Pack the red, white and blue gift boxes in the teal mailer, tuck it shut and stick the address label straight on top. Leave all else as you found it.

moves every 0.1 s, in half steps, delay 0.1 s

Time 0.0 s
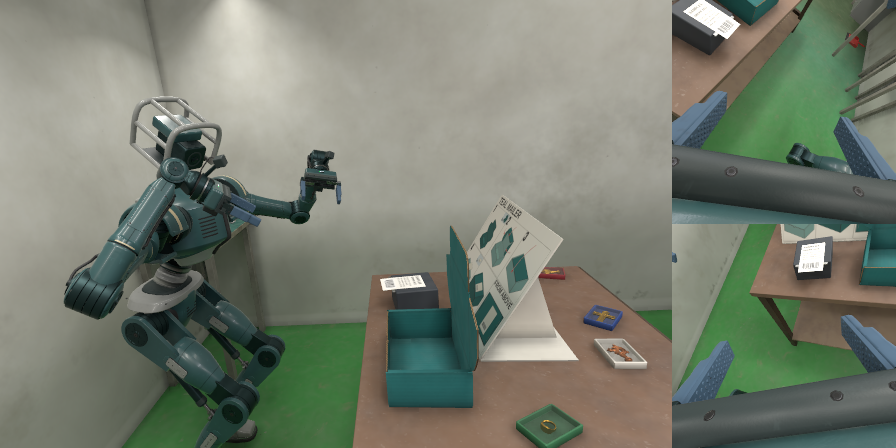C515 R444553488574561528528510405110e371571427 L482563564501555416405475483110e452590648

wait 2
L496496495498502499500
L488490489494506499500e502496501
L480482482490512497500e502490505
L473476478488514498500e503488504
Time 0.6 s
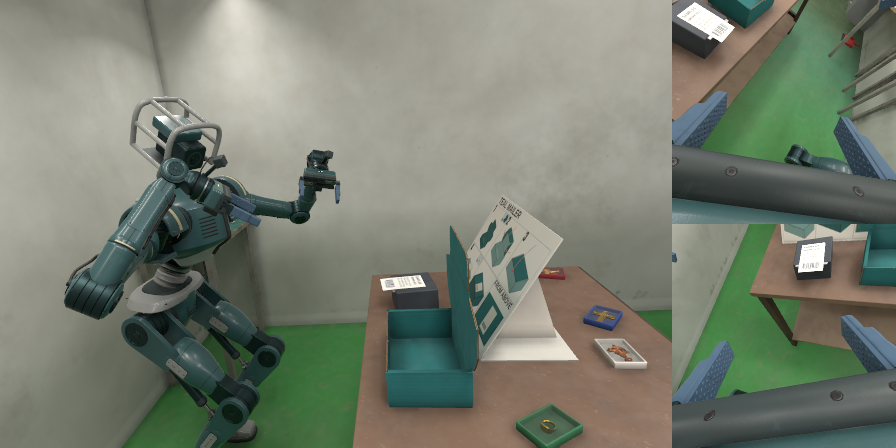C515 R444553488574561528528510405110e371571427 L480561562498552414404476488110e453589649

L466468475486518497500e504488502
L459462471481520497500e504484505
L454454468476524498500e503484506
L448448467472524501500e503482506
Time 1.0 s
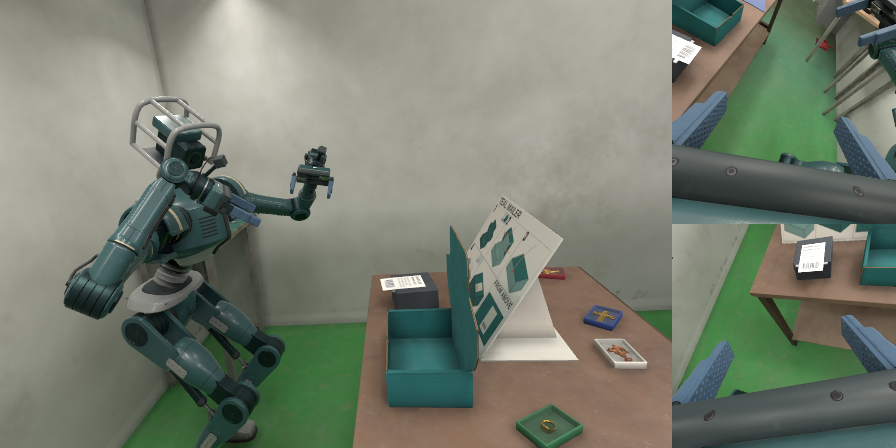C515 R444553488574561528528510405110e371571427 L471553556485540409403477506110e454586649

L445442468469524503500e503474511
L443438471468524505500e503474511
L445432475466522509500e502474513
L449426477463518514500e501474510
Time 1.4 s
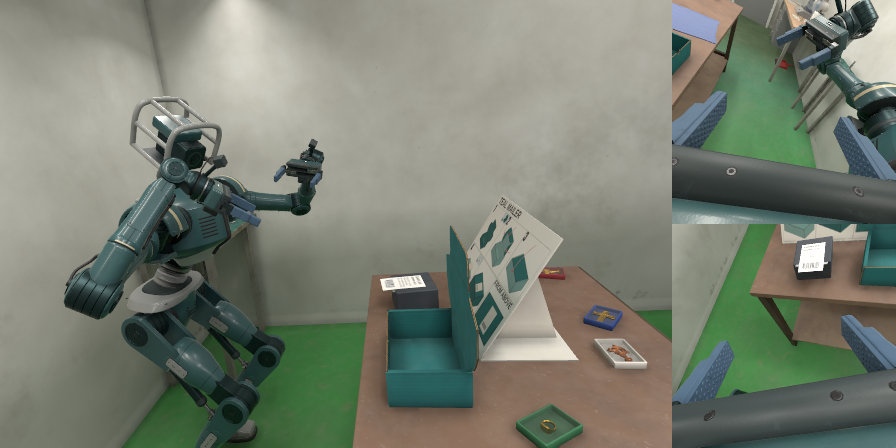C515 R444553488574561528528510405110e371571427 L459539549468517407407478528110e454580652

L460424481463512518500e500472512
L473424483462506523500e499470513
L488428484465500526500e499468515
L509432484469492531500e498468512
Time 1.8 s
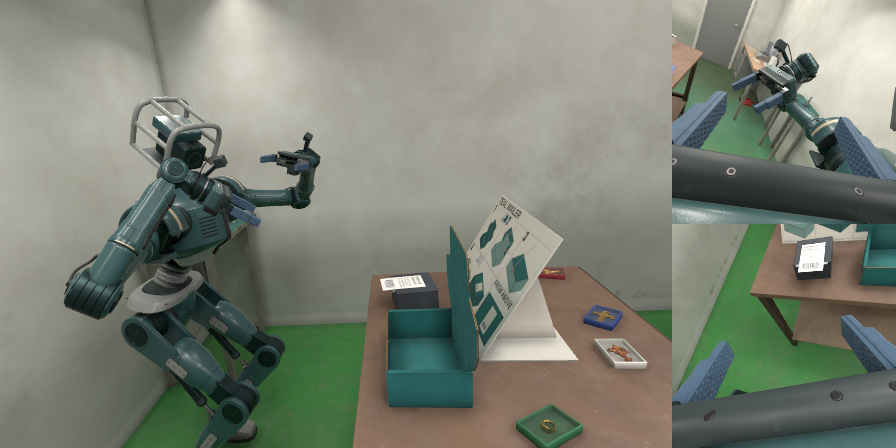C515 R444553488574561528528510405110e371571427 L453525546462490408412474539110e455575653

L527442485474484536500e496470516
L547454485479476539500e495464513
L569468486485468540500e494464515
L584478489491458536500e494460515
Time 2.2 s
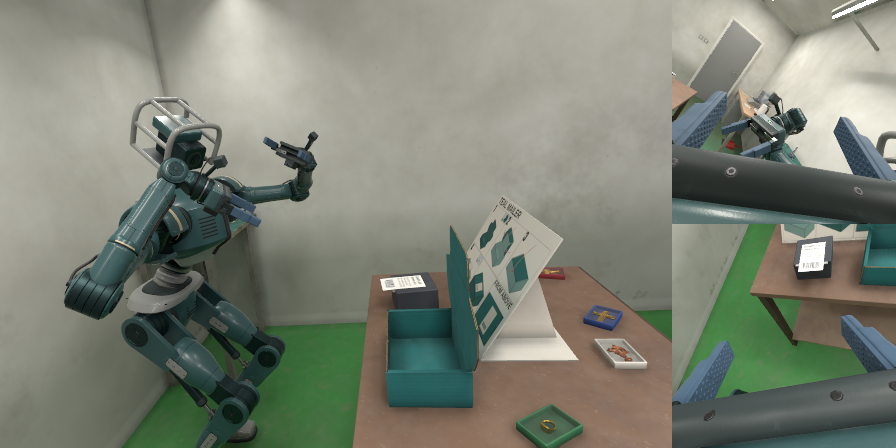C515 R444553488574561528528510405110e371571427 L462513542485464408416455531110e454566657

L594490495499450531500e491460513
L598494501506444522500e493452508
L594498511515442515500e492448507
L586508522523442512500e489448508
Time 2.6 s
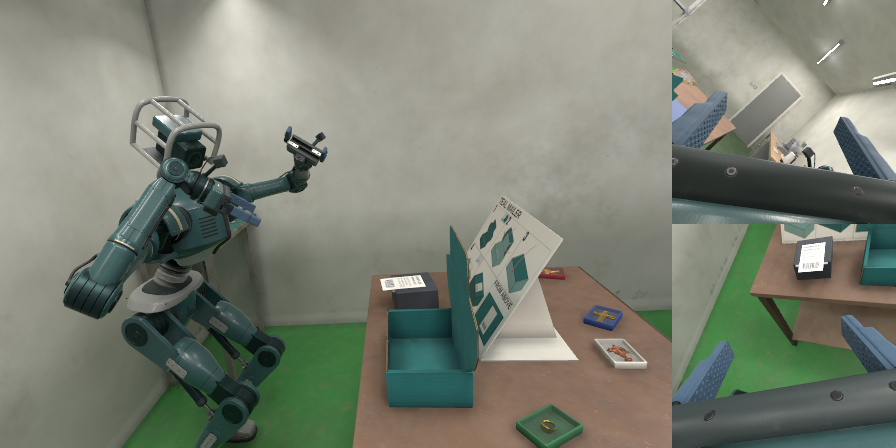C515 R444553488574561528528510405110e371571427 L483511542528468410420440497110e452556659

L578518532528442511500e487452511
L567528539534446512500e486452508
L556540547541450513500e485454507
L545548555545456513500e482456508
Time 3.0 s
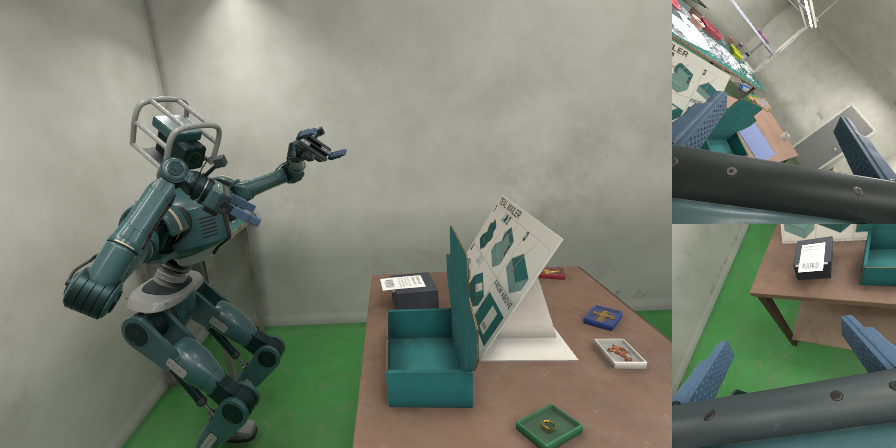C515 R444553488574561528528510405110e371571427 L497517550564493423436440452110e449546661

L533552561547460514500e482460508
L520552563548466517500e483462507
L507552566549470518500
L499550568548474517500
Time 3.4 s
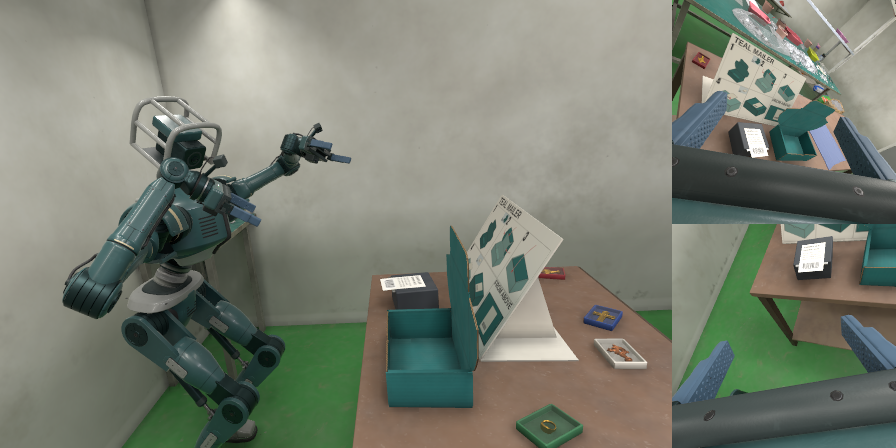C515 R444553488574561528528510405110e370571427 L502528563580525445458457420110e445538663

L491546566545480518500
L486542563542484519500
L480534557538486518500e482474504
L478528552534490516500e482476504
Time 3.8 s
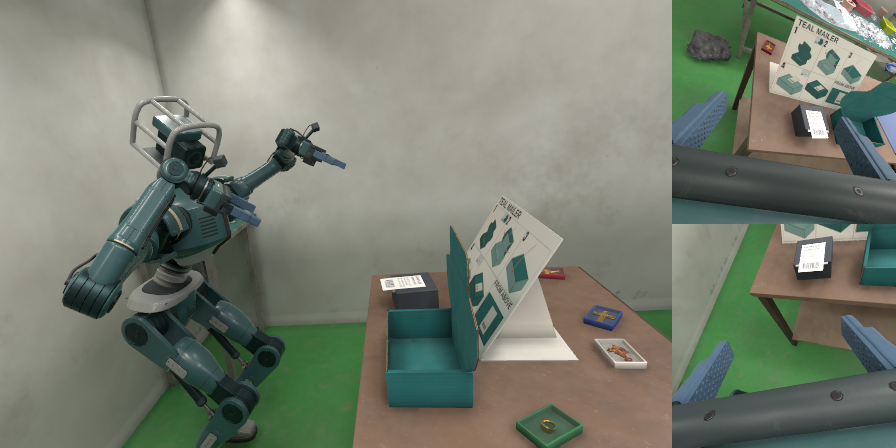C515 R444553488574561528528510405110e371571427 L499538577581549467474480406110e441533665

L479524548531492515500e486482504
L481520540525494513500e492488502
L483514532519496511500e493490501
L488510523514496508500e493490501
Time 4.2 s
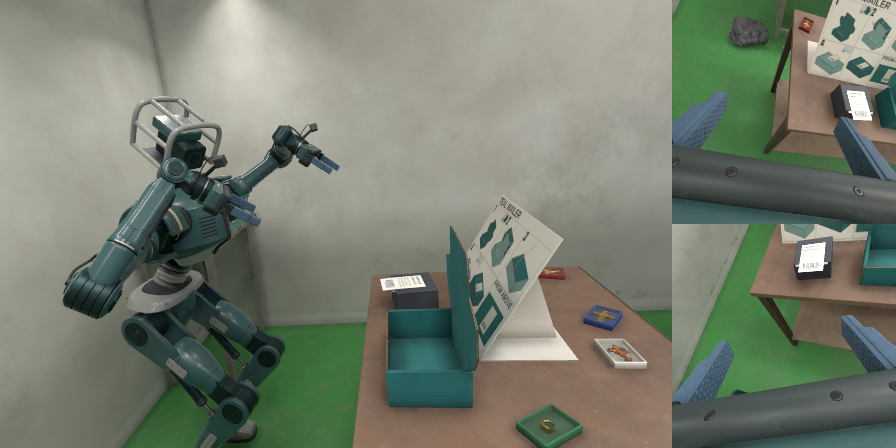C515 R444553488574561528528510405110e371571427 L495542586577561481479496402110e439531666

L491506513511498506500
hold
L499500502
hold
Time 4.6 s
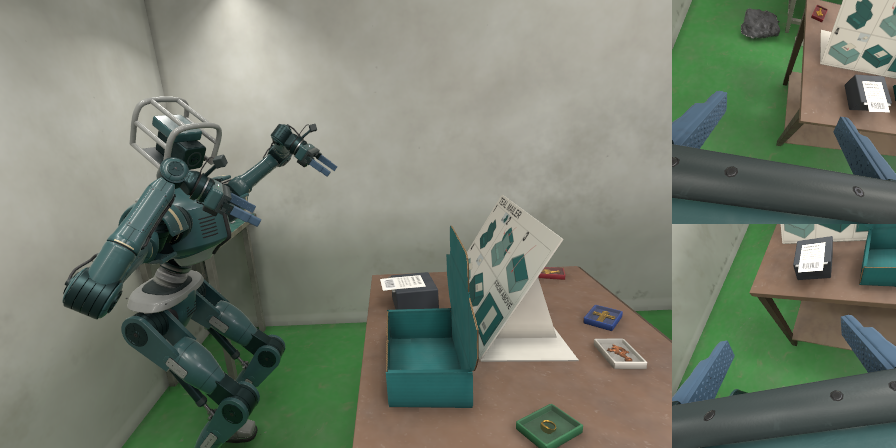C515 R444553488574561528528510405110e371571427 L494543587575564485480500402110e438530666

hold
R503500499500502500500
R521494500499510502500
R540486502496518503500
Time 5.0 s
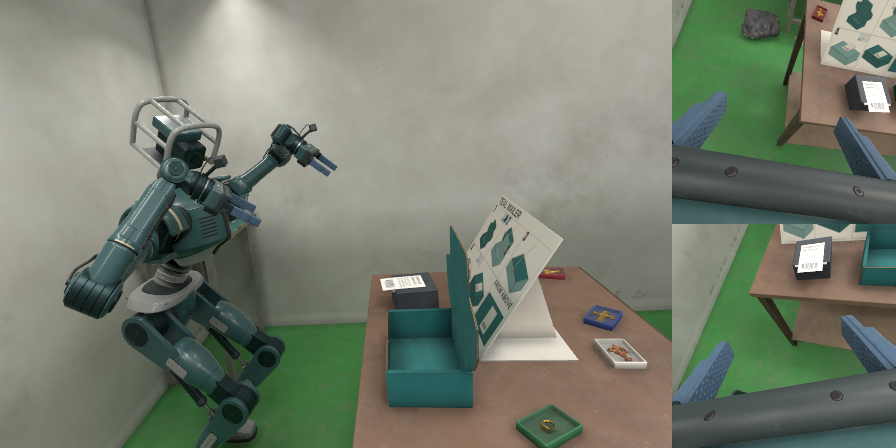C515 R446553488575561526525510404110e374570427 L493543587575564485480500402110e438530666

R554480505494524503500
R560480503494528503500
R560478503494528503500e589466528
R559478505495528502500e570454527
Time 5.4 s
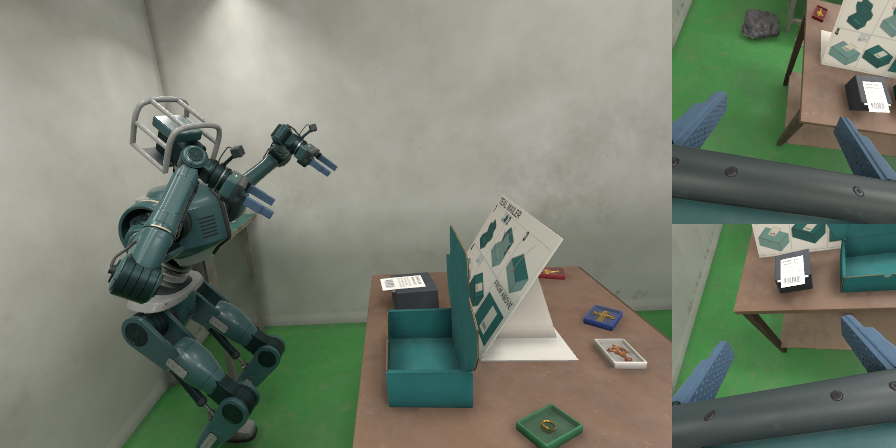C515 R458549488576564509506506400110e395565433 L494543587575564485480500402110e438530666

R559478505493528501500e550442525
R558480502493528501500e543442526
R555480500494526499500e536446526
R546482503496522500500e531452526
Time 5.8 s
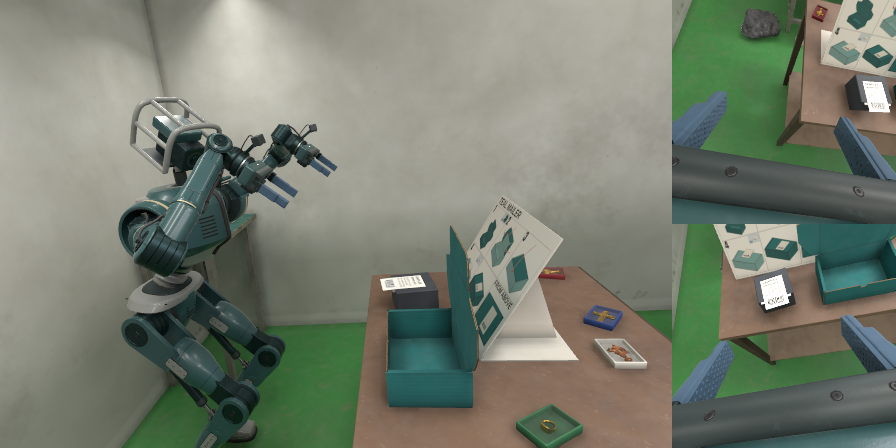C515 R469545489576565492488502401110e404556437 L494543587575564485480500402110e438530666

R527490501498514499500e516472516
hold
hold
hold
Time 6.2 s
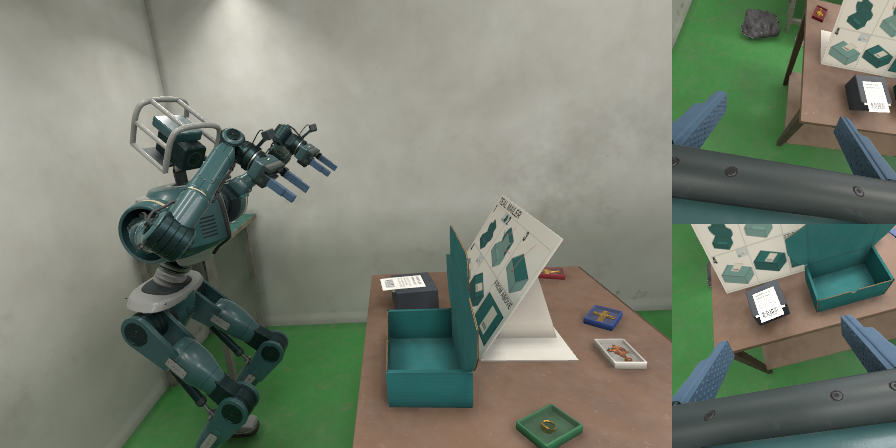C515 R474543489575564484479500402110e408549440 L494543587575564485480500402110e438530666

hold
B505502504
B513507512
B522512520
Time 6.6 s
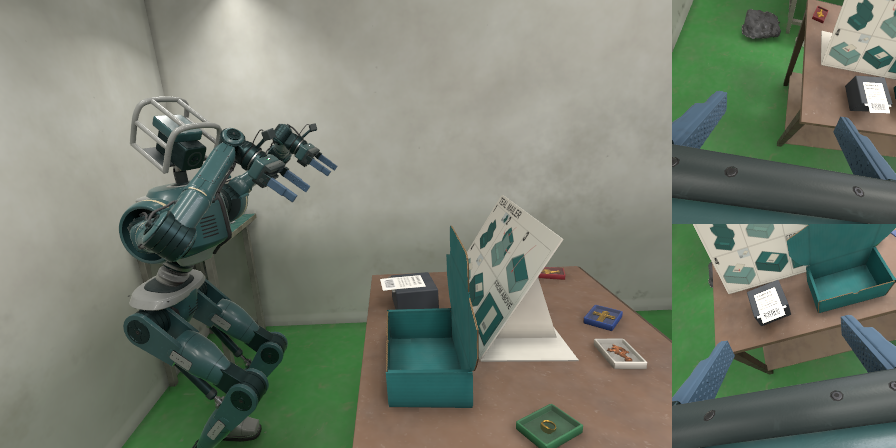C515 R477543491576564486481501402110e412549442 L495542590576564486481500402110e439530667

B530517528
B538521535
B545525542
B551528547
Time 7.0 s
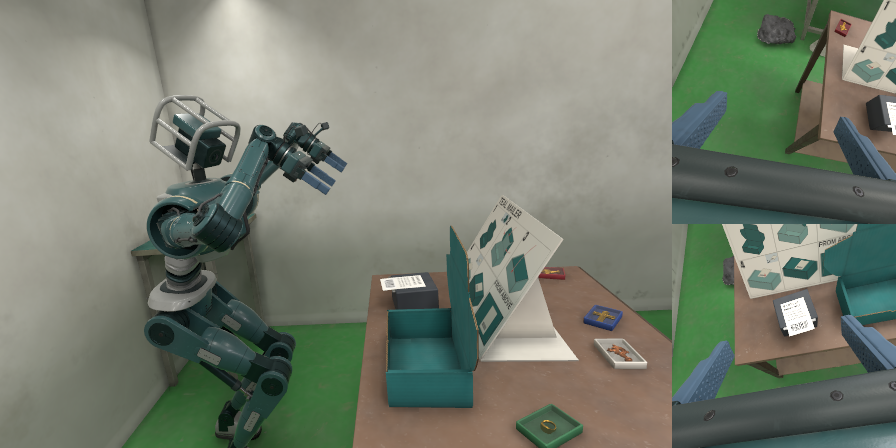C515 R500543509576564494491500400110e441549453 L509543609577564494491500400110e445530680

B555531551
B558533554
B559534555
B559534556
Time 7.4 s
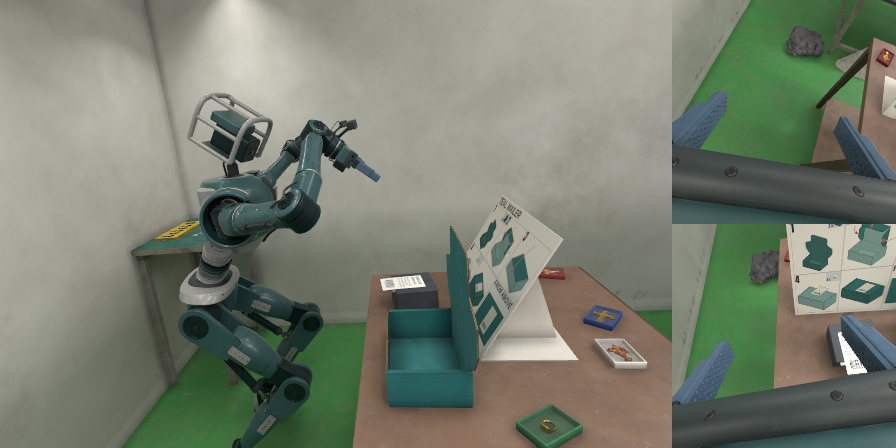C515 R534543541576564506507500400110e483549476 L527543641576564506507500400110e452530701

B559534555
L500500500 B557532553
B553530549
B548527545
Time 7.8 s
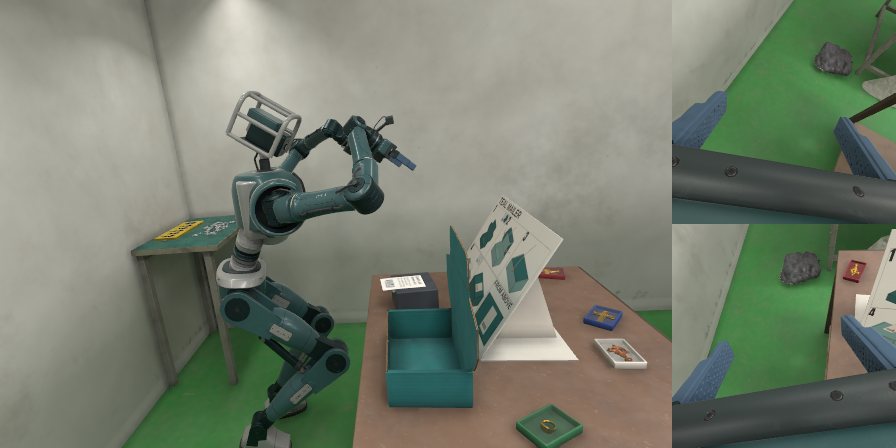C515 R562543578574564518523500403110e522549505 L539543675575564518523500403110e456530723

B542523539
B535519533
B527515525
B518510517
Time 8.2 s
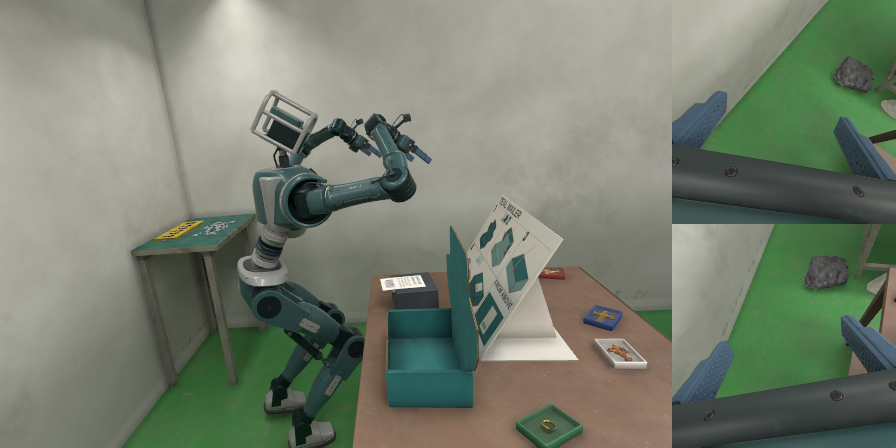C515 R576543603572564525532500405110e544549527 L544543698572564525533500405110e456530737

B509505509
B504502501
B506503492
B513506485
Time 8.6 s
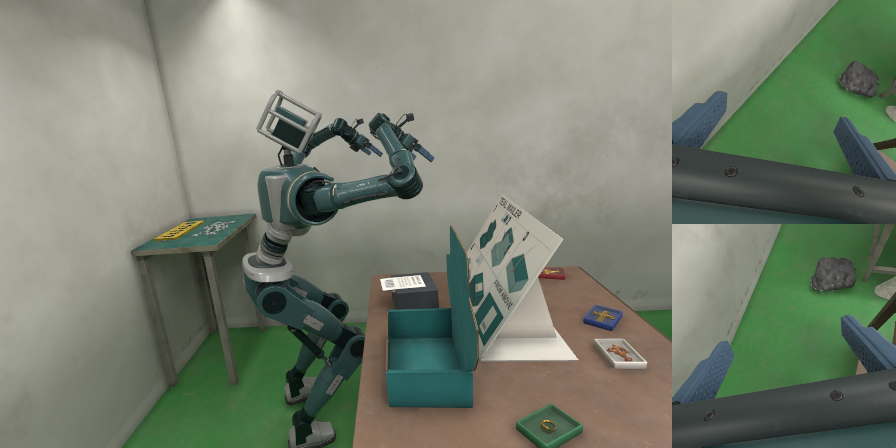C515 R578543607572564526533500406110e547549531 L545542701572564526533500406110e457530740

B521510478
B528513471
B535516464
B541518458
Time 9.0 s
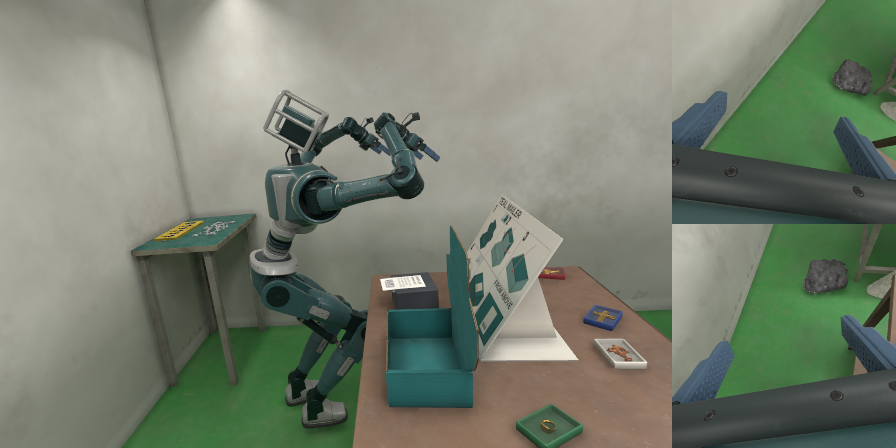C515 R586543604574564520525500403110e549549531 L561543701574564520525500403110e477530747

B546520452
B550522447
B555524442
B558525438
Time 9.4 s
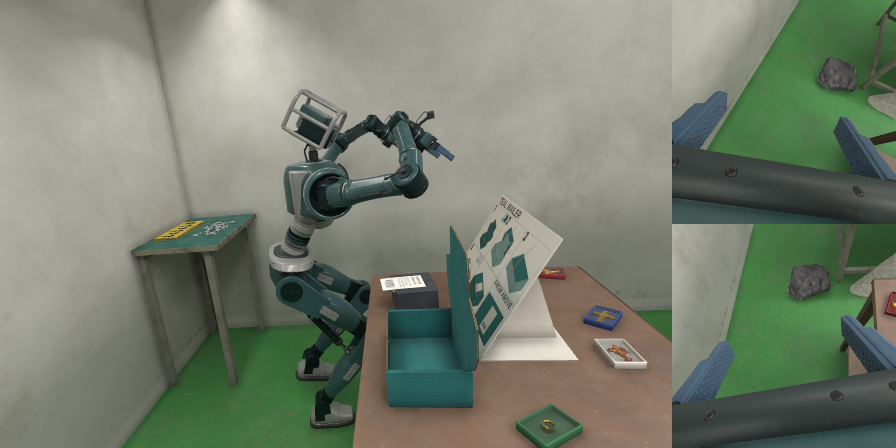C515 R601543598576564508510500400110e552549532 L590543698576564508510500401110e515530756

B562527434
B564527433
B566528431
B567528429
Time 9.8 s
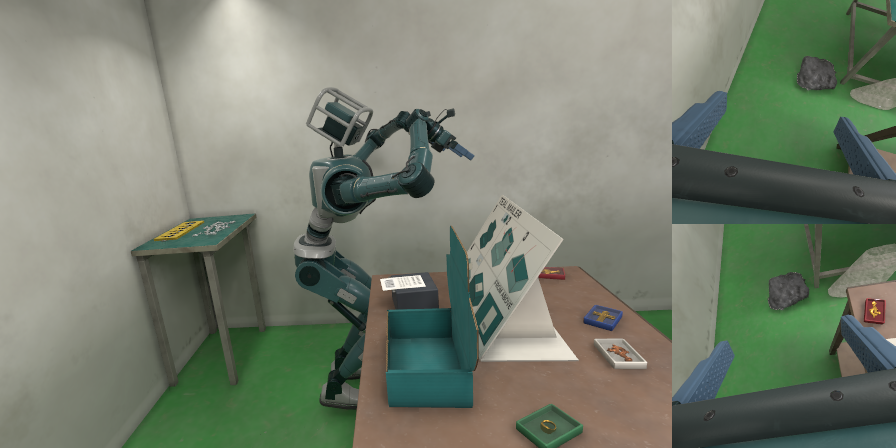C515 R617543587576564492490500401110e557549531 L627543687576564492490500401110e564530759

B567528429
B566528430
B565528432
B563527434
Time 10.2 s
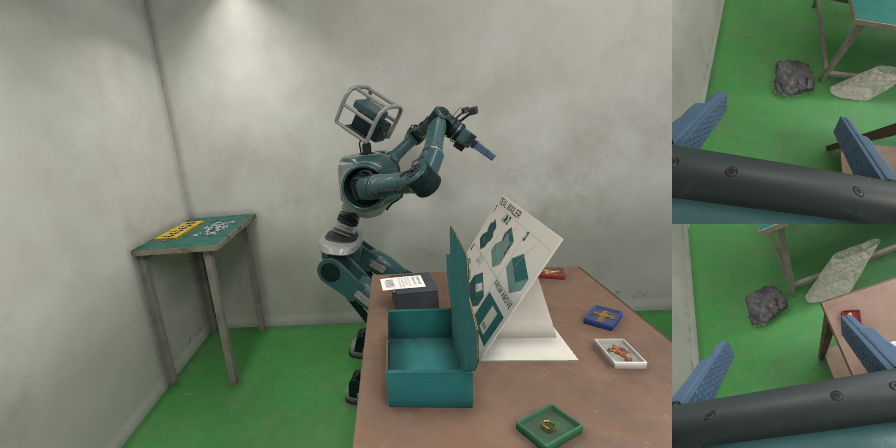C515 R632543572573564477469500405110e561549530 L662543667573564477469500405110e616530751

B560525437
B556524440
B552523445
B547521450
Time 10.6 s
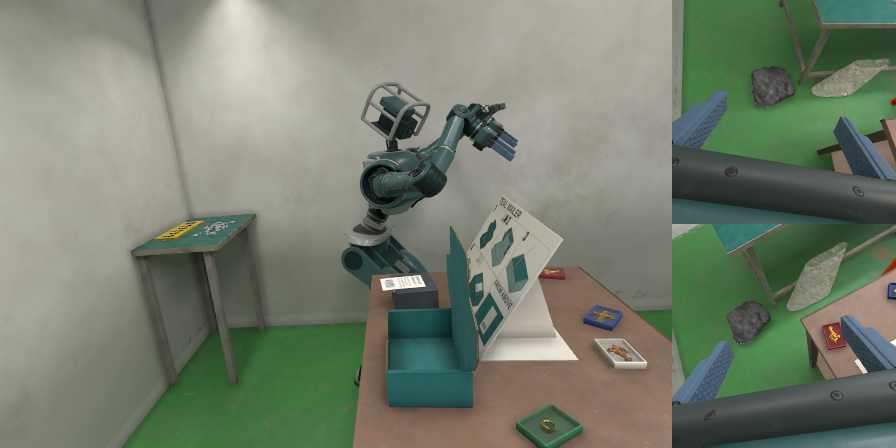C515 R642543557568564464453500412110e564549529 L689543645568564464453500412110e658530736

B542519455
B536516461
B530514468
B523511475
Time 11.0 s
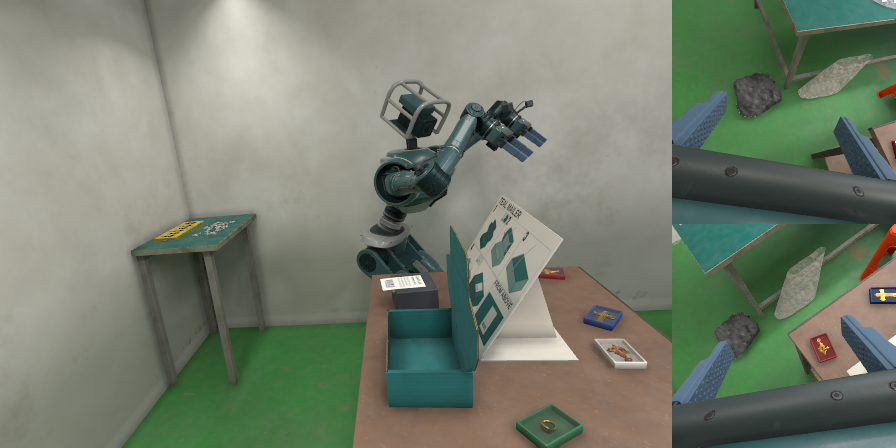C515 R647543546563564456442500418110e566549527 L704543628563564456443500418110e684530722

B517508482
B510505489
hold
hold
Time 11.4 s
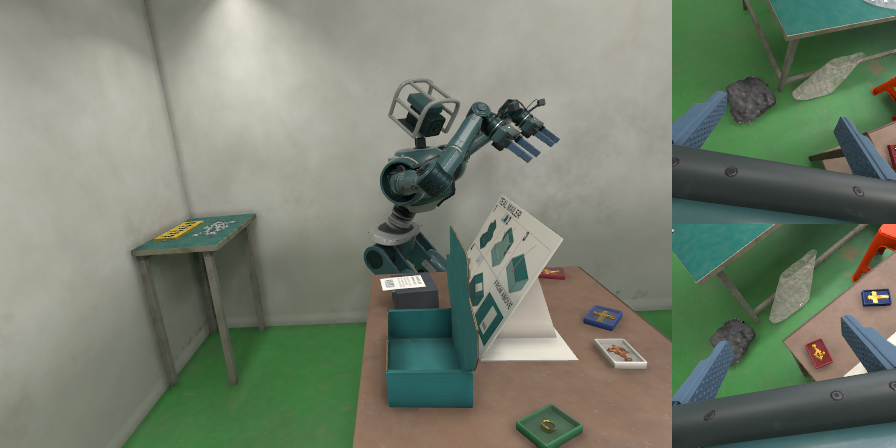C515 R648543542561564454439500420110e567549527 L708543622561564454439500420110e692530716

hold
hold
hold
hold
B501502495
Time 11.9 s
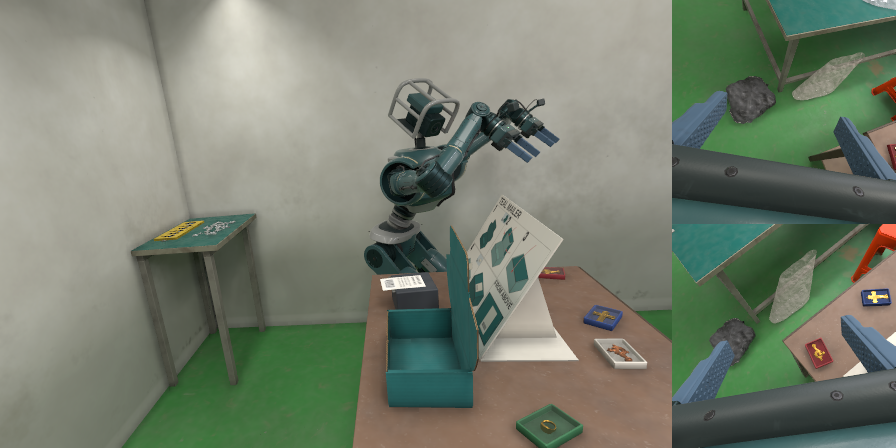C515 R648543543561564454439500420110e567549527 L708543622561564454440500420110e692530717

B504506487
B507509479
B509513472
B511516464
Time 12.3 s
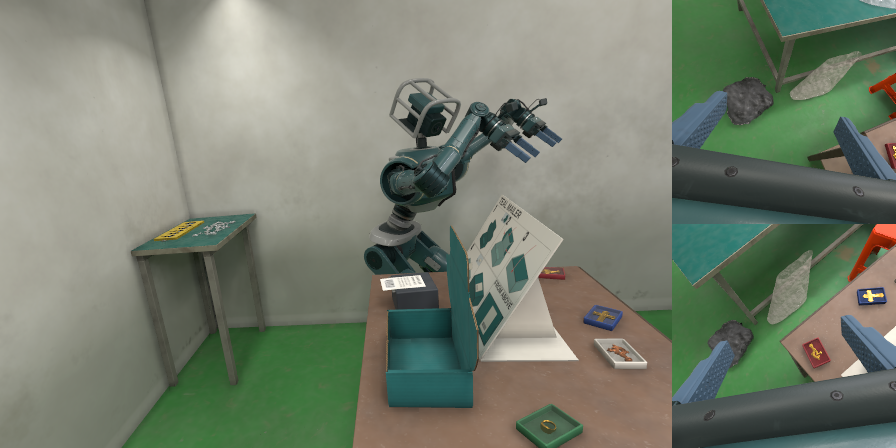C515 R646543541559564451436500423110e564549529 L710543618559564451436500423110e699530712

B513519457
B516521450
B518524444
B520527439
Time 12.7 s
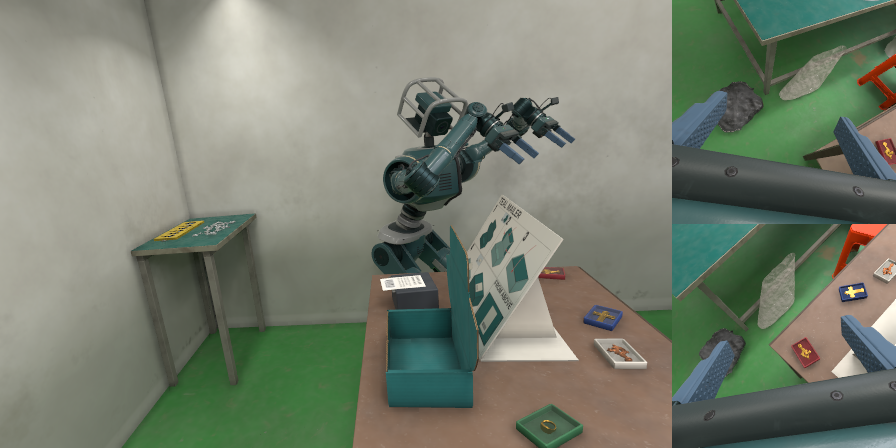C515 R640543536552564444426500432110e556549536 L713543604552564444426500432110e717530697

B521529434
B523531429
B525532424
B526533421
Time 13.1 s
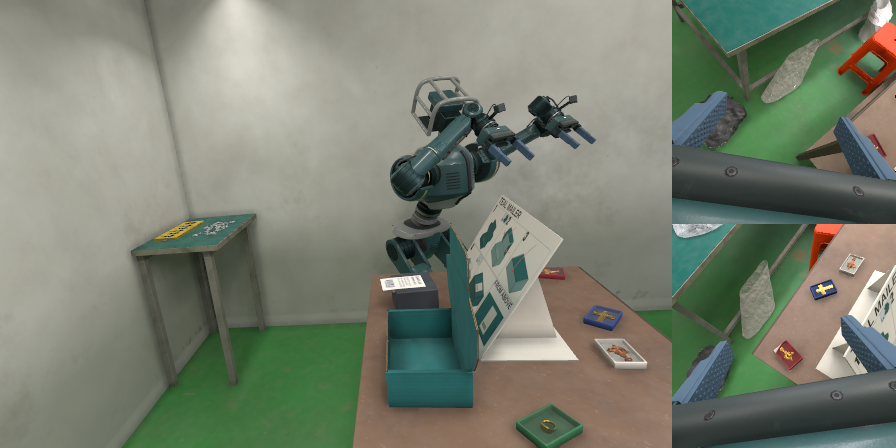C515 R629543530540564434414500449110e548549547 L715543582540564434414500449110e738530671

B527534418
B527535417
B527536416
B528536416
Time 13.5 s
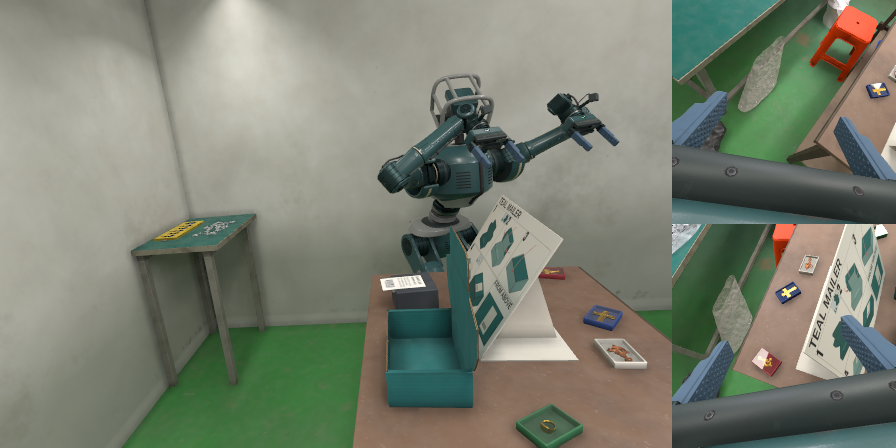C515 R616543526522564427404500471110e540549563 L711543555522564427404500471110e756530636

B528536416
B527535417
B526534419
B526533422
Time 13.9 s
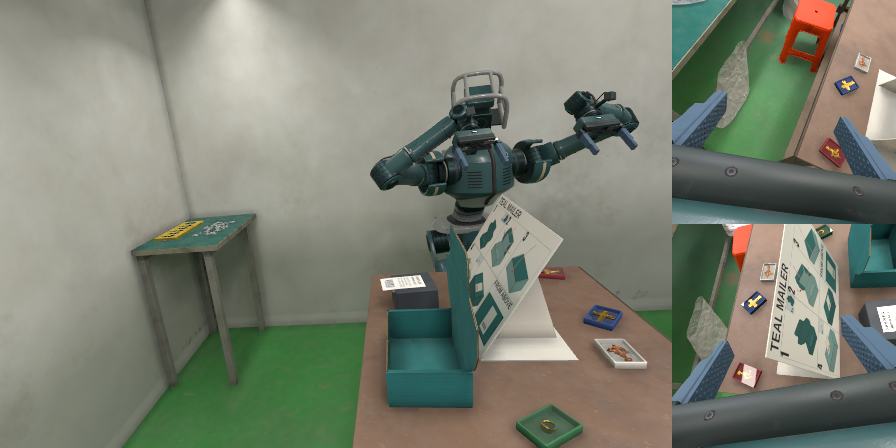C515 R603543525506564424400500493110e538549576 L703543533506564424400500493110e763530607

B525532426
B523531429
B521529434
B519526439
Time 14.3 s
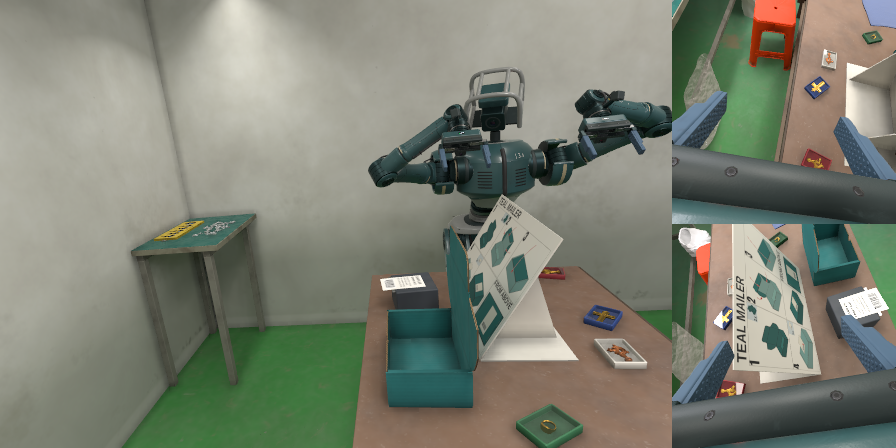C515 R589543528487564425402500518110e538549594 L687543510487564425402500518110e764530564

B517523445
B515521452
B513518458
B511515465
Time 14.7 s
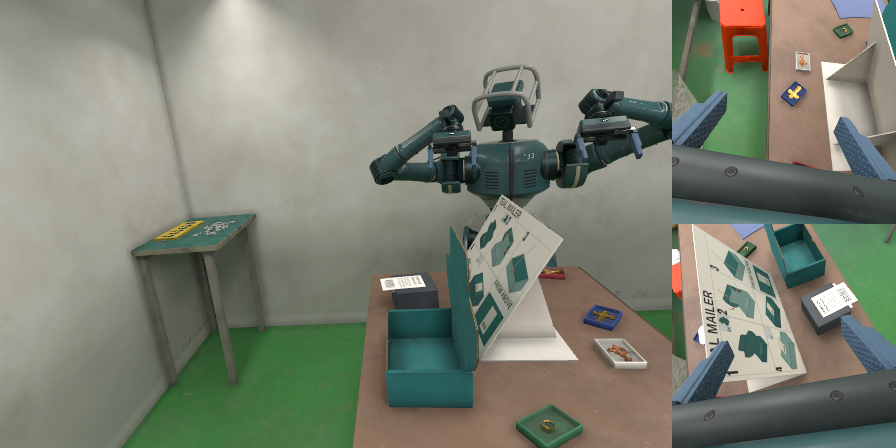C515 R580543531475564428406500533110e541549604 L675543498475564428406500533110e759530540

B509512473
B506509481
B503505489
hold
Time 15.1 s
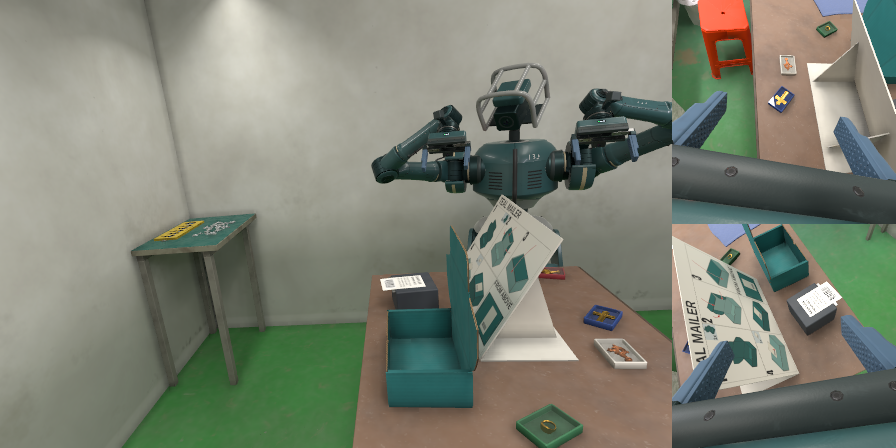C515 R576543533469564430408500540110e542549608 L668543493469564430408500540110e756530531

hold
hold
hold
R519516508503500499500e500490504 L490522485508490502500
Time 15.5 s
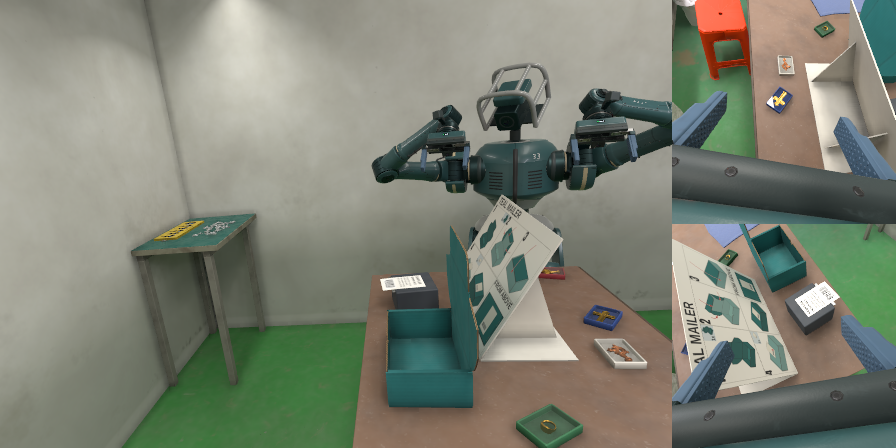C515 R576543533469564430408500540110e542549608 L668543493469564430408500540110e756530531

R541532516505500498500e501472510 L481546472514478503500
R562550520506500497500e507464504 L476558464519474503500
R574560522509500496500e512470486 L475558466519474503500
R580564521512500495500e520470472 L475558466517472502500
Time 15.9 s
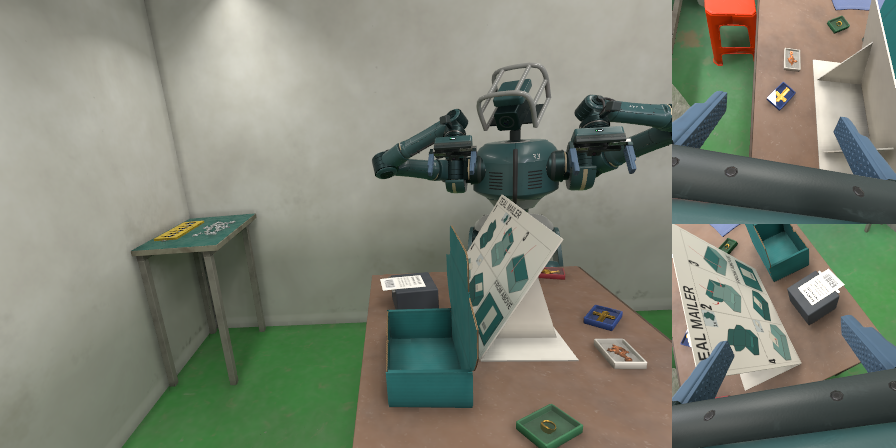C515 R586551537470567432409500541110e543543608 L664552487478571433404494526110e747530526

R578564515510500494500e525474463 L475558466515472501500
R571556512509500496500e529476459 L478556465515472501500
R564550508509500496500e531474460 L478554465514472503500
R564550503509500496500e535480453 L477556467512470502500
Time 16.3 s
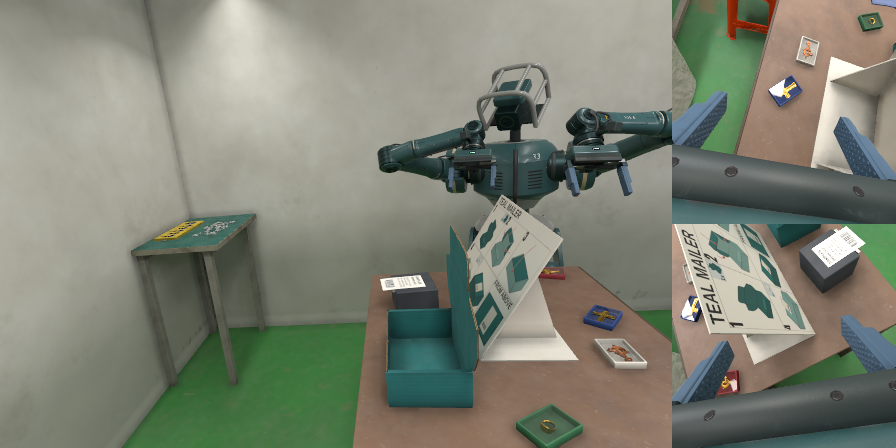C515 R602563540472573437409500541110e549538600 L659564480490579439400491504110e736532522

R569554499509500496500e542492441 L475556466513470501500
R575560493510500494500e548504433 L475556466513470501500
R579562489510500494500e559496434 L477554467511470501500
R583564486509500496500e567488436 L477554467509470500500
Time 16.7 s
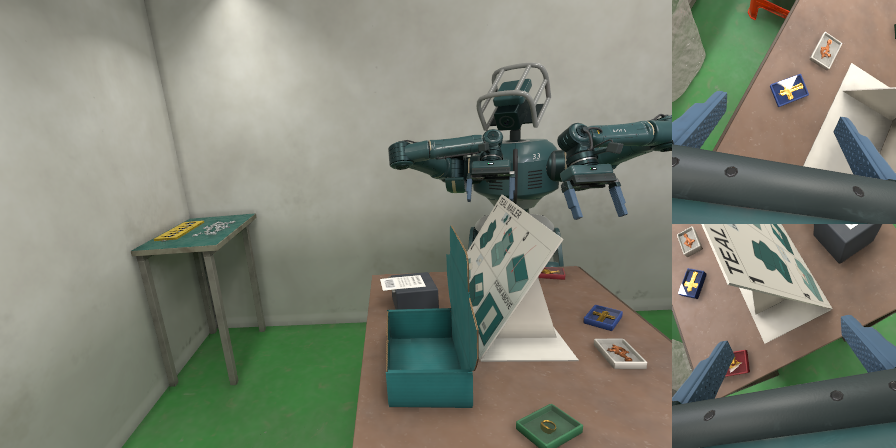C515 R617576539474578443409500541110e560536586 L653576472503585447402491481110e723535518

R581562481509500496500e571500436 L477554467510470499500
R580562475510500494500e570518438 L474554468510470499500
R579562473510500494500 L474554468507470499500
R579560468509500496500 L475554466505468498500
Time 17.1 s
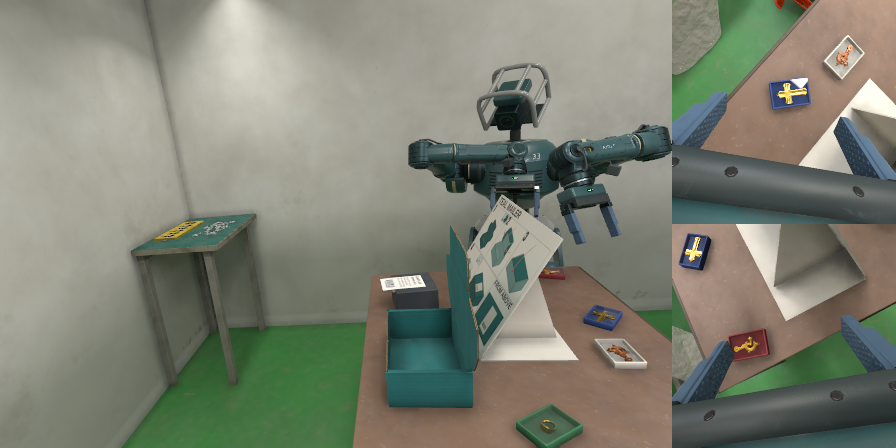C515 R635589535476583449409500542110e576539573 L648588465515588456409494458110e708542517

R576558466509500496500 L475554466506468497500
R560548469507500495500 L476552469505470496500
R546536475505500496500 L479546472505474496500
R527520483 L485528482501484498500
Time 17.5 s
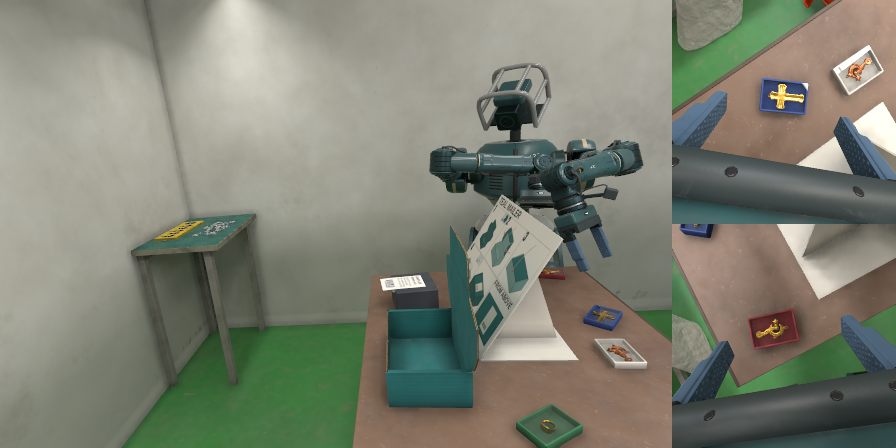C515 R648600529478586454410499543110e586544566 L644598459525590464420499440110e693549518

R510508494 L493510492500494500500
L499500497
hold
R500500500 L501502498
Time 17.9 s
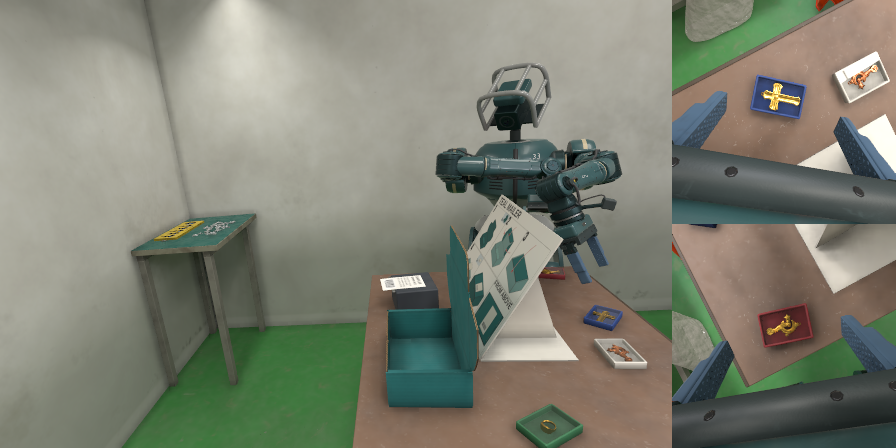C515 R652602527479587455410500543110e590546564 L642602457529590467425500434110e685553521

R500520496 L502520496
R500546491 L506546494
R499572486 L508574490
R500588484 L511588488
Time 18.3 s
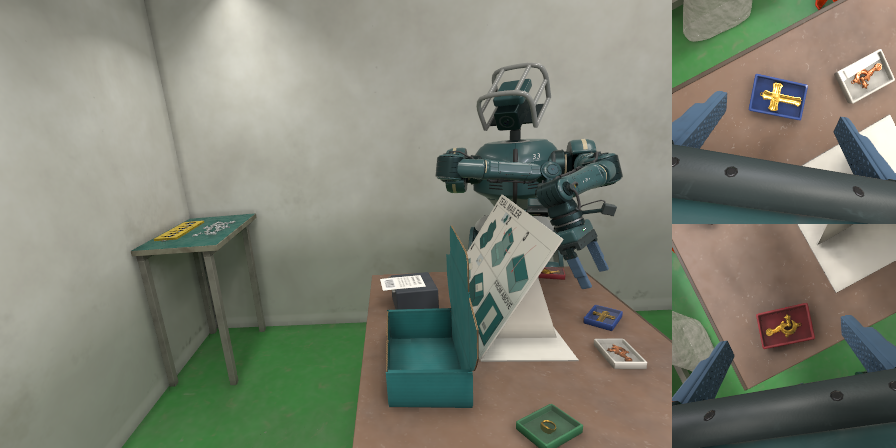C515 R651609525479587455410500543110e590551563 L643609456529590467424500434110e685558521

R499584481 L511584488
R496568482 L511568488
R494550485500498500500 L508550489
R493538487 L508538490
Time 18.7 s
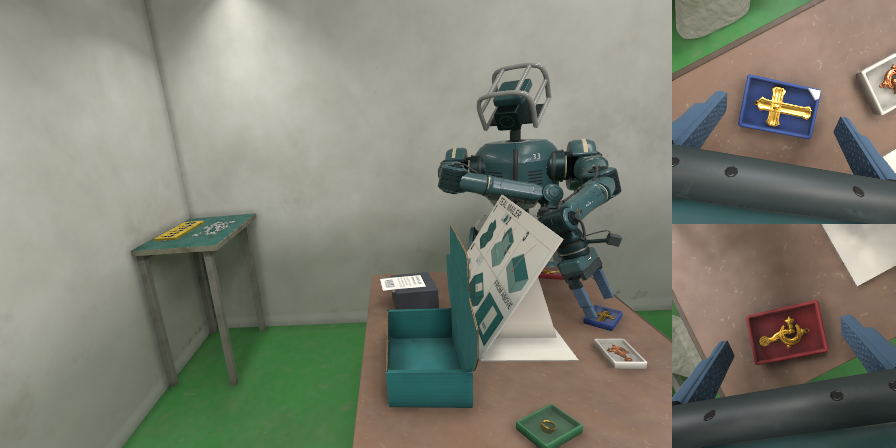C515 R651625521479587455410500543110e592559562 L645625453529590467425500434110e684567521

R496522491 L506522494
hold
hold
R500498500500500500460 L500500500500500500460
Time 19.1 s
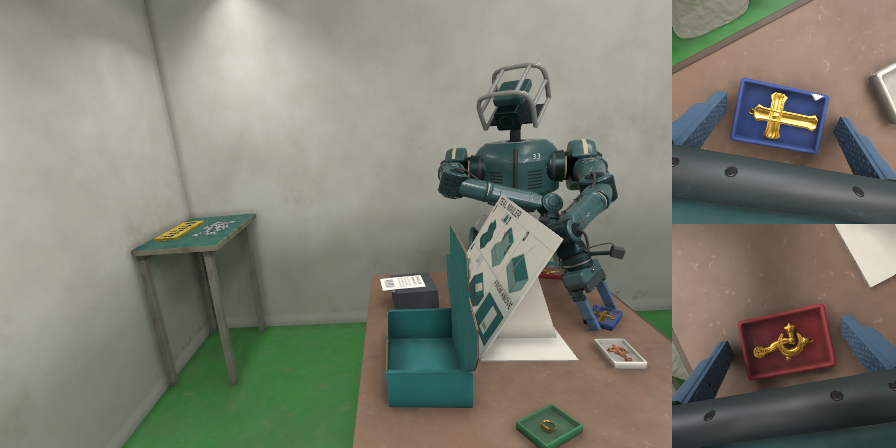C515 R650629520479587455409500542110e592561562 L646629452529590467424500434110e683568522

R500500500500500500460 L500500500500498500460
R500500500500500500460 L500500500500500500460
R500500500500500500460 L500500500500500500460
R500500500500500500460 L501500498500500500460
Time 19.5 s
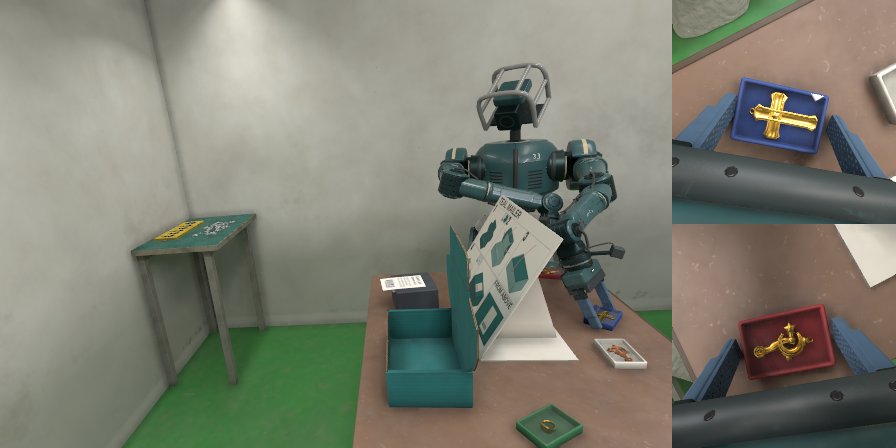C515 R650629520479587455409500542084e592561562 L646629452529590467425500434084e683568522

R500500500500500500490 L500500500500500500490
R500500500500500500490 L500500500500500500490
R500500500500500500490 L500500500500500500490
hold
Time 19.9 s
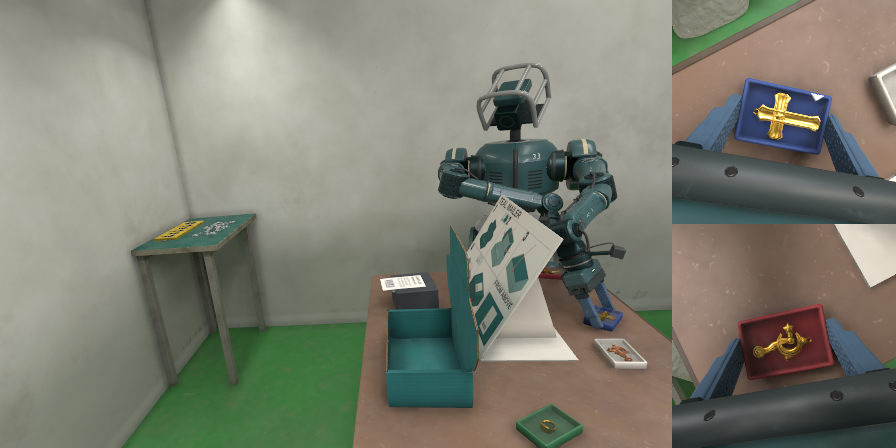C515 R650629520479587455409500542082e592561562 L646629452529590467425500434082e683569522

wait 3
R501472503 L497470501
R502444505 L495440504e509458491
R495422513e487454507 L497420510500502500500
R482420520e474450513 L503420515500506500500
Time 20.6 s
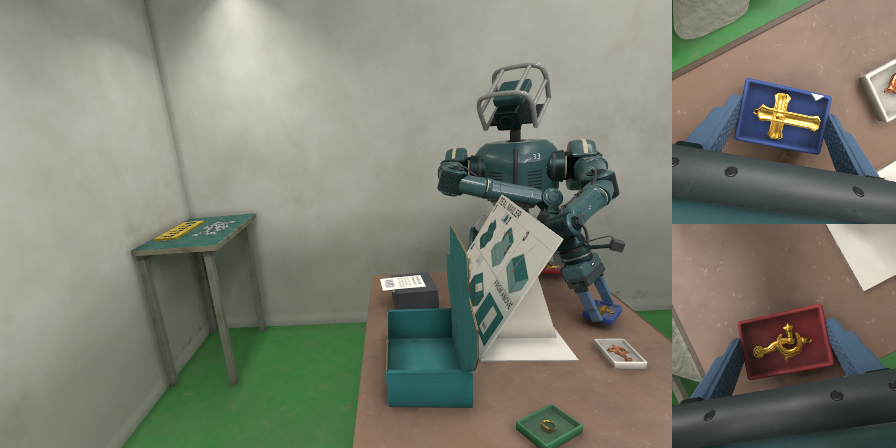C515 R650622521479587455409500542082e590555563 L645621452529590467424500434082e685561520

R459438530e454456522 L510436524502516501500
R436462542 L519456536504526502500
R419472547 L524466543503532504500
R411474549499500502500 L528466549501536503500
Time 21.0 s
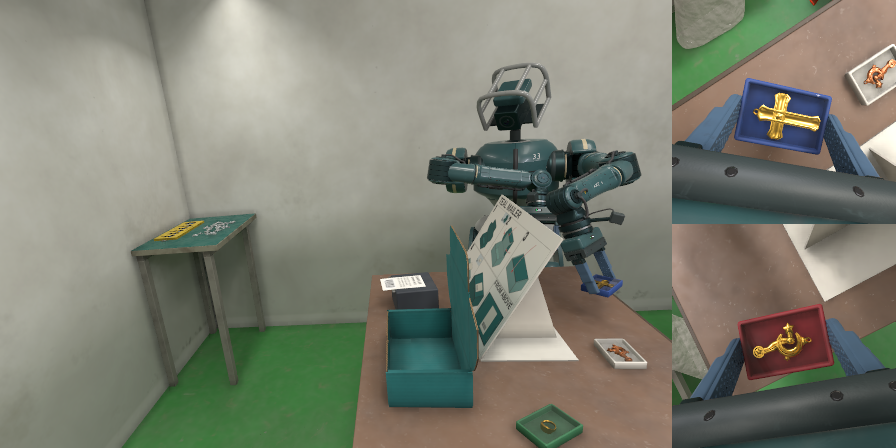C515 R640610528479586454409500542082e577548570 L648609459523590464416499446082e703551515

R406474551 L530466553501538503500
R404474550499500502500 L530466553501538503500
R404472546e414486585 L529468550499538502500
R402470542499500502500e419488597 L529468550497538501500
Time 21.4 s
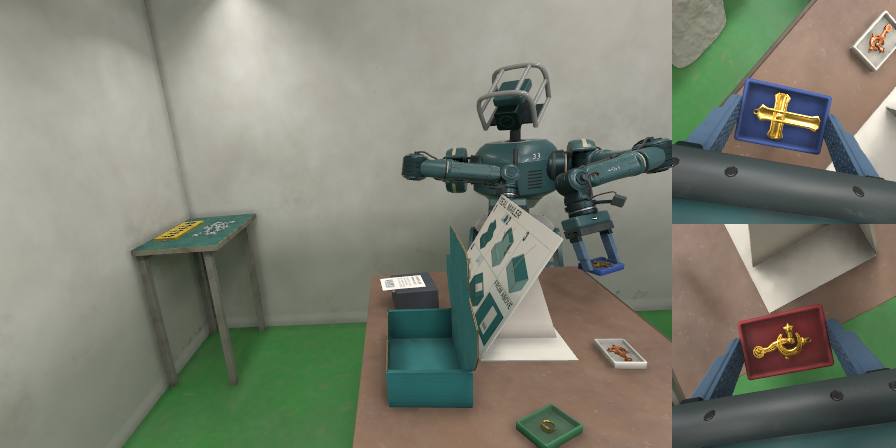C515 R620604539479586453409500541082e557545586 L654601470510590458404497471082e722545515

R403468536497500501500e425490607 L527466551497538501500
R401464530497500501500 L527466551496538500500
R400458520 L528466552494538499500
R402454508499500502500 L529466550494536499500
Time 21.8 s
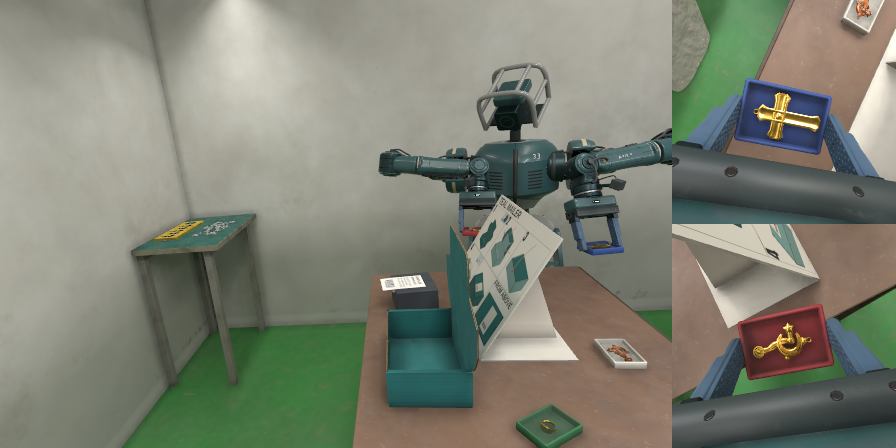C515 R599596546479585451409501541082e542545610 L660594481497588454400496499082e738542518

R416454491496500503500 L529466550491536500500e562488525
R433456477496500503500 L528466552491538500500
R450460466 L528466552491536500500
R463464459497500501500 L527466547489534499500
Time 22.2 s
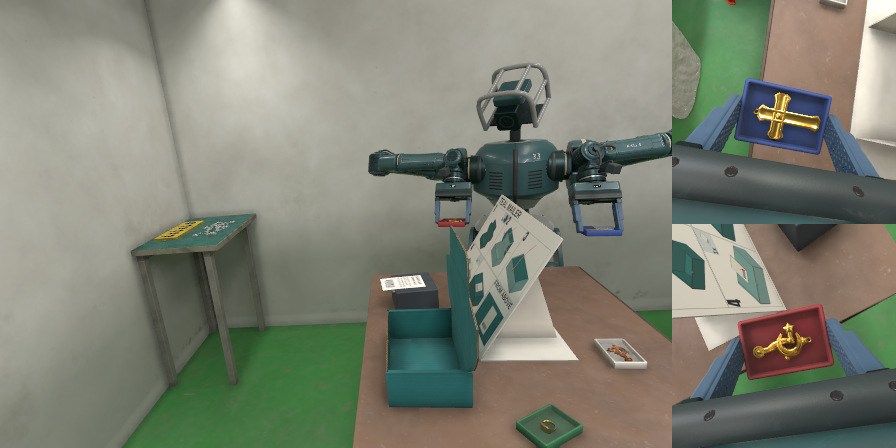C515 R582587543478584450409500540082e539545622 L667586492484585450404498527082e752541524

R478476470 L518476533492524498500
R492490486
R499498497499500502500 L501500503
L500500500500500500500
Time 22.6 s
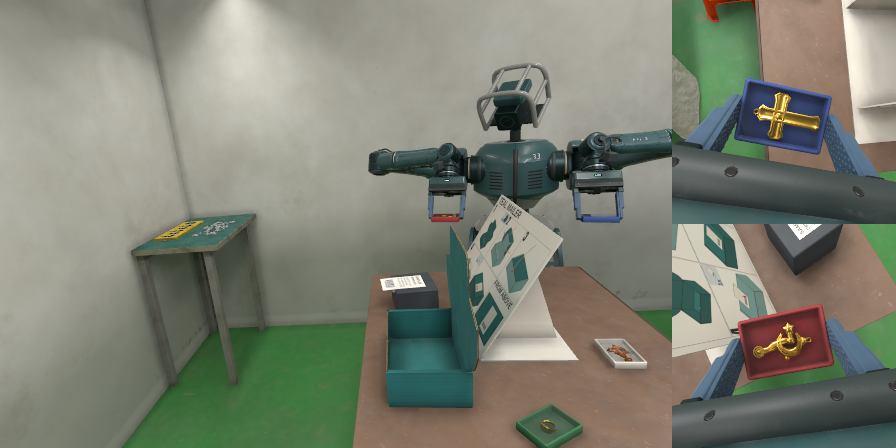C515 R578582538478583449409500540082e539545621 L670582498478583449408500540082e757541526

L500500500
B499499502
B498497505
B496494510
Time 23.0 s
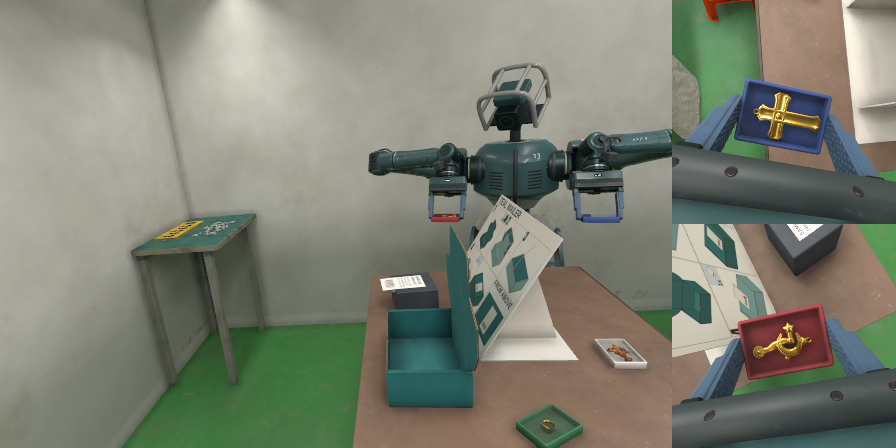C515 R578583538478583449408500540082e539545621 L670583498478583448408500540082e757541528

B495491515
B493489520
B491486525
B489483530
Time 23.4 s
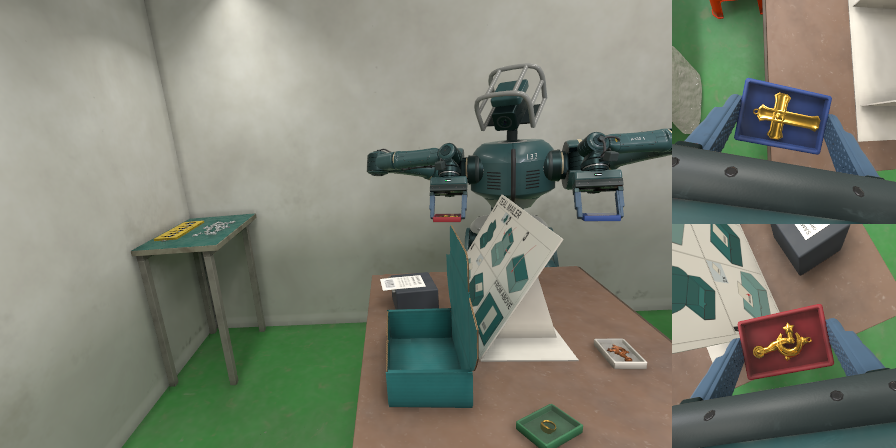C515 R580583538480583448406500535082e536545618 L674583502480583447406500535082e759541537

B488481534
B486478539
B485476543
B484473546
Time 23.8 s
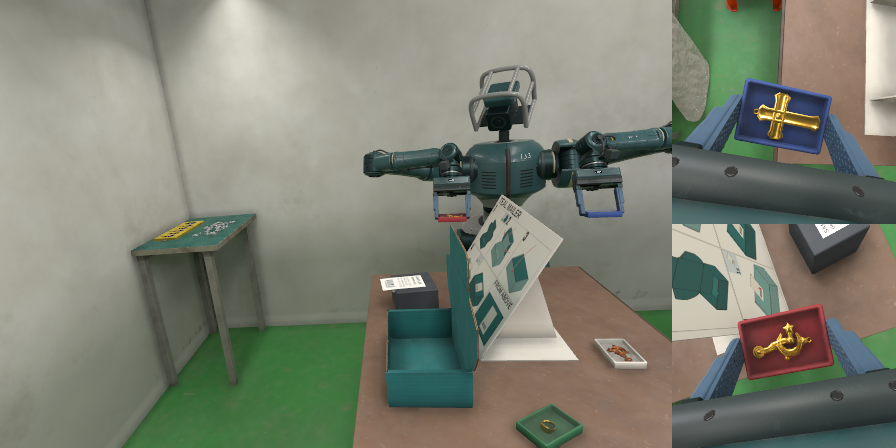C515 R584583537486583446403500525082e532545611 L681583512486583446403500525082e762541557

B483471550
B481469554
B480468557
B480466560
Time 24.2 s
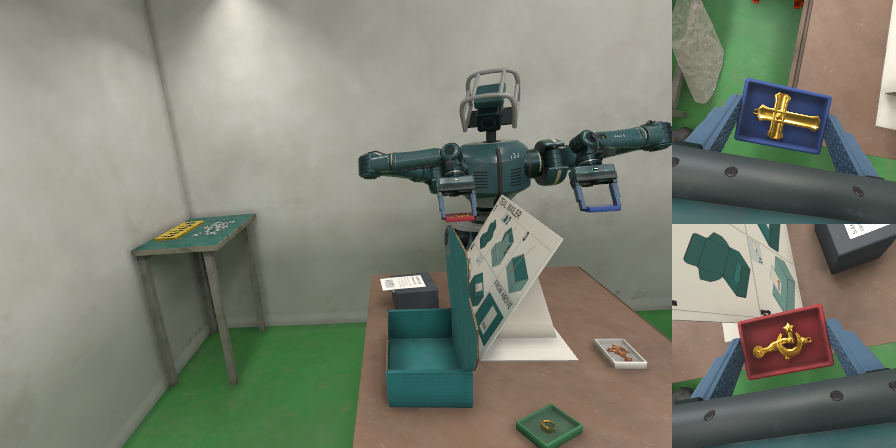C515 R590583537494583445401500510082e527545602 L689583527495583444400500510082e763541584

B479464563
B478462565
B477461567
B477461569
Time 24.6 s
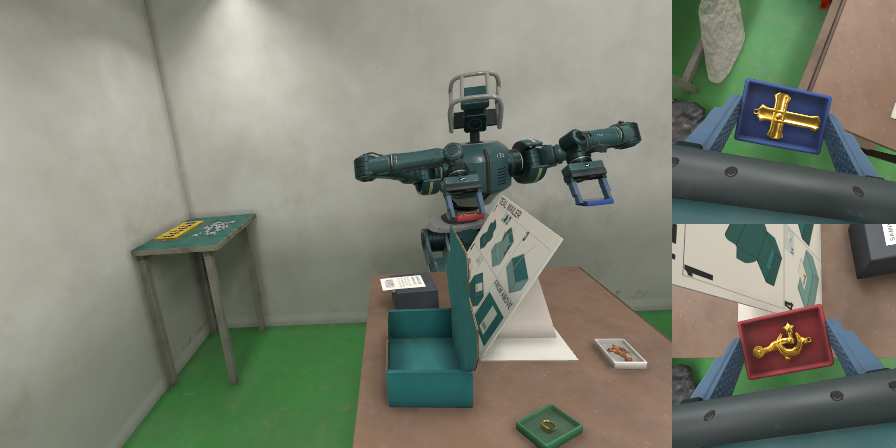C515 R597582537505583444400500491082e522545589 L696583546505583444400500491082e758541617

B476460571
B476459572
B476458572
B476458573
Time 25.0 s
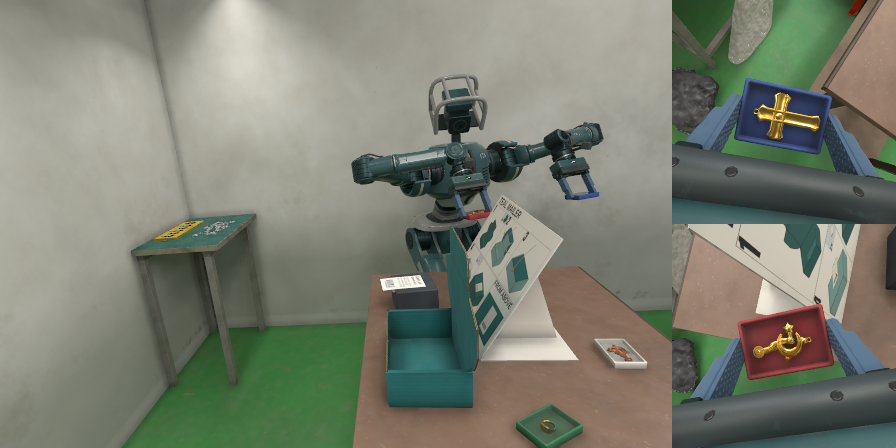C515 R605582540516583447405500470082e521545574 L700582570517583446405500470082e745541652

B475457573
B475458573
B476458573
B477459572
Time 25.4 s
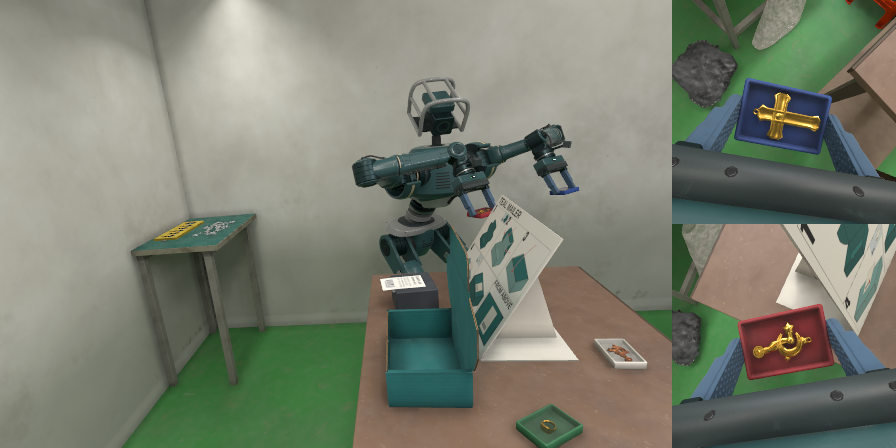C515 R612582544528583452413500450082e523545559 L698582594528583451414500450082e724541684

B477459570
B477461568
B477462567
B478463565
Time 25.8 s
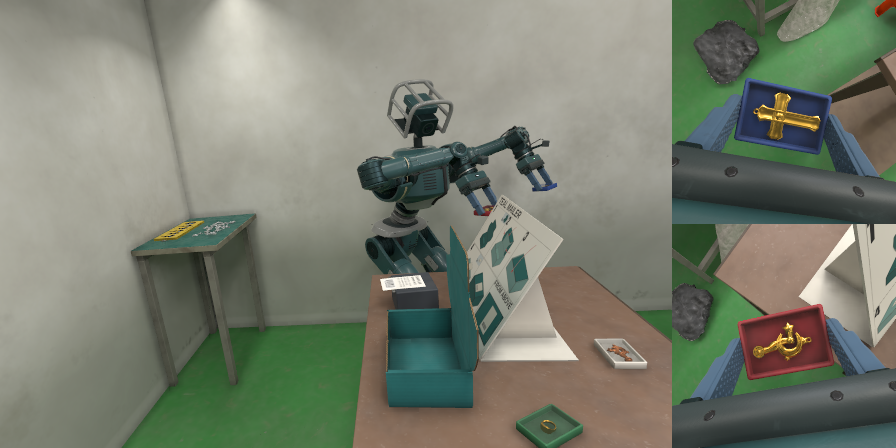C515 R618582549537583458426500433082e527545545 L692582615538583458426500433082e699541709

B479464562
B480466559
B480468557
B481470554
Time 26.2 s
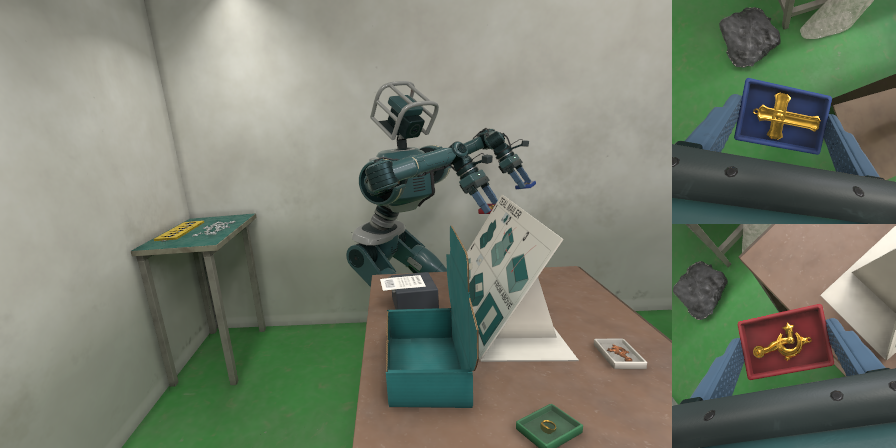C515 R622583554544583466439500421082e533545534 L683583633545583466440500420082e672541726

B483472550
B484474545
B485476541
B487478538
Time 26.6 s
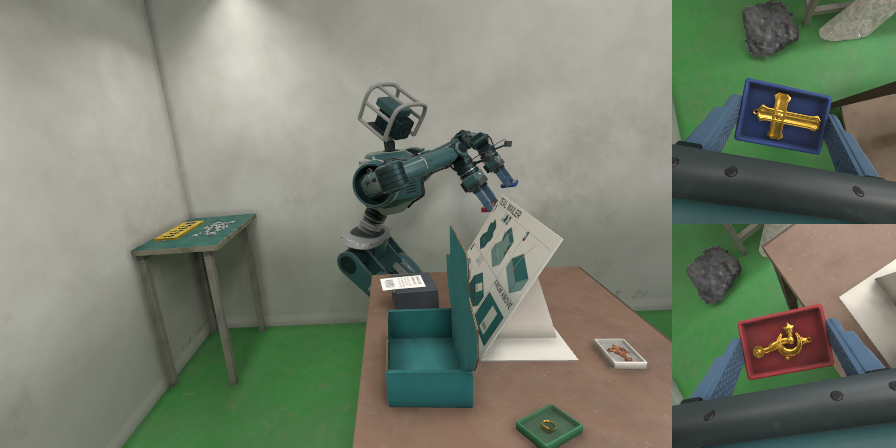C515 R624583559549583473451500413082e539545527 L673583646549583473452500412082e650541736

B489481534
B490484529
B491487524
B493489519
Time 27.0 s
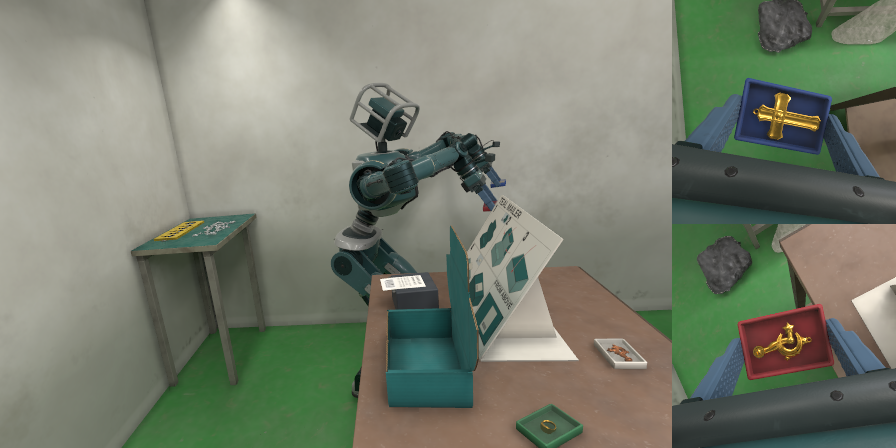C515 R626583562551583478460500408082e544545522 L666583654552583478460500408082e636541741

B494492514
B496495509
B498498505
B498499503
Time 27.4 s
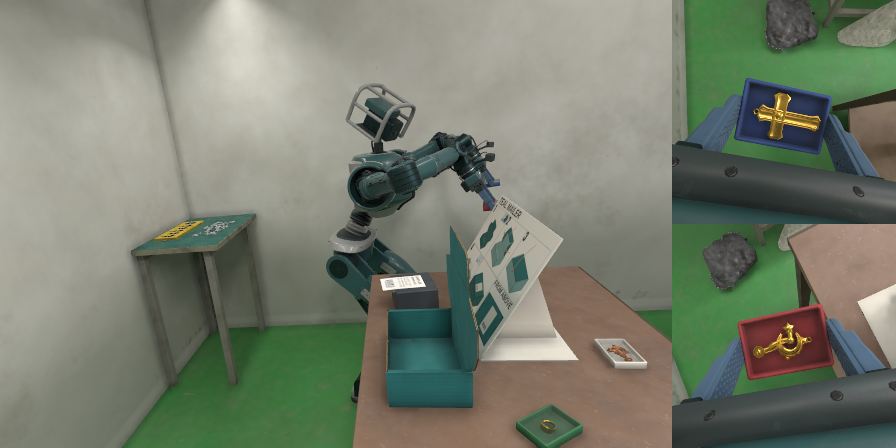C515 R626582564552583480464500407082e545545521 L662582657552583480464500407082e630541742

B495497505
B490494510
B485492516
B479490521
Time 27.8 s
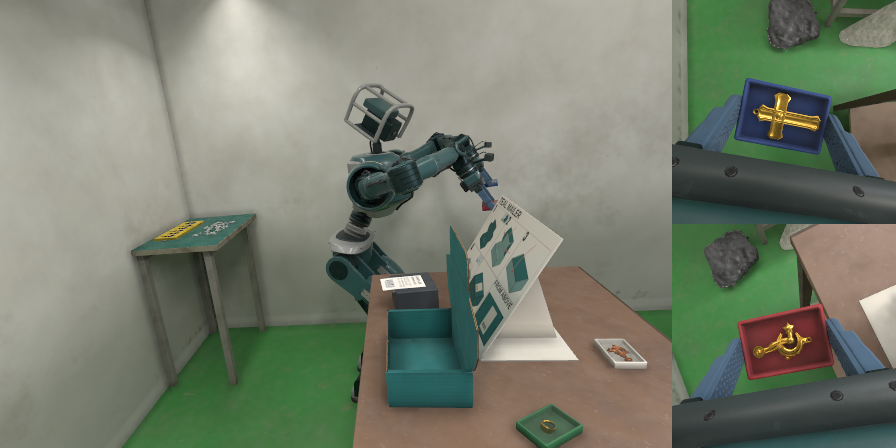C515 R625583565552583480465500406082e545545521 L660583658553583481465500406082e627541743

B475487526
B470484530
B466481535
B462479539
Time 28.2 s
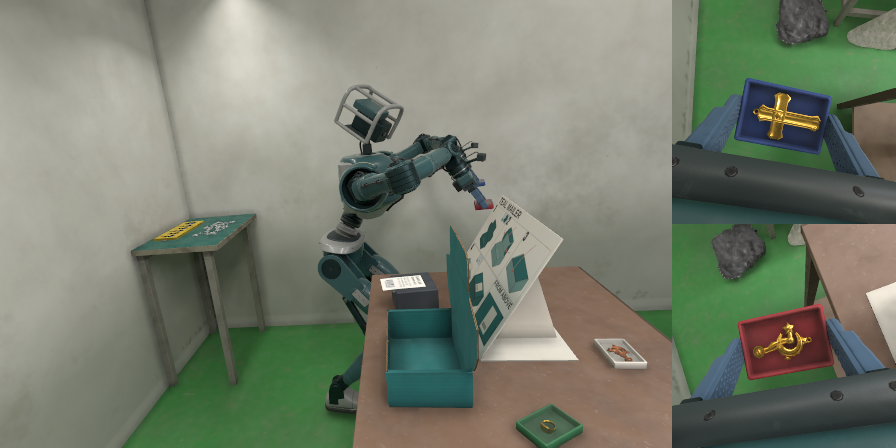C515 R619583571554583485473500404082e542545520 L645583667554583485474500404082e601541750

B459478543
B455476546
B451473550
B448471554
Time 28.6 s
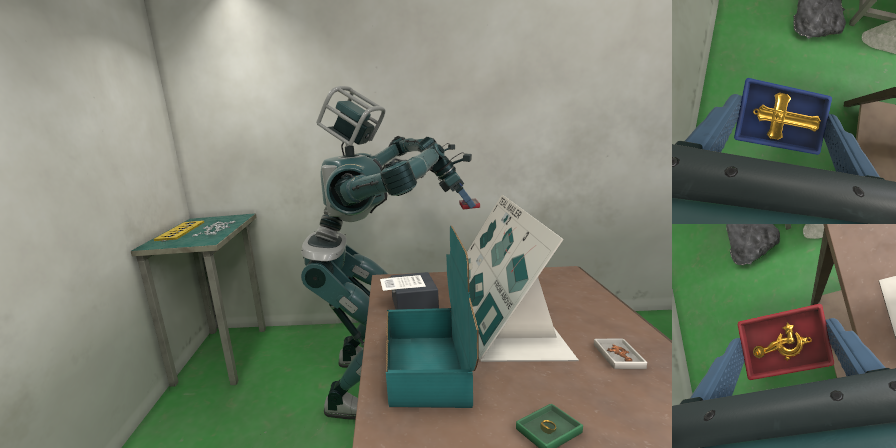C515 R608583580555583492486500401082e539545519 L622583679556583492487500401082e566541755

B445469557
B443468559
B441466561
B439465564
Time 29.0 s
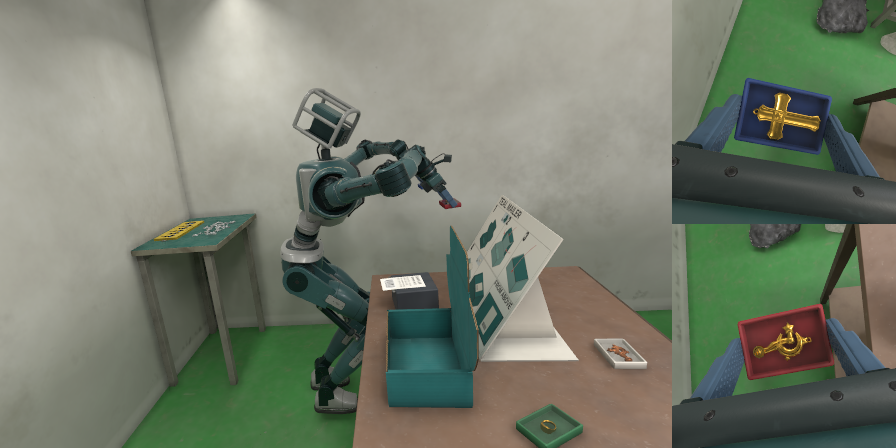C515 R593583588556583502503500400082e535545517 L589583688556583502504500400082e520541753

B437464565
B436463566
B435463568
B435463569
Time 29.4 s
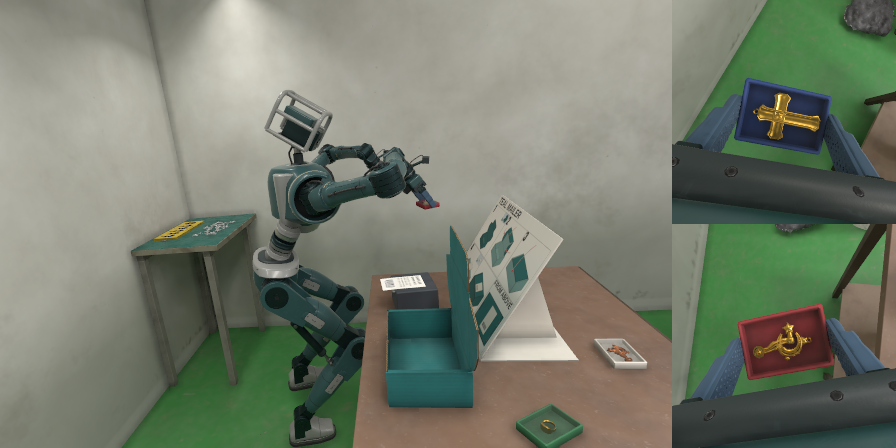C515 R573582595554583513523500403082e530545513 L550583692555583513523500403082e469541742

B435463568
B436462567
B436463567
B437464566
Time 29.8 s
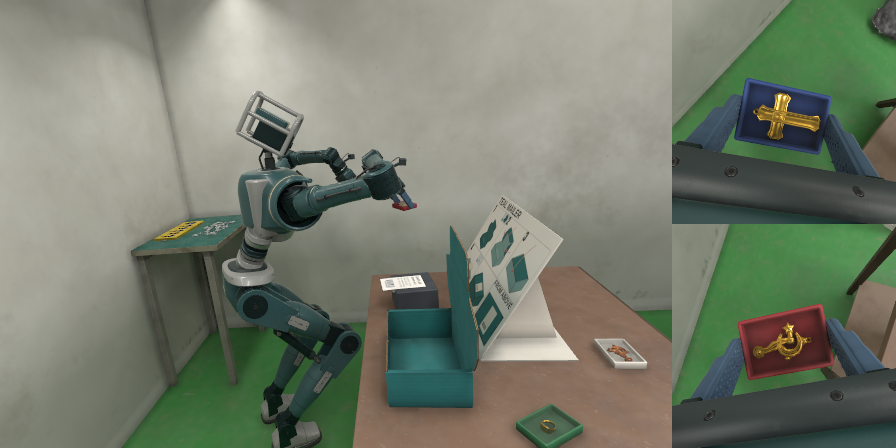C515 R552582597551583523542500409082e527545509 L510582688551583524543500410082e421541721

B438465564
B440465563
B442467561
B444468558
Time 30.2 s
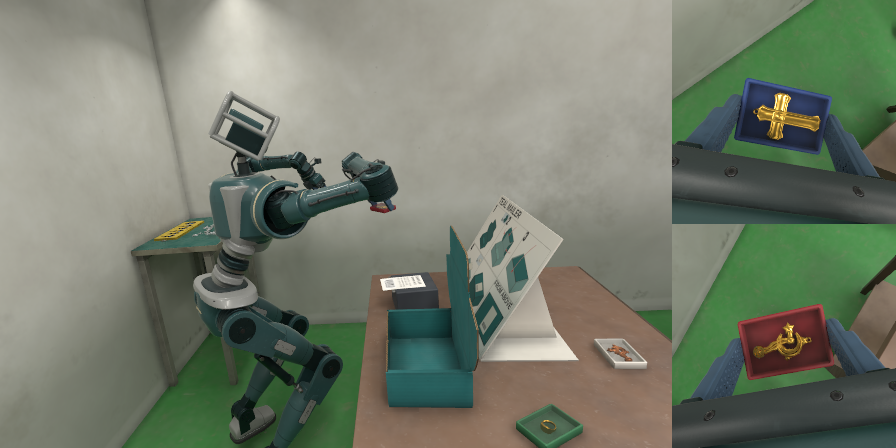C515 R535582596546583532557500418082e525545506 L478582679546583532557500418082e389541700

B446470555
B449472552
B452474550
B456476546
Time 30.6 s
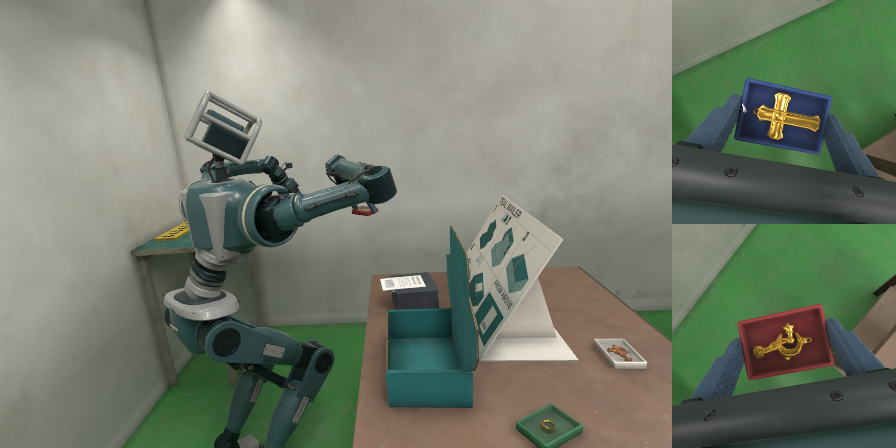C515 R518582592540583539570500428082e524545501 L448582664540583539570500429082e357541670

B460478541
B464481537
B468483533
B472486528
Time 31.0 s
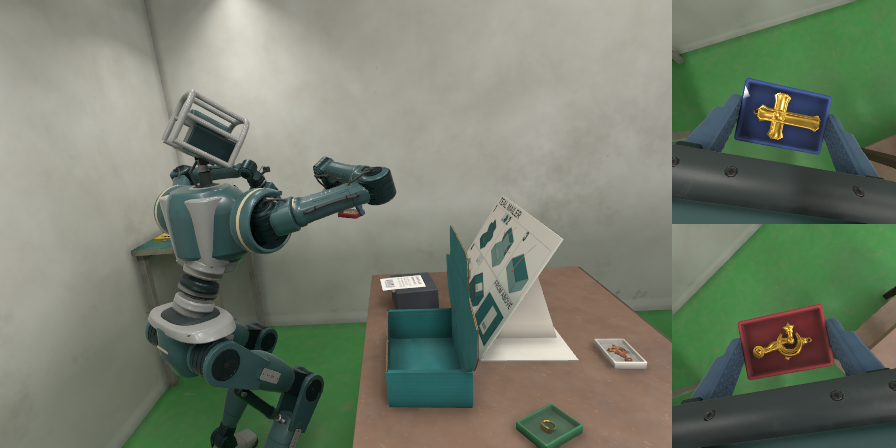C515 R505582587534583544579500439082e523545498 L426582648534583545579500439082e333541639

B477488523
B482490519
B487493514
B491496509
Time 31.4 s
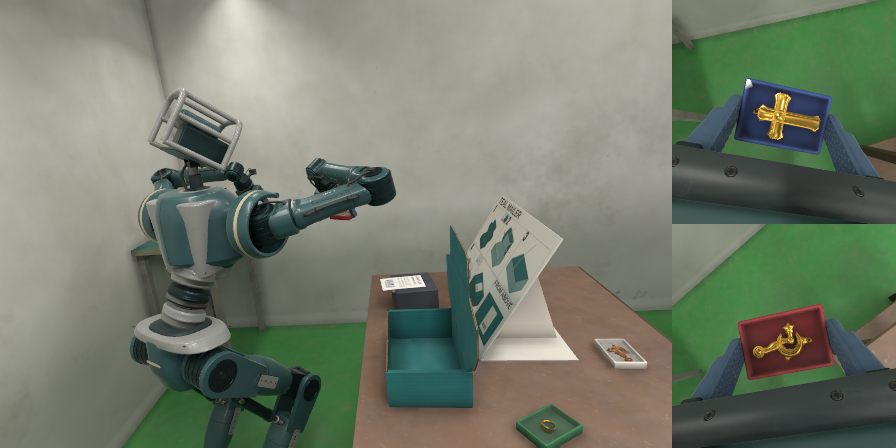C515 R499582584531583546583500444082e523545496 L416582640531583547583500445082e325541626

hold
B499498497
B499495488
B497490479
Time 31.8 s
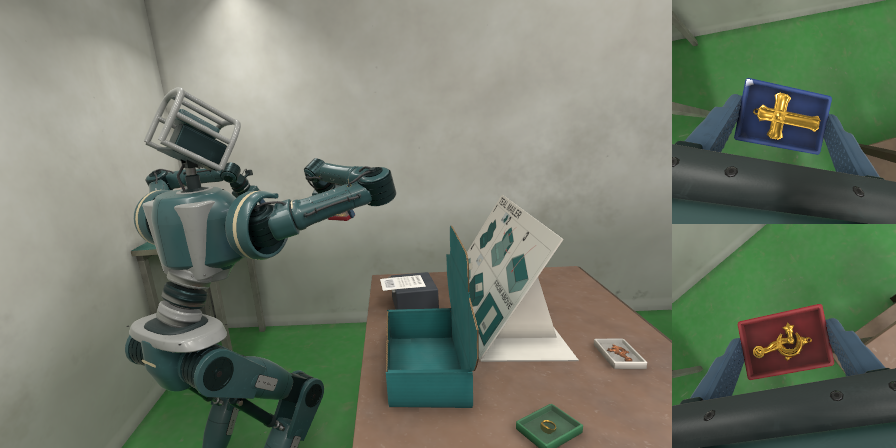C515 R499583583531583546583500445082e523545493 L415583638531583547583500445082e326541625

B495486471
B494483462
B493480454
B492476447
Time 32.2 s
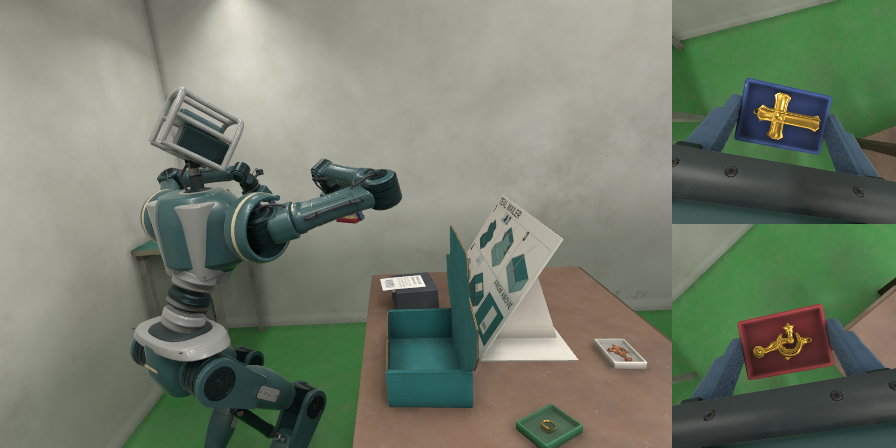C515 R509582567535583543577500437082e525545473 L431583630535583544578500437082e343541626

B491473440
B489471433
B488469429
B488467425
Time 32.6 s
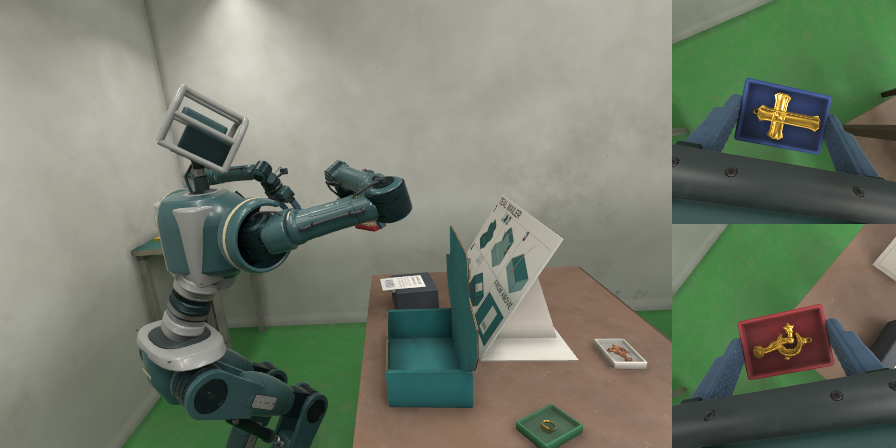C515 R524583534543583536564500424082e522545438 L459583611543583536565500424082e373541622

B488465421
B487464418
B486464417
B486464417
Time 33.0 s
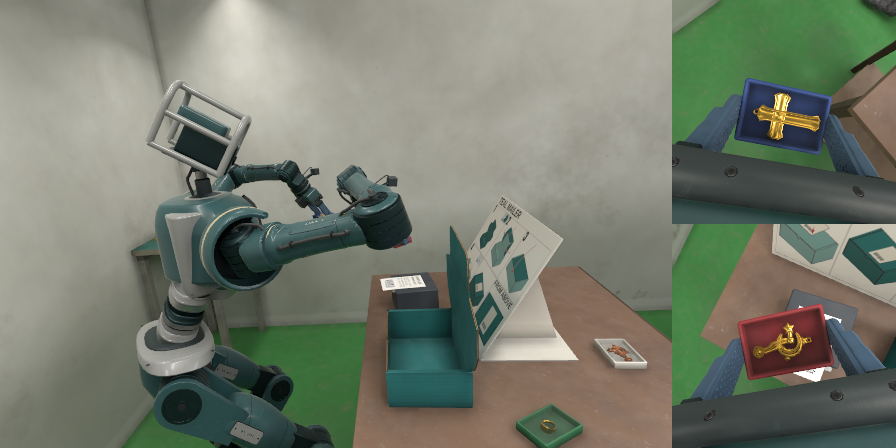C515 R534583489550583525545500410082e509545395 L490583579550583525545500411082e409541610

B486464418
B487465419
B487466422
B488467425
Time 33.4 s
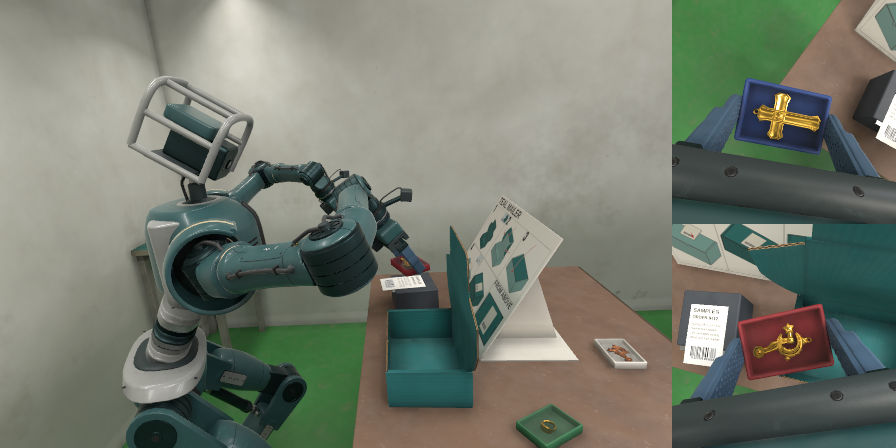C515 R533583441555583512521500402082e486545357 L512583539555583512522500402082e441541590

B489469430
B490472435
B491475442
B492478449
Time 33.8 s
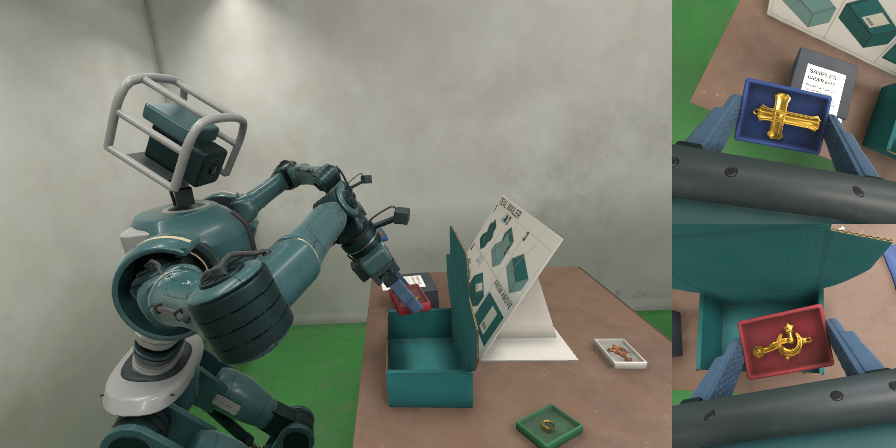C515 R525583407556583502503500400082e467545336 L521583507556583502504500400082e459541573

B494481456
B495484464
B496487473
B497491482
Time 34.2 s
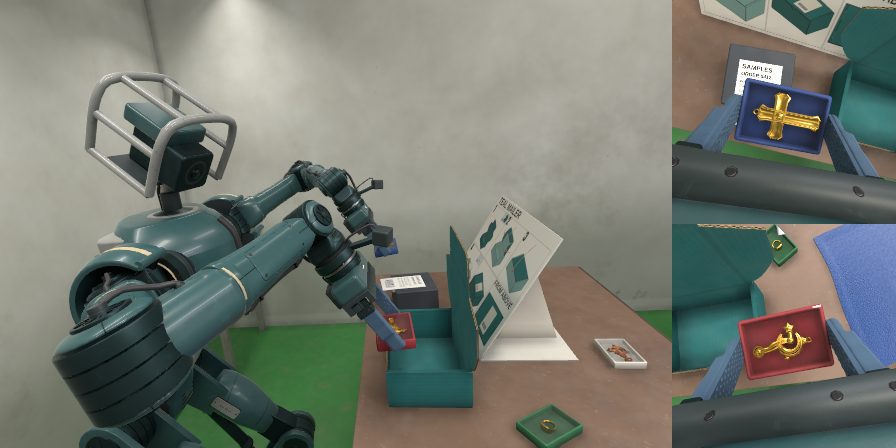C515 R514583381555583494489500401082e445545318 L525583481556583494489500401082e473541554

B499496490
hold
hold
hold
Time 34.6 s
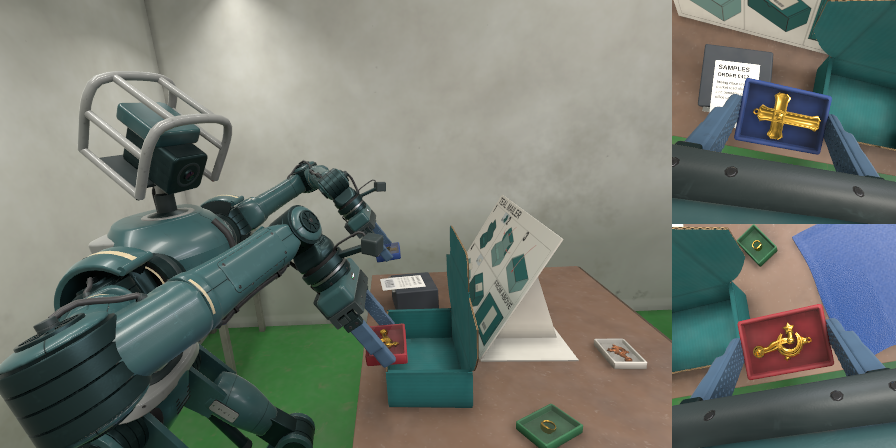C515 R511583377555583492486500401082e443545317 L525583476556583493487500401082e474541552

hold
R508510489501500503500 L504510472501500503500
R518520480502500505500 L509520446500500504500
R523526471502500505500 L512526432502500505500
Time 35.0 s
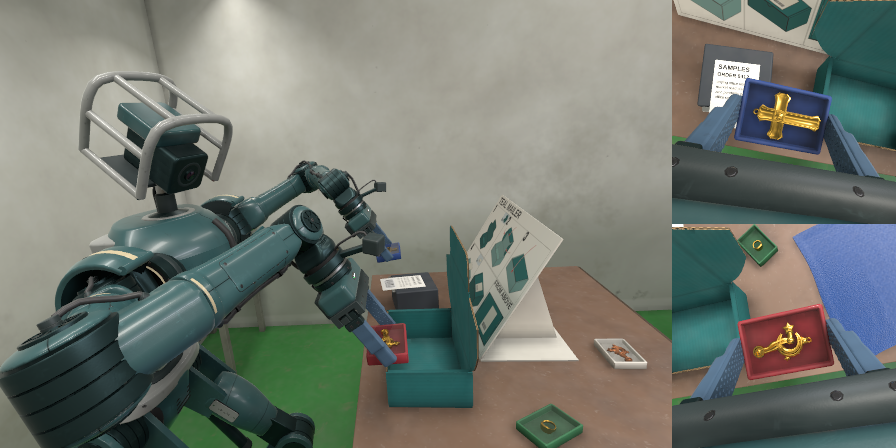C515 R512583376555583492486500401082e443545317 L525583474555583492487500401082e476541550

R522522473500500504500 L511524433
R521522475500500504500 L509524434500502504500
R520520477502502505500 L510524432500502504500
R510514485 L510526432500500504500e535496432
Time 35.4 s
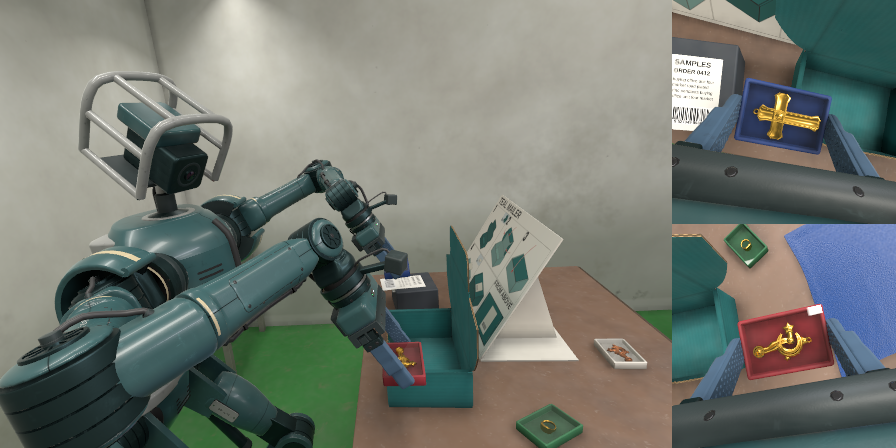C515 R517589370551586493486500401082e442549316 L528589458551586493486500401082e488540533

R503504495 L510524432500500504500
L510524432502500505500
L511524433502500505500
L511524433500502504500
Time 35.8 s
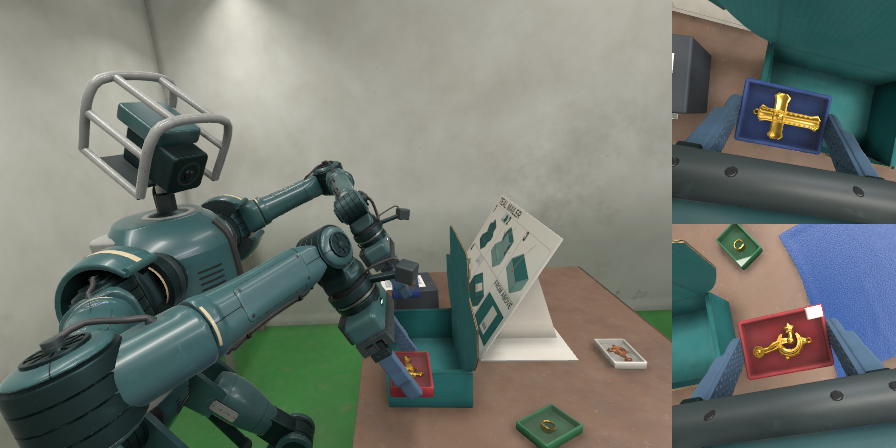C515 R518590369550586493485500401082e442549316 L530594445548587494486501401082e493540522

L510524432500502504500
L510524432500500504500
L509522439500500504500
L507512463
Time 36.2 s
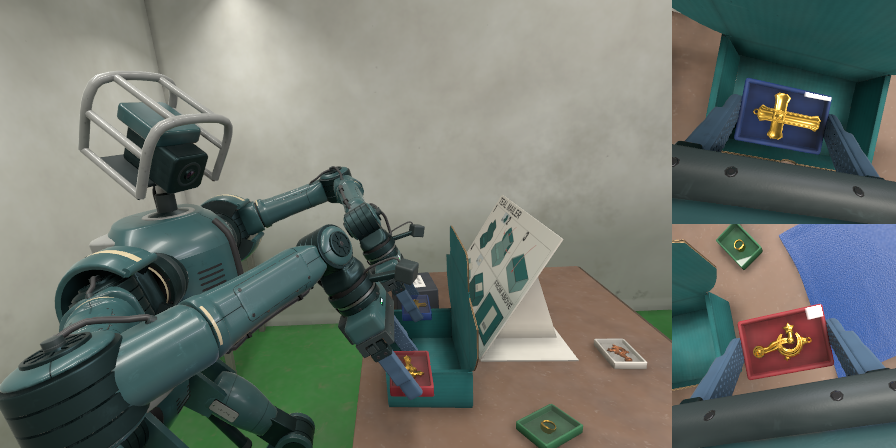C515 R518590369550586493485500401082e442549316 L533600429544590494486501401082e498544504

L502504488
hold
hold
hold
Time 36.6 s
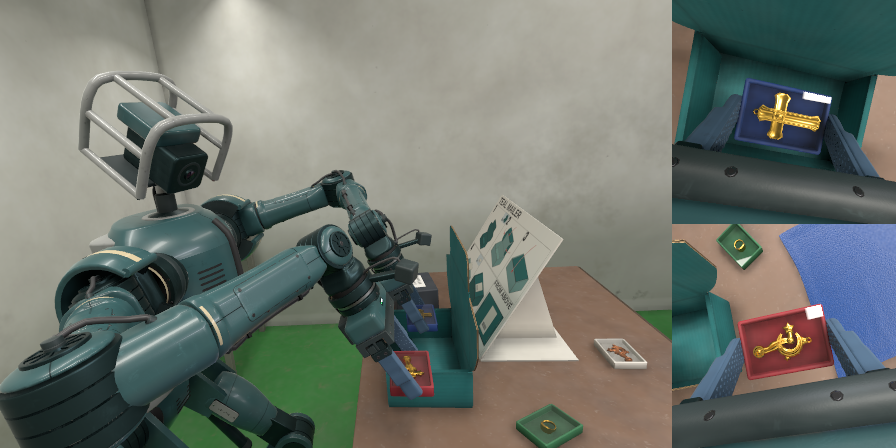C515 R518590369550586493485500401082e442549316 L534601426544590494486500401082e499545502

hold
L501498503
hold
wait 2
L507526499e502508496
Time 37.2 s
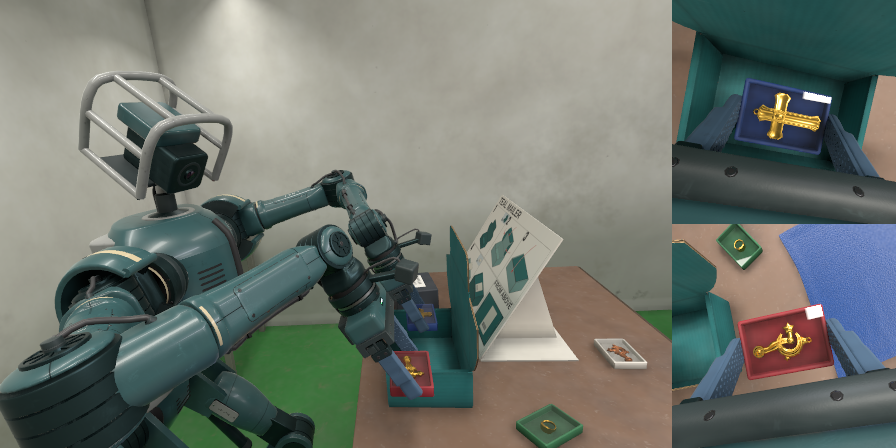C515 R518590369550586493485500401082e442549316 L534601426544590494486500401082e498545503

L515554497e505522491
L521578495e508540490
L523588495e508546486
L520582497
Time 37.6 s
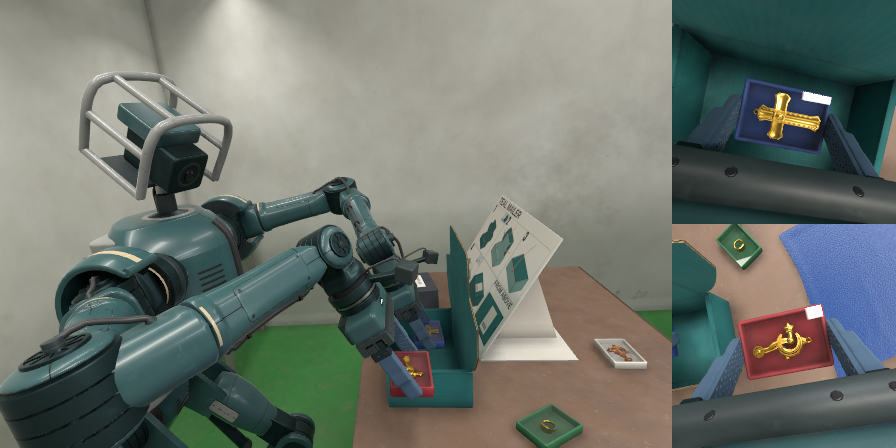C515 R518590369550586493485500401082e442549316 L538616425543590494486500401082e500552500

L512566500
L504548500
L500536500500502500518
L500520500
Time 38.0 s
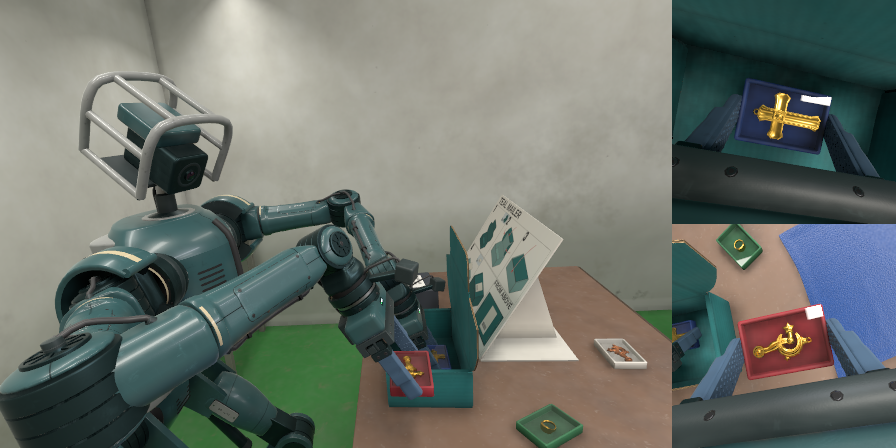C515 R518590369550586493485500401082e442549316 L540628425543590494486500401083e500558499

hold
hold
hold
hold
L500472500
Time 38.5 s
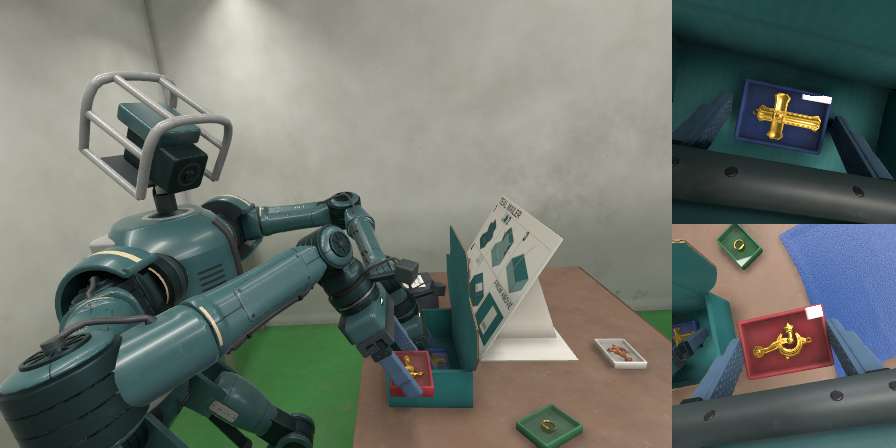C515 R518590369550586493485500401082e442549316 L540629425543590494485500401100e500559498

R502500505 L496444500
R506504526 L485420503
R513510551 L471412507
R517512564 L472418519498498499500e491448525
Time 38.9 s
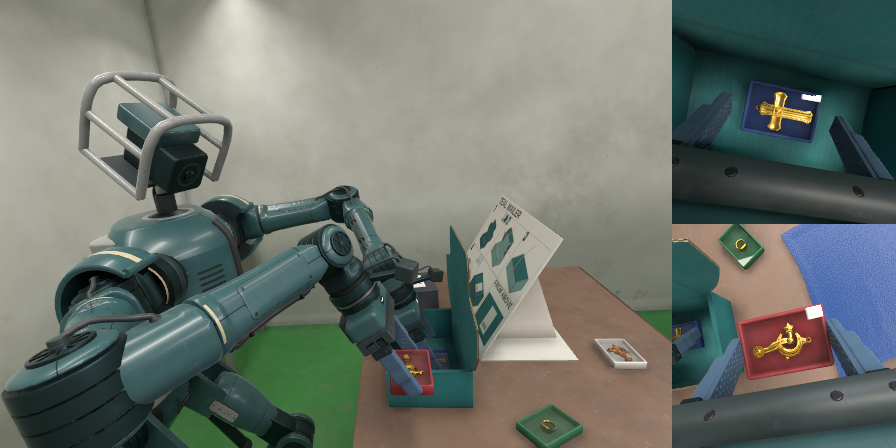C515 R519591372550586493485500401082e447548318 L537616425544590494485500401100e500551501

R520512568 L474432531
R518512567e554490543 L481452547499500497500
R518512567e552490547 L487466557500500496500
R518512567e549492547 L490472563500500496500
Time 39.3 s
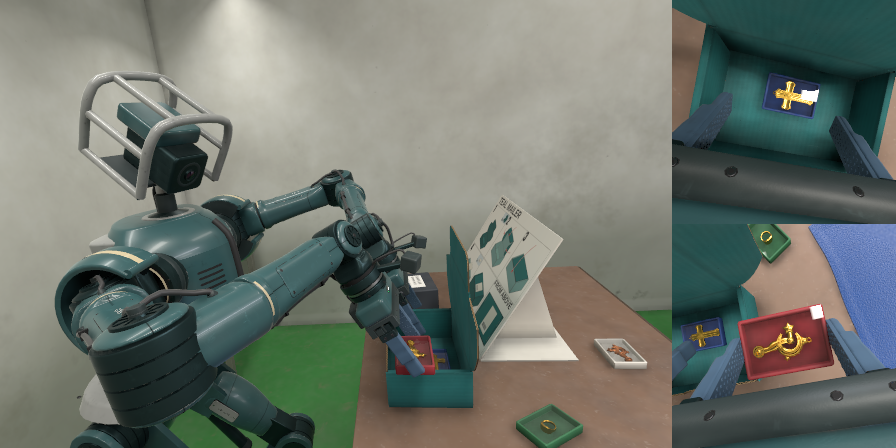C515 R523593387550586493485500401082e458546328 L532603433545589493485500401100e497544512

R518514567 L490472563500500496500
R518514567500498500500 L490472563500500496500
R518512567 L491472561500498496500
R518512567500500500500 L491472561500498496500
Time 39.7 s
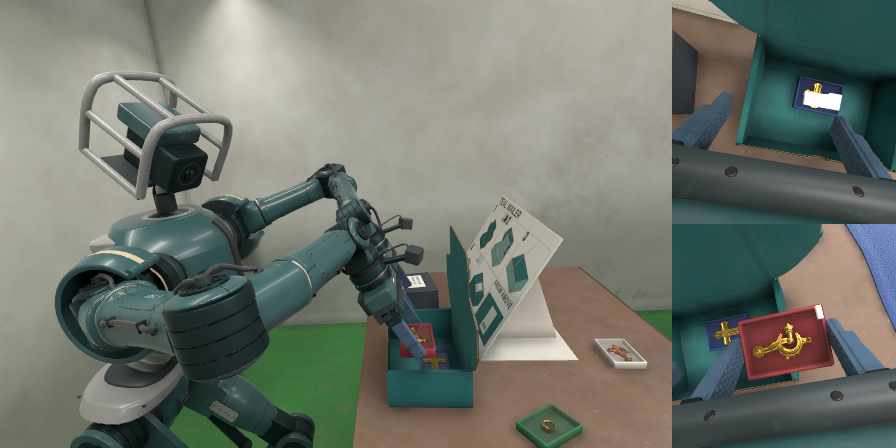C515 R527596401549587493486500401082e469546339 L530597447549587493486500401100e492541526

R518512567 L490472563500500496500
R518512567 L490472563500500496500
R518512567 L491472561500500496500
R518512567e528500561 L490472560500500496500
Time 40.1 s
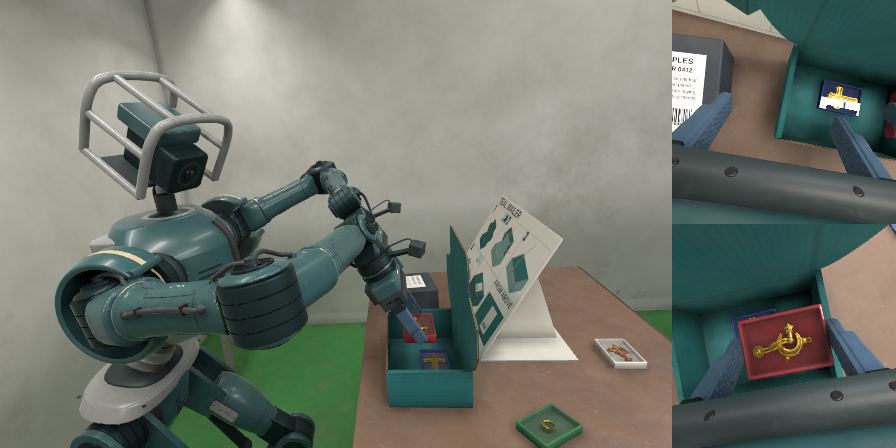C515 R531599416549587493485500401082e476548352 L528590460552585493486500401100e485541539

R516510561 L490472560
R509506537 L490474560499498497500
R502504513 L493476555500500496500
L495486534499500497500
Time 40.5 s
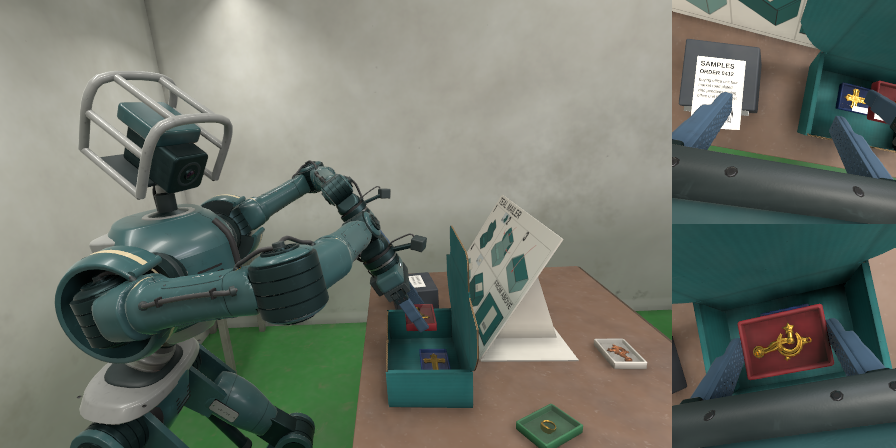C515 R534601426549587493485500401082e480548360 L526585473555583492486500401100e476542551

hold
hold
hold
hold
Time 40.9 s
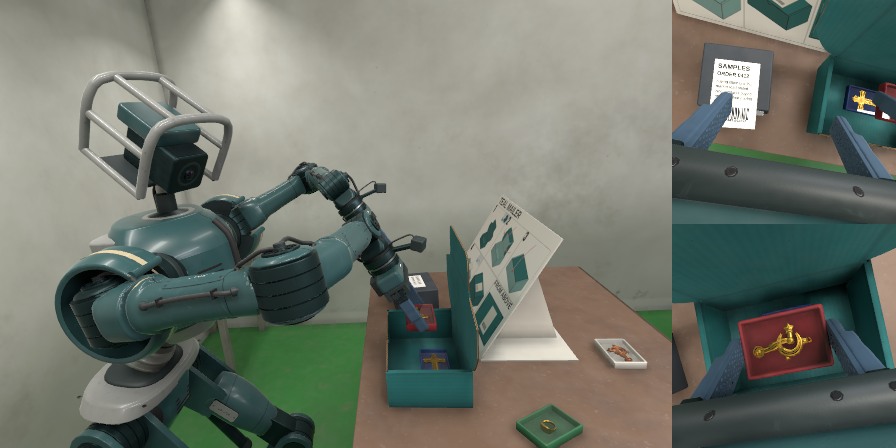C515 R534601426549587493486500401082e480548360 L525583476555583492486500401100e475542552

hold
R508520498
R517544498
R524568497
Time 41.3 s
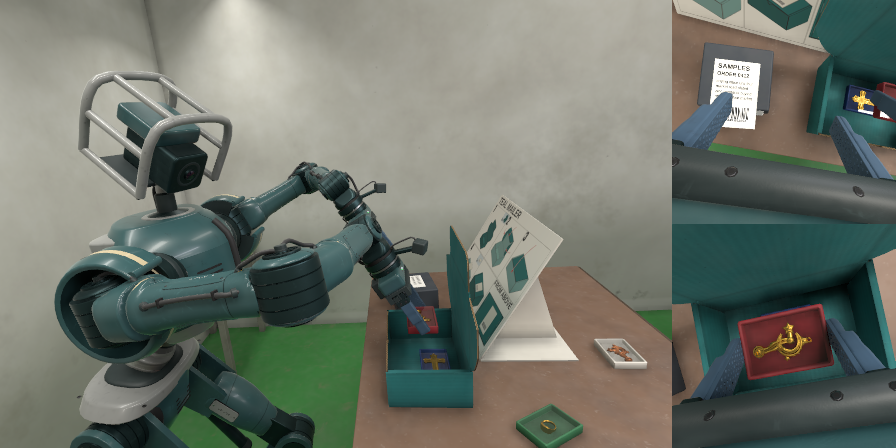C515 R535606426549587493485500401082e480550360 L525583476555583492486500401100e475542552

R527576497
R521570495
R513554498
R504542500
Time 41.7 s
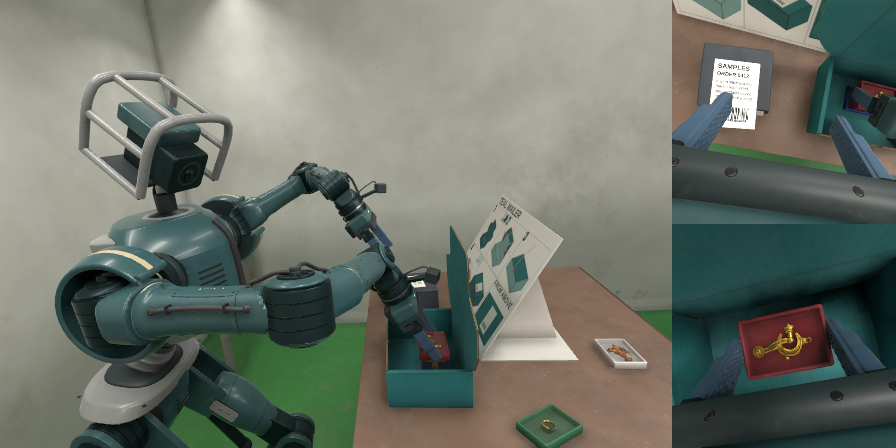C515 R540620425549587493485500401082e482558362 L525583476555583492486500401100e475542552

R499532502500500500518
R500518500
hold
hold
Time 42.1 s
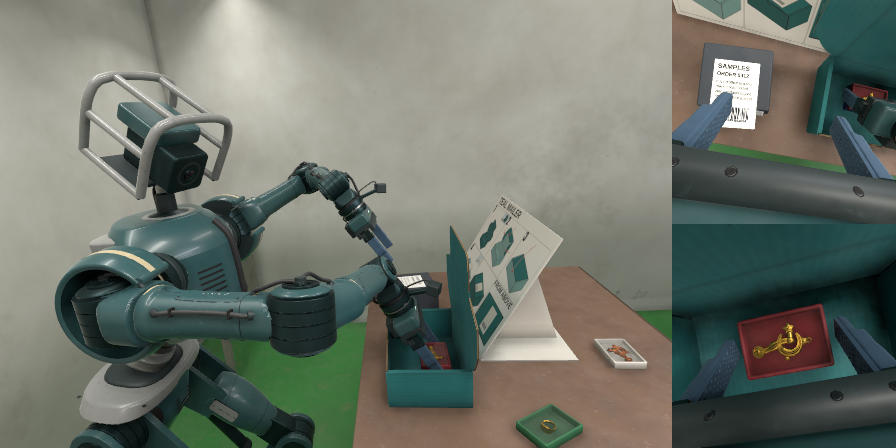C515 R540625425549587493485500401100e482561362 L525583476555583492486500401100e475542552

hold
hold
R498472499
R496444500
R480422503e494454490
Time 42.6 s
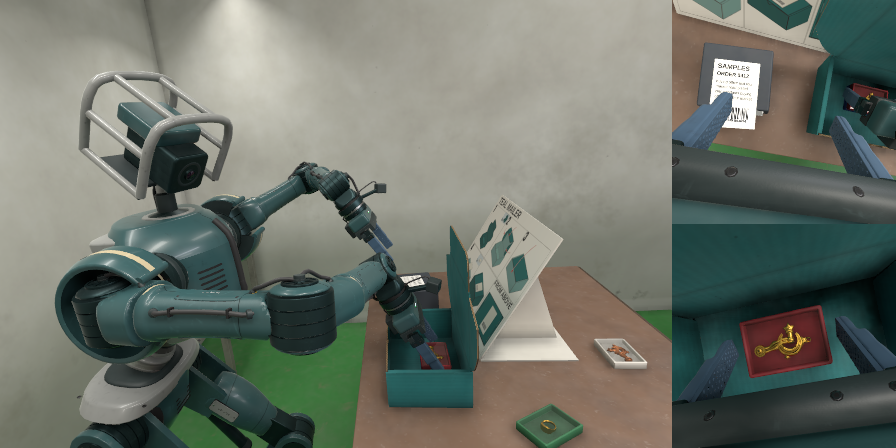C515 R540621425549587493485500401100e482560362 L525584476555583492486500401100e475542552

R465418501e490446485
R463430484 Le496490498
R466450466501500498500
R471466450499500497500
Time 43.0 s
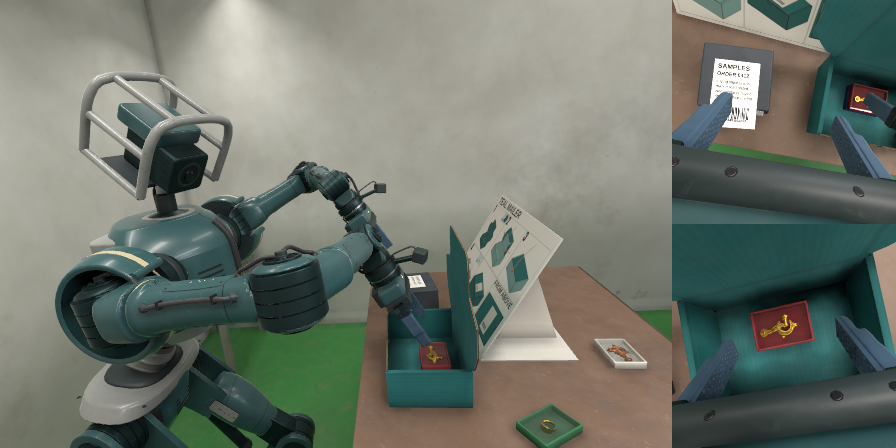C515 R532604422550586493486500401100e478549355 L525583476555583492486500401100e474541552

R472472443
R473474442
R474472440499500497500
R474474440
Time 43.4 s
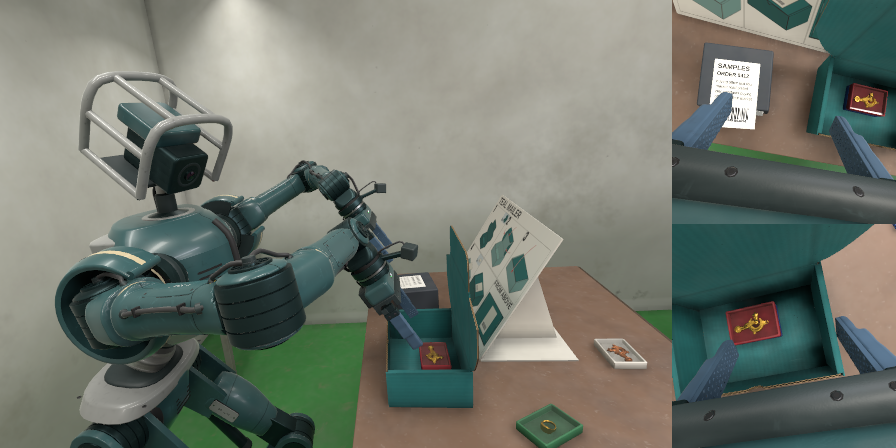C515 R526598409552585493486500401100e471546343 L525583476555583492486500401100e474541552

R474474440
R474474440501500498500
R473474442499500497500
R474474440
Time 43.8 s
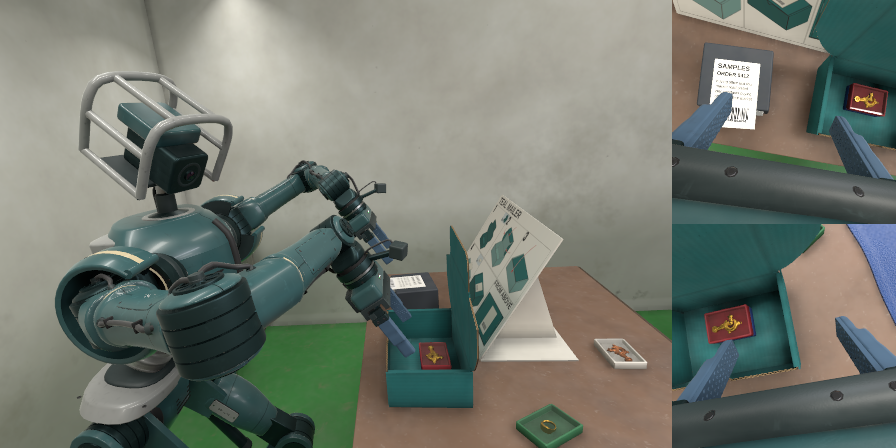C515 R520592396554584493486500401100e462545331 L525583476555583492486500401100e474541552

R474474440498500499500e445490451
R474474440
R473472442499500497500
R475474445
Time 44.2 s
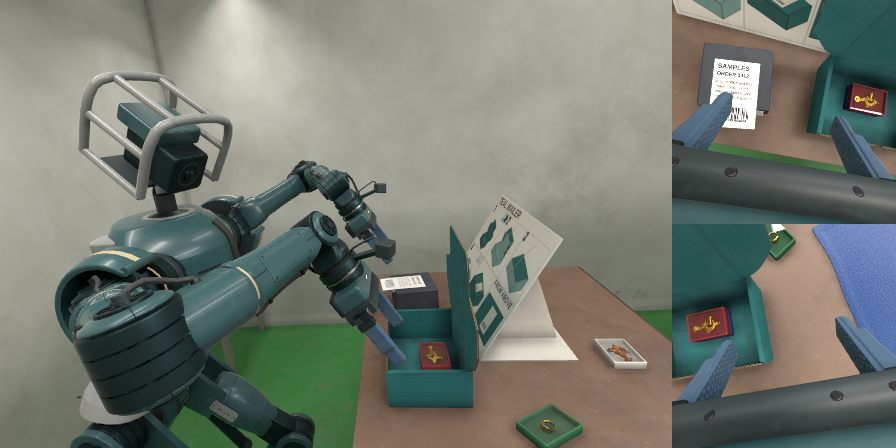C515 R515586384555583492486500401100e449544321 L525583476555583492486500401100e474541552

R477478451
R487486470500500500500
R495496488
hold
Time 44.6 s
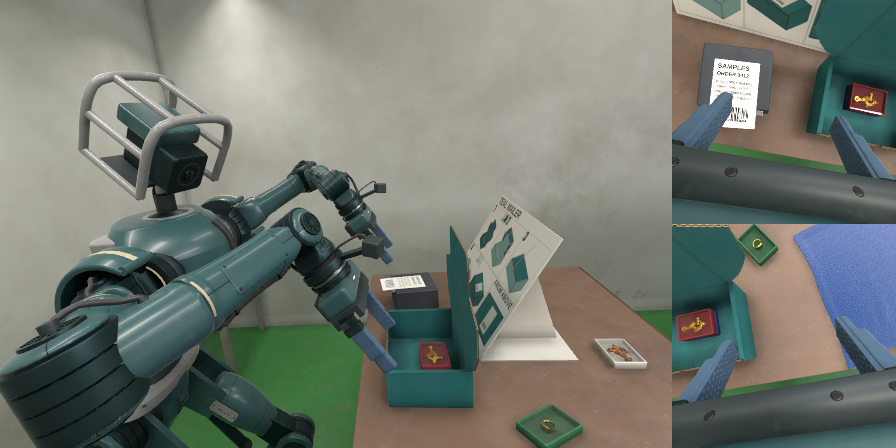C515 R511583377555583493487500401100e442545317 L525583476555583492486500401100e474541552

hold
hold
B499502497
B497505492
B495509486
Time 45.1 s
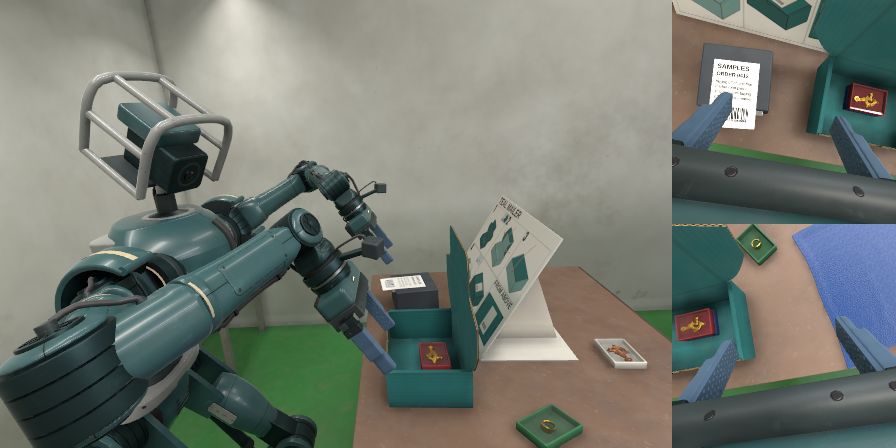C515 R510584376555583492485500401100e441545317 L525584476555583492485500401100e475541552

B493512480
B492516474
B490519468
B488522463
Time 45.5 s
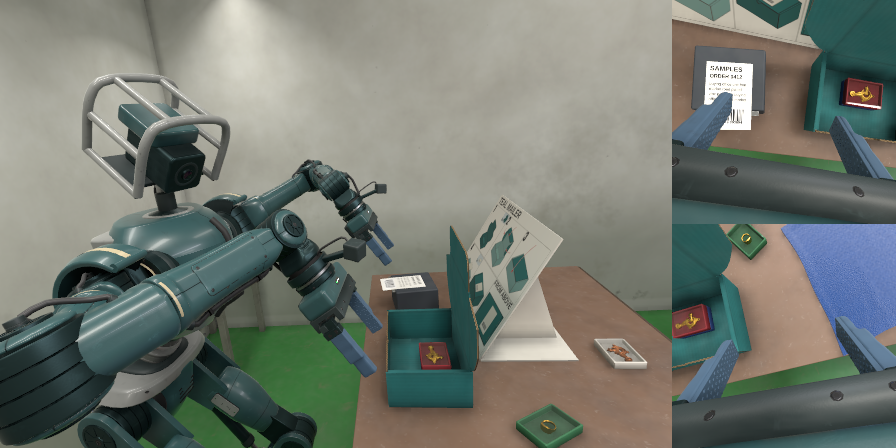C515 R504584376555583489479500402100e433545320 L525583474555583488479500402100e479541553

B486525459
B485528455
B484531450
B483534446
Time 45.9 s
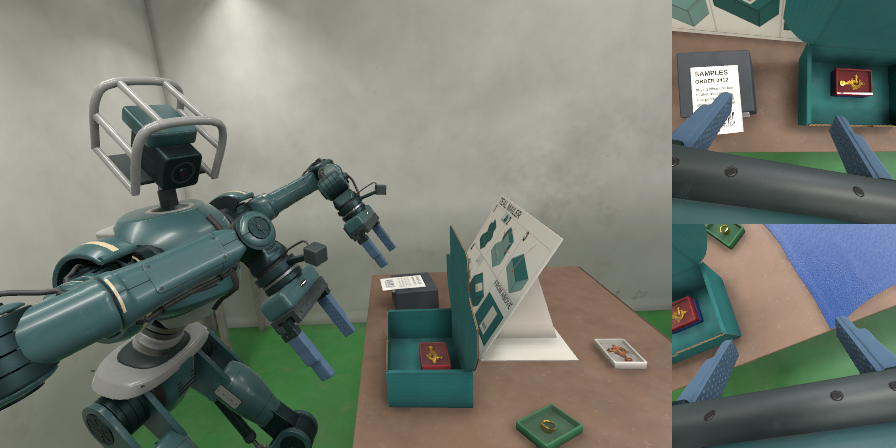C515 R489584375552583481465500406100e408545332 L524583469552583480465500406100e490541554

B483535443
B482537440
B481538438
B480540436
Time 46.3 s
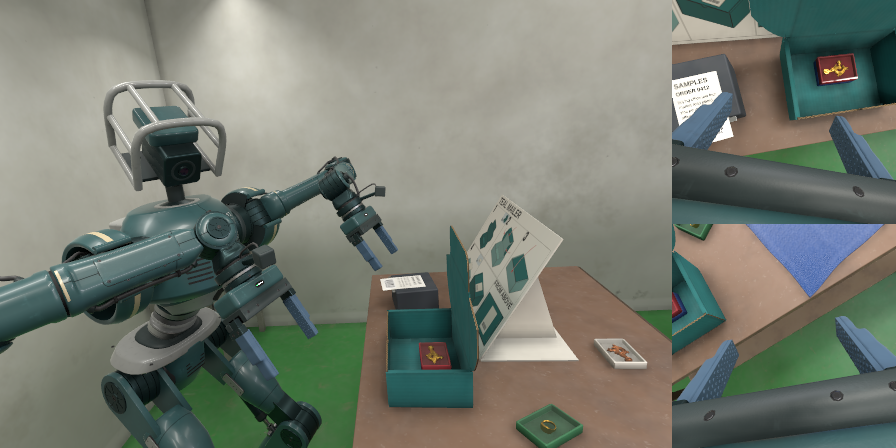C515 R470584378548583472449500414100e383545349 L521584464548583472449500414100e504541554

B480540435
L500500500 B480540434
B480540434
B480541434
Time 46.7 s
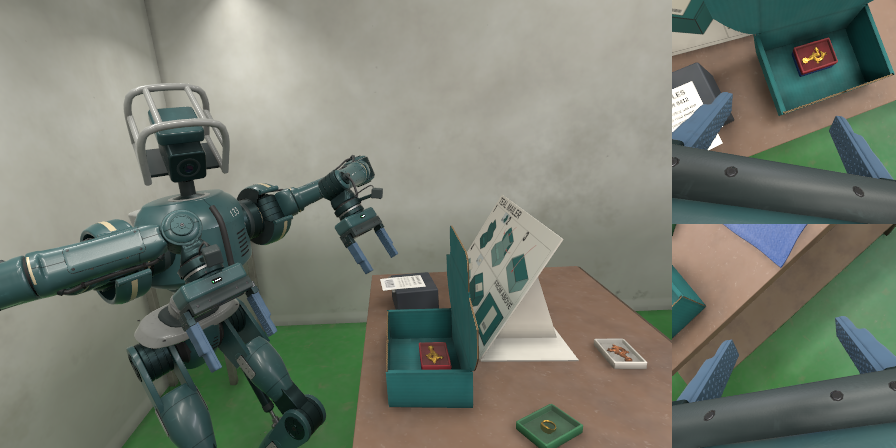C515 R451584385542583463433500425100e360545374 L518583459541583463433500426100e518541551

B480540435
B480539437
B481538438
B482536441
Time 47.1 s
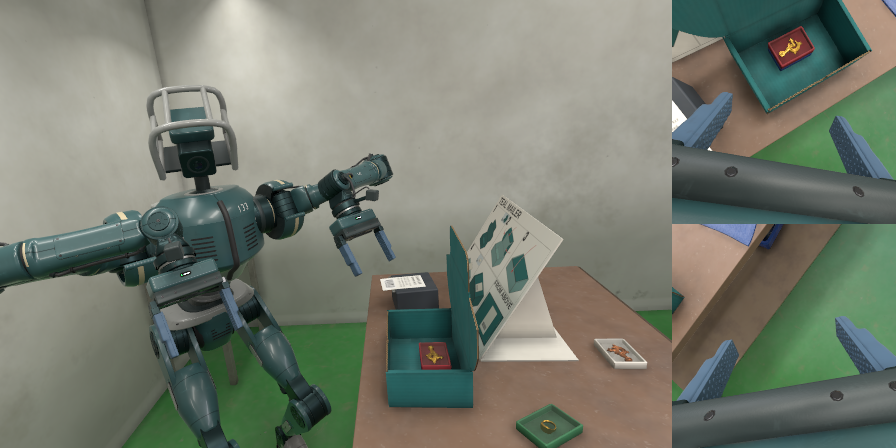C515 R434583395534583456420500440100e342545401 L513583455534583455420500440100e531541545

B483534444
B483532448
B484529452
B486526457
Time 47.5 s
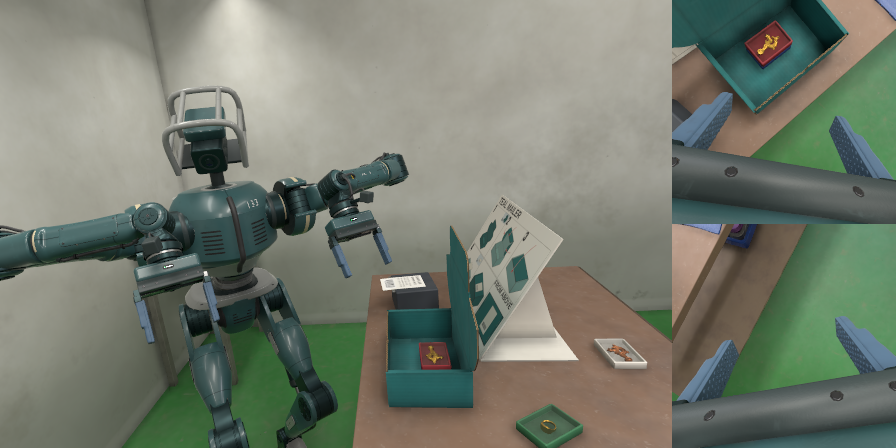C515 R422583404527583451413500451100e334545421 L510583453527583451413500451100e539541540

B488524461
B489521466
B491518471
B492514477
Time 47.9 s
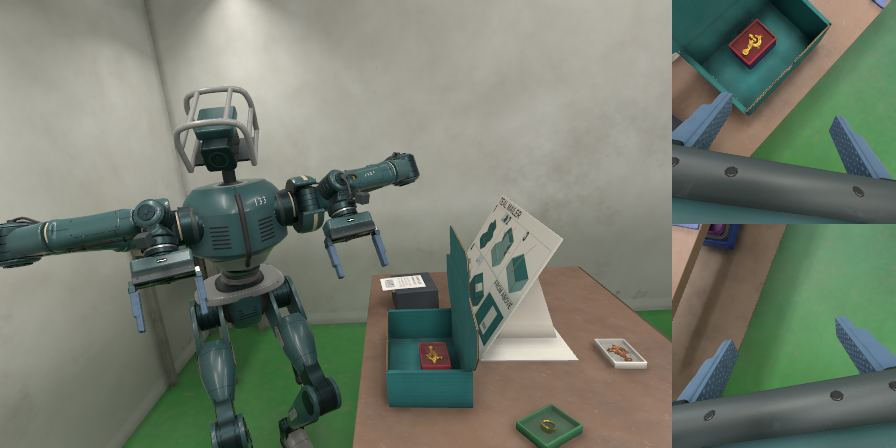C515 R414583414521583448407500462100e327545443 L507583451521583448407500462100e547541533

B494510482
B496507488
hold
B498502497
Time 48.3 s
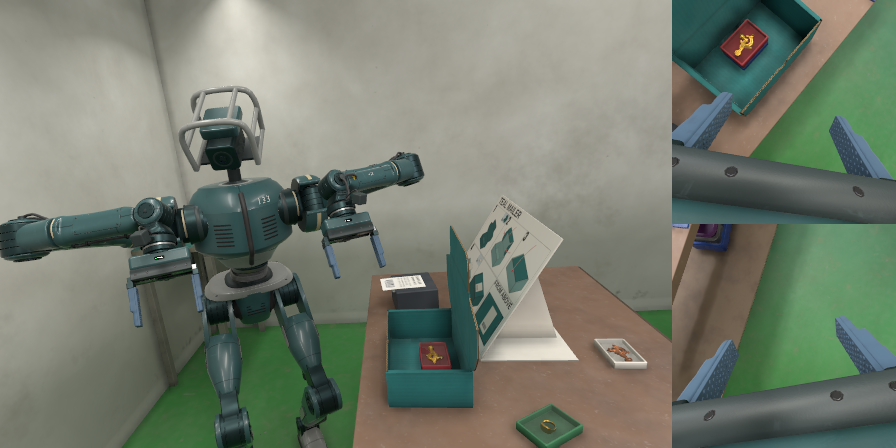C515 R411583417519583448406500466100e326545450 L506583451519583447406500466100e549541531

B495502494
B490505488
B485508482
B480512476
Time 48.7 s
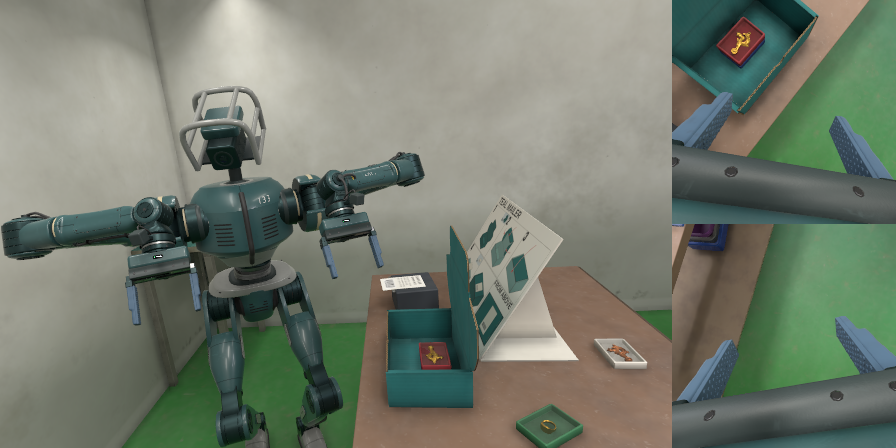C515 R408584421517583447405500469100e324545457 L503583452517583447405500469100e549541531

B475514471
B471517466
B467519460
B463522455
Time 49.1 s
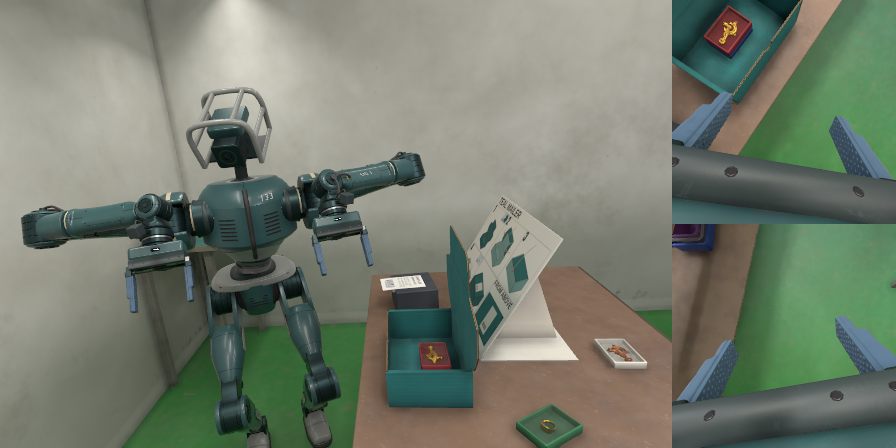C515 R400584434513583446403500477100e320545473 L497583457513583446403500477100e550541531

B459524451
B456526447
B453529442
B450531438
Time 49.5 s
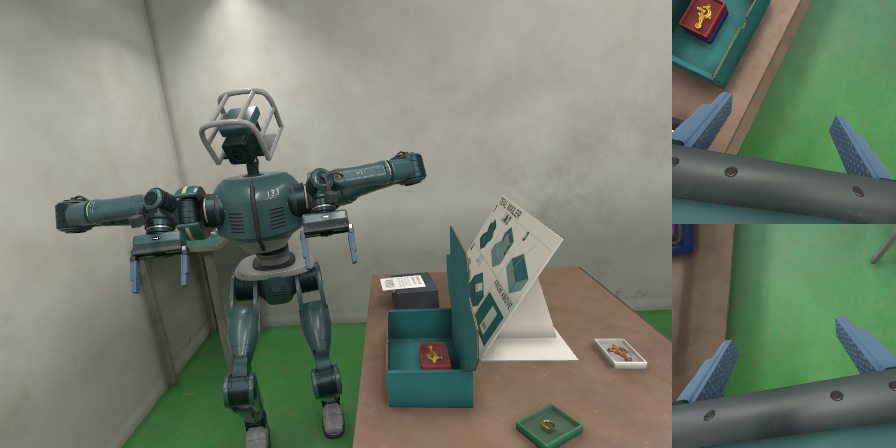C515 R386584462503583444400500494100e314545518 L486583468503583444400500494100e551541532

B447533435
B444534432
B442536429
B440537427
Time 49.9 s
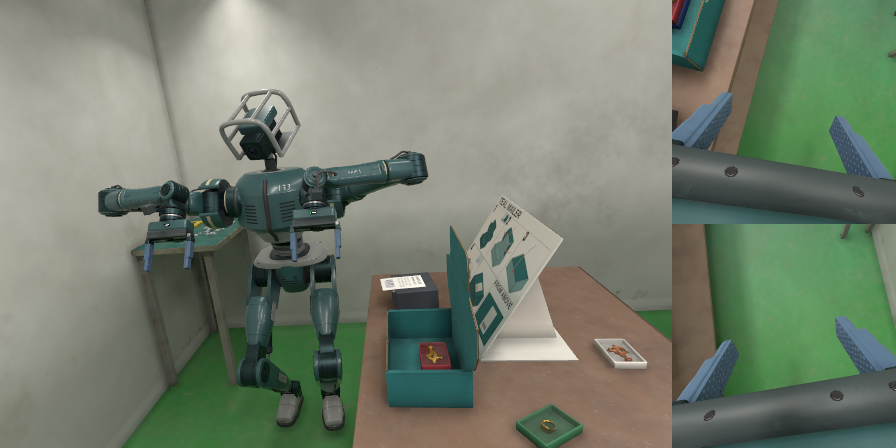C515 R377584497492583445401500515100e318545567 L477583483492583445401500515100e553541533

B439538425
B438539424
B438540422
B437540422
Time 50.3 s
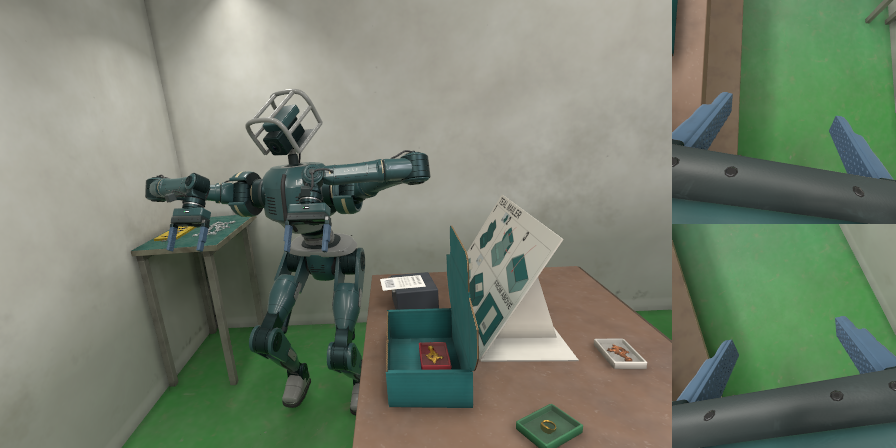C515 R376584533481583447406500534100e329545607 L470583499481583448406500534100e555541533

B437540422
B436540422
B437540422
B437539423
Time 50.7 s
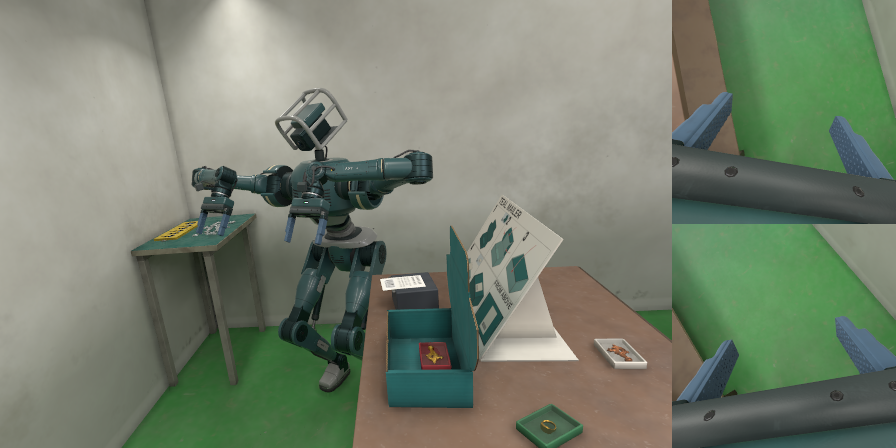C515 R383584575469583453416500555100e355545657 L467583519469583453416500555100e557541533

B439538424
B440537426
B442536429
B444535432
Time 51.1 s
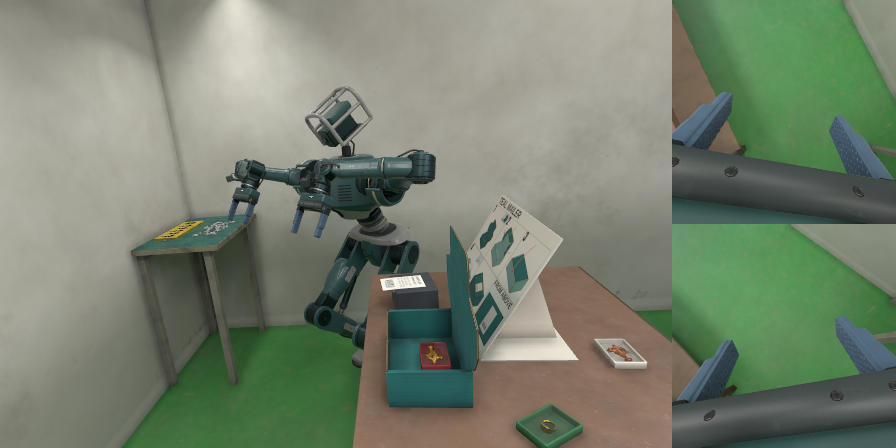C515 R401583616459583462433500574100e400545707 L469583542459583463433500574100e559541532

B447533434
B450531438
B453529442
B455527446
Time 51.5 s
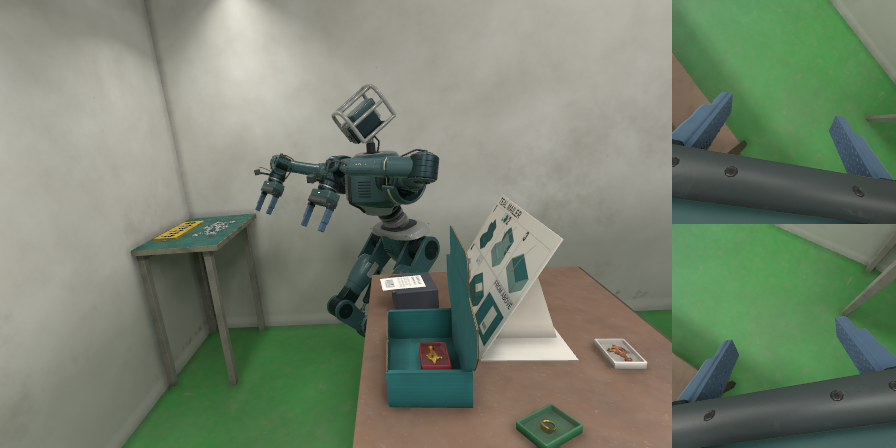C515 R421584643452583471448500585100e437545733 L473583557452583471448500585100e561541530

B459524450
B463521455
B467519460
B471517465
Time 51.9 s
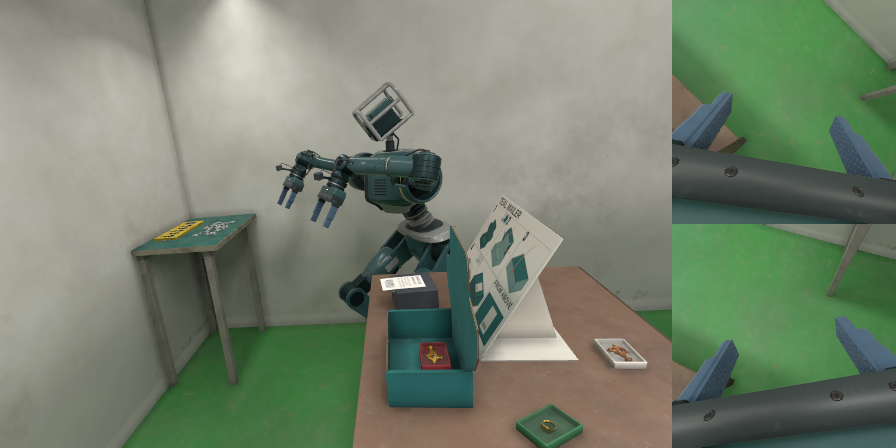C515 R437583658449583477459500591100e460545745 L478583567449583477459500591100e562541530

B475514470
B480511476
B484509482
B489506487
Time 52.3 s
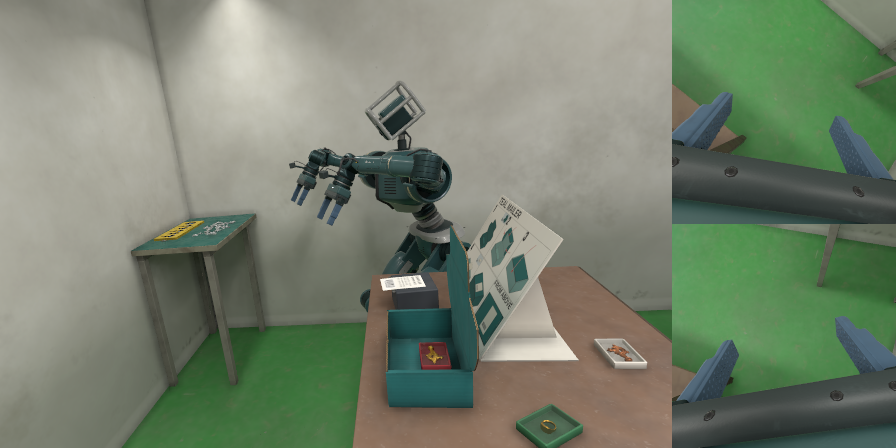C515 R450583668447583482467500594100e484545753 L483583574447583482467500594100e562541529

B494503493
B498502499
B497505506
B494511512
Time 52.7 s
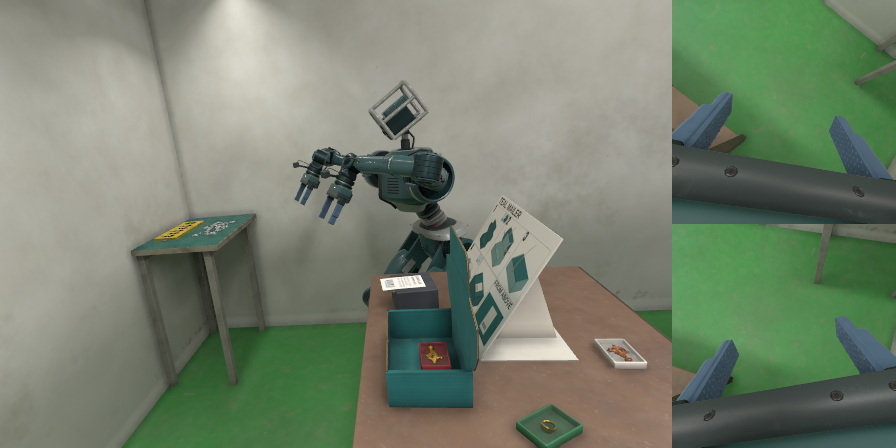C515 R452584669447583482468500595100e487545754 L484583574447583482468500595100e563541529

B489517519
B486523525
B483527530
B481531534
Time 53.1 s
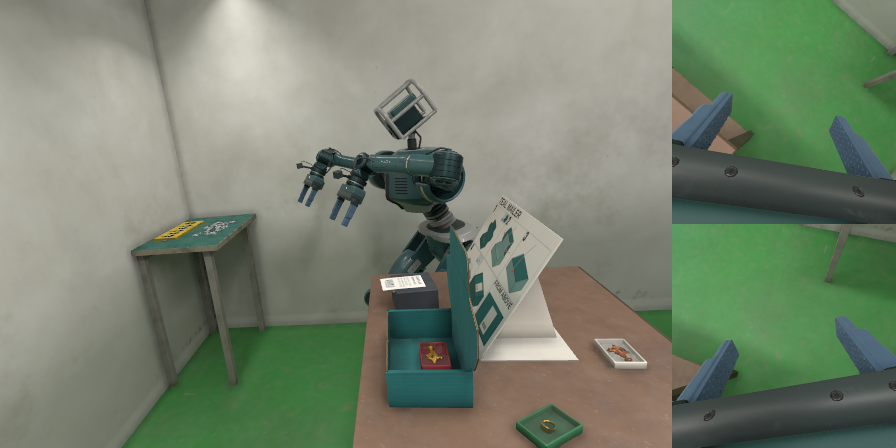C515 R458584655448583479462500593100e488545744 L496583562448583479462500593100e575541523

B479533538
B478535540
B477535540
B478534539
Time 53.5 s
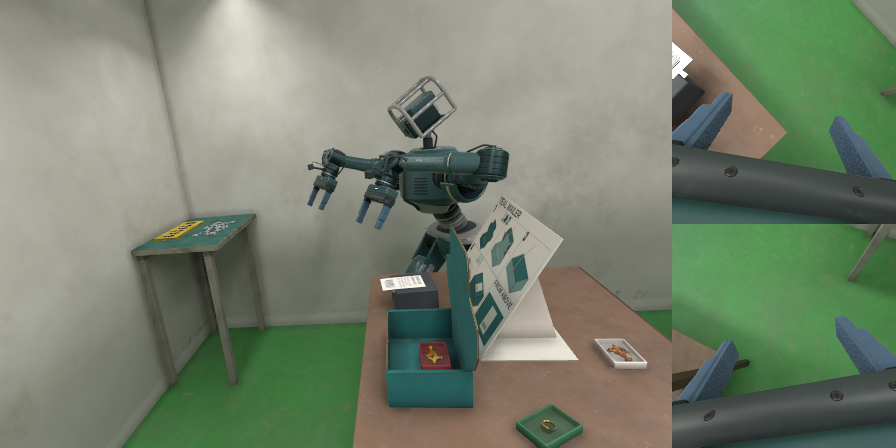C515 R475584628452583473451500587100e494545718 L525583541451583473451500587100e611541511

B480532536
B482530533
B484526529
B486521525
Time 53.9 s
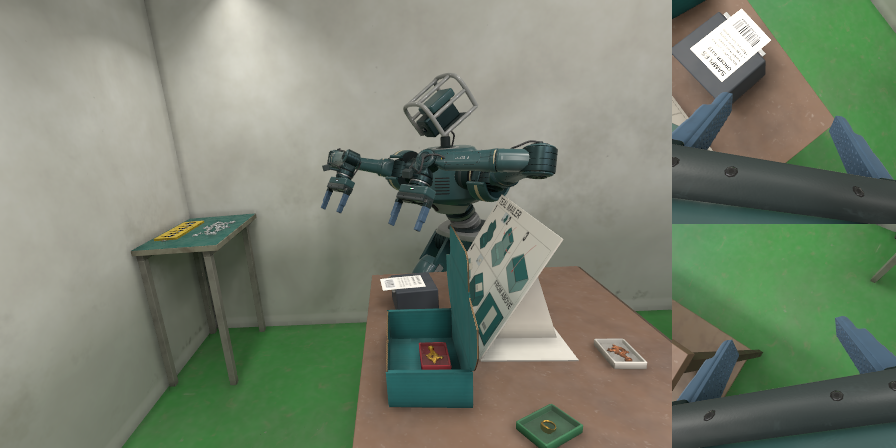C515 R491583608454583468442500582100e500545699 L549583526454583468442500582100e638541506

B490516519
B494510512
hold
hold
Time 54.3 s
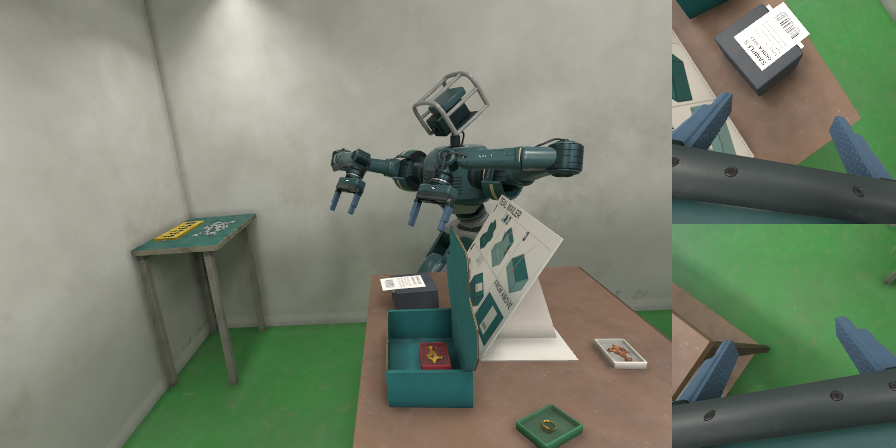C515 R497583601456583466439500579100e503545693 L558583522455583466439500579100e648541505

hold
hold
hold
hold
L516484484500498500500
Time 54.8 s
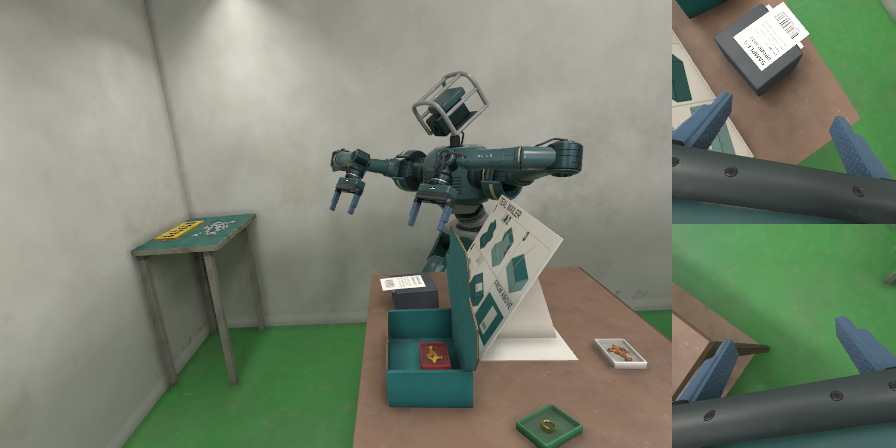C515 R497583602456583466439500579100e503545693 L558583522456583466439500579100e648541505

L534466466501496498497
L549450452503494499500
L557442442503492499500
L562438436501490498500
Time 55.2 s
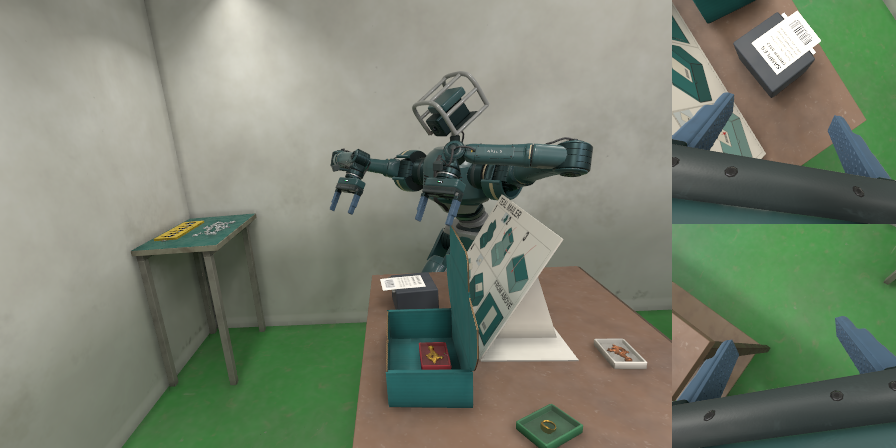C515 R497584602456583466439500579100e503545693 L566575514457584466437499577097e659543506

L563438434501490498497
L564440433501490498500
L564442433501490498497
L565446431501490498500e539506512
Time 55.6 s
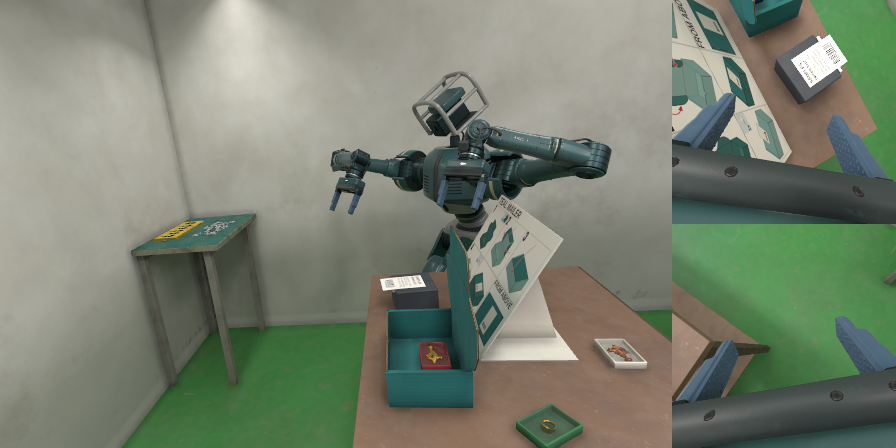C515 R497584602456583466439500579100e503545693 L580562500460584464431499573091e670545508

L566448429501488498500e534504512
L567450427501488498500
L567454427502488496495
L566458425501486498500
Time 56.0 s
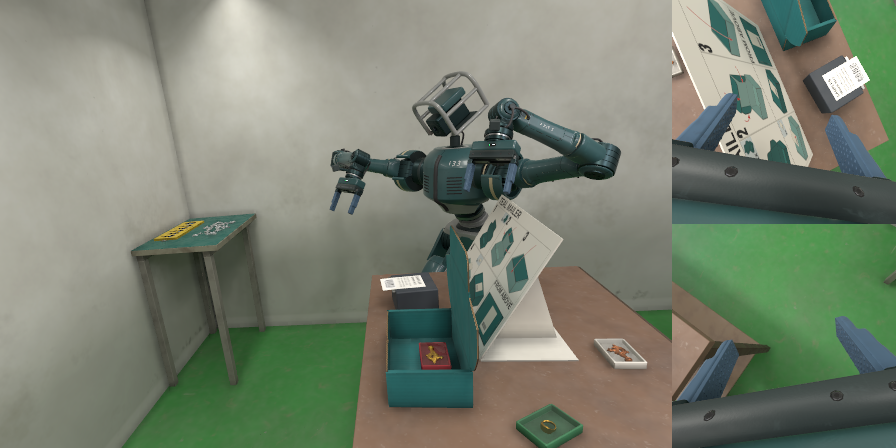C515 R497584602456583466439500579100e503545693 L594551485464585462426498567087e676546510

L568464421501486498497
L569472419501484498500
L568478417501484498500
L568490414501482498500
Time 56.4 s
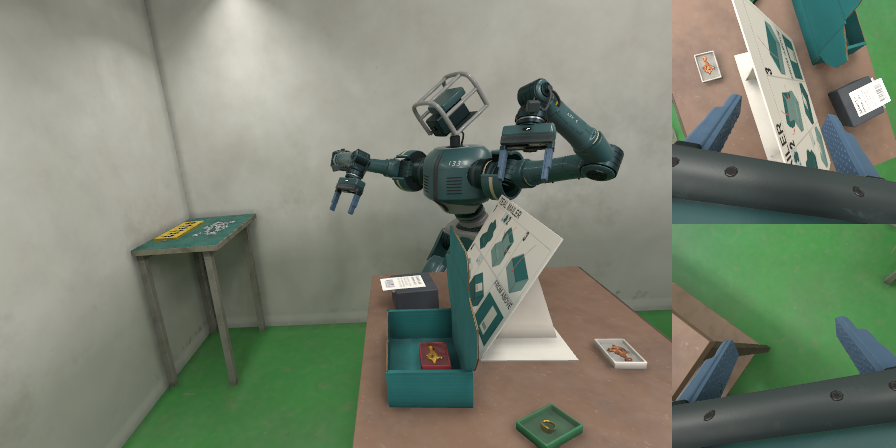C515 R497583602456583466439500579100e503545693 L607545470468586460420498560083e677547511

L566504413501482498500e505498503
L558518420499482497500
L550526429498482499500
L541540434498482499500
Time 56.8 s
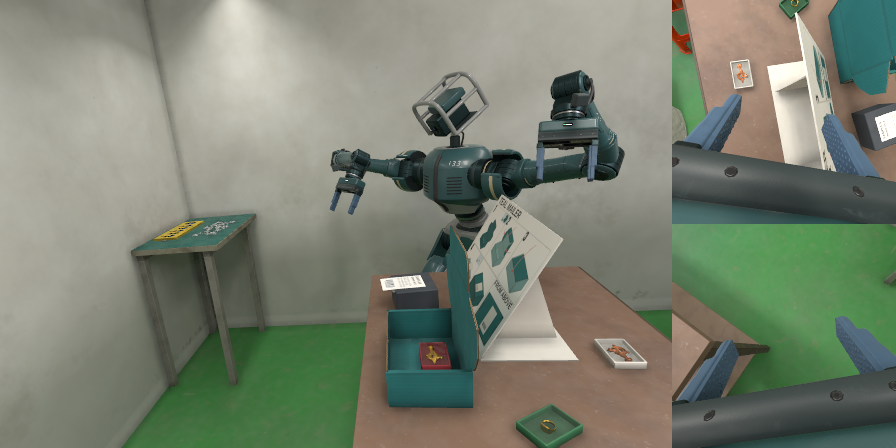C515 R497583602456583466439500579100e503545693 L622546451475587457412498548083e678548511

L536552438498482499500
L531570439499482497500
L526584444499482497500
L519594449498484499500
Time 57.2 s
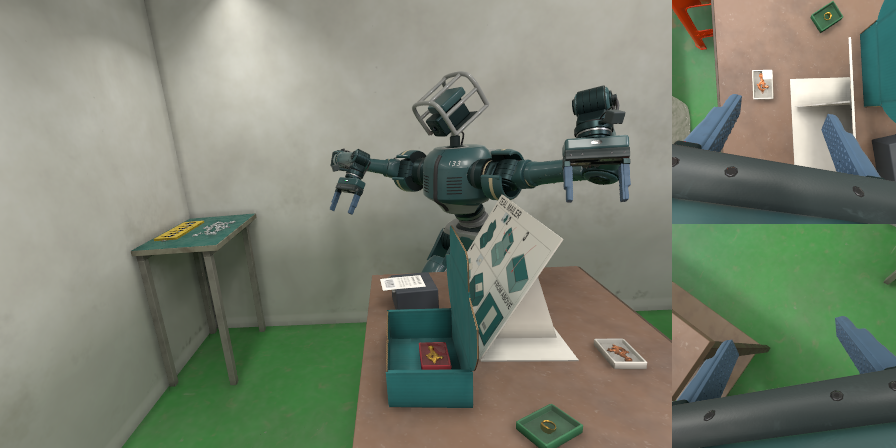C515 R497583602456583466439500579100e503545693 L630559438482587455407499536083e680552511

L515598456497484501500
L509600464497486501500
L502604471500486500500
L496606475500486500500
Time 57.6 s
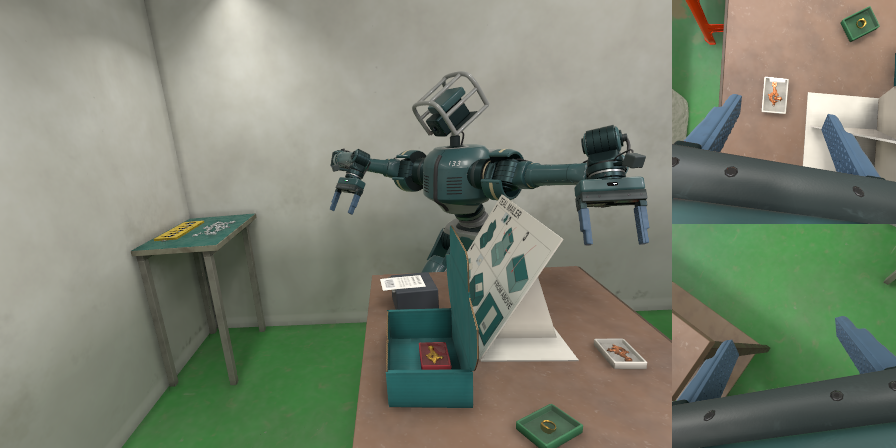C515 R497583602456583466439500579100e503545693 L633577429487587452404500526083e681556512

L495602477498488499500
L495588484497492501500
L495568488499494502500e494502499
L497538494500496500500e494496499
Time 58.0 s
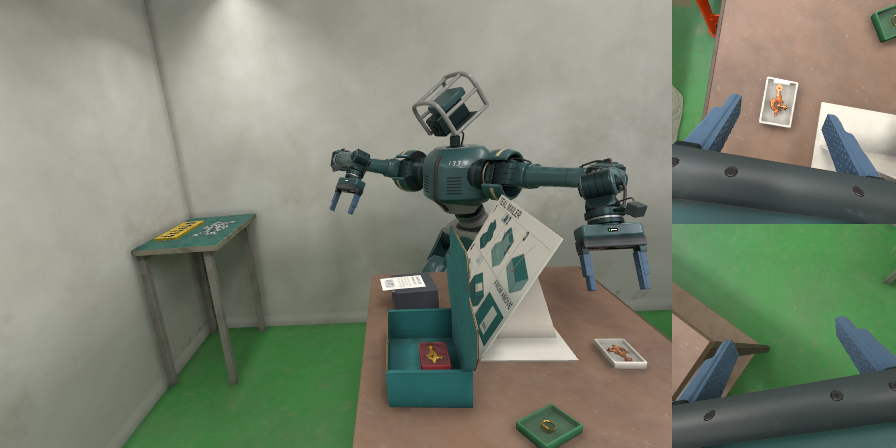C515 R497583602456583466439500579100e503545693 L632600424491587451402500517083e680559511

hold
L499500502
hold
L500504500
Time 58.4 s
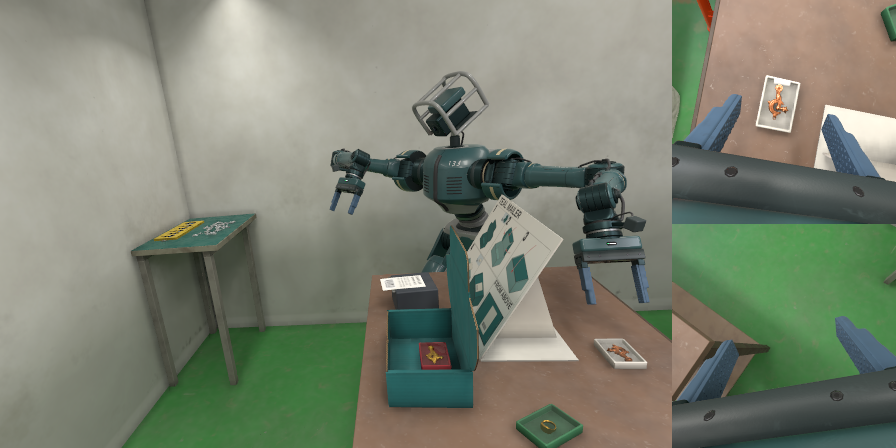C515 R497584602456583466439500579100e503545693 L631603424492587451401500516083e680558511

L500524496
L501550489
L501576485
L500586484
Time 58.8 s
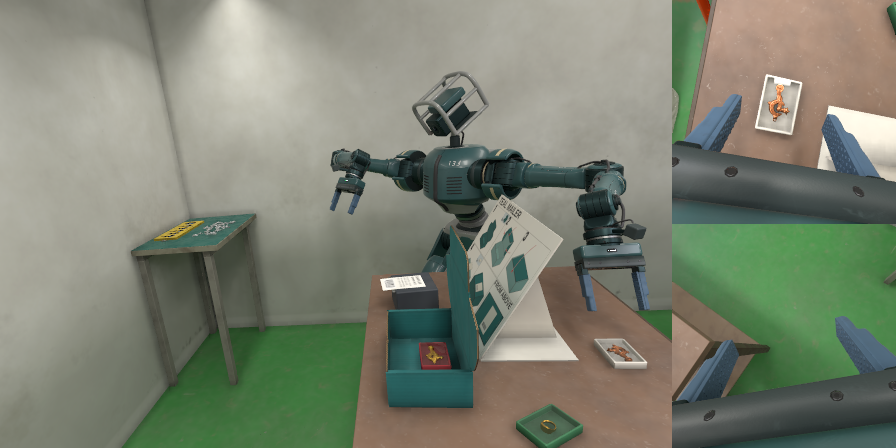C515 R497583602456583466439500579100e503545693 L631611422492587451401500516083e678559510

L498576483
L498560483
L497546485
L498534487
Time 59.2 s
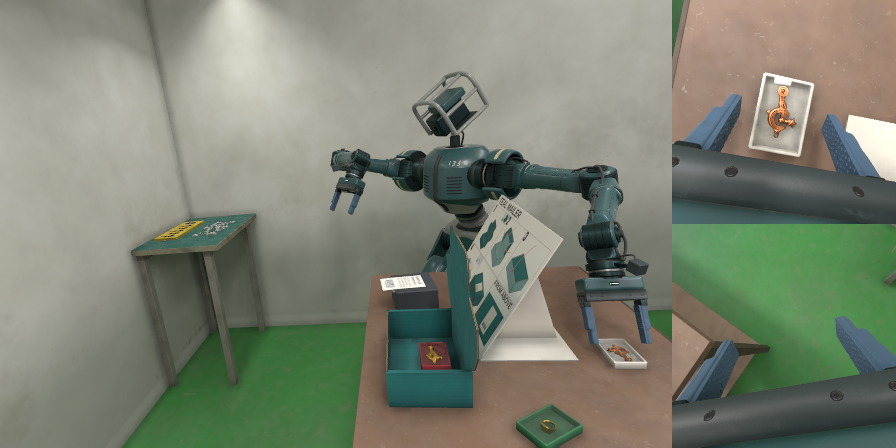C515 R497583602456583466439500579100e503545693 L631625419492587451401500516083e674561508

L498518492
hold
hold
L502500501500500500460
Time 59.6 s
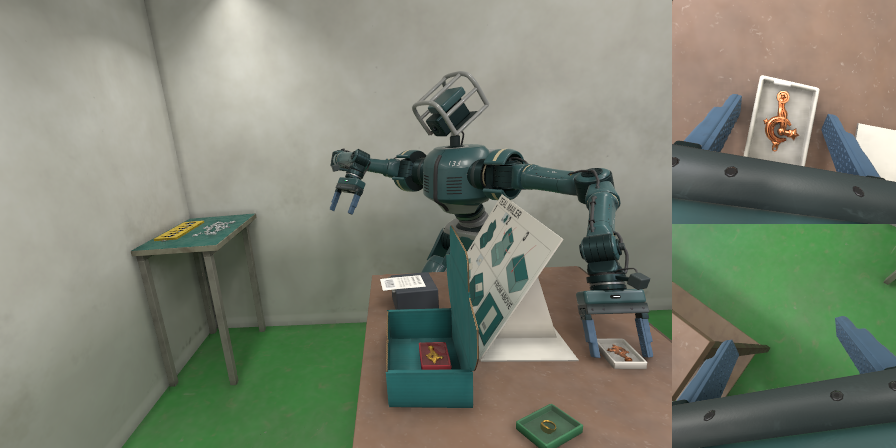C515 R497583602456583466439500579100e503545693 L630629417492587451401500516083e671562507

L503500499500500500460
L500500500500500500460
L500500500500500500460
L500500500500500500460
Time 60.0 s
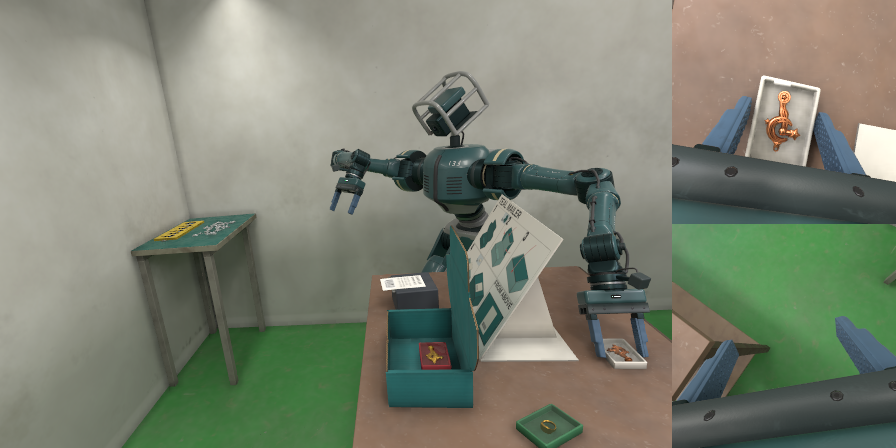C515 R497583602456583466439500579100e503545693 L631629417492587451401500516060e671562507

L500500500500500500460
L500500500500500500490
L500500500500500500490
L500500500500500500490
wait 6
L497500501
hold
hold
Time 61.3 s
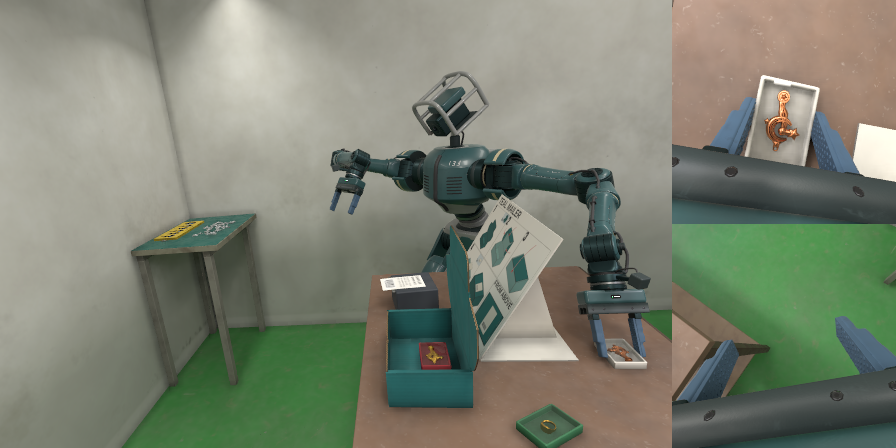C515 R497583602456583466439500579100e503545693 L630629417492587451401500516056e671562507

hold
R496470498497500505500 L500472504
R494440494492500510500 L501440507
R492424493491500513500 L503416511
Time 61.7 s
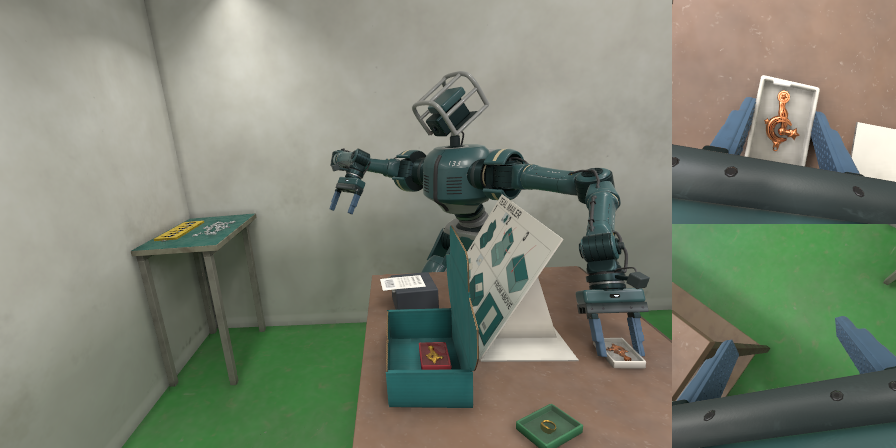C515 R496579601454581465439500579100e503544693 L630625418492587451401500516056e673561507

R492426493491500513500 L505408512
R490426492492500511500 L505400516
R490424492492500511500e507474499 L507396524
R492426493491500513500e509472500 L505394532500500500500
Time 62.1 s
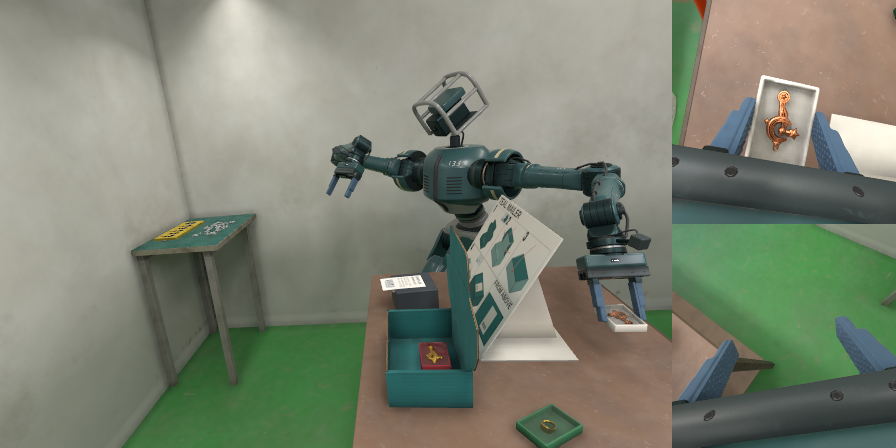C515 R495565600448575460439500579100e504540693 L631608420492587451401500516056e677559509

R492424493489500512500 L500394537500502500500
R492426493489500512500 L492396544500502500500
R492432493492500511500 L485402549499504502500
R496458495 L481416547499504502500
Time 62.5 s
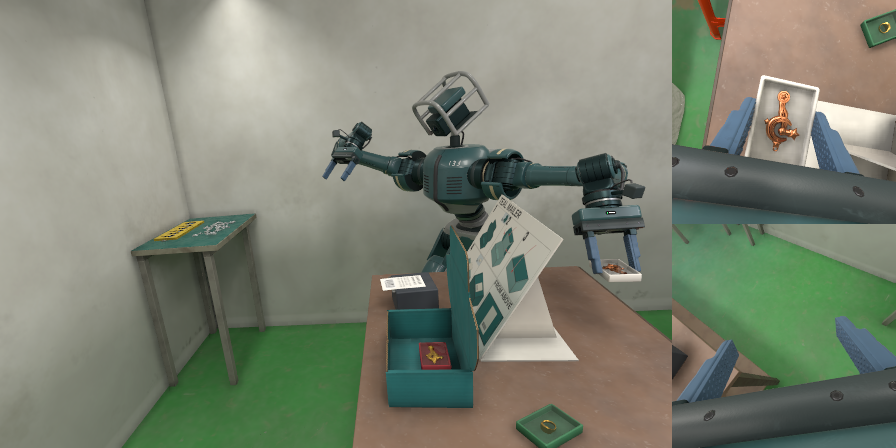C515 R493547599441566454439500579100e506534692 L631583430491586450402500518056e682557512

R498486499 L479430546500504500500
L469434552500506500500e498482504
L460430560499510502500
L454430568498512504500
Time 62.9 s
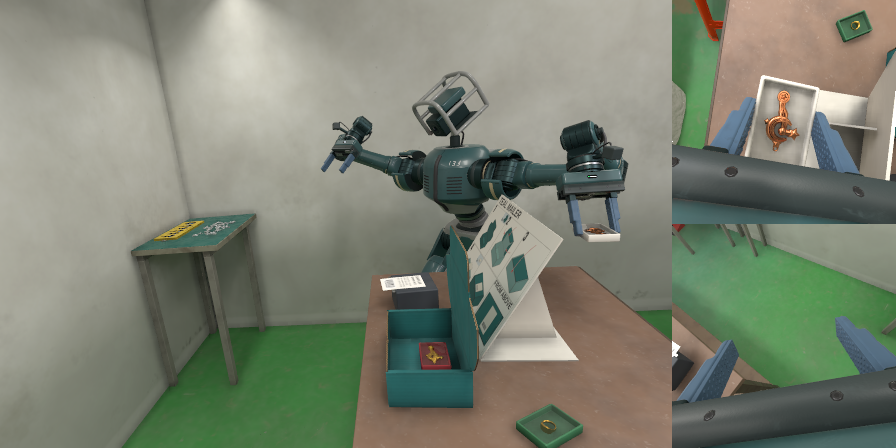C515 R493544598440565454439500579100e506534692 L626567440488586450402499522056e682554512

L445438575498512504500
L441446579498514504500
L435450581497518505500
L430458582497518505500
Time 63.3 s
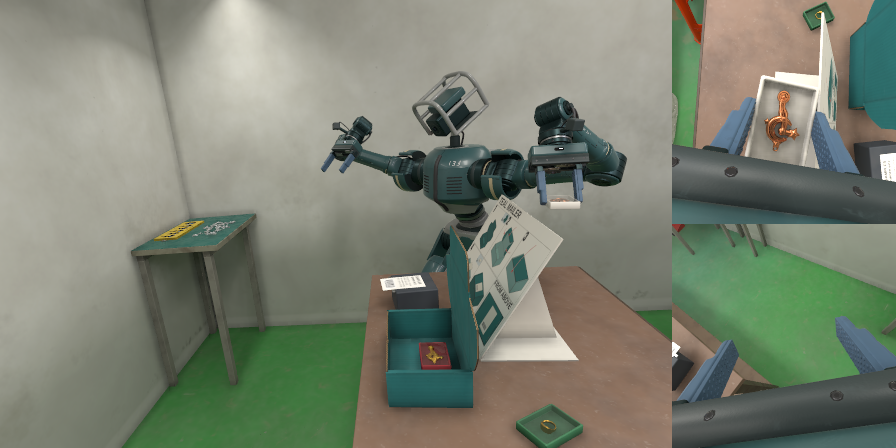C515 R493544598440565453439500579100e506534692 L614554457481584449405497532056e679550511

L427466583495520504500
L424472584494520506500e481474497
L423478583494522506500e479470497
L423482583493522505500
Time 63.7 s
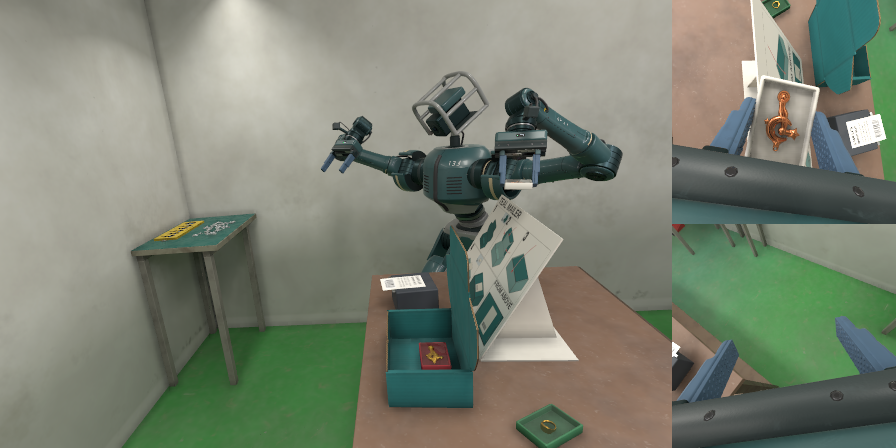C515 R493544598440565454439500579100e506534692 L598546475470581449411495545056e674544510

L421486582492522507500
L418490583492524507500
L418492583490524506500
L416496582489524508500e457468499
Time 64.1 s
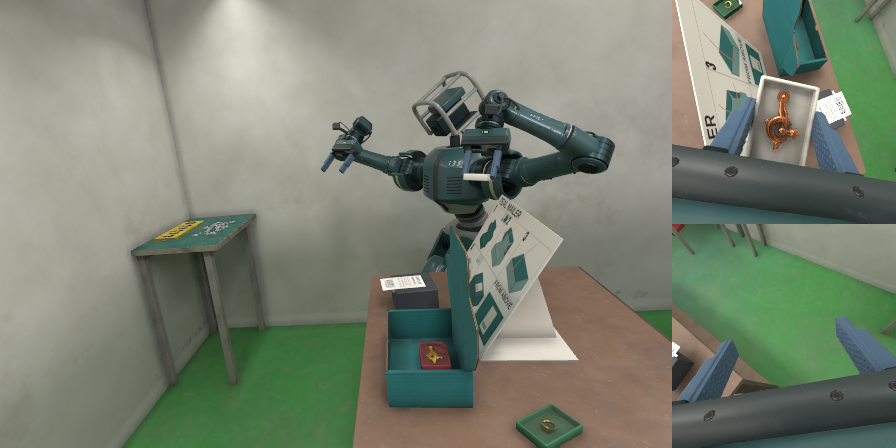C515 R493544598440565454439500579100e506534692 L581544492458576450420495560056e666539509

L416498582489524508500e454466500
L416500582489524508500e447468501
L418504578486524508500e444472502
L430504569487520507500
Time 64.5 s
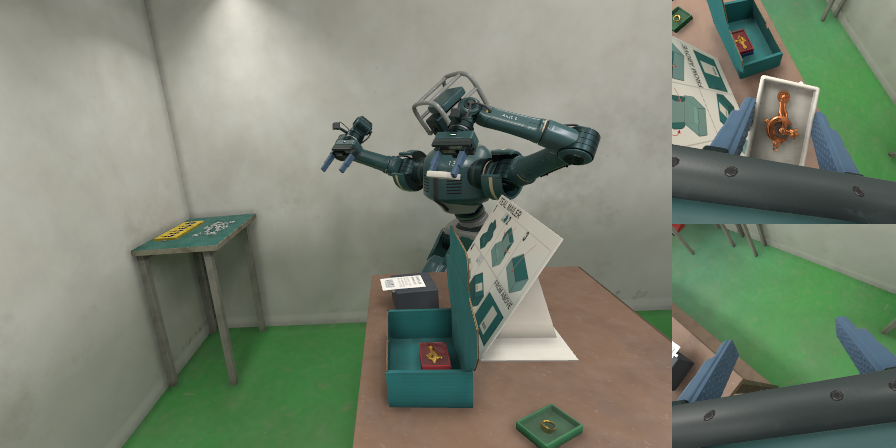C515 R493544598439565453439500579100e506534692 L563543510446569452432498573056e655532509

L446502553490516506500
L470502529495510504500
hold
L499500502
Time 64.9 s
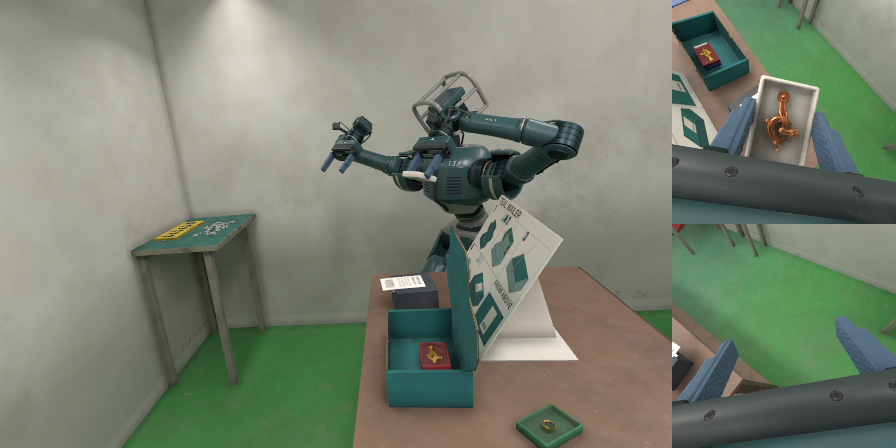C515 R493544598440565453439500579100e506534692 L553544519439564453439500579056e649530509

hold
B500499499
L501498498 B503497497
B507492491
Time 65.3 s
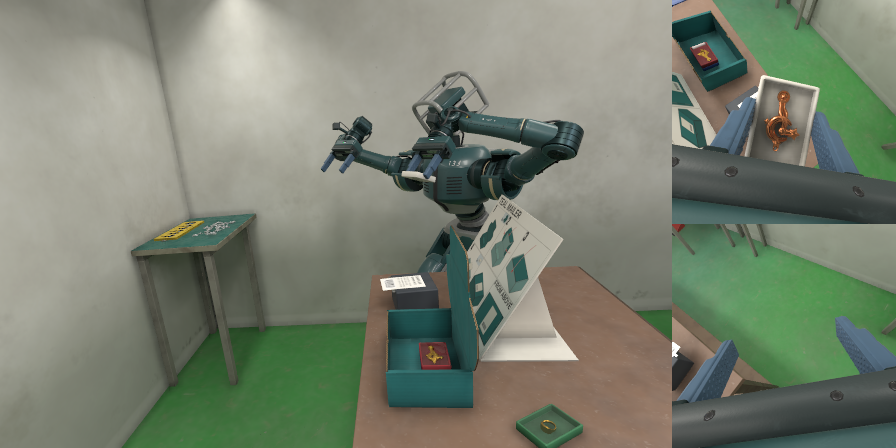C515 R493544599439565454439500579100e506534693 L553544520439564453439500579056e648530509

L498500499 B511485484
B515478478
B519473473
B522470469
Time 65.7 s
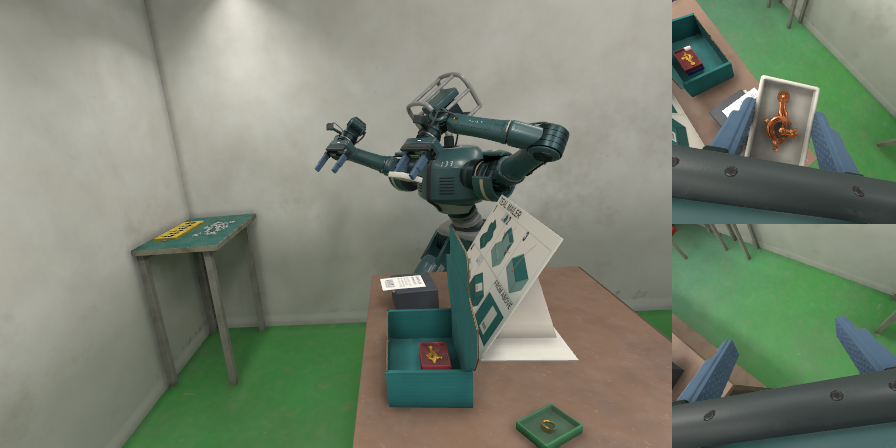C515 R483544608437565457443500582100e500534702 L539544526437564457443500582056e630530511

B524467465
B525464463
B525463462
B525463462
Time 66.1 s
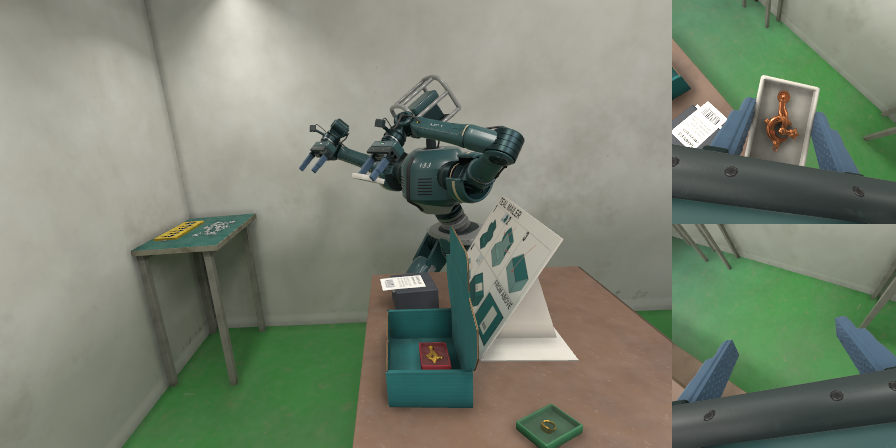C515 R466544625433565463451500587100e493534716 L515544538433564463451500587056e608530514

B525465464
B523468466
B521471470
B517476474
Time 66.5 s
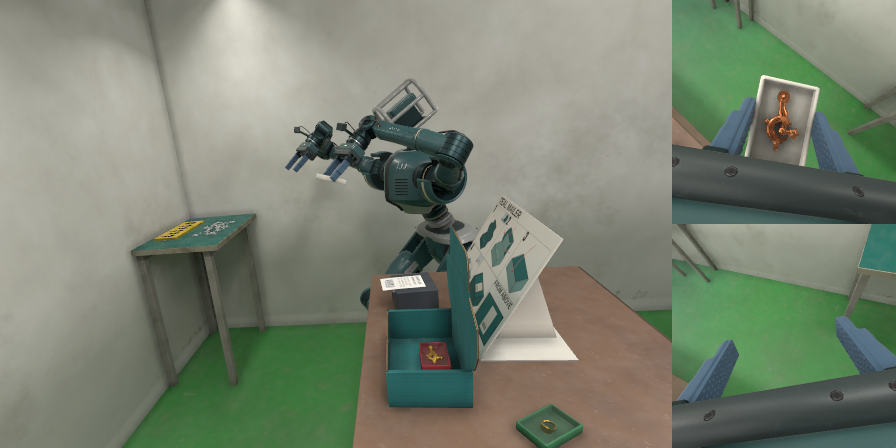C515 R448544648430565470461500592100e485534735 L487544556430564470461500592056e577530522

B514481480
B510487486
B505493493
B502497499
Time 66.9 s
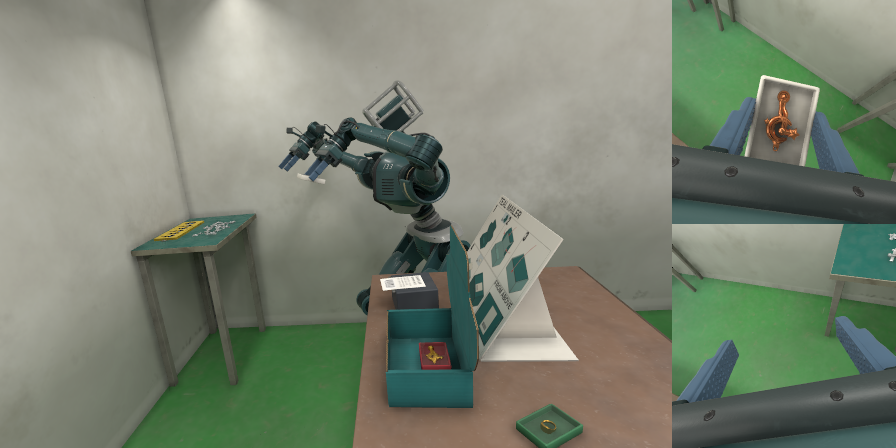C515 R439544663428565475467500594100e481534747 L472544568428564475467500594056e559530529

B503498504
B508497509
B512494514
B517492519
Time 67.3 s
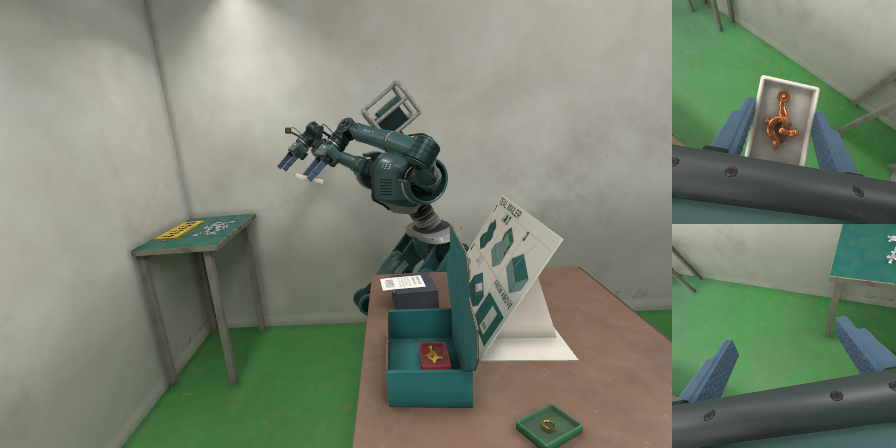C515 R437544661428565474465500594100e476534746 L471544567428564474465500594056e559530529

B520489523
B524488528
B528486533
B532485537
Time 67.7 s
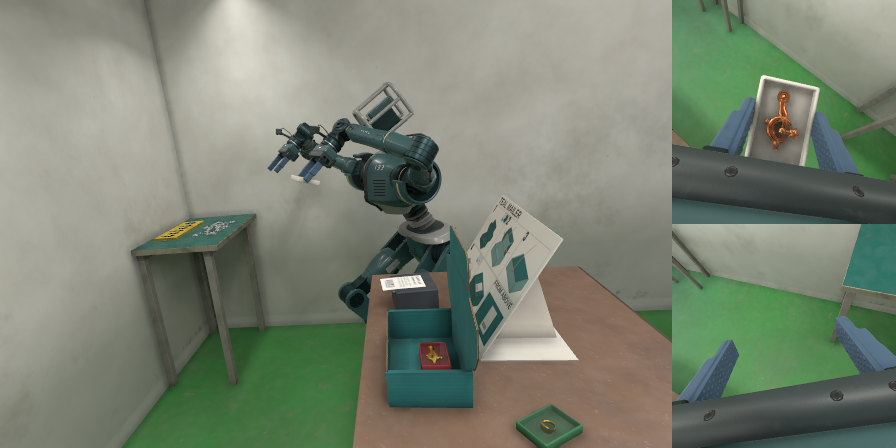C515 R427544652431565468459500591100e458534739 L468544561430564468459500591056e558530530

B536483541
B539481545
B543480549
B546479553
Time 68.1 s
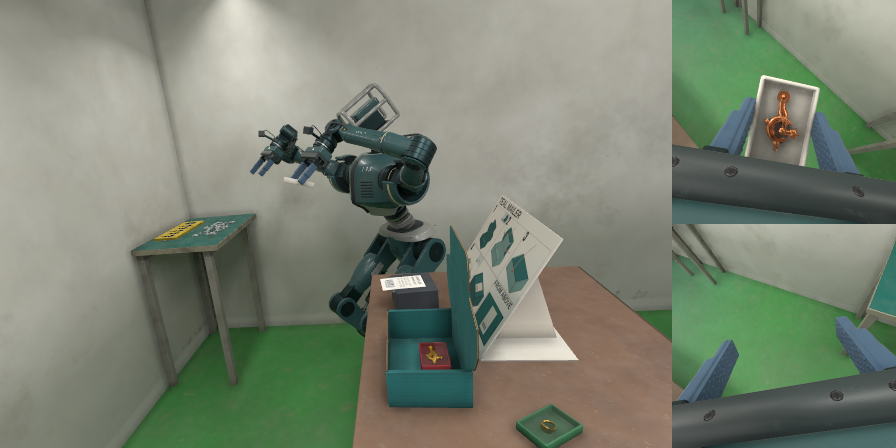C515 R411544635435565460447500585100e429534724 L463544550435564460447500585056e557530531

B549478557
B552476560
B554475563
B557474566
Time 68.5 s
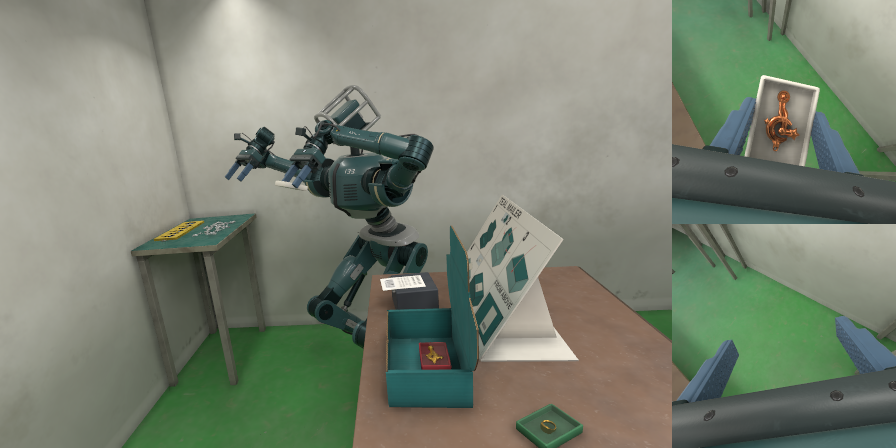C515 R393544609443565449433500575100e395534700 L459544535443564449434500575056e555530532

B560474569
B562473571
B564472573
B565471575
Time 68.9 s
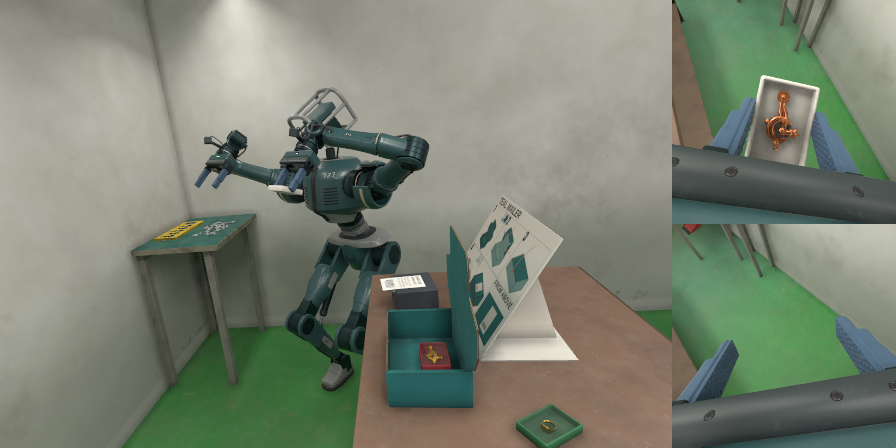C515 R380544579453565440421500561100e369534673 L458544518453564439421500561056e553530532

B567471577
B568470577
B569470578
B570470580
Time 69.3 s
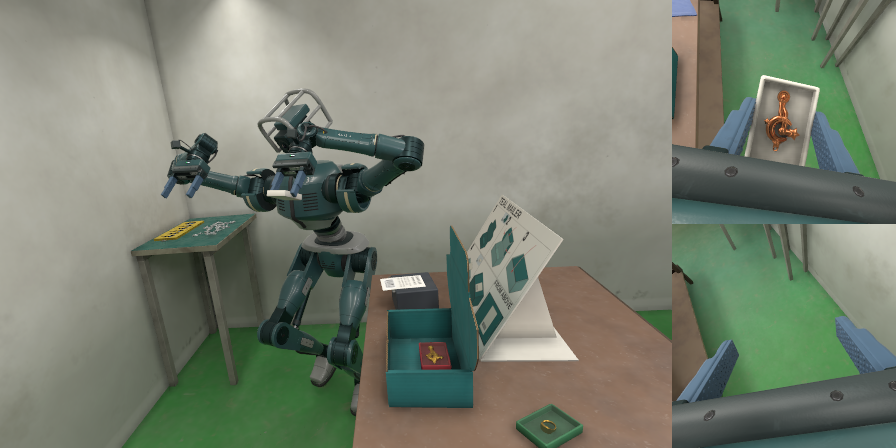C515 R370544534470565430408500539100e333534615 L462544495470564429408500539056e549530532

B570470580
B570470580
B569470580
B569470580
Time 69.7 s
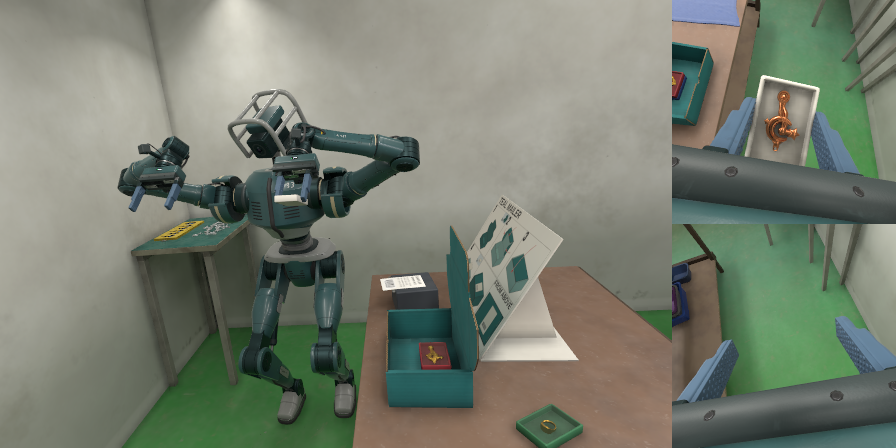C515 R372544490488565425401500516100e317534560 L470544474488564424401500516056e547530532

B569470579
B568470578
B567470577
B565471575
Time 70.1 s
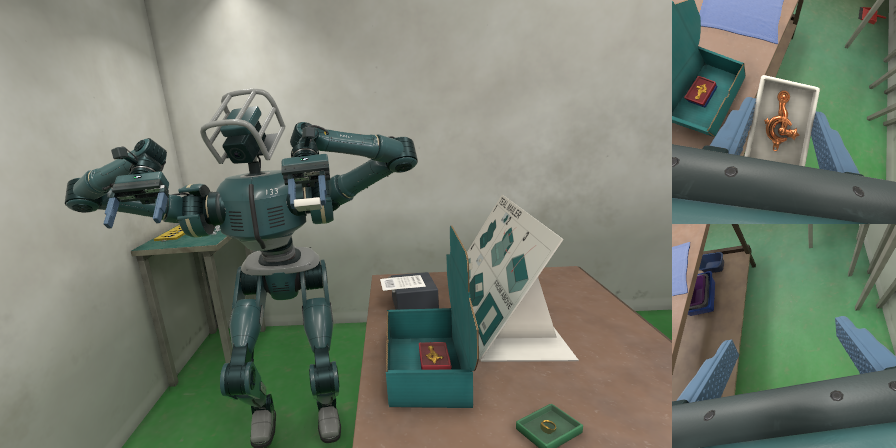C515 R384544449506565424400500493100e314534505 L484544457506564424400500493056e544530531

B564472573
B562473571
B560473569
B557474566
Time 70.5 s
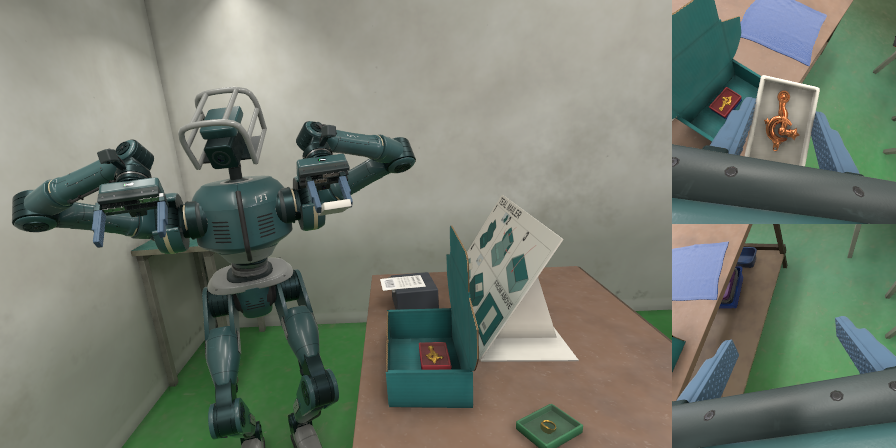C515 R404544415522565427404500471100e322534455 L499544444522564427404500471056e542530529

B554476563
B552477560
B549477556
B546478553
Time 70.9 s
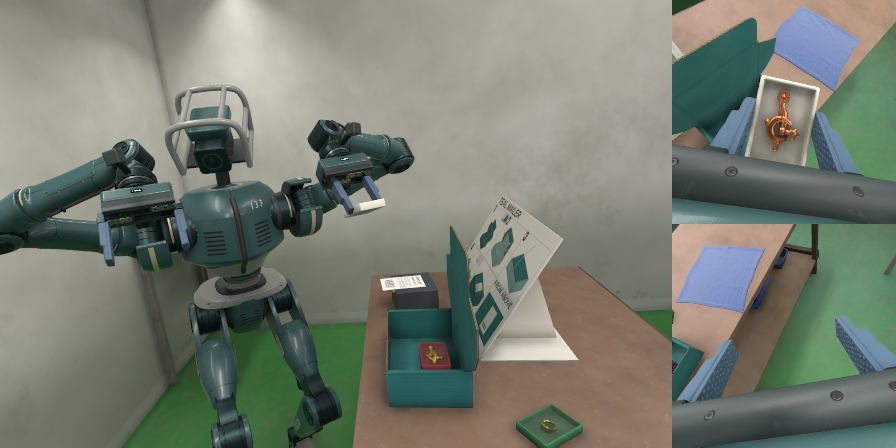C515 R426544390535565432411500454100e338534415 L514544435535564432411500454056e541530527

R499500502498500499500 B542480549
B538482545
B535484541
B532485537
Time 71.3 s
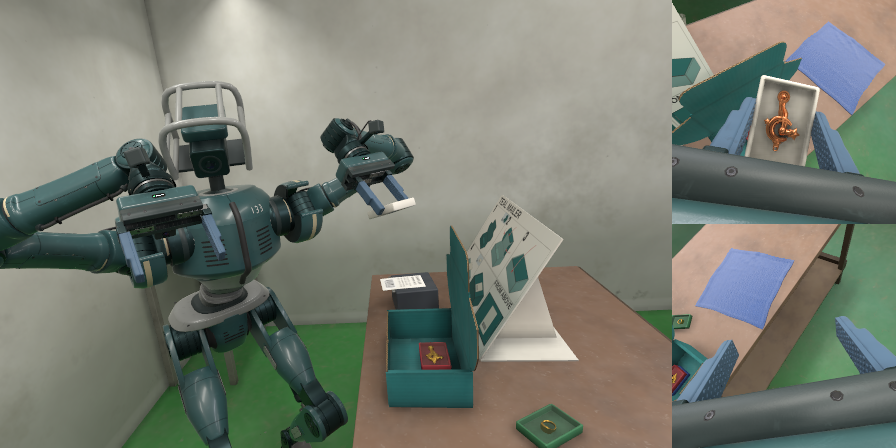C515 R443544375544564437418500443100e350534393 L525544431544564437418500443056e540530526

R500500500 B528486532
B524488528
B519490523
B515492518
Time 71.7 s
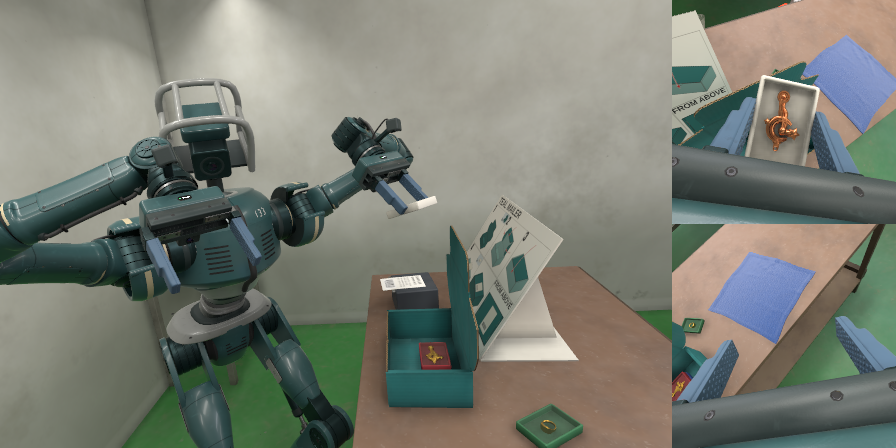C515 R458544365550564442424500435100e364534373 L534544429550564442424500435056e539530525

B511494514
B508496509
hold
hold
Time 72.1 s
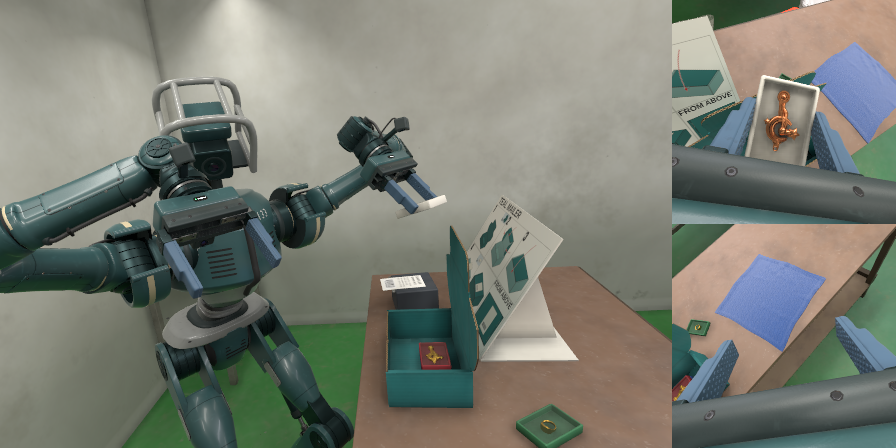C515 R466544361552564444427500432100e371534365 L539544429552564444427500432056e539530525

hold
hold
hold
hold
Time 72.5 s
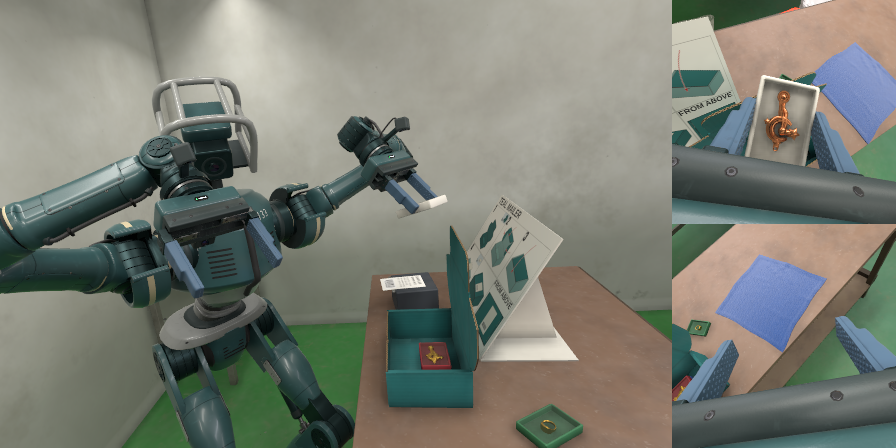C515 R465544361552564444427500432100e371534365 L538544429552564444427500432056e539530525

B500498505
B501493515
B502488528
B503482541
B503477551
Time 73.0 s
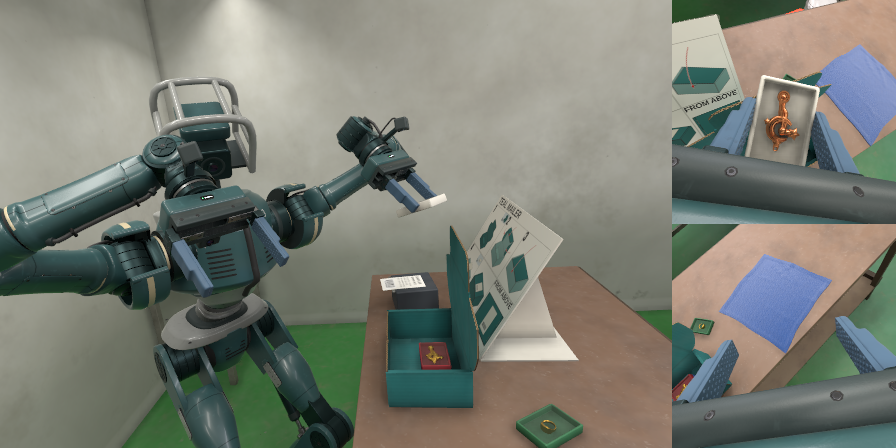C515 R469544361555564446430500429100e374534361 L539544432555564446430500429056e536530528

B504473560
B505470568
B506468574
B507467577
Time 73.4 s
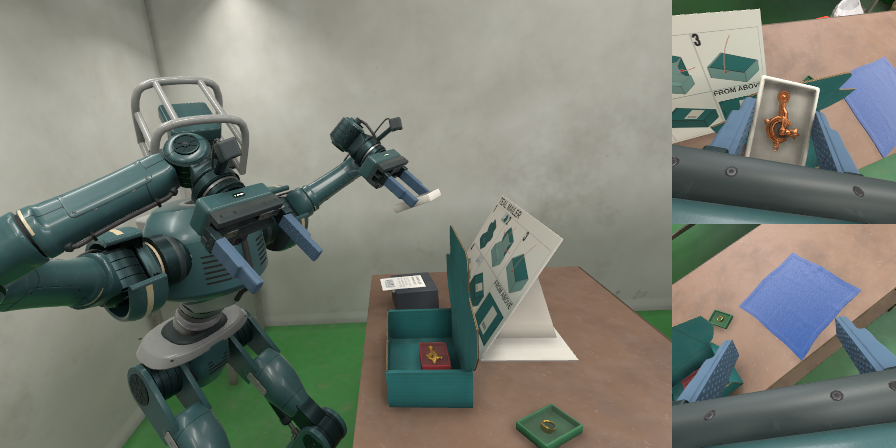C515 R485544363564564458446500416100e395534342 L539544447564564458446500416056e514530541

B507467577
B506467576
B505468573
B505471567
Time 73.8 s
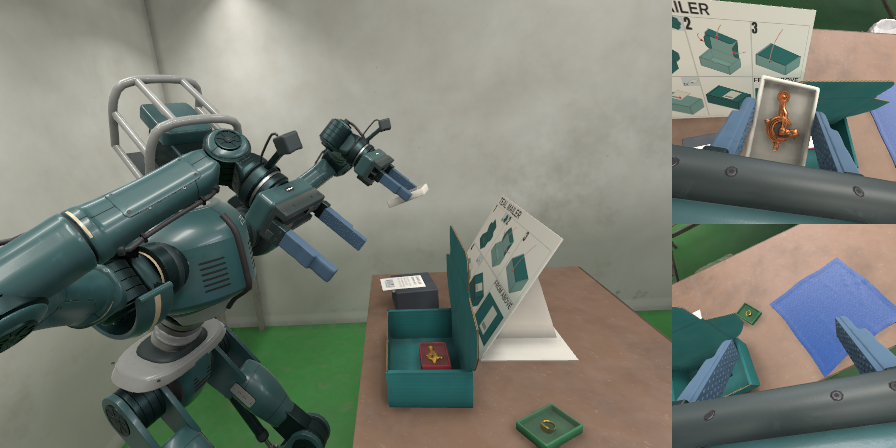C515 R503544369572564474466500406100e420534328 L537544463572564474466500406056e491530549

B505475559
B504479549
B503483539
B501488526
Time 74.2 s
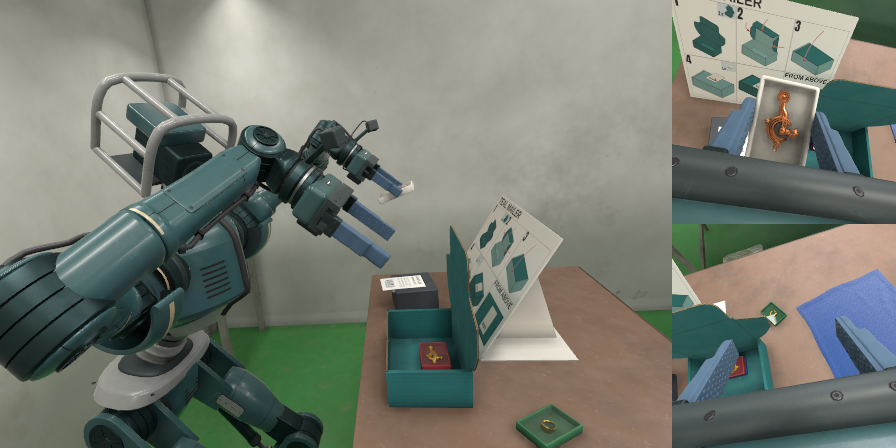C515 R515544376575564487482500402100e438534323 L533544474576564486482500402056e474530552

B500494513
hold
hold
hold
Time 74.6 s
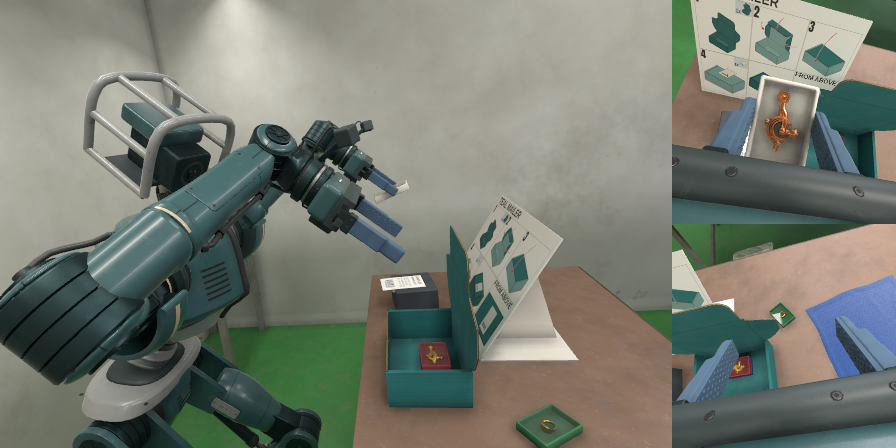C515 R517544378576564489486500401100e441534322 L531544477576564489486500401056e472530552

hold
R514516503488484514481 L502522480501500503500
R529532505477470526462 L502542462501500507500
R538542505473462533500 L504554452501500510500
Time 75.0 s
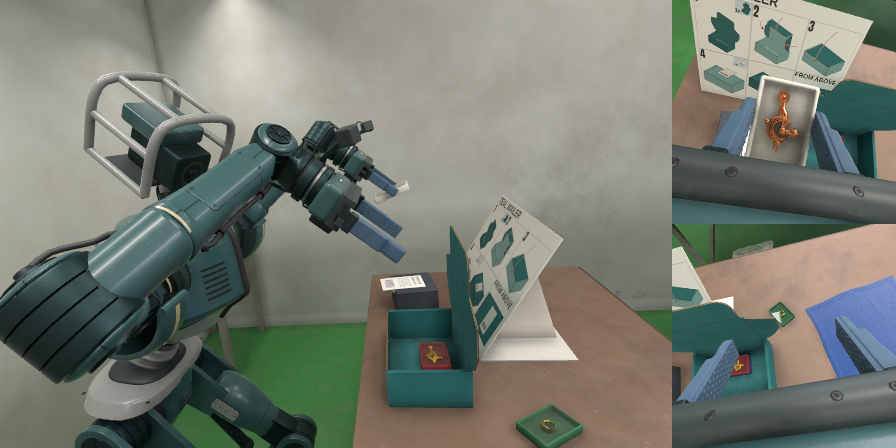C515 R518545378574566490490496401096e442534322 L531545475576565489486500401056e473530551

R536542506473458533460 L504554452501500510500
R535538508474456531464 L503554454501500510500
R535538508476454530462 L503554454501500510500
R535540508479452530500 L504554452502500508500
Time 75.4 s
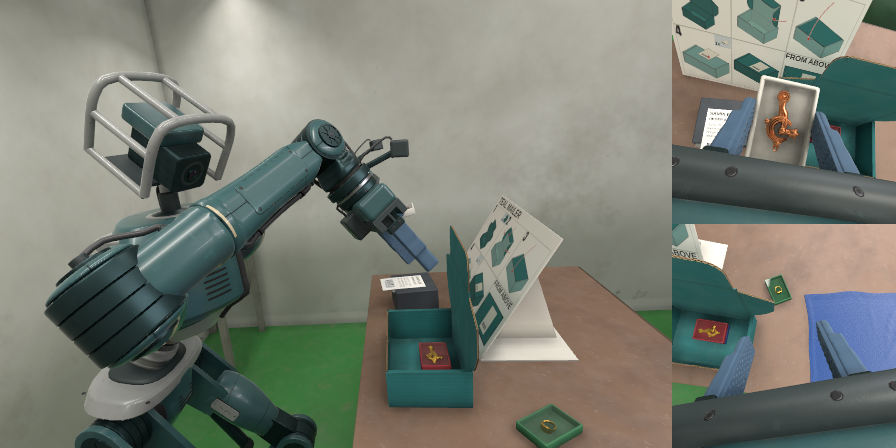C515 R527555380556583496528476407055e452534328 L532558464570571490486500401056e482530541

R533538507482452529479 L502554451502502508500e528502456
R534536505485452528500 L502554451500502509500e526502457
R533536507487450527500 L503552454500500509500
R533536507490448526500 L503552454501500510500
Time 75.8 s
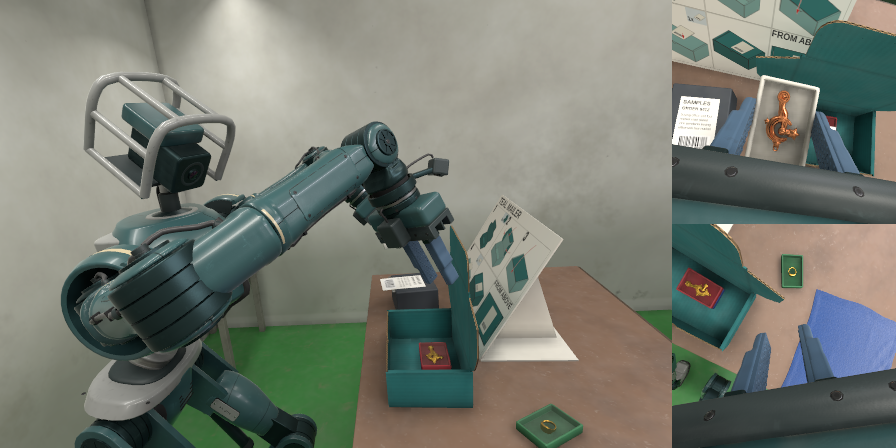C515 R534563381537593501563476427030e461536335 L533570453565575491486500401056e488531531

R534538505493448526500 L501554453501500510500
R536536506495446525500 L501552453500500509500
R535536508495446525500 L502552451500500509500
R532534508499446522500 L504552452502502508500
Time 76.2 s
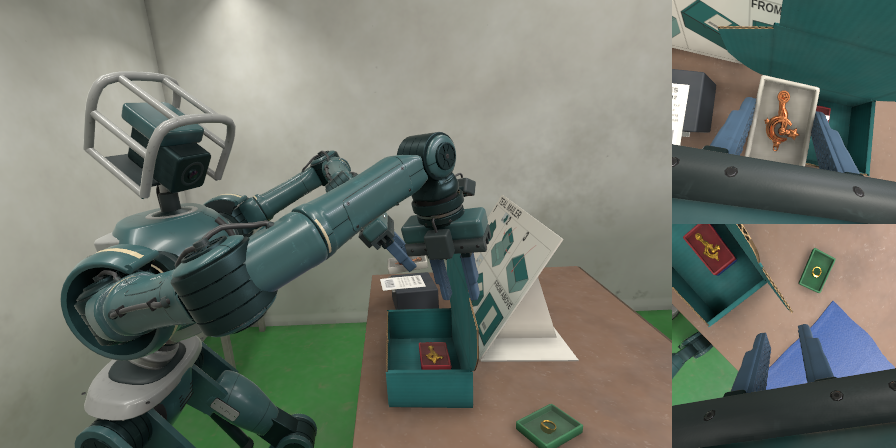C515 R542571382516598508590488458030e471540346 L534581443559580491486500401056e494535520

R529532505502452522500 L503554454502500508500
R517518502502470513500 L501552453501500510500
R506506501 L501552453500500509500
L501550453500502509500
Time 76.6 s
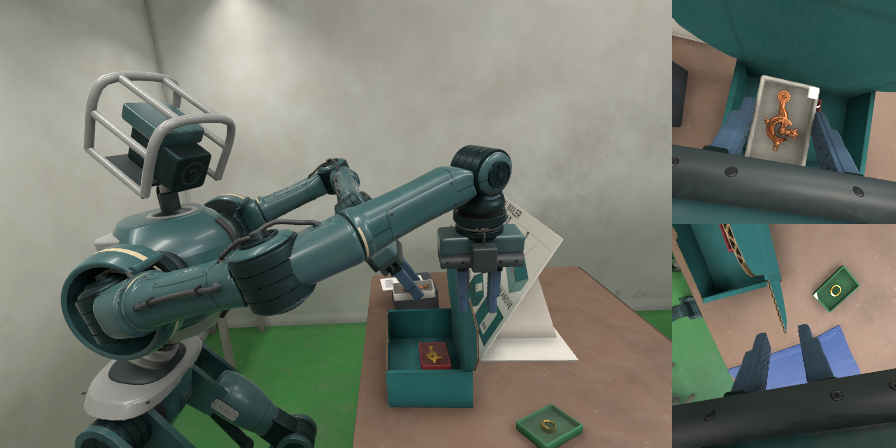C515 R546576384501599511599501485030e476542356 L534592434554584493486500401056e497538512

R501500498498500499500 L502546458501500507500
L503530474
hold
L498500499500502500500
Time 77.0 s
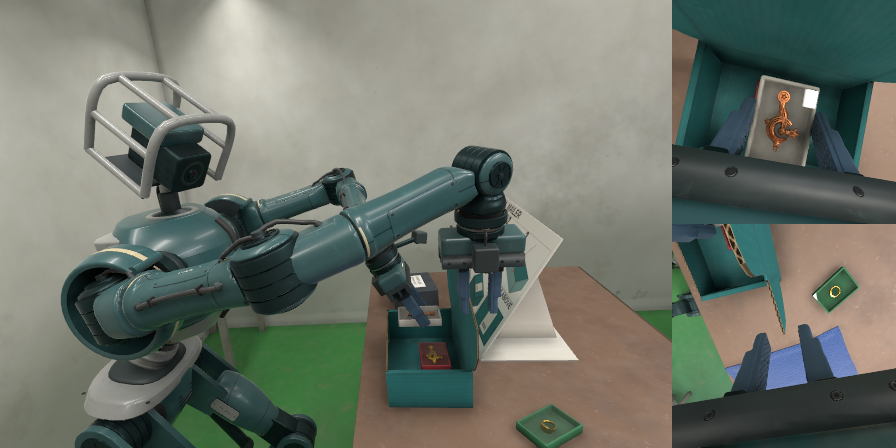C515 R547576384501599510599500486030e477542356 L535601425550586493486500401056e500544503

Le498492499
hold
hold
hold
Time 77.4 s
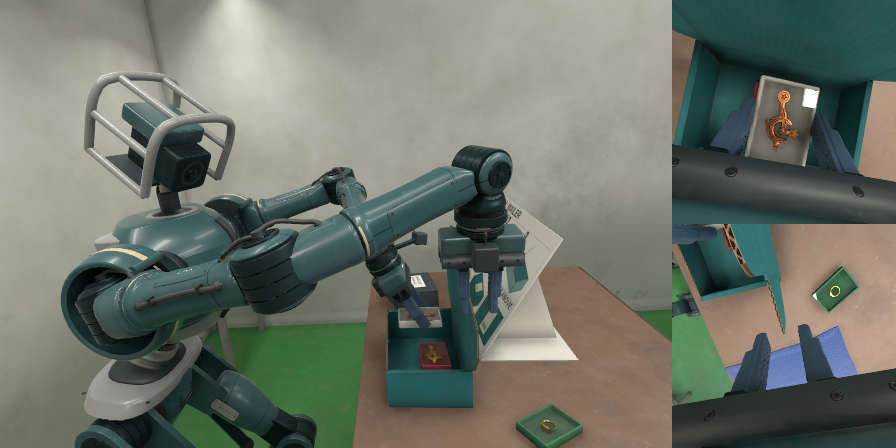C515 R546576384501599510599500486030e476542356 L535601425550586493485500401056e499543503

hold
L501498503
hold
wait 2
L507518499
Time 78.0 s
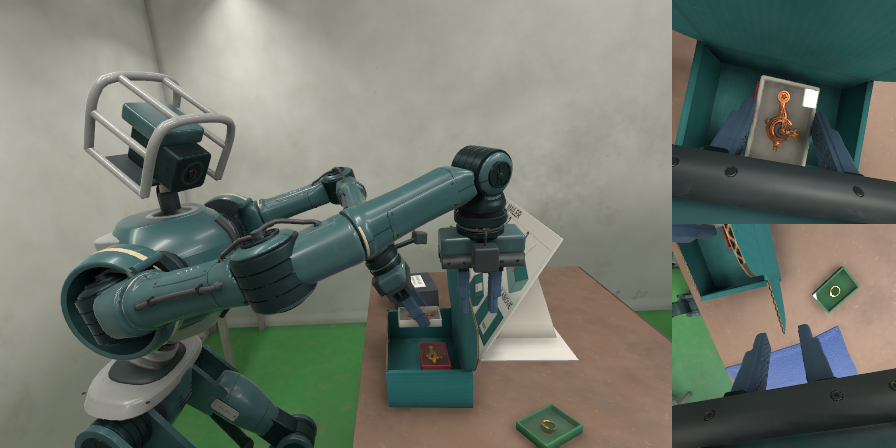C515 R546576384501599510599500486030e476542356 L535601426550586493485500401056e499543503

L517538498
L525558496
L528564495
L518556496
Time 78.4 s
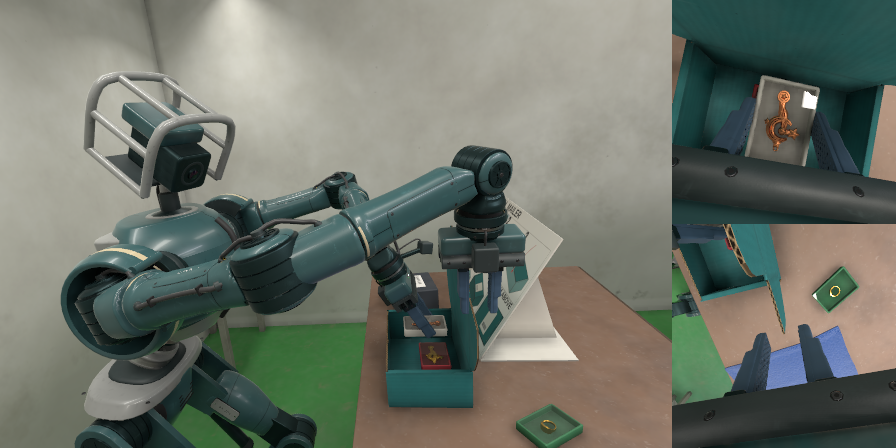C515 R546576384501599510599500486030e476542356 L539610425549587493485500401056e501549501

L508544498
L503534499
L502528501500500500518
L499516502
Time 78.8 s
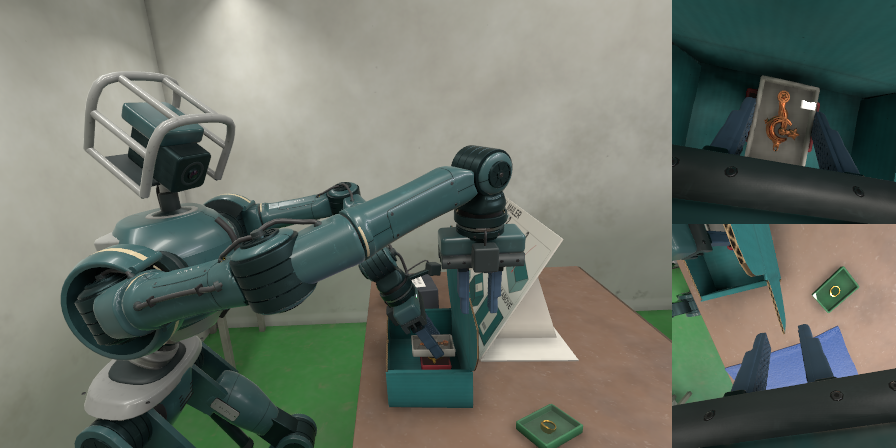C515 R546576384501599510599500486030e476542356 L541619425550587493485500401056e501554500

hold
hold
hold
hold
L498472499
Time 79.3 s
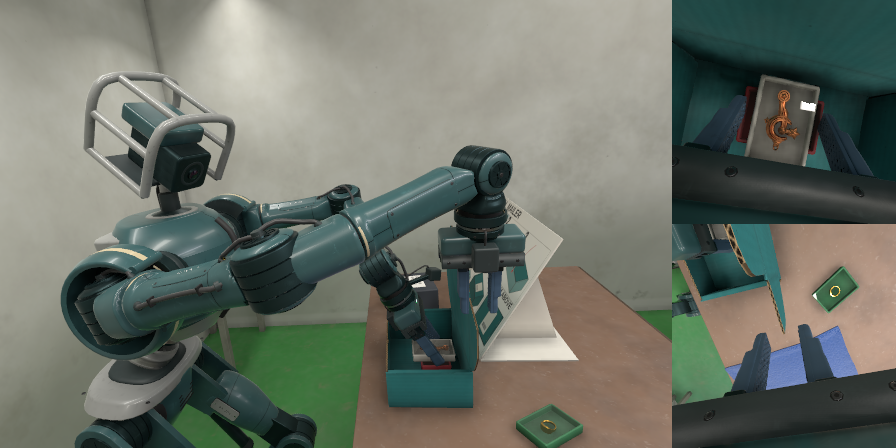C515 R546576384501599510599500486030e476542356 L541620425550587493485500401074e501554500

L494442503499500502497e495464509
L476424514496496503500
L463420530491492504490
L471426557481482510500
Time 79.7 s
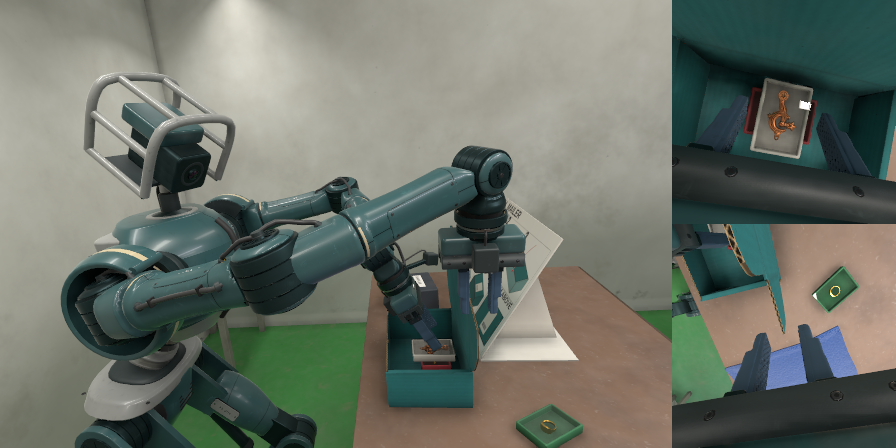C515 R546576384501599510599500486030e476542356 L537608427549587492487498401067e500546506

L491438579471474516489
L503444591466468520500
L507446591466466525487e464500608
L509448587464464528500e459500596
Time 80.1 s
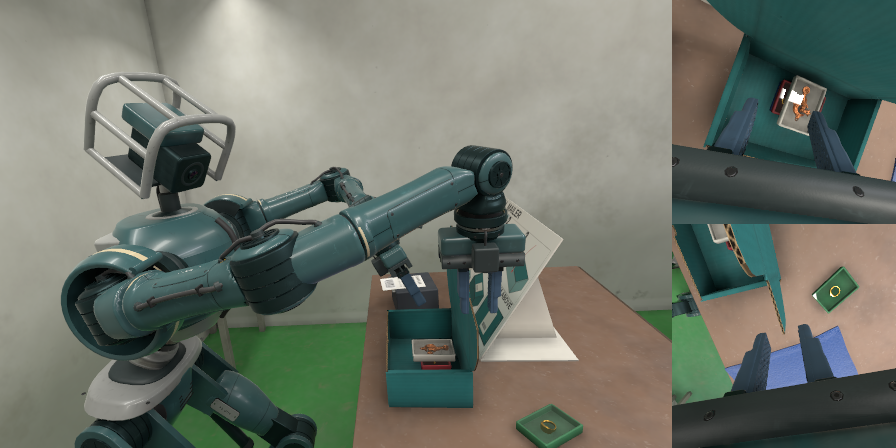C515 R547576384501599510599500486030e477542356 L535594444541589481508476403048e494545529

L512452582466464529490e461512584
L514460569468464530500e467516564
L517468560470464529496e472510546
L521474553473464533500
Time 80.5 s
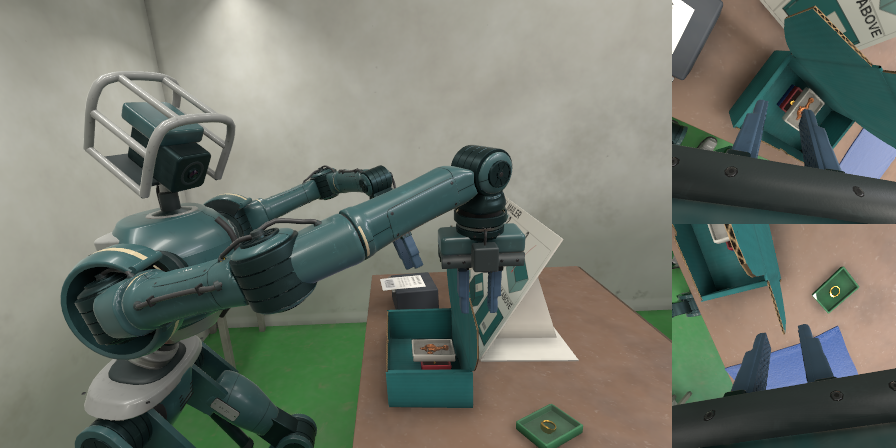C515 R546576384502599510599500486030e476542356 L537584460528590467539458418030e486547544

L524476547474464536500
L527482538474464536500
L531488531474464538500
L536494522478464540500
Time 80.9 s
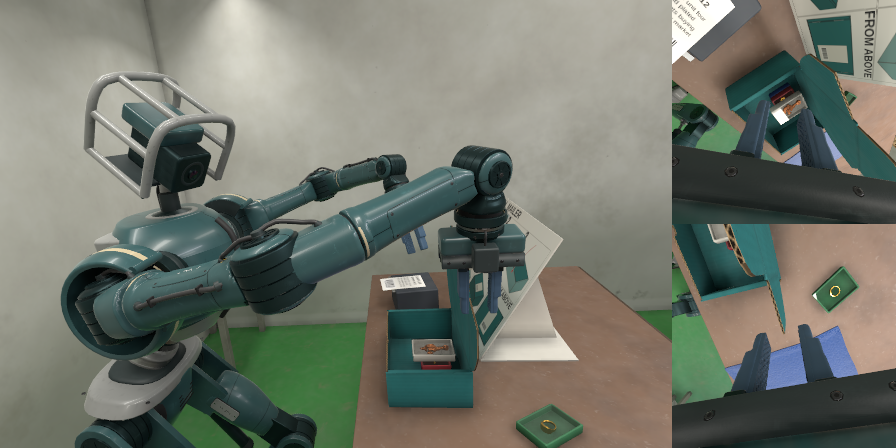C515 R546576384502599510599500486030e476542356 L543580469515588455569458441030e485550546

L538502514479464543500
L541508504480464544500
L545514497482466545500
L548518487486468547500
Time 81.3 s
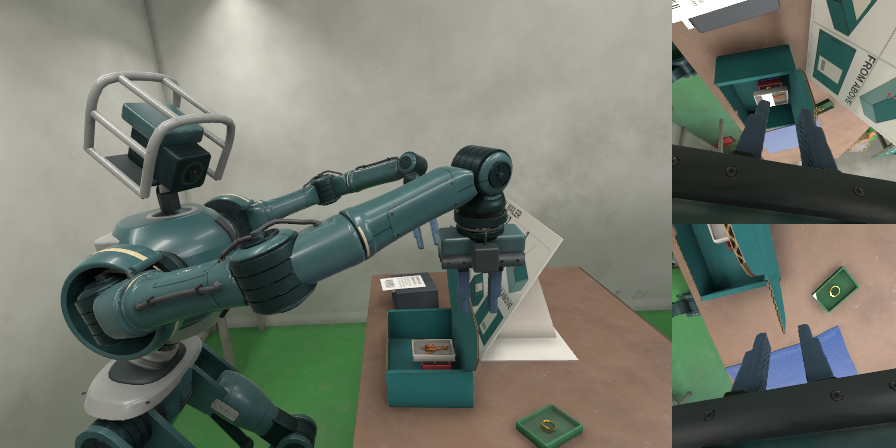C515 R546576384502599510599500486030e476542356 L550580472502583445590474465030e488552542

L546520482488470543500e537508432
L528516486493482526500
hold
L501500503500498500500
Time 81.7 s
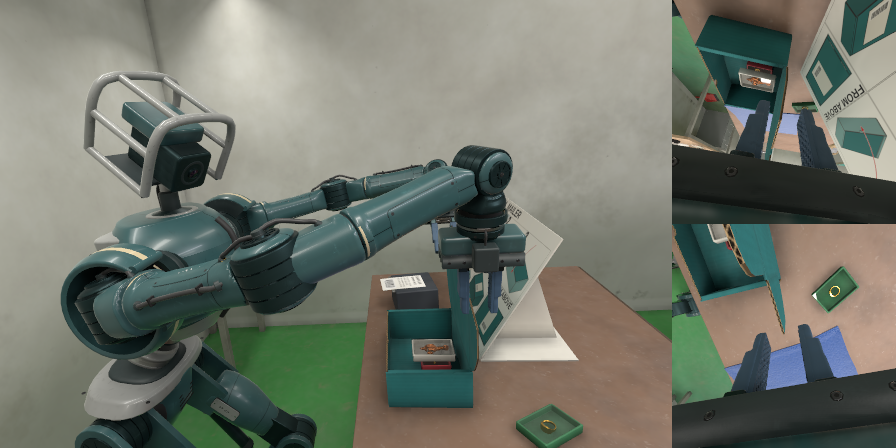C515 R547576384501599510599500486030e476541356 L559584469490577436599500485030e495554530

hold
R500504500 L501502498
R500524504 L497514489
R499548506 L495528479
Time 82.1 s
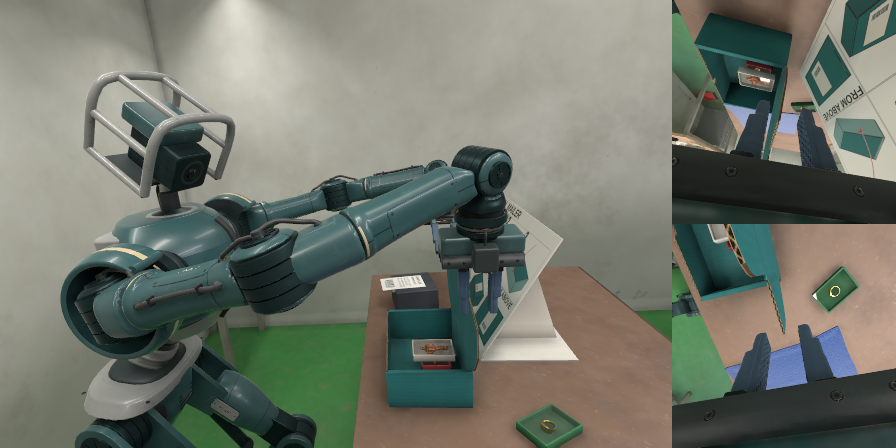C515 R546577384502599510599500486030e476542356 L559584469491577436599500486030e495554530

R499558506 L495538472
R499550506 L494538469
R500528504 L495534472
L496526477
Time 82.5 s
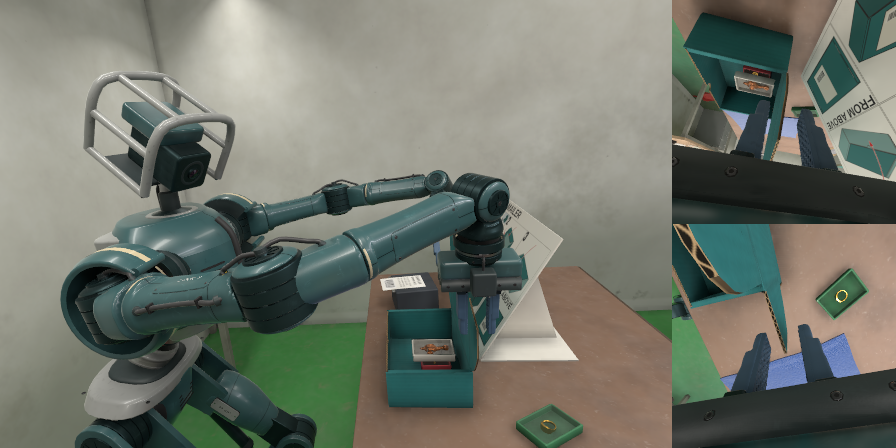C515 R546588385501599510599500486030e476547353 L558592463491577436599500486030e496558529

L496516486
hold
hold
R500500500500500500470 L502500501500500500470
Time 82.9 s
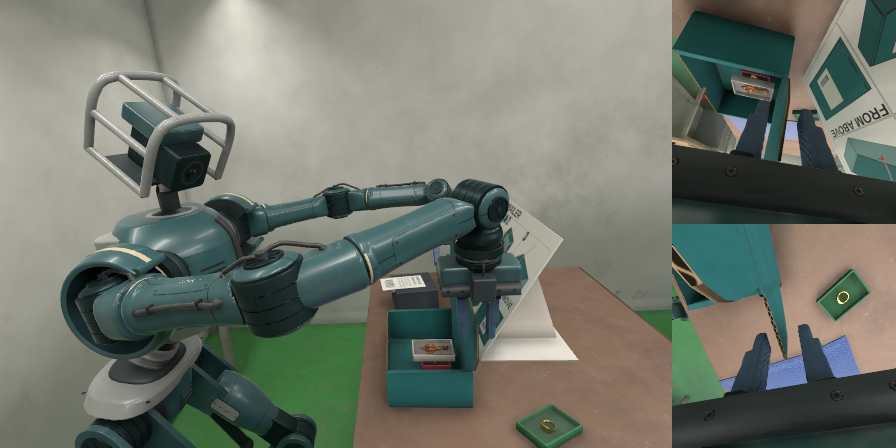C515 R546588385502599510599500485030e477547353 L557594461491577436599500486030e496559529

hold
hold
hold
hold
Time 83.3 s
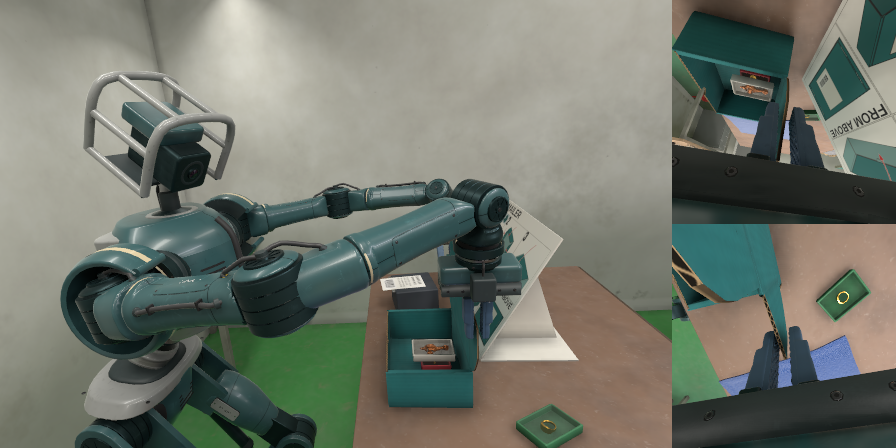C515 R546588385502599510599500486004e477547353 L557594461491577436599500486004e496559529

hold
hold
hold
R495500502501508498500 L495500502499492497500
R489500503500518496500 L490500501500482496500e480490541
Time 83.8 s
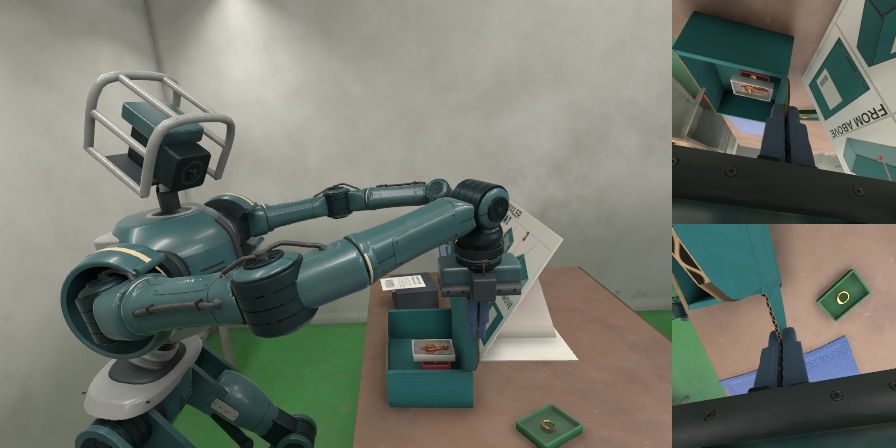C515 R546588385502599510599500483002e476547352 L557594461493577436599499488002e495559530

R482502504499528493500e482496467 L484500500498472495500
R479502505500534491500 L481502501498464495500
R478502506502536492500 L479502500498462492500
R479504509502538492500 L479502500498462492500
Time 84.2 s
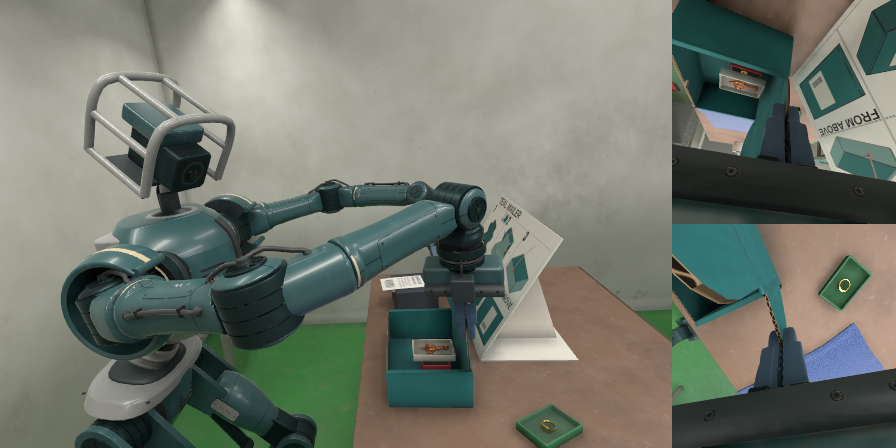C515 R542588386510599509592494461002e472546345 L553595461513575436599494512002e488557543

R479504509502538492500 L480504498497464494500
R479504509504538493500 L481504497497462494500
R481504510504538493500 L482504495496462495500
R482506513504540493500 L482504495496462495500
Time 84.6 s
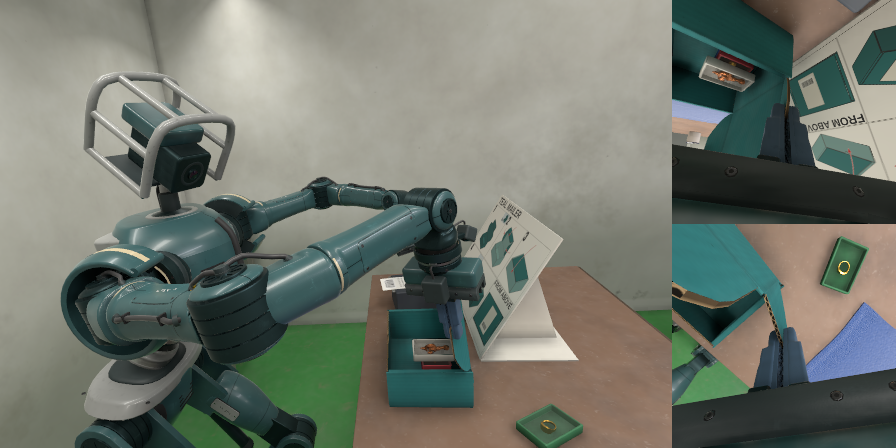C515 R538589388517598507579490440002e469546341 L550595460532572439593490536002e483555549

R482506513504540493500 L481506494496462495500
R483506514505538491500 L481506492494462494500
R483506514505538491500 L484506491494464494500
R485506515507538492500 L485506490494464494500
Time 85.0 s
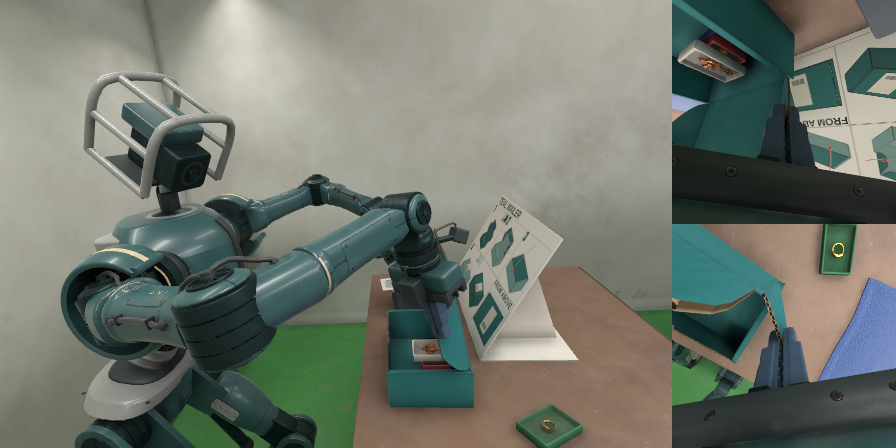C515 R534590391525597504558488420002e466546338 L546596459551567447578488561002e480553552

R487506516507536492500 L486506488493462496500
R489506517507536492500 L486506488493462496500
R490506518508538493500e499492502 L487506486491462495500
R490506518508538493500 L489506487490464497500
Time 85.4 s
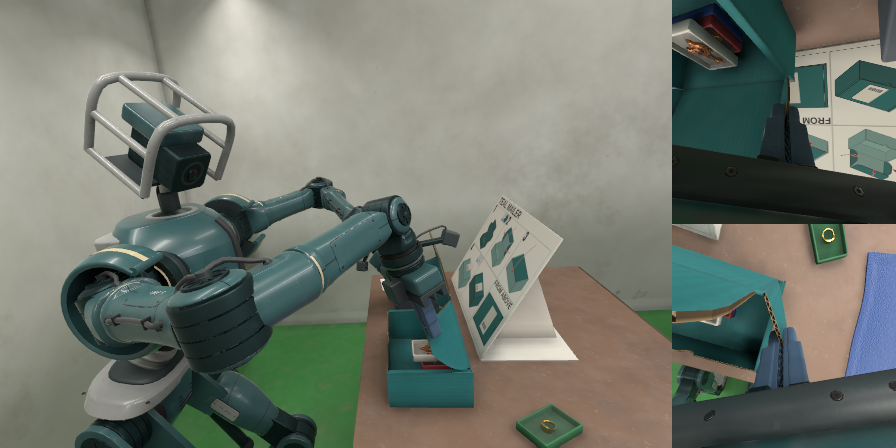C515 R531591394532595500530490405002e465545337 L542597456569561462555490583002e484556549

R493506517508536493500 L490504485490464497500
R493506517508536493500 L491504484490464497500
R495506518508536493500 L493504485490464497500e533506448
R495506518509536491500 L493504485489464494500
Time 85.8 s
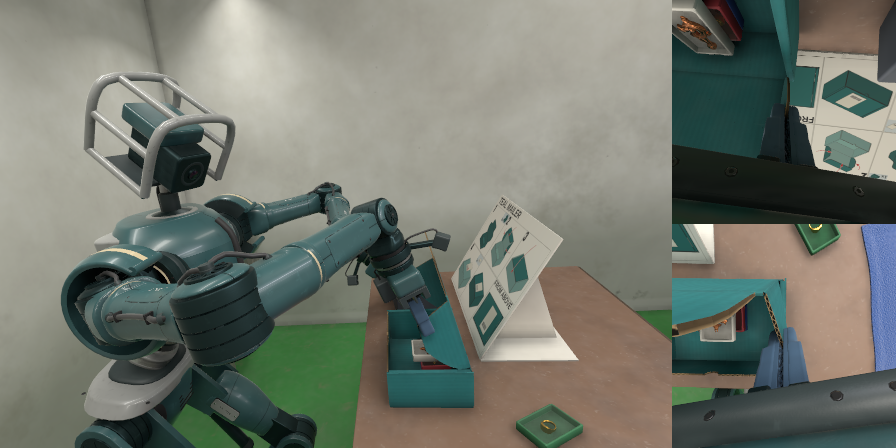C515 R530592398536593497502495400002e466544338 L540598454579557478530496595002e490558540

R497506519509536491500 L493504483489464494500
R498508517509534491500 L495506484489466494500
R491516513505522482500 L491512491491478484500
R482524508498510470500 L487520495493492471500
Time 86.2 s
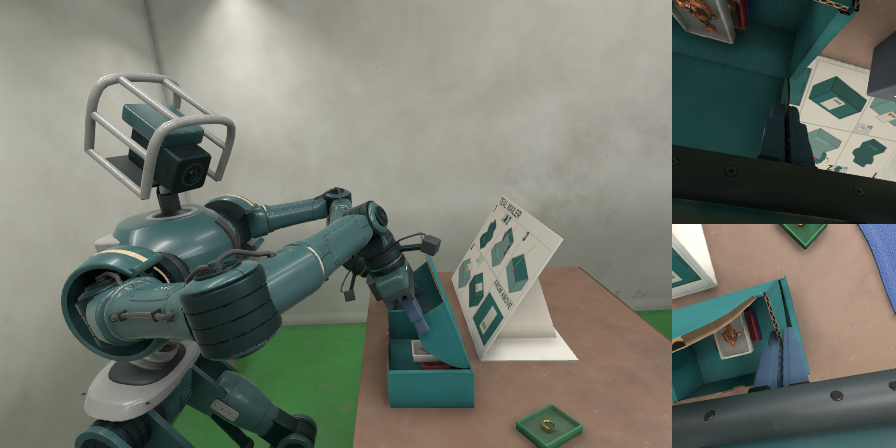C515 R528594401544590493479503402002e467545339 L539600451587549493507503600002e496563529

R477530505496502466500e493506492 L485524499494498465500e503534486
R477532504494498465500 L486526501495500463500e504530489
R481532501490492467500 L489524503500506466500e499530493
R485530499488488473500 L491522504505512471500e495526504
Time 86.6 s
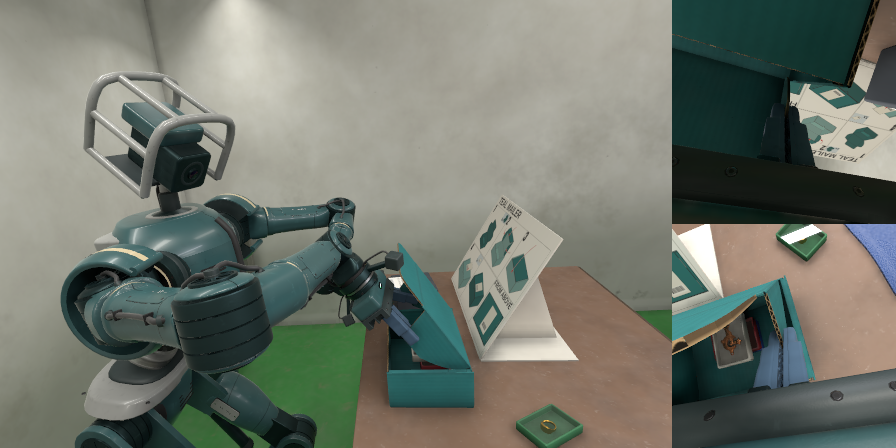C515 R524600402566574490480504402002e465547336 L536605451597524491508504600002e496570526

R489520496486486483500 L494516506509514480500e493512512
R492514493487486491520 L497512505509514487500e493502517
R497508496 L498506504508510493500e496494511
hold
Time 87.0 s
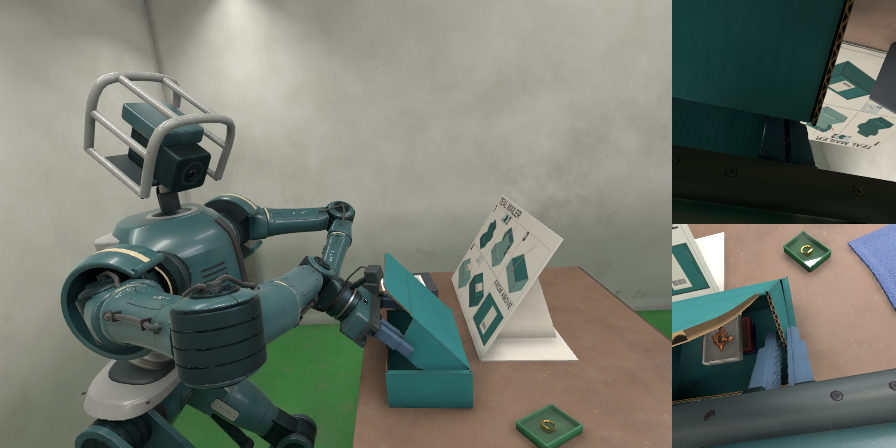C515 R522603401574567490489498401017e465549335 L535607452598514483517498598002e495571529

hold
hold
hold
R481482501498498499500
R459462505497496501507
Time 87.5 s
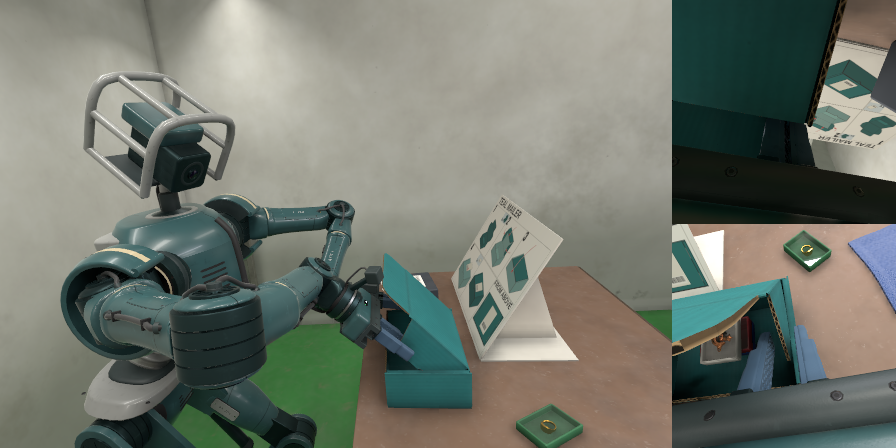C515 R522603401573567490489497401022e464548335 L535607452598514483517497598002e495571529

R442446507489488508500
R434438507478478515513
R436438508472470519500 L499500502
R447444510470466522510e477440505
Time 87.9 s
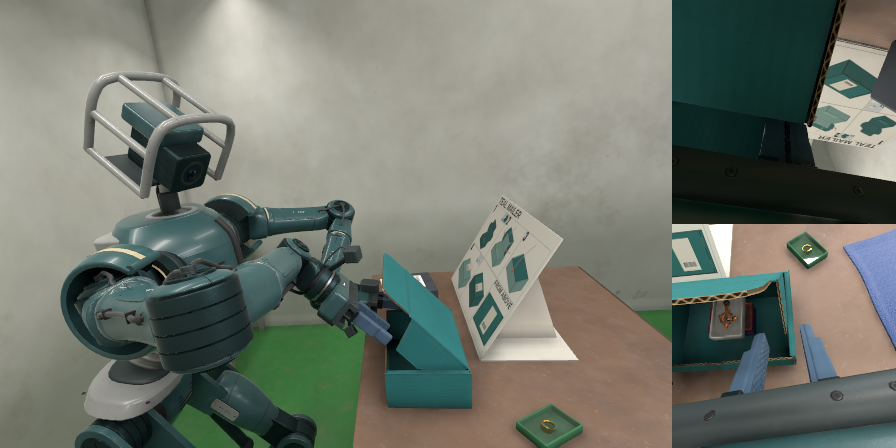C515 R509591402570571491501486401037e460539333 L535607452598514483517497598002e495571529

R460446515468462526500
R472444519466456525508
R485446524468454526500
R499450527470454525500
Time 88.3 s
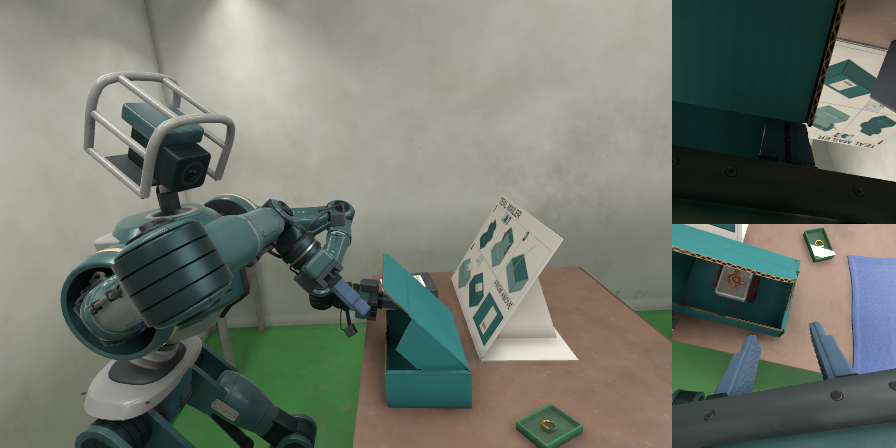C515 R501579405560580492534466412054e457529336 L535607453598514483517497598002e495571529

R518458530473452524500
R532462533473450524500
R553466540473448524500
R570468547475444525500
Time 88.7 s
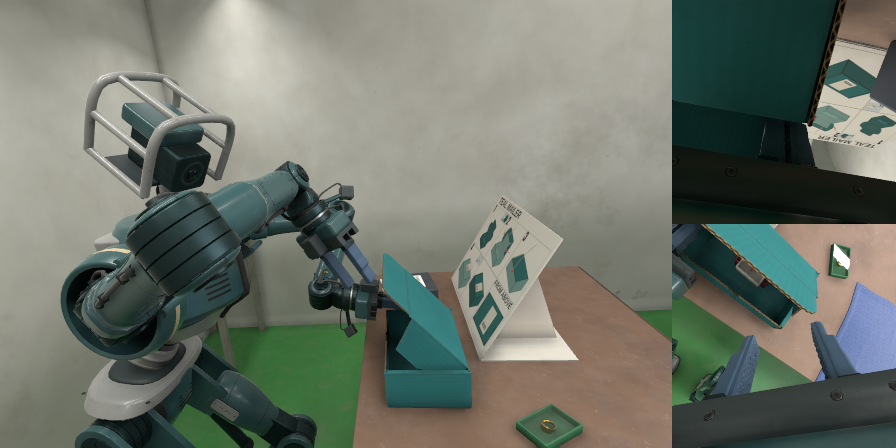C515 R506570412547588494568460438054e462525345 L535607453598514483517497598002e495571529

R585474549479446525500
R590480547484450521500
R583486541487458516500
R567490532490468510500
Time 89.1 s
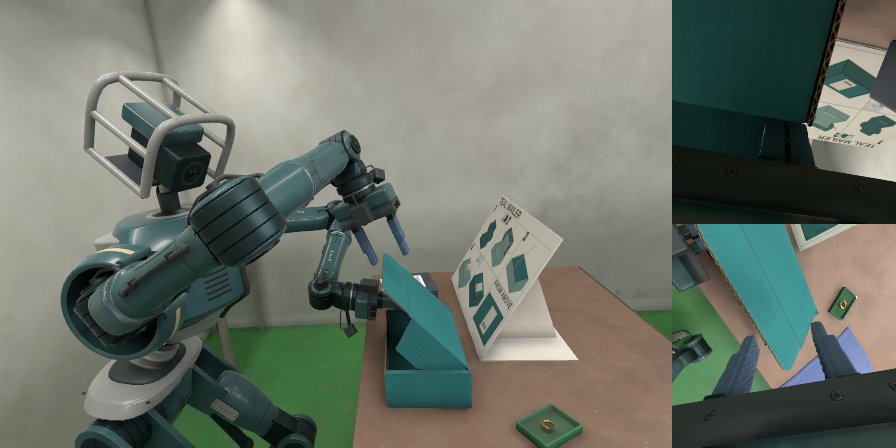C515 R521565422534594495589467470054e470526357 L535607453598514483517497598002e495571529

R539496517495482504500
hold
hold
hold
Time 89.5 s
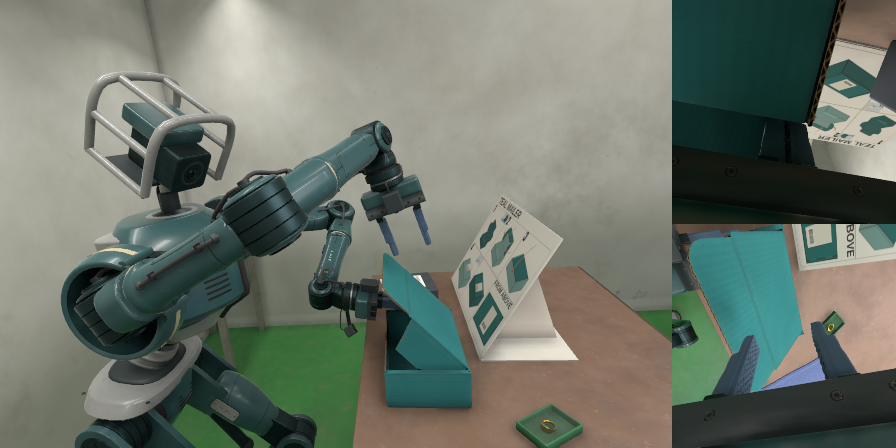C515 R530564426529596496595471486054e474527366 L535607453598514483517497598002e495571529

R498528504498500499500
R493556505
R481562506
R468550508
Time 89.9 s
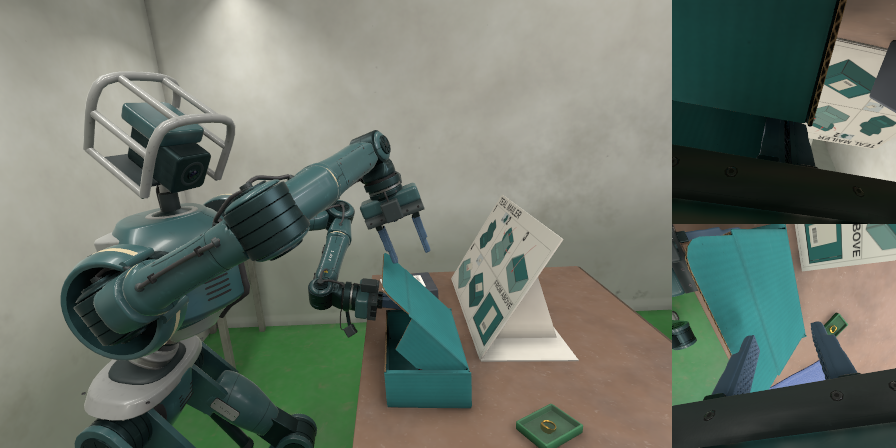C515 R529571427530595495594470486054e475530364 L535607453598514483517497598002e495571529

R466546509e497506485
R469548506
R480554503
R490558501
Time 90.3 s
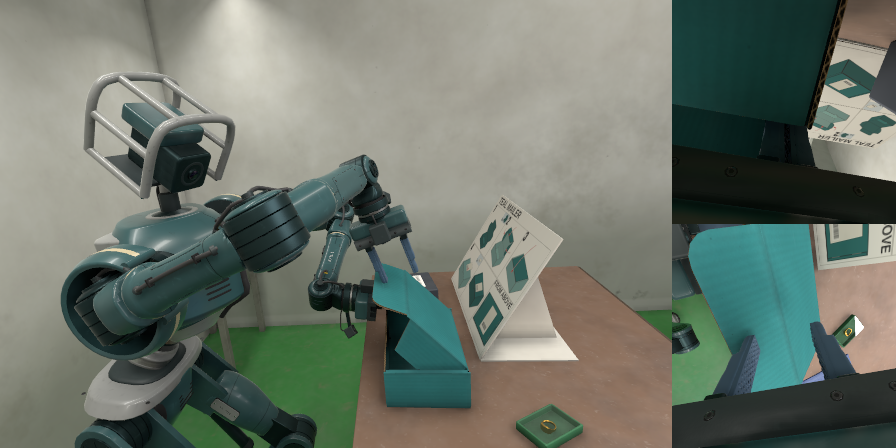C515 R523580428530595495594469486053e475532362 L535607453598513483518497598002e495571529

R504556500
R512548500
R517542498499500502497
R520534497500500500491
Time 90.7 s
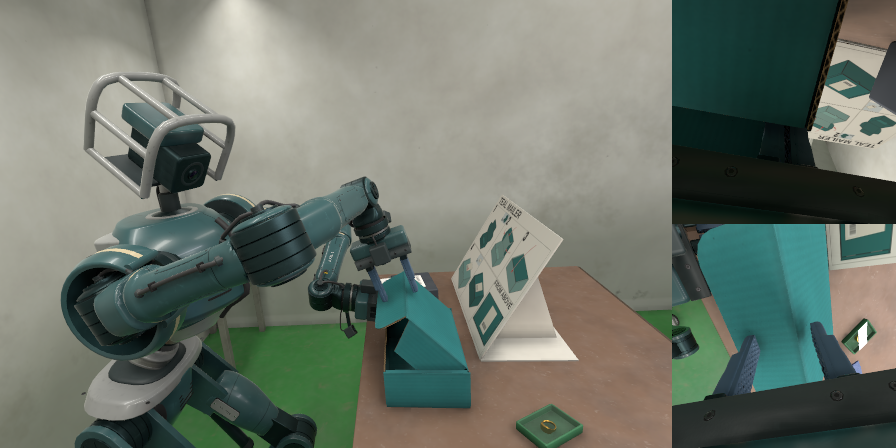C515 R524589428530595496594470486054e477536361 L535607453598513483517497598002e495571529

R525528496
R526528494
R519524494
hold
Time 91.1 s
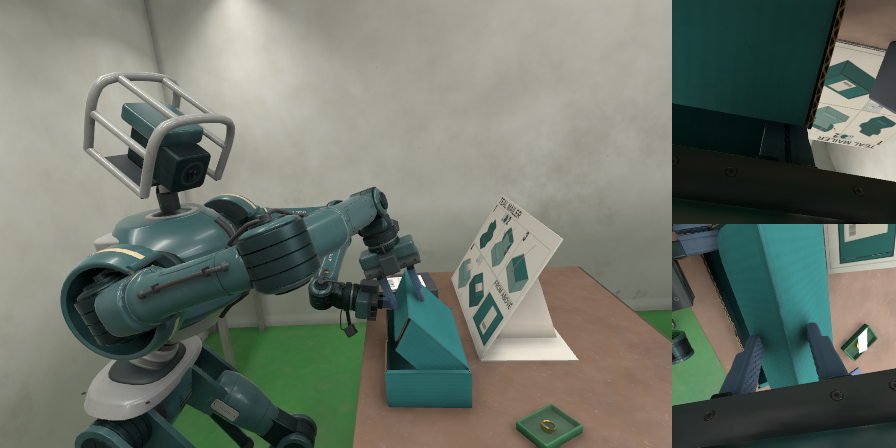C515 R528595427530595496594470486045e478540362 L535607453598514483517497598002e495571529

R504508497500500500497
R501508498499500502508
R501508498499500502490
R501508498499500502509 L500498500500500500516
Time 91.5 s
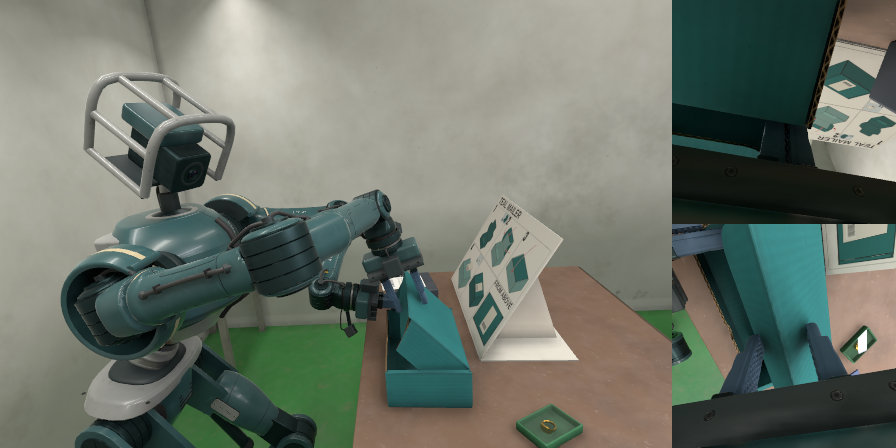C515 R529595427530595496594469486045e478540362 L535607453598514484517497598002e495571529

hold
hold
hold
L497502501
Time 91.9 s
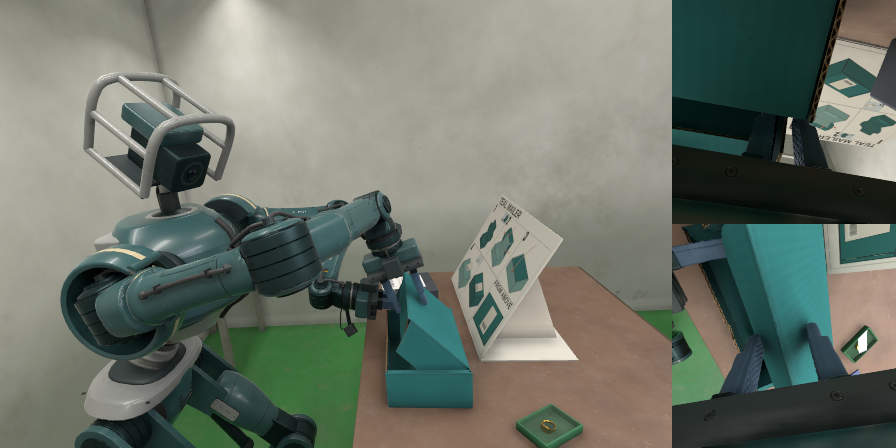C515 R529595427530595496594470486045e478540362 L535606453598514484517497598018e495571529

L475498504
L451494510
L438490521e495504513
R503506499499500497500 L441488536500500500504e489498524
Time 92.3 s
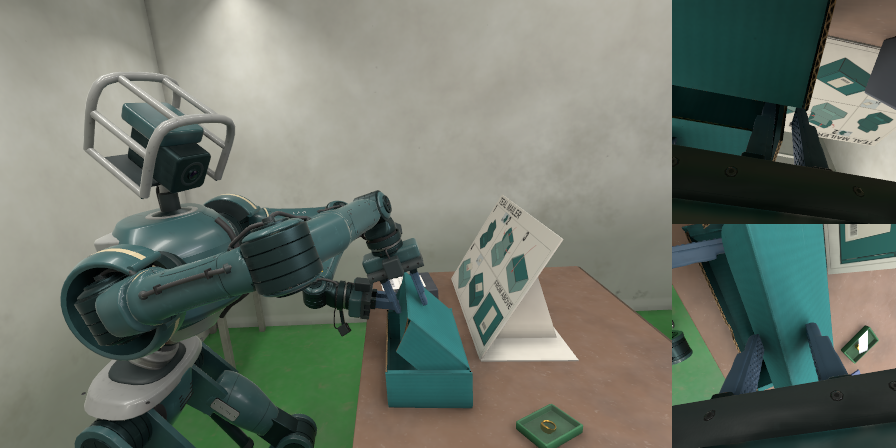C515 R529595427530595496594470486045e478540362 L528605454598514483517497598018e495572531

R498514499498500487500 L475486562503500499500e473480558
R491524500496500475500 L516486584505502498506e449460597
R486530501496500470500 L537484591513504498500e424466614
R486534501496500475500 L540484586522506498500e411476609
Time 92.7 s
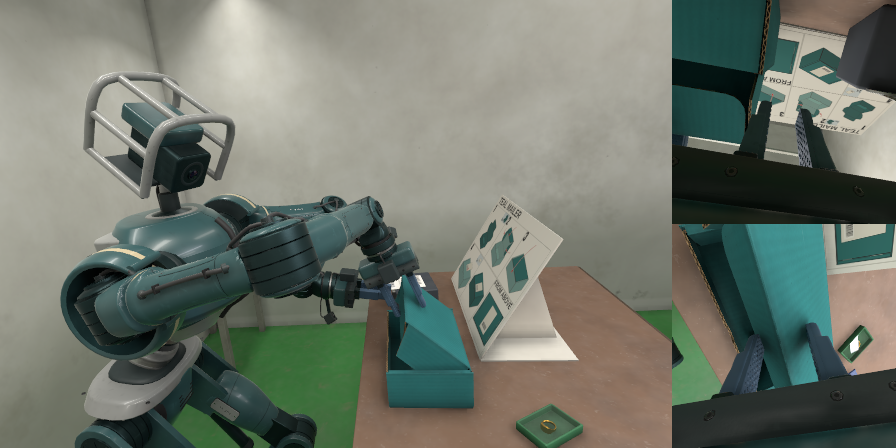C515 R527599427542591494590458487045e478539361 L525602468597514483518494598028e484566548

R483536502497500485500 L539484571532508495500e415484588
R483538502500500496505 L536484554545510493500e432486561
R483534502501500514500 L534484534562516491500e450484541
R484526500503500531510 L531484519577522488503e464484528
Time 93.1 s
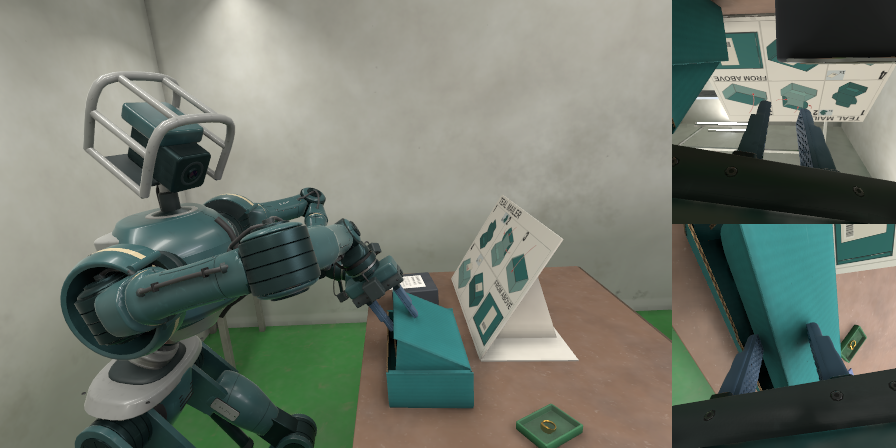C515 R524605428550587493586450487052e478541361 L533599482597515480524466591028e469562563

R483522502505500537500 L525486505586524485500
R483522502506500535507 L520488493587526484500e494484503
R483526502504500525500 L516490484588526482500e504484497
R488528500501500514500 L513492480584526480500e509492491
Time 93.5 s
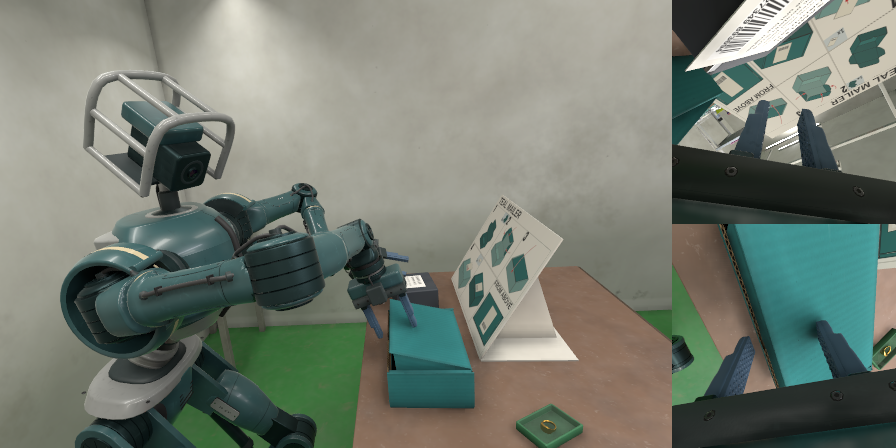C515 R520610428528596496595472486067e479545361 L538596482594519474530418548031e467559564

R491530500 L510492478574524481500e510488494
R496526500 L507492483556520485500
R497518501 L503498490532510492500
hold
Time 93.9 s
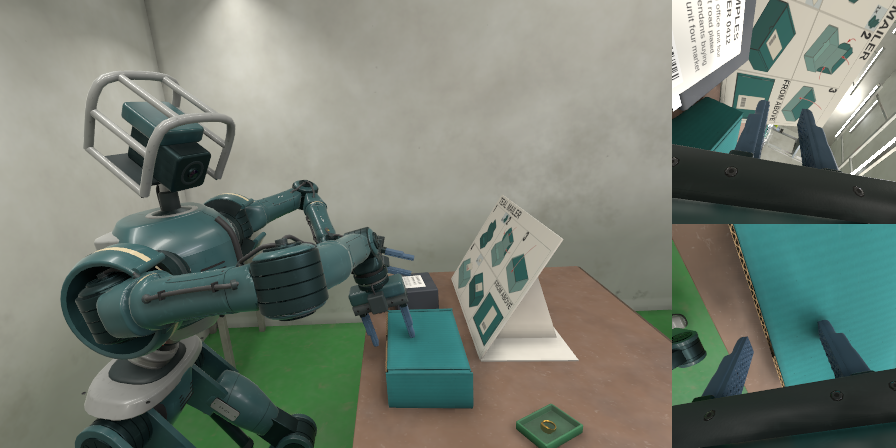C515 R519615428524597497596475486067e480548361 L539594478592522469523403499031e469556563

L502500501503500499500
hold
hold
R497484501
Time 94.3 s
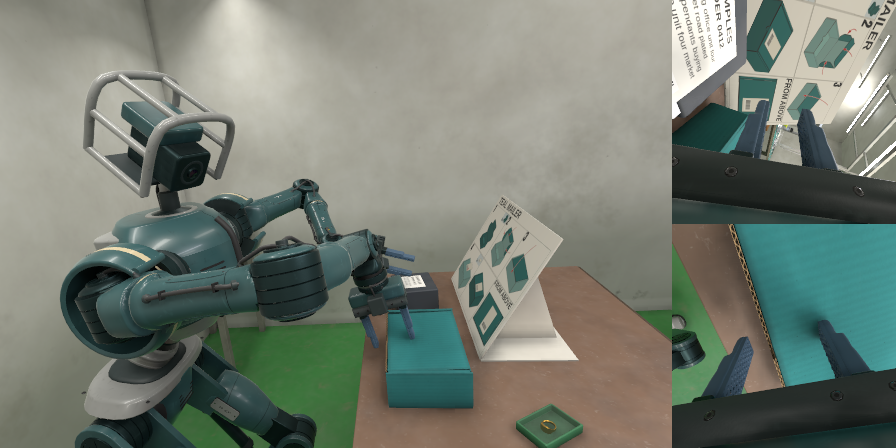C515 R519615428525597496596475486067e480547361 L540594478592522469522403497031e469556563

R501460498501500503492
R513448489504502500500
R524454477509506500482
R535468465513508501500
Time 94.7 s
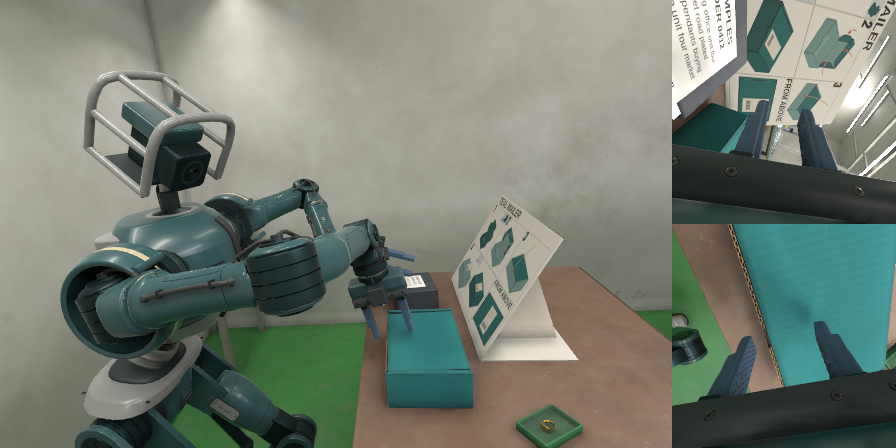C515 R520607427524597498596476485055e478544358 L540594478592522469522403497031e469556563

R542480457516508500482
R543488455519508499500
R545488456519508499484
R546488454518508501500
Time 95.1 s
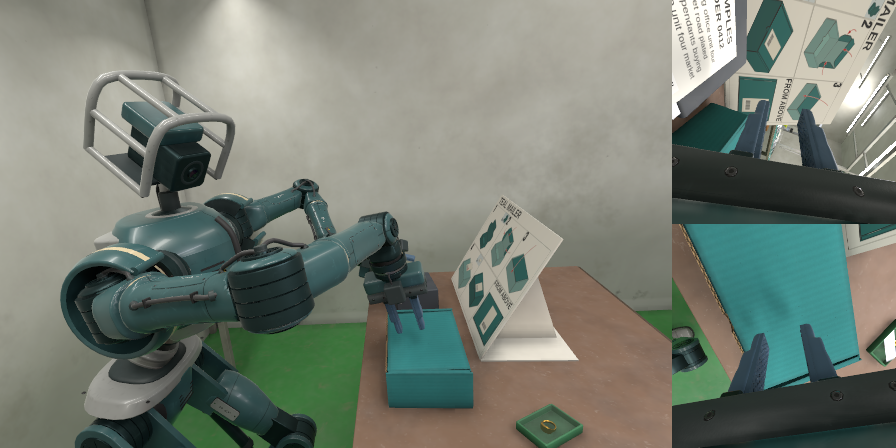C515 R529603418524597509595478476029e474547349 L540594478592522469523403497031e469556563

R546488454518510501492
R545488456520510502500
R543488455518508501500
R543486455518508501500
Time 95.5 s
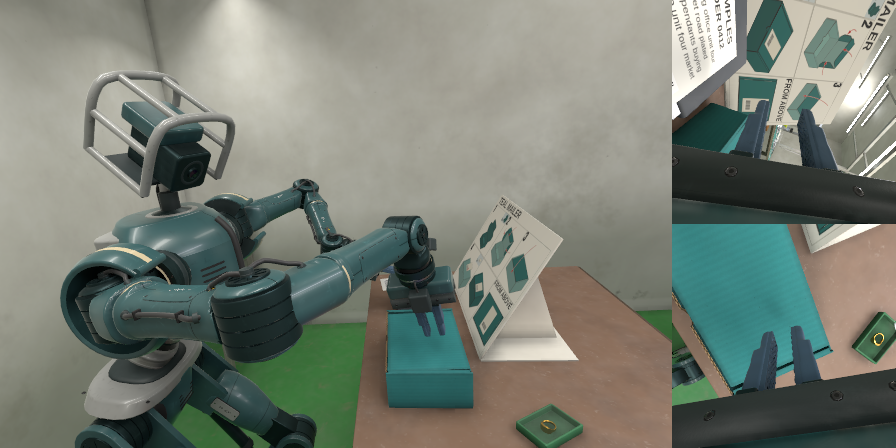C515 R539600408524595521593483467016e471551343 L540594478592522469523403497031e469556563

R543488455517508502500
R545488456519508503500
R544488458519508503500
R543486455517508502500
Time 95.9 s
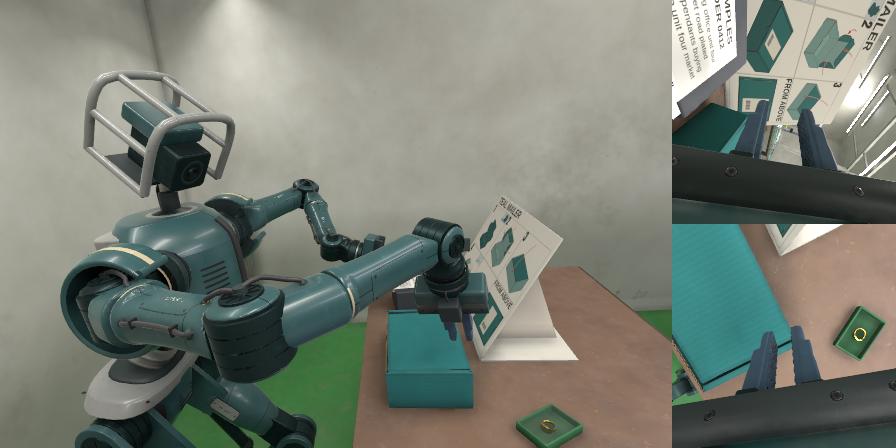C515 R548597399524592532591490460016e471554342 L540594478592522469523403497031e469556563

R543486455517508502500
R542488457516508504500
R539490462514506503500
R524492477509504500500
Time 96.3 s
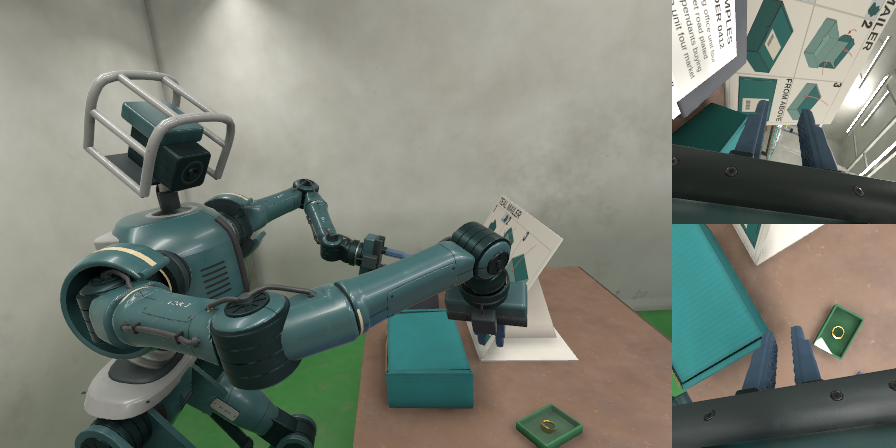C515 R557594389523588542589498454016e473556345 L540594478592522469523403497031e469556563

R507498492504502500500
hold
hold
B499500500
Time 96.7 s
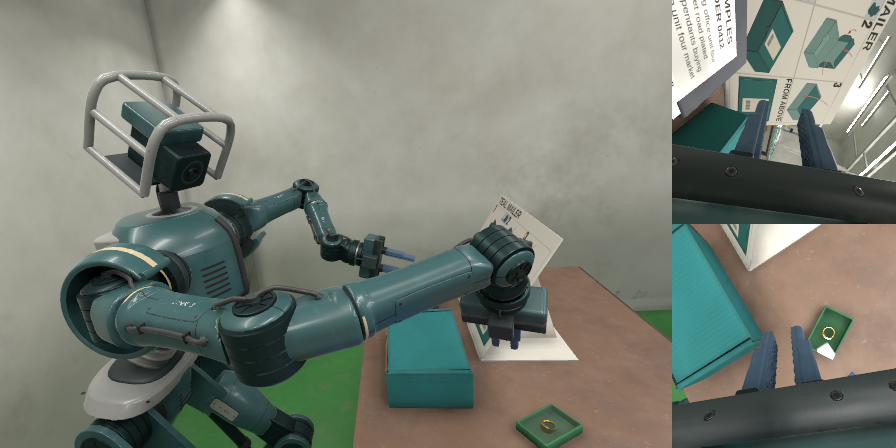C515 R559594387524586545588500453016e473556345 L540594478592522469523403497031e469556563

B491502505
B476504512
L497498501 B461506520
B452507524
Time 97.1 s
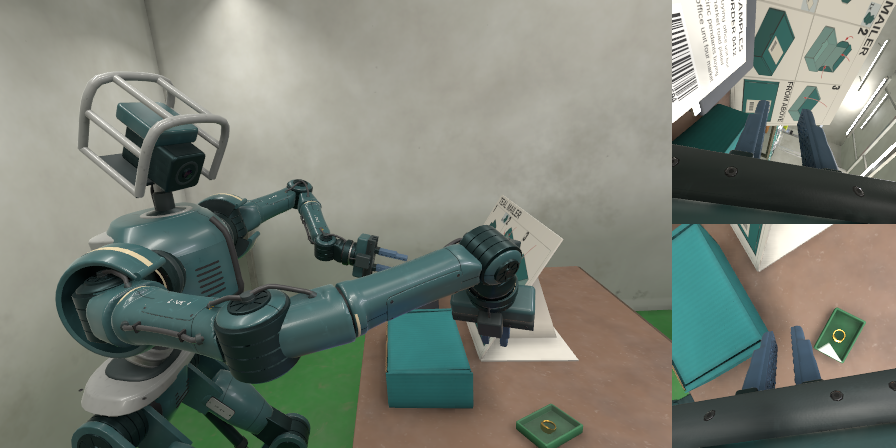C515 R552594395522586545590500456016e468556350 L530594485593523472523403497031e457556567

B453507524
B462506519
B477504512
hold
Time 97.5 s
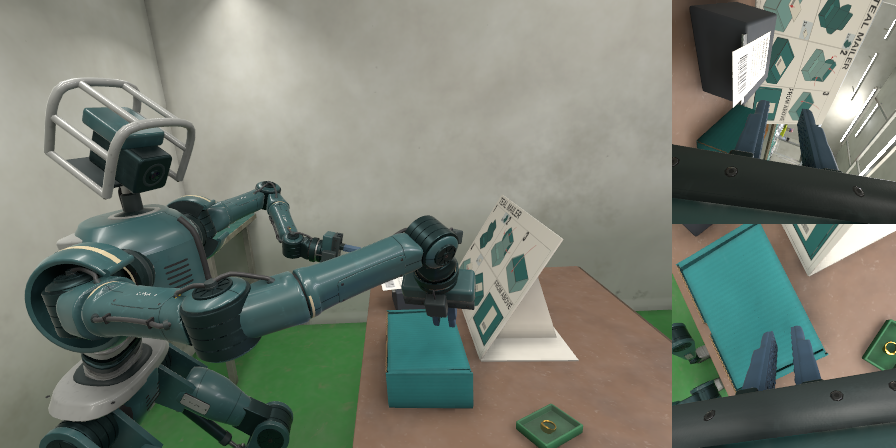C515 R538593409520586546592500461016e457556358 L511594497595522478522403499031e433556575

hold
hold
hold
hold
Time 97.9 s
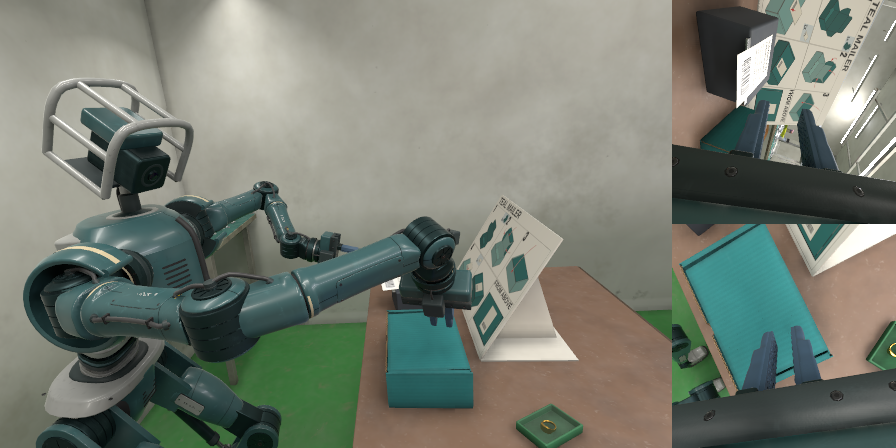C515 R539594408520586546592500461016e457556358 L512594497595522478523403499031e434556575

hold
L505520498
L508542498
L514560496
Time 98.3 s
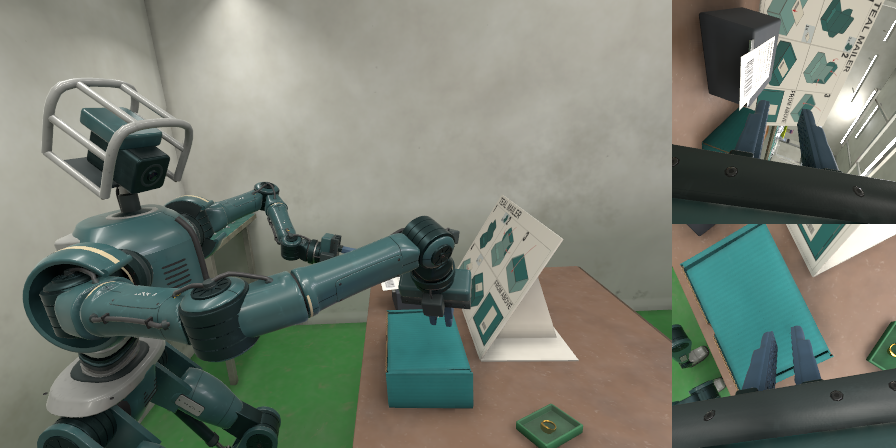C515 R539594408520586546592500461016e457556358 L513599497595522478523403499031e436558574

L521564495
L529550493
L534528491e529504480
L535514490e527496480
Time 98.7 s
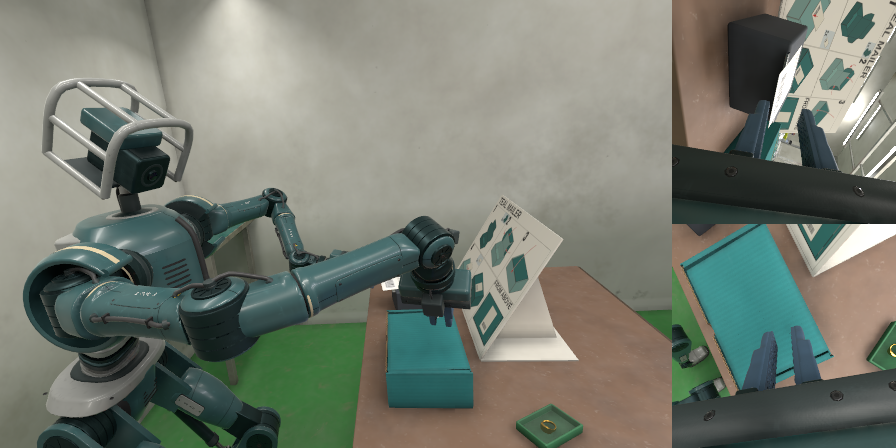C515 R539594408520586546592500461016e457556358 L518609496595522478523403499031e442562570

L533508490
L521506495
hold
hold
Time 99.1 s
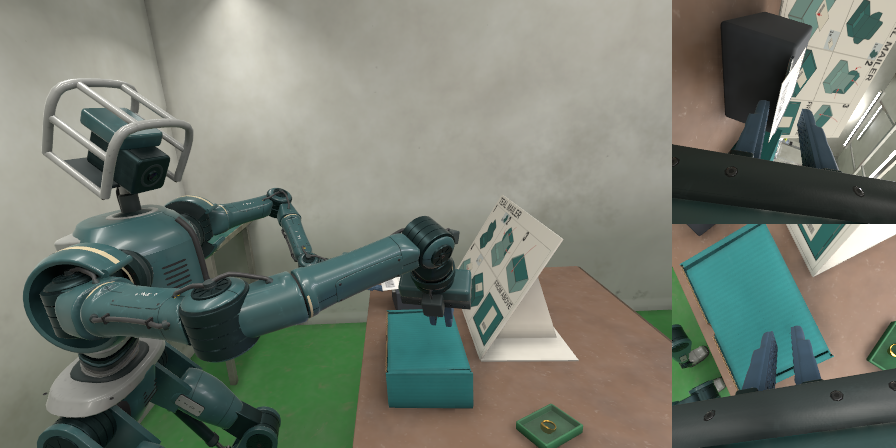C515 R539594408520586546592500461016e457556358 L523610495595522478523403499031e445562567

L500500500500500500470
L500500500
hold
hold
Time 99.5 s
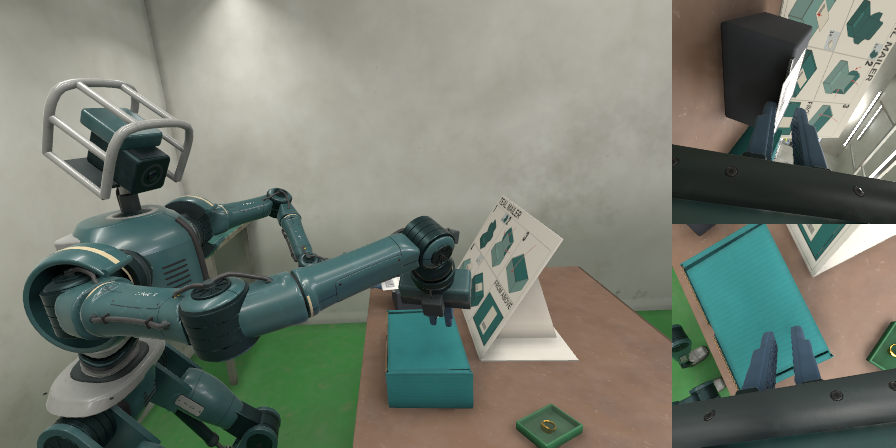C515 R539594408520586546592500461016e457556358 L523610495595522478523403499013e445562567

hold
hold
hold
hold
L497476501
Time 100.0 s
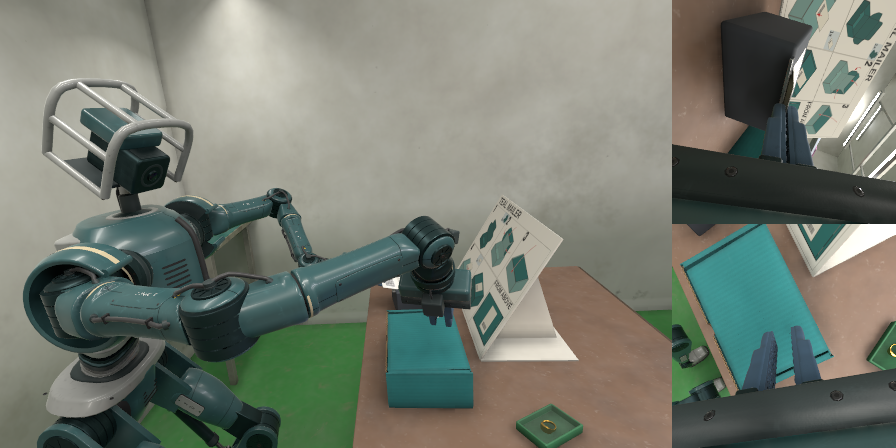C515 R539594408520586546592500461016e457556358 L523610495595522478523403499000e445562567

L497450501
L493438501
L495436497e485468510
L497446480500502500500e502466496
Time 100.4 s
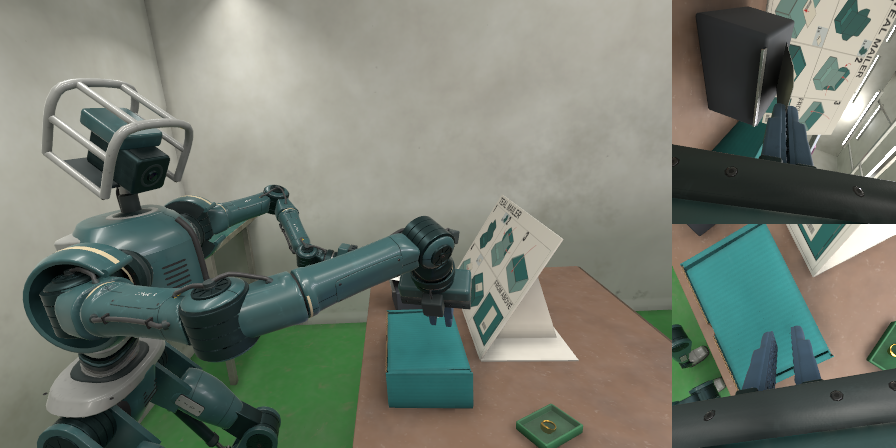C515 R539594408520586546592500461016e457557358 L522600495595522478523403499000e442557569

L499458461
L499476443500502500500
L499494431500504500500
L499500427500504500500
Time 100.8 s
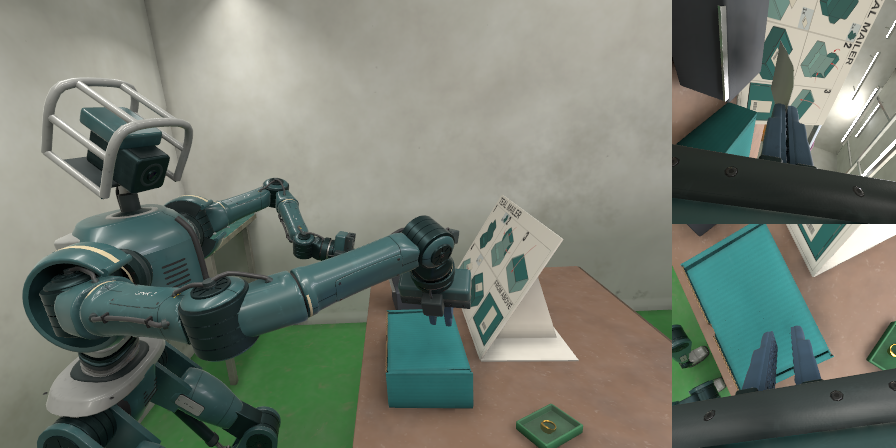C515 R539594408520586546592500461016e457556358 L522593485594523476523403499000e449553563

L501500428500504500500e549494445
L500500425500504500500e548494437
L500500425500504500500e544498437
L499502427500504500500e539502441
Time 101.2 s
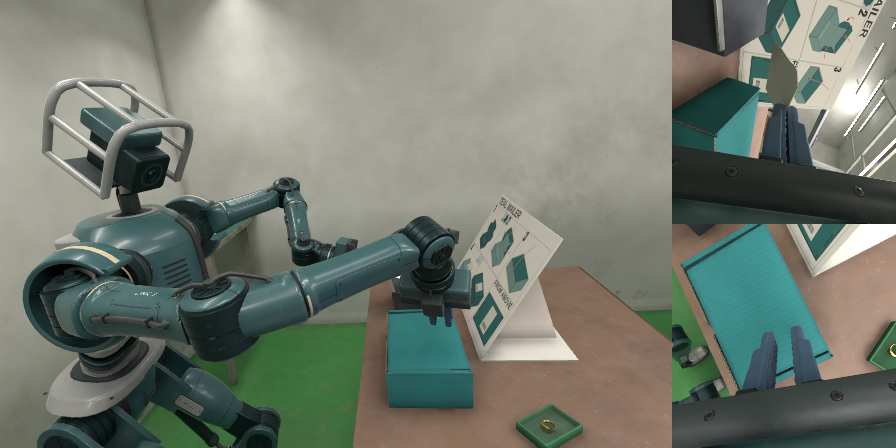C515 R539594408520586546592500461016e457556358 L522593469594523473523403498000e459553550

L500500429500504500500e534502441
L501500428500504500500e532502438
L499502427500504500500e529504434
L499500427498504499500e526504437
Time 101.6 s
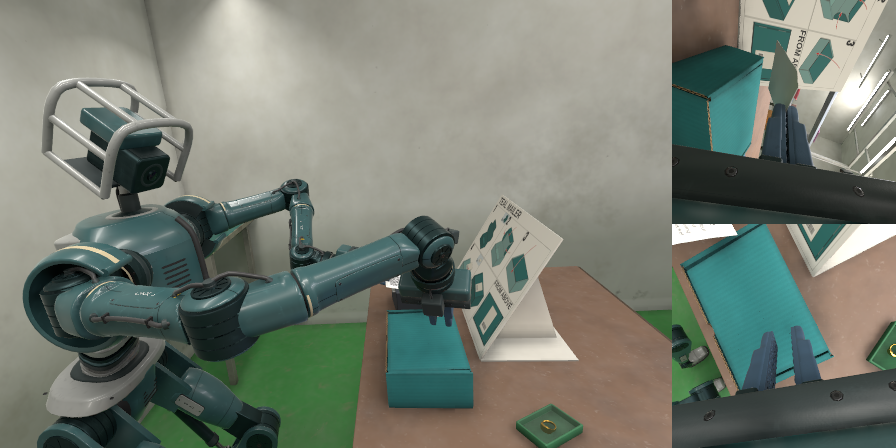C515 R539594408520586546592500461016e457556358 L522593454593523471523403497000e466553537

L500500429498504499500e522506439
L500500429500504500500e518508437
L499500427500504500500e516504438
L500500429500504500500
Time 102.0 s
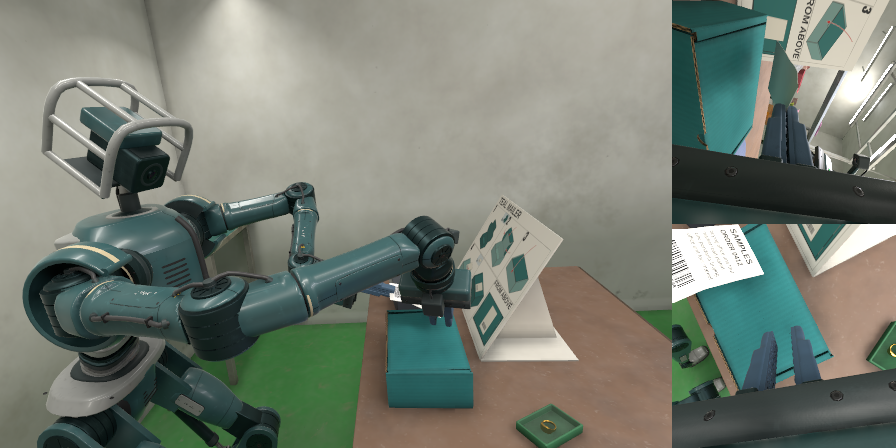C515 R539594408520586546592500461016e457556358 L522593438592522468523403497000e470554523

L501500436500504500500
L498502462
L498500487500502500500
hold
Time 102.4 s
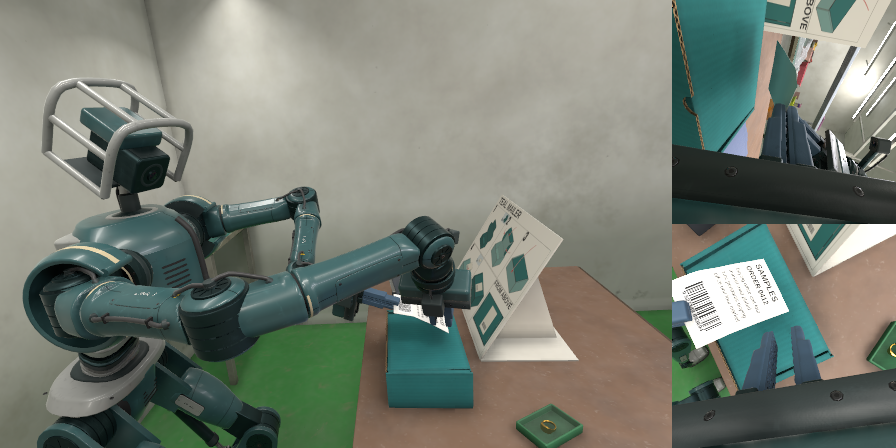C515 R539594408520586546592500461016e457556358 L522593427591523466523403496000e471556516

hold
R506512519 L500522500
R512526541 L500542500
R516538561 L500554500e502528492
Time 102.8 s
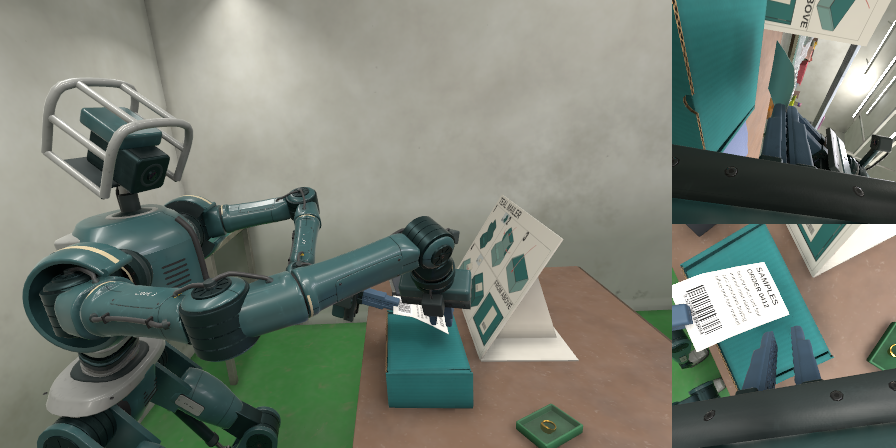C515 R539595411520586546592500461016e459557361 L522596427591523466523403496000e472559516

R519540570 L499552502e503524490
R517538564 L498542499
R513532551 L500532500
R507530529 L500516500
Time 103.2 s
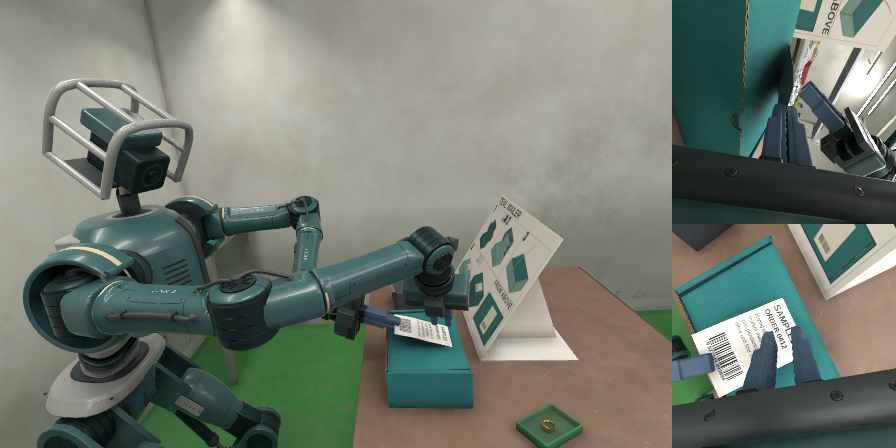C515 R543604425519586546592500461016e463561372 L522606427591522466523403496000e472564514

R502532508
R500534500
R500532500 L500500500
R500520500
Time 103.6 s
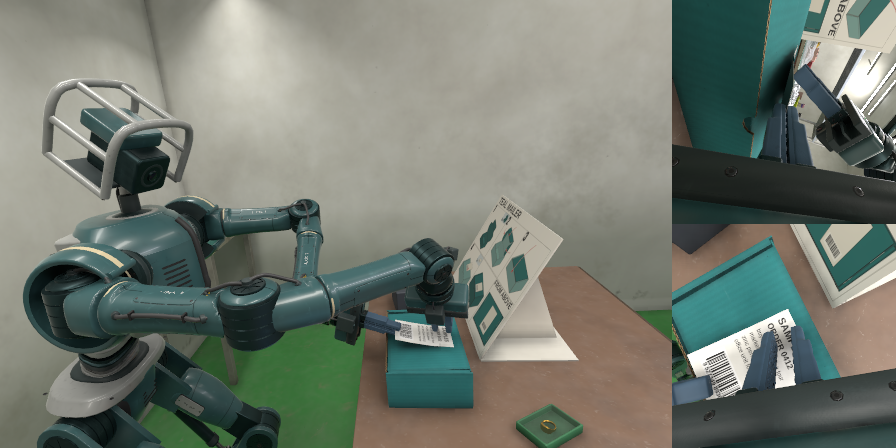C515 R544610427520586546592500461016e463564373 L522607427591522466523403496000e472564514

R500514500
hold
hold
R500512500 L498498499500500500515
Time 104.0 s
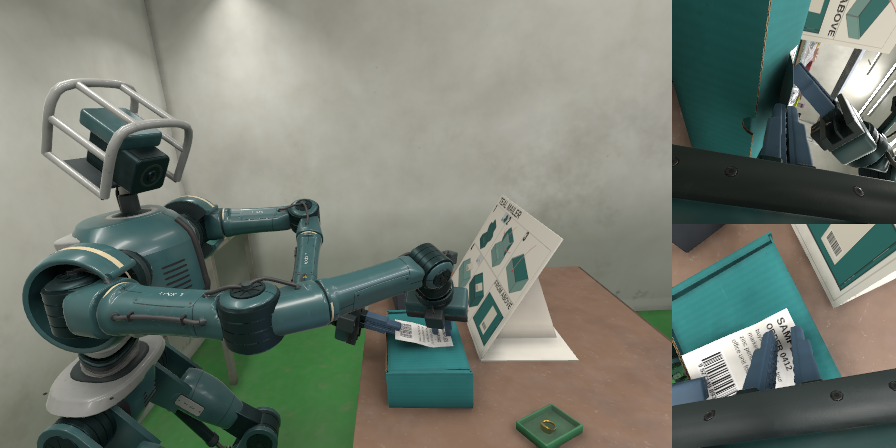C515 R544611427520586547592500461016e463564373 L522607428591522466523403497000e472564514

R500510500 L500494500
L500494500
L495496502
L475492509
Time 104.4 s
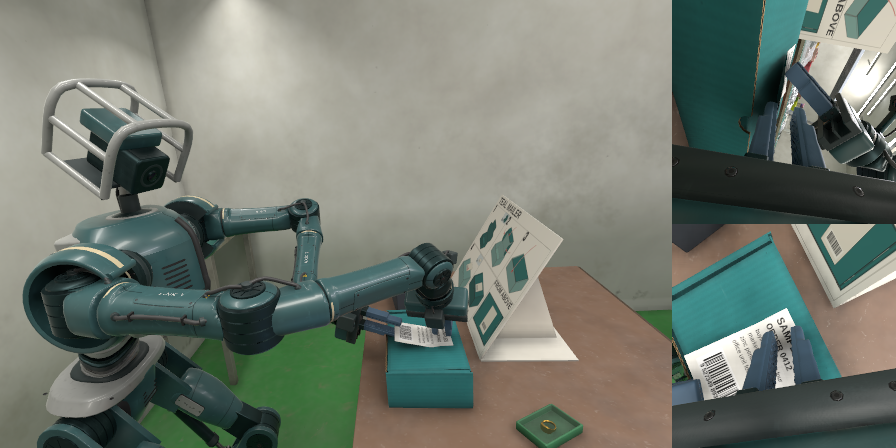C515 R544611427520586547592500461016e463564373 L522606428591522466522403497015e472564514

R500508500 L452486517
R496498500 L445484522
R486488501 L447486521e499486518
R463488505 L467490514
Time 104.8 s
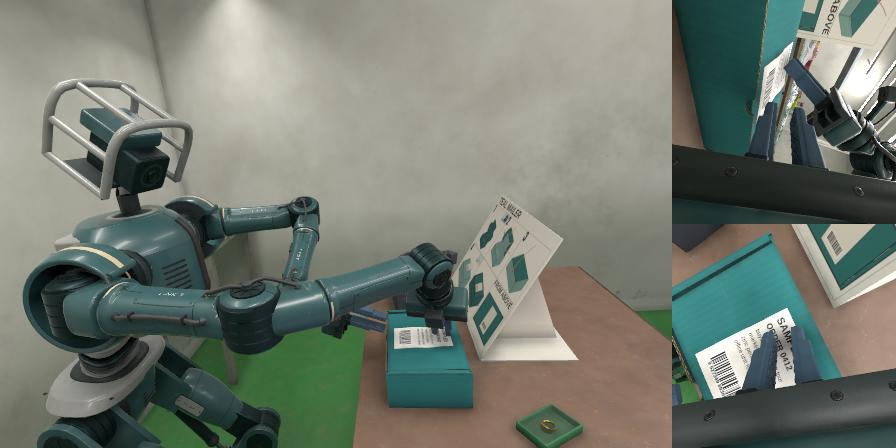C515 R543610427520586546592500461016e463564371 L512604431591522466523403497015e471562518

R446496507
R459514505
R481520501
R495516502
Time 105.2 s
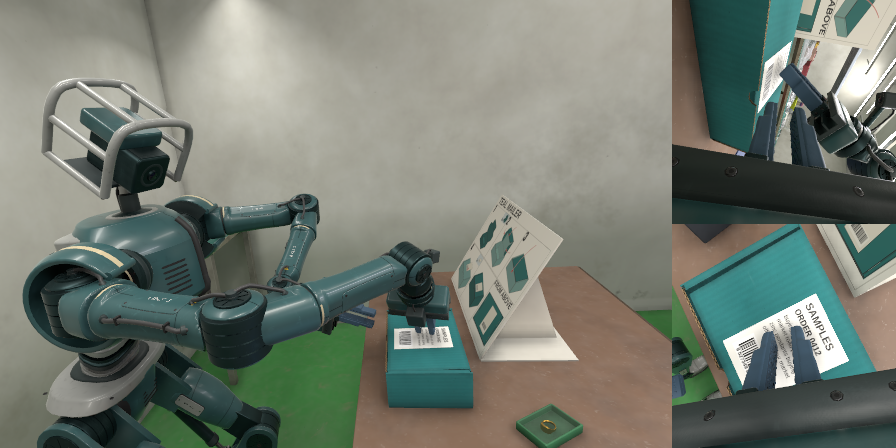C515 R535611428520586546592500461016e459564363 L510603432591522466522403497015e471561518

R497508501499500502500
R493498501
R483488502
R462488507
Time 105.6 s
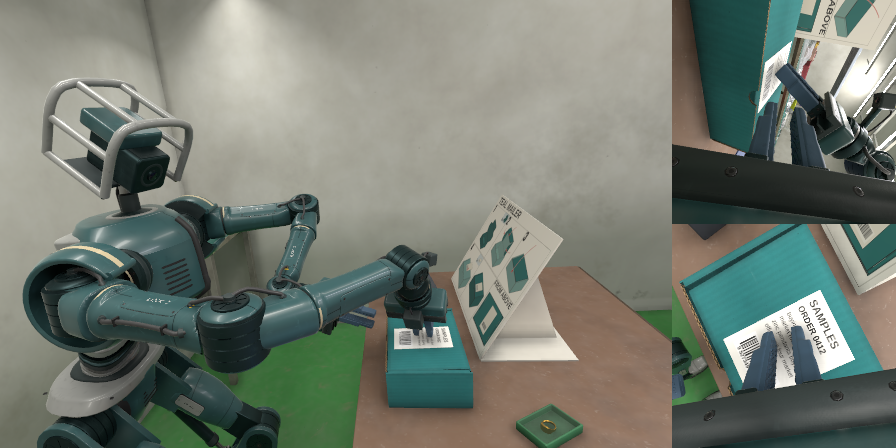C515 R533611428520587546592500461016e459563361 L510603432591522466523403497015e471561518

R447496510
R460512506
R483520502
R496518500
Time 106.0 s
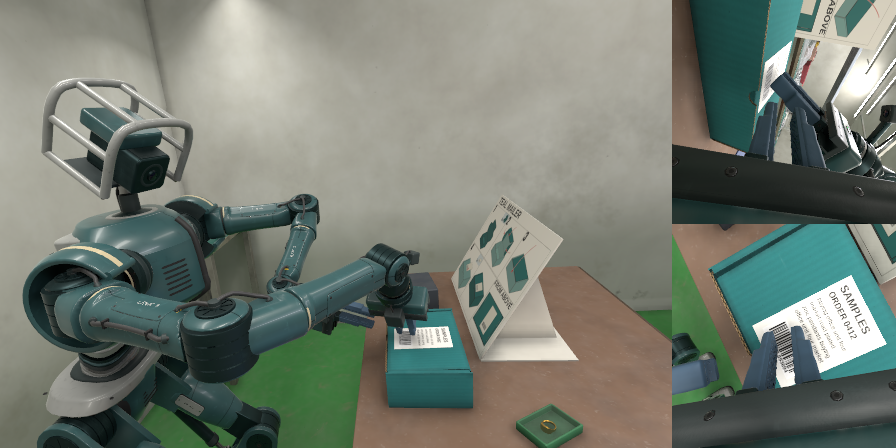C515 R525611430520587546592500461016e456563356 L510603432591522466522403497015e471561518

hold
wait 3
L501502498
hold
hold
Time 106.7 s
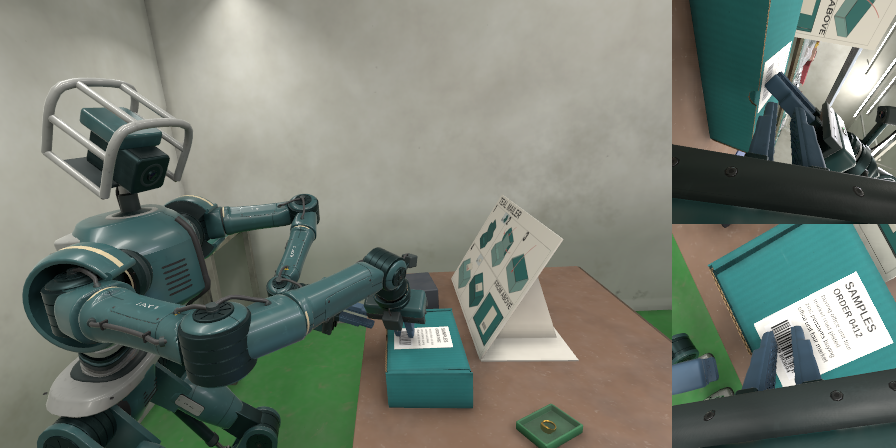C515 R525611430520586546592499461016e456563356 L510603432591522466522403497015e471561518

hold
R500492500499500502512 L500494504500500500510
R499472497499500502533 L497486510500500500526
R492448489 L496476516
R483436477500500500538 L494472519500500500537
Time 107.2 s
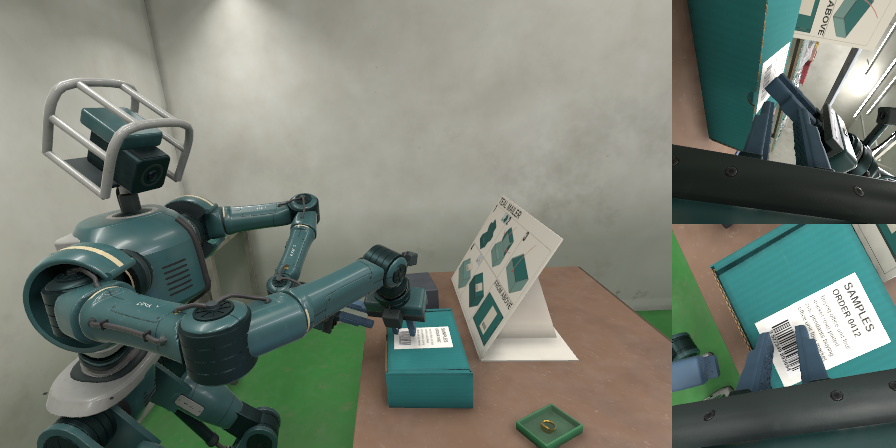C515 R525607429520587546592500461033e456561355 L509601433591522466522403497030e471560521

R472436464 L492468523
R468442455500500500537 L491466525500500500540
R463446450 L492464527
R462448452501500503536e464474457 L493464526500500500538e490470531
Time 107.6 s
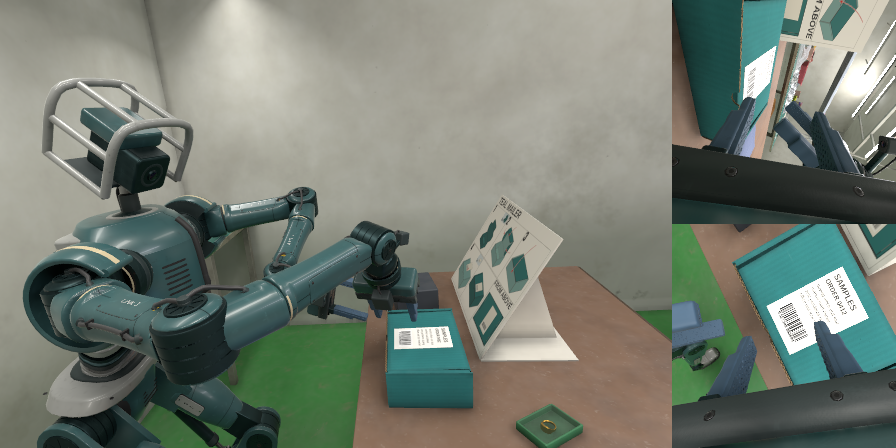C515 R519594421520587546592499461069e449556346 L507594438591522466522403497066e469555527

R464446453 L492468523e490470526
R466448454500500500527 L493472521500500500530
R471458461 L495478518
R478468470 L498482512
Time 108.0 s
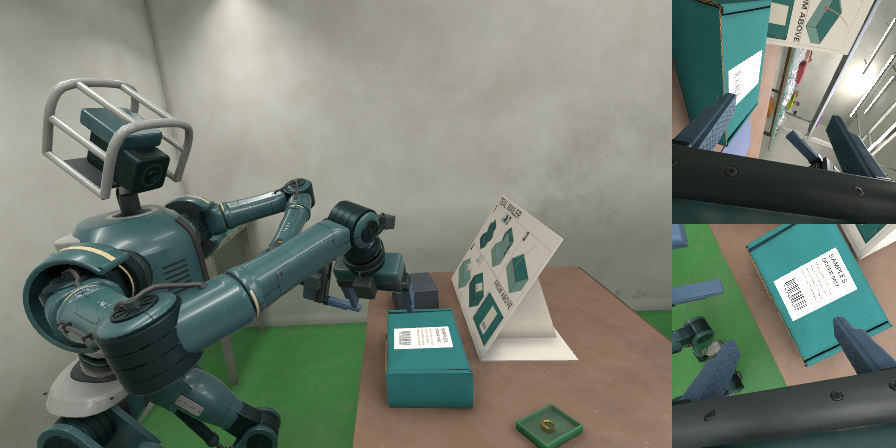C515 R511583411521586546592499460105e442551338 L506587443591522466522403497102e467550532

R489484483 L499490506
R497494494
hold
L500500500
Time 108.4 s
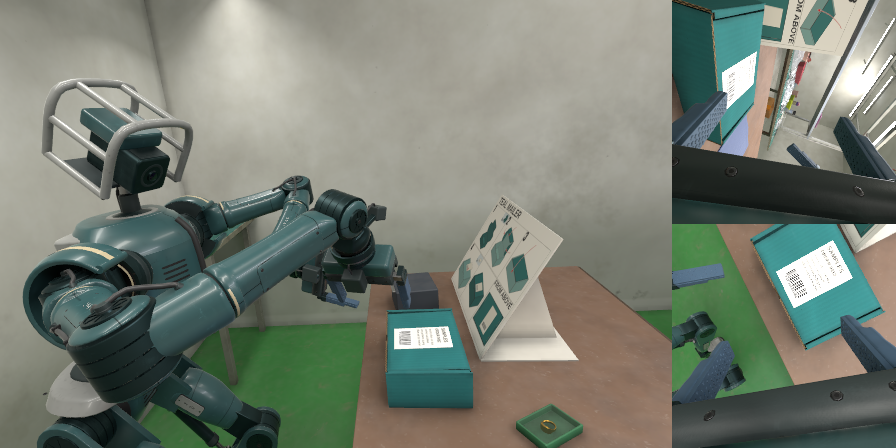C515 R509580408520586546592500460110e440551337 L505585445591522466522403497110e467549533

hold
hold
hold
R502500501
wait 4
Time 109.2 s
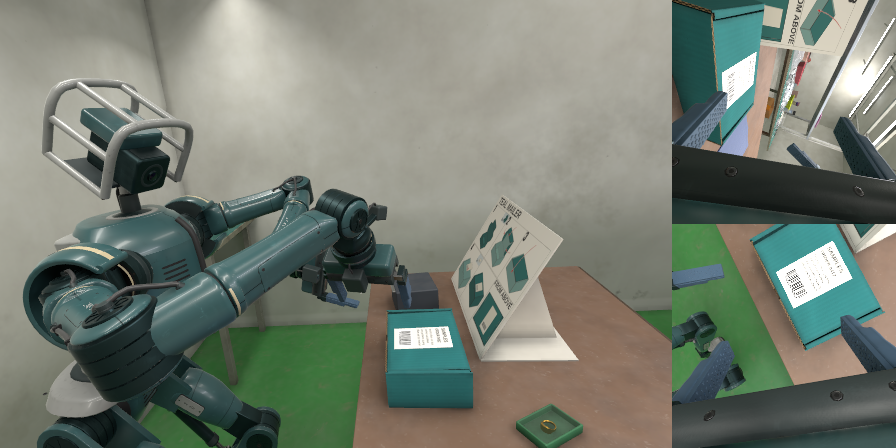C515 R509580408520586546592500460110e441551337 L505585445591522466522403497110e467549533

hold
hold
hold
hold
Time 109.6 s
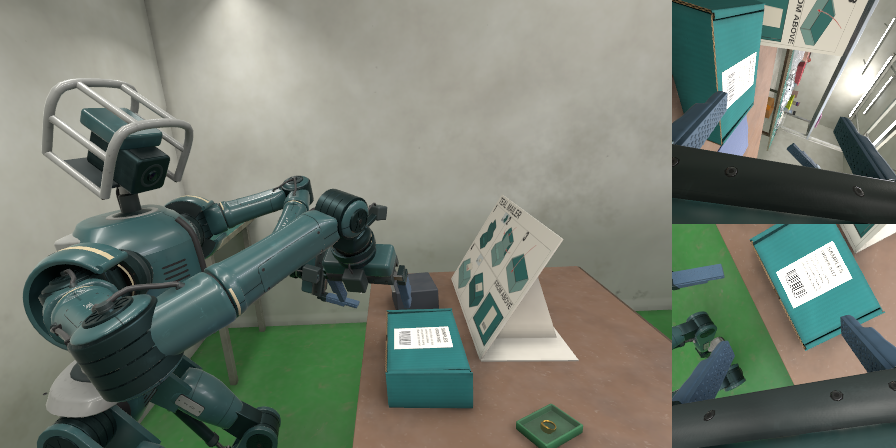C515 R509580408520586546592500460110e441551337 L505585445591522466522403497110e467549533

done
